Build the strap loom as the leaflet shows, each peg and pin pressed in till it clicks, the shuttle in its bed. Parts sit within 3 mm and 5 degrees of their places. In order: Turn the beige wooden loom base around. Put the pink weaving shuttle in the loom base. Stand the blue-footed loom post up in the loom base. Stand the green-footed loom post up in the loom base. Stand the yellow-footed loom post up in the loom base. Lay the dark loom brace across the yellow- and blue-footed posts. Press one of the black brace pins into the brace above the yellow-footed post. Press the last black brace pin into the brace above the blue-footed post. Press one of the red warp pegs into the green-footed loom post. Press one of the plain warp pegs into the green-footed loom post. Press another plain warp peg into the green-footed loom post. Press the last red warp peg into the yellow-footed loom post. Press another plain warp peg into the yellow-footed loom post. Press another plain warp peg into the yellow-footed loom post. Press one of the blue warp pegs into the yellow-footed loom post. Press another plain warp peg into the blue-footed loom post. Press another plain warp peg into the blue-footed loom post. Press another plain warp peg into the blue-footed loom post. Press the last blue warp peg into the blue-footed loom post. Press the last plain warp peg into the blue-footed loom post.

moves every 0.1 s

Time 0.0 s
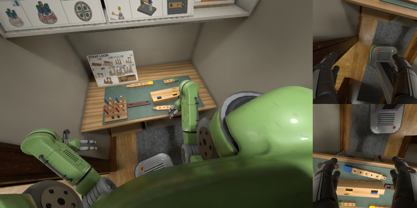C559 R541666333500600500407500463126t518426647i518574647m482574647r482426647e542630261 L393666271500600500593500537126t518574647i518426647m482426647r482574647e449631226

R500501499 L500501499t500499500i500501500m500501500r500499500
R496501502t500506500i500494500m500494500r500506500 L499502503501501500500t500494500i500506500m500506500r500494500
R490502507501500500500t500512500i500489500m500489500r500511500 L496504509501504500500t500488500i500512500m500512500r500488500
R481504515502500499500i500489500m500489500r500511500e499496511 L493507517502509500500t500488500i500512500m500512500r500488500
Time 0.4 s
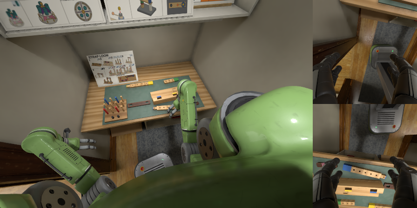C559 R538666336501600501407501463115t518435647i518566647m482566647r482434647e542630263 L392666274500600501594500533115t518565647i518435647m482435647r482565647e448632227

R471505521503501498500t500509499i500489499m500489499r500511499e497492516 L491509526504514499500t500491500i500511500m500511500r500489500
R461504526504501498500t500506500i500489500m500489500r500511500e495496521 L491509533506519499500t500494500i500511500m500511500r500489500e490502509
R454503528506501497500t500506500i500489500m500489500r500511500 L494508538507524499500t500495500i500511500m500511500r500489500
R452496521509500498500t500506500i500488500m500488500r500512500 L503505540507527499500t500495500i500511500m500511500r500489500
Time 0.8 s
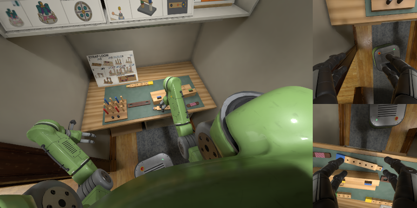C559 R522667347506600507407508464094t518443647i518553647m482553647r482447647e540629271 L389670288504600508600496503093t518557647i518448647m482448647r482552647e442633233

R453486507512499500500t500507500i500489500m500489500r500511500 L513501540507529500500t500494500i500511500m500511500r500489500
R463478491512499503500t500507500i500489500m500489500r500511500 L527495538506528500500t500493500i500510500m500510500r500490500
R477476479510500504500t500508500i500488500m500488500r500512500 L541490536504526500500t500492500i500504500m500504500r500496500e501501510
R487481479507501504500t500508500i500495500m500495500r500505500 L550486532502522501500t500491500i500504500m500504500r500496500
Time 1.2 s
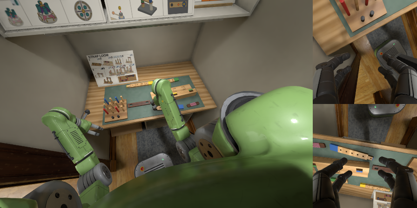C559 R508658343503597522407511465071t518452647i518540647m482540647r482460647e539630269 L402667304507599511594497465075t518548647i518457647m482457647r482543647e440632238

R490488487505501502500t500509500i500495500m500495500r500505500 L555484529500519502500t500499500i500501500m500501500r500499500
R493494495t500509500 L556484528499516502500t500493500i500517498m500517498r500483498
R497499499t500499500i500497500m500497500r500503500 L555486529498514502500t500501500i500501500m500501500r500499500
R499501500500500501500t500509499i500482497m500482497r500518497 L550487527497513502500t500496500
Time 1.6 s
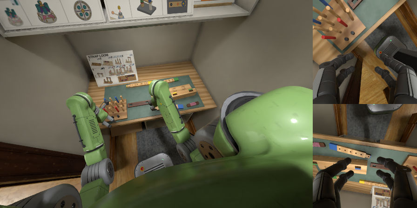C559 R505655341502597525406511466061t518459647i518536647m482536647r482464647e539630267 L424660316505600507583499445063t518544647i518465646m482465646r482535646e443629244

Rt500503500i500499500m500499500r500501500 L543489524498511502500t500498500
Rt500511499i500489498m500489498r500511498 L532492517499508501500
Rt500500501i500508501m500508501r500492501 L522495511499505501500
Rt500499500 L512497506
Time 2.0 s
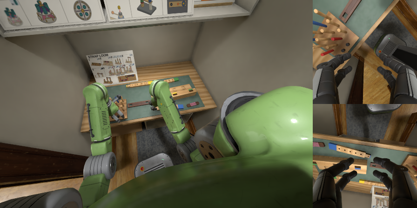C559 R505655341501597525406510467047t518466647i518530646m482530646r482470646e539631266 L436657323503600504577500436066t518541647i518459647m482459647r482541647e446625250

hold
hold
hold
hold
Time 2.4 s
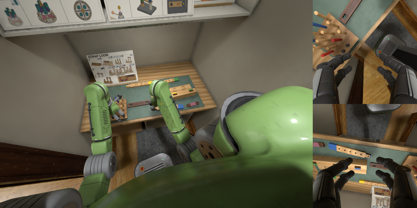C559 R505655341501597525406510466055t518464646i518535647m482535647r482465647e539631266 L437656323504600504577500436066t518541647i518459647m482459647r482541647e446624251

hold
L501501499
R501502498 L501502498
hold
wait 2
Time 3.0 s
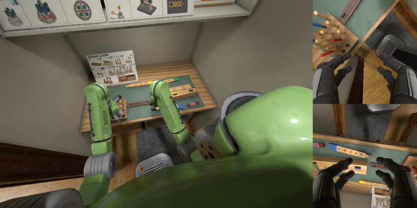C559 R505655341501597525406510466055t518464646i518535647m482535647r482465647e539631266 L437657323504600504577500436066t518541647i518459647m482459647r482541647e446625251

B502498496
B507494486
B514488473
B521482459
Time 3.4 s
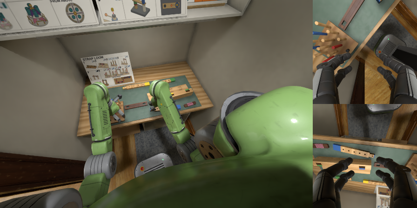C558 R505655342502597526406511467055t518464646i518536647m482536647r482465647e539631268 L437656324504600505577500436066t518541647i518459647m482459647r482541647e446625251

B527476447
B532471437
B535468430
B537466425
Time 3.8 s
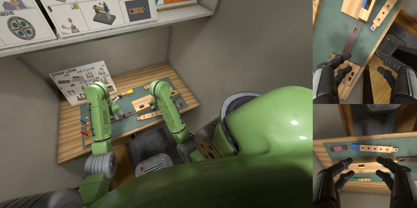C559 R505655341501597525406510466055t518464646i518536647m482536647r482465647e538631264 L437657323504600504577499436066t518541647i518459647m482459647r482541647e445625246

B538465423
B538465424
B535467428
B532470434
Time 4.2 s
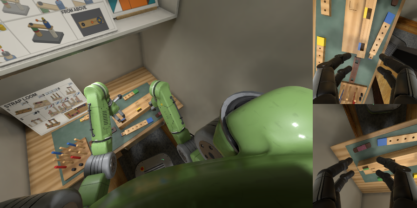C559 R505655340501597525406510466055t518464646i518536647m482536647r482465647e538631264 L437657323504600504577500436066t518541647i518459647m482459647r482541647e445625246

B529474443
B524479454
B517485466
B510492480
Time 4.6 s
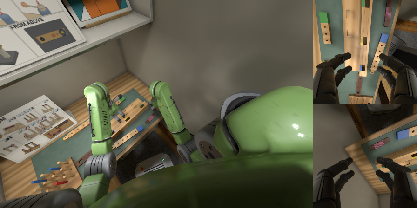C559 R505656340501597525406510466055t518464646i518536647m482536647r482464647e538631263 L437657322503600504577500436066t518541647i518459647m482459647r482541647e445624247

hold
hold
hold
hold
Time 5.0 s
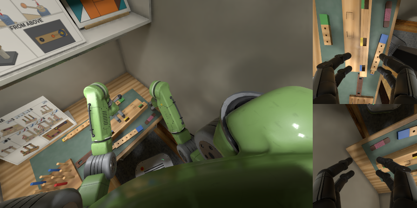C559 R505655341501597526406510466055t518464646i518536647m482536647r482464647e540631267 L437656323504600504577500436066t518541647i518459647m482459647r482541647e446625251

R501502502
hold
hold
hold
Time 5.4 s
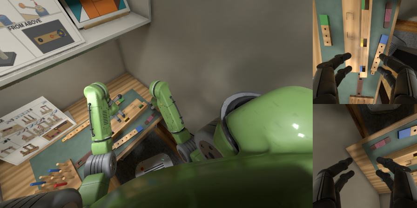C559 R505655341501597525406510466055t518464646i518536647m482536647r482464647e539631266 L437657323504600504577500436066t518541647i518459647m482459647r482541647e446625250

hold
hold
R500504499e499502501 L500504499e500501501
R500511500e499508501 L500511500e500508501
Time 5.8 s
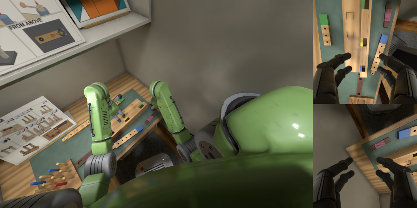C559 R505655341501597525406510466055t518464646i518536647m482536647r482464647e539630267 L437657323504600504577500436066t518541647i518459647m482459647r482541647e446624251

R500519500e499516501 L500519500e500516501
R500525499e500522500 L500525500e500522501
R501529499e500525500 L500529499e500526500
R501528499e500524500 L501528499e500524500
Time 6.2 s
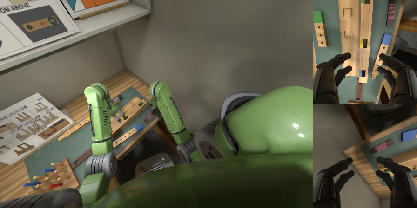C559 R505657341501597525406510466055t518464646i518536647m482536647r482464647e539630266 L437658323504600504577500436066t518541647i518459647m482459647r482541647e446624250

R500525499e500522501 L501525499e500522500
R500523499e499521501 L500523499e500521501
R500523499e499521501 L500523499e500521501
R500523499e499521501 L500523499e500520501
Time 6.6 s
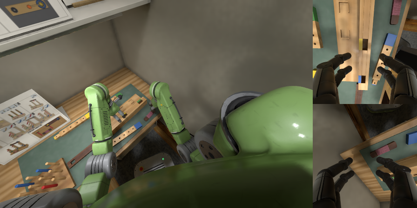C559 R505657341501597525406510466055t518464646i518536647m482536647r482464647e539630266 L437658323504600504577500436066t518541647i518459647m482459647r482541647e446625251

R500521499e499520502 L500521499e500518501
R501515499e498517503 L500516499e499514502
R501507499e498509503 Le499507501
Re499502502
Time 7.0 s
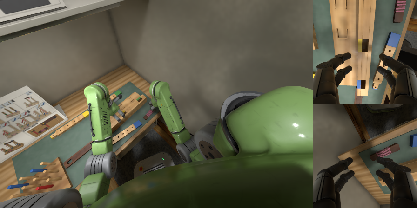C559 R505655341501597525406510466055t518464646i518536647m482536647r482464647e539632266 L437657323504600504577500436066t518541647i518459647m482459647r482541647e446625251

R500501499
hold
hold
L504502504502500502500
L508502510504501504500
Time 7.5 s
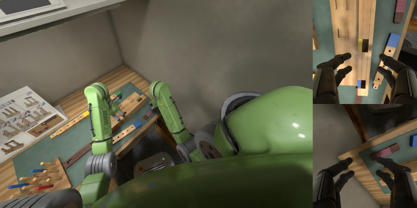C559 R505656341501597525406510466055t518464646i518536647m482536647r482464647e539632267 L437657324503600505577501436066t518541647i518459647m482459647r482541647e446626251

L513498514503501504500
L516492515501501503500
L514494510496501501500
L509500505493501499500
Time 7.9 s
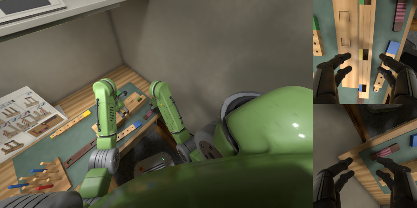C559 R505656341501597525406510466055t518464646i518536647m482536647r482464647e539632266 L442655330498600505576504435066t518541647i518459647m482459647r482541647e448624256

L504506501495500498500
L501509500
L500509499
L500507499500500500500
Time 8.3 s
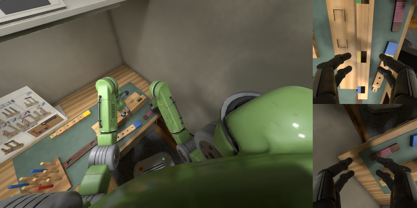C559 R505656341501597525406510466055t518464646i518536647m482536647r482464647e539632266 L444658330500600500576500435066t518541647i518459647m482459647r482541647e448624258

hold
L500503499
hold
hold
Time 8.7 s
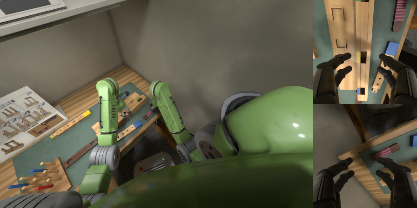C559 R505656341501597525406510466055t518464646i518536647m482536647r482464647e539632266 L444659330500600500576500435066t518541647i518459647m482459647r482541647e448625258

hold
L499509500
L498518500
L497528500
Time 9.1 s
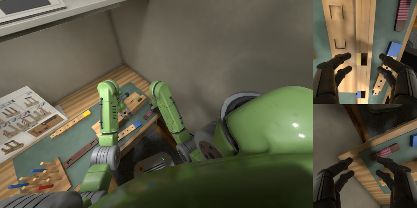C559 R505656341501597525406510466055t518464646i518536647m482536647r482464647e539632266 L443664330500600500576500435066t518541647i518459647m482459647r482541647e448627258

L498531500e500516497
L499528500e500510495
L500520499e500507496
Re500496500 L501511499e500504497
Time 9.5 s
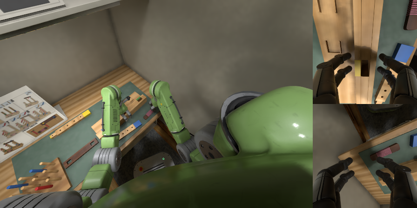C559 R505655341501597525406510467055t518464646i518536647m482536647r482464647e539631266 L443673330500600500576500435066t518541647i518459647m482459647r482541647e448631257

R500501499 L501504499e500501499
Le500499500
Lt500497500i500503500m500503500r500497500
Lt500492500i500508500m500508500r500492500
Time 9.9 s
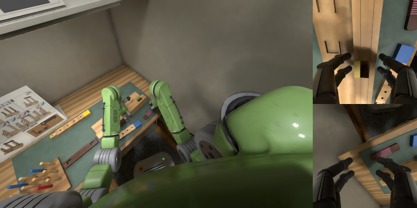C559 R505655341501597525406510466055t518464646i518536647m482536647r482464647e539631266 L443673331500600500576500435064t518540647i518460647m482460647r482540647e448632256

Lt500488500i500512500m500512500r500488500
Lt500488500i500512500m500512500r500488500
Lt500495500i500505500m500505500r500495500
Lt500489497i500515496m500515496r500485496
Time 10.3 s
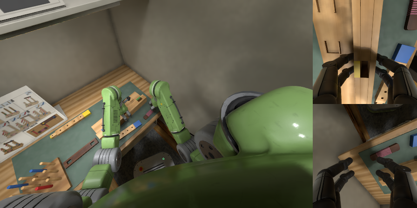C559 R505655341501597525406510466055t518464646i518536647m482536647r482464647e539631266 L443673331500600500576500435042t518529647i518471647m482471647r482529647e448632256

Lt500477492i500531488m500532488r500469488
Lt500466484i500546475m500546475r500454475
Lt500465483i500547473m500548473r500453473
hold
Li500546474m500547474r500454474
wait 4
L499498500
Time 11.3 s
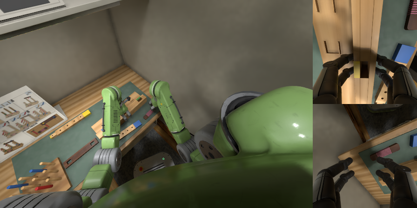C559 R505655341501597525406510466055t518464646i518536647m482536647r482464647e539631266 L443673330500600500576500435036t518526646i518474646m482474646r482526646e448632256

hold
hold
L500491500
L499483500501501500500
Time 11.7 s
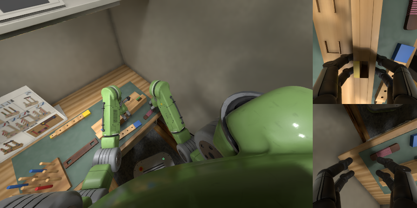C559 R505655341501597525406510466055t518464646i518536647m482536647r482464647e539631266 L443672330500600499576500435036t518525646i518473646m482473646r482525646e448632256

L498476499501505500500
L497474497501510501500
L496478494501517501500i500548473m500548472r500455475
L494487493501522501500
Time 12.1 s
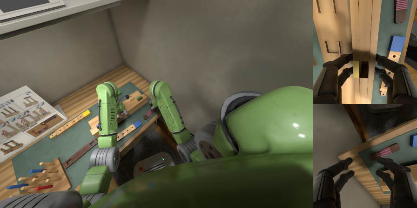C559 R505655341501597525406510466055t518464646i518536647m482536647r482464647e539631266 L441664329501600500563499422036t518525645i518473646m482473646r482525645e448627256

L492494494501525501500
L491497495501526501500
L491497496501526501500
L490497496501525501500
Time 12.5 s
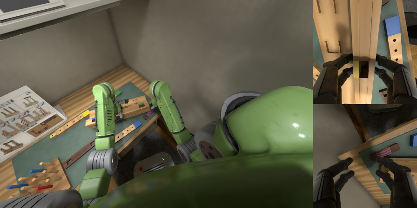C559 R505655341501597525406510466055t518464646i518536647m482536647r482464647e539631266 L437664327501600499529499404036t518525645i518473646m482473646r482525645e447625254

L490496497501525501500
L490497497502525501500
L491497499502525501500
L490496500502525501500
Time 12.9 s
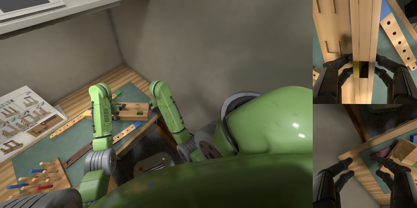C559 R505655341501597525406510466055t518464646i518536647m482536647r482464647e539631266 L433664327500600500493500400036t518525645i518473646m482473646r482525645e446623253

L491496501502525500500
L491497502502525500500
L491497503501525500500
L491496503502525501500
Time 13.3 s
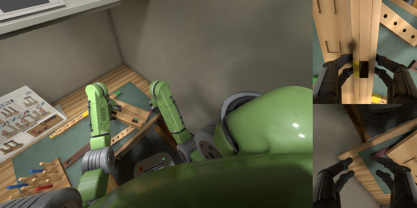C559 R505655341501597525406510466055t518464646i518536647m482536647r482464647e539631266 L429664328500600499457500410036t518525645i518473646m482473646r482525645e444621254

L491496504502525500500
L492496505502525500500
L492496507501525500500
L494496507501525500500
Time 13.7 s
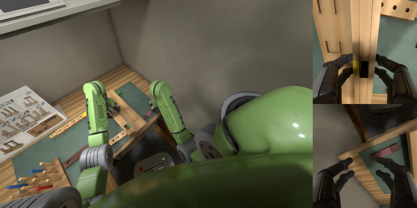C559 R505655341501597525406510466055t518464646i518536647m482536647r482464647e539631266 L425664331499600500427499431036t518525645i518473646m482473646r482525645e443619257

L494496508502525500500
L495496508502525500500e496490509
L496496508501525499500t500468485i500548472e496489510
Re499499501 L497496509501525499500e496488511
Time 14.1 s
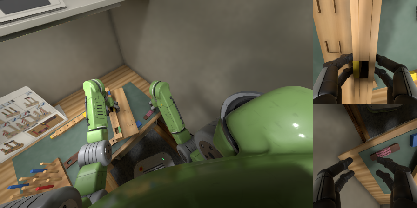C559 R505656341501597525406510466055t518464646i518536647m482536647r482464647e540631266 L423665334499600500407499463036t518525645i518473646m482473646r482525645e442617260

L498497509501525499500
L499496510501525500500
L500496510501525500500
L501496510501525499500
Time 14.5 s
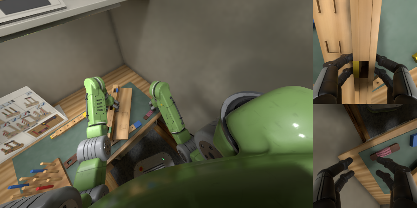C559 R505656341501597525406510466055t518464646i518536647m482536647r482464647e539631266 L422665339499600500400499499036t519525645i518473646m482473646r482525645e441614264

L502496509501525499500
L503495509501525499500
L504496509501525499500
L505496510500525499500
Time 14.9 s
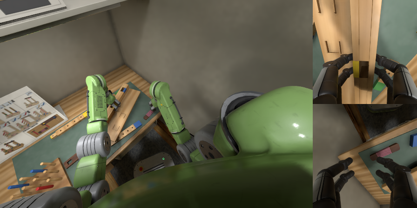C559 R505656341501597525406510466055t518464646i518536647m482536647r482464647e540631266 L423665344499600501407499535036t519525645i518473646m482473646r482525645e441612267

L506496509500525499500
L506496508500525499500
L506498506500522500500
L505501505500518500500
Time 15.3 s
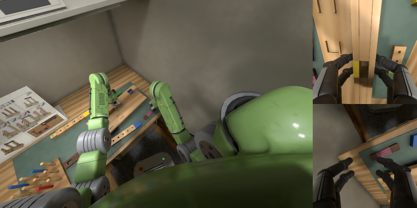C559 R505656341501597525406510466055t518464646i518536647m482536647r482464647e540631265 L425666347499600501424498565036t519525645i518473646m482473646r482525645e441610270

L504508503500511499500
L502514500
L501514498
L500509499
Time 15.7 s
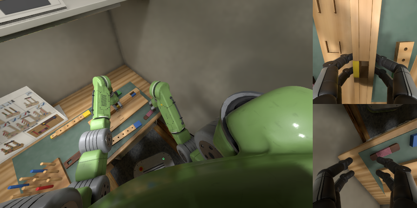C559 R505656341501597525406510466055t518464646i518536647m482536647r482464647e540631265 L426672348499600502428498570036t519525645i518473646m482473646r482525645e441612271

L500505499500500499500
L501503499
L501502498
hold
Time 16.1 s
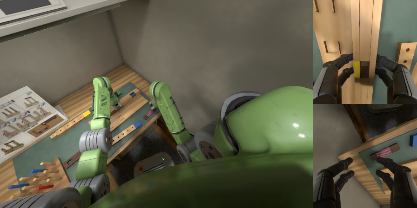C559 R505656341501597525406510466055t518464646i518536647m482536647r482464647e540631266 L426674349500600501429499570036t519525646i518474646m482474646r482525646e441613272

hold
hold
L501496499501500500500
hold
hold
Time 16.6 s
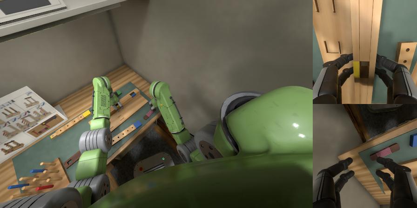C559 R505656341501597525406510466055t518464646i518536647m482536647r482464647e540632266 L426674349500600502428499570036t519525645i518473646m482473646r482525646e441613271

hold
L501497499501500500500
hold
hold
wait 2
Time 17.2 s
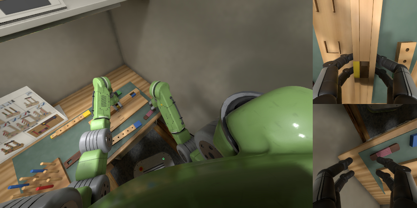C559 R505656341501597525406510466055t518464646i518536647m482536647r482464647e540631266 L426673348500600502428499570036t519525645i518473646m482473646r482525646e441613271

R504502502500498500500 L501502499499500500500t500483494i500527490m500527489r500475491
R508503506500495500500 L501504498498501500500t500499500i500501500m500501500r500499500
R513504511499491499500 L502502498t500501500i500499500m500499500r500501500
R518505516498488498500 Lt500501500i500498500m500498500
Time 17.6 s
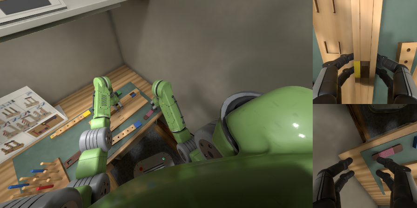C559 R508657344500597525409510460055t518464646i518536647m482536647r482464647e539632267 L426674349500600500429500570040t519528646i518472646m482472646r482528646e441613273

R523505520496486498500 Lt500501499i500498500m500498500r500500499
R526505522494485498500 L501501498t500501499i500498500m500497500r500500499
R526503519493487498500 Lt500506500i500493500m500493500r500506500
R523500512493490498500 L501499498t500508500r500507500
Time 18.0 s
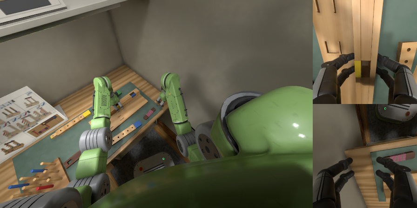C559 R518659352498599516419508441055t518464646i518536647m482536647r482464647e538628274 L426674349500600500429500570045t519531646i518470646m482469646r482531646e441613272

R518498506496494498500 L500493498t500507501r500507500
R513498502498496499500 L500485498t500502500r500503500
R507499500 L501477498500499500500
L505473498t500498500i500502500m500503500r500497500
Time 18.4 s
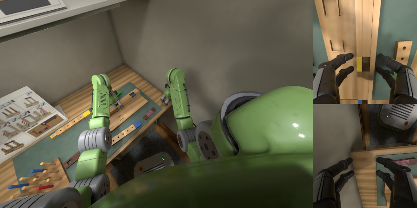C559 R524658354499599511424506435055t518464646i518536647m482536647r482464647e539625277 L426668348500600501429500570056t519537646i518465646m482465646r482537646e441611272

L520478496500499500500t500496500i500504500m500505500r500495500
L538486493500498500500t500496501
L551495491500497500500t500496500i500504500r500496500
L557499490i500504500m500504500r500496500
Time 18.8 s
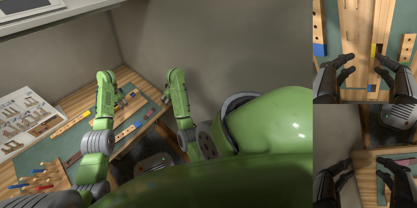C559 R524658354499599511424506436055t518464646i518536647m482536647r482464647e539625277 L440661346500600501427499568048t519532647i518468646m482469646r482532646e447610269

L558502490500498500500t500486497i500520495m500521495r500480495
L558503490500498499500t500497500i500504500m500504500r500496500
L558503490500498499500t500501501i500497501m500496501r500502501
L557502489499498499500
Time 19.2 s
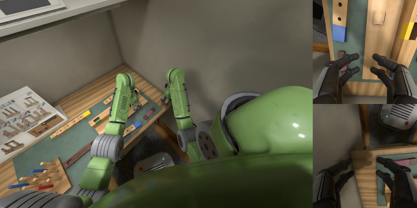C559 R523658354499599511424506436055t518464646i518536647m482536647r482464647e538625277 L464662342499600501425498566035t519527646i518476645m482477646r482524645e455612266

L555502490
L550503491500499499500e518498501
L538506493500499499500e514498501
L525509495500499499500r500501500
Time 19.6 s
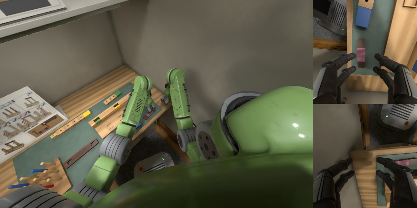C559 R523658354499599511424506436055t518464646i518536647m482536647r482464647e538626277 L485663339499600501424499565044t519530647i518470647m482470647r482529647e462613266

L512511497
L503511499
L500508499
L499506499
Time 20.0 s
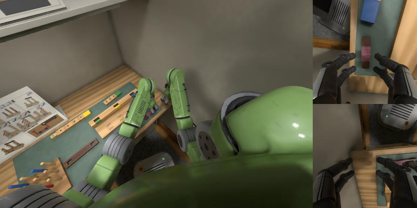C559 R523658354499599511424506436055t518464646i518536647m482536647r482464647e538625277 L488667338500600500423500564044t519530647i518470647m482470647r482530647e464615266

L500504499500500500500
hold
hold
L499501499
hold
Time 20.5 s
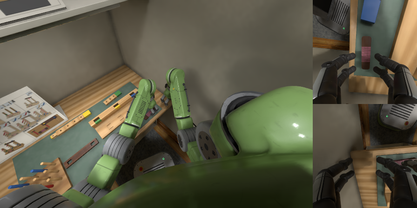C559 R523658354499599511424506436055t518464646i518536647m482536647r482464647e538626277 L488668339500600500423500564044t519530647i518470647m482470647r482530647e464615266

hold
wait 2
R499500499 L500501498
L499501498
L499501498
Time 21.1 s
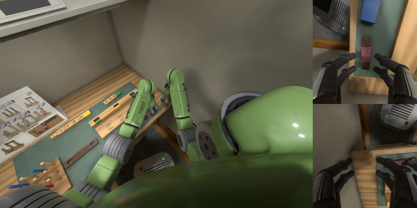C559 R523658354499599511424506436055t518464646i518536647m482536647r482464647e538625277 L488668338500600500423500564044t519530647i518470647m482470647r482530647e464615266

hold
hold
L498507499
L496515499
R499501499 L496523499
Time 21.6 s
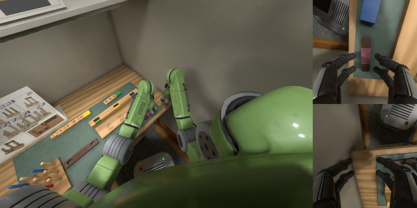C559 R523658354499599511424506436055t518464646i518536647m482536647r482464647e538625277 L487671338500600500423500564044t519530647i518470647m482470647r482530647e463617265

L497526499500499500500
L498523499
L499516499t500497500i500503500m500503500r500497500
L500509498501500499500t500491500i500508500m500509500r500492500
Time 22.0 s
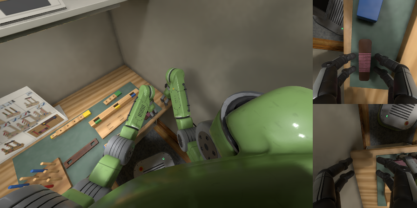C559 R523658354499599511424506436055t518464646i518536647m482536647r482464647e538625277 L487680338500600500423500563043t519530647i518470647m482470647r482530647e463620265

Lt500488500i500512500m500512500r500488500
Lt500496499i500505499m500505499r500495499
Lt500485494i500521492m500522492r500479492
Lt500474487i500537480m500537480r500464481
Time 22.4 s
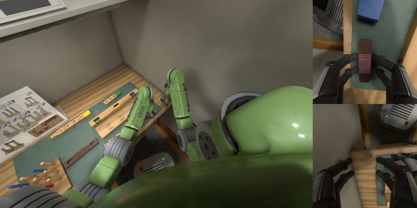C559 R523658354499599511424506436055t518464646i518536647m482536647r482464647e538625277 L487681338500600500423500563026t519521646i518479646m482479646r482521646e463621265

L500499500t500465481i500546471m500546471r500454471
L500491500t500467482i500545472r500455472
L497483498m500544472
L484479494501501500500r500456473
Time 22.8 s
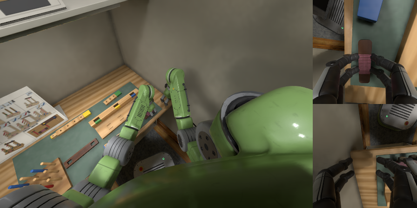C559 R523658354499599511424506436055t518464646i518536647m482536647r482464647e538625277 L486678338500600500423500563023t519519645i518480645m482480645r482519645e462620264

L469480490501503499500
R499500498 L455487486501503498500
L445494484501502499500
L440498482501502500500
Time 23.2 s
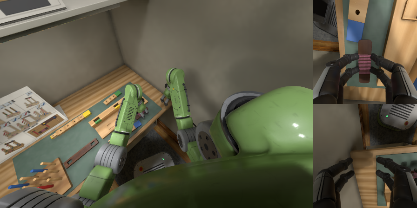C559 R523658354499599511424506436055t518464646i518536647m482536647r482464647e538625277 L470671333503600503425500566023t519519645i518480645m482480645r482519645e455620256

L439498482
Re500499501 L440498481e484494482
L441496481499501501500
L444495481499502502500
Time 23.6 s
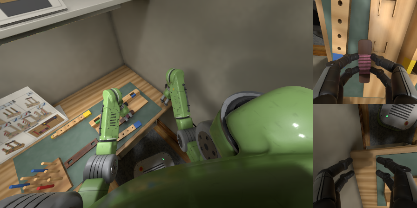C559 R523659354499599511424506436055t518464646i518536647m482536647r482464647e538626277 L445670326503600503426500567023t519519645i518480645m482480645r482519645e448620248

L449496482498502502500
L460501486497502502500
L472506491498502502500
L485510495499501502500
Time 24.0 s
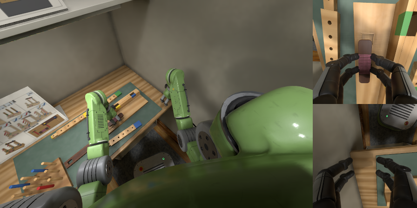C559 R523659354499599511424506436055t518464646i518536647m482536647r482464647e539626278 L428670321501600501428500570023t519519645i518480645m482480645r482519645e445618246

L495511498
L500509499
L501506499
L500504499
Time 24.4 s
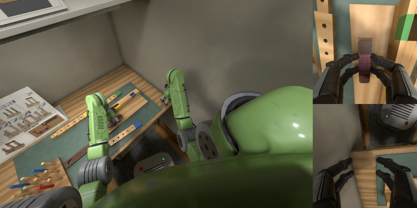C559 R523659354499599511424506436055t518464646i518536647m482536647r482464647e538626277 L426674320500600500428500570023t519519645i518480645m482480645r482519645e445620245

hold
hold
hold
L500504498500501500500
L499507498
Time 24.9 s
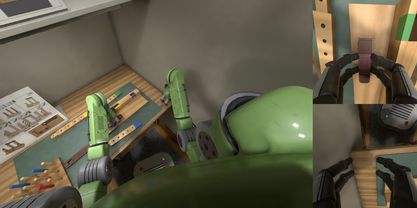C559 R523659354499599511424506436055t518464646i518536647m482536647r482464647e538626277 L426674320500600500429500570023t519519645i518480645m482480645r482519645e445620245

L499509498500501500500
L499508499
L500506499
L500505499
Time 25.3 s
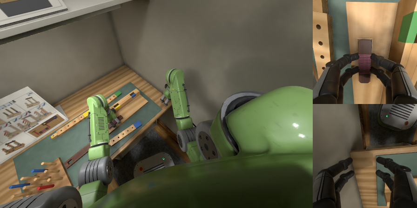C559 R523659354499599511424506436055t518464646i518536647m482536647r482464647e539626277 L426677320500600500429500571023t519519645i518480645m482480645r482519645e445621245

hold
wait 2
Lt500475489i500536482m500536482r500465482
Lt500491497i500514496m500513496r500487496
Lt500501500i500500501m500500501r500500501
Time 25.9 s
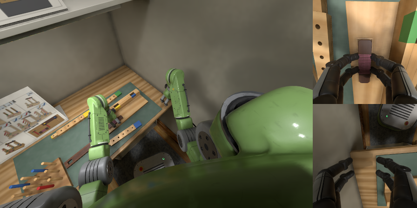C559 R523659354499599511424506436055t518464646i518536647m482536647r482464647e538626277 L426678320500600500429500571024t519519645i518480645m482480645r482520645e445622245

Lt500501500i500499500m500499500r500501500
Lt500501500i500498500m500498500r500501500
Lt500501499i500498499m500498499r500501499
Lt500504500i500495500m500495500r500505500
Lt500507500i500493500m500493500r500507500
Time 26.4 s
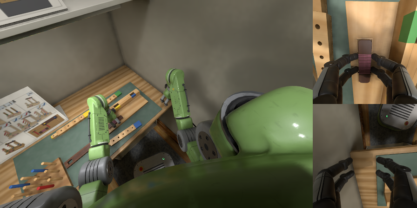C559 R523659354499599511424506436055t518464646i518536647m482536647r482464647e538626277 L426678320500600500429500571030t519523645i518477645m482477645r482522645e445622245

Lt500507501i500492501m500492501r500508501
Lt500506501i500493501m500492501r500507501
Lt500504501i500494502r500506501
Lt500502501i500497502m500497501r500503501
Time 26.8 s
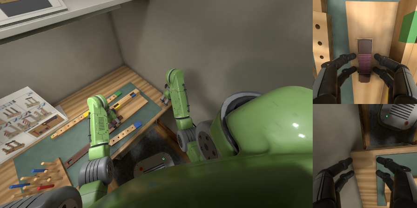C559 R523659354499599511424506436055t518464646i518536647m482536647r482464647e538626278 L426678320500600501429500571042t519529646i518471646m482471646r482529646e445622245

L501502499t500495499i500506499m500507499r500493499
Lt500487497i500517496m500519496r500481496
Lt500480493i500527490m500529490r500471490
L500501499t500504501i500496501m500495501r500505501
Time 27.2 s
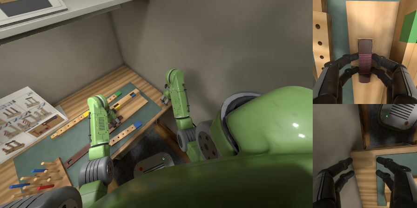C559 R523659354499599511424506436055t518464646i518536647m482536647r482464647e538626277 L426678320500600500429500571026t519521645i518480644m482480644r482521645e445622245

L500499499t500508502i500490502m500490502r500509502
L500492499t500510503i500489503m500488503r500511503
L501485499t500505502i500494502m500493502r500506502
L507479496501502500500t500501500i500499500m500499500r500501500
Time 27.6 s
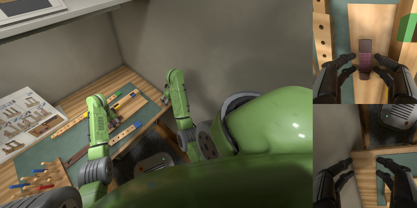C559 R523659354499599511424506436055t518464646i518536647m482536647r482464647e539626277 L426675320500600501429500571044t519530647i518470647m482470647r482530647e445620245

L516479492501504500500t500502500i500498500m500498500r500502500
L531486484501506500500t500505499i500495499m500496499r500504499
L542494478501507499500i500495500m500495500e510506475
L543494471500506499500e509507472
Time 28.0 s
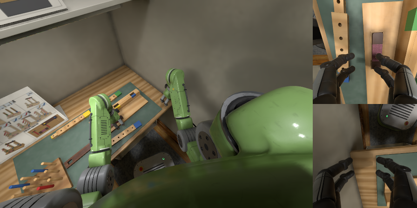C559 R523658354499599511424506436055t518464646i518536647m482536647r482464647e538626277 L438667314500600503435498576052t519534647i518467646m482467647r482533647e448619237

L538490468499504500500r500502500e506503474
L528493473498502500500e503499480
L519502480497501500500e501499488
L510508489e500500495
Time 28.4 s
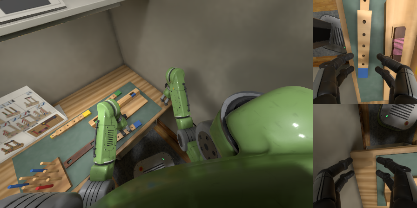C559 R523657354499599511424506436055t518464646i518536647m482536647r482464647e538625278 L450664304500600501438499578054t519535646i518466647m482465647r482535647e450620228

L504510496e500502499
Re500494499 L500509499e500502501
L500507499e500501501
L500504499e500500501
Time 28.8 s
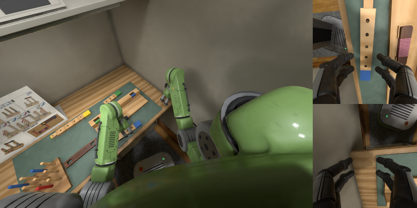C559 R523658354499599511424506436055t518464646i518536647m482536647r482464647e538625277 L451667302500600500438500578054t519535646i518466647m482465647r482535647e450621227

Le500500501
L500501499
hold
hold
hold
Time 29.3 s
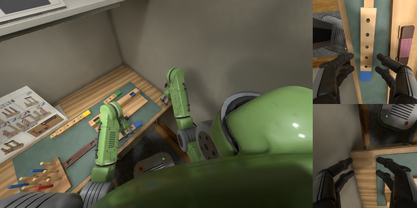C559 R523657354499599511424506436055t518464646i518536647m482536647r482464647e538625277 L451668302500600500438500579054t519535646i518466647m482465647r482535647e450621227

L498508500
L497515501
L497523501
L498526501500501500500
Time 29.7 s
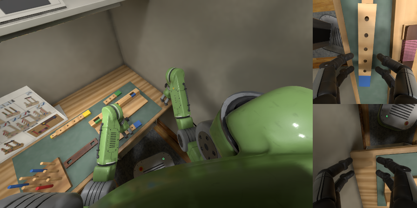C559 R523657354499599511424506436055t518464646i518536647m482536647r482464647e538625277 L450674303500600500438500579054t519535646i518466647m482465647r482535647e450624227

L499524499
L499517499t500498500i500503500m500503500r500497500
L500509499t500492500i500508500m500509500r500492500
Lt500488500i500512500m500512500r500488500
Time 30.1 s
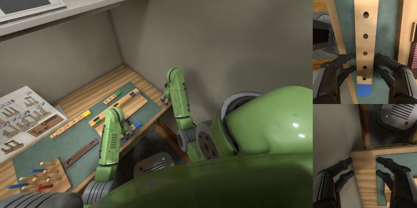C559 R523657354499599511424506436055t518464646i518536647m482536647r482464647e538625277 L449680303500600499439500579046t519531646i518470647m482470647r482531647e450627227

Lt500492500i500507500m500507500r500493500
Lt500491498i500514497m500514497r500486497
Lt500479492i500531487m500531487r500469487
Lt500468484i500546474m500546474r500454474
Lt500466483i500547472m500547472r500453472
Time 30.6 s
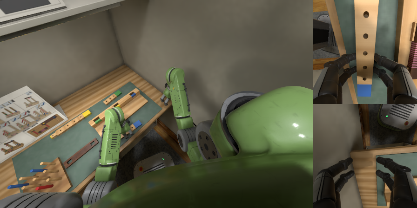C559 R523657354499599511424506436055t518464646i518536647m482536647r482464647e538625277 L449680303500600500439500579033t519525646i518475646m482476646r482525646e450627227

L500499499t500467484m500546473
L500492499
L500483500r500454474
L499476507502504504500
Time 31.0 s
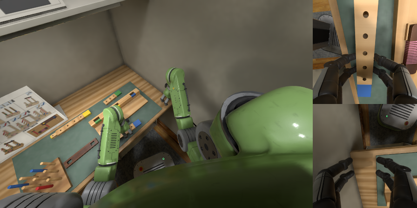C559 R523657354499599511424506436055t518464646i518536647m482536647r482464647e538625277 L449675303500600500439499579033t519524645i518475646m482476646r482525646e450626227

L499473514503508509500
L499475523505513515500
L499479530506516519500
L500481533506518521500
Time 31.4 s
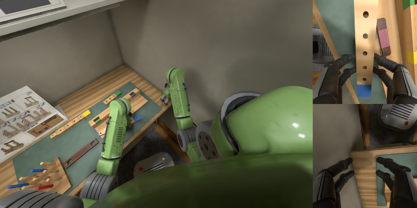C559 R523657354499599511424506436055t518464646i518536647m482536647r482464647e538625277 L448665315478597510458482589033t519524645i518475646m482476646r482524646e451622233

L501482533506518522500
L502484532506517523500
L502485532506517524500
L503485531505517524500
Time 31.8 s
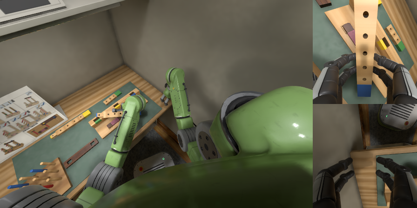C559 R523657354499599511424506436055t518464646i518536647m482536647r482464647e538625277 L448658329451584525491466594033t519524645i518475646m482476646r482524646e454621240

L503486531504516525500
L502486530504515525500
L502486530504515525500
L502485531503515526500
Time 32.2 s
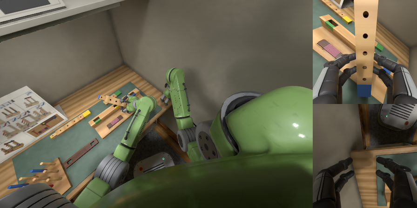C559 R523657354499599511424506436055t518464646i518536647m482536647r482464647e538625277 L448651343432561542524465591033t519524645i518475646m482476646r482524646e459621246

L502484532502514527500
L503483533502513527500
L503482534503513526500
L504481535502513526500
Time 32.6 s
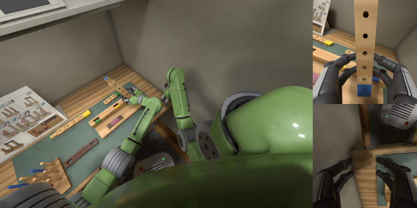C559 R523657354499599511424506436055t518464646i518536647m482536647r482464647e538625277 L450642358423531556552478583033t519524645i518475646m482476646r482524646e463622252

L504481535502513526500
L505482533502511524500
L505486528502510520500
L504494522502508515500
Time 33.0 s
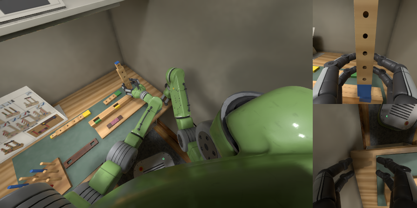C559 R523657354499599511424506436055t518464646i518536647m482536647r482464647e538625277 L452634372427506568568496574033t519524645i518475646m482476646r482524646e466622259

L502503514501505510500
L501509507501503505500
L500510501
L499509498
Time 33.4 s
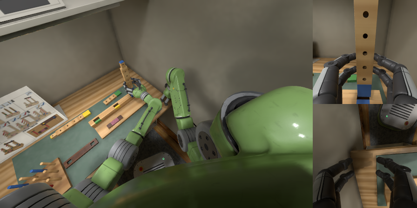C559 R523657354499599511424506436055t518464646i518536647m482536647r482464647e538625277 L453637375429500570570500571033t519524645i518475646m482476646r482524646e466623261

L499506498500500500500
L499504499
L499502499
hold
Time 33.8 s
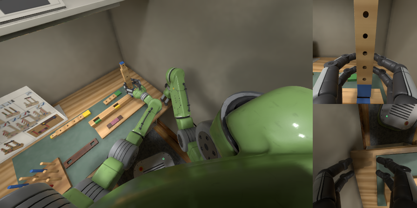C559 R523657354499599511424506436055t518464646i518536647m482536647r482464647e538625277 L453638375429500570570500571033t519524645i518475646m482476646r482524646e466624262

hold
hold
L498504499
L497507500500500501500
L498508500
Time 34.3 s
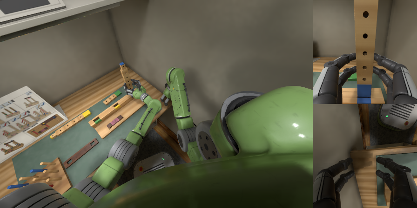C559 R523657354499599511424506436055t518464646i518536647m482536647r482464647e538625277 L452640375429500570570501571033t519524645i518475646m482476646r482524646e466624262

L499507499
L499506499
L499505499
hold
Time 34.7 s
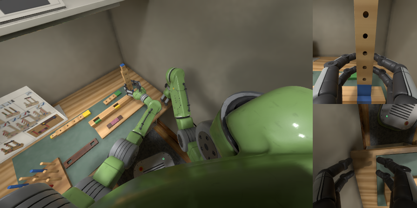C559 R523657354499599511424506436055t518464646i518536647m482536647r482464647e538625277 L452642375429500570570501571033t519524645i518475646m482476646r482524646e466625262

hold
hold
L499506499
L499512499
L500516499
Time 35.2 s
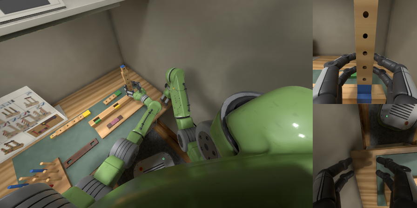C559 R523657354499599511424506436055t518464646i518536647m482536647r482464647e538625277 L452646375429500570570501571033t519524645i518475646m482476646r482525646e467625263

L500517499
L500515499
L499513498
L499509499
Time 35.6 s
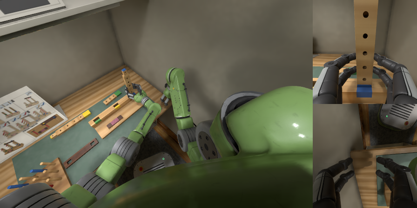C559 R523657354499599511424506436055t518464646i518536647m482536647r482464647e538625277 L452651375429500570570501571033t519524645i518475646m482476646r482525646e467626264

L499506499
L499503499
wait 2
Lt499475490i500537482m500537482r500464483
Lt500491497i500514496m500514496r500486496
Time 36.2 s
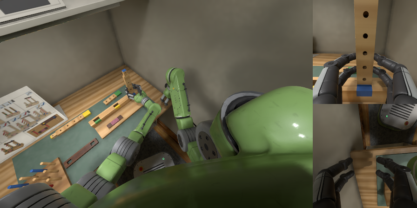C559 R523657354499599511424506436055t518464646i518536647m482536647r482464647e538625277 L452652375429499570570501571034t519525646i518475646m482475646r482525646e467626265

Lt500501500i500500501m500500501r500500501
L500503499t500501500i500499500m500499500r500501500
Lt500501500i500499500m500499500r500501500
L499502499t500502499i500498499m500499499r500501499
Lt500506500i500495500m500494500r500505500
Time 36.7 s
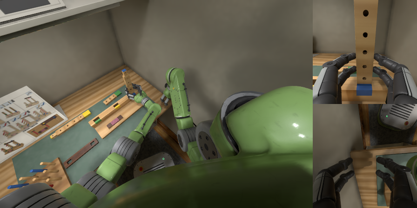C559 R523657354499599511424506436055t518464646i518536647m482536647r482464647e538625277 L452653375429500570570501571039t519527646i518472646m482473646r482527646e468626265

Lt500507501i500493500m500493500r500507500
Lt500504501i500495500m500494500
Lt500502501m500497500r500503500
hold
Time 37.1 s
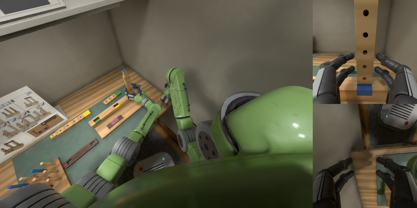C559 R523657354499599511424506436055t518464646i518536647m482536647r482464647e538625277 L452653375429500570570501571051t519533646i518467646m482466646r482533646e468626265

hold
hold
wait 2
L500500498
L502501497e501496501
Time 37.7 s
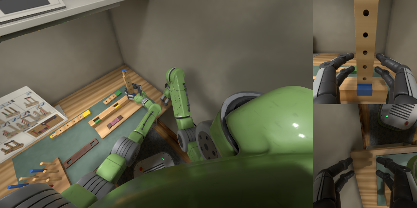C559 R523657354499599511424506436055t518464646i518536647m482536647r482464647e538625277 L452653375429500570570501571051t519533647i518467646m482466646r482533646e468626265

L507501492
L512500487
L514501481501500497500
L512500477503501494500t500502500i500499500m500499500r500502500
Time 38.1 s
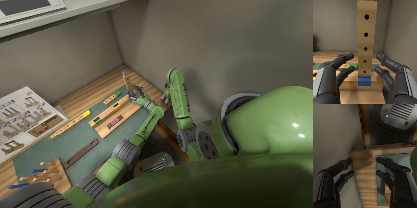C559 R523658354499599511424506436055t518464646i518536647m482536647r482464647e538625277 L457653369429501570570498571051t519533647i518466646m482466646r482533646e468627261

L500501474506500488500
L485502473508498482500
L473501476507493478500
L468501481505489475500
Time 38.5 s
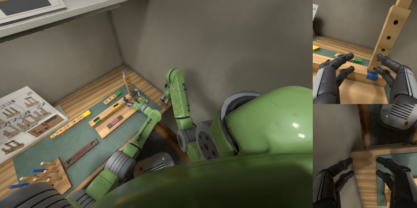C559 R523658354499599511424506436055t518464646i518536647m482536647r482464647e538625277 L451654359427514567563473573054t519535647i518466646m482466646r482535646e463630250

L468500488503486474500
L469500492501484475500
L471499496500482476500
L473500498498482476500
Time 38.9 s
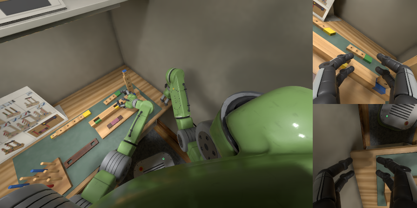C559 R523658354499599511424506436055t518464646i518536647m482536647r482464647e538625277 L438655356423541550530455584054t519535647i518466646m482466646r482535646e460627251

L474499501497482476500
L474499503497482476500
L474499505497482476500
L474499506496482476500
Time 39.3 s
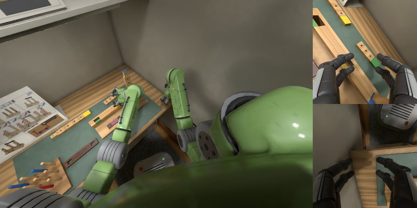C559 R523658354499599511424506436055t518464646i518536647m482536647r482464647e538625277 L427655357432568528491454589054t519535647i518466646m482466646r482535646e457620261

L473499507496482476500
L472500508497482476500
L472502510497483475500
L471502511497483475500
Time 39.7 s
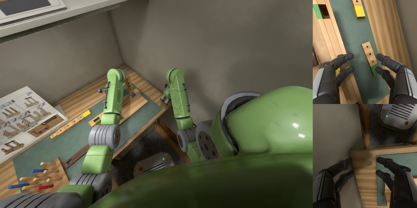C559 R523658354499599511424506436055t518464646i518536647m482536647r482464647e538625277 L416656360456589509455469584054t519535647i518466646m482466646r482535646e449611276

L470504511498483476500
L470507510499484476500
L472511509500485477500
L476513508500487480500
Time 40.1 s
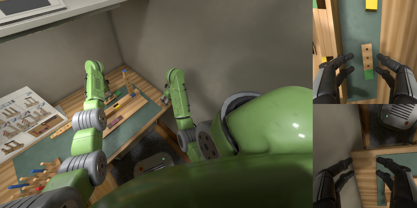C559 R523658354499599511424506436055t518464646i518536647m482536647r482464647e539625276 L406660365487599500429491570054t519535647i518466646m482466646r482535646e435601289

L483515504501490485500
L491516502502493489500
L497515500
L500512499501499498500
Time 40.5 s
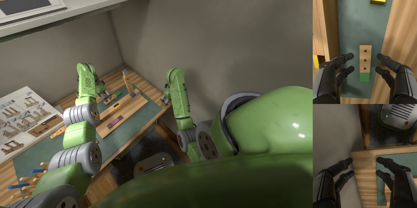C559 R523658354499599511424506436055t518464646i518536647m482536647r482464647e539625276 L402666366500600500423500564054t519535647i518466646m482466646r482535646e427599293

L501509499
L500507499
L500504499
hold
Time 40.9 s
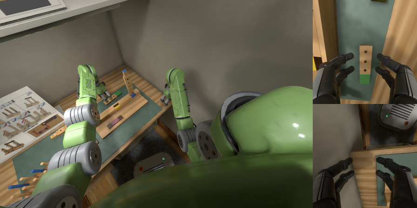C559 R523658354499599511424506436055t518464646i518536647m482536647r482464647e539625276 L402668366501600500423500564054t519535647i518466646m482466646r482535646e427600293

L500501499
hold
hold
L500507499500500501500
L499515499
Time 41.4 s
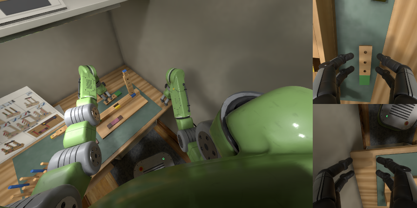C559 R523658354499599511424506436055t518464646i518536647m482536647r482464647e539625277 L402670366500600500423500564054t519535647i518466646m482466646r482535646e427600293

L499523499
L499526499
L499524499
L500516499t500497500i500502500m500502500r500498500
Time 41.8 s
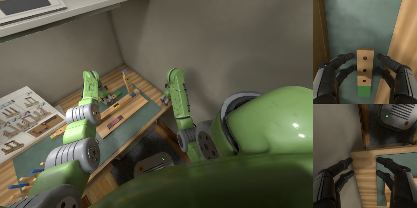C559 R523658354499599511424506436055t518464646i518536647m482536647r482464647e539625276 L402680366500600500423500564054t519535647i518466646m482466646r482535646e427602294

L500508499t500492500i500508500m500508500r500492500
Lt500488500i500512500m500512500r500489500
Lt500489500r500489500
Lt500491497i500512497m500513497r500487497
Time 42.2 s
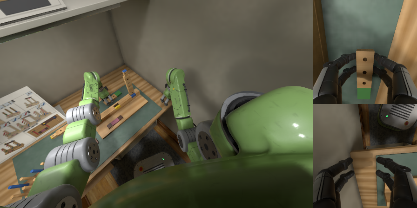C559 R523658354499599511424506436055t518464646i518536647m482536647r482464647e539625277 L402681366500600500423500564036t519526647i518474647m482474647r482526646e426602294

Lt500479492i500530488m500530488r500471489
Lt500467483i500545474m500545474r500457476
Lt500466483i500547473m500547473r500455474
L500498499i500546473m500546473
L501491499m500545474r500456475
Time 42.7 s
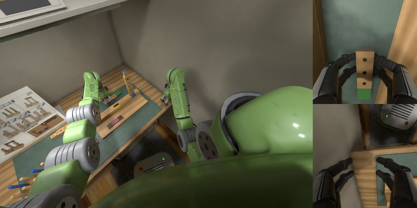C559 R523658354499599511424506436055t518464646i518536647m482536647r482464647e539625276 L402680366500600500423500564033t519524646i518475646m482475646r482524645e426602294

L500483499501501501500
L494480500503505504500
L488482502506509508500
L485488503509513513500
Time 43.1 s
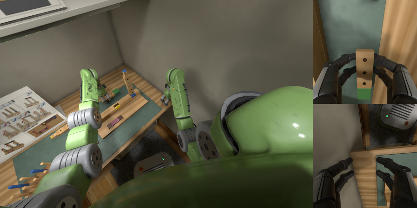C559 R523658354499599511424506436055t518464646i518536647m482536647r482464647e539625276 L398673367492599507430489570033t519524646i518475646m482475646r482524645e428605291

L484494503511516517500
L486495501512518520500
L489493498512518521500
L492490494511517522500
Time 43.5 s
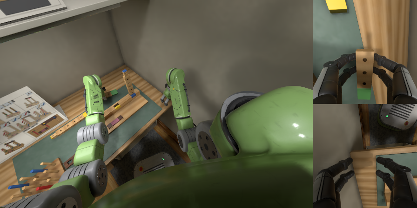C559 R523658354499599511424506436055t518464646i518536647m482536647r482464647e539625277 L392670368469591528457460581033t519524646i518475646m482475646r482524645e433617279

Re500500502 L494486491510516523500e516524462
L497483487509515523500
L499480482508515524500
L500478477506514526500
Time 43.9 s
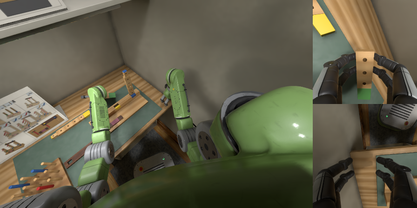C559 R523659354499599511424506436055t518464646i518536647m482536647r482464647e539626277 L390661363449572547492442581033t519524646i518475646m482475646r482524645e440628262

L501476474505513527500
L502474470504511527500
L503473467502510527500
L504472464500510528500
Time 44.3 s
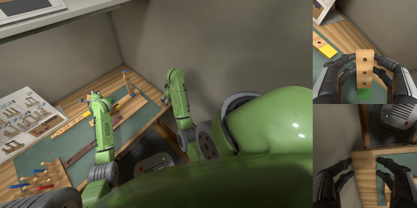C559 R523659354499599511424506436055t518464646i518536647m482536647r482464647e539626277 L391649351435547560529443577033t519524646i518475646m482475646r482524645e446635242

L505472462499509529500
L506473460498507529500
L508474460497506529500
L509477460495506529500
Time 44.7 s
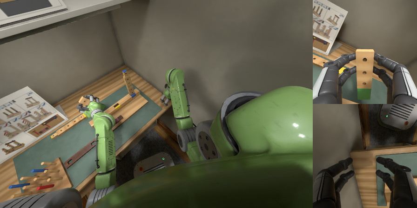C559 R523659354499599511424506436055t518464646i518536647m482536647r482464647e538626277 L393636335428521566557464574033t519524646i518475646m482475646r482524645e451636221

L509481462494505528500
L510486466494504525500
L510493472494503522500
L508502479494503517500
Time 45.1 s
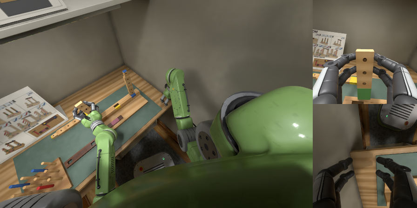C559 R523659354499599511424506436055t518464646i518536647m482536647r482464647e538626278 L397630322428503570569493572033t519524646i518475646m482475646r482524645e453635204

L505509486496502511500
L502511493498501506500
L501511498
L500510499
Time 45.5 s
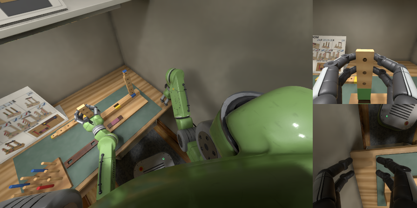C559 R523659354499599511424506436055t518464646i518536647m482536647r482464647e538626278 L398634319429500571571500571033t519524646i518475646m482475646r482524645e454635199

L500507499
L500504499
hold
L500502499
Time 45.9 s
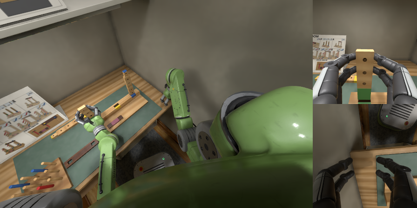C559 R523659354499599511424506436055t518464646i518536647m482536647r482464647e538626278 L398636319429500571571500571033t519524646i518475646m482475646r482524645e454636199

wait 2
L501500499
hold
L501501499
L501505500500499500500
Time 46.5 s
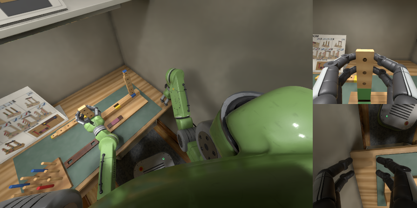C559 R523659354499599511424506436055t518464646i518536647m482536647r482464647e538626278 L398636319429500570570500571033t519524646i518475646m482475646r482524645e454636199

L501508502499499500500
L501509501
L501508500
hold
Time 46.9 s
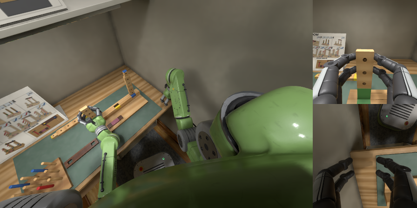C559 R523659354499599511424506436055t518464646i518536647m482536647r482464647e538626278 L399639320429500570570501571033t519524646i518475646m482475646r482524645e453636200

L500502499
hold
hold
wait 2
L500506499
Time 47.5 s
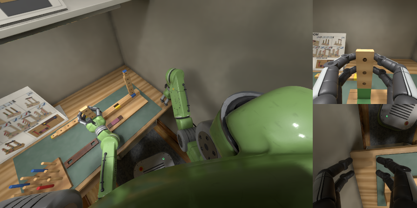C559 R523659354499599511424506436055t518464646i518536647m482536647r482464647e538626278 L399639320429500570570501571033t519524646i518475646m482475646r482524645e453636200

L501512499
L501516499
L500517499
L500516499
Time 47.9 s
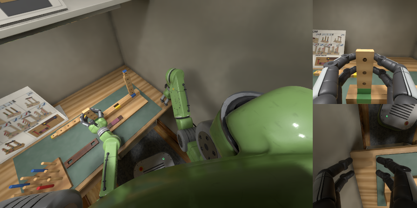C559 R523659354499599511424506436055t518464646i518536647m482536647r482464647e538626278 L398646320429500570570501571033t519524646i518475646m482475646r482524645e453638200

L500513499
L501509499
L500507499
hold
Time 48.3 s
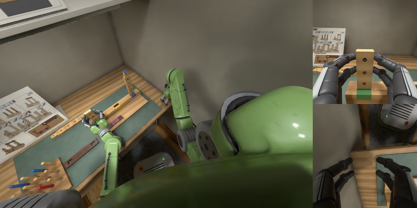C559 R523659354499599511424506436055t518464646i518536647m482536647r482464647e538626278 L398649320429500570570501571033t519524646i518475646m482475646r482524645e453639201

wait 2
Lt499483494i500526490m500526490r500475491
L501501499t500500501i500501500m500501500r500499500
Lt500501500i500499500m500499500r500501500
Lt500501500i500499500m500499500r500501500
Lt500501499i500499500m500499500r500501500
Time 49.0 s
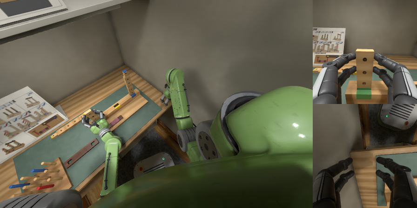C559 R523659354499599511424506436055t518464646i518536647m482536647r482464647e538626278 L399649320429500570570501571039t519527646i518472646m482473646r482527646e453639201

Lt500502500i500498500m500499500r500502500
Lt500506500i500494500m500494500r500506500
Lm500494500r500506500
hold
hold
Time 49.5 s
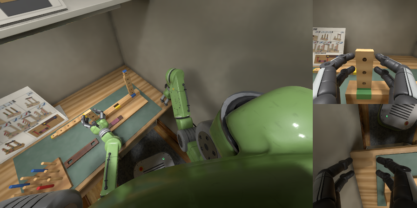C559 R523659354499599511424506436055t518464646i518536647m482536647r482464647e538626278 L399649320429501570570501571050t519533646i518467646m482467646r482533646e453639201

Lr500501501
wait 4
L501501498
L504501495
L510501490
L514500486501499499500
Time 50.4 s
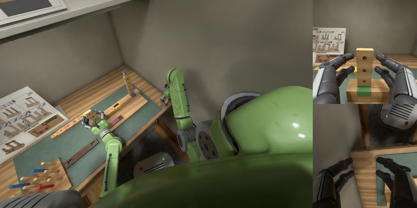C559 R523659354499599511424506436055t518464646i518536647m482536647r482464647e538626278 L401649318429501570570501571050t519533646i518467646m482467646r482534647e452638198

L516499484503497498500
L514494488507493495500t500502501i500498501m500498501r500501500
L509487494511489490500
L504480500513485485500m500499500
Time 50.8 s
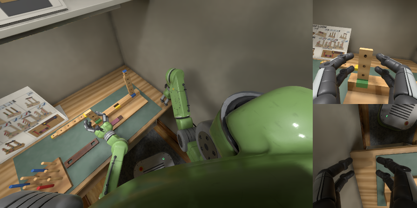C559 R523658355499599511424506436055t518464646i518536647m482536647r482464647e538626278 L406646313423500563563489577053t519534647i518465647m482465647r482534647e447637198

L500475503513482482500r500501500
L494474505512481480500
L489475505510482479500
L482480505507482477500
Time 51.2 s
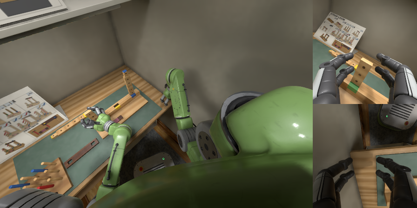C559 R523659354499599511424506436055t518464646i518536647m482536647r482464647e538626277 L403636314411514543535461585054t519535647i518465647m482465646r482535647e448639212

L477485504504483475500
L471493503501485474500
L467500503499487474500
L463507503498488474500
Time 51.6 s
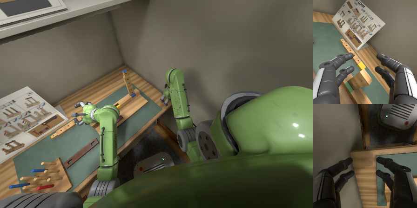C559 R523659354499599511424506436055t518464646i518536647m482536647r482464647e538626277 L391634316414546524499453588054t519535647i518465647m482465646r482535647e450636230

L461513502497489473500
L459518502497490472500
L459522503497491472500
L460525504497491473500
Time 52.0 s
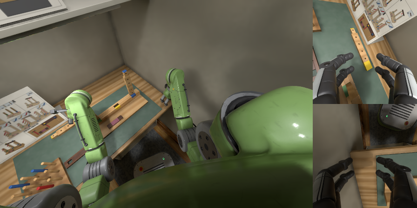C559 R523659354499599511424506436055t518464646i518536647m482536647r482464647e538626277 L375642317437577509468464588054t519535647i518465647m482465646r482535647e441630248

L460527505498490473500
L462528506499489473500
L465528506500488473500
L471528506501488475500
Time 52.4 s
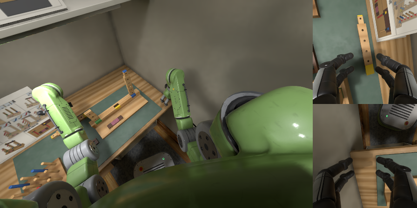C559 R523659354499599511424506436055t518464646i518536647m482536647r482464647e539626277 L361654319471596500444484581054t519535647i518465647m482465646r482535647e423621261

L478526506502489479500
L486523504503490483500
L492519502502492488500
L497516500501495493500
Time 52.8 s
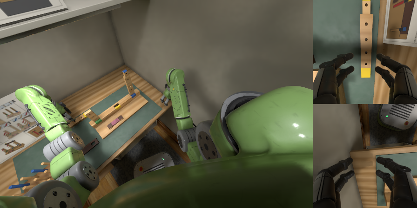C559 R524659354499599511424506436055t518464646i518536647m482536647r482464647e539626277 L354663321498600499430499572054t519535647i518465647m482465646r482535647e409614267

L500514499
L501512499501499500500
L502508500
L501505500
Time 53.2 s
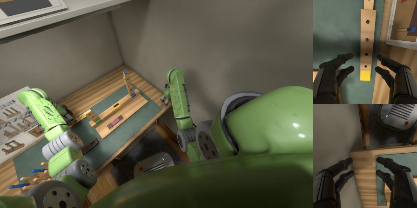C559 R523659354499599511424506436055t518464646i518536647m482536647r482464647e539626277 L354668321500600500429500570054t519535647i518465647m482465646r482535647e408616267

L501503500
hold
L501501499
hold
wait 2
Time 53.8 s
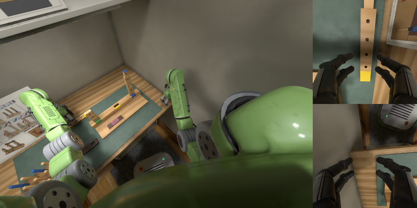C559 R523659354499599511424506436055t518464646i518536647m482536647r482464647e539626277 L354669321500600500429500570054t519535647i518465647m482465646r482535647e408616267

hold
L501500500
L502500500
hold
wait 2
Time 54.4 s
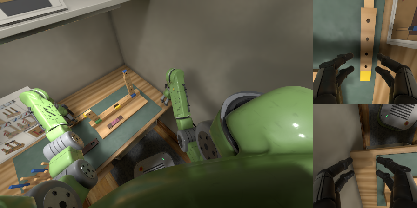C559 R523659354499599511424506436055t518464646i518536647m482536647r482464647e539626277 L354669322500600500429500570054t519535647i518465647m482465646r482535647e409616267

L499507500
L498515501
L499523501500501500500
L499527501
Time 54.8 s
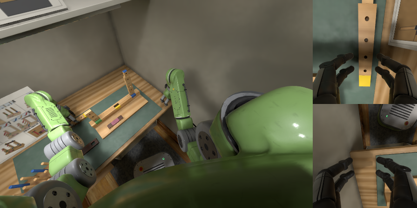C559 R523659354499599511424506436055t518464646i518536647m482536647r482464647e539626277 L354676322500600500429500571054t519535647i518465647m482465646r482535647e408617267

L500524500
L501516499t500496500i500503500m500502501r500497500
L501508499t500491500i500509500m500508501r500491500
Lt500488500i500512500m500512500r500488500
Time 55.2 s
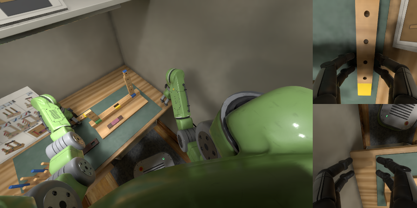C559 R523659354499599511424506436055t518464646i518536647m482536647r482464647e539626277 L353681322500600500429500571044t519529647i518469647m482469647r482530647e408619267

Lt500494500i500511500m500511500r500493500
Lt500499500i500506500r500494500
Lt500491497i500510497m500510497r500490497
Lt500478492i500528489m500528489r500471489
Lt500467484i500542477m500542477r500457477
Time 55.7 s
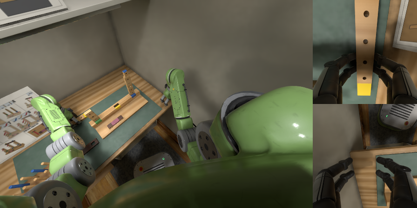C559 R523659354499599511424506436055t518464646i518536647m482536647r482464647e539626277 L353681322500600500429500571035t519525647i518475647m482475647r482525647e408619267

L501499500t499467485i500543477m500543477r500457477
L501491499m500542478
L502481500500500501500i500543477m500542477
L505473507500503505500
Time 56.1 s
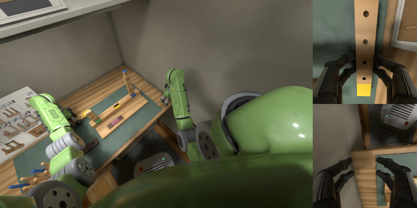C559 R524659354499599511424507436055t518464646i518536647m482536647r482464647e539626277 L354678322499600500429499571033t518524646i518475647m482475646r482524646e409618267

L512470516499507509500t500469485
L520471524498512515500
L527476529497516521500
L533481530497517524500
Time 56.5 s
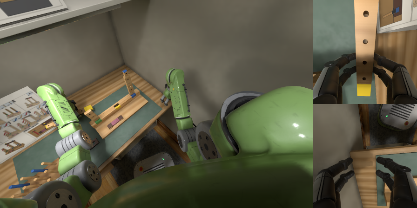C559 R524659354499599511424507436055t518464646i518536647m482536647r482464647e539626277 L360666332479598500443488581033t518524646i518475647m482475646r482524646e418619270

L535482527498517525500t500468485i500544476m500544476r500457477
L536484522498517525500
L536484518499517525500
L536484515499517525500
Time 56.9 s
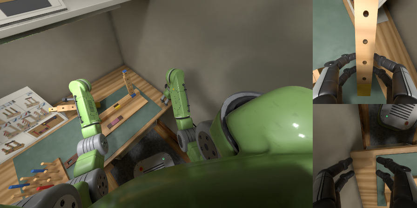C559 R523659354499599511424506436055t518464646i518536647m482536647r482464647e539626277 L374658342446584507472474592033t519524646i518475647m482475646r482524646e434626267

L536483512499516525500
L537482509500517525500
L537481507501517525500
L538480504500517524500
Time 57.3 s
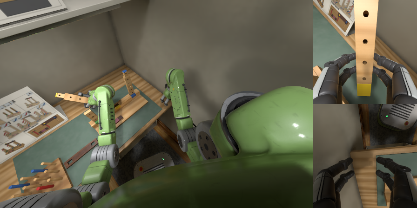C559 R523659354499599511424506436055t518464646i518536647m482536647r482464647e539626277 L388649347423559524506470595033t519524646i518475647m482475646r482524646e446633258

L538480502500518524500
L539480501501518525500
L540481499501518525500
L542482498500518524500
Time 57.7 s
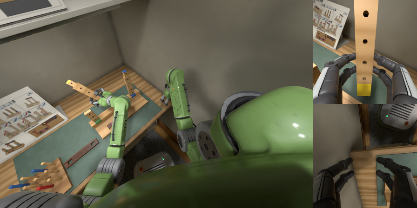C559 R523659354499599511424506436055t518464646i518536647m482536647r482464647e538626277 L405639349416530545540478589033t519524646i518475647m482475646r482524646e452638245

L542485497500518523500
L540490496500517521500
L534496495500515518500
L525504496500511513500
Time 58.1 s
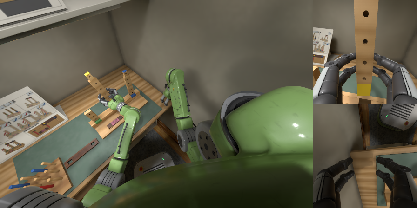C559 R523659354499599511424506436055t518464646i518536647m482536647r482464647e538626277 L422633348424506565565494576033t519524646i518475647m482475646r482524646e452641233

L516511497500508509500
L508513498
L502512499
L500509500
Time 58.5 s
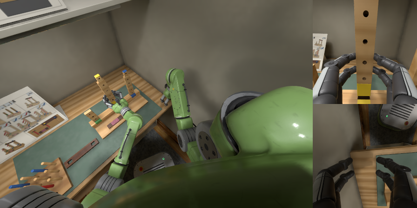C559 R523659354499599511424506436055t518464646i518536647m482536647r482464647e538626277 L427638348429500570570500571033t519524646i518475647m482475646r482524646e451642229

L500506499
L500504498
hold
hold
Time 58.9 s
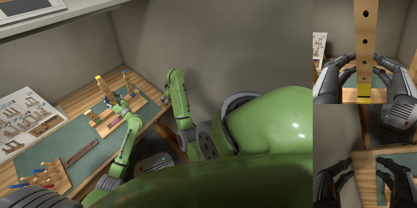C559 R523659354499599511424506436055t518464646i518536647m482536647r482464647e538626277 L427639348429500570570500571033t519524646i518475647m482475646r482524646e451642229

Lt500469486m500543477r500458478
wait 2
L500504500500500501500
L500507501
L500509500501500501500
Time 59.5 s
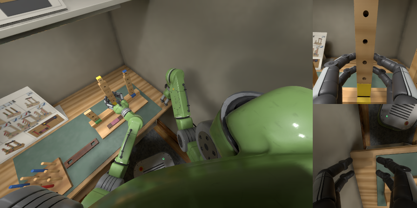C559 R523659354499599511424506436055t518464646i518536647m482536647r482464647e538626277 L427641348429499570570500571033t519524646i518475647m482475646r482524646e451643230

L500508500
L500506499
L500504499
L500504499
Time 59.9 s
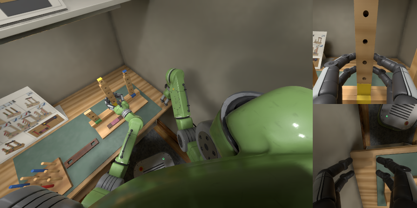C559 R523659354499599511424506436055t518464646i518536647m482536647r482464647e538626277 L427644348429499570570501571033t519524646i518475647m482475646r482524646e451643230

hold
hold
hold
L500506499
L500512499
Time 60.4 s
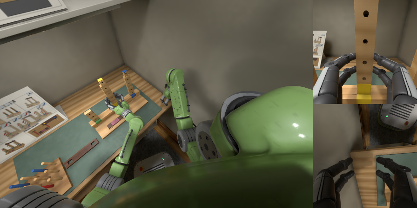C559 R523659354499599511424506436055t518464646i518536647m482536647r482464647e538626277 L427645348429499570570501571033t519524646i518475647m482475646r482524646e451643230

L500516499
L500517499
L500516499
L500512499
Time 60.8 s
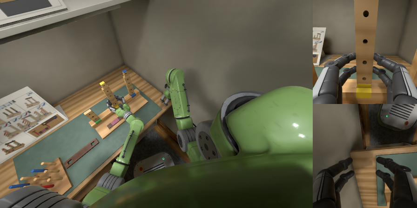C559 R523659354499599511424506436055t518464646i518536647m482536647r482464647e538626277 L427652348429499570570500571033t519524646i518475647m482475646r482524646e451644230

L500509499
L500506499
L500504499
hold
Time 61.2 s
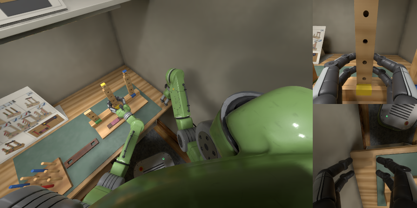C559 R523659354499599511424506436055t518464646i518536647m482536647r482464647e538626277 L427654348429498570570500571033t519524646i518475647m482475646r482524646e451644231

hold
R501501504502498497500 Lt500484495i500524491m500524492r500477492
R500499508505496495500 Lt499500500i500501500m500501500r500499500
R494494513508492493500 Lt500501500i500499500m500499500r500501500
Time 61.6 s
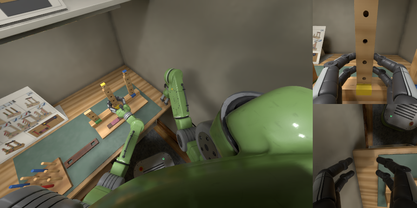C559 R523658357503599515427513433055t518464646i518536647m482536647r482464647e538626278 L427654348429499570570500571036t519525647i518473647m482473647r482525646e451644231

R486489517512488491500 Lt500501500i500499500m500499500r500501500
R475482519516484490500 Lt500502500i500499500m500499500r500501500
R466475519519481491500 L500501499t500502500i500499500m500498500r500502500
R459470518521479492500 L501501498t500508500i500493500m500494500r500507500
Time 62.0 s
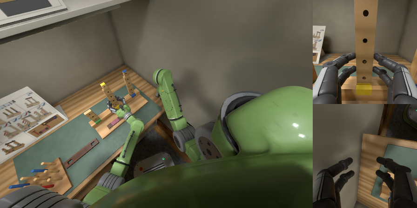C559 R512649366510591540448539424056t518464646i518536647m482536647r482464647e535627278 L427654348429499570570500571040t519528647i518471647m482471647r482527647e451644231

R455468515522479493500 L502500497t500506500m500494500r500507500
R452466511523479493500 L507500493i500495500m500496500
R451464508523480494500 L512501487i500499500r500502500
R450463505523480495500 L519503481499500501500
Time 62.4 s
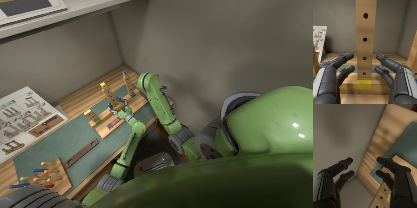C559 R492634372502573568476567429056t518464646i518536647m482536647r482464647e530629277 L431654344429499570570501571051t519533647i518466647m482467647r482533647e451644229

R450463502524480495500 L523506479498500502500t500497500i500503500m500503500r500497500
R450462499525481495500 L522517483497500504500t500492500i500509500m500509500r500492500
R451462496525482495500 L518526489496499506500t500497500i500506499m500505499r500495500
R451462493525482496500 L513526493496499505500t500485496i500522493m500522493r500479494
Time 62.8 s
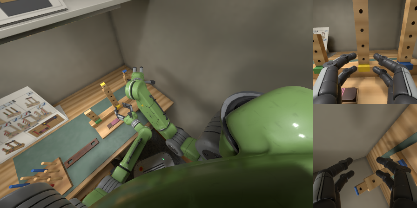C559 R470617372486546588499588453056t518464646i518536647m482536647r482464647e527631275 L439661338429498570570509571039t519528647i518473647m482473647r482528647e451645227

R452463490526482496500 L509518496497500503500t500497500i500504500m500503500r500497500
R452464485527482496500 L505510498t500496501i500503501m500503501r500497501
R452464481527483495500 Lt500495499i500507499m500507499r500493499
R453466477527483495500 Lt500480492i500527488m500527488r500472488
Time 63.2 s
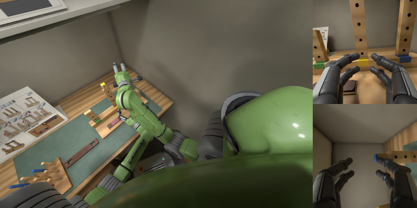C559 R449600366466514593513599490056t518464646i518536647m482536647r482464647e525634273 L441665338429498570570511571020t519519645i518483645m482483645r482518645e451645228

R454470474527483495500 Lt500500501i500498501m500498501r500501501
R454474470527483495500 Lt500506503
R455478466526483495500
R455483462526483494500 Lt500505501r500508502
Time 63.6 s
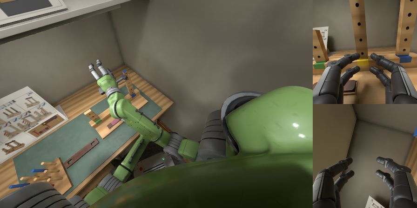C559 R429588353445484582518594530056t518464646i518536647m482536647r482464647e524636271 L441665338429498570570511571025t519521647i518480647m482479647r482520647e451645228

R456487459526483494500 Li500497500
R456494456526482493500
R460499457524483493500
R476501472515489496500
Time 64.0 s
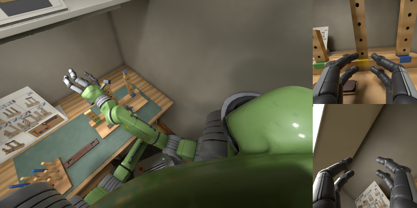C559 R411585335426466559516575564056t518464646i518536647m482536647r482464647e522637270 L441665338429498570570511571028t519522647i518478646m482478647r482522647e452645228

R492503489506495498500
hold
R501502500
R498502496501499500500
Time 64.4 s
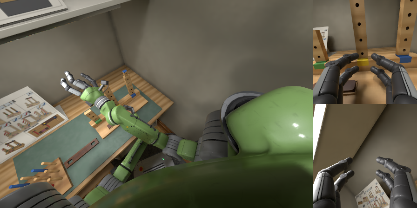C559 R410585334425465556515574566056t518464646i518536647m482536647r482464647e522637270 L441665338429498570570511571028t519522647i518478646m482478647r482522647e451645228

R485506480509493497500
R470511462517486493500
R465518453521483491500
R466522450521482491500
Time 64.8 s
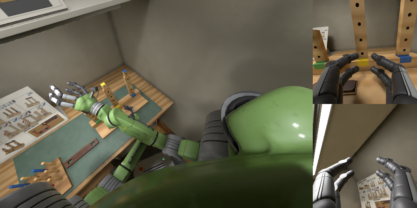C559 R398590318413463533508555583056t518464646i518536647m482536647r482464647e522634270 L441665338429498570570511571028t519522647i518478646m482478647r482522647e452645228

R469529451521482490500
R471533452520482489500
R474539454519481488500
R477542455518481487500
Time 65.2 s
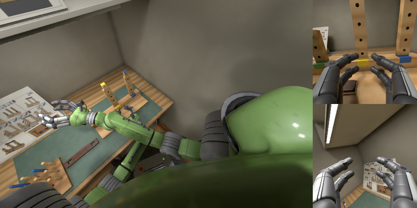C559 R386604298404472500491530595056t518464646i518536647m482536647r482464647e519626271 L441665338429498570570511571028t519522647i518478646m482478647r482522647e451645228

R481546458518481486500
R485548460517480485500
R489552463517480484500
R492553466517480483500
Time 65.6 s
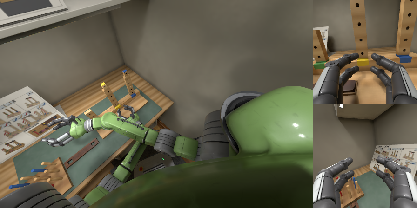C559 R380625281405496470469510595056t518464646i518536647m482536647r482464647e513622273 L441665338429498570570511571028t519522647i518478646m482478647r482522647e452645228

R496555470517480481500e477483509 Le500501499
R499555475517480481500e474482510
R503552480517480480500e473481510 Le500501499
R505548485516481480500
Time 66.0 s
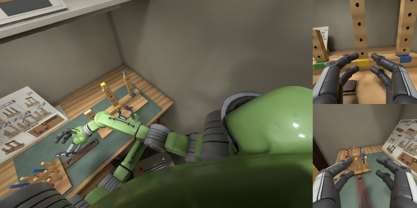C559 R380647271420530448445500584056t518464646i518536647m482536647r482464647e503616276 L441665338429498570570511571028t519522647i518478646m482478647r482522647e452645228

R506540490515483481500e472485509
R506532494514485483500e475492507 Le499502499
R505524498511489487500e480497505 Le500500499
R503518500508493492500
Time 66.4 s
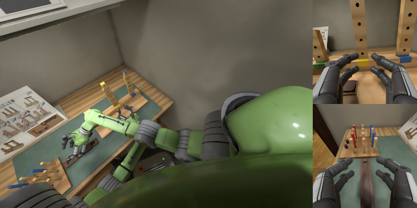C559 R383660269440554441430500572056t518464646i518536647m482536647r482464647e493612279 L441664338429498570570511571028t519522647i518478646m482478647r482522647e452645228

R502515499504496496500
R501511499
R501508500
R501506500
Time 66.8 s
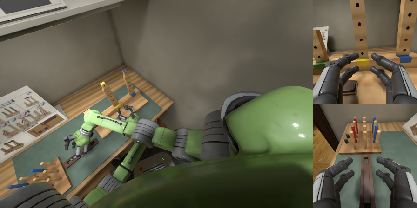C559 R383664268443557441428500570056t518464646i518536647m482536647r482464647e490612280 L441664338429498570570511571028t519522647i518478646m482478647r482522647e452645228

R501504500
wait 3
R501501499
hold
R502501499
hold
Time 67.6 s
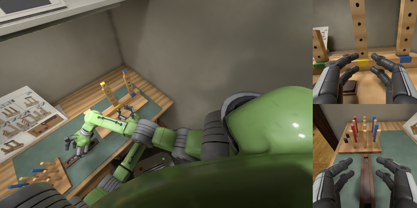C559 R383665268442557441429500570056t518464646i518536647m482536647r482464647e490612280 L441664338429498570570511571028t519522647i518478646m482478647r482522647e452645228

hold
hold
R500507501501500500500
R500515502
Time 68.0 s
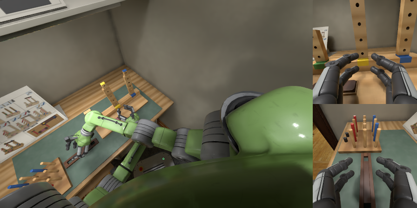C559 R383667269443557442429500570056t518464646i518536647m482536647r482464647e490612280 L441664338429498570570511571028t519522647i518478646m482478647r482522647e452645228

R500522503
R500525502
R500523501
R501516500t500503500i500497500m500497500r500503500
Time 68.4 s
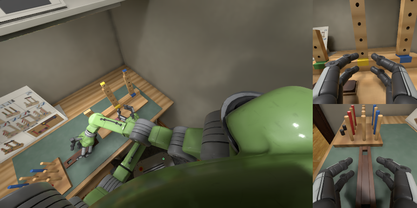C559 R383676270443557441428500570056t518464646i518536647m482536647r482464647e487614282 L441664337429498570570511571028t519522647i518478646m482478647r482522647e452645228

R501508499t500508500i500492500m500492500r500508500 L501500499
R501503499t500512500i500488500m500488500r500512500
Rt500503499i500495499m500495499r500505499
Rt500514496i500479494m500479494r500522494
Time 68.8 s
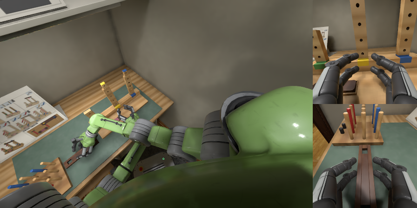C559 R383677270443557442429500570038t518473646i518526646m482528647r482472646e487615282 L441664337429498570570511571028t519522647i518478646m482478647r482522647e451645228

Rt500524490i500465484m500463484r500536484
Rt500533485i500456475m500453474r500547474
Rt500522489i500469482r500546474
R501499500t500486507i500521510m500497501r500503501
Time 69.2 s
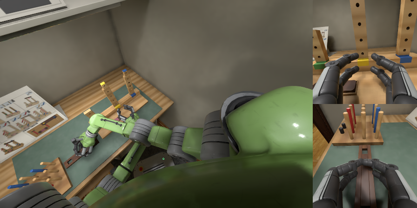C559 R383677269443557442429500570000t518491640i518501636m482526646r482474646e487615282 L441664337429498570570511571028t519522647i518478646m482478647r482522647e452645228

R501491500t500485507i500523511r500503501e503499499
R502480500m500496501r500504501e507500498
R507467506499500500500m500494500r500506500
R514458513498501501500m500493499r500507499
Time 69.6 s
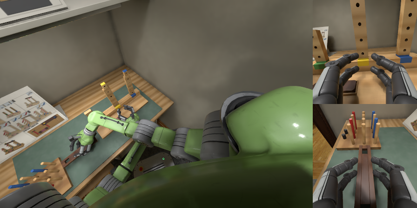C559 R385668271442557442429500570030t518477646i518523647m482527648r482473648e490615281 L441664337429498570570511571028t519522647i518478646m482478647r482522647e452645228

R522452521497501502500i500501500m500492499r500508499
R527451528497500503500m500492498r500509498
R530452532497500503500t500501500m500491498
R530453534497500503500m500490497r500510497
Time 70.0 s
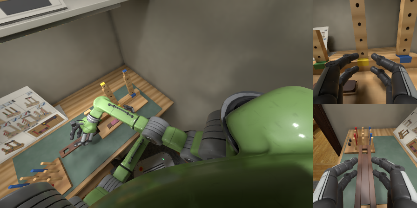C559 R395647283439553441430500572030t518477646i518523647m482527648r482473648e500613283 L441664337429498570570511571028t519522647i518478646m482478647r482522647e451645228

R530454535498500503500r500511497
R529453536499500504500m500489497
R528455537499500503500m500488497r500512497
R528456539499499503500m500488496r500513496
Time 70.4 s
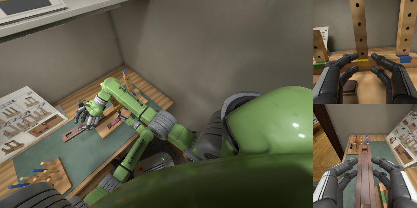C559 R407628299436549441431497573030t518477646i518523647m482527648r482473648e507608288 L441664337429498570570511571028t519522647i518478646m482478647r482522647e451645228

R527457541500499503500m500487496
R527459543500500503500m500486496r500514496
R526461546r500514496
R526464548501499501500m500485495r500515495
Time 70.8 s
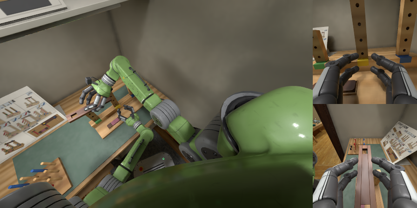C559 R418611317434546441431495573030t518477646i518523647m482527647r482474647e510600296 L441664337429498570570511571028t519522647i518478646m482478647r482522647e451645228

R525466550m500484495e498473534
R525470552502499499500r500516495e498474537
R525475554502500497500m500483495e497473540
R525479555502500496500r500517495e498472541
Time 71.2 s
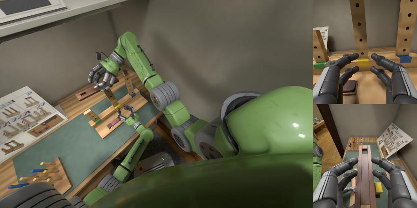C559 R428599340436549441431495572030t518477646i518523647m482526647r482474647e509589311 L441664337429498570570511571028t519522647i518478646m482478647r482522647e451645227

R525485554502499495500m500482495r500518495e498472542
R523491551502499494500m500481494e498470540
R517499538502499493500r500519494e497476531 Le500499500
R512505524502500494500m500480494r500520494
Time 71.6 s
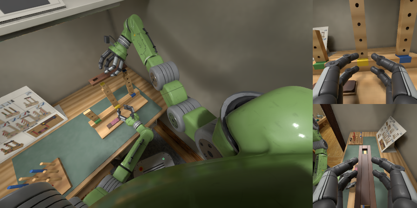C559 R437596359441555441429499570030t518477646i518523647m482526647r482474647e508577327 L441664337429498570570511571028t519522647i518478646m482478647r482522647e451645227

R506509511502500496500
R502510502m500479494r500521494
R500509498m500478494r500521493
R500507498m500478493r500522493
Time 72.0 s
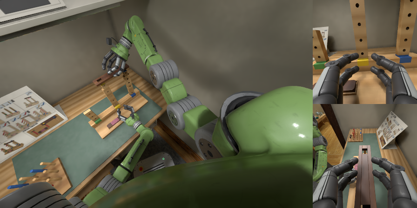C559 R438599361443558442429500570030t518477646i518523647m482526647r482474647e508577329 L441664337429498570570511571028t519522647i518478646m482478647r482522647e451645227

R500504499m500477493
Rr500523493
R501501498m500476492
Rr500524492
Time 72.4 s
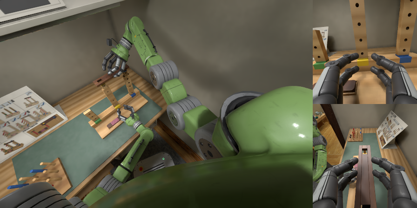C559 R438600361443558442429500570030t518477646i518523647m482526647r482474647e508578329 L441664337429498570570511571028t519522647i518478646m482478647r482522647e451645227

Rm500475492r500525492
hold
Rm500474491r500526491
hold
R500500499r500527491
R500500498m500473490
R500500498r500528490
R500500498m500472490
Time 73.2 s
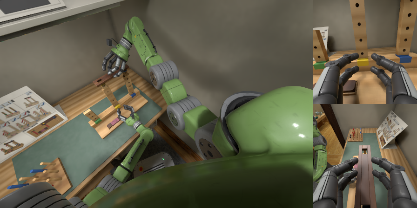C559 R438600361443558442429500570030t518477646i518523647m482526647r482474647e508578329 L441664337429498570570511571028t519522647i518478646m482478647r482522647e451645227

Rr500529490
Rm500471489r500529489
hold
R501502499m500470489r500530489
R503506500499500501500m500470488
R503509501m500469488r500531488
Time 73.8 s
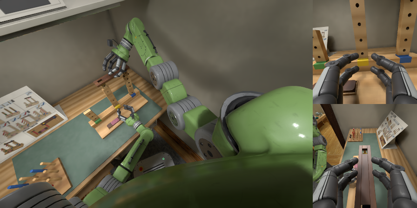C559 R438601361442557441429500570030t518477646i518523647m482526647r482474647e508578329 L441664337429498570570511571028t519522647i518478646m482478647r482522647e451645227

R502510501499499501500
R501508500m500468488
R501506499m500468487r500532487
R501504498
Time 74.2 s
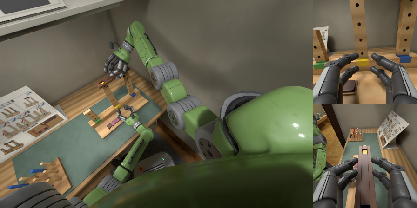C559 R438605361442556440428500569030t518477646i518523647m482526647r482474647e508580330 L441664337429498570570511571028t519522647i518478646m482478647r482522647e451645227

R501502498m500467487r500533487
Rm500467486
Rm500466486r500534486
hold
R500504499m500466485
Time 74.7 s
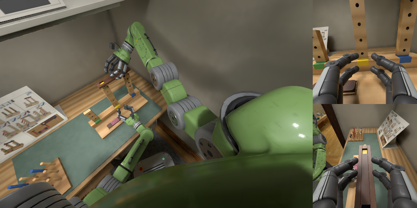C559 R438605362442556440428500570030t518477646i518523647m482526647r482474647e508580330 L441664337429498570570511571028t519522647i518478646m482478647r482522647e451645227

R500510499m500465485r500535485
R501516499
R501518498m500464484r500536485
R501515498r500536484
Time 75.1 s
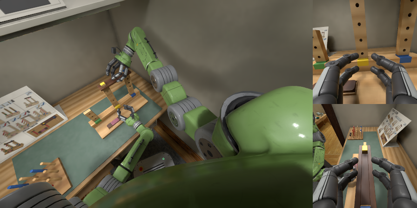C559 R438611361442556440428500569030t518477646i518523647m482526647r482474647e508583330 L441664337429498570570511571028t519522647i518478646m482478647r482522647e451645227

R500510499
R500506499m500463484r500537484
Rm500463483
R501501498r500538483
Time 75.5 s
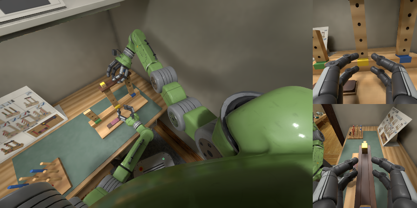C559 R438613362442556440428500569030t518477646i518523647m482526647r482474647e508585330 L441664337429498570570511571028t519522647i518478646m482478647r482522647e451645227

Rm500462483
Rm500462482
hold
Rt500494500i500506500m500467484r500533485 L500498497
Rt500488500i500511500m500473487r500527487 L500494493
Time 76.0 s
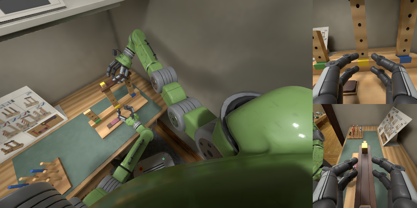C559 R438613362442556440428500569035t518475647i518526647m482526647r482474647e508585330 L441663336429498570570511571028t519522647i518478646m482478647r482522647e451645227

Rm500475488r500525488 L500488487501500500500
Rm500477489r500523489 L500483482502500499500
R501500499m500478490r500522490 L500483482
Rm500479491r500521491 L500487487
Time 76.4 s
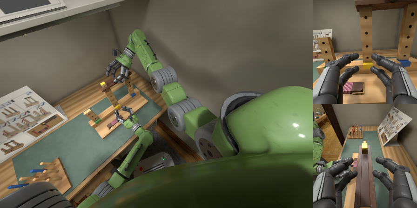C559 R439613362443556440428500569052t518466646i518534647m482526645r482474645e509585330 L441656330429498570570509571028t519522647i518478646m482478647r482522647e448644221

R501499499m500481492r500519492 L500493492501499500500
Rm500482494r500518494
R502495500m500483495r500516495
R503488502m500485496r500515496
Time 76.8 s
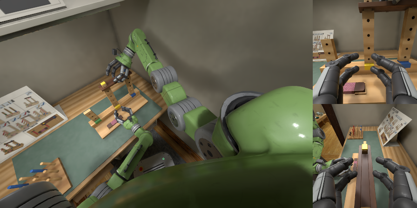C559 R439612362442556440428500569052t518466646i518534647m482526644r482474644e509585330 L441655329428498570569509571028t519522647i518478646m482478647r482522647e447644220

R504481503502502501500m500486497r500513497 L500500499
R505475502504506502500m500488497r500512497e507501495 Le500499500
R505474501507511504500t500505500i500495500m500498501r500503501
R503474497509516508500m500506502r500495502
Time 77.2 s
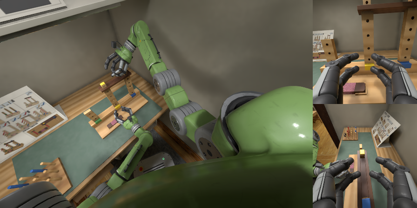C559 R440602363434557452437492577049t518468647i518533647m482520644r482480644e512586327 L441655329428498570569509571028t519522647i518478646m482478647r482522647e447643220

R501479494509518509500t500505500i500495500m500511504r500489504
R500482493508518509500t500505500i500494500m500508502r500492502
R500487494506514507500t500505500i500494500
R500492496504509504500t500505500i500494500
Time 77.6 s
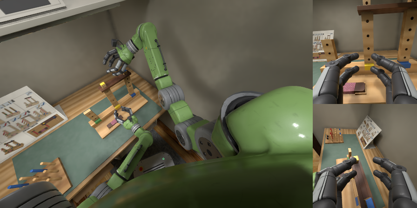C559 R439594362419553475458477588036t518474647i518526647m482529647r482471647e517600317 L440655329428497570569509571028t519522647i518478646m482478647r482522647e447643220

R500495498502505502500t500505500i500494500
Rt500505500i500494500
R500501499500501501500t500505500i500494500
Rt500505500i500494500
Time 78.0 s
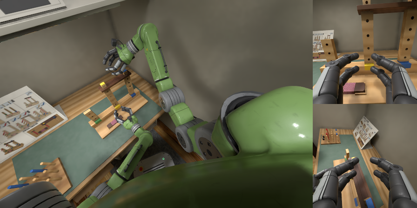C559 R439594362417552479461475589023t518480646i518519647m482530647r482470647e518601315 L440655329428498570569509572028t519522647i518478646m482478647r482522647e447643220

Rt500505500i500494500
R501500498t500505500i500494500
Rt500505500i500494500
Rt500505500i500494500
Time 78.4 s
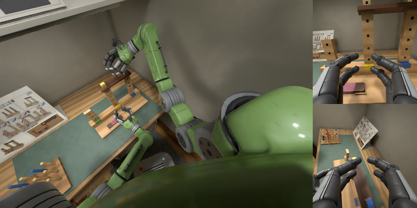C559 R439593362417552479461475589011t518486646i518513647m482530647r482470647e518602315 L440655329428498570569509571028t519522647i518478646m482478647r482522647e447643220

Rt500505500i500494500
Rt500505500i500494500
Rt500505500i500494499
Rt500505500
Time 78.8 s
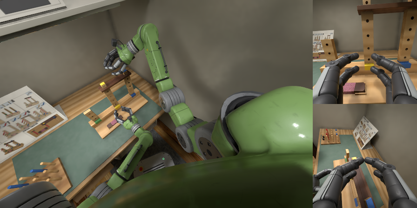C559 R439593362417552479461475589000t518492647i518506647m482530647r482470647e518602315 L440655329428498570569509571028t519522647i518478646m482478647r482522647e447643220

Rt500505500
Rt500507496i500488494m500487497r500513497
Rt500502500i500498500m500498500r500502500
Rt500502500m500495500r500505500
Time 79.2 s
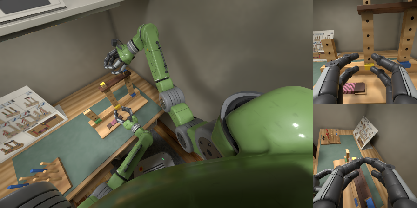C559 R439593362417552479461475589000t518493647i518506647m482524646r482476646e518602315 L440655329428498570569509571028t519522647i518478646m482478647r482522647e447643220

Rm500498501r500503501
hold
Ri500497499m500495500r500505500
Rm500495500r500505500
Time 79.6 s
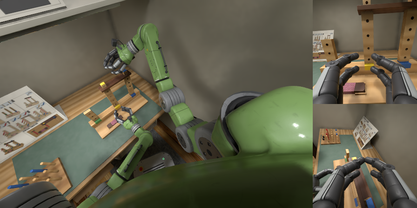C559 R439593362417552479461475589000t518494648i518507648m482521646r482480646e518602315 L440655329428498570569509571028t519522647i518478646m482478647r482522647e447643220

Rr500505500 B494497500
Rm500495500r500505500 B481491500
Rm500495500r500505500 B466485500
Rr500505500 B456481500
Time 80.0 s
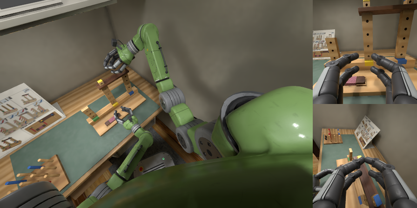C559 R440594360418552478461476589000t518494648i518507648m482515646r482486647e518602314 L442655327428498570569509571028t519522647i518478646m482478647r482522647e447643219

Rm500495500r500505500 B452479499
Rm500495500r500505500 B456480499
Rm500495500r500505500 B467485500
Rm500495500r500505500 B483493500
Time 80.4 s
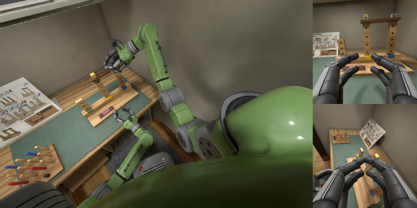C558 R438592363417552479461474589000t518494648i518507648m482510647r482491647e514602319 L439654330428497570569509572028t519522647i518478646m482478647r482522647e443644224

Rm500495500r500505500
Rm500495500r500504500
Rt500505498i500493497m500497498r500503498
Rm500496498r500504498
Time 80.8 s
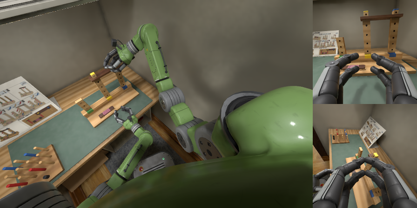C559 R440594362418552478461476589000t518494648i518507648m482507647r482494647e519602314 L441656329428498570569509571028t519522647i518478646m482478647r482522647e449643219

Rm500497498
Rt500505497i500492496m500496498r500505498
hold
Ri500492497
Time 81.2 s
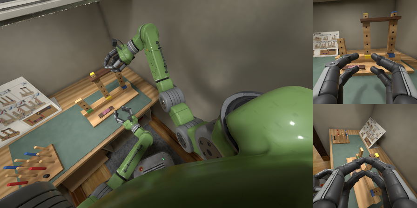C559 R439593362417552479461475589000t518494647i518506647m482507646r482494646e517602316 L440655329428497570569509571028t519522647i518478646m482478647r482522647e446643220

Ri500493497
Rt500504498
R500500499 L499500497
R497502502499501498500i500494497 L494499494499498499500
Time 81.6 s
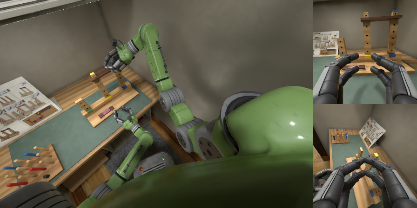C559 R439594362418552479461475589000t518494647i518506647m482507646r482494646e518602315 L440655328428498570569509572028t519522647i518478646m482478647r482522647e447643220

R491505506498503496500 L486499491498496497500
R484508512497505493500t500504498 L477498486497493494500
R477511518496508491500r500504498 L468498482495489491500
R471514522495511488500 L460497478494485488500
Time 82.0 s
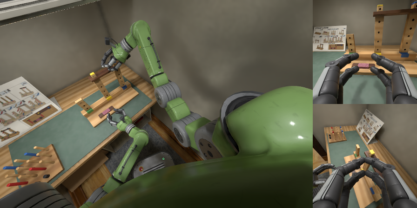C559 R431598369422560482467485593000t518494647i518506647m482507646r482494646e513597319 L429654322421509560561507579028t519522647i518478646m482478647r482522647e445642216

R468516524494513485500 L455497475493482485500
R468515524494514485500t500503498 L452497474492480483500
R471515522495515487500i500495497 L451497475492478481500
R477515517497513490500 L451497475493478481500
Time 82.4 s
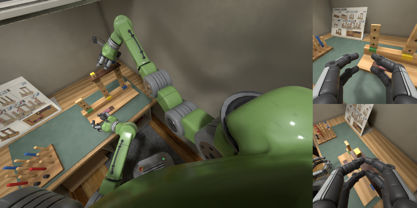C559 R419605379433574489483499598000t518494646i518506646m482507646r482494646e502585324 L408654311413536533537503593028t519522647i518478646m482478647r482522647e448640214

R483516512499510493500i500495498 L451497475494478481500
R491515506500507497500 L451497473495478480500
R497513502i500495498 L450497471496478480500
L450497468497479479500
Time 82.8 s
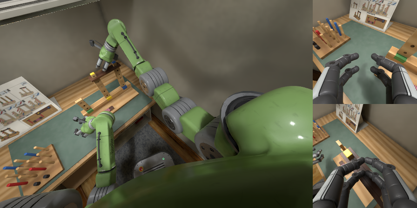C559 R415610382436576493490501600000t518494646i518506647m482507646r482494646e498583325 L387653299422562504508503600028t519522647i518478646m482478647r482522647e451638222

Ri500496498 L450496465498480479500
L452495460499481479500
R501501499t500503498 L455496456500483479500
L459496452502485479500
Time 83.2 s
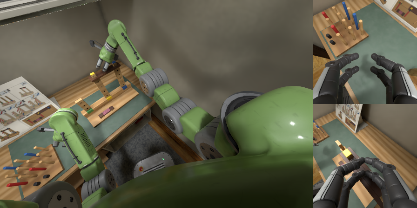C559 R415610382436576494490500600000t518494646i518506646m482507646r482494646e498583324 L368652282446583487484505599028t519522647i518478646m482478647r482522647e446633232

Rm500497498 L463495448503488480500
Rt500502499r500503498 L469496445504490480500
L474499442505492480500
L480503440507495481500
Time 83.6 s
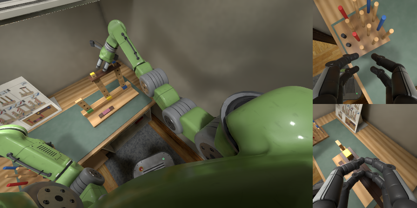C559 R415610382436576494490500600000t518493646i518506646m482507645r482494646e499584324 L356652259475596488473505596028t519522647i518478646m482478647r482522647e436626234

L486509442507497482500
Rm500497499 L492518451507499484500
L496524464506500487500
Re499498501 L499525479505501491500e492496494
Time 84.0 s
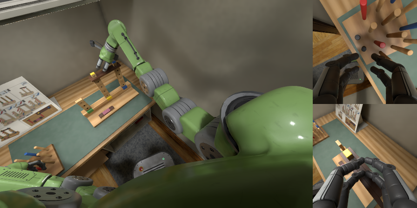C559 R415610382436576494490500600000t518493646i518506646m482507646r482494646e499584325 L354659241497600498472501596028t519522647i518478646m482478647r482522647e428622230

L501522490503501495500
L502517496501500498500
R502501499 L502513499
L501508500
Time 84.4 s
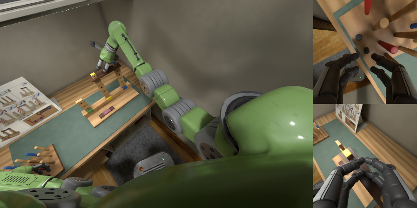C559 R415611382436576494490500600000t518493646i518506646m482507646r482494646e499585324 L354667239500600500473500596028t519522647i518478646m482478647r482522647e428624228

L501505500
L501503499
L501502499
Rm500496499
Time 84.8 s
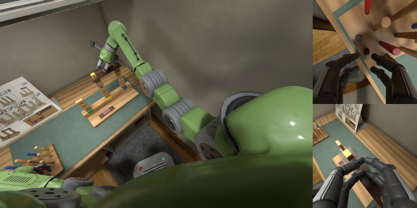C559 R415611382436576494490500600000t518493646i518506646m482507646r482494646e499584325 L354668239500600500473500596028t519522647i518478646m482478647r482522647e428625228

Rr500504499
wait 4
R502500499i500497499
R503500499
Rt500502499
hold
hold
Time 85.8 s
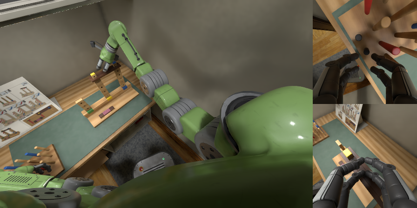C559 R416611382436576494490500600000t518493646i518506646m482507646r482494646e499585324 L354668239500600500473500596028t519522647i518478646m482478647r482522647e428625228

R501502499
R501507499
R502511499
R503516499500500499500
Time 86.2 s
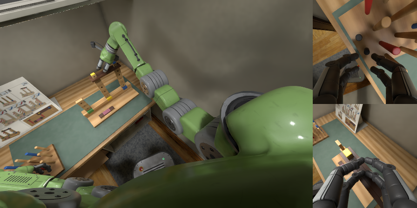C559 R415612382435576494490499600000t518493646i518506646m482507646r482494646e499585325 L354668240500600500473500596028t519522647i518478646m482478647r482522647e428625229

R502520500r500503499
Rr500503499
Rm500496499
Ri500496498
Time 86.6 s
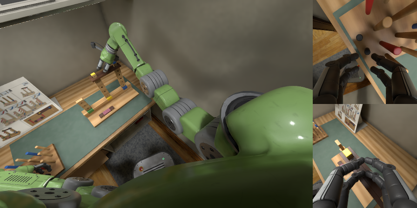C559 R415612383435576495490498600000t518493646i518506646m482507645r482494645e498586326 L353668240500600500473500596028t519522647i518478646m482478647r482522647e427625230

hold
R502520500 L500503502
R502522500 L499511505500501500500
R502523500 L498519507
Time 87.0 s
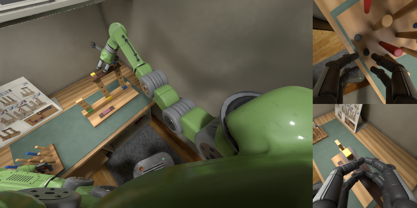C559 R415612383435576495491498600000t518493646i518506646m482507645r482494645e498585326 L353671241500600500474500596028t519522647i518478646m482478647r482522647e427626230

R502524500 L498521505
R502525500 L499517503t500496500i500503500m500504500r500495500
L500510502t500495500i500505500m500505500r500494500
Ri500497499r500504500 Lt500495500m500506500
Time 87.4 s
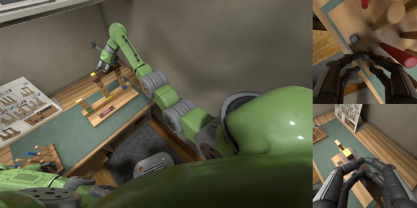C558 R415612383435576495491498600000t518493646i518506646m482508645r482494645e498586326 L353676242500600500474500597022t519518647i518481646m482481647r482518647e427629231

Lt500495500i500505500m500506500r500494500
R502526501 Lt500495500i500505500m500506500r500494500
Lt500495500m500506500r500494500
Lt499500500i500499500m500506500r500494500
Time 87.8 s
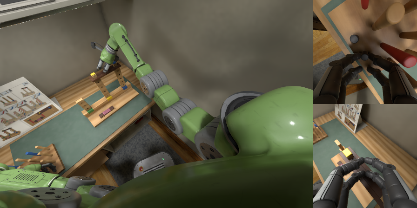C558 R415612383435576496491498600000t518493646i518506646m482508645r482494645e498586326 L353676242500600500474500596015t519515647i518483647m482488647r482512647e427629231

Lt500501500i500499500m500506500r500494500
Lm500506500r500494500
Lt500497499i500503499m500505499r500495499
Lt500483493i500523490m500521489r500479489
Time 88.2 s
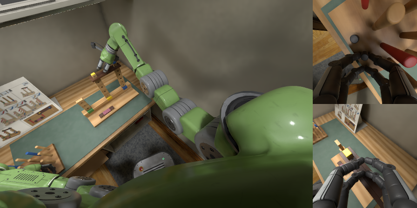C558 R415612383435576496491498600000t518493646i518506646m482508645r482494645e498586326 L353676242500600500474500596016t518515647i518483647m482493647r482507647e427629231

Lt500471484i500539477m500536474r500464474
L500499502t500465478i500547467m500543463r500457463
L500492502t500467479m500541465r500458465
L500484502
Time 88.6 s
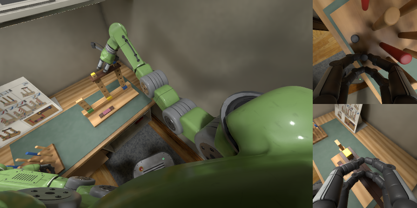C558 R415612383435576496491498600000t518493646i518506646m482508645r482494645e498586326 L353674242500600501474499596011t518512646i518485646m482495645r482504645e427628231

Rm500495500 L500478503r500459466
L500473506500501502500
L501467514501502504500
L503462525503504507500
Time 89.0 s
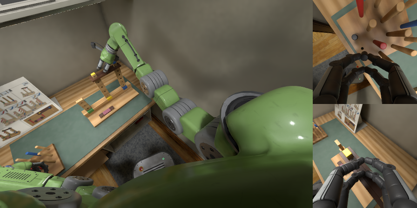C558 R415612383435576496491498600000t518493646i518506646m482507645r482494645e498586326 L353661245495600502476497597011t518512646i518485646m482496645r482504645e427624231

Rt500503499 L505460538504505510500
L507462548504506512500
L509466555504507514500
L511470558504507515500
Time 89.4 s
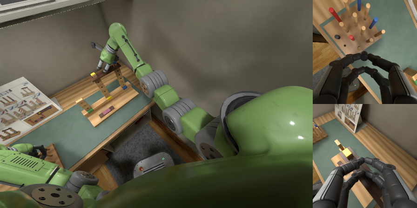C558 R415612383435576496491498600000t518493646i518506646m482507645r482494645e498586326 L356644265477597509486488598011t518512646i518485646m482496645r482504645e431622234

L514475560504508517500
L517480561504509519500
L521484561505510521500
L525488561505510522500
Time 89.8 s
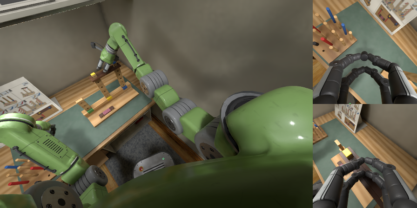C558 R415612383435576496491498600000t518493646i518506646m482507645r482494645e498586326 L363635290452586519504481598011t518512646i518485646m482496645r482504645e437627237

L530492559505511524500
L534495557505512525500
L538497554505513526500
L542499552505513526500
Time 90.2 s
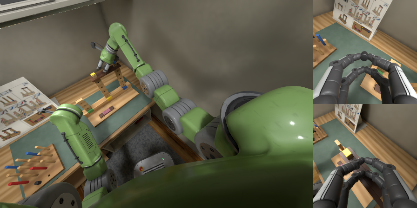C559 R415612383435576495491498600000t518493646i518506646m482507645r482494645e498586326 L377631313429562534528480594011t518512646i518485646m482496645r482504645e446635235

L545499549505513525500
L547498547505513524500
Rt500502499 L548497545505513523500
L548495544505512522500
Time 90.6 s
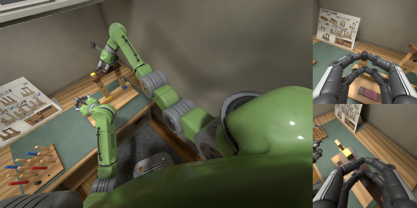C558 R415612383435576495491498600000t518493646i518506646m482507645r482494645e498586326 L397628332420533551549487586011t518512646i518485646m482496645r482504645e449640231

L547493544505512520500
L544491543505512518500
L538490541504511516500
L530490537504510514500
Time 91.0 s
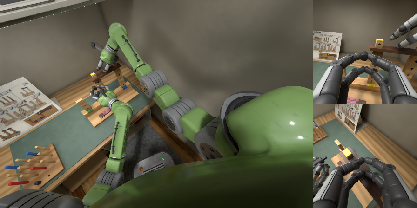C559 R415612383435576495491498600000t518493646i518506646m482507645r482494645e498586326 L415622349424509564564496577011t518512646i518485646m482496645r482504645e451641236

L518493529503509511500
L506497522502507508500
L496501515
L492503510
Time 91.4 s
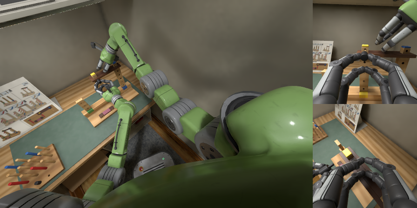C559 R415612383435576495491498600000t518493646i518506646m482507645r482494645e498586326 L418619357429500570570500571011t518512646i518485646m482496645r482504645e452641240

L493503507
L495503506
L496503504
hold
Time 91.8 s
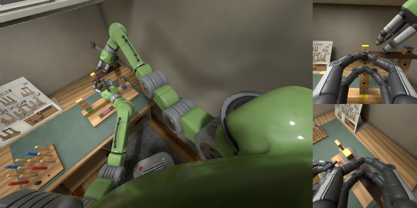C559 R415612383435576495491498600000t518493646i518506646m482507645r482494645e498586326 L416619358429500570570500571011t518512646i518485646m482496645r482504645e451641242

hold
L499503503
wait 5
L499503503
L499504504
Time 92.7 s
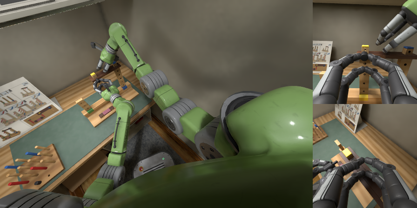C559 R415612383435576495491498600000t518493646i518506646m482507645r482494645e498586326 L416619359429500570570500571011t518512646i518485646m482496645r482504645e451641242

L499504504
hold
Li499546467
L499503502
hold
L496503506
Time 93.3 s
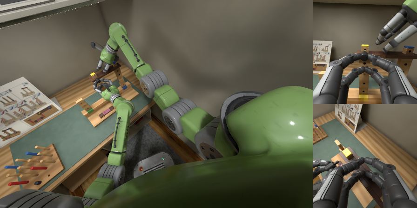C559 R415612383435576495491498600000t518493646i518506646m482507645r482494645e498586326 L416620359429500570570500571011t518512646i518485646m482496645r482504645e451641242

L492503511
L490503513
Ri500496498 L491503511
L492502509
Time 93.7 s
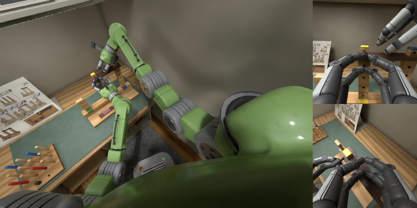C559 R415612383435576495491498600000t518493646i518506646m482507645r482494645e498586326 L413620363429500570570500571011t518512646i518485646m482496645r482504645e451641245

L494502508t501469481i499546467
Rt500503499 L495502507i499546467
L495503506i499546467
L496503505i499546467
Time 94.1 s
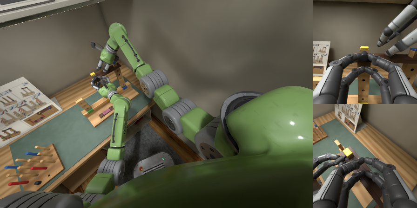C559 R415612383435575496491498600000t518493646i518506646m482507645r482495645e498586326 L411620365429500570570500571011t519512646i518485646m482496645r482504645e451640247

Li499546467
hold
hold
L497503504
L496503505
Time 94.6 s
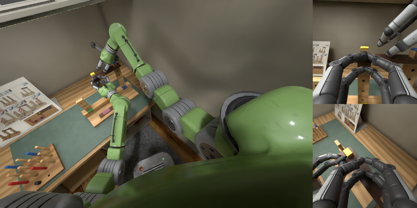C559 R414612383434575496490497600000t518493646i518506646m482508645r482495645e498586326 L410620365429500570570500571011t519512646i518485646m482496645r482504645e451640247

L495503507
Rm500496499 L494503507
Rt500502499i500497499 L494503507
L493503508
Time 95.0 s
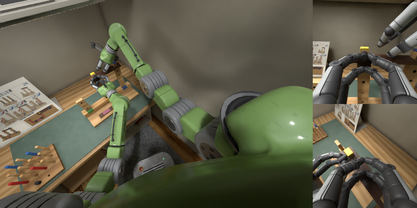C558 R414612383434575496490497599000t518493646i518506646m482509645r482496645e497586326 L409620367429499570570500571011t519512646i518485645m482496645r482504645e450640249

R503527500 L493503508
hold
R502528500r500501500
hold
Lt500470482i499544470m500539469r500460468
Lt500485493i499524489m500522488r500478488
L498503503t500501500i500501500m500501500r500499500
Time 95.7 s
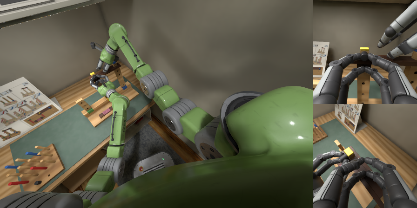C558 R414612383434575496490497599000t518493646i518506646m482509645r482497644e497586326 L409620367429499570570500571011t519512646i518485646m482495645r482505645e450640249

L499503502i500499500m500499500r500501500
L500503502t500501500i500499500m500499500r500501500
L500503501t500501500i500499500m500499499r500501499
L500503501t500503500i500498500m500498499r500502499
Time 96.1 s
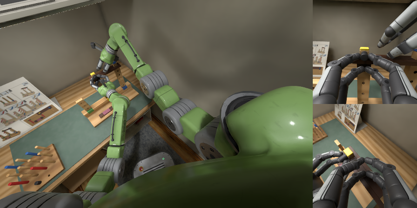C559 R414612383434575496490497599000t518493646i518506646m482508645r482496644e498586326 L409620367429500570570500571016t519514646i518482646m482493646r482507646e451640249

L504503497t500510500i500491500m500487500r500513500
L510503492t500511500m500486501r500514501
Rm500496500 L511503485497499498500t500506500i500494500
L506504480493496494500t500500501i500500501
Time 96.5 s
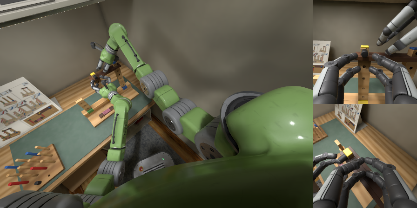C559 R415612383435576496490497599000t518493646i518506646m482508645r482495644e498586326 L412620362429502570570500571034t519525646i518475646m482481646r482519647e451640245

L494508473490492490500i500503500
Ri500496498 L481512466487490487500
L470515460486489484500r500501500e496498492
Rr500502500 L464516457486489483500i500501500
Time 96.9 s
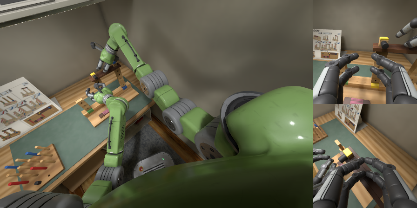C558 R414612383435576496490497599000t518493646i518506646m482508645r482495644e497586326 L406624348423525559561501579029t519522647i518477646m482479647r482521647e450639241

L460517456486490482500
L458516456487490482500
L457515456488489482500
L458514456489489482500
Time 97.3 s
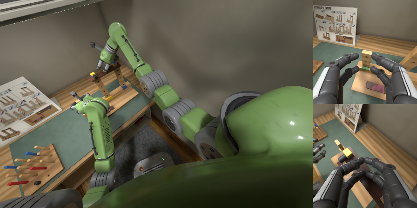C558 R415611383435576496490497600000t518493646i518506646m482508644r482495644e498586326 L390630328426553541550502587029t519522647i518478646m482479647r482522647e448636237

L458513455490490481500
L458513454491490481500
L459512452492491481500
L461512450492491481500
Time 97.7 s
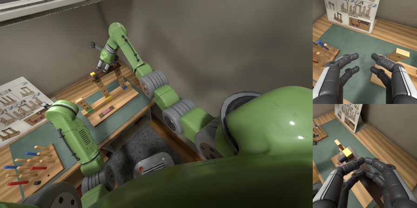C558 R415611383435576496490497600000t518493646i518506646m482508644r482495644e498586326 L373635307440576525539500592029t519522647i518478646m482479647r482522647e443632238

L464511449493492481500
L467510448494492482500
Ri500497499r500502501 L470510447494493483500
L473511445495494483500
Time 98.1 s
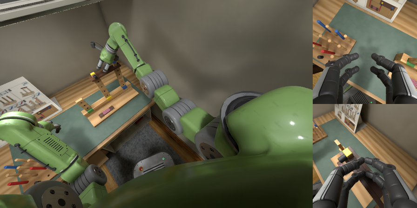C558 R415611383435576496490497600000t518493646i518506646m482508644r482495644e498586326 L360639284460591513529499596029t519522647i518478646m482479647r482522647e435626238

L475513444496495484500
Rm500497500 L477515444496497486500
L479518444495498487500
L481521445495498488500
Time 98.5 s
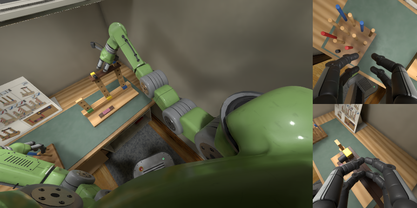C558 R415611383435576496490497600000t518493646i518506646m482508644r482495644e498586326 L351645260481598507524498597029t519522647i518478646m482479647r482522647e428620234

R502527501 L483526447496499489500
L484531449496501491500
L487538457496502492500
Rr500501501 L490545468496502494500
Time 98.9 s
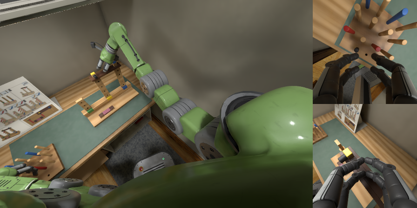C558 R415611383435576496490497600000t518493646i518506646m482508644r482495644e498586326 L345657238496600503524498597029t519522647i518478646m482479647r482522647e421618230

L494544481497501496500
L497537494
L499527501498501500500
L500518503
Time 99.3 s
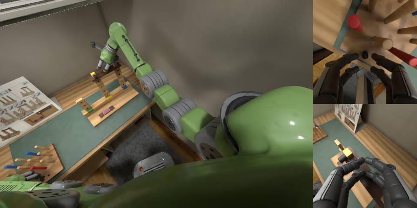C558 R415611383435576496490497600000t518493646i518506646m482508644r482495644e498586326 L344672232501600501526499597029t519522647i518478646m482479647r482522647e419623229

L500512503499500501500
L500508503
Rt500503499 L500506503
Ri500496499 L500504503
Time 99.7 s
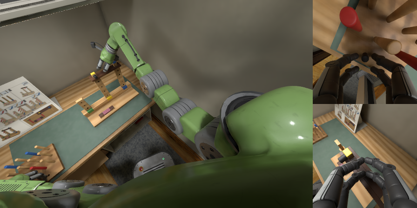C558 R415611383435576496490497600000t518493646i518506646m482508644r482495644e498586326 L343676232500600500526500597029t519522647i518478646m482479647r482522647e419625229

hold
L500502502
Ri500496498m500497500
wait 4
L500500502
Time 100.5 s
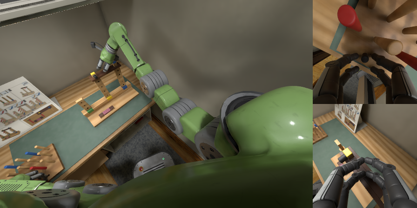C558 R415611383435576496490497600000t518493646i518506646m482508644r482495644e498586326 L344676232500600500526500597029t519522647i518478646m482479647r482522647e420625229

hold
hold
Rt500502499
L502501502
L504502501t500496500i500503500m500503500r500497500
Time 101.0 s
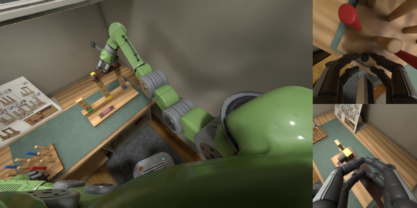C558 R415611383435576496490497600000t518493646i518506646m482508644r482495644e498586326 L344676232500600500526500597029t519522647i518478646m482479647r482522647e420625229

Lt500494500i500505500m500505500r500495500
L501501502t500494500r500495500
Lt500494500i500505500m500505500r500495500
Lt500494500i500505500m500505500r500495500
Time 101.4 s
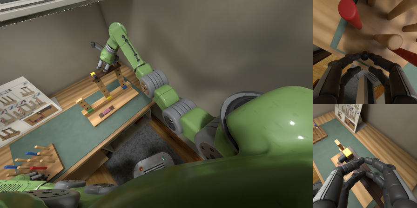C558 R415611383435576496490497600000t518493646i518506646m482508644r482495644e498586326 L345676232500600500526500597017t519515647i518483647m482484647r482517647e421625228

Rm500498501r500500501 Lt500494500i500505500m500505500r500495500
Lt500499499i500499500m500505500r500495500
Lm500505500r500494500
Li500500499m500505500r500495500
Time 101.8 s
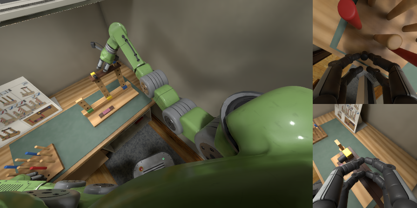C558 R415611383435576496490498600000t518493646i518506646m482508644r482495644e498586326 L345676232500600500526500597017t519514647i518482647m482489647r482511647e421625228

Lm500505500r500494500
Lm500505500r500494500
Lt500493498i500510497m500509496r500491496
Lt500480491i500528487m500525485r500474484
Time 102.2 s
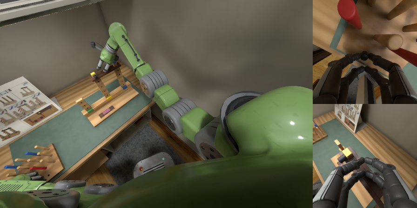C558 R415611383435576496490497600000t518493646i518506646m482508644r482495644e498586326 L345676232500600500526500597014t519513647i518483646m482494646r482506647e421625228

Lt500469482i500542473m500539469r500461469
L500500502t499467479i500545468m500541465r500459465
L500493502t499467478i500545468m500542465r500459465
Ri500497499 L500485502t500468479m500541466
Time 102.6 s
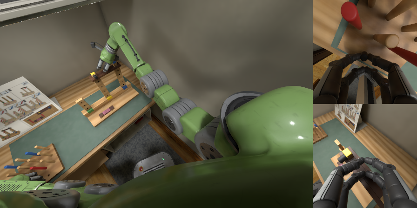C558 R415611383435576496490497600000t518493646i518506646m482508644r482495644e498586326 L345673232500600500526500597011t518511646i518485646m482495645r482504645e421625228

L500479503500500499500r500459466
L503476507
L510475519500500498500
L518476534
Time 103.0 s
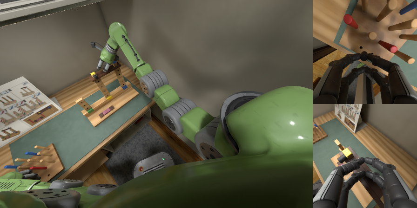C558 R415611384435576496491497600000t518493646i518506646m482508644r482495644e498586326 L348663236501600500525499597011t519511645i518484646m482495645r482504645e421620229

L525480547501501499500
L530485555501502500500
Rm500499501 L532490559502502501500
L532492560503502502500
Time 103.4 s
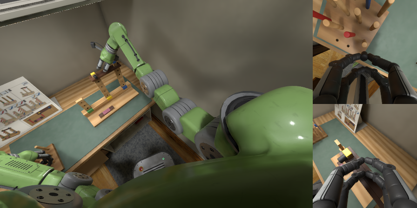C558 R415611383435576496490498600000t518493646i518506646m482508644r482495644e498586326 L360656258499600502528498596011t519511645i518484646m482495645r482504645e428618233

L532495560504502503500
L532496561504503504500
Rr500500501 L532498561505503506500
L531498561506503507500
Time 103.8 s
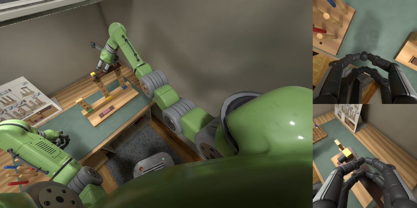C558 R415611383435576496490498600000t518493646i518506646m482508644r482495643e498586326 L373653282491599508532495595011t519511645i518484646m482495645r482504645e435622237

L531499561506503508500
L531499562507504510500
L531499562508505511500
L531499562509505513500
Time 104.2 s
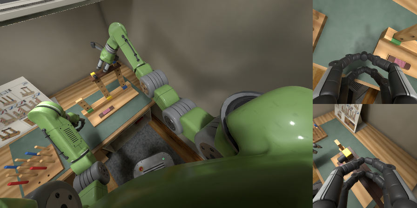C559 R415612383435576496491498600000t518493646i518506646m482507644r482494643e498586326 L385652307477596518539492592011t519511645i518484646m482495645r482504645e439628241

Ri500496498 L531498561510505515500
L532498561511505517500
L532497560512506519500
L533496559513507521500
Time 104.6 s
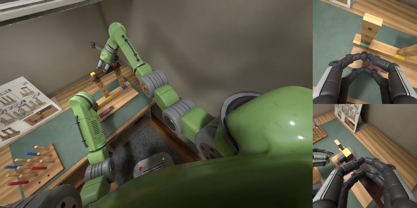C559 R415612383435576496491498600000t518493646i518506646m482507644r482494643e498586326 L397649332456583534548490587011t519511645i518484646m482495645r482504645e443634246

L534494558514507523500
L535492556515507525500
L537489552516508526500
L539485548517508526500
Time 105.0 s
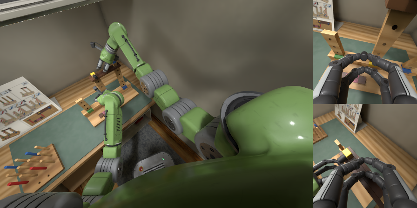C559 R415612383435576496490498600000t518493646i518506646m482507644r482494643e498586326 L411644354435555553559492580011t519511645i518484646m482495645r482504645e449637249

L542481544516508526500
L545477540516508526500
L548474536515507523500
L549473533513506519500
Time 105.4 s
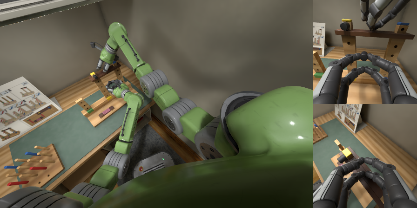C559 R415612383435576496490498600000t518493646i518506646m482507644r482494643e498586326 L430631369428518567568498574011t519511645i518484646m482495645r482504645e456638254

Ri500497499 L546472532510504515500
L540474530508503511500
L526479528505502506500
L512487524503501503500
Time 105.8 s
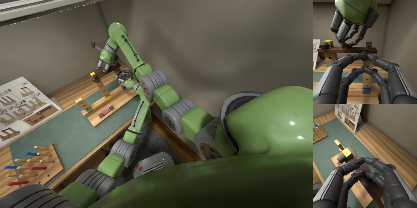C559 R414611383435576495490498600000t518493646i518506646m482507644r482494643e497586326 L444620381428501570570500572011t519511645i518484646m482495645r482504645e463634265

L500495518
L494500512
L493502508
L495503505
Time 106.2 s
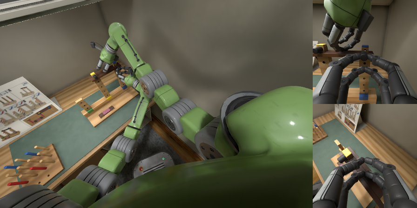C559 R415611383435576495490498600000t518493646i518506646m482507644r482494643e498586326 L443619385429500570570500571011t519511645i518484646m482495645r482504645e464631269

L497503504
L498503503
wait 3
L499502502
hold
hold
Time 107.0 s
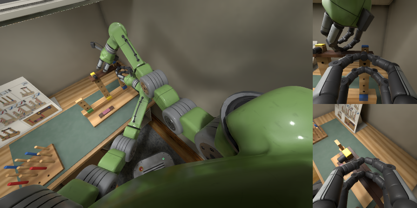C559 R415611383435576495490498600000t518493646i518506646m482507644r482494643e498586326 L442619386429500570570500571011t519511645i518484646m482495645r482504645e463631270

L498503501
hold
hold
hold
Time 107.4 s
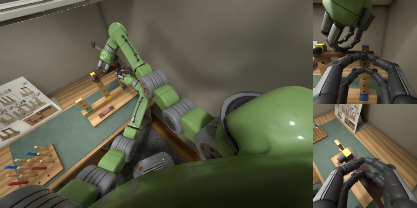C559 R415611383435576495490498600000t518493646i518506646m482507644r482494643e498586326 L442619386429500570570500571011t519511645i518484646m482495645r482504645e463631270

Ri500496498 L496503507i499545469
L492503511i499545469
L490503512i499545469
L491503510i499545469
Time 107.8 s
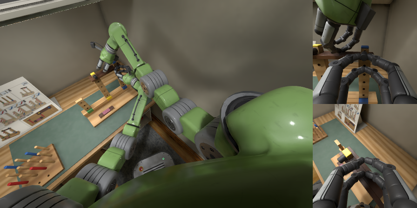C559 R415611383435576495490498600000t518493646i518506646m482507644r482494643e498586326 L439619389429500570570500571011t519511645i518484646m482495645r482504645e463630272

L493503509i499545469
L494504507i499545469
L495503506i499545469
L495503505t500469480i499545469
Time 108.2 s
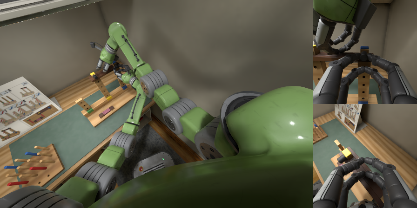C559 R414611383435576496490498600000t518493646i518506646m482508644r482495643e497586326 L438619391429500570570500571011t519511645i518484646m482495645r482504645e462629274

Li499546469
L497503503i499546469
Li499545469
Li499545469
L497503503i499545469
L495503504i499546469
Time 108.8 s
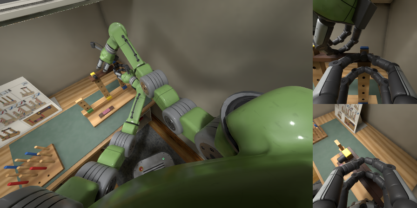C559 R414611383435575496490497600000t518493646i518506646m482508644r482495643e497586326 L437619392429500570570500571011t519511645i518484646m482495645r482504645e462629274

L494503506i499546469
Ri500497499m500499501 L493503507i498545469
L493503506i498545469
L493503507i498546469
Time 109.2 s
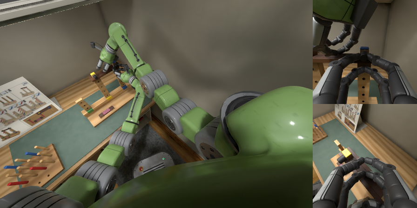C559 R414611383434575496490497599000t518493646i518506646m482509644r482496643e497586326 L436619393429499570570500571011t519511645i518484646m482495645r482504645e462628275

L493503507i498546469
L493503506i498545469
R503527500 Li498545469
Li498545469
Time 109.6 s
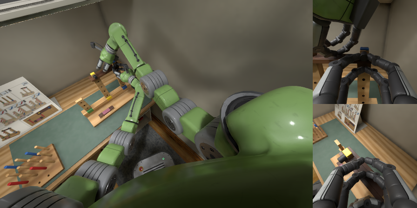C559 R414611383434575496490497599000t518493646i518506646m482509644r482496643e497586326 L435619394429499570570500571010t519511645i518484645m482495645r482504645e461628276

R502528500r500498501 Li498545469
Rm500499501 L494504505i498545469
L493504507i498545469
Rr500497502 L492504507i498545469
Li498545469
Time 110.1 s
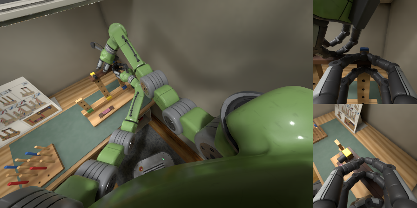C558 R414612383434575496490497599000t518493646i518506646m482509643r482496643e497586326 L434619394429499570570500571010t519511645i518484645m482495645r482504645e461628276

R502527500 L494504505i498545469
Li498545469
Li498545469
L495504504t500479489i499533483m500530481r500470480
L497504502t500495498i500509498m500508497r500492497
L498504501t500501500i500500501m500499500r500501500
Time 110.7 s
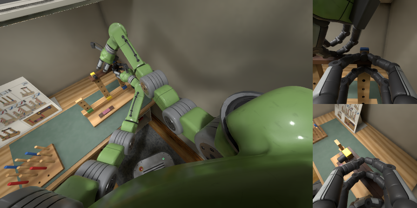C559 R414612383434575496490497599000t518493646i518506646m482508643r482496643e497586326 L435619394429499570570500571012t518512646i518484646m482494646r482505646e461628276

R502528500 L500504500t500501500i500499500r500501500
Rm500500502 L500504500t500501499i500498499m500499499r500501499
L500503500t500501499i500498499m500499499r500501499
Ri500496498 L502503498t500506500i500493500m500491500r500509500
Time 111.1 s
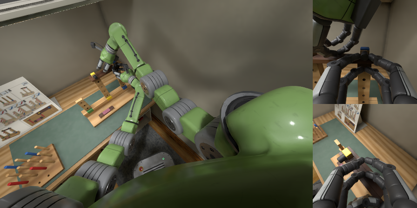C559 R415612383435576496490497600000t518493646i518506646m482507643r482495642e497586326 L435619393429500570570500571018t519515645i518482646m482492645r482507645e461628275

L508502493t500510501i500492501m500487501r500514501
L510503486499500498500t500510501i500494501m500487501r500513501
Rr500498502 L502505475496501496500t500504501i500499501m500491501r500509501
L489508466494502493500t500497500i500504500m500498500r500502500
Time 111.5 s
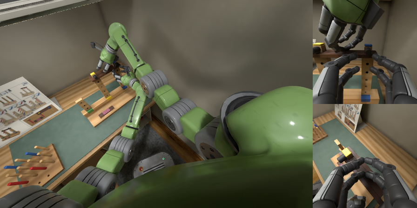C559 R414612383435576495490498600000t518493646i518506646m482507643r482494642e497586326 L438620384430505571571500570033t519524646i518476647m482479646r482521646e461631269

L475511457492502491500t500494499i500508498m500508498r500491498
Rm500502502 L464513452491501489500t500499500i500501500m500500501r500499500
L459514450490499488500t500496499i500507498m500505499r500494498
L457514451489497488500t500500501i500499501m500496501r500504501
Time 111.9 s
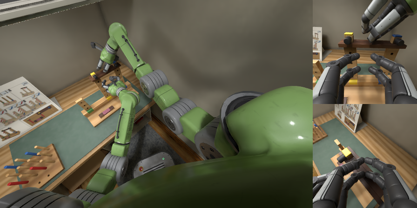C558 R415612383435576496490498600000t518493646i518506646m482507642r482494642e498586326 L424625364433525570572497569022t519520646i518481646m482483646r482516645e454637252

R501527500 L457514452489496488500
L456514453488495487500i500498501m500497501
L456514453488494486500
L455514453487492485500
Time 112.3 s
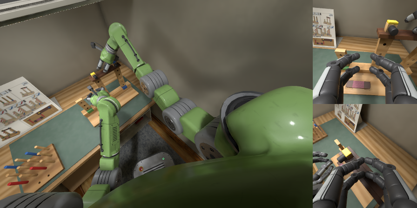C558 R415612383435576496490498600000t518493646i518506646m482507642r482494642e498586326 L406631343436548560567496574024t519520647i518480646m482480647r482520646e449637239

L455515454487491485500
L456514454486491485500
L456514453486491484500
L456514452486491484500
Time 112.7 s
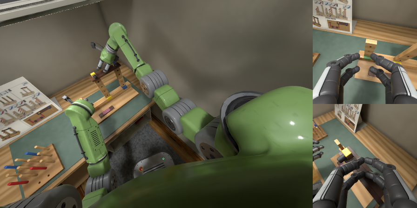C558 R415612383435576496490498600000t518493646i518506646m482507642r482494642e498586326 L389636322444571542557496582024t519520647i518480646m482480647r482520646e447634235

L457514451486491484500
Ri500497499 L458513451487491484500
L459513450488491484500
L460513448488492485500
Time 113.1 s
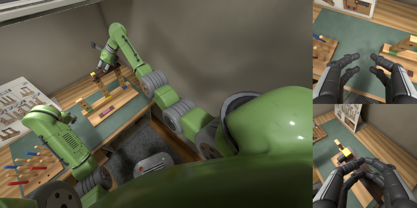C558 R415612383435576496491498600000t518493646i518506646m482507642r482494642e498586326 L373641300459588523547499588024t519520647i518480646m482480647r482520646e442629237

L461513447489493485500
L462513446490494486500
L463513446491494487500
L465513445491495487500
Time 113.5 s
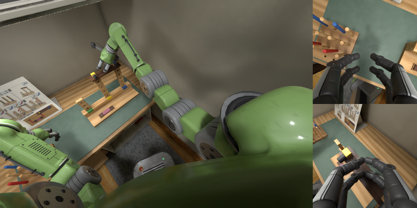C558 R415612383435576496491498600000t518493646i518506646m482507642r482494642e498586326 L358646276476597509540501592024t519520647i518480646m482480647r482520646e433622237

L466513445492496487500
L468514446494497487500
L470516449495498488500
L475518457497499490500
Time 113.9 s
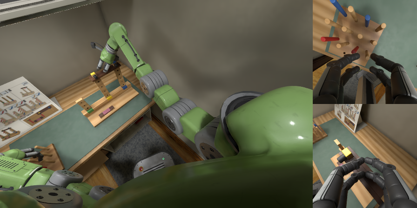C558 R415612383435576496491497600000t518493646i518506646m482507642r482494642e498586326 L346651253495600502537500593024t519520647i518480646m482480647r482520646e421615235

L485522474498500493500
L493523490498500496500
L498519499
L500514502
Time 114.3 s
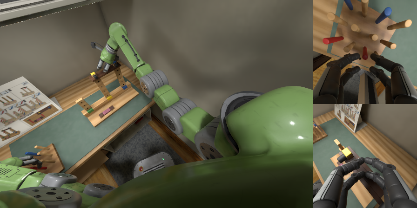C558 R415612383435576496491497600000t518493646i518506646m482508642r482495642e498586326 L343659248501600500537499593024t519520647i518480646m482480647r482520646e416615234

Rm500501503 L500510502
L500507502
hold
Ri500496499r500499503 L500503502
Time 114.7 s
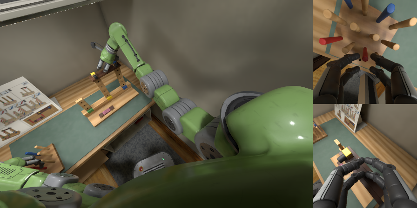C558 R415612383435576496491497600000t518493646i518506646m482507642r482494642e498586326 L343661248500600500537500593024t519520647i518480646m482480647r482520646e416617234

hold
Rt500503499
Ri500496498
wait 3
L500502503
hold
L500501503
hold
hold
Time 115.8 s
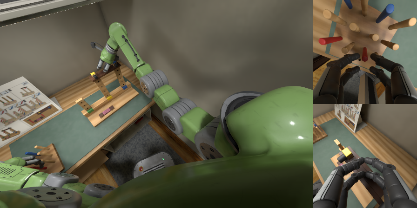C558 R415612383435576496491497600000t518493646i518506646m482508642r482495642e498586326 L343661248500600500537500593024t519520647i518480646m482480647r482520646e416617234

L501501502500501500500
Rt500502498 L501500501t500497500i500502500m500503500r500497500
L501500501t500494500i500504500m500505500r500495500
Ri500497498 Li500504500m500505500
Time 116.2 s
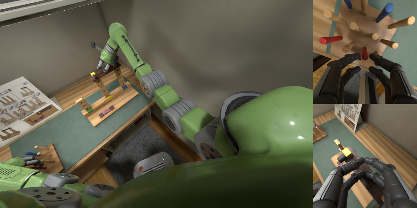C558 R415612383435576496491497600000t518493645i518506646m482508642r482495642e498586326 L344660248500600500538500592018t519516647i518482646m482483647r482517647e417617234

Lt500494500i500505500m500505500r500495500
Ri500497499 Lt500494500i500505500m500505500r500495500
Lt500495500m500505500r500495500
Lt500500499i500499500m500505500r500495500
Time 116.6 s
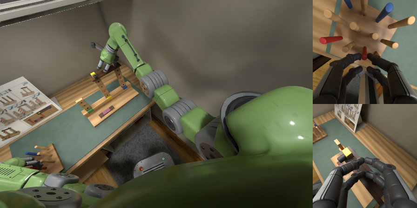C558 R415612383435576496491498600000t518493645i518506646m482508642r482495642e498586326 L344660248500600500538500592011t519512647i518485647m482488647r482512647e417617234

Lm500505500r500495500
Rr500498502 Li500500499m500505500r500495500
Lm500506500r500495500
Lt500494498i500510497m500509496r500491496
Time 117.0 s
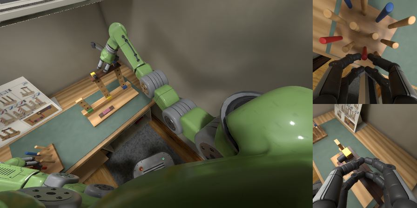C558 R415612383435576496491497600000t518493645i518506646m482507642r482494642e498586326 L344661248500600500538500592013t519513646i518484646m482493647r482507647e417617234

Lt500480491i500529486m500526484r500474484
Lt500469482i500542472m500539468r500461469
Lt500467479i500544468m500542465r500458465
L500500502i500544468
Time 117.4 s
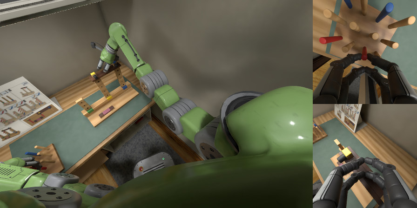C558 R415612383435576496491498600000t518493645i518506646m482507642r482494642e498586326 L344661248500600500538500592007t519509646i518487646m482496645r482505645e417617234

L500493502
L500486502
L499480503
L498477503499499502500
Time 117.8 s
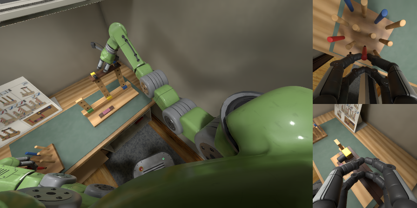C558 R415612383435576496491498600000t518493645i518506646m482507642r482494642e498586326 L343653248500600500538500593007t519509645i518487646m482496645r482505645e416613234

Rr500498503 L494472506497497506500
Re501509499 L490469509495495511500e503484506
Rm500502503 L487466515493492517500e507490509
L487468521492489521500
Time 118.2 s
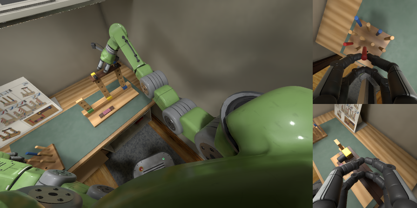C558 R415612384435576496491497600000t518493645i518506646m482507642r482494642e498586326 L339640251481598492528513595007t519509645i518487646m482496645r482505645e418609236

L491475527493487525500
L496482531493487527500
L504494534494489527500
Rm500503503 L510502537496491528500
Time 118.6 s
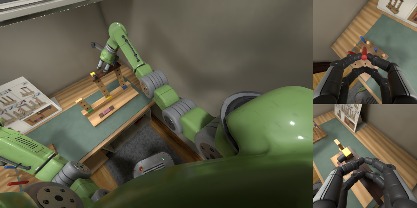C559 R415612383435576496491498600000t518493645i518506646m482507642r482494642e498586326 L337632263449583478503528596007t519509645i518487646m482496645r482505645e425616241

L518511539498494530500
Rr500497503 L525517541500498531500
L533520541502504530500
L538522540503508529500
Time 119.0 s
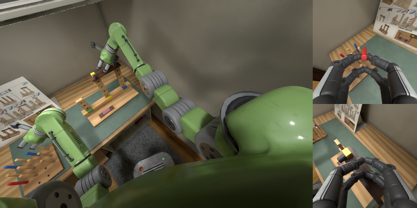C559 R415612383435576496491498600000t518493645i518506646m482507642r482494642e498586326 L348637279418554479491524597007t519509645i518487646m482496645r482505645e441629238

L542522537505513527500
L544521536506518524500
L546520534507521521500
L547518532508524518500
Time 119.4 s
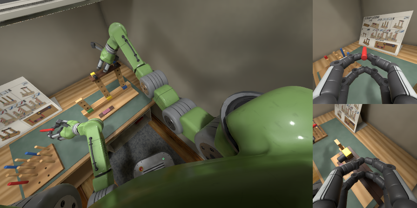C558 R415612383435576496491498600000t518493645i518506646m482507642r482494642e497586326 L366643294403524506509514599007t519509645i518487646m482496645r482505645e451637222

L548517530508526515500
L550516529508527512500
L550515527508528508500
L549514526507528505500
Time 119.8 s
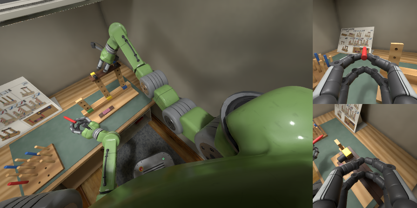C558 R415612383435576496491498600000t518493645i518506646m482507642r482494642e497586326 L388647307410506544544506589007t519509645i518487646m482496645r482505645e452638205

L543513523506526503500
L535512521505522502500
L522509519504517500500
Rm500503503r500496503 L511507518502512499500
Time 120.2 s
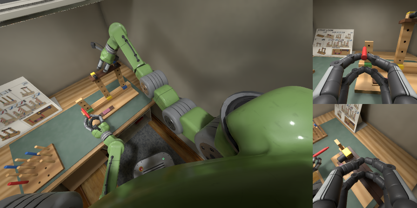C558 R415612383435576496491498600000t518493645i518506646m482507642r482495642e497586326 L401649315426500568568500574007t519509645i518487646m482496645r482505645e451637198

L500504515501506500500
L494504511
Rm500504503 L493503508
L495503506
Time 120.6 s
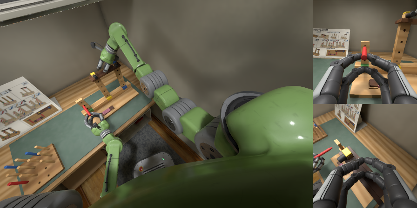C558 R415612383435576496491498600000t518493645i518506646m482507642r482494642e497586326 L400649319429499570570500572007t519509645i518487646m482496645r482505645e452638200

L497503504
Rr500496503 L498503503
hold
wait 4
L499504502
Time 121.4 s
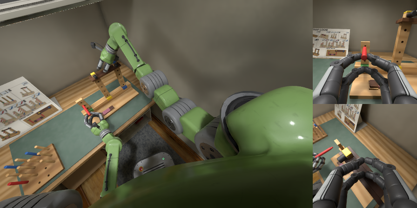C558 R415612383435576496491498600000t518493645i518506646m482507642r482494641e498586326 L399650319429499570570500571007t519509645i518487646m482496645r482505645e452638201

hold
hold
hold
hold
hold
Rt500503499
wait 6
L495502508
L492502512
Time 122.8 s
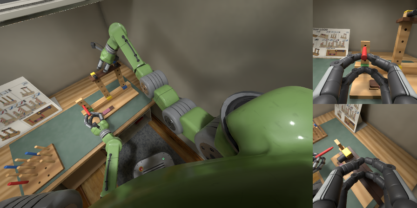C558 R415612383435576496491498600000t518493645i518506646m482507642r482494641e497586326 L399650320429499570570500571007t519509645i518487646m482496645r482505645e453639202

L491502513
L492503512
L492503510
L494503508
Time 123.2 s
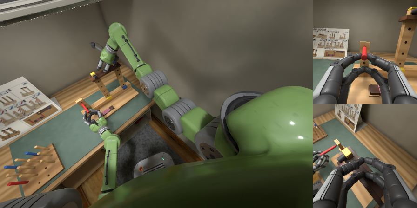C558 R415612383435576496491498600000t518493645i518506646m482507642r482494641e498586326 L395650324428499570570500572007t519509645i518487646m482496645r482505645e453640206

L495502507
L495502506
hold
hold
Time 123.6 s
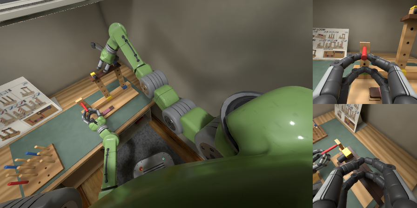C558 R415612383435576496491498600000t518493645i518506646m482507642r482494641e497586326 L394650326428499570570500572007t519509645i518487646m482496645r482505645e453640208

hold
hold
L499503503
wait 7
L498503504
L497503505
L495503506
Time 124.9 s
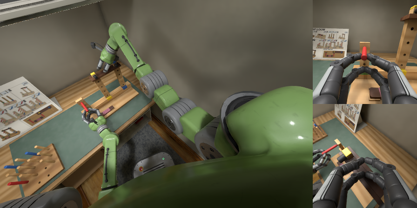C558 R415612383435576496491498600000t518493645i518506646m482507642r482494641e497586326 L393650326429499570570500572006t519509645i518487646m482496645r482505645e453641208

L494502508
L494502508
L493502508
L493503508
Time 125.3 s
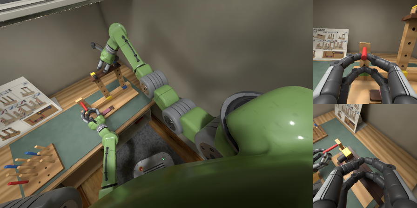C558 R415612384435576496491497600000t518493645i518506646m482507642r482495641e497586327 L392650327428499570570500572006t519509645i518487645m482496645r482505645e453641210

L494503508
R500527501 L495504507499501499500
hold
R501528501 L496503505
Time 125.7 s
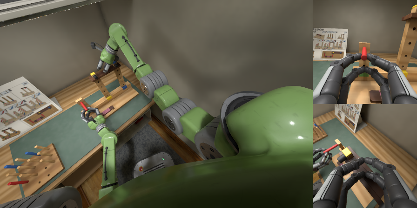C558 R415612384435576496490497600000t518493645i518506646m482508642r482495641e497587327 L392650328429499570570500571006t519509645i518487645m482496645r482505645e453641210

hold
hold
hold
hold
hold
hold
Rt500502499
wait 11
Rt500503499
Lt500471482i501543470m500539468r500460468
L497503505t500485493i501524489m500522488r500478488
L499503504t500501500i500501500m500501500r500499500
L500503503i500499500m500499500r500501500
L500504502t500501500i500499500m500499500r500501500
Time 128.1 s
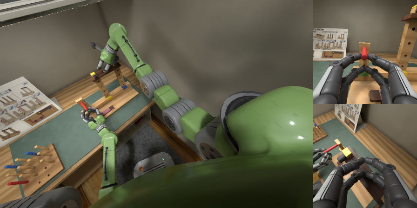C558 R415612383435576496491497600000t518493645i518506646m482508642r482495641e497587326 L392650328429499570570500571010t519511646i518485646m482494646r482507646e453641210

L500504501t500501499i500499500m500499499r500501499
L501503501t500503499i500498499m500498499r500502499
L504503498t500509500i500492500m500488500r500511500
L509502492t500510501i500492500r500512501
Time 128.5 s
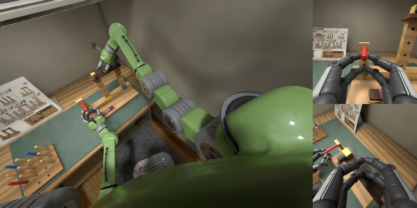C558 R415612383435576496491497600000t518493645i518506646m482507641r482494641e498586326 L393650326429500570570500571017t519515645i518483646m482491645r482509645e453640209

L511502486501497498500t500506501i500494501m500489501
L509502481503493495500t500501501i500500501m500495501
L499502478505488490500i500503501
L487502477507483486500i500503500
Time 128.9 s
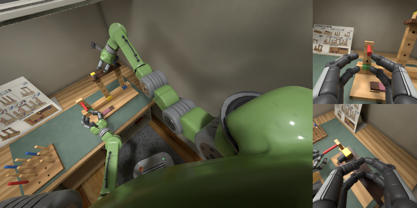C558 R415612383435576496491497600000t518493645i518506646m482507641r482494641e498586326 L396649318423503564563492577027t519521646i518478647m482480647r482519646e452639203

L477502479508480484500
Rt500502499 L472501482508478482500
L469501484508478481500
L468501487509478481500
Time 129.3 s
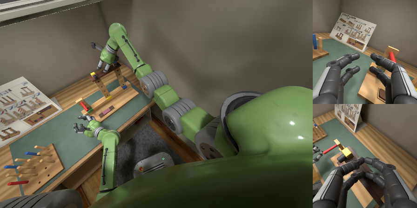C558 R415612383435576496491497600000t518493646i518506646m482507641r482494641e498586326 L385650308410517540534469589024t519520647i518480647m482480647r482520646e452639207

L468501488508478481500
L468501490508478481500
L468501490508478480500
L468500490508478479500
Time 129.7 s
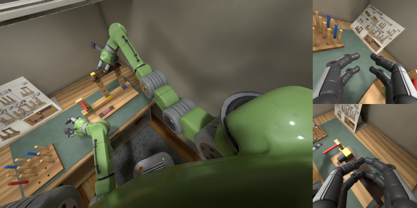C558 R415612383435576496491497600000t518493646i518506646m482507641r482494641e498586326 L372650301409539516495454588024t519520647i518480647m482480647r482520646e452639220

L468500491508479479500
L467500491507480479500
L467500490507480479500
L468500490508481478500
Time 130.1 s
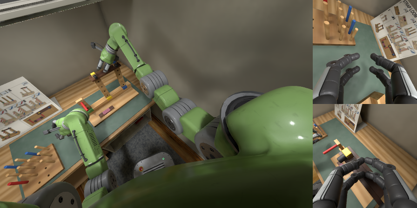C558 R415612383435576496491497600000t518493646i518506646m482507641r482494641e498586326 L359650296423564496456451576024t519520647i518480647m482480647r482520646e444635236

L468500489508482478500
L467499488508482478500
L466499487508483477500
L466500487508484477500
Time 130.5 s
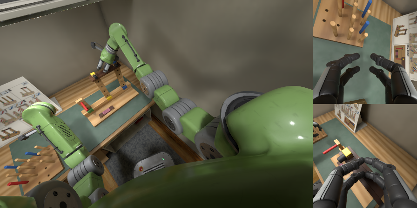C558 R415612383435576496491497600000t518493646i518506646m482507641r482494641e498586326 L346650290450586489425463555024t519520647i518480646m482480647r482520646e428627248

Rt500503499 L467502486508485476500
L467503485509485476500
L470505485509487477500
L475508487508489479500
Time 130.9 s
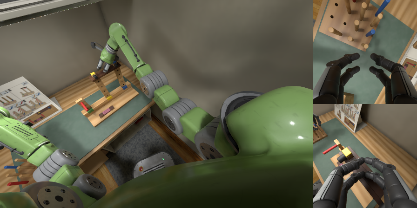C559 R415612383435576496491497600000t518493646i518506646m482507641r482494641e498586326 L334651283485599494406487533024t519520647i518480647m482480647r482520646e407615252

L484513491507493485500
R502527500 L493519497504496492500
L499521500501498497500
L500516502
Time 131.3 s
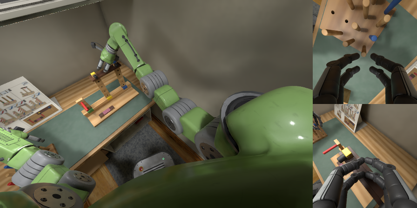C558 R415612383435576496491498600000t518493646i518506646m482507641r482494641e498586326 L330657280501600499403501525024t519520647i518480647m482480647r482520646e398612250

L500512502
L500509502
L500506502
Rt500502499 L500504502
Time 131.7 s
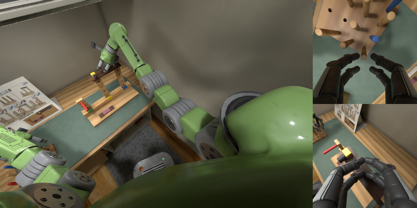C558 R415612383435576496491498600000t518493646i518506646m482507641r482494641e498586326 L330661280500600499403501525024t519520647i518480647m482480647r482520646e399614250

hold
hold
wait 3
L501501502
hold
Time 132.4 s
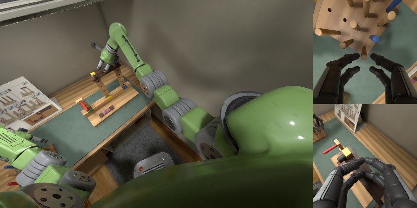C558 R415612383435576496491498600000t518493646i518506646m482507641r482494641e498586326 L330661280500600500403500525024t519520647i518480647m482480647r482520646e399614250

L500501502
hold
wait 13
Rt500503499 L501502501501500500500
L502502500t500497500i500503500m500503500r500498500
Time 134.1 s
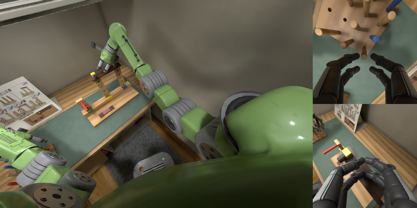C559 R415612383435576496491498600000t518493646i518506646m482507641r482494641e498586326 L331661280500600501403500525024t519520647i518480647m482480647r482520646e399614250

L502503500t500495500i500505500m500505500r500495500
Lm500505500
L500502502t500495500i500505500m500505500r500495500
Lt500495500i500505500m500505500r500495500
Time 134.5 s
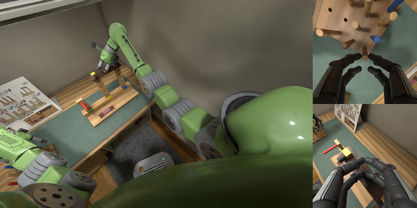C558 R415612383435576496491498600000t518493646i518506646m482507641r482494641e498586326 L331661280500600501403500525013t519514647i518485647m482486647r482514646e400615249

Lt500495500i500505500m500505500r500495500
Lt499500500i500501500m500505500r500495500
Rt500502499 Lt500501500m500506500r500495500
Li500500499m500506500r500495500
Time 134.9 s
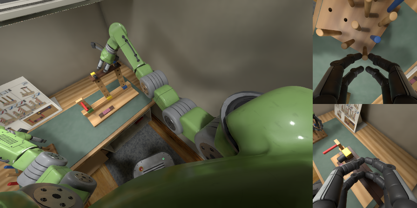C558 R415612383435576496491498600000t518493646i518506646m482507641r482494641e498586326 L331661280500600501403500525013t518514647i518486647m482492647r482509647e400615249

Lm500505500r500495500
Rm500503503 Lt500493497i500510496m500509496r500492496
Lt500480490i500528486m500526484r500475485
Lt500469482i500542472m500539469r500461470
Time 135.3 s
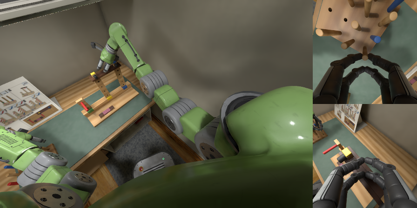C558 R415612383435576496491498600000t518493646i518506646m482507641r482494641e498586326 L331661280500600501403500525008t519512646i518488646m482495646r482506646e400615249

Lt500467479i500545467m500542464r500458465
L500500502r500459466
L500494502t500473484i500538475m500536473r500465474
L500486502t500479489i500531482m500528481r500472482
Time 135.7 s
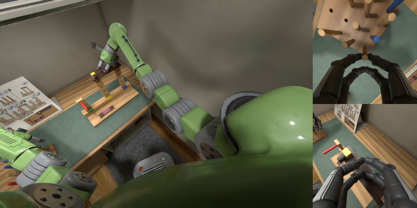C559 R415612383435576496491498600000t518493646i518506646m482507641r482494641e498586326 L331659280500600501403500525007t519511646i518488646m482496645r482505645e400614249

L501481502499501501500t500485493i500523489m500520488r500480489
L502482503498502503500i500522489
L509487507496506507500
L518494512494510512500
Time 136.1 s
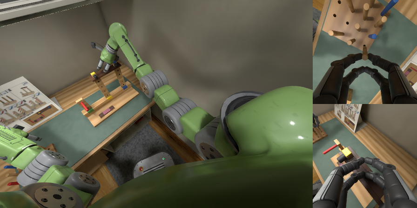C558 R415612383435576496491498600000t518493646i518506646m482507641r482494641e498586326 L333651281492600497405493531008t519512646i518488646m482495646r482505645e402612250

L528500517492514516500t500483492i500525487m500523486r500478487
Rm500504504 L534503521491516519500t500479489i500530483m500528482r500474483
L537505523491518521500t500476487i500534480m500532479r500470480
L537506522492519521500t500473484i500537475m500535474r500466475
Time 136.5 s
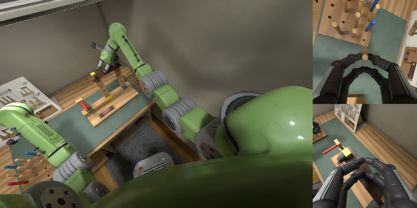C559 R415612383435576495490498600000t518493646i518506646m482507641r482494641e498586326 L346651289463592492421473555007t519511646i518489646m482495645r482505645e421622249

L536507520492520521500t500470482i500541471m500539470r500463471
L534508519492520521500t500468479i500544467m500541465r500460467
L533508518492520521500
L533508517492520521500
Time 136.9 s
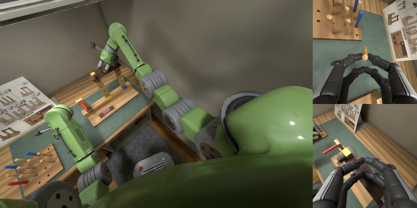C559 R415612383435576496491498600000t518493646i518506646m482507641r482494641e498586326 L360653296435576497451460577006t519511645i518489646m482496645r482505645e440632241

L533509516493520521500t500469480m500541466
L532509516494520521500
L531509515494521522500
L531509514493521522500
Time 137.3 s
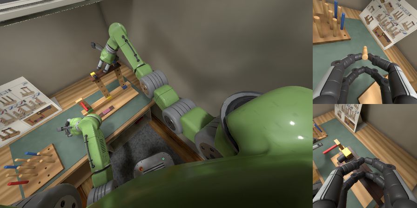C559 R415612383435576496491498600000t518493646i518506646m482507641r482494641e497586326 L373654302416552513489459590006t519511645i518489646m482496645r482505645e450638225

L531509514493521521500
L531509514494522521500
L531510514494522521500
L532510514494522521500
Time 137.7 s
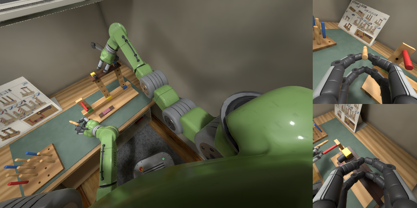C558 R415612383435576496491498600000t518493646i518506646m482507641r482494641e497586326 L386655308411528536528470591006t519511645i518489646m482496645r482505645e452639211

L532510515494522521500
L531511515494522521500
L527510515495520519500
L522510515496518517500
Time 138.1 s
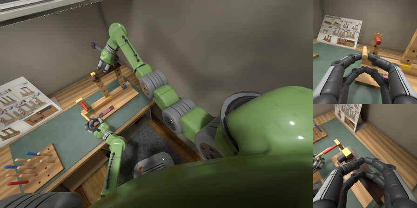C558 R415612383435576496491498600000t518493646i518506646m482507641r482494641e498586326 L399657314420507560559489580006t519511645i518489646m482496645r482505645e450639202

L513508514497515514500
L504507512497511510500
L497506510498506505500
Rt500503499 L494504510t500471483i500542470m500539470r500462471
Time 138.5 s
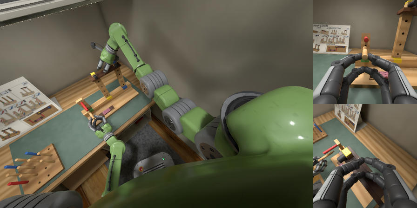C558 R415612383435576496491498600000t518493646i518506646m482507641r482494641e498586326 L401658318428500570570500572006t519511645i518489646m482496645r482505645e451640200

L494503508t500477488i500535478m500532478r500469479
L495503506t500483492i500528485m500525485r500476486
L497503504t500486494i500523489m500520489r500481490
L498502504
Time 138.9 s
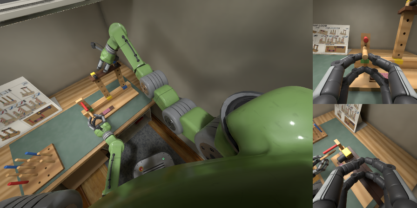C558 R415612383435576496491498600000t518494646i518506646m482507641r482494641e498586326 L400658319429500570570499571007t519512646i518489646m482495646r482505645e452640202

Lr500480489
hold
Rt500502499 L499503502
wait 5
L499503502
hold
hold
L499503503
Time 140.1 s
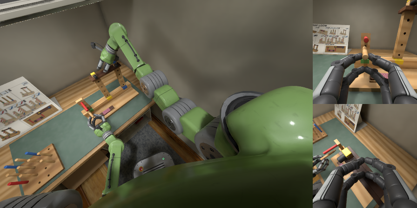C558 R415612383435576496491498600000t518493646i518506646m482507641r482494641e498586326 L399658319429500570570499571008t519512646i518489646m482495646r482505645e452640202

hold
L499503503
L496503506
L493504510
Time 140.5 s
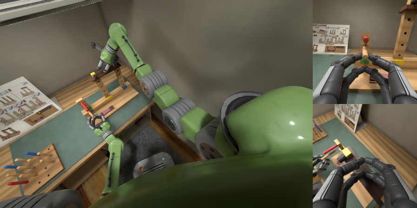C558 R415612383435576496491498600000t518493646i518506646m482507641r482494641e498586326 L398659321429500570570499571008t519512646i518489646m482495646r482505645e452641203

L491504513500501500500
L491504513
L492503510
L494503508
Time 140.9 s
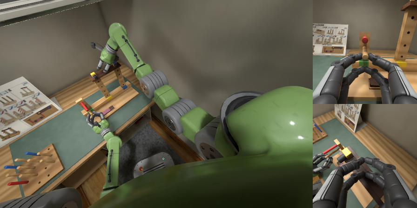C558 R415612383435576496491498600000t518493646i518506646m482507641r482494641e498586326 L395659325429499571571499571008t519512646i518489646m482495646r482505645e453642207

L495503506
L496503505
L498503504
Lt500483491i500525487m500523486r500478487
Lt500479489i500529483m500528482r500473483
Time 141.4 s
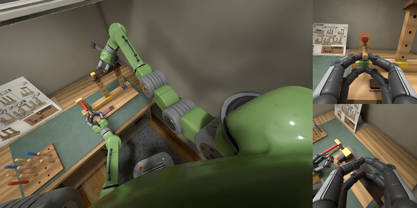C558 R415612383435576496491498600000t518493646i518506646m482507641r482494641e497586326 L394659326429499571571499571007t519512646i518489646m482495645r482505645e453642209

Lt500476487i500533480m500532479r500469480
L498502503t500482491i500526486m500524485r500477486
L497502505t500485493i500522489m500521488r500480489
L495503506t500483492i500525487m500523486r500478487
L494503507t499478489i500531482m500529481r500472482
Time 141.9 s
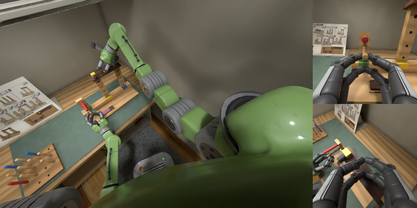C558 R415612383435576496491497600000t518493646i518506646m482507641r482494641e497586326 L393659327429499571571499571007t519512646i518489646m482495646r482505645e453642210

L494503508t499475486i500535477m500533476r500467477
L493503508t500472483i500539473m500537472r500464473
L493503508t500468480i500543468m500541466r500460467
Lm500541465
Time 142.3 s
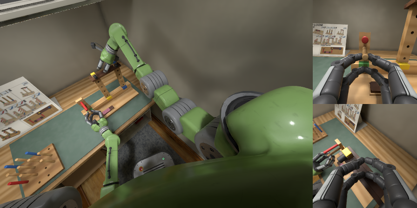C558 R415612384435576496490497600000t518493646i518506646m482507641r482495641e497586327 L392659328429499571571499571006t518511646i518489645m482496645r482505645e453643211

R500528501 Lr500460467
Lt500469480m500541466
L496503505
L497503504t500478488i500531482m500530480r500471481
L498503503t500495498i500508497m500508497r500492497
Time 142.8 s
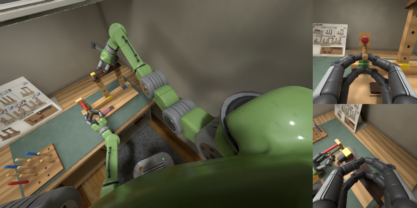C558 R415612383435576496491497600000t518493646i518506646m482507641r482495641e497587326 L392659328429499571571499571006t518511646i518489645m482496645r482505645e453643212

L499503502t500501500i500500501m500499500r500501500
L500503501t500501500i500499500m500499500r500501500
L501503501t500501499i500499499m500499499r500501499
Lt500501499i500498499m500499499r500501499
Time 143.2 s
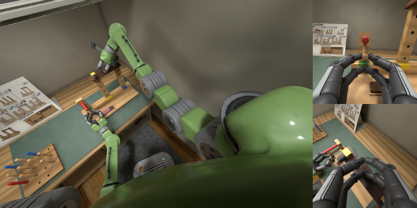C558 R415612383435576496491497600000t518493646i518506646m482507641r482495641e498586326 L392659327429499571571499571011t518514646i518487646m482493646r482507645e453643211

L502503500499500500500t500507500i500493500m500491500r500509500
L507503494t500509501i500491501m500488501r500512501
L511503488500498499500t500507501m500489501
L510501484501494497500t500501501i500498501m500493501r500507501
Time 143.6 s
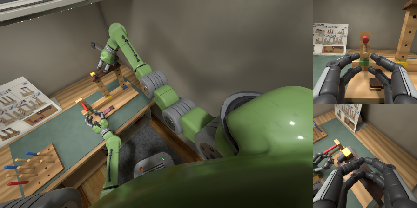C558 R415612383435576496491497600000t518493646i518506646m482507641r482495641e497586326 L395659324428500570570499572027t518522646i518479646m482483646r482517646e453642207

L504500482502488493500
L493500478503482490500
L483499476504478487500
L476499475504476485500
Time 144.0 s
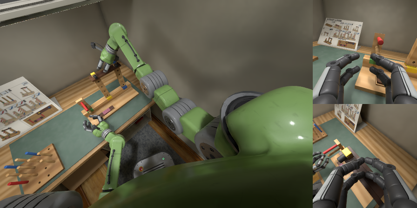C558 R415612383435576496491497600000t518493646i518506646m482507641r482495641e497586326 L393658314415508552551487585025t518520647i518479647m482480647r482520646e451640206

L472497475504475484500
L470496476504475483500
L469497477504475482500
L468497478504476482500
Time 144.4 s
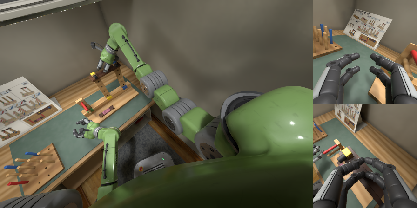C558 R415612383435576496491497600000t518493646i518506646m482507641r482495641e497586326 L381656302406527522515474595025t518520647i518480647m482480647r482520646e452640213

L468496478505476481500
L468495477505476481500
L468495477505477481500
L467495476505478480500
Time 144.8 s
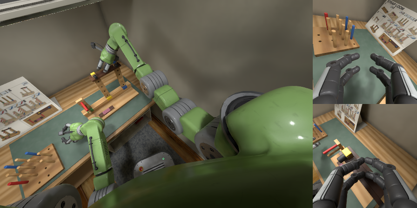C558 R415612383435576496491497600000t518493646i518506646m482507641r482495641e497586326 L369655290414551495476468591025t518520647i518480647m482480647r482520646e451638224

L467495475506478480500
L467495473507479479500
L466495471507480479500
L466494469508481479500
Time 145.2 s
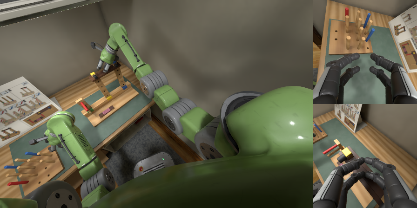C558 R415612383435576496491497600000t518493646i518506646m482507641r482495641e498586326 L356653278437575479441472576025t518520647i518480647m482480647r482520646e441634236

L466494467509481479500
L466495464510482478500
L466496462511484478500
L467498460512486479500
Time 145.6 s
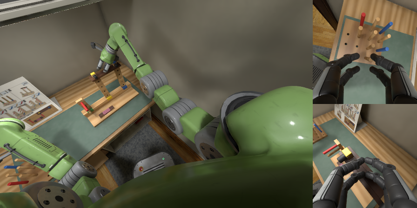C559 R415612383435576496491497600000t518493646i518506646m482507641r482495641e498586326 L343651262470593480417485554025t518520647i518480647m482480647r482520646e423624241

L470500460513487481500
L475505465514490483500
Re501509499 L482510473512493487500e470481484
L491517486508496492500
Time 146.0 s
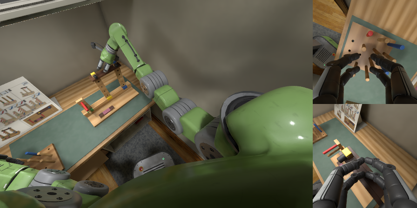C558 R415612383435576496491497600000t518493646i518506646m482507641r482495641e498587326 L333653247497600496408499540025t518520647i518480647m482480647r482520646e407615236

L497520497504498497500
L500519502
L500513502
L500509502
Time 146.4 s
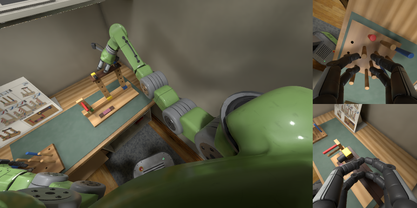C558 R415613383435576496491497600000t518493646i518506646m482507641r482495641e498587326 L333660246500600500407500538025t518520647i518480647m482480647r482520646e406618234

L500507502
hold
L500503502
hold
hold
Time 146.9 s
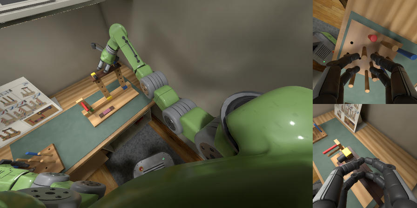C558 R415613383435576496491497600000t518493646i518506646m482507641r482495641e498587326 L333661246500600500407500538025t518520647i518480647m482480647r482520646e406619234

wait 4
L500501503
hold
hold
L500502501
L501501501t500496500i500503500m500503500r500498501
L501501501t500494500i500505500m500505500r500496501
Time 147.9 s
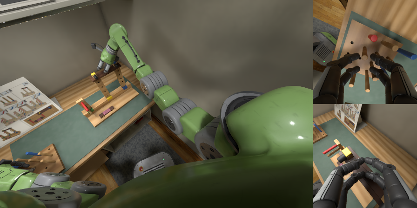C558 R415613383435576496491497600000t518493646i518506646m482507641r482495641e498587326 L333661246500600500407500538022t518518647i518481647m482481647r482519647e406619234

Lm500505500
Lt500494500i500505500m500505500r500494500
Lt500494500i500505500m500505500r500494500
Lt500494500i500505500m500505500r500494500
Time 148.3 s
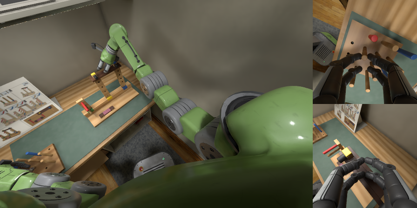C558 R415613383435576496491497600000t518493646i518506646m482507641r482495641e498587326 L333661246500600500407500538011t518512647i518485647m482487647r482513647e406619234

Lt500500499i500501500m500506500r500494500
Li500500499m500506500r500494499
Rt500503499 Lm500506500r500493499
Lt500493497i500510496m500508496r500491496
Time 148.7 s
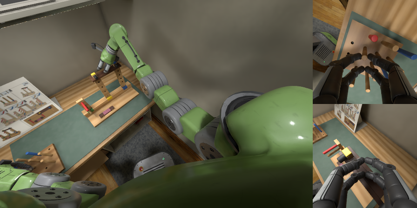C558 R415613383435576496491497600000t518493646i518506646m482507641r482495641e498587326 L333661246500600500407500538012t518513646i518485647m482493647r482507647e406619234

Lt500479491i500529486m500525485r500475485
Lt500469482i500543472m500538470r500462470
L499500502t500467478i500546466m500541465r500459465
L499494502r500460466
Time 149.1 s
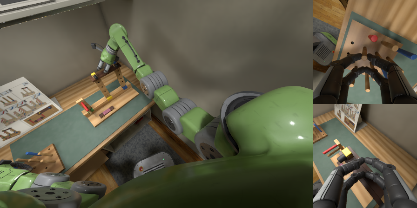C558 R415613383435576496491497600000t518494646i518506646m482507641r482495641e498587326 L333661246500600500407500538007t518510646i518487646m482495645r482504644e406619234

Rt500502499 L500486502i500545467m500540467r500460467
L500479503499499500500t500469479
L498476504498499501500
L495473506495500505500
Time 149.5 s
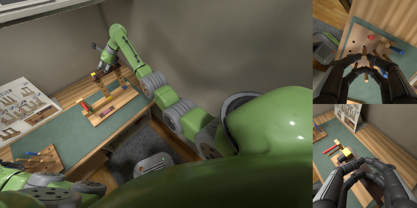C558 R415613383435576496491497600000t518493646i518506646m482507641r482495641e498587326 L332651246498600498407499537006t518509645i518487646m482495645r482504644e405614235

L492471510491501511500
L493472519486501517500
L496476526482500521500
Re501510499 L502486533480501523500e527509522
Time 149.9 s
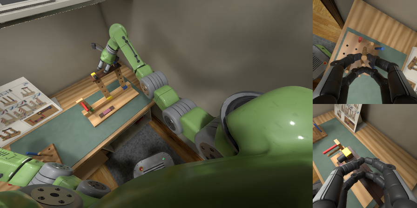C558 R415613383435576496491497600000t518493646i518506646m482507641r482495641e498587326 L329639253473594478410483540006t518509645i518487646m482495645r482504644e410614241

Re501507499 L509496537480503524500
L517506540481506524500
L523514541482508524500
L528520540483512523500
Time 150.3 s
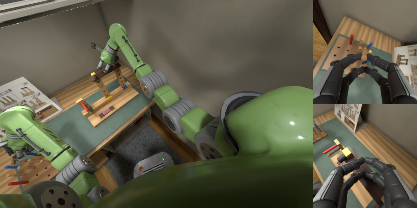C559 R415612383435576496491498600000t518493646i518506646m482507641r482494641e498587326 L336640268441570460423466555006t518509645i518487646m482495645r482504644e425623247

L532523538484515522500
L535524535485518521500
L536524533486520520500
L536523531487521518500
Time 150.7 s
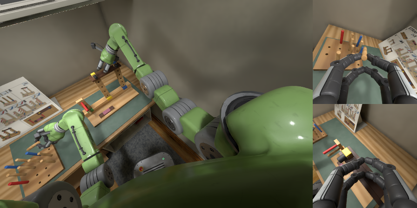C558 R415612383435576496491498600000t518493646i518506646m482507641r482494641e498587326 L350647282414540468452461579006t518509645i518487646m482495645r482504644e441634239

L536522530488523517500
L537520529489525516500
L538520528489526515500
L539520527490526514500
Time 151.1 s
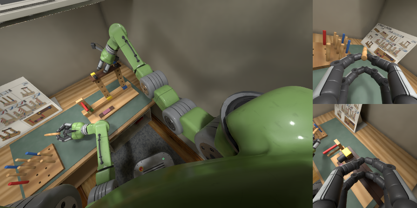C558 R415612383435576496491497600000t518493646i518506646m482507641r482494641e497587326 L365653295401516497492468594006t518509645i518487646m482495645r482504644e450638226

L540520526490527512500
L541519526490528511500
L542520525491528510500
L543521524491529509500
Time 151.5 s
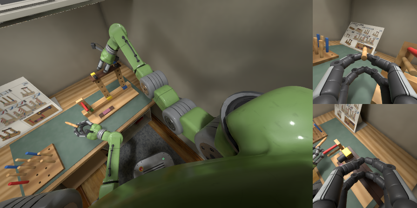C558 R415612383435576496491497600000t518493646i518506646m482507641r482494641e497587326 L384660306406502534533482593006t518509645i518487646m482495645r482504644e451639213

L543522523491529509500
L539521520491526507500
L532520518492522505500
L521516518494516504500
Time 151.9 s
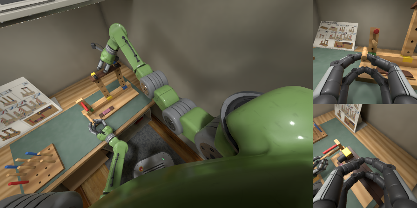C558 R415612383435576496491497600000t518493646i518506646m482507641r482495641e497587326 L399666314423499564564496577006t518509645i518487646m482495645r482504644e450639204

L510513516495511503500
L500508513497507501500
L494505510
L494503508
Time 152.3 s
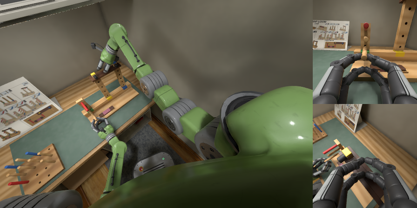C558 R415612383435576496491497600000t518493646i518506646m482507641r482495641e497587326 L400668319429500570570500571006t518509645i518487646m482495645r482504644e452639205

L495503506
L497503504
L498503503
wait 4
L499503502
L498504502
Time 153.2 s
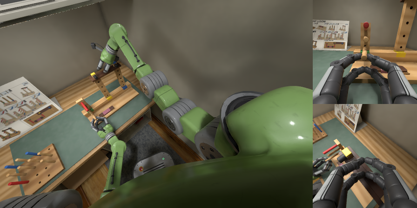C558 R415612383435576496491497600000t518493646i518506646m482507641r482495641e497587326 L399668320429500570570500571006t518509645i518487646m482495645r482504644e452640206

hold
hold
hold
L496502506500499500500
L493502511499498500500
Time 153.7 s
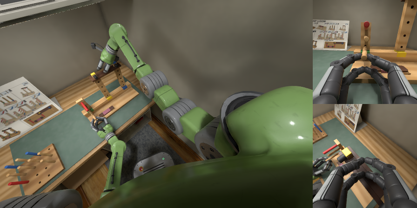C558 R415612383435576496491497600000t518493646i518506646m482507641r482495641e497587326 L398668320428500570570500572006t518509645i518487646m482495645r482504644e452640207

L491502513
L492503511499499499500
L493503509
L494502508
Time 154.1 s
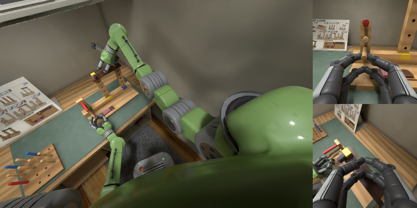C558 R415612383435576496491497600000t518493646i518506646m482507641r482495641e498587326 L395668324427501568568500573006t518509645i518487646m482495645r482504644e452641211

L495502507t501469480i499546466
L496502506500500500500
L495503506
hold
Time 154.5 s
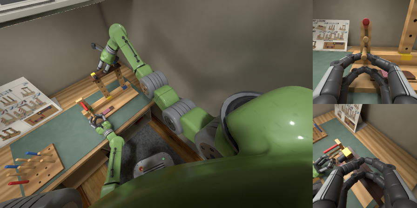C558 R415612384435576496491497600000t518493646i518506646m482507641r482495641e497587327 L394668325427501568568500573006t519509645i518487646m482495645r482504644e452641213

L496503506
hold
hold
L499502503
L502502501
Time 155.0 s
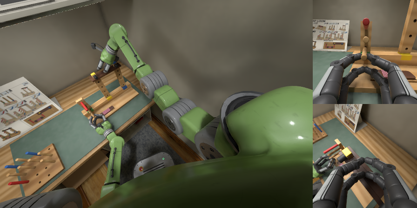C558 R415612383435576496490497600000t518493646i518506646m482507641r482495641e497587326 L394668325427500568568500573006t519509645i518487646m482495645r482504644e452641212

L501503502500500500500
L499503503501499501500
L497502505
L496503506
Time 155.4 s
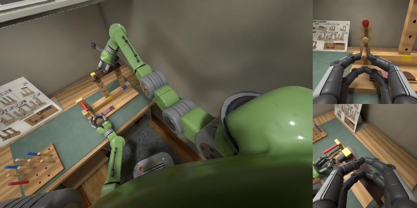C558 R415612383435576496491497600000t518493646i518506646m482507641r482495641e498587326 L395668325426499568568500574006t519509645i518487646m482495645r482504644e452641213

hold
hold
hold
L497502504
L496502506
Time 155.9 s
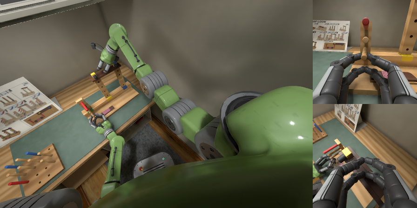C558 R415612383435576496491497600000t518493646i518506646m482507641r482495641e497587326 L394668326426499568568500574006t519509645i518487646m482495645r482504644e452642213

L495502507
L494503508
L493503508
L492502509
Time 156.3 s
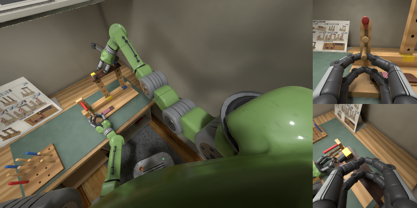C558 R415612384435576496491497600000t518493646i518506646m482507641r482495641e497587327 L392668327426499568568500574006t519509645i518487646m482495645r482504644e451642215

hold
hold
hold
L497502505t499472484i500543471m500537472r500463472
L499502503t500487494i500522490m500519490r500481490
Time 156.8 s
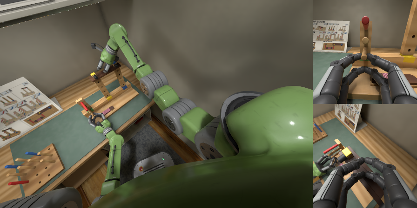C558 R415612383435576496490497600000t518493646i518506646m482507641r482495641e497587326 L392668327426499568568500574007t519509645i518487646m482495645r482504645e451642216

L499502502t500501500i500501500m500501500r500499500
L500503502i500499500m500499500r500501500
L500503502t500501500i500498500m500499500r500501500
L501503501t500501499m500499499r500501499
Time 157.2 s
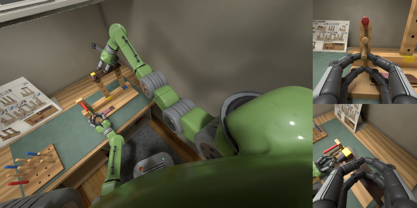C558 R415612383435576496491497600000t518493646i518506646m482507641r482495641e498587326 L393668327426499568568500574012t519512646i518484646m482493646r482507646e452642215

L506503495t500503499i500497499m500497499r500503499
L511502490500499500500t500509500i500492500m500489500r500511500
L511500486499494498500m500489501r500512501
L505499484498487495500t500504501i500497500m500492501r500508501
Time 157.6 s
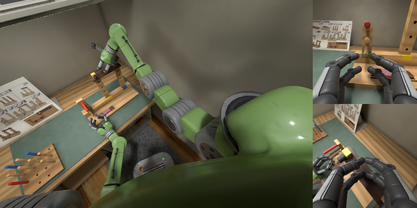C558 R415612383435576496491497600000t518493646i518506646m482507641r482495641e497587326 L397667321423501563563499577027t519520646i518478646m482484646r482516646e451641211

L494495481498481492500t500501501i500501500m500495501r500505501
L484493479498477489500
L475492477499474486500r500502501
L470491477500473485500
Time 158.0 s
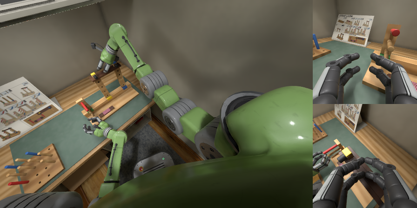C558 R415612383435576496491497600000t518493646i518506646m482507641r482495641e497587326 L389664310408516535534492594025t519520647i518479646m482480646r482519646e450639213

L466490477501473484500
L464490477502474483500
L462491476503475483500
L461491476504475483500
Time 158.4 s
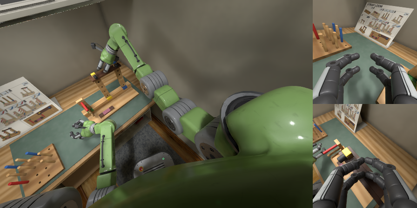C558 R415612383435576496491497600000t518493646i518506646m482507641r482495641e497587326 L374660299407538503497485599025t519520647i518480646m482480646r482520647e450637222

L461491475506475482500
L461491475507476481500
L461492473508477481500
L461493471508477481500
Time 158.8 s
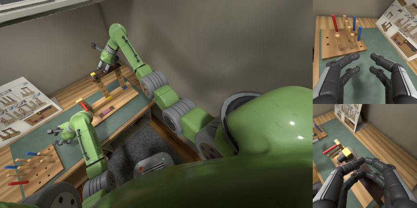C558 R415612383435576496491497600000t518493646i518506646m482507641r482495641e498587326 L359656286424562479460480589025t519520647i518480646m482480646r482520647e446633233

L461493469509478481500
L461492467510479481500
L462492464511479481500
L463493461512480481500
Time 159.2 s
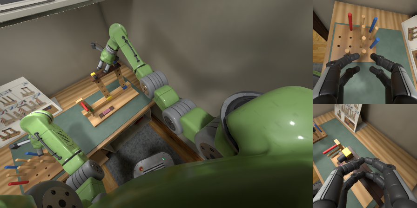C559 R415612383435576496491497600000t518493646i518506646m482507641r482495641e498587326 L344654271452583472430484570025t519520647i518480646m482480646r482520647e433627242

L464494457514482481500
L465494453515483481500
L467495450515484482500
L470496450515486483500
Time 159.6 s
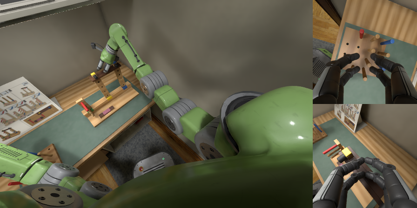C558 R415612383435576496491497600000t518493646i518506646m482507641r482495641e498587326 L331651250483597484412493547025t519520647i518480646m482480646r482520647e413617240

L476501455514489485500
L482507464513492488500
L489516480509495493500
L496522493504498497500
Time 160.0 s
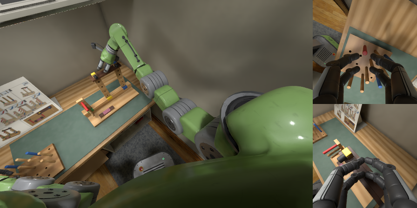C558 R415612384435576496491497600000t518493646i518506646m482507641r482495641e498587326 L325655238500600500407500537025t519520647i518480646m482480646r482520647e400611232

L500520500
L500515503500500500500
L500510503
L500508502
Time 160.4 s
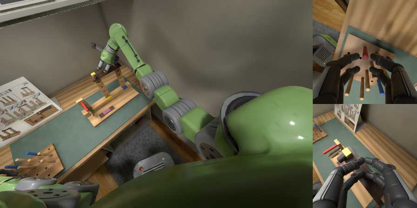C558 R415612383435576496491497600000t518493646i518506646m482507641r482495641e498587326 L325660238500600500407500537025t519520647i518480646m482480646r482520647e400614231

L500505502
hold
L500502503
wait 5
L500501502
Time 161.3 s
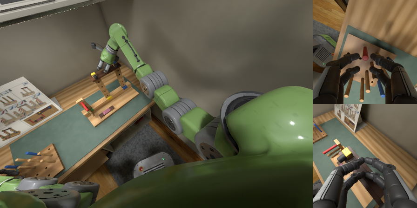C558 R415612383435576496491497600000t518493646i518506646m482507641r482495641e498587326 L325661238500600500407500537025t519520647i518480646m482480646r482520647e400614232

L500500502
hold
hold
hold
L499502503
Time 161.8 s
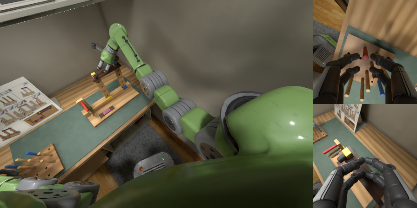C558 R415612383435576496491497600000t518493646i518506646m482507641r482495641e498587326 L325661238500600500407500537025t519520647i518480646m482480646r482520647e400614232

Lt500497500i500502500m500502500r500497500
Lt500495500i500504500m500505500r500495500
L500502502r500495500
Lt500495500i500504500m500505500r500495500
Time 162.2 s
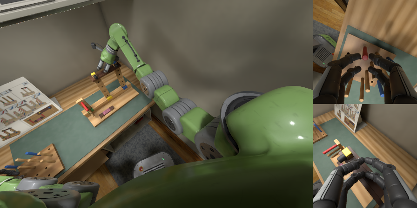C558 R415612383435576496491497600000t518493646i518506646m482507641r482495641e498587326 L325661238500600500407500537017t519515647i518483646m482484647r482515647e400614232

Lt500495500i500504500m500505500r500495500
Lt500495500i500504500m500505500r500495500
Lt500495500i500504500m500505500r500495500
Lt499500500i500499500m500505500r500495500
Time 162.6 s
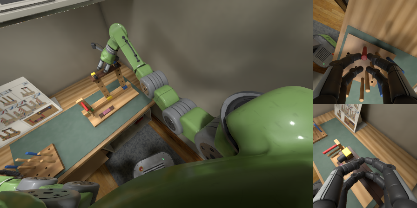C558 R415612383435576496491497600000t518493646i518506646m482507641r482495641e498587326 L325661238500600500407500537011t519511647i518485647m482490647r482510647e400614232

Lm500505500r500495500
Lt500501499m500505500r500495500
Lt500492497i500510496m500508496r500491496
Lt500479490i500529486m500525484r500474484
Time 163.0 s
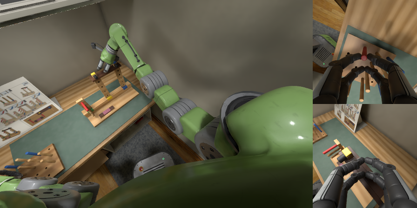C558 R415612383435576496491497600000t518493646i518506646m482507641r482495641e498587326 L325661238500600500407500537010t518511646i518485646m482494646r482506647e400614232

Lt500468481i500543472m500539469r500461468
Lt500467478i500545467m500541465r500458464
L500500502i500545468m500540467r500459466
L500493502
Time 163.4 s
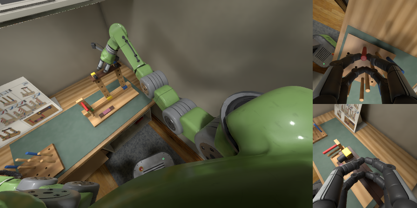C558 R415612383435576496491497600000t518493646i518506646m482507641r482495641e498587326 L325660238500600500407500537007t518508646i518486646m482495645r482504645e400614232

L500486503t500469479
L500482503498501501500
L502481505496502502500
L508483513492504504500
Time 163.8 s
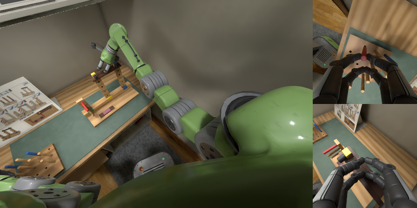C558 R415612384435576496491497600000t518493646i518506646m482507641r482495641e498587326 L326652238497600497408499539007t518508646i518486646m482495645r482504645e401611232

L516486522487506507500
L526487535484509510500
L534486544483511512500
Re500510499 L539486550484512514500e546505517
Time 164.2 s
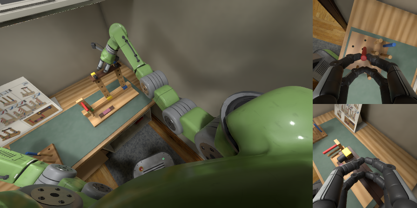C558 R415612383435576496491498600000t518493646i518506646m482507641r482494641e498587326 L337645252480595477415495552007t518508645i518486646m482495645r482504645e414613240

L541487552486513515500
L541489553488515516500
L541490552489516517500
L542492552491517518500
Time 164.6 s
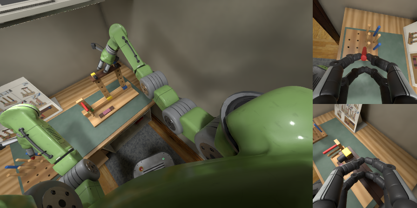C559 R415613383435576496491498600000t518493646i518506646m482507641r482494641e498587326 L353639273451582469431485571007t518508645i518486646m482495645r482504645e432618242

L542493552492519518500
L543494551494520519500
L543496550495522519500
L544497549497523520500
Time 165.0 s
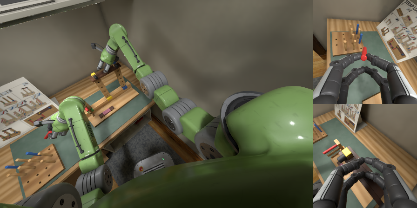C559 R415613383435576496491498600000t518493646i518506646m482507641r482494641e497587326 L371635293423562482461477589007t518508645i518486646m482495645r482504645e444623239

L544498547498524520500
L544500545498525519500
L545501544498525518500
L547503543499525518500
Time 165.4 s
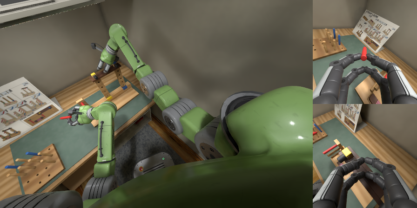C558 R415613383435576496491497600000t518493646i518506646m482507641r482494641e497587326 L389633312408538511500473596007t518508645i518486646m482495645r482504645e449628232

L548503543499525518500
L549504542498525517500
L550504542498525517500
L550505541497525516500
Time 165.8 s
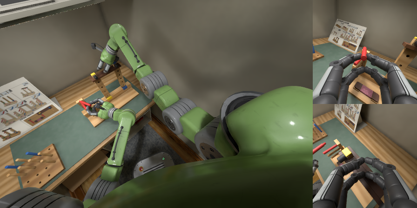C558 R415613383435576496491497600000t518493646i518506646m482507641r482494641e497587326 L410632329411515542539481590007t518508645i518486646m482495645r482504645e450632229

L549505540496523515500
L543505537496520514500
L535505533497518512500
L522505525497515509500
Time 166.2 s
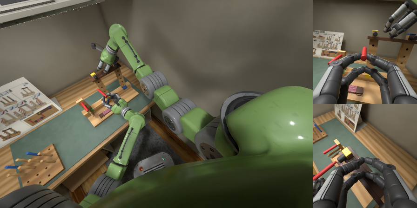C559 R415613383435576496491497600000t518493646i518506646m482507641r482494641e497587326 L427633343423502564564495577007t518508645i518486646m482495645r482504645e451634231

L510504519497511507500
L500504514498507504500
L495504511
L494503508499501500500
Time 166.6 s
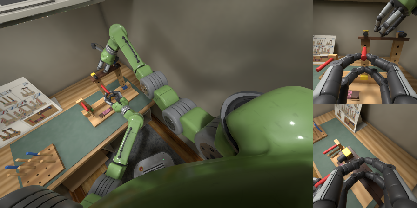C558 R415613383435576496491497600000t518493646i518506646m482507641r482494641e497587326 L428633348428500570570500572007t518508645i518486646m482495645r482504645e451634231

L495503507
L496503505
hold
hold
hold
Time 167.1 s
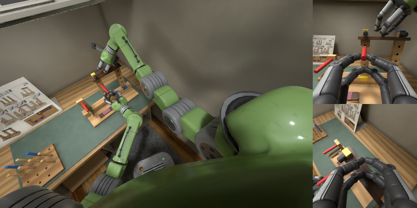C558 R415613383435576496491497600000t518493646i518506646m482507641r482494641e497587326 L427633349428500570570500572007t518508645i518486646m482495645r482504645e451634232

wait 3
L499503503
hold
L498503502
hold
L499503502
L499503503
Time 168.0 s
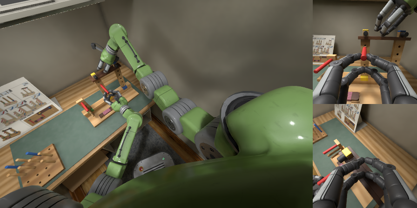C558 R415613383435576496491497600000t518493646i518506646m482507641r482494641e497587326 L427633349428500570570500572007t518508645i518486646m482495645r482504645e451634232

L496502507
L492501510
L490501511
L491502510
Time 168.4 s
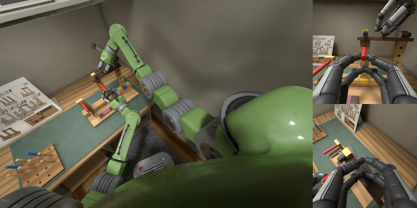C559 R415613383435576496491497600000t518493646i518506646m482507641r482494641e497587326 L424633352428500570570500572007t518508645i518486646m482495645r482504645e451634234

L493502509
L494503508
L495503507
L496503505
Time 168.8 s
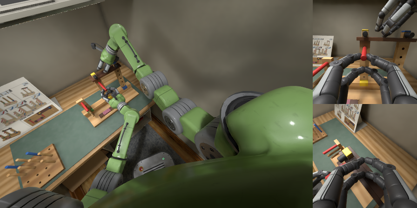C559 R415613383435576496491497600000t518493646i518506646m482507641r482495641e497587326 L422633354428500570570500572006t518508645i518486646m482495645r482504645e451634235

L496502504
L497503504
hold
hold
hold
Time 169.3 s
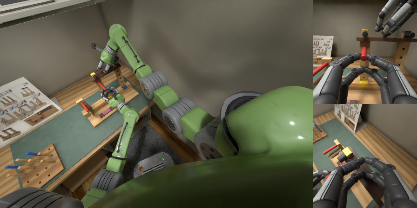C558 R415613383435576496491497600000t518493646i518506646m482508641r482495641e497587326 L422633354428500570570500572006t518508645i518486646m482495645r482504645e451634236

L496503505
L494503506
L494503507
L493503507
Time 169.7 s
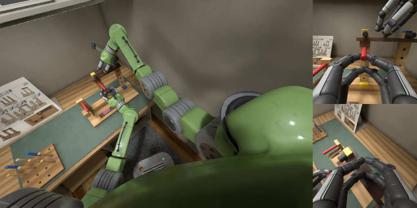C558 R414613383435576496491497600000t518493646i518506646m482508641r482495641e497588326 L421633355428500570570500572006t518508645i518486645m482495645r482504645e451634237

Rm500503503 L493503508
L493503509
hold
L495503506
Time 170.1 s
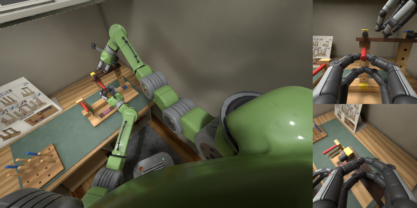C558 R414613383434575496490497599000t518493646i518506646m482509641r482496641e497588326 L420633357428499570570500572006t518508645i518486645m482495645r482504645e451634238

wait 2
L497503504t500479488i500533482m500529481r500471480
L498503502t500495498i500509498m500508497r500492497
L499503501t500501500i500500501m500499500r500501500
L500503501t500501500i500499500m500499500r500501500
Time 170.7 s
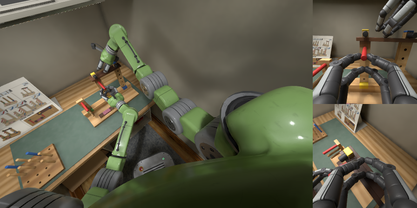C558 R414613383435576496490497599000t518493646i518506646m482509641r482496641e497588326 L420633356428500570570500572009t518510646i518485646m482494645r482506646e451634237

Lt500501499i500498499m500499499r500501499
L501503501t500501499i500498499m500499499r500501499
L506503495t500507500i500493500m500491500r500509500
L511503488500499499500t500510501i500492501m500489501r500512501
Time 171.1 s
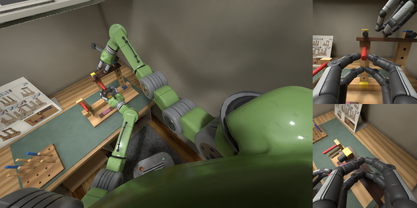C559 R415613383435576496490497600000t518493646i518506646m482508641r482495641e497588326 L421633354428500570570500572015t518513645i518482646m482491645r482508645e451634236

L507503481501495495500t500508501i500494501m500489502r500511501
L499503476503491490500t500503501i500498501
L484505469504486486500i500502500
L471506464504482482500i500503500
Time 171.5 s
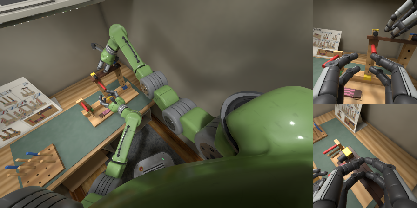C558 R415613383435576496490497600000t518493646i518506646m482508641r482495641e497587326 L421633343421507561561489579028t518520647i518477647m482481647r482519646e450634231

L461506461504479479500i500503500r500501500
L458507462504478478500
L458507464504477477500
L459507466504477477500
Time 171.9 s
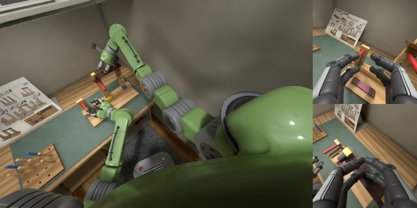C558 R415613383435576496490497600000t518493646i518506646m482508641r482495641e497587326 L404636326412530538529470591024t518520647i518480647m482481647r482520646e450632228

L459507468503477477500
L459508470503477477500
L460507472503477477500
L460507472503477477500
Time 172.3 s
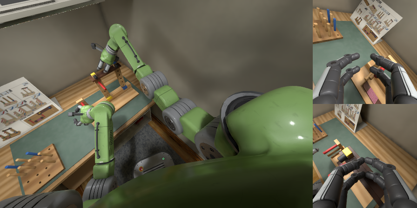C558 R415613383435576496490497600000t518493646i518506646m482508641r482495641e497588326 L388639312419557513488462592024t518520647i518480647m482481647r482520646e449628232

L459508472503478476500
L459508471504478476500
L458509471504479476500
L457509470505479477500
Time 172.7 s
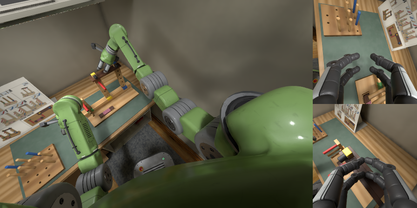C558 R415613383435576496490497600000t518493646i518506646m482508641r482495641e497588326 L372642298442581495448468579024t518520647i518480647m482481647r482520646e442623241

L455510468506480477500
L453512466506480477500
L451514464507481478500
L452515464508481479500
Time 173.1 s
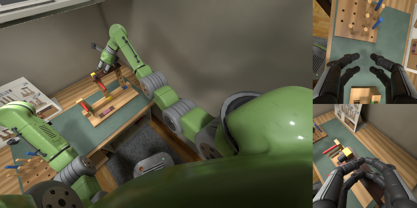C559 R415613383435576496491497600000t518493646i518506646m482508641r482495641e498588326 L354647283475596491420484558024t518520647i518480647m482481647r482520646e425617246

L458517468508483481500
L466519474508486485500
L479523485506491491500
L492524495503496496500
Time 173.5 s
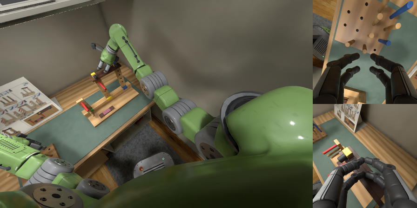C558 R415613383435576496491497600000t518493646i518506646m482508641r482495641e498588326 L340654272499600500408499539024t518520647i518480647m482481647r482520646e409613244

L499521501
L500515502
L500511502
L500508502
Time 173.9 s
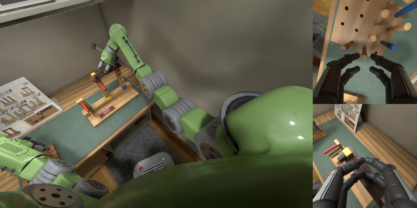C558 R415613383435576496490497600000t518493646i518506646m482508641r482495641e498587326 L340661271500600500408500538024t518520647i518480647m482481647r482520646e409616243

L500506503
hold
hold
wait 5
L500501502
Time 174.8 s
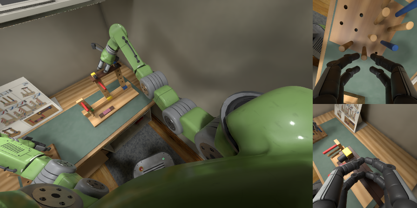C558 R415613383435576496490497600000t518493646i518506646m482508641r482495641e498587326 L340662271500600500408500538024t518520647i518480647m482481647r482520646e409617243

hold
hold
hold
L501502501499499500500
Lt500497500i500503500m500503500r500498500
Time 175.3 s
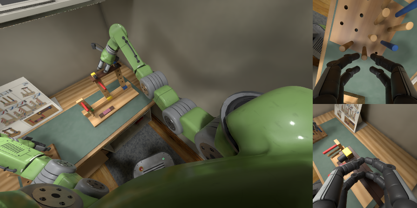C558 R415613383435576496490497600000t518493646i518506646m482508641r482495641e498587326 L340661271500600500407500538024t518520647i518480647m482481647r482520646e409617243

L501502501t500495500i500505500m500505500r500496500
L501502502500500499500t500495500i500505500m500505500
Lt500495500i500506500m500505500r500496500
Lt500495500i500506500m500505500r500496500
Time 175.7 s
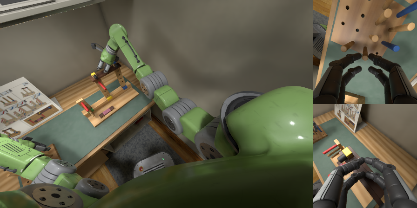C558 R415613383435576496490497600000t518493646i518506646m482508641r482495641e498587326 L340661271500600500407500537014t518515647i518485647m482485647r482516646e409617243

Lt500495500i500506500m500505500r500496500
Lt500500499i500501500m500505500r500496501
Lt500500499m500505500r500496500
Lm500505500r500495500
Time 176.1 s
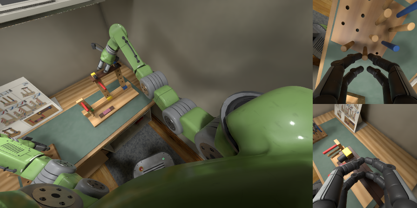C558 R415613383435576496491497600000t518493646i518506646m482508641r482495641e498587326 L340661271500600500407500537012t518514647i518486648m482491647r482512647e409617243

Lm500505500r500494500
Li500501499r500495500
Lr500495500
Lt500487495i500520491m500518490r500482491
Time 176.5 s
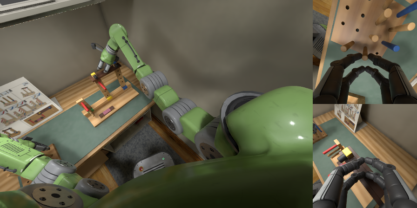C558 R415613383435576496491497600000t518493646i518506646m482508641r482495641e498587326 L340661271500600500407500537012t518514647i518486647m482494647r482508647e409617243

Lt500475487i500537478m500535476r500467477
L500500502t500467478i500546465m500544461r500457462
L500493502i500545466m500543462r500458464
L500486502t500467479m500543463
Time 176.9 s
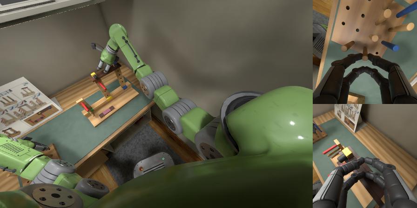C558 R415613383435576496491497600000t518493646i518506646m482508641r482495641e498587326 L341660271501600500407501537007t518511645i518489646m482496646r482505645e409616243

L500481502499500501500t500468480r500459466
L502481504498502503500
L508483510495505507500
L516486517493508512500
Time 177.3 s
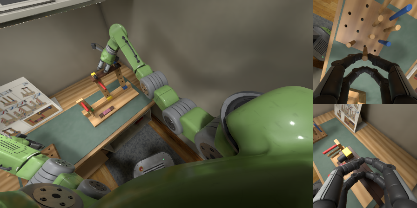C558 R415613383435576496491497600000t518493646i518506646m482508641r482495641e498587326 L342652272495600497409497540006t518511645i518489646m482496646r482505645e412613244

L527488526491511516500
L536489533491513520500
L541490537491515522500
L543492537492517522500
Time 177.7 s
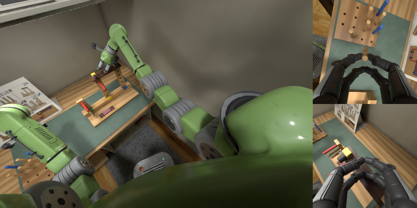C559 R415613383435576496490498600000t518493646i518506646m482508641r482495641e498587326 L355646283466593489421478558006t518511645i518489646m482496646r482505645e429619245

L542493537493518523500
L542494536493518523500
L541495534494519522500
L540497533494520522500
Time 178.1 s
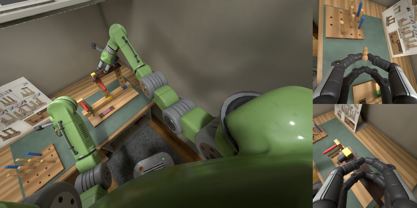C559 R415613383435576496491498600000t518493646i518506646m482508641r482495641e497587326 L372641298435576494450463578006t518511645i518489646m482496646r482505645e443625239

L540498532495520522500
R501527500 L540499532495520522500
L540500531495521522500
L540502531495521522500
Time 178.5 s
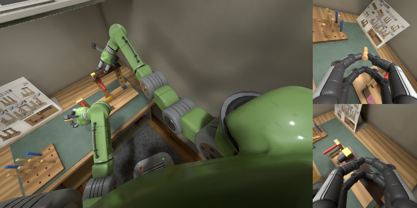C558 R415613383435576496491498600000t518493646i518506646m482508641r482495641e497587326 L388638310415551512488459590006t518511645i518489646m482496646r482505645e449630231

L540504531496521521500
L541505532495522521500
L542508534494522521500
L543511536494522521500
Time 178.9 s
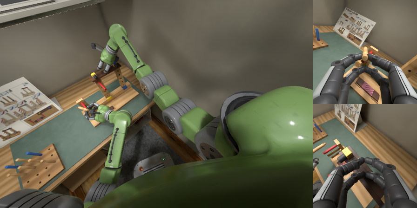C558 R415613383435576496491498600000t518493646i518506646m482508641r482495641e497587326 L406638323410525536528468591006t518511645i518489646m482496646r482505645e449634226

L544514538494522520500
L543516538493521519500
L537516536493518517500
L529516533494516514500
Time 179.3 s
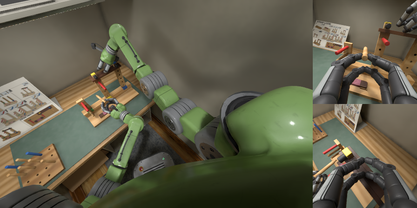C558 R415613383435576496491498600000t518493646i518506646m482508641r482495641e497587326 L424641338420506559558488580006t518511645i518489646m482496646r482505645e450636229

L517514526495512511500
L507510520496509508500
L498507515497505504500
L493505511
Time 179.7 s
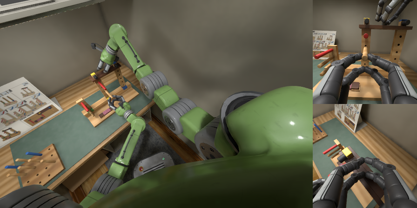C559 R415613383435576496491498600000t518493646i518506646m482508641r482495641e497587326 L429644347428500569569500572006t518511645i518489646m482496646r482505645e451638231

L493504508
L495503506
L496503504
L497503503
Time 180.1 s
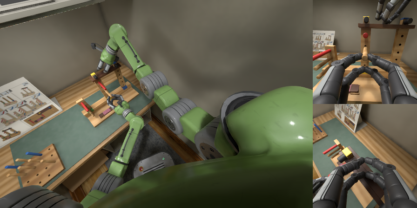C559 R415613383435576496491498600000t518493646i518506646m482508641r482495641e497587326 L427645349428500569569500572006t518511645i518489646m482496646r482505645e451638232

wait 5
L499503502
hold
hold
L494503508
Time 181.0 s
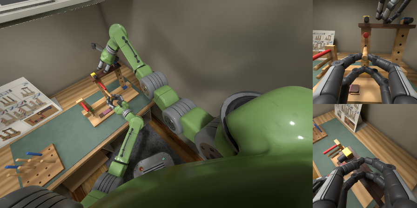C558 R415613383435576496491498600000t518493646i518506646m482508641r482495641e497587326 L426645349428500569569500572006t518511645i518489646m482496646r482505645e451638232

L489503512
L488502513
L491503510
L493502508
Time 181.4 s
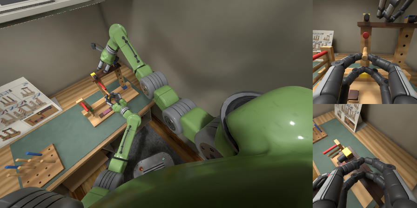C559 R415613383435576496491498600000t518493646i518506646m482508641r482495641e497587326 L422645353428500569569500572006t518511645i518489646m482496646r482505645e451638235

L495503507
L496503505
hold
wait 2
L497502504
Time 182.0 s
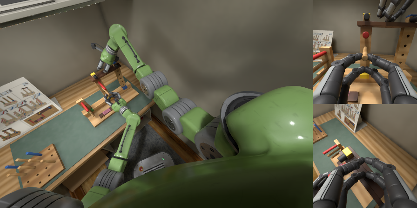C558 R415613383435576496491497600000t518493646i518506646m482508641r482495641e497587326 L421645354428500569569500572006t518511645i518489646m482496646r482505645e451638236

L496502506
L494503507
L494503507
L493503508
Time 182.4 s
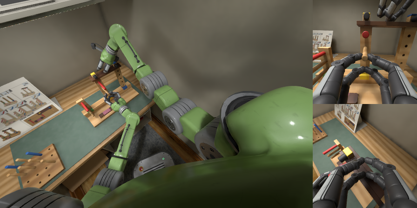C558 R414613383435576496491497600000t518493646i518506646m482508641r482496641e497587326 L420645355428500569569500572006t518511645i518489646m482496646r482505645e451638237

L493502508
L493503508
hold
R502528500
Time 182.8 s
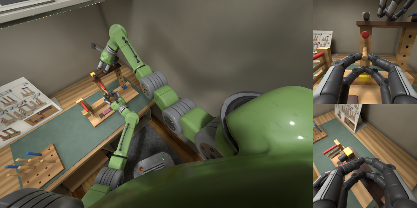C558 R414613383435576496490497599000t518493646i518506646m482509641r482496641e497588326 L419645356428499569569500572006t518511645i518489646m482496646r482505645e451638238

hold
Lt500471482i500542471m500540468r500462470
L496503504t500486493i500521490m500521488r500480489
L498503503t500501500i500501500m500501500r500499500
L499503502i500499500m500499500r500501500
L500503502t500501500i500499500m500499500r500501500
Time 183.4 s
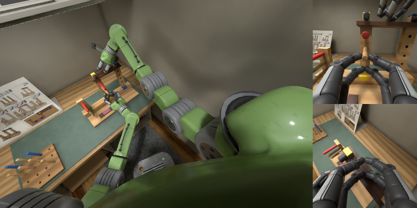C558 R415613383435576496490497599000t518493646i518506646m482508641r482495641e497588326 L420645356428500569569500572011t518513646i518487646m482494647r482507646e451638238

L500503501t500501500i500499500m500499499r500501499
L500503501t500503499i500497499m500497499r500503499
L504503497t500509500i500492500m500487500r500511500
L509503491t500510500r500512500
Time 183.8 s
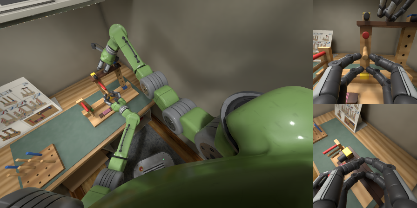C559 R415613383435576496490497600000t518493646i518506646m482508641r482495641e497588326 L421645354428500569569500572021t518519645i518482646m482488646r482513646e451638237

L509502484500498497500t500506501i500496501m500489501r500510501
R501528500 L505501478501494493500t500499501
L493500471502489490500m500498500
L480500464503485487500
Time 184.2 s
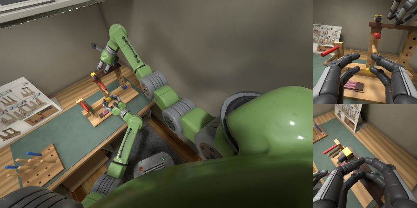C558 R415613383435576496490497600000t518493646i518506646m482508641r482495641e497587326 L421644342422507562561491579025t518521647i518480647m482480647r482520646e450637231

L469501460503481484500
L462501458503478482500
L458501459503477482500
L457502461502476482500
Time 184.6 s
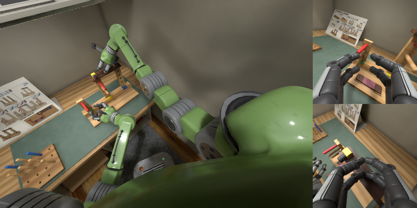C558 R415613383435576496490497600000t518493646i518506646m482508641r482495641e497588326 L406644324411526538531475592024t518520647i518480647m482480646r482520646e449635225

L457503464502476481500
L457503466502475481500
L457503468502475481500
L458503470502476481500
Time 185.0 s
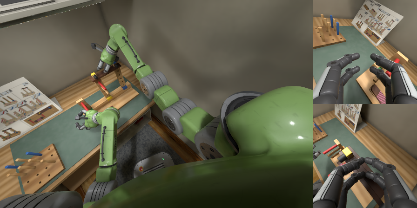C558 R415613383435576496490497600000t518493646i518506646m482508641r482495641e497588326 L388645308414549509491469595024t518520647i518480647m482480646r482520646e449632228

L457503471503477481500
L457504471503477480500
L456505471504477480500
L455504471505478480500
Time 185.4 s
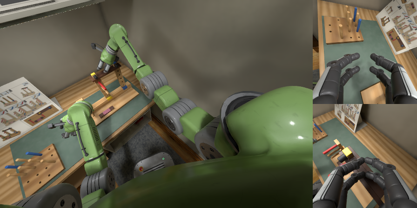C558 R415613383435576496490497600000t518493646i518506646m482508641r482495641e497588326 L371647294432572487454471584024t518520647i518480647m482480646r482520646e446629236

L453504470505479479500
L453504469506480479500
L452505468508480479500
L451506467509481479500
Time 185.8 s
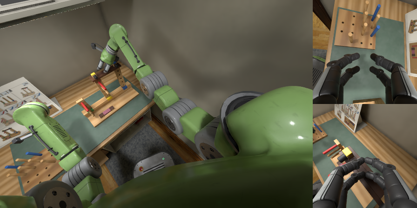C558 R415613383435576496491497600000t518493646i518506646m482508641r482495641e498588326 L352649280463591480424483563024t518520647i518480647m482480646r482520646e431622245

L451507466511483480500
L452507465512484481500
L459508469513486483500
L468511475513489486500
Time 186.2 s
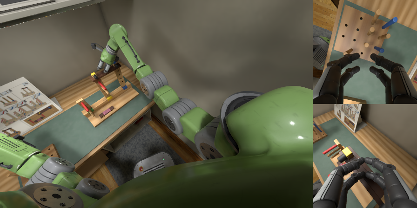C558 R415613383435576496491497600000t518493646i518506646m482508641r482495641e498588326 L335652266493599492410497543024t518520647i518480647m482480646r482520646e410614245

L480516485510493491500
L491520494506496495500
L498520501
L500516503
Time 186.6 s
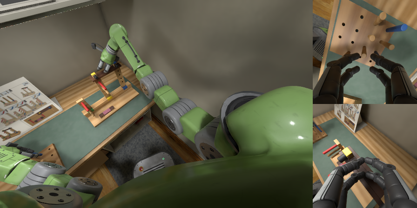C558 R415613383435576496491497600000t518493646i518506646m482508641r482495641e498588326 L332659263501600500407501538024t518520647i518480647m482480646r482520646e403614242

L501512503
L500509502
L500506502
L499504502
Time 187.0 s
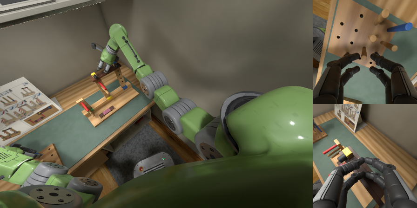C558 R415613383435576496490497600000t518493646i518506646m482508641r482495641e498588326 L332661263500600500407500538024t518520647i518480647m482480646r482520646e403616241

hold
hold
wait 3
L501501503
hold
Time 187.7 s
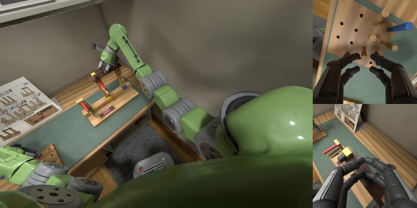C558 R415613383435576496490497600000t518493646i518506646m482508641r482495641e498587326 L332661263500600500407500538024t518520647i518480647m482480646r482520646e403616242

hold
hold
L501502501
L502502500t500497500i500503500m500502500r500498500
Lt500495500i500506500m500505500r500495500
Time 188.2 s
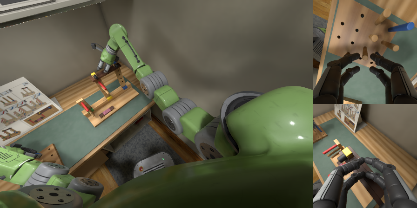C558 R415613383435576496490497600000t518493646i518506646m482508641r482495641e498587326 L332661263500600500407500538022t518519647i518481647m482481646r482519646e404616241

Lt500495500
Lt500495500i500506500m500505500r500495500
Lt500495500i500506500m500505500r500495500
Lt500495500i500506500m500505500r500495500
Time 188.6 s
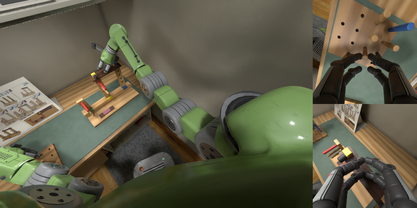C558 R415613383435576496491497600000t518493646i518506646m482508641r482495641e498587326 L332661263500600500407500538011t518513647i518486647m482486647r482514647e404616241

Lt500501500i500501499m500505500r500495500
Lt500501499m500505500r500495500
Lm500505500r500495500
Lm500505500r500495500
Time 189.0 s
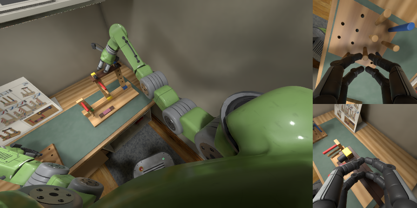C558 R415613383435576496491497600000t518493646i518506646m482508641r482495641e498587326 L332661263500600500407500538012t518515646i518486647m482492647r482508647e404616241

Li500501500m500501500r500499500
Lt500487494i500519491m500518490r500482490
Lt500474486i500536478m500533476r500467476
Lt500467479i500545466m500542464r500458464
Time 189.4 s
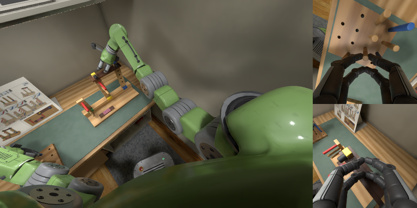C558 R415613383435576496491497600000t518493646i518506646m482508641r482495641e498587326 L332661263500600500407500538007t518512645i518489645m482495645r482505645e404616241

L500500502t500468480i500543467m500541466r500459466
L500493502t500469481i500543468m500540468r500460468
L500486502
L500481503500501501500
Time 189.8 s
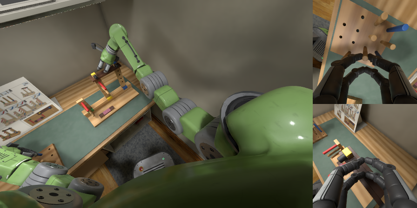C558 R415613383435576496491497600000t518493646i518506646m482508641r482495641e498587326 L332657263500600500408500538007t518512645i518489645m482496644r482505644e404615241

L502481505499502503500
L510484512498506507500
L519489520497510512500
L529491531496514517500
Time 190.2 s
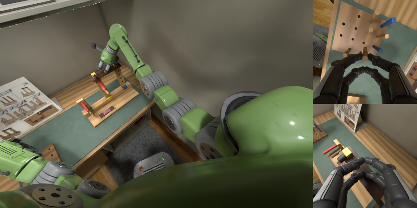C558 R415613384435576496491497600000t518493646i518506646m482508641r482495641e498587326 L338650268486599498413488548007t518512645i518489645m482496644r482505644e411615242

L537490539496516520500
L544488544495517522500
L546488545494517524500
L546488544494516525500
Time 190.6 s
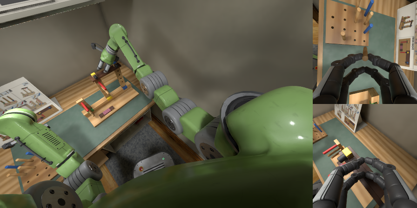C558 R415613383435576496490498600000t518493646i518506646m482508641r482495641e497587326 L355643285453588499435466569007t518511645i518489645m482496644r482505644e432625242

L545488543495516525500
L544489541495516525500
L544491540494516526500
L544494539494516526500
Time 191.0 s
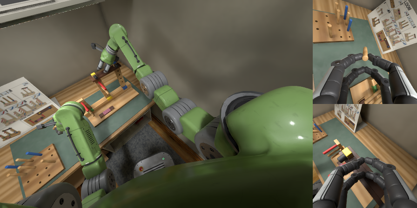C558 R415613383435576496491497600000t518493646i518506646m482508641r482495641e497587326 L373637301424565507468454583007t518511645i518489645m482496644r482505644e446631235

L545497538494516526500
L546501537494517525500
L547505536494518525500
L547510536493518525500
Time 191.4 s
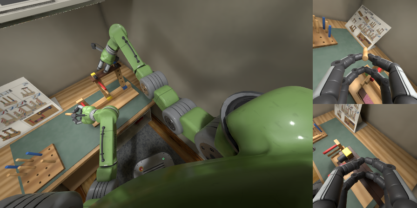C558 R415613383435576496491497600000t518493646i518506646m482508641r482495641e497587326 L392635316409535523507457590007t518511645i518489645m482496644r482505644e449635229

L549516537493519524500
L550522538492519522500
L549528537492519520500
L547532536492519518500
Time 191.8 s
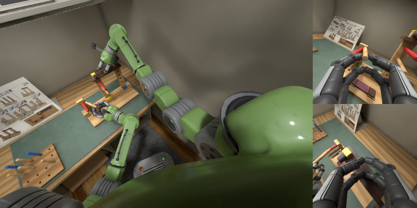C558 R415613383435576496491497600000t518493646i518506646m482508641r482495641e497587326 L413642331411510545541474587007t518511645i518489645m482496644r482505644e450638228

L544535535491519517500
L537534533491518514500
L528531529492517511500
L516524523493514508500
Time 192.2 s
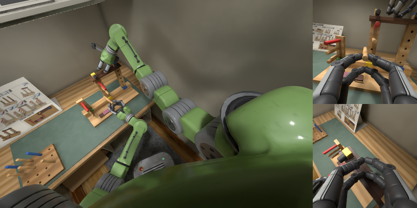C559 R415613383435576496491497600000t518493646i518506646m482508641r482495641e497587326 L428654343423500564564494576007t518511645i518489645m482496644r482505644e451641232

L506517517493510506500
L498511513495506503500
L493506511
L493504509
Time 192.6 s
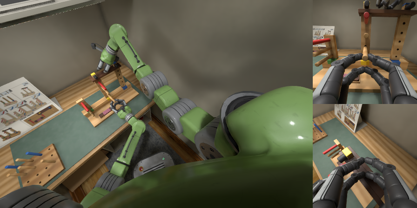C558 R415613383435576496491497600000t518493646i518506646m482508641r482495641e497587326 L428656348428500570570500572007t518511645i518489645m482496644r482505644e451641232

L495503506
L496503504
hold
L499503503
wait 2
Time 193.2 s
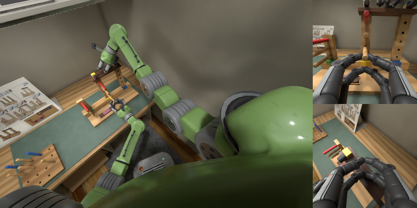C558 R415613383435576496491497600000t518493646i518506646m482508641r482495641e497587326 L427656348428500570570500572007t518511645i518489645m482496644r482505644e451641233

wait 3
L498503502
hold
L499504502500500500500
hold
L499503502
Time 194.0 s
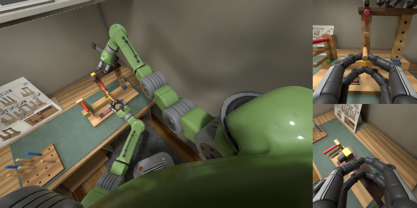C558 R415613383435576496491497600000t518493646i518506646m482508641r482495641e497587326 L427657348428500570570500572007t518511645i518489645m482496644r482505644e451642233

L498502503
L494502508
L490502513
L489502513
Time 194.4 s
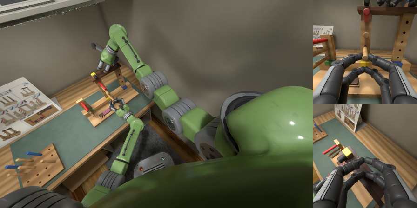C558 R415613383435576496491497600000t518493646i518506646m482508641r482495641e497587326 L425657351428500570570500572007t518511645i518489645m482496644r482505644e451641235

L491502511
L493503508
L494503507
hold
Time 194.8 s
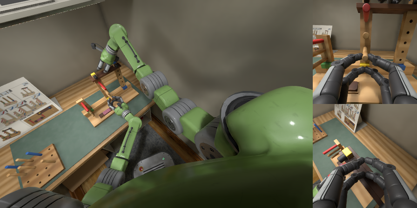C558 R415613383435576496491497600000t518493646i518506646m482508641r482495641e497587326 L422656354428500570570500572007t518511645i518489645m482496644r482505644e452641237

hold
hold
L497503504
L495503505
L494503506
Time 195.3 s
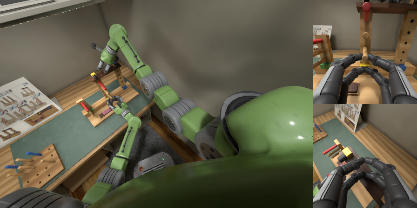C558 R415613383435576496491497600000t518493646i518506646m482508641r482495641e497588326 L421656355428500570570500572007t518511645i518489645m482496644r482505644e451641238

L494503507
L493503508
L493503508
L493503508t500471482i500543467
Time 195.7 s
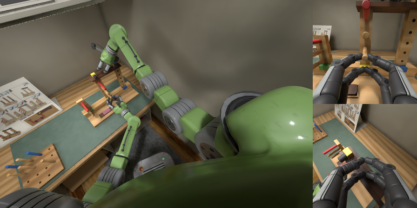C558 R414613383435576496491497600000t518493646i518506646m482508641r482496641e497588326 L420657356428499570570500572006t518511645i518489645m482496644r482505644e451641239

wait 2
L497502504t500473485i500540472m500537472r500463472
L498502503t500487495i500520491m500519490r500481490
L499503502t500501500i500501500m500501500r500499500
L500503501i500499500m500499500r500501500
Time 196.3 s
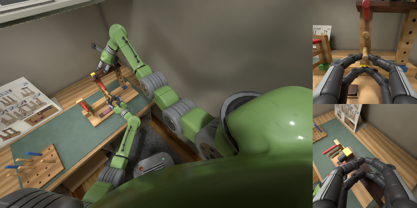C558 R415613383435576496491497600000t518493646i518506646m482508641r482495641e497588326 L420657356428500570570500572008t518513645i518489646m482495645r482505645e451641239

L500503501t500501499i500499499m500499499r500501499
L501502500t500501499i500499499m500499499r500501499
L506503495t500503500i500497500m500497500r500503500
L511503489500499499500t500507501i500493501m500489501r500511501
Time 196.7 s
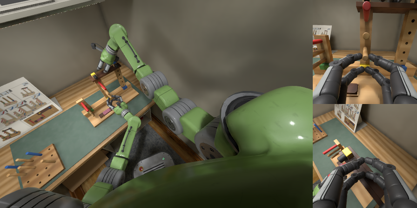C559 R415613383435576496491497600000t518493646i518506646m482508641r482495641e497587326 L421656354428500570570500572013t518515645i518486645m482492645r482508645e452641237

L508502481500496495500t500508501m500489501r500511501
L500499475500493491500t500504501i500496501m500491501r500509501
L487498466499489487500t500500501m500495501r500505501
L476497458499485484500
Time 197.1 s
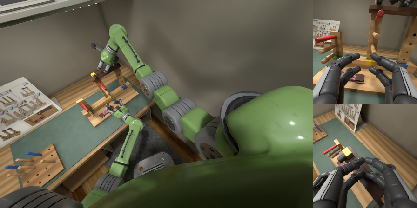C559 R415613383435576496491498600000t518493646i518506646m482508641r482495641e497587326 L421656343423509563562492578025t518522646i518481646m482482646r482518646e450640230

L466497455499482481500t500498500
L460497455498480480500t500499500m500499500
L456497457497478480500
L453498460497477479500
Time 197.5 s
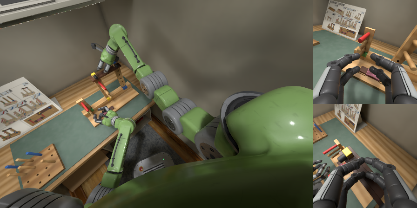C558 R415613383435576496491497600000t518493646i518506646m482508641r482495641e497588326 L406654323415533541536480591023t518520647i518481646m482480647r482519647e449637222

L452499464497477479500
L451500466497477479500i500499500
L449500469497477478500
L448499471498477478500
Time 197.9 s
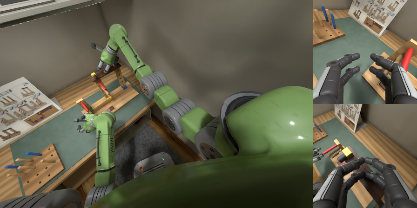C558 R415613383435576496491497600000t518493646i518506646m482508641r482495641e497588326 L386654307421560512499478598024t518520647i518480646m482480646r482519647e450634226

L445499472499478478500
L443499472499478478500
L441499472500479477500
L440498472501481477500
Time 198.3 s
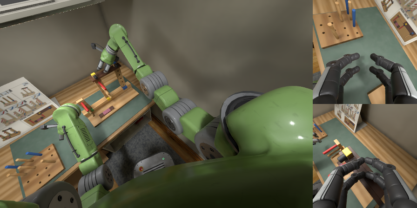C558 R415613383435576496491497600000t518493646i518506646m482508641r482495641e497588326 L364654293444582491463485592024t518520647i518480646m482480646r482519647e440629240

L439498472503483478500
L440498471505484479500
L441498470507485479500
L443499470508487480500
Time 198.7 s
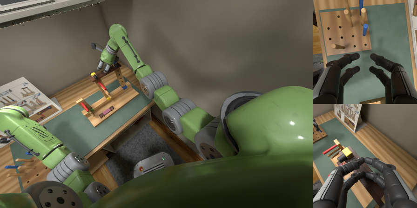C559 R415613383435576496491497600000t518493646i518506646m482508641r482495641e498588326 L340653280476596488440495580024t518520647i518480646m482480646r482519647e416617249

L451502473509489482500
L461505478510491486500
L477513487508494491500
L491519495504497496500
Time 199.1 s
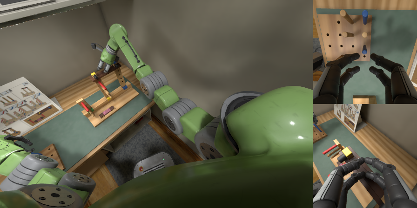C558 R415613384435576496491497600000t518493646i518506646m482508641r482495641e498588326 L325655271499600499429500571024t518520647i518480646m482480646r482519647e396608247

L499520500
L500515502
L500511503
L500508503
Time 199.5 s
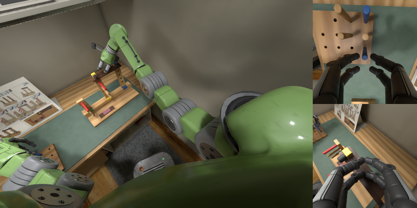C558 R415613383435576496491497600000t518493646i518506646m482508641r482495641e498587326 L325661271500600500429500570024t518520647i518480646m482480646r482519647e396611246

hold
L500504502500500500500
hold
hold
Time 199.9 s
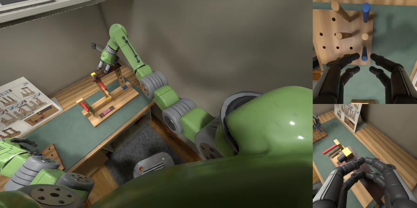C558 R415613383435576496491497600000t518493646i518506646m482508641r482495641e498587326 L325662271500600500429500570024t518520647i518480646m482480646r482519647e396611246

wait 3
L500501502
hold
L500501502
hold
hold
L501502502
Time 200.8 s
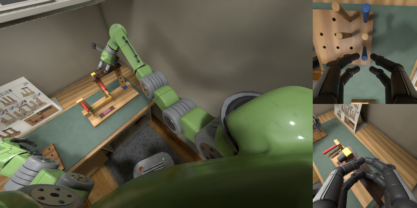C558 R415613383435576496491497600000t518493646i518506646m482508641r482495641e498587326 L325661271500600500429500570024t518520647i518480646m482480646r482519647e396611246

Lt500497500i500503500m500502500r500497500
Lt500495500i500505500m500505500r500495500
Lt500495500
Lt500495500i500505500m500505500r500495500
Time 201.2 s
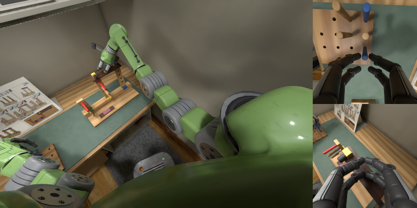C558 R415613383435576496491497600000t518493646i518506646m482508641r482495641e498587326 L325661271500600500429500570015t518515647i518484647m482484646r482515647e396611246

Lt500495500i500505500m500505500r500495500
Lt500495500i500505500m500505500r500495500
Lt501500500i500501500m500505500r500495500
Lt500501500m500505500r500495500
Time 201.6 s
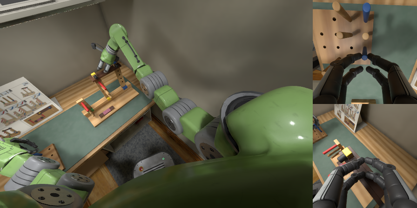C558 R415613383435576496491497600000t518493646i518506646m482508641r482495641e498587326 L325661271500600500429500570012t519513647i518485647m482489647r482510647e396611246

Li500500499m500505500r500495500
Lm500505500r500495500
Lt500493497i500509496m500508496r500492496
Lt500480490i500528486m500525485r500475484
Lt500469481i500542472m500538470r500461469
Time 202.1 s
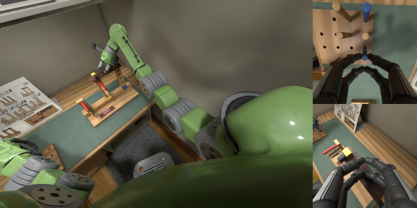C558 R415613383435576496491497600000t518493646i518506646m482508641r482495641e498587326 L325661271500600500429500570009t518512646i518487646m482494646r482505646e396611246

Lt500467478i500545467m500541465r500458465
L500501501i500544468m500541466r500459466
L500494501t500473484i500538475m500535475r500465474
L500487502t500479490i500531483m500527483r500472482
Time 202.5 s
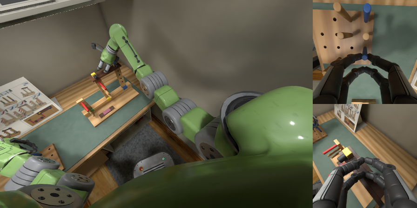C558 R415613383435576496491497600000t518493646i518506646m482508641r482495641e498587326 L325660270500600500429500570007t518510645i518488645m482495645r482504645e396611246

L501482503500501500500t500486494i500523490m500519490r500480489
L503481505498501502500
L511486512496503505500
L522494520493505508500t500482492i500525487m500522487r500478487
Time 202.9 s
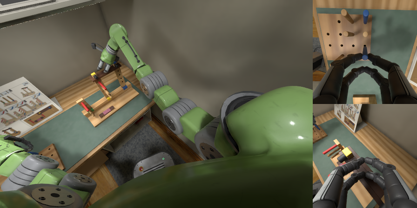C558 R415613384435576496491497600000t518493646i518506646m482508641r482495641e498587326 L327652272496600498430499572008t518512646i518488646m482494645r482505645e399609247

L535503528492508512500t500479489i500529483m500527483r500473483
L544509533492511515500t500476486i500533479m500531479r500469479
L550514534493513517500t500473484i500537476m500534475r500466475
L553517533493514519500t500470482i500540472m500538471r500462471
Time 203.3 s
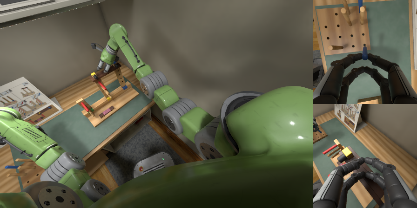C559 R415613383435576496490498600000t518493646i518506646m482508641r482495641e498587326 L343654284474596490442493581007t518511646i518488646m482495645r482504645e419619249

L554519531494515520500t500468479i500544467m500540467r500459466
L555520529496517520500
L555521528497518521500
L555522527498519522500
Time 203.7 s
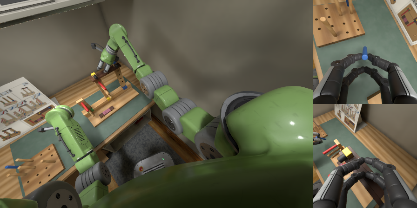C559 R415613383435576496491498600000t518493646i518506646m482508641r482495641e497587326 L365661295444583494467485593006t518510646i518488646m482495645r482504645e441631239

L555521527498520522500
L553520527499520521500
L552519528500520521500
L552518529500520521500
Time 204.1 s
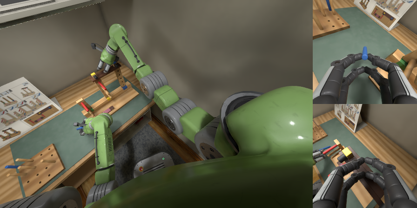C558 R415613383435576496491497600000t518493646i518506646m482508641r482495641e497587326 L387667307422561512500481598006t518510645i518488646m482495645r482504645e450637225

L551515531501521521500
L550513533501521521500
L549511536501521521500
L548509539502521520500
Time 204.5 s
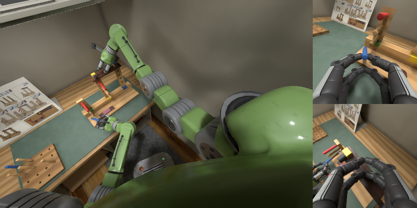C558 R415613383435576496491497600000t518493646i518506646m482508641r482495641e497587326 L409670320414534537534485593006t518510645i518488646m482495645r482504645e449640223

L545507542502520519500
L541504543502519518500
L533501541502518516500
L523501537502515513500
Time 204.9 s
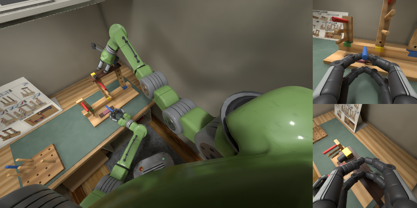C559 R415613383435576496491497600000t518493646i518506646m482508641r482495641e497587326 L426669337421510560560495580006t518510645i518488646m482495645r482504645e451642230

L512501530502512510500
L503502523502509507500
L495503516
L492503512500502501500t501471482i500542470m500538470r500462470
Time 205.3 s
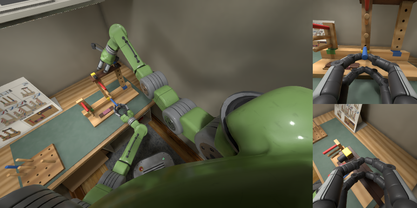C559 R415613383435576496491497600000t518493646i518506646m482508641r482495641e497587326 L429668346428500569569499572006t518510645i518488646m482495645r482504645e452643234

L493504508t501474485i500538474m500535475r500465474
L495503506t500480490i500531482m500528483r500472482
L496502505t500486494i500523489m500519490r500481489
hold
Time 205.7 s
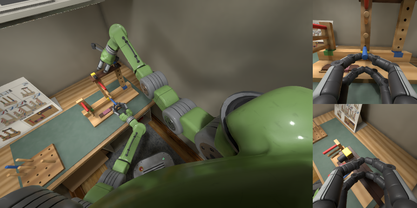C559 R415613383435576496491497600000t518493646i518506646m482508641r482495641e497587326 L427668348429500570570500571007t518511646i518488646m482494645r482504645e452643236

Lm500520489
hold
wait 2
L499503502
L499504502
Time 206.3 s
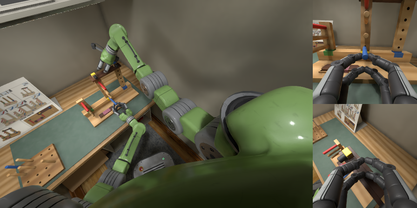C559 R415613383435576496491497600000t518493646i518506646m482508641r482495641e497587326 L427668348429500570570500571008t519512646i518488646m482495645r482505645e452643236

hold
hold
hold
L494504508
L489505513
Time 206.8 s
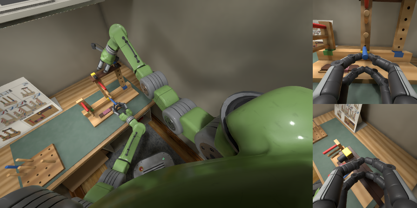C558 R415613383435576496491497600000t518493646i518506646m482508641r482495641e497587326 L426669349429500570570500571008t519512646i518488646m482495645r482505645e452643236

L489504514
L491504511
L492504509
L494503507
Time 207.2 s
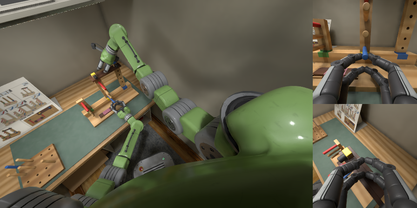C559 R415613383435576496491497600000t518493646i518506646m482508641r482495641e497587326 L422669353428500570570500572008t519512646i518488646m482495645r482505645e452643240

L496502505
Lt500481490i500527485m500524485r500475485
L498503503t500477488i500531481m500529481r500471481
Lt500474485i500535477m500533477r500467477
Lt500470482i500541471m500538471r500462470
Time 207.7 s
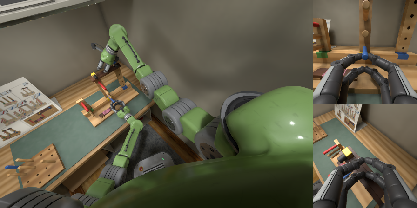C558 R415613383435576496491497600000t518493646i518506646m482508641r482495641e497588326 L422669354429500570570500571007t519511646i518489645m482495645r482504645e452643240

L496502504t500468479i500543467m500541467r500459466
L495502506
L494502507m500540467
L494503507t500469480
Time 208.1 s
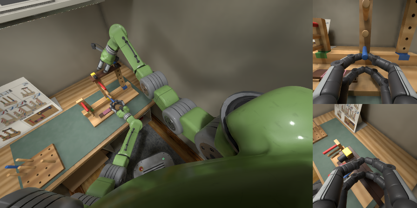C558 R415613383435576496491497600000t518493646i518506646m482508641r482495641e497588326 L421669355429500570570500571006t519510645i518489645m482495645r482504645e452643241

L493502508
L492502509
hold
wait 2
L497503504t500479489i500531482m500529481r500471481
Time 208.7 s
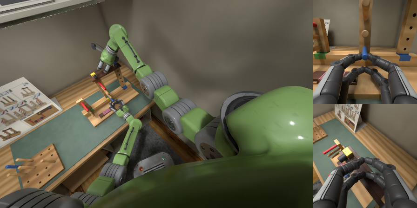C558 R414613383435576496490497600000t518493646i518506646m482508641r482495641e497588326 L420669356429499570570500571006t519510645i518489645m482495645r482504645e452643242

L498503502t500495498i500508497m500508497r500492497
L499503502t500501500i500500501m500499500r500501500
L500503501t500501500i500499500m500499500r500501500
L500503501t500501499i500499499m500499499r500501499
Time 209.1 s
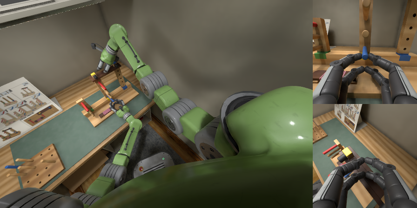C559 R415613383435576496491497600000t518493646i518506646m482508641r482495641e497588326 L420669356429500570570500571011t519513646i518486646m482493646r482507646e452643242

L501503500t500501499i500499499m500499499r500501499
L506503495t500507500i500493500m500491500r500509500
L511502489500500499500t500509501i500491501m500489501r500512501
L509500482500497495500t500507501i500493501m500489501r500511501
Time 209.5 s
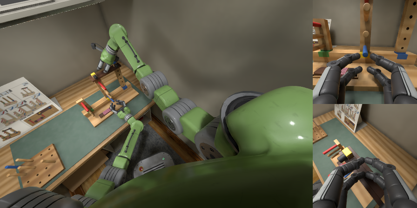C559 R415613383435576496491498600000t518493646i518506646m482508641r482495641e497587326 L424669352428501570570499572025t519520646i518480646m482485646r482515646e452643239

L502498475500493490500t500501501i500498501
L489495467500488485500i500501501
L477494460500485483500
L466493457500482481500i500501500r500501500
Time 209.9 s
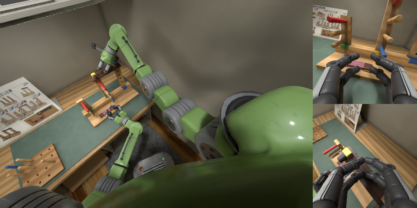C558 R415613383435576496491498600000t518493646i518506646m482508641r482495641e497587326 L418666336420517557555485582025t519520647i518480647m482480646r482519646e450642229

L459492456500479481500
L456492457500477481500
L454493459500476481500
L452493461500475481500m500500501
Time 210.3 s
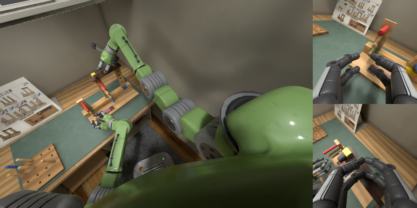C558 R415613383435576496491497600000t518493646i518506646m482508641r482495641e497588326 L400663317414541530521474594024t519520647i518480647m482480646r482520646e449639222

L451494464500474481500
L449494466500474481500
L448494468501474481500
L447495469502475482500
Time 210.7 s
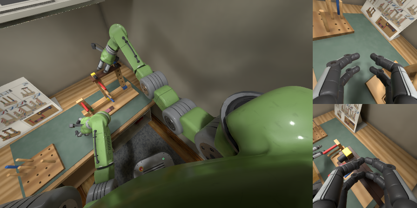C558 R415613383435576496491497600000t518493646i518506646m482508641r482495641e497588326 L379660301423563502479472594024t519520647i518480647m482480647r482520646e449636227

L446495470502475482500
L443494470503475481500
L442493470504476481500
L441493470505477481500
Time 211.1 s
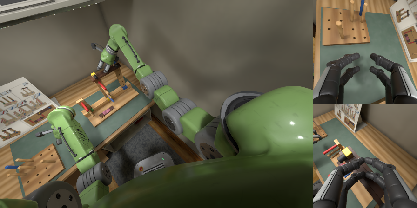C559 R415613383435576496491497600000t518493646i518506646m482508641r482495641e497588326 L357658287445582483442478579024t519520647i518480647m482480647r482520646e439631240

L440493470506479481500
L440493470508480482500
L441493470509481482500
L442493469511483483500
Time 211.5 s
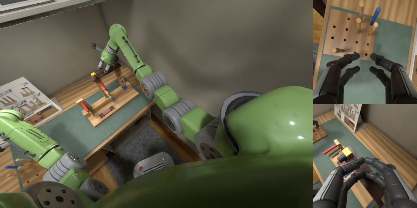C559 R415613383435576496491497600000t518493646i518506646m482508641r482495641e498588326 L333655274475595482418490557024t519520647i518480647m482480647r482520646e415620249

L444494470512485484500
L452498473513486485500
L462502479512488487500
L478510488509493492500
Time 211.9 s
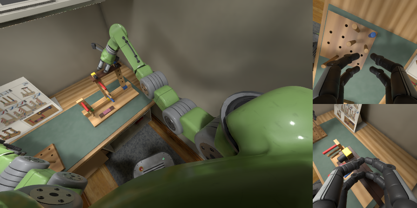C558 R415613384435576496491497600000t518493646i518506646m482508641r482495641e498588326 L316654264499600497408500539024t519520647i518480647m482480647r482520646e391607246

L491517496505496497500
L499519501
L500515502501500501500
L500511502
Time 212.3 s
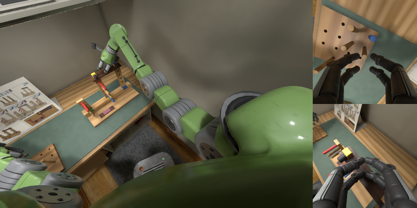C558 R415613383435576496491497600000t518493646i518506646m482508641r482495641e498588326 L315660263500600500407500538024t519520647i518480647m482480647r482520646e388608244

L500508502
L500505502
L500504502
hold
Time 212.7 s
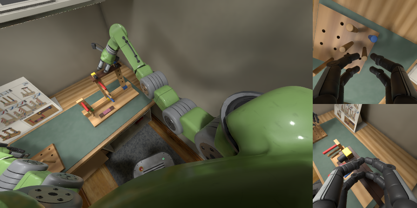C558 R415613383435576496491497600000t518493646i518506646m482508641r482495641e498587326 L315662263500600500407500538024t519520647i518480647m482480647r482520646e389609244

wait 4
L500501502
hold
hold
hold
L501501502
Lt500497500i500503500m500504500r500498501
Lt500495500i500505500m500506500r500496501
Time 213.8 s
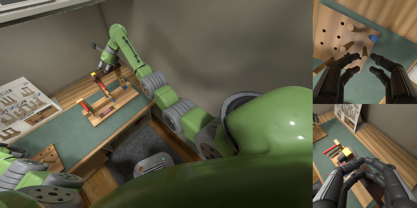C558 R415613383435576496491497600000t518493646i518506646m482508641r482495641e498587326 L315661263500600500407500538023t519519647i518480647m482481647r482520646e389609244

L500501502t500495500r500496500
Lt500495500i500505500m500506500r500494500
Lt500495500i500505500m500506500r500494500
Lt500495500i500505500m500506500r500494500
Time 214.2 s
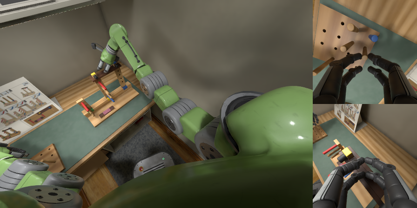C558 R415613383435576496491497600000t518493646i518506646m482508641r482495641e498587326 L315661263500600500407500538012t519513647i518485647m482488647r482514647e389609244

Lt500499500i500501500m500506500r500494500
Lt500500499i500500499m500506499r500494499
Li500500499r500494499
Lt500492497i500510496m500509496r500492496
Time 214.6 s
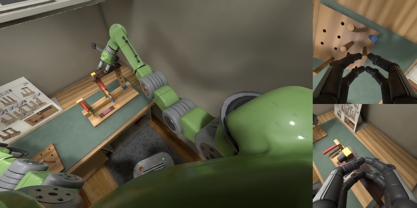C558 R415613383435576496491497600000t518493646i518506646m482508641r482495641e498587326 L315661263500600500407500538012t519513647i518485647m482494647r482508647e389609244

Lt500479490i500529486m500526484r500475485
Lt500469482i500543472m500539470r500461471
L500500502t500467478i500546466m500542464r500458466
L500494502
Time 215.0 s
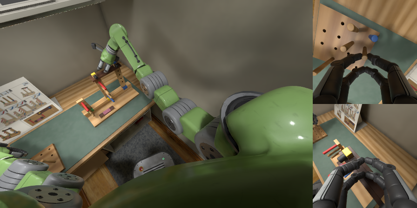C558 R415613383435576496491497600000t518493646i518506646m482508641r482495641e498587326 L315661263500600500407500538007t519510646i518488646m482496645r482505645e389609244

L500486502
L501481503499500500500r500460467
L502478504498500502500
L510479509495502506500
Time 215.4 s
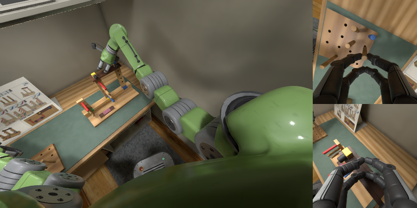C558 R415613384435576496491497600000t518493646i518506646m482508641r482495641e498587326 L316653264498600499407499538007t519510646i518488646m482496645r482505645e389606244

L520482516493505511500
L533485526491507515500
L544486534490508518500
L551488538490509520500
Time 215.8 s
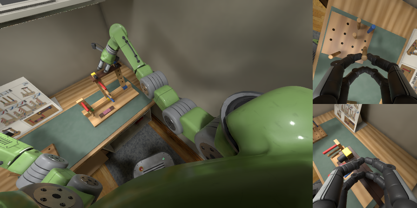C558 R415613383435576496490497600000t518493646i518506646m482508641r482495641e498587326 L328645272477597489413484547006t519510646i518488646m482496645r482505645e407613248

L553491539490510520500
L553492540491510520500
L552492540492511521500e549515497
L552492540492512521500e545512492
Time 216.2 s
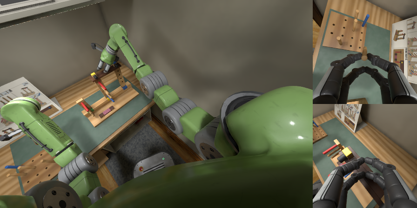C559 R415613383435576496490498600000t518493646i518506646m482508641r482495641e498587326 L349640288447583484429466562006t519510646i518488646m482496645r482505645e429623248

L552492540492513521500
L552492540493513521500
L552492540494514521500
L551492540494515521500
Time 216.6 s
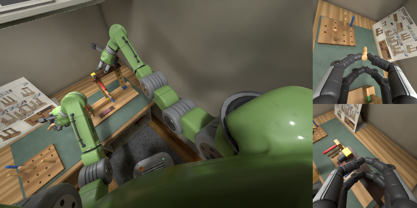C559 R415613383435576496491497600000t518493646i518506646m482508641r482495641e497588326 L370634303421561490455454577006t519510646i518488646m482496645r482505645e443627244

L551492540494516521500
L550493540494516521500
L551493540494516520500
L551494540494517519500
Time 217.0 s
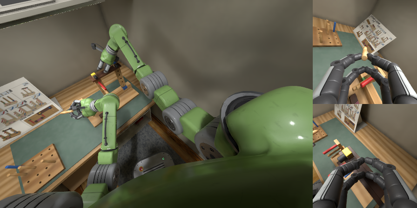C558 R415613383435576496491497600000t518493646i518506646m482508641r482495641e497588326 L391629319406535505487453587006t519510646i518487646m482496645r482505645e449630243

L550496540494518519500
L550498540493518518500
L550499541493517517500
L550501541493517515500
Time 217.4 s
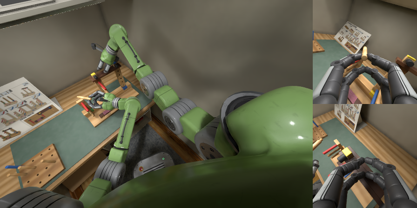C558 R415613383435576496491497600000t518493646i518506646m482508641r482495641e497588326 L412625336404511526520462590006t519510646i518487646m482496645r482505645e454631246

L550503541493518514500
L550506541492517512500
L549509541492517511500
L549512542491516510500
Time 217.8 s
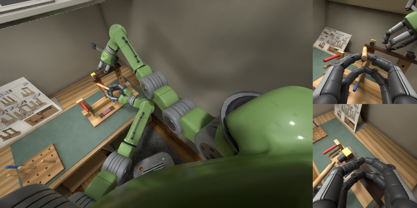C559 R415613383435576496491497600000t518493646i518506646m482508641r482495641e497588326 L433626352412498547546477586006t519510646i518487646m482496645r482505645e460631252

L548514542491516509500
L543515540490515507500
L536516536490513505500
L523514529491511503500
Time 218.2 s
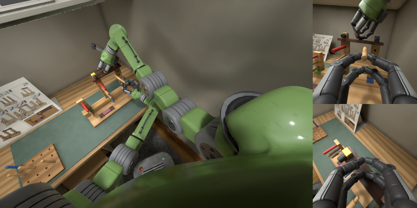C559 R415613383435576496491498600000t518493646i518506646m482507641r482495641e497588326 L452630368423496563563494577006t519510646i518487646m482496645r482505645e466629260

L512511522492509501500
L501508515
L495504511t499469480m500541466
L493504508
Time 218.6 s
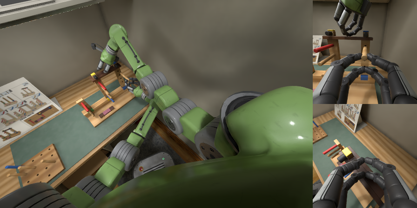C559 R415613383435576496491498600000t518493646i518506646m482507641r482495641e497588326 L454632375428500569569500572006t519510646i518488646m482496645r482505645e466628263

L494503507499501500500
hold
L498503503
hold
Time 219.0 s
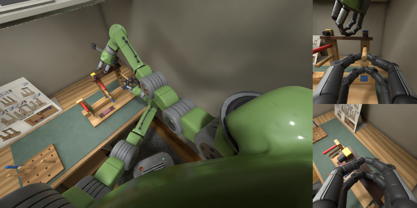C559 R415613383435576496491498600000t518493646i518506646m482507641r482495641e497588326 L453633376428500570570500572006t518510646i518488646m482496645r482505645e466628263

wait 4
L498504502
hold
L498503502
hold
hold
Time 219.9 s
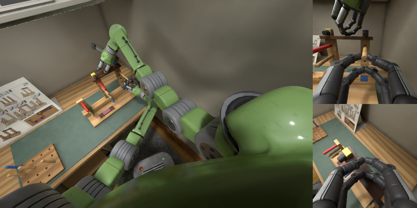C559 R415613383435576496491498600000t518493646i518506646m482507641r482495641e497588326 L453633376428500570570500572006t518510646i518488646m482496645r482505645e466628263

L495502505
L491501509
L490501510
L491502510
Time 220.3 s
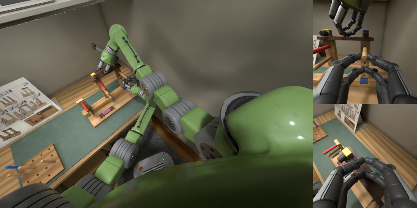C559 R415613383435576496491498600000t518493646i518506646m482507641r482495641e497588326 L450632379428500570570500572006t518510646i518488646m482496645r482505645e465628264

L493503508
L493503507
L494502506
L495502506
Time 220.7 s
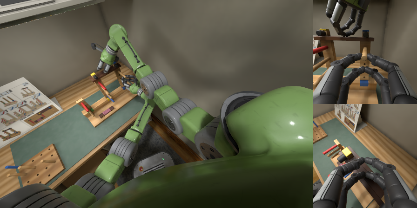C559 R414613383435576496491497600000t518493646i518506646m482508641r482495641e497588326 L448632381428500570570500572006t518510646i518488646m482496645r482505645e465627266

hold
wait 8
Lt501469480i499546465
hold
hold
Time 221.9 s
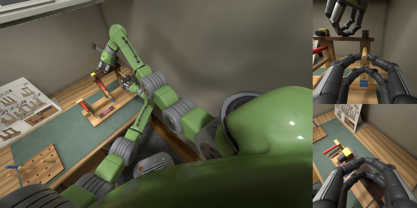C559 R414613383435576496490497600000t518493646i518506646m482508641r482495641e497588326 L448632381428500570570500572006t519510646i518488646m482496645r482505645e465627266

hold
L496503504
L495503505
L494503506
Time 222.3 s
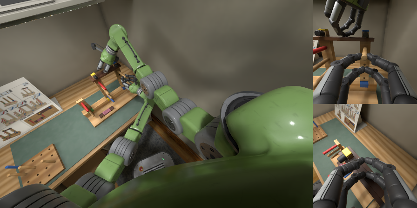C559 R414613383435576496490497600000t518493646i518506646m482508641r482496641e497588326 L447632381428500570570500572006t519510646i518488646m482496645r482505645e465627267

L493503507
L492503508
L491503508
hold
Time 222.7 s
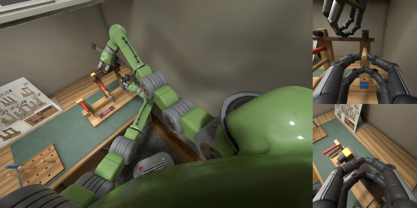C558 R414613383435575496490497599000t518493646i518506646m482509641r482496641e497588326 L446632383428499570570500572006t519510645i518488646m482496645r482505645e464627268

L494503506
hold
hold
L496503503t499476487i500537477m500533476r500467477
L497503502t500491496i500514494m500513494r500488494
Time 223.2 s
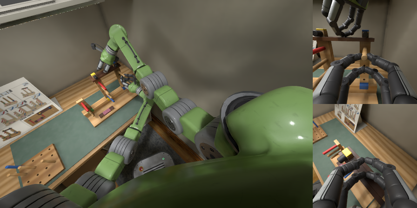C558 R414613383434575496490497599000t518493646i518506646m482509641r482496641e497588326 L446633383428499570570500572006t519510645i518488646m482496645r482505645e464627268

L498502502t500501500i500500501m500500501r500500501
L499502501t500501500i500499500m500499500r500501500
Lt500501500i500499500m500499500r500501500
L500503500t500501500i500498500m500499499r500501499
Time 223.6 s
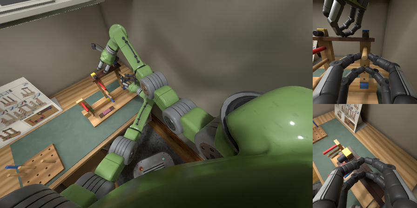C559 R415613383435576496490497600000t518493646i518506646m482508641r482495641e497588326 L446632382428500570570500572011t519513646i518485646m482493646r482508646e464627267

L505503495t500505500i500495500m500493500r500507500
L510503488500499499500t500510500i500491500m500488500r500511500
L506504480502496497500i500494500m500488500r500511501
L497504473504493494500t499502500i500499500m500494500r500505501
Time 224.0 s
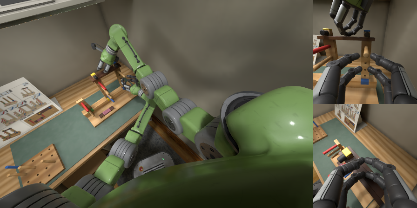C559 R415613383435576496491498600000t518493646i518506646m482508641r482495641e497588326 L449633377427500568568498573027t519521646i518479646m482484646r482516646e465628264

L482506464505489491500t499499500m500496500r500503500
L470506457505487489500i500502500r500502500
L461508454504485488500
L458508453504484487500
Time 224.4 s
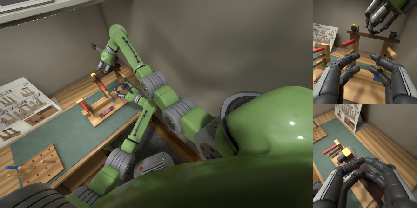C559 R415613383435576496491498600000t518493646i518506646m482508641r482495641e497588326 L438634359417508556554484583024t518520646i518480646m482481646r482519646e461631254

L457507454504483486500
L456507456504482485500
L454507457503481484500
L453507457502481483500
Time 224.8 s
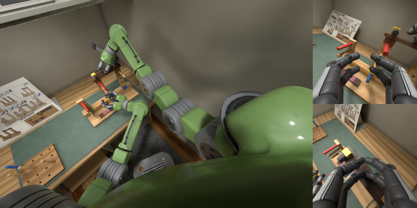C559 R415613383435576496491497600000t518493646i518506646m482508641r482495641e497588326 L420637339410524536528470591024t518520646i518480646m482480646r482520646e455632244

L453507458502481482500
L452507459502480481500
L451507459502480481500
L451507460503480480500
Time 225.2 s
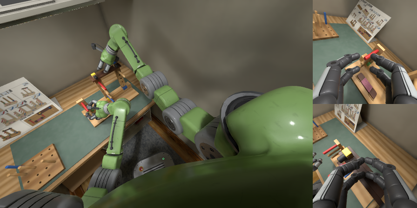C558 R415613383435576496491497600000t518493646i518506646m482508641r482495641e497588326 L401639320413547514495463593024t518520646i518480646m482480646r482520646e450631238

L450507460503481479500
L449506460502481479500
L448507460502482479500
L448507461503483479500
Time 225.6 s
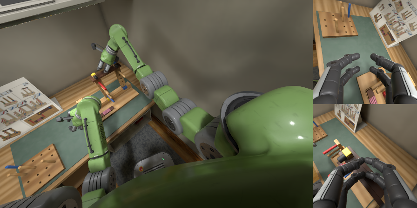C558 R415613383435576496491497600000t518493646i518506646m482508641r482495641e497588326 L381642302430571495460466585024t518520646i518480646m482480646r482520646e446628238

L448508461504484480500
L448508461504485480500
L448508461504486481500
L448508461504487482500
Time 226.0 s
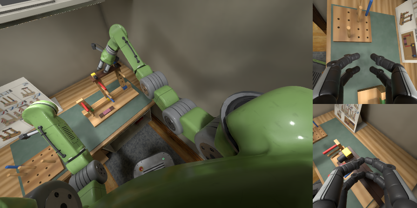C558 R415613383435576496491497600000t518493646i518506646m482508641r482495641e498588326 L360645285456589488434477572024t518520646i518480646m482480646r482520646e435624242

L448509461505488483500
L448510461505489484500
L448511460506490485500
Re501509499 L450512461506491485500e450477492
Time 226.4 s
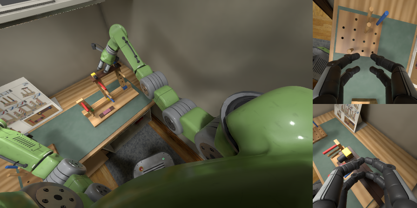C559 R415613383435576496491497600000t518493646i518506646m482508641r482495641e498588326 L340649268481598490420490559024t518520646i518480646m482480646r482520646e416617243

L455514464507492487500e451479489
L462515470507493489500e457483488
L476520481505495493500
L489521493503498497500
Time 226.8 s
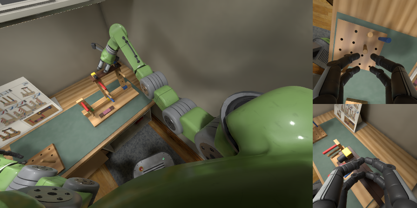C558 R415613384435576496491497600000t518493646i518506646m482508641r482495641e498588327 L325655255499600499413500550024t518520646i518480646m482480646r482520646e399609239

L498520501501499499500
L500515502
L500511502
L500508502
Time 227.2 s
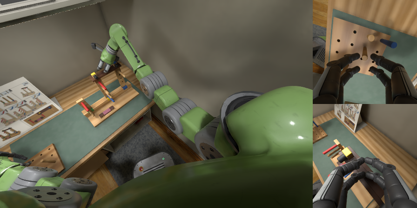C558 R415613383435576496491497600000t518493646i518506646m482508641r482495641e498588326 L324661254501600500413501549024t518520646i518480646m482480646r482520646e398612238

L499505503
hold
L500502502
hold
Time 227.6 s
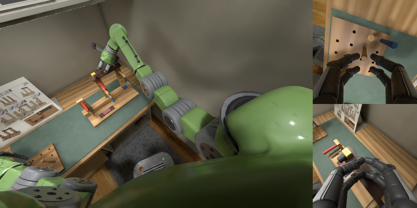C558 R415613383435576496491497600000t518493646i518506646m482508641r482495641e498588326 L324662254500600500413500549024t518520646i518480646m482480646r482520646e398613239

L500502502
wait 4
L501501502
hold
hold
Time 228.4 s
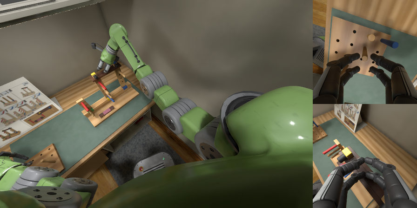C558 R415613383435576496491497600000t518493646i518506646m482508641r482495641e498588326 L325662254500600500413500549024t518520646i518480646m482480646r482520646e398613239

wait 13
L500501502
L500501503500501500500t500498500i500502500m500502500r500498500
L500501503t500496500i500505500m500504500r500496500
hold
Lt500496500i500505500m500504500r500496500
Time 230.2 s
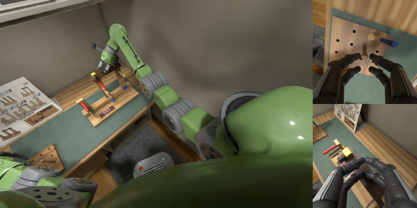C558 R415613383435576496491497600000t518493646i518506646m482508641r482495641e498588326 L325661255500600500413500550017t518517646i518484646m482483646r482517646e398613239

Lt500496500i500505500m500504500r500496500
Lt500496500i500505500m500504500r500496500
Lt500496500i500505500m500504500r500496500
Lt500501500i500500499m500504500r500496500
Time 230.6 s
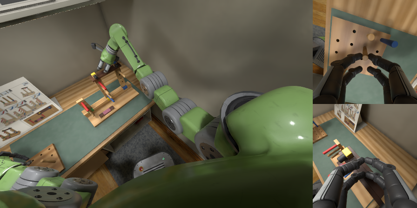C558 R415613383435576496491497600000t518493646i518506646m482508641r482495641e498588326 L325661255500600500413500550011t518514647i518487647m482487646r482513646e398613239

Li500500499m500504500r500496500
Lm500504500r500496500
Lm500504500r500496500
Lm500504500r500496500
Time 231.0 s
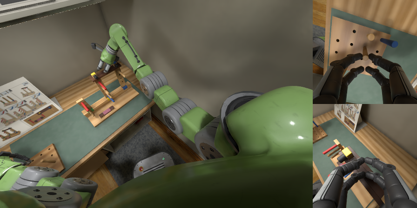C558 R415613383435576496491497600000t518493646i518506646m482508641r482495641e498588326 L325661255500600500413500550013t518515647i518487646m482492646r482509646e398613239

Lm500504500r500496500
Lt500487495i500518493m500516492r500483492
Lt500475487i500534480m500532478r500467478
Lt500466479i500545466m500543463r500457463
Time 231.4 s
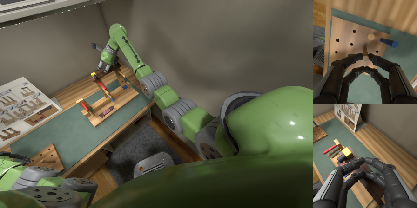C558 R415613383435576496491497600000t518493646i518506646m482508641r482495641e498588326 L325661255500600500413500550007t518513646i518489646m482495645r482505646e398613239

L500500502t500468480i500543467m500541465r500458465
L500494502m500541466
L500486502r500459466
L501482503499500501500
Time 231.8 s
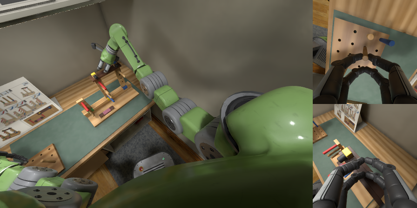C558 R415613383435576496491497600000t518493646i518506646m482508641r482495641e498588326 L325657254500600500413500550007t518512645i518489645m482496645r482505645e398611239

L503481505498500503500
L512486513496501507500
L522490522495502512500
L535493532493504516500
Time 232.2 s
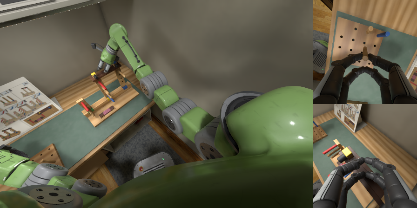C558 R415613384435576496491497600000t518493646i518506646m482508641r482495641e498588326 L331651260486599495415491552007t518512645i518489645m482496645r482505645e406613240

L543494539493505517500
L549496542493506518500
L551497542493506519500
L553499541493507519500
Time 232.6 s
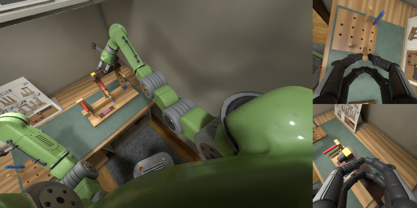C558 R415613383435576496490498600000t518493646i518506646m482508641r482495641e497588326 L350647276459590488425474560007t518512645i518489645m482496645r482505645e429623242

L553499540493508518500
L554500540493509518500
L554501539494510519500
L555502538494511519500
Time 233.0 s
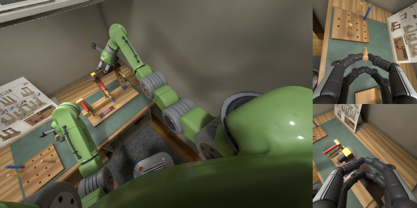C558 R415613383435576496490497600000t518493646i518506646m482508641r482495641e497588326 L373646291434574488443461572007t518512645i518489645m482496645r482505645e444628236

L555501537494511519500
L555502537494512519500
L554502536494513520500
L554502536494514520500
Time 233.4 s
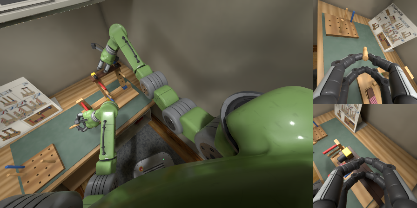C558 R415613383435576496491497600000t518493646i518506646m482508641r482495641e497588326 L395644306414551496469455584007t518512645i518489645m482496645r482505645e449630234

L555502537494514519500
L554503537493515518500
L553503537493516518500
L553503538493517518500
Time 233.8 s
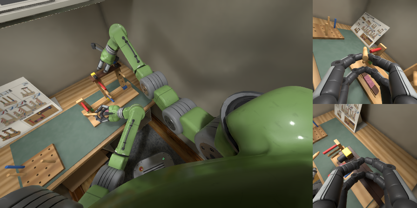C559 R415613383435576496491497600000t518493646i518506646m482508641r482495641e497588326 L418643320404526512500459591007t518512645i518489645m482496645r482505645e453631239

L552502539493517517500
L550502541493518517500
L548502543493519516500
L545502546492519514500
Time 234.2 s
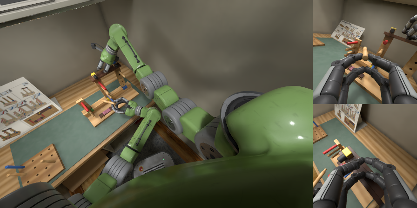C559 R415613383435576496491497600000t518493646i518506646m482508641r482495641e497588326 L439642337406505535532472590007t518512645i518489645m482496645r482505645e460632247

L543502548491519513500
L539503551491519511500
L533503553490519510500
L524502553491518507500
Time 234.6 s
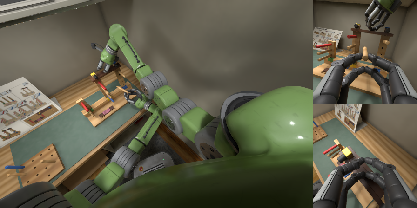C559 R415613383435576496491497600000t518493646i518506646m482508641r482495641e497588326 L454641358418497557557490582007t518512645i518489645m482496645r482505645e467630257

L514503549491517505500
L503503538492513503500
L495503528494510501500
L492503519
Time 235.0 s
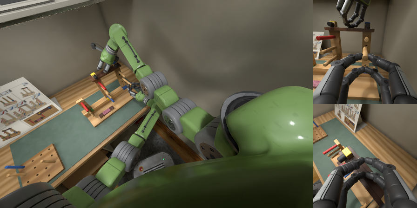C559 R415613383435576496491498600000t518493646i518506646m482507641r482495641e497588326 L456641372428499569569499572007t518512645i518489645m482496645r482505645e467629262

L491504513498503500500
L492504508
L494503506
L496503504
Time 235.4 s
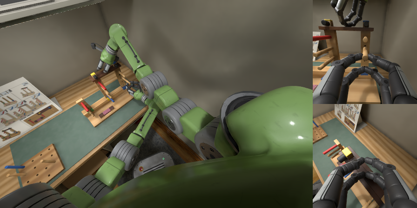C559 R415613383435576496491498600000t518493646i518506646m482507641r482495641e497588326 L454641375429500570570500571007t518512645i518489645m482496645r482505645e466629263

L498503504
hold
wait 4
L498503501
hold
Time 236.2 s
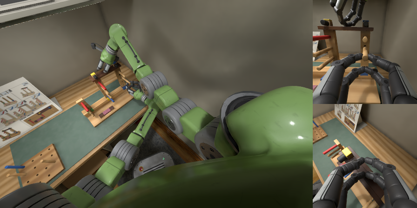C559 R415613383435576496491498600000t518493646i518506646m482507641r482495641e497588326 L453641375429500570570500571007t518512645i518489645m482496645r482505645e466629263

hold
hold
L494503506
L490503510t501470481i500544466
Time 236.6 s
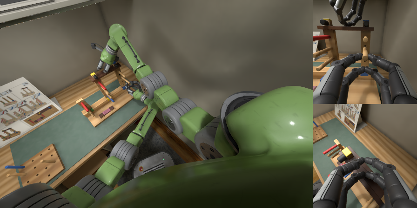C559 R415613383435576496491498600000t518493646i518506646m482507641r482495641e497588326 L452641376429500570570500571007t518512645i518489645m482496645r482505645e466629263

L488503511
L489503511
L491503509
L493502508
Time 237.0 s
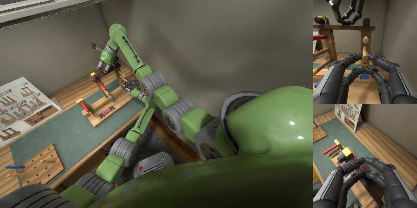C559 R415613383435576496491498600000t518493646i518506646m482507641r482495641e497588326 L448641379429500570570500571007t519512645i518489645m482496645r482505645e465628266

L494502506
L495503505
L495503505
hold
hold
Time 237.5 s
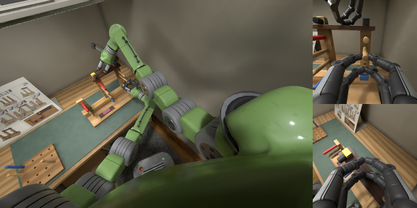C559 R414613383435576496490497599000t518493646i518506646m482508641r482496641e497588326 L448641380429500570570500571006t519512645i518489645m482496645r482505645e465628267

L499503501
L501503499
L502502500499500499500
L501502502
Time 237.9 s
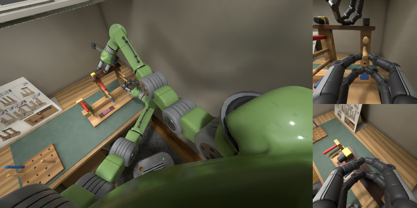C559 R415613383435576496490497600000t518493646i518506646m482508641r482495641e497588326 L449641379429500570570500571006t519512645i518489645m482496645r482505645e465628266

L498502504499500499500
L496503506
L495503506
L495503505
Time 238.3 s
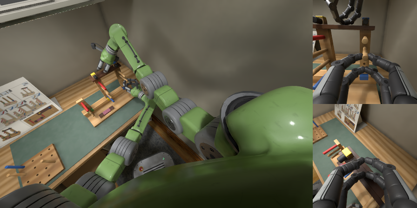C559 R415613383435576496491497600000t518493646i518506646m482508641r482495641e497588326 L448641381429501570570500571006t519512645i518489645m482496645r482505645e465627267

hold
hold
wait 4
Lt499470482i501544466
hold
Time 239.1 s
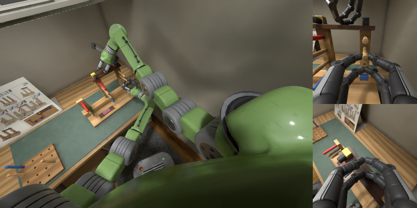C559 R414613383435576496490497600000t518493646i518506646m482508641r482495641e497588326 L447641381429501570570500571006t519512645i518489645m482496645r482505645e465627267

hold
Li501544466
Li501544466
L497503504i501544466
L495503505i501544466
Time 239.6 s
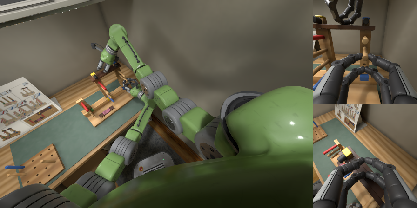C559 R414613383435576496490497600000t518493646i518506646m482508641r482495641e497588326 L447641381429501570570500571006t518512645i518489645m482496645r482505645e465627267

L494503507i501544466
L494503507i501544467
L493503508i501544467
L491503508i501544467
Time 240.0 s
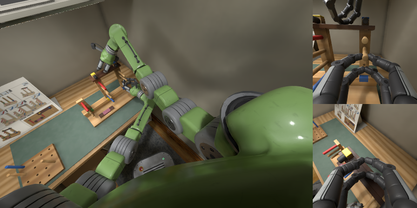C558 R414613383435575496490497599000t518493646i518506646m482509641r482496641e497588326 L446641383429501570570500571006t518512645i518489645m482496645r482505645e465627268

L491503508i501544467
Li501544467
Li501544467
Li501544467
Li501544467
L495503505t500483492i501528485m500526484r500474484
L496503504t500498499i500503499m500503499r500497499
L497503502t500501500i500499500m500499500r500501500
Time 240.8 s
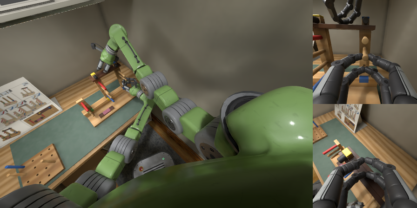C558 R414613383435575496490497599000t518493646i518506646m482509641r482496641e497588326 L446641383429500570570500571008t518513645i518489645m482495645r482505646e464627269

L498502502t500501500i500499500m500499500r500501500
L499502501t500501500i500499500m500499499r500501499
Lt500502500i500499500m500498500r500502500
L503503498t500508500i500493500m500490500r500510500
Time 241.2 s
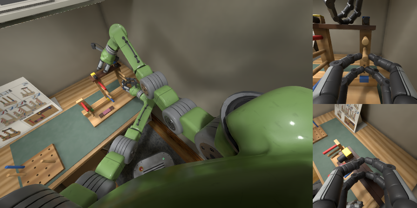C559 R415613383435576496490497600000t518493646i518506646m482508641r482495641e497588326 L446641382429501570570500571013t518515645i518486646m482493645r482508646e464627268

L509503493t500509501i500492501m500488501r500512501
Re501509499 L510503485501499498500t500506501i500494501m500489501e503499489
L505502478503496493500t500501501e501501486
Re501510499 L493503471505492489500t500497500e497503482
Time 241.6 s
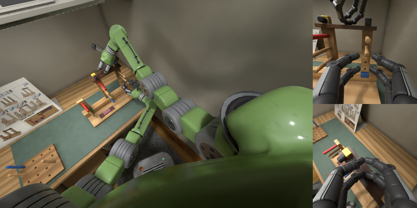C559 R415614383435576496490498600000t518493646i518506646m482507641r482495641e497589326 L449642376427503569569496573027t518523646i518480647m482481646r482519647e465628264

L480505463507488486500
L468505456508485484500
L461505453509483483500
L458505453509481483500
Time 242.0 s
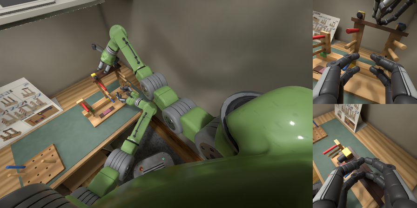C559 R415614383435576496490498600000t518493646i518506646m482508641r482495641e497589326 L438643358418513555551473582024t518520646i518480647m482480646r482520647e460631253

L457506454509479482500
L457506456509478482500
L456505457509477482500
Rt500502499 L456505458509476481500
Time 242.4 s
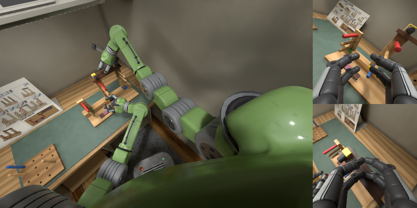C559 R415614383435576496490498600000t518493646i518506646m482508641r482495641e497589326 L420645337410530533516453587024t518520646i518480647m482480646r482520647e454632244

L457506459509475481500
L458506460509475481500
L458505461508476481500
L458505461508476481500
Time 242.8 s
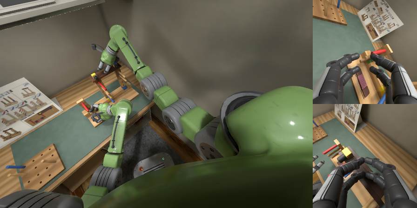C559 R415614383435576496490497600000t518493646i518506646m482508641r482495641e497590326 L403647319415552509473444578024t518520646i518480647m482480646r482520647e450631239

L458504462508476481500
L458504462508477480500
L457505461507477480500
L455505460508478480500
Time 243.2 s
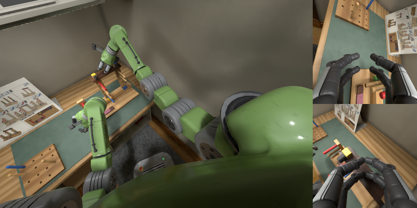C558 R415614383435576496490497600000t518493646i518506646m482508641r482495641e497590326 L387649302434574491435449556024t518520646i518480647m482480646r482520647e447629238

L453505459508478479500
L452504458508479479500
L452504457509481480500
L452506456509482480500
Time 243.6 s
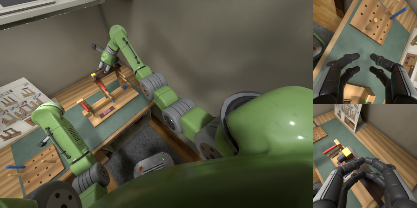C559 R415614383435576496491497600000t518493646i518506646m482508641r482495641e497590326 L368651283463592487409468527024t518520646i518480647m482480646r482520647e438625240

L452507457509483480500
L454508460509486482500
L461509466509489484500
L472513475508492487500
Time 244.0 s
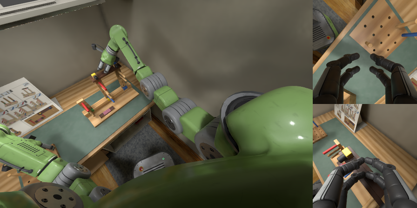C558 R415614383435576496491497600000t518493646i518506646m482508641r482495641e498590326 L351654266492600495400493504024t518520646i518480647m482480646r482520647e421619240

L485519487505495492500
L495521497502497497500
L499517502
L500513503
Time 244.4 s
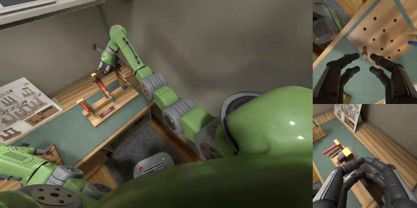C558 R415614383435576496491497600000t518493646i518506646m482508641r482495641e498590327 L347660262500600501400501499024t518520646i518480647m482480646r482520647e416621239

L500510502
L500507502
hold
hold
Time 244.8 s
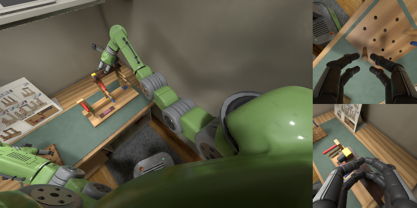C558 R415614383435576496491497600000t518493646i518506646m482508641r482495641e498589327 L347663262500600500400500499024t518520646i518480647m482480646r482520647e417623238

hold
hold
hold
L500502503
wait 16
L500501502
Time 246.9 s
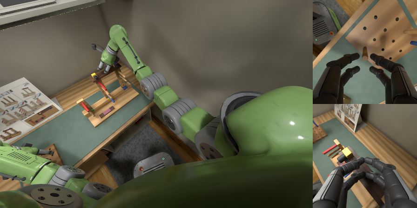C558 R415614383435576496491497600000t518493646i518506646m482508641r482495641e498589326 L347663262500600500400500499024t518520646i518480647m482480646r482520647e417623238

L500501502500501500500t500498500i500503500m500502500r500497500
Lt500496500i500505500m500505500r500495500
Li500505500r500495500
Lt500496500i500505500m500505500r500495500
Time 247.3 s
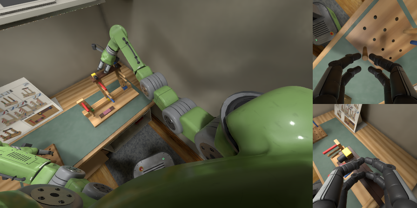C558 R415614383435576496491497600000t518493646i518506646m482508641r482495641e498589326 L347662262500600501400500500016t518516646i518484647m482484646r482516647e417622238

Lt500496500i500505500m500505500r500495500
Lt500496500i500505500m500505500r500495500
Lt500496500i500506500m500505500r500495500
Lt500501500i500501500m500505500r500495500
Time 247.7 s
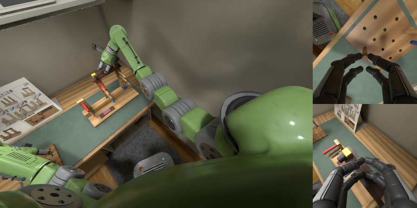C558 R415614383435576496491497600000t518493646i518506646m482508641r482495641e498589326 L347662262500600501400500500011t518513647i518487648m482490647r482510647e417622238

Li500500499m500505500r500495500
Lm500505500r500495500
Rt500503499 Lt500493498i500511496m500507497r500492496
Lt500480491i500529485m500525485r500475484
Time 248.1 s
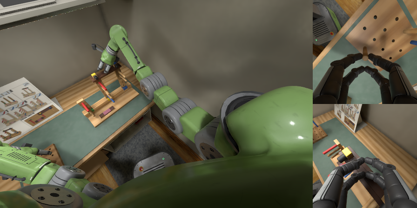C558 R415614383435576496491497600000t518493646i518506646m482508641r482495641e498589326 L347662262500600501400500500010t518514646i518488646m482494646r482506646e417622238

Lt500469482i500543471m500538470r500461469
Lt500467478i500545465m500541465r500459465
L500500502t500467479i500545466m500541466
L500494503r500460467
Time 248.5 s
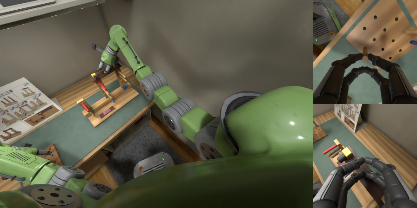C558 R415614383435576496491497600000t518494646i518506646m482508641r482495640e498589326 L347662262500600501400500500007t518512645i518489646m482495645r482504645e417622238

Rt500502499 L500487503m500540467
L500482503499500500500
L502481504498501502500
L509487512496504506500
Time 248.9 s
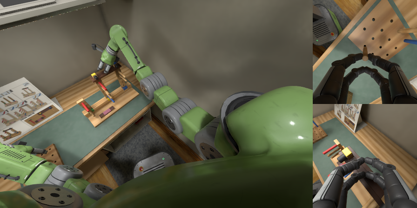C558 R415614383435576496491497600000t518493646i518506646m482508641r482495640e498589327 L348654263497600499400497501006t518512645i518489646m482495645r482504645e417618239

L518494522494507510500
L530499532492510513500
L538502539491512516500
L544504542491513518500
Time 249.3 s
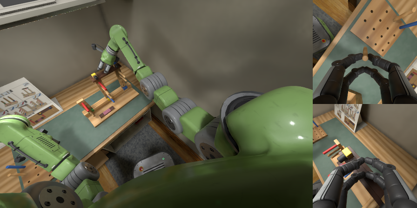C558 R415614383435576496490497600000t518493646i518506646m482508641r482495641e497589326 L361653276475596490404477517006t518512645i518489646m482495645r482504645e430623240

L548505543491514518500
L550505543491515519500
L550505542490515519500
L550506541490516520500
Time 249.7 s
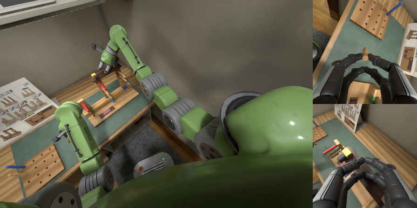C558 R415614383435576496490497600000t518493646i518506646m482508641r482495641e497589326 L381653293446583486420456541006t518512645i518489646m482495645r482504645e444629238

L550505540491517520500
L551505539491518520500
L551505539490518520500
L551504539490519520500
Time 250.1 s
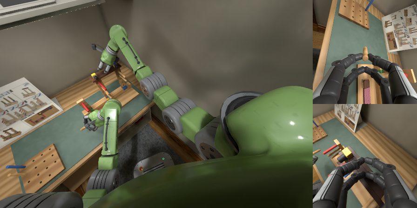C558 R415614383435576496491497600000t518493646i518506646m482508641r482495641e497589326 L402653309421561493450443565006t518512645i518489646m482495645r482504645e449631238

L550504538490519520500
L549503537490519519500
L548503537490520519500
L547503538489520519500
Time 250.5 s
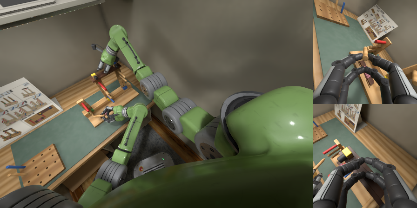C559 R415614383435576496491497600000t518493646i518506646m482508641r482495641e497589326 L423652324407535511488444582006t518512645i518489646m482495645r482504645e455632244

L546503539489520518500
L545503540489520518500
L543503541488521518500
L541503544488521517500
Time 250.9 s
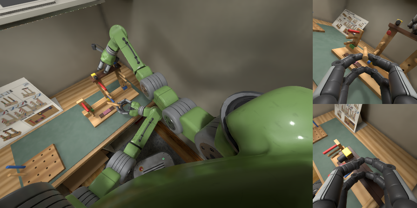C559 R415614383435576496491498600000t518493646i518506646m482508641r482495641e497590326 L442651340407513534527460588006t518512645i518489646m482495645r482504645e463632252

L538503546487521516500
L533503549487521516500
L527504550487521515500
L516504547488518512500
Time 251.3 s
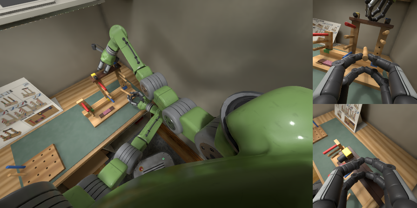C559 R415614383435576496491498600000t518493646i518506646m482507641r482495641e497590326 L457651360419500558558485580006t518512645i518489646m482495645r482504645e469631260

L506504542489515510500
L496504533491512507500
L490504524493508505500
L487503516496504502500
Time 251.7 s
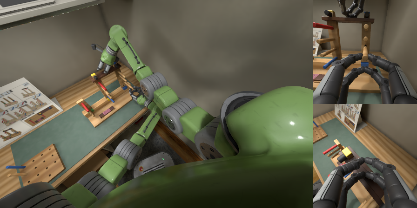C559 R415614383435576496491498600000t518493646i518506646m482507641r482495641e497590326 L457651372428499569569500572006t518512645i518489646m482495645r482504645e469630264

L488502512
L491503509
L493503506
L495503504
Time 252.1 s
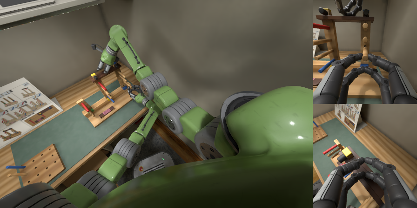C559 R415614383435576496490498600000t518493646i518506646m482507641r482495641e497589326 L454651375428500570570500572006t518512645i518489646m482495645r482504645e467629265

hold
hold
L498503502
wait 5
Le500489501
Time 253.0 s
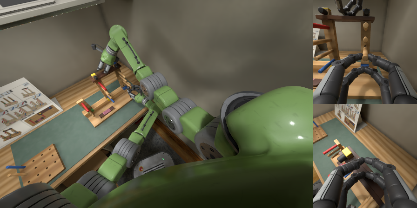C559 R415614383435576496490498600000t518493646i518506646m482507641r482495641e497589326 L453651375428500570570500572006t518512645i518489646m482495645r482504645e467629265

Re501509499 L498504501e501489502
hold
L499503502
hold
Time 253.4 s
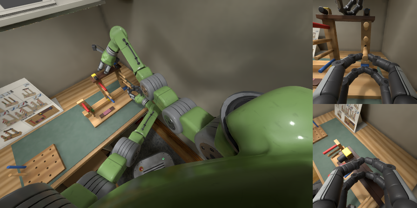C559 R415615383435576496490498600000t518493646i518506646m482507641r482495641e497591326 L453653375428500570570500572006t518512645i518489646m482495645r482504645e468627266

L498502503t501469480i499545465
L495502506
L491502509
L489503511499500499500
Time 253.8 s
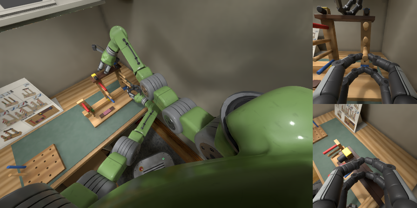C559 R415615383435576496490498600000t518493646i518506646m482507641r482495641e497591326 L452652376428500570570500572006t519512645i518489646m482495645r482504645e467627267

L489503511
L491502510
L493503508
L494503506
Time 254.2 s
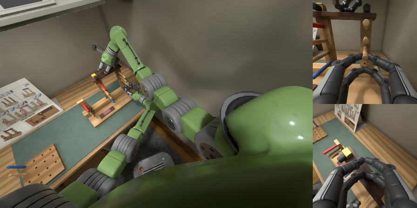C559 R415615383435576496490498600000t518493646i518506646m482507641r482495641e497591326 L448652380428501570570500572006t519512645i518489646m482495645r482504645e466626270

L495502505
L496502504
hold
hold
L497503504
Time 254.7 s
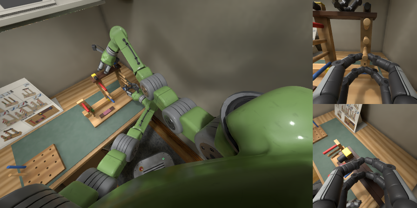C559 R414615383435576496490497600000t518493646i518506646m482508641r482495641e497591326 L447652380428501570570500572006t519511645i518489646m482495645r482504645e466626270

L495503506
L494503507
L494503507
L493503508
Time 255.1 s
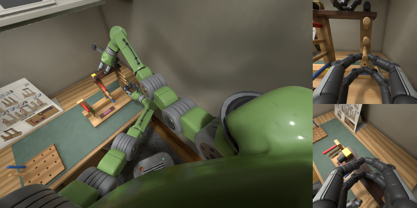C559 R414615383435576496490497600000t518493646i518506646m482508641r482496641e497591326 L446652382428501570570500572006t519511645i518489646m482495645r482504645e466626271

L491503508
L491503508
hold
Lt499470481
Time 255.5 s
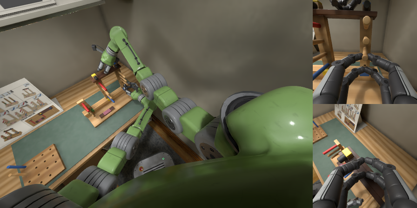C558 R414615383435576496490497599000t518493646i518506646m482508641r482496641e497591326 L445652383428500570570500572006t519511645i518489646m482495645r482504645e466626272

hold
Lt499472484i501542470m500537471r500463471
L496503504t500487494i500522490m500519490r500481490
L497503503t501500500i500500501m500501500r500499500
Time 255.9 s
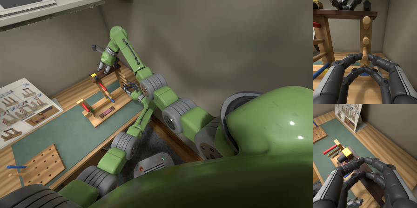C558 R414615383435576496490497599000t518493646i518506646m482508641r482496641e497591326 L446652383428500570570500572007t518512645i518489646m482495645r482505645e466626272

L498503502t501501500i500499500m500499500r500501500
L499502501t500501500i500498500m500499500r500501500
L499502501t500501499i500499499m500499499r500501499
L499503501t500503499i500497499m500497499r500503499
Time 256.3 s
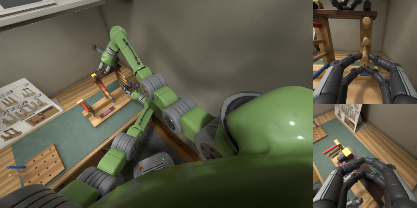C559 R415615383435576496490497600000t518493646i518506646m482508641r482495641e497591326 L446652382428501570570500572013t519515645i518486646m482492645r482507645e466626271

L504503496t500508500i500493500m500489500r500511500
L510502490t500509501m500489501r500512501
L509501483501497497500t500505502m500490502
L501498478504493493500m500495501r500506501
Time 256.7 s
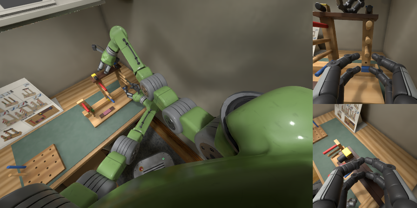C559 R415615383435576496490498600000t518493646i518506646m482507641r482495641e497591326 L449652376426502568568497574027t519523646i518480646m482481646r482518646e466627268

L487496469505489489500t499499500i500502500m500501500r500499500
L474493461506486486500t499494498i500511497m500510497r500491497
L463491456506484486500t500498500i500499500m500499500r500501500
L457491454506483486500i500498501r500503501
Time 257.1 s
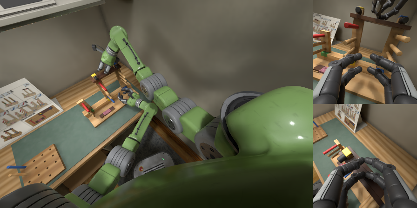C559 R415615383435576496490498600000t518493646i518506646m482507641r482495641e497591326 L438648359416512553550479584019t518519646i518484645m482485645r482515645e462629257

L455491455505482486500t500501501
L453491457505482486500
L451492459505481487500i500499500
L450493460504480487500
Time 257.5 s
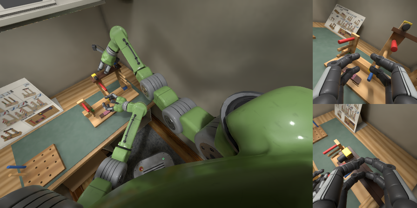C558 R415615383435576496490498600000t518493646i518506646m482507641r482495641e497591326 L418644340410527533523465591024t518520647i518480647m482480646r482520647e455629246

L449494462503479486500
L447494463503479485500
L446495464503479485500
L445496464503479485500
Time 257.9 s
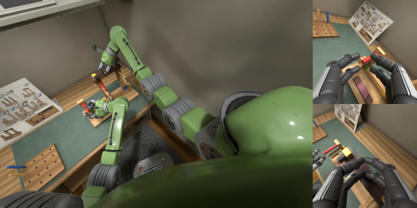C558 R415615383435576496490498600000t518493646i518506646m482508641r482495641e497591326 L397641323411545509488459590024t518520647i518480647m482480646r482520647e450627242

L444497466503478485500
L443499467503478484500
L442500467504479484500
L442501467504479484500
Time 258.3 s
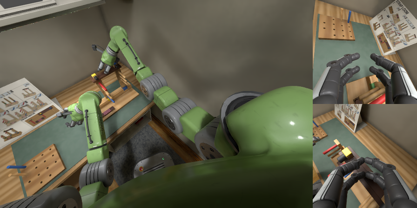C559 R415615383435576496491497600000t518493646i518506646m482508641r482495641e497591326 L374640307425565487453461579024t518520647i518480647m482480646r482520647e445623245

L442503467504479484500
L441504468505480483500
L441505467506481483500
L442506466506482484500
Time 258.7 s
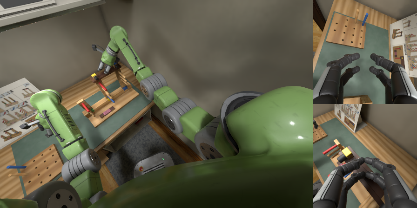C559 R415615383435576496491497600000t518493646i518506646m482508641r482495641e497591326 L351642292448582475425471559024t518520647i518480647m482480646r482520647e431618252

L442508465507483485500
L443510464508484485500
L444511463509485485500
L445511461510486486500
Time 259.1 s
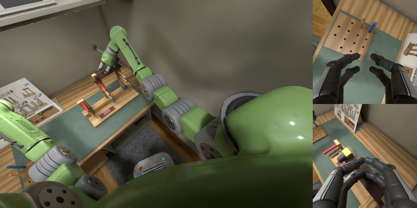C559 R415615383435576496491497600000t518493646i518506646m482508641r482495640e498591326 L329646277474594476408484537024t518520647i518480647m482480646r482520647e410610254

L447513459512486487500
Re501509499 L449515458513487488500e448474480
L455517461514489489500
L463519467514490491500
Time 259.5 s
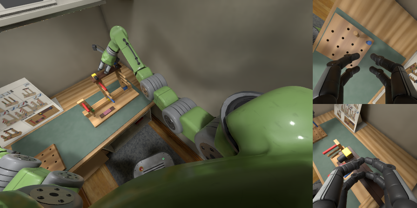C558 R415615383435576496491497600000t518493646i518506646m482508641r482495640e498591327 L310652261496600491402497519024t518520647i518480647m482480646r482520647e388600247

L476522478511492494500
L488524490507496497500
L496523498503498500500
L499517501
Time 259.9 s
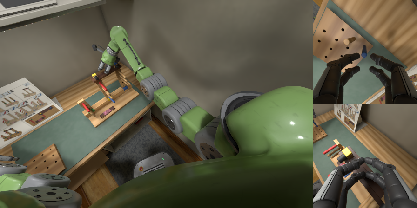C558 R415615384435576496491497600000t518493646i518506646m482508641r482495640e498591327 L306661256501600500401501512024t518520647i518480647m482480646r482520647e381599242

L499511502500500501500
L500509502
hold
L500504501
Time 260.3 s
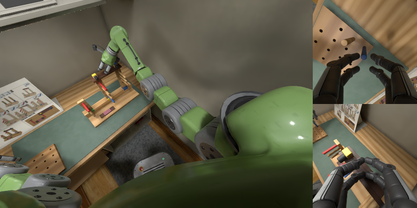C558 R415615384435576496491497600000t518493646i518506646m482508641r482495640e498591327 L306663256500600500401500513024t518520647i518480647m482480646r482520647e381601241

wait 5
L500501503
hold
hold
hold
L502501500
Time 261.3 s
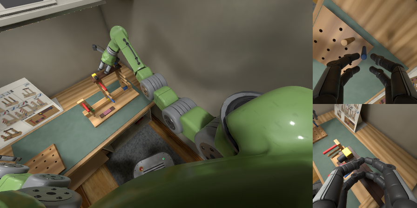C558 R415615384435576496491497600000t518493646i518506646m482508641r482495640e498591327 L306663256500600500401500513024t518520647i518480647m482480646r482520647e381601241

L503501499t500497500i500503500m500502500r500497500
Lt500495500i500505500m500505500r500495500
Lt500495500i500505500
Lt500495500i500505500m500505500r500495500
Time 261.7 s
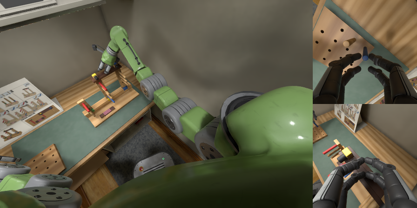C558 R415615384435576496491497600000t518493646i518506646m482508641r482495640e498591327 L306663256500600500401500513015t518515647i518484647m482484646r482515647e382602241

Lt500495500i500505500m500505500r500495500
Lt500495500i500505500m500505500r500495500
Lt501500500i500501500m500505500r500495500
Lt500501499i500500499m500505500r500495500
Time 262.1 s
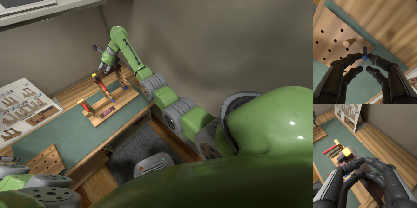C558 R415615384435576496491497600000t518493646i518506646m482508641r482495640e498591327 L306663256500600500401500513012t519513647i518486647m482489647r482510647e382602241

Lm500505500r500495500
Lm500505500r500495500
Li500502499m500501499r500499499
Lt500486494i500520491m500518490r500482490
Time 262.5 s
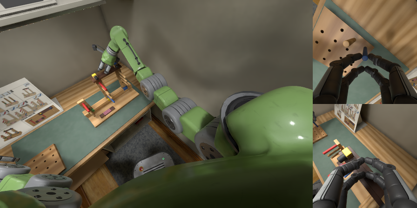C558 R415615384435576496491497600000t518493646i518506646m482508641r482495640e498591327 L306663256500600500401500513012t518514646i518486646m482493647r482507647e382602241

Lt500474486i500537478m500534476r500466475
Lt500467479i500545467m500542465r500457464
L500500502i500543468r500459466
L500493502m500540467
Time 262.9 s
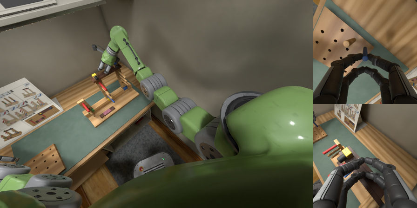C558 R415615384435576496491497600000t518493646i518506646m482508641r482495640e498591327 L306663255500600500401500513007t518511645i518489645m482495645r482504645e382602241

L500486502
L501482504499500501500t500469481
L504482506497501501500
L515488515494504503500
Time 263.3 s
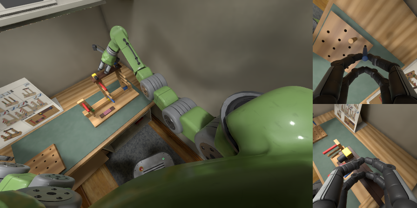C558 R415615384435576496491497600000t518493646i518506646m482508641r482495640e498591327 L307655257498600498401498514007t518511645i518489645m482495645r482504645e383600242

L527495524491506506500
L541501533490508508500
L549501538490509510500
L555503539490509512500
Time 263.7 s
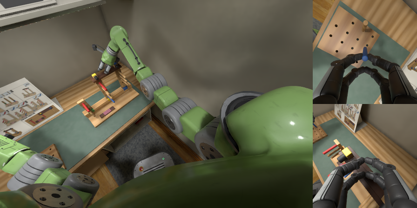C558 R415615383435576496490498600000t518493646i518506646m482507641r482495640e498591327 L324653269483598486404487526007t518511645i518489645m482495645r482504645e400609247

L557504538490509513500
L557504537490510514500
L557503536490511515500
L558503534491511516500
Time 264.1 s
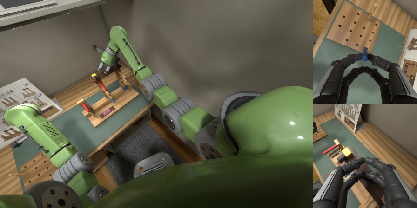C559 R415615383435576496490498600000t518493646i518506646m482508641r482495640e497591327 L348653283459589478414471542007t518511645i518489645m482495645r482504645e424620248

L560503533492511517500
L560503532492512517500
L560503531492513518500
L560503530492514519500
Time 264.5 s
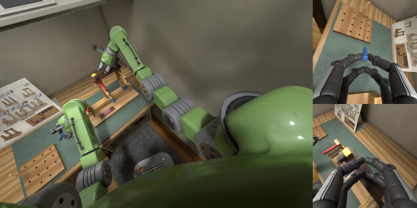C559 R415615383435576496490498600000t518493646i518506646m482508641r482495640e497591327 L372652296434572479433456560007t518511645i518489645m482495645r482504645e442626242

L560503530492514519500
L559503529493515519500
L559504530493516520500
L558504530493517520500
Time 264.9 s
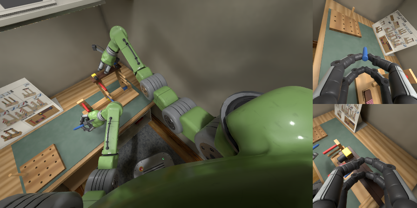C558 R415615383435576496490497600000t518493646i518506646m482508641r482495640e497591327 L397651308412547490463448577007t518511645i518489645m482495645r482504645e449629238

L558505531492517519500
L557506532492518519500
L556506534492519518500
L555507536492519517500
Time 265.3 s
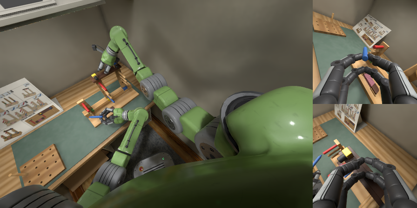C559 R415615383435576496491497600000t518493646i518506646m482508641r482495640e497591326 L420652321403522510498451587007t518511645i518489645m482495645r482504645e454630242

L553509538491519517500
L551510540491520516500
L548511542491520514500
L545513545490520513500
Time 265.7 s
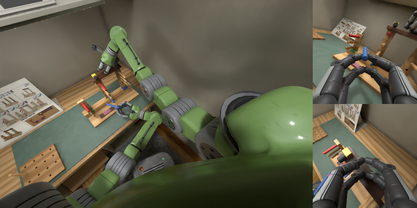C559 R415615383435576496491497600000t518493646i518506646m482507641r482495640e497591326 L441654337406503534532466589007t518511645i518489645m482495645r482504645e463631251

Re501509499 L542514548489520512500e521494524
L537515552488520511500
L530516554487519509500
L519516553487518507500
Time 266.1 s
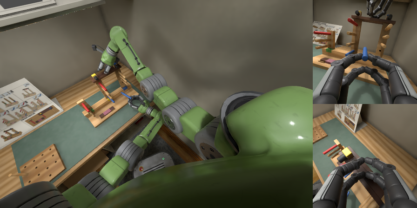C559 R415615383435576496491498600000t518493646i518506646m482507641r482495640e497591326 L456659358418496557557487581007t518511645i518489645m482495645r482504645e471629263

L509514548488516505500
L498511538491513503500
L491508528493509502500
L489506518
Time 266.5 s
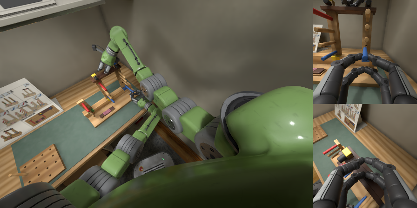C559 R415615383435576496491498600000t518493646i518506646m482507641r482495640e497591326 L455661372427499569569499573007t518511645i518489645m482495645r482504645e471627269

L491504512498503500500
L493504508
L495503506
L496503504
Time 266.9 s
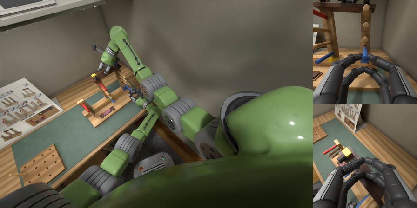C559 R415615383435576496491498600000t518493646i518506646m482507641r482495640e497591326 L453661375428500570570500572007t518511645i518489645m482495645r482504645e469627270

hold
hold
hold
L499503502
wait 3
L499503502
L498504502
hold
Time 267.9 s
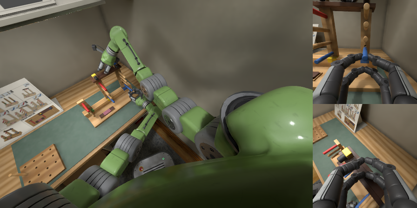C559 R415615383435576496491498600000t518493646i518506646m482507641r482495640e497591326 L453662375429500570570500571007t518511645i518489645m482495645r482504645e469627270

hold
hold
L495503506
L491502509
L489502511
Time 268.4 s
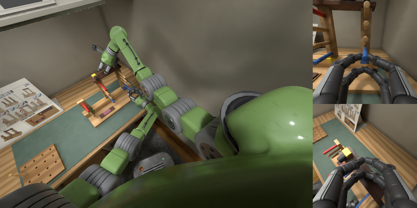C559 R415615383435576496491498600000t518493646i518506646m482507641r482495640e497591326 L451662377429500570570500571007t518511645i518489645m482495645r482504645e469627271

L490502510
L492503509
L493503508
L494503507
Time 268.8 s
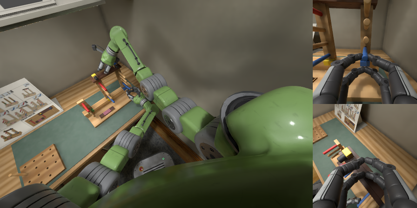C559 R415615383435576496491498600000t518493646i518506646m482507641r482495640e497591326 L448662380428500570570500572007t518511645i518489645m482495645r482504645e468626274

L496502505
L497503504
L497503503
hold
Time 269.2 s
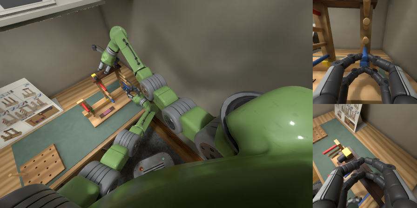C559 R414615383435576496490498600000t518493646i518506646m482508641r482495640e497591326 L447662381429499570570500571007t518511645i518489645m482495645r482504645e468625275

hold
hold
L496503505t501470481i499543468
L494503506
L493503507
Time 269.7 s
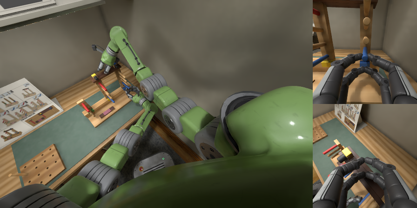C559 R414615383435576496490497600000t518493646i518506646m482508641r482495640e497591326 L447662381429499570570500571006t519511645i518489645m482495645r482504645e468625275

L493503507
L492502508
L492502508
L492503508
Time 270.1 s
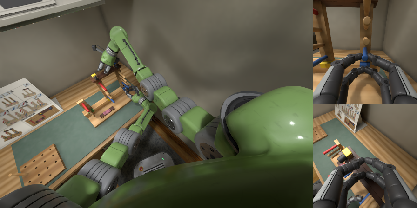C558 R414615383435576496490497599000t518493646i518506646m482508641r482496641e497591327 L445662383429499570570500571006t519511645i518489645m482495645r482504645e467625277

hold
hold
L496502504t500472484i499540473m500537472r500463471
L497502503t500487494i499520491m500519490r500481490
L498503502t500501500i500501500m500501500r500499500
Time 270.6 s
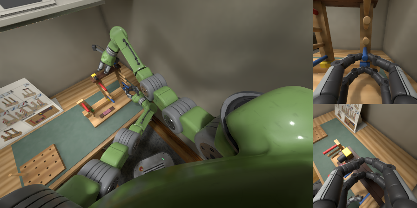C559 R414615383435576496490497599000t518493646i518506646m482508641r482496641e497591326 L446662382429499570570500571007t519511645i518489645m482495645r482504645e467625276

L499503501i500499500m500499500r500501500
L499503501t500501500i500499500m500499500r500501500
L500503500t500501499i500498499m500499499r500501499
L506503495t500503499i500497499m500497499r500503499
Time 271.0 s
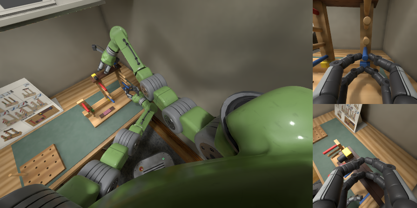C559 R415615383435576496490498600000t518493646i518506646m482507641r482495641e497591326 L446662382429500570570500571012t519514645i518486646m482492645r482507646e467625275

L511502489500499499500t500508500i500493500m500489500r500511500
L507501481502495496500t500508501i500494501m500489501r500512501
R501527499 L499500475505491492500t500505502i500496502
L486499465506487489500t500500501m500495501
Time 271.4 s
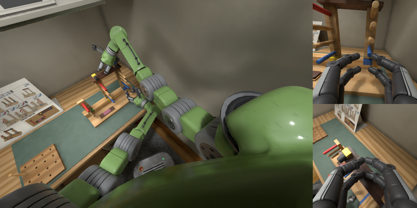C559 R415615383435576496490498600000t518493646i518506646m482507641r482495641e497591326 L449661374424502566565494575026t519522646i518480646m482483646r482517646e468627270

L474497457507484487500t500498501
L465497452507482486500
L461496451506481486500
L459496451505480486500
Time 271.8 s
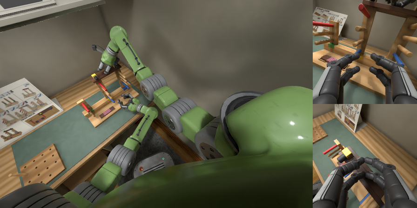C559 R415615383435576496490498600000t518493646i518506646m482507641r482495640e497591326 L436659354413513547543475587024t519520647i518480647m482480646r482519646e462630257

L458497452505480486500
L456498454504479486500
L455497455503478486500
L455497455503478486500
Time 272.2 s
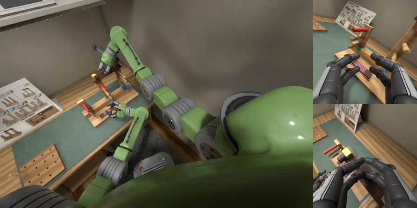C559 R415615383435576496490498600000t518493646i518506646m482507641r482495640e497591326 L418657333407530523511464593024t519520647i518480647m482480646r482519646e455630246

L454498456503478485500
L452498457503477485500
L451498457502477484500
L450499458502477484500
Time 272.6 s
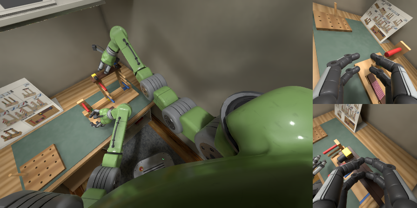C559 R415615383435576496490498600000t518493646i518506646m482508641r482495640e497591327 L399656313413550497475462589024t519520647i518480647m482480646r482519646e450628239

L449499459503477484500
L448498460504477484500
L447498460504478484500
L446499460505479484500
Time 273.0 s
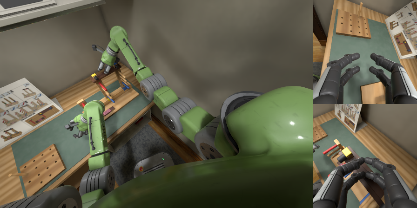C559 R415615383435576496490498600000t518493646i518506646m482508641r482495640e497591327 L379655295432570476440467573024t519520647i518480647m482480646r482519646e445625239

L446499461506480485500
L445498461506480485500
L445498462507481485500
L444499462509482486500
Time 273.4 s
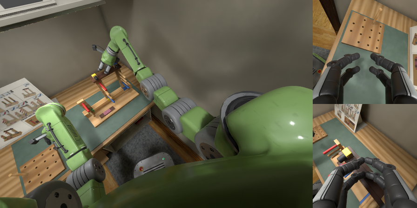C559 R415615383435576496491497600000t518493646i518506646m482508641r482495640e497591326 L358654278458585468416478550024t519520647i518480647m482480646r482519646e434621244

L444499462510483487500
L444499461510483488500
L444499461512484489500
L444500461514484490500
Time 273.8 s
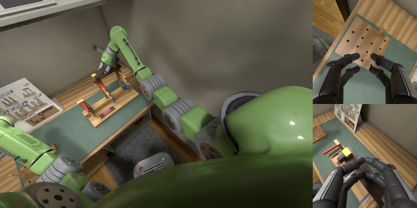C559 R415615383435576496491497600000t518493646i518506646m482508641r482495640e497591326 L336654262483595475404489525024t519520647i518480647m482480646r482519646e413614245

L446501462515484491500
L453503467515486492500
L463506474515488494500
L478513484511491497500
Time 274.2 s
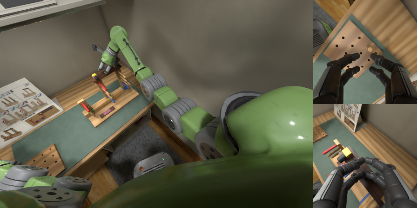C558 R415615383435576496491497600000t518493646i518506646m482508641r482495640e498591327 L317655248500600494400500504024t519520647i518480647m482480646r482519646e392606238

L491519493506495500500
L498519499503498501500
L499514502
L499511502
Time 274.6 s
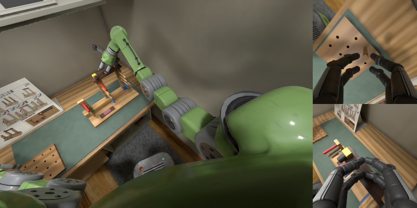C558 R415615383435576496491497600000t518493646i518506646m482508641r482495640e498591327 L315662246500600500400500499024t519520647i518480647m482480646r482519646e390609236

L500508502
L500505502
L500503502
hold
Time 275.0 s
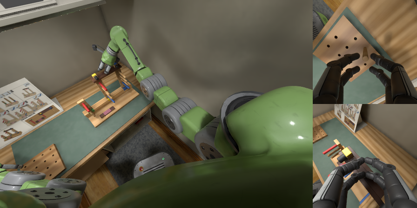C558 R415615383435576496491497600000t518493646i518506646m482508641r482495640e498591327 L315663246500600500400500499024t519520647i518480647m482480646r482519646e390610236

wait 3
L500501502
L501501502
hold
L500501502
hold
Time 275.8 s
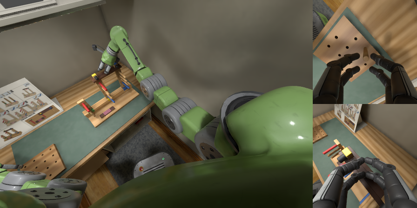C558 R415615383435576496491497600000t518493646i518506646m482508641r482495640e498591327 L315663246500600500400500499024t519520647i518480647m482480646r482519646e391610236

hold
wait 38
L499503503
L499503504t500497500i500503500m500502501r500498501
L499503504t500495500i500506500m500504501r500496501
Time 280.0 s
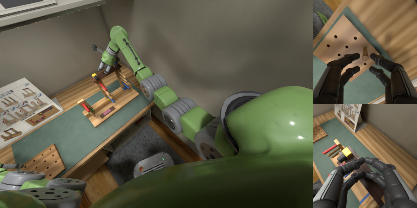C558 R415615383435576496491497600000t518493646i518506646m482508641r482495640e498591327 L315664247500600500400500499022t519519647i518481647m482481647r482519647e390610236

L499502503499500500500t500495500r500496500
Lt500495500i500506500m500506500r500494500
Lt500495500i500506500m500506500r500494500
Lt500495500i500506500m500506500
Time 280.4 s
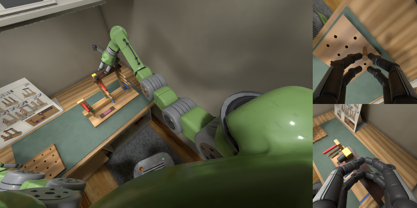C558 R415615383435576496491497600000t518493646i518506646m482508641r482495640e498591327 L314664247500600500400500499011t519514647i518487647m482487647r482513647e390610236

Lt499500500i500501500m500506500r500494500
Li500501499m500507500r500494500
Lt500500499m500507499r500494499
Lt500491497i500512496m500509496r500491496
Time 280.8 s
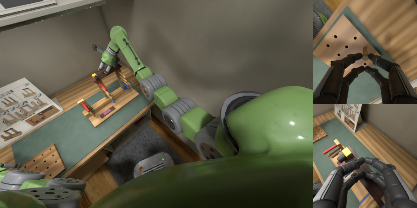C558 R415615383435576496491497600000t518493646i518506646m482508641r482495640e498591327 L314664247500600500400500499012t518514647i518487647m482493647r482507647e390610236

Lt500478490i500530485m500526484r500475485
Lt500468481i500544470m500539469r500461470
L500500502t500466477i500547463m500541464r500458465
L500493502t500466478
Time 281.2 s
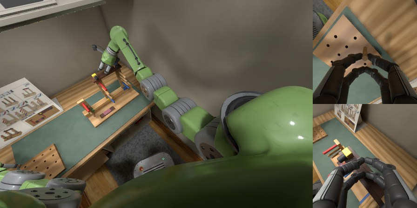C558 R415615383435576496491497600000t518493646i518506646m482508641r482495640e498591327 L314663247500600500400500499007t518511646i518489647m482496645r482505645e390609236

L500486502m500540466
L501481503499501500500
L505481506498503501500
L515488516495506502500
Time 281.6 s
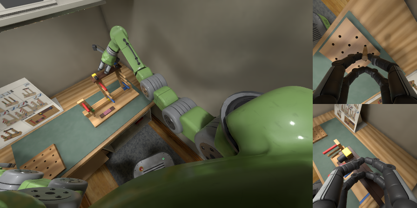C558 R415615383435576496491497600000t518493646i518506646m482508641r482495640e498591327 L316655248498600498400498502006t518511646i518488647m482496645r482505645e391607237

L527497526493509504500
L539503536491512506500
L548507541490513508500
L552508543490514509500
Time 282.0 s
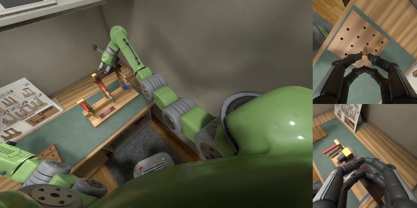C559 R415615383435576496490498600000t518493646i518506646m482508641r482495640e498591327 L332655262486598487403489520006t518511646i518488647m482496645r482505645e407614243

L554509542490514510500
L554510542490515510500
L555510541490516511500
L556510540491516512500
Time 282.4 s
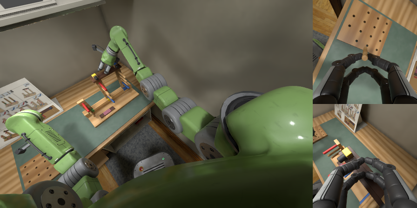C559 R415615383435576496490498600000t518493646i518506646m482508641r482495640e497591327 L355658278466592479412478543006t518511646i518488647m482496645r482505645e428622244

L556510539491516513500
L556509538491517514500
L557509537491518515500
L557510537491519515500
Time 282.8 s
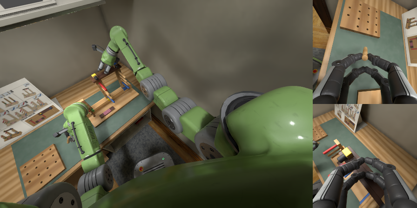C559 R415615383435576496490498600000t518493646i518506646m482508641r482495640e497591327 L378660293442579479432467566006t518511646i518488647m482496645r482505645e443627239

L556510537491519515500
L556510537492519516500
L556510536493520516500
L556510537493521517500
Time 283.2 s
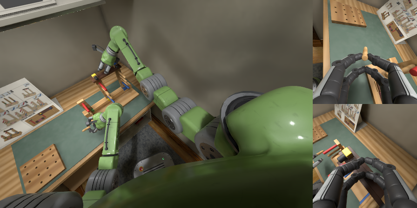C559 R415615383435576496490498600000t518493646i518506646m482508641r482495640e497591326 L401662308421560491463463585006t518511646i518488647m482496645r482505645e449630237

L555510537493521517500
L554509538493520516500
L553509539493520516500
L552510540494521516500
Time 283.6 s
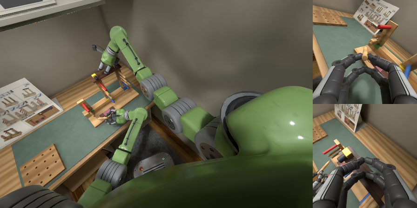C559 R415615383435576496491498600000t518493646i518506646m482508641r482495640e497591326 L423664324408539511498467594006t518511646i518488647m482496645r482505645e455631244

L552511541494522516500
L550511542495521515500
L549511543495521515500
L547511545495522515500
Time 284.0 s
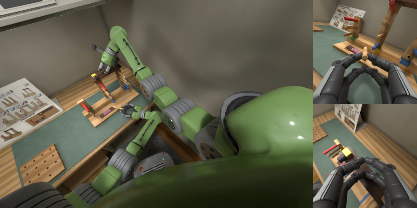C559 R415615383435576496491498600000t518493646i518506646m482508641r482495640e497591326 L444667341409519536532478592006t518511646i518488647m482496645r482505645e464632254

L546512546494522515500
L543512548494523514500
L536512548495523514500
L517510544496520512500
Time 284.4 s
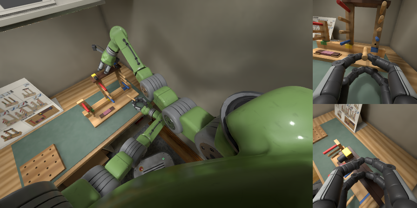C559 R415615383435576496491498600000t518493646i518506646m482507641r482495641e497591326 L461670360421503562561495579006t518511646i518488647m482496645r482505645e474630265

L497508539497515508500
L484506533498509504500
L479505527
L482504519
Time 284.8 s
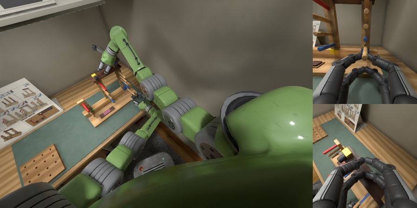C559 R415615383435576496491498600000t518493646i518506646m482507641r482495640e497591326 L456670373428500569569500572006t518511646i518488647m482496645r482505645e473628272

L488504513
L493503508
L494503506
hold
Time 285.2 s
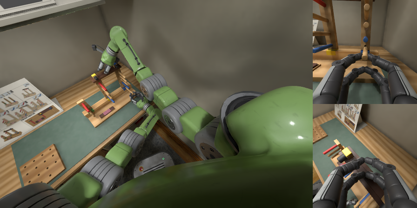C559 R415615383435576496491498600000t518493646i518506646m482507641r482495640e497591326 L453670375428500569569500572006t518511646i518488647m482496645r482505645e472627275

L498503503
Lt501468480i499547463
hold
L499503502
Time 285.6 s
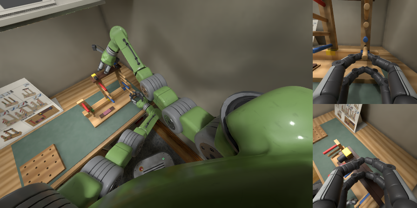C559 R415615383435576496491498600000t518493646i518506646m482507641r482495640e497591326 L453670375428500570570500572006t519511646i518489647m482496645r482505645e472627275

hold
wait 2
L499503502
L499504502
hold
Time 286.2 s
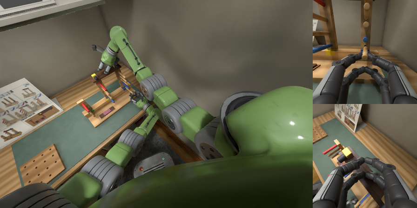C559 R415615383435576496491498600000t518493646i518506646m482507641r482495640e497591326 L453671375428500570570500572006t519511646i518489647m482496645r482505645e472627275

hold
hold
L493503507499500499500
L488504512498499499500
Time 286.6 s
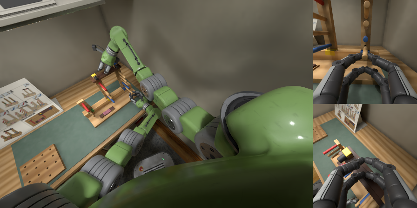C559 R415615383435576496491498600000t518493646i518506646m482507641r482495641e497591326 L451671377428501569569500572006t519511646i518489647m482496645r482505645e471627276

L487504513
L490504511
L492503508e496502502
L494503507e497502501
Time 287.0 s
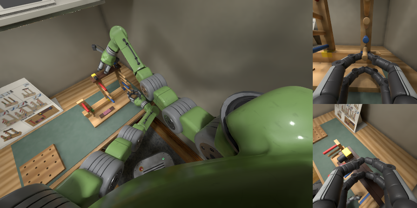C559 R414614383435576496491498600000t518493646i518506646m482508641r482495641e497591326 L448671380428501569569501572006t519511646i518489647m482496645r482505645e470625280

Re502505498 Le498501501
L495502506
hold
hold
L498503502
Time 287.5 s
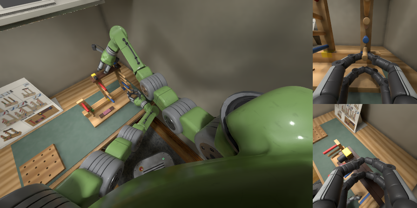C558 R414614383435576496490497600000t518493646i518506646m482508641r482496641e497590326 L448670380428501569569501572006t519511646i518489646m482496645r482505645e470625280

L501503500
L500502501
L498502503
L496502505
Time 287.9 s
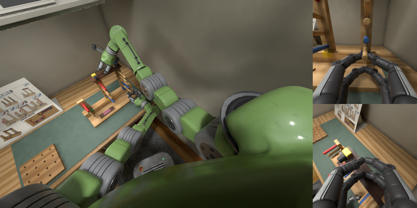C559 R415614383435576496490498600000t518493646i518506646m482507641r482495641e497590326 L448670380428502569569500572006t519511646i518489647m482496645r482505645e470626278

L496503506
hold
L497503504
hold
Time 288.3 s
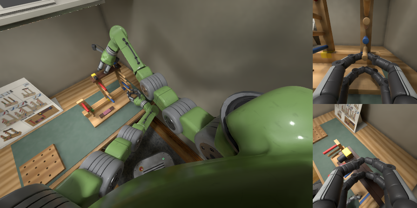C559 R415614383435576496490498600000t518493646i518506646m482508641r482495641e497590326 L447670381428501569569501572006t519511646i518489647m482496645r482505645e470625280

hold
hold
L496503505
L495503506
L494503507
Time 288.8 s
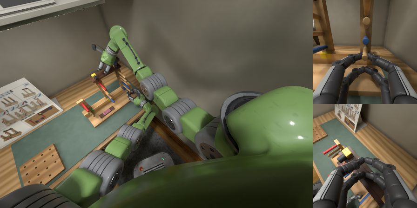C559 R414614383435576496490498600000t518493646i518506646m482508641r482495641e497590326 L447670381428501569569501572006t519511646i518489646m482496645r482505645e470625281

L493503508
L492502509
L492503509
Lt498468480i501547464
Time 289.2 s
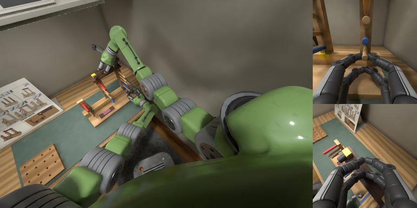C559 R414614383435576496490497600000t518493646i518506646m482508641r482496641e497590326 L446670383428501569569501572006t519511646i518489646m482496645r482505645e470624283

L494503506i501547464
Lt499468480i501547464
Li501547464
L495503505499500500500t500478489i501534480m500529481r500470481
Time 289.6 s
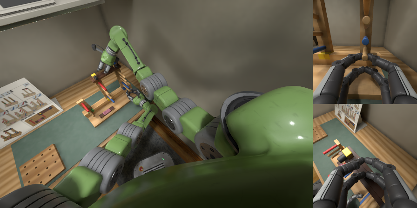C558 R414614383435576496490497599000t518493646i518506646m482508641r482496641e497590326 L446670383428501569569501572006t518511646i518489646m482496645r482505645e470624283

R501526500 L496503504t500495498i500509497m500508497r500492497
L497503503t500501500i500500501m500499500r500501500
R500525500 L498503502t500501500i500499500r500501500
L499503502t500501499i500498499m500499499r500501499
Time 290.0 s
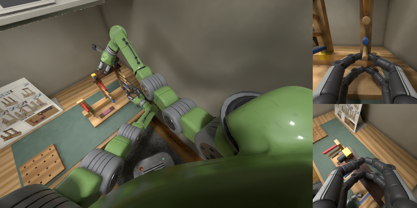C559 R415614383435576496490498600000t518493646i518506646m482508641r482495641e497590326 L446670382428501569569501572011t518514646i518487647m482493646r482507646e470624281

R501524500 Lt500502499i500498499m500499499r500502499
R501523499 L501503500i500498499m500498499
L505503496t500509501i500492500m500488501r500512501
R500522499 L510503491t500514501i500488500m500482501r500517501
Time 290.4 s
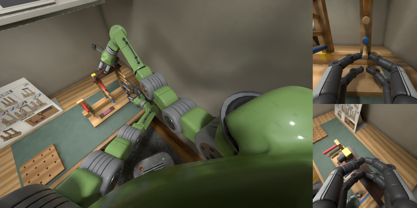C559 R415614383435576495490498600000t518493646i518506646m482507641r482495641e497590326 L447670380428501569569501572021t518519646i518482646m482488645r482513646e470625280

L515502486i500488500m500482501r500517501
R501521499 L518502483t500506500m500488501
L518502483
R501520499 L516502484r500503500
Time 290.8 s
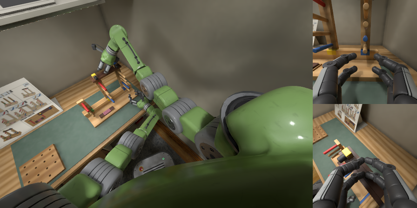C559 R415614383435576495490498600000t518493646i518506646m482507641r482495641e497590326 L455670373428502569569501572040t518528646i518472646m482473647r482527646e471628273

L513502488
R500519500 L508502492m500499500
Re500505500 L504502497e502496499
Le502495501
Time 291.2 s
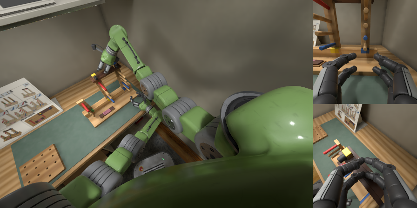C559 R415615383435576495490499600000t518493646i518506646m482507641r482495641e497590326 L458671370428501569569501572040t518528646i518472646m482472647r482528646e473630269

R501519499
hold
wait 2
L500501500
hold
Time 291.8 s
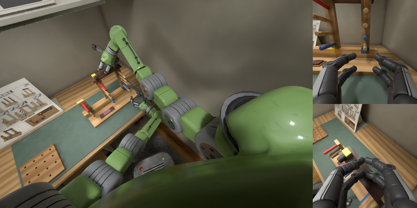C559 R415615383435576495490499600000t518493646i518506646m482507641r482495641e497590326 L458671370428501569569501572040t518528646i518472646m482472647r482528646e473629270

hold
hold
R499518500
R498517502
R497514503
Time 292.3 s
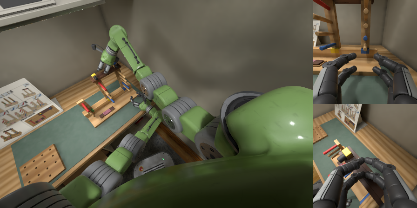C559 R414615383435576495490499600000t518493646i518506646m482507641r482495641e497589326 L458670370428501569569501572040t518528646i518472646m482472647r482528646e473629270

R496512503
R497509501
R499507499
R502505497
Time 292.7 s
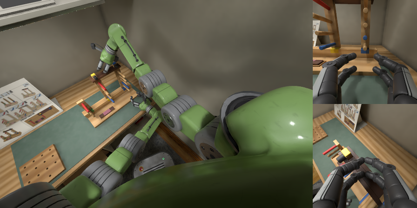C559 R414614384436577494490500600000t518493646i518506646m482507642r482493642e496587326 L458670370428501569569501572040t518528646i518472646m482472647r482528646e473629269

R503503495
R503501494m500503502r500498502
R503497495
R502494496m500500501r500500501
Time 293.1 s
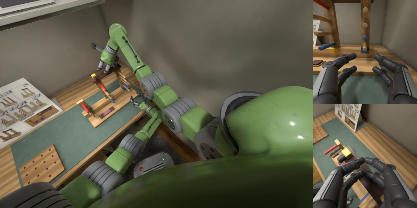C559 R416614382436577494491500600000t518493646i518506646m482510644r482492644e498589325 L459671369428502569569501572040t518528646i518472646m482472647r482528646e473629268

R502489498t500502499m500498501r500502501
R502483499t500495500i500504500m500503501r500497501
R503478499t500483501i500516501m500513502r500485502
R504475499t500476501i500524501m500520502r500478502
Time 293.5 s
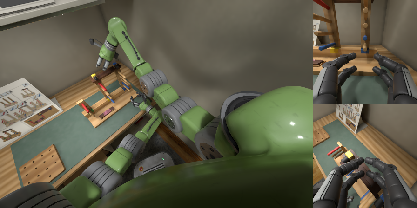C559 R417607382436577494491500600005t518488646i518510646m482512645r482489645e498585325 L459671369428502569569501572040t518528646i518472646m482472647r482528646e473629268

R504476499t500481500m500518501r500481501
R503481499m500511500
R502488499t500498500m500504500r500496500
R501494499i500501499
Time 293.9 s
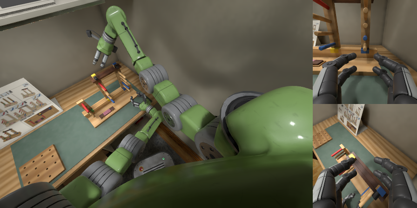C559 R418598382436577494491500600044t518469646i518530647m482529646r482471647e498580326 L459671369428502569569501572040t518528646i518472646m482472647r482528646e473629268

Rt500501500
R500501498t500501500i500499500m500499500
Rt500501500i500499500r500501500
Rt500501500
hold
R499501497t500501500i500499500
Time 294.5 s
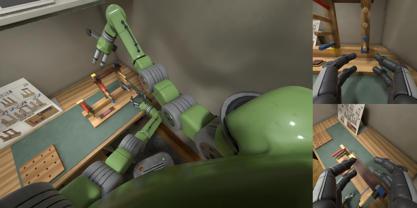C559 R418598382436577494490500600042t518471647i518529647m482529647r482471647e498580326 L459671369428502569569501572040t518528646i518472646m482472647r482528646e473629268

hold
hold
R500501498
hold
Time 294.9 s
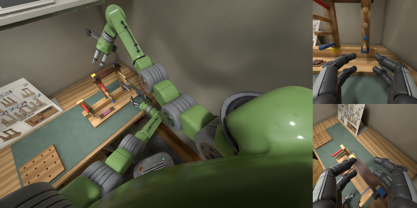C559 R418598382436577494490500600041t518472647i518528647m482529647r482471647e498580326 L459671369428502569569501572040t518528646i518472646m482472647r482528646e473629268

hold
hold
hold
hold
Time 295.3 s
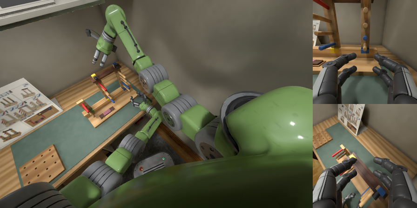C559 R417598382436577494490500600040t518472647i518528647m482529647r482471647e498580326 L459671369428502569569501572040t518528646i518472646m482472647r482528646e473629268

done
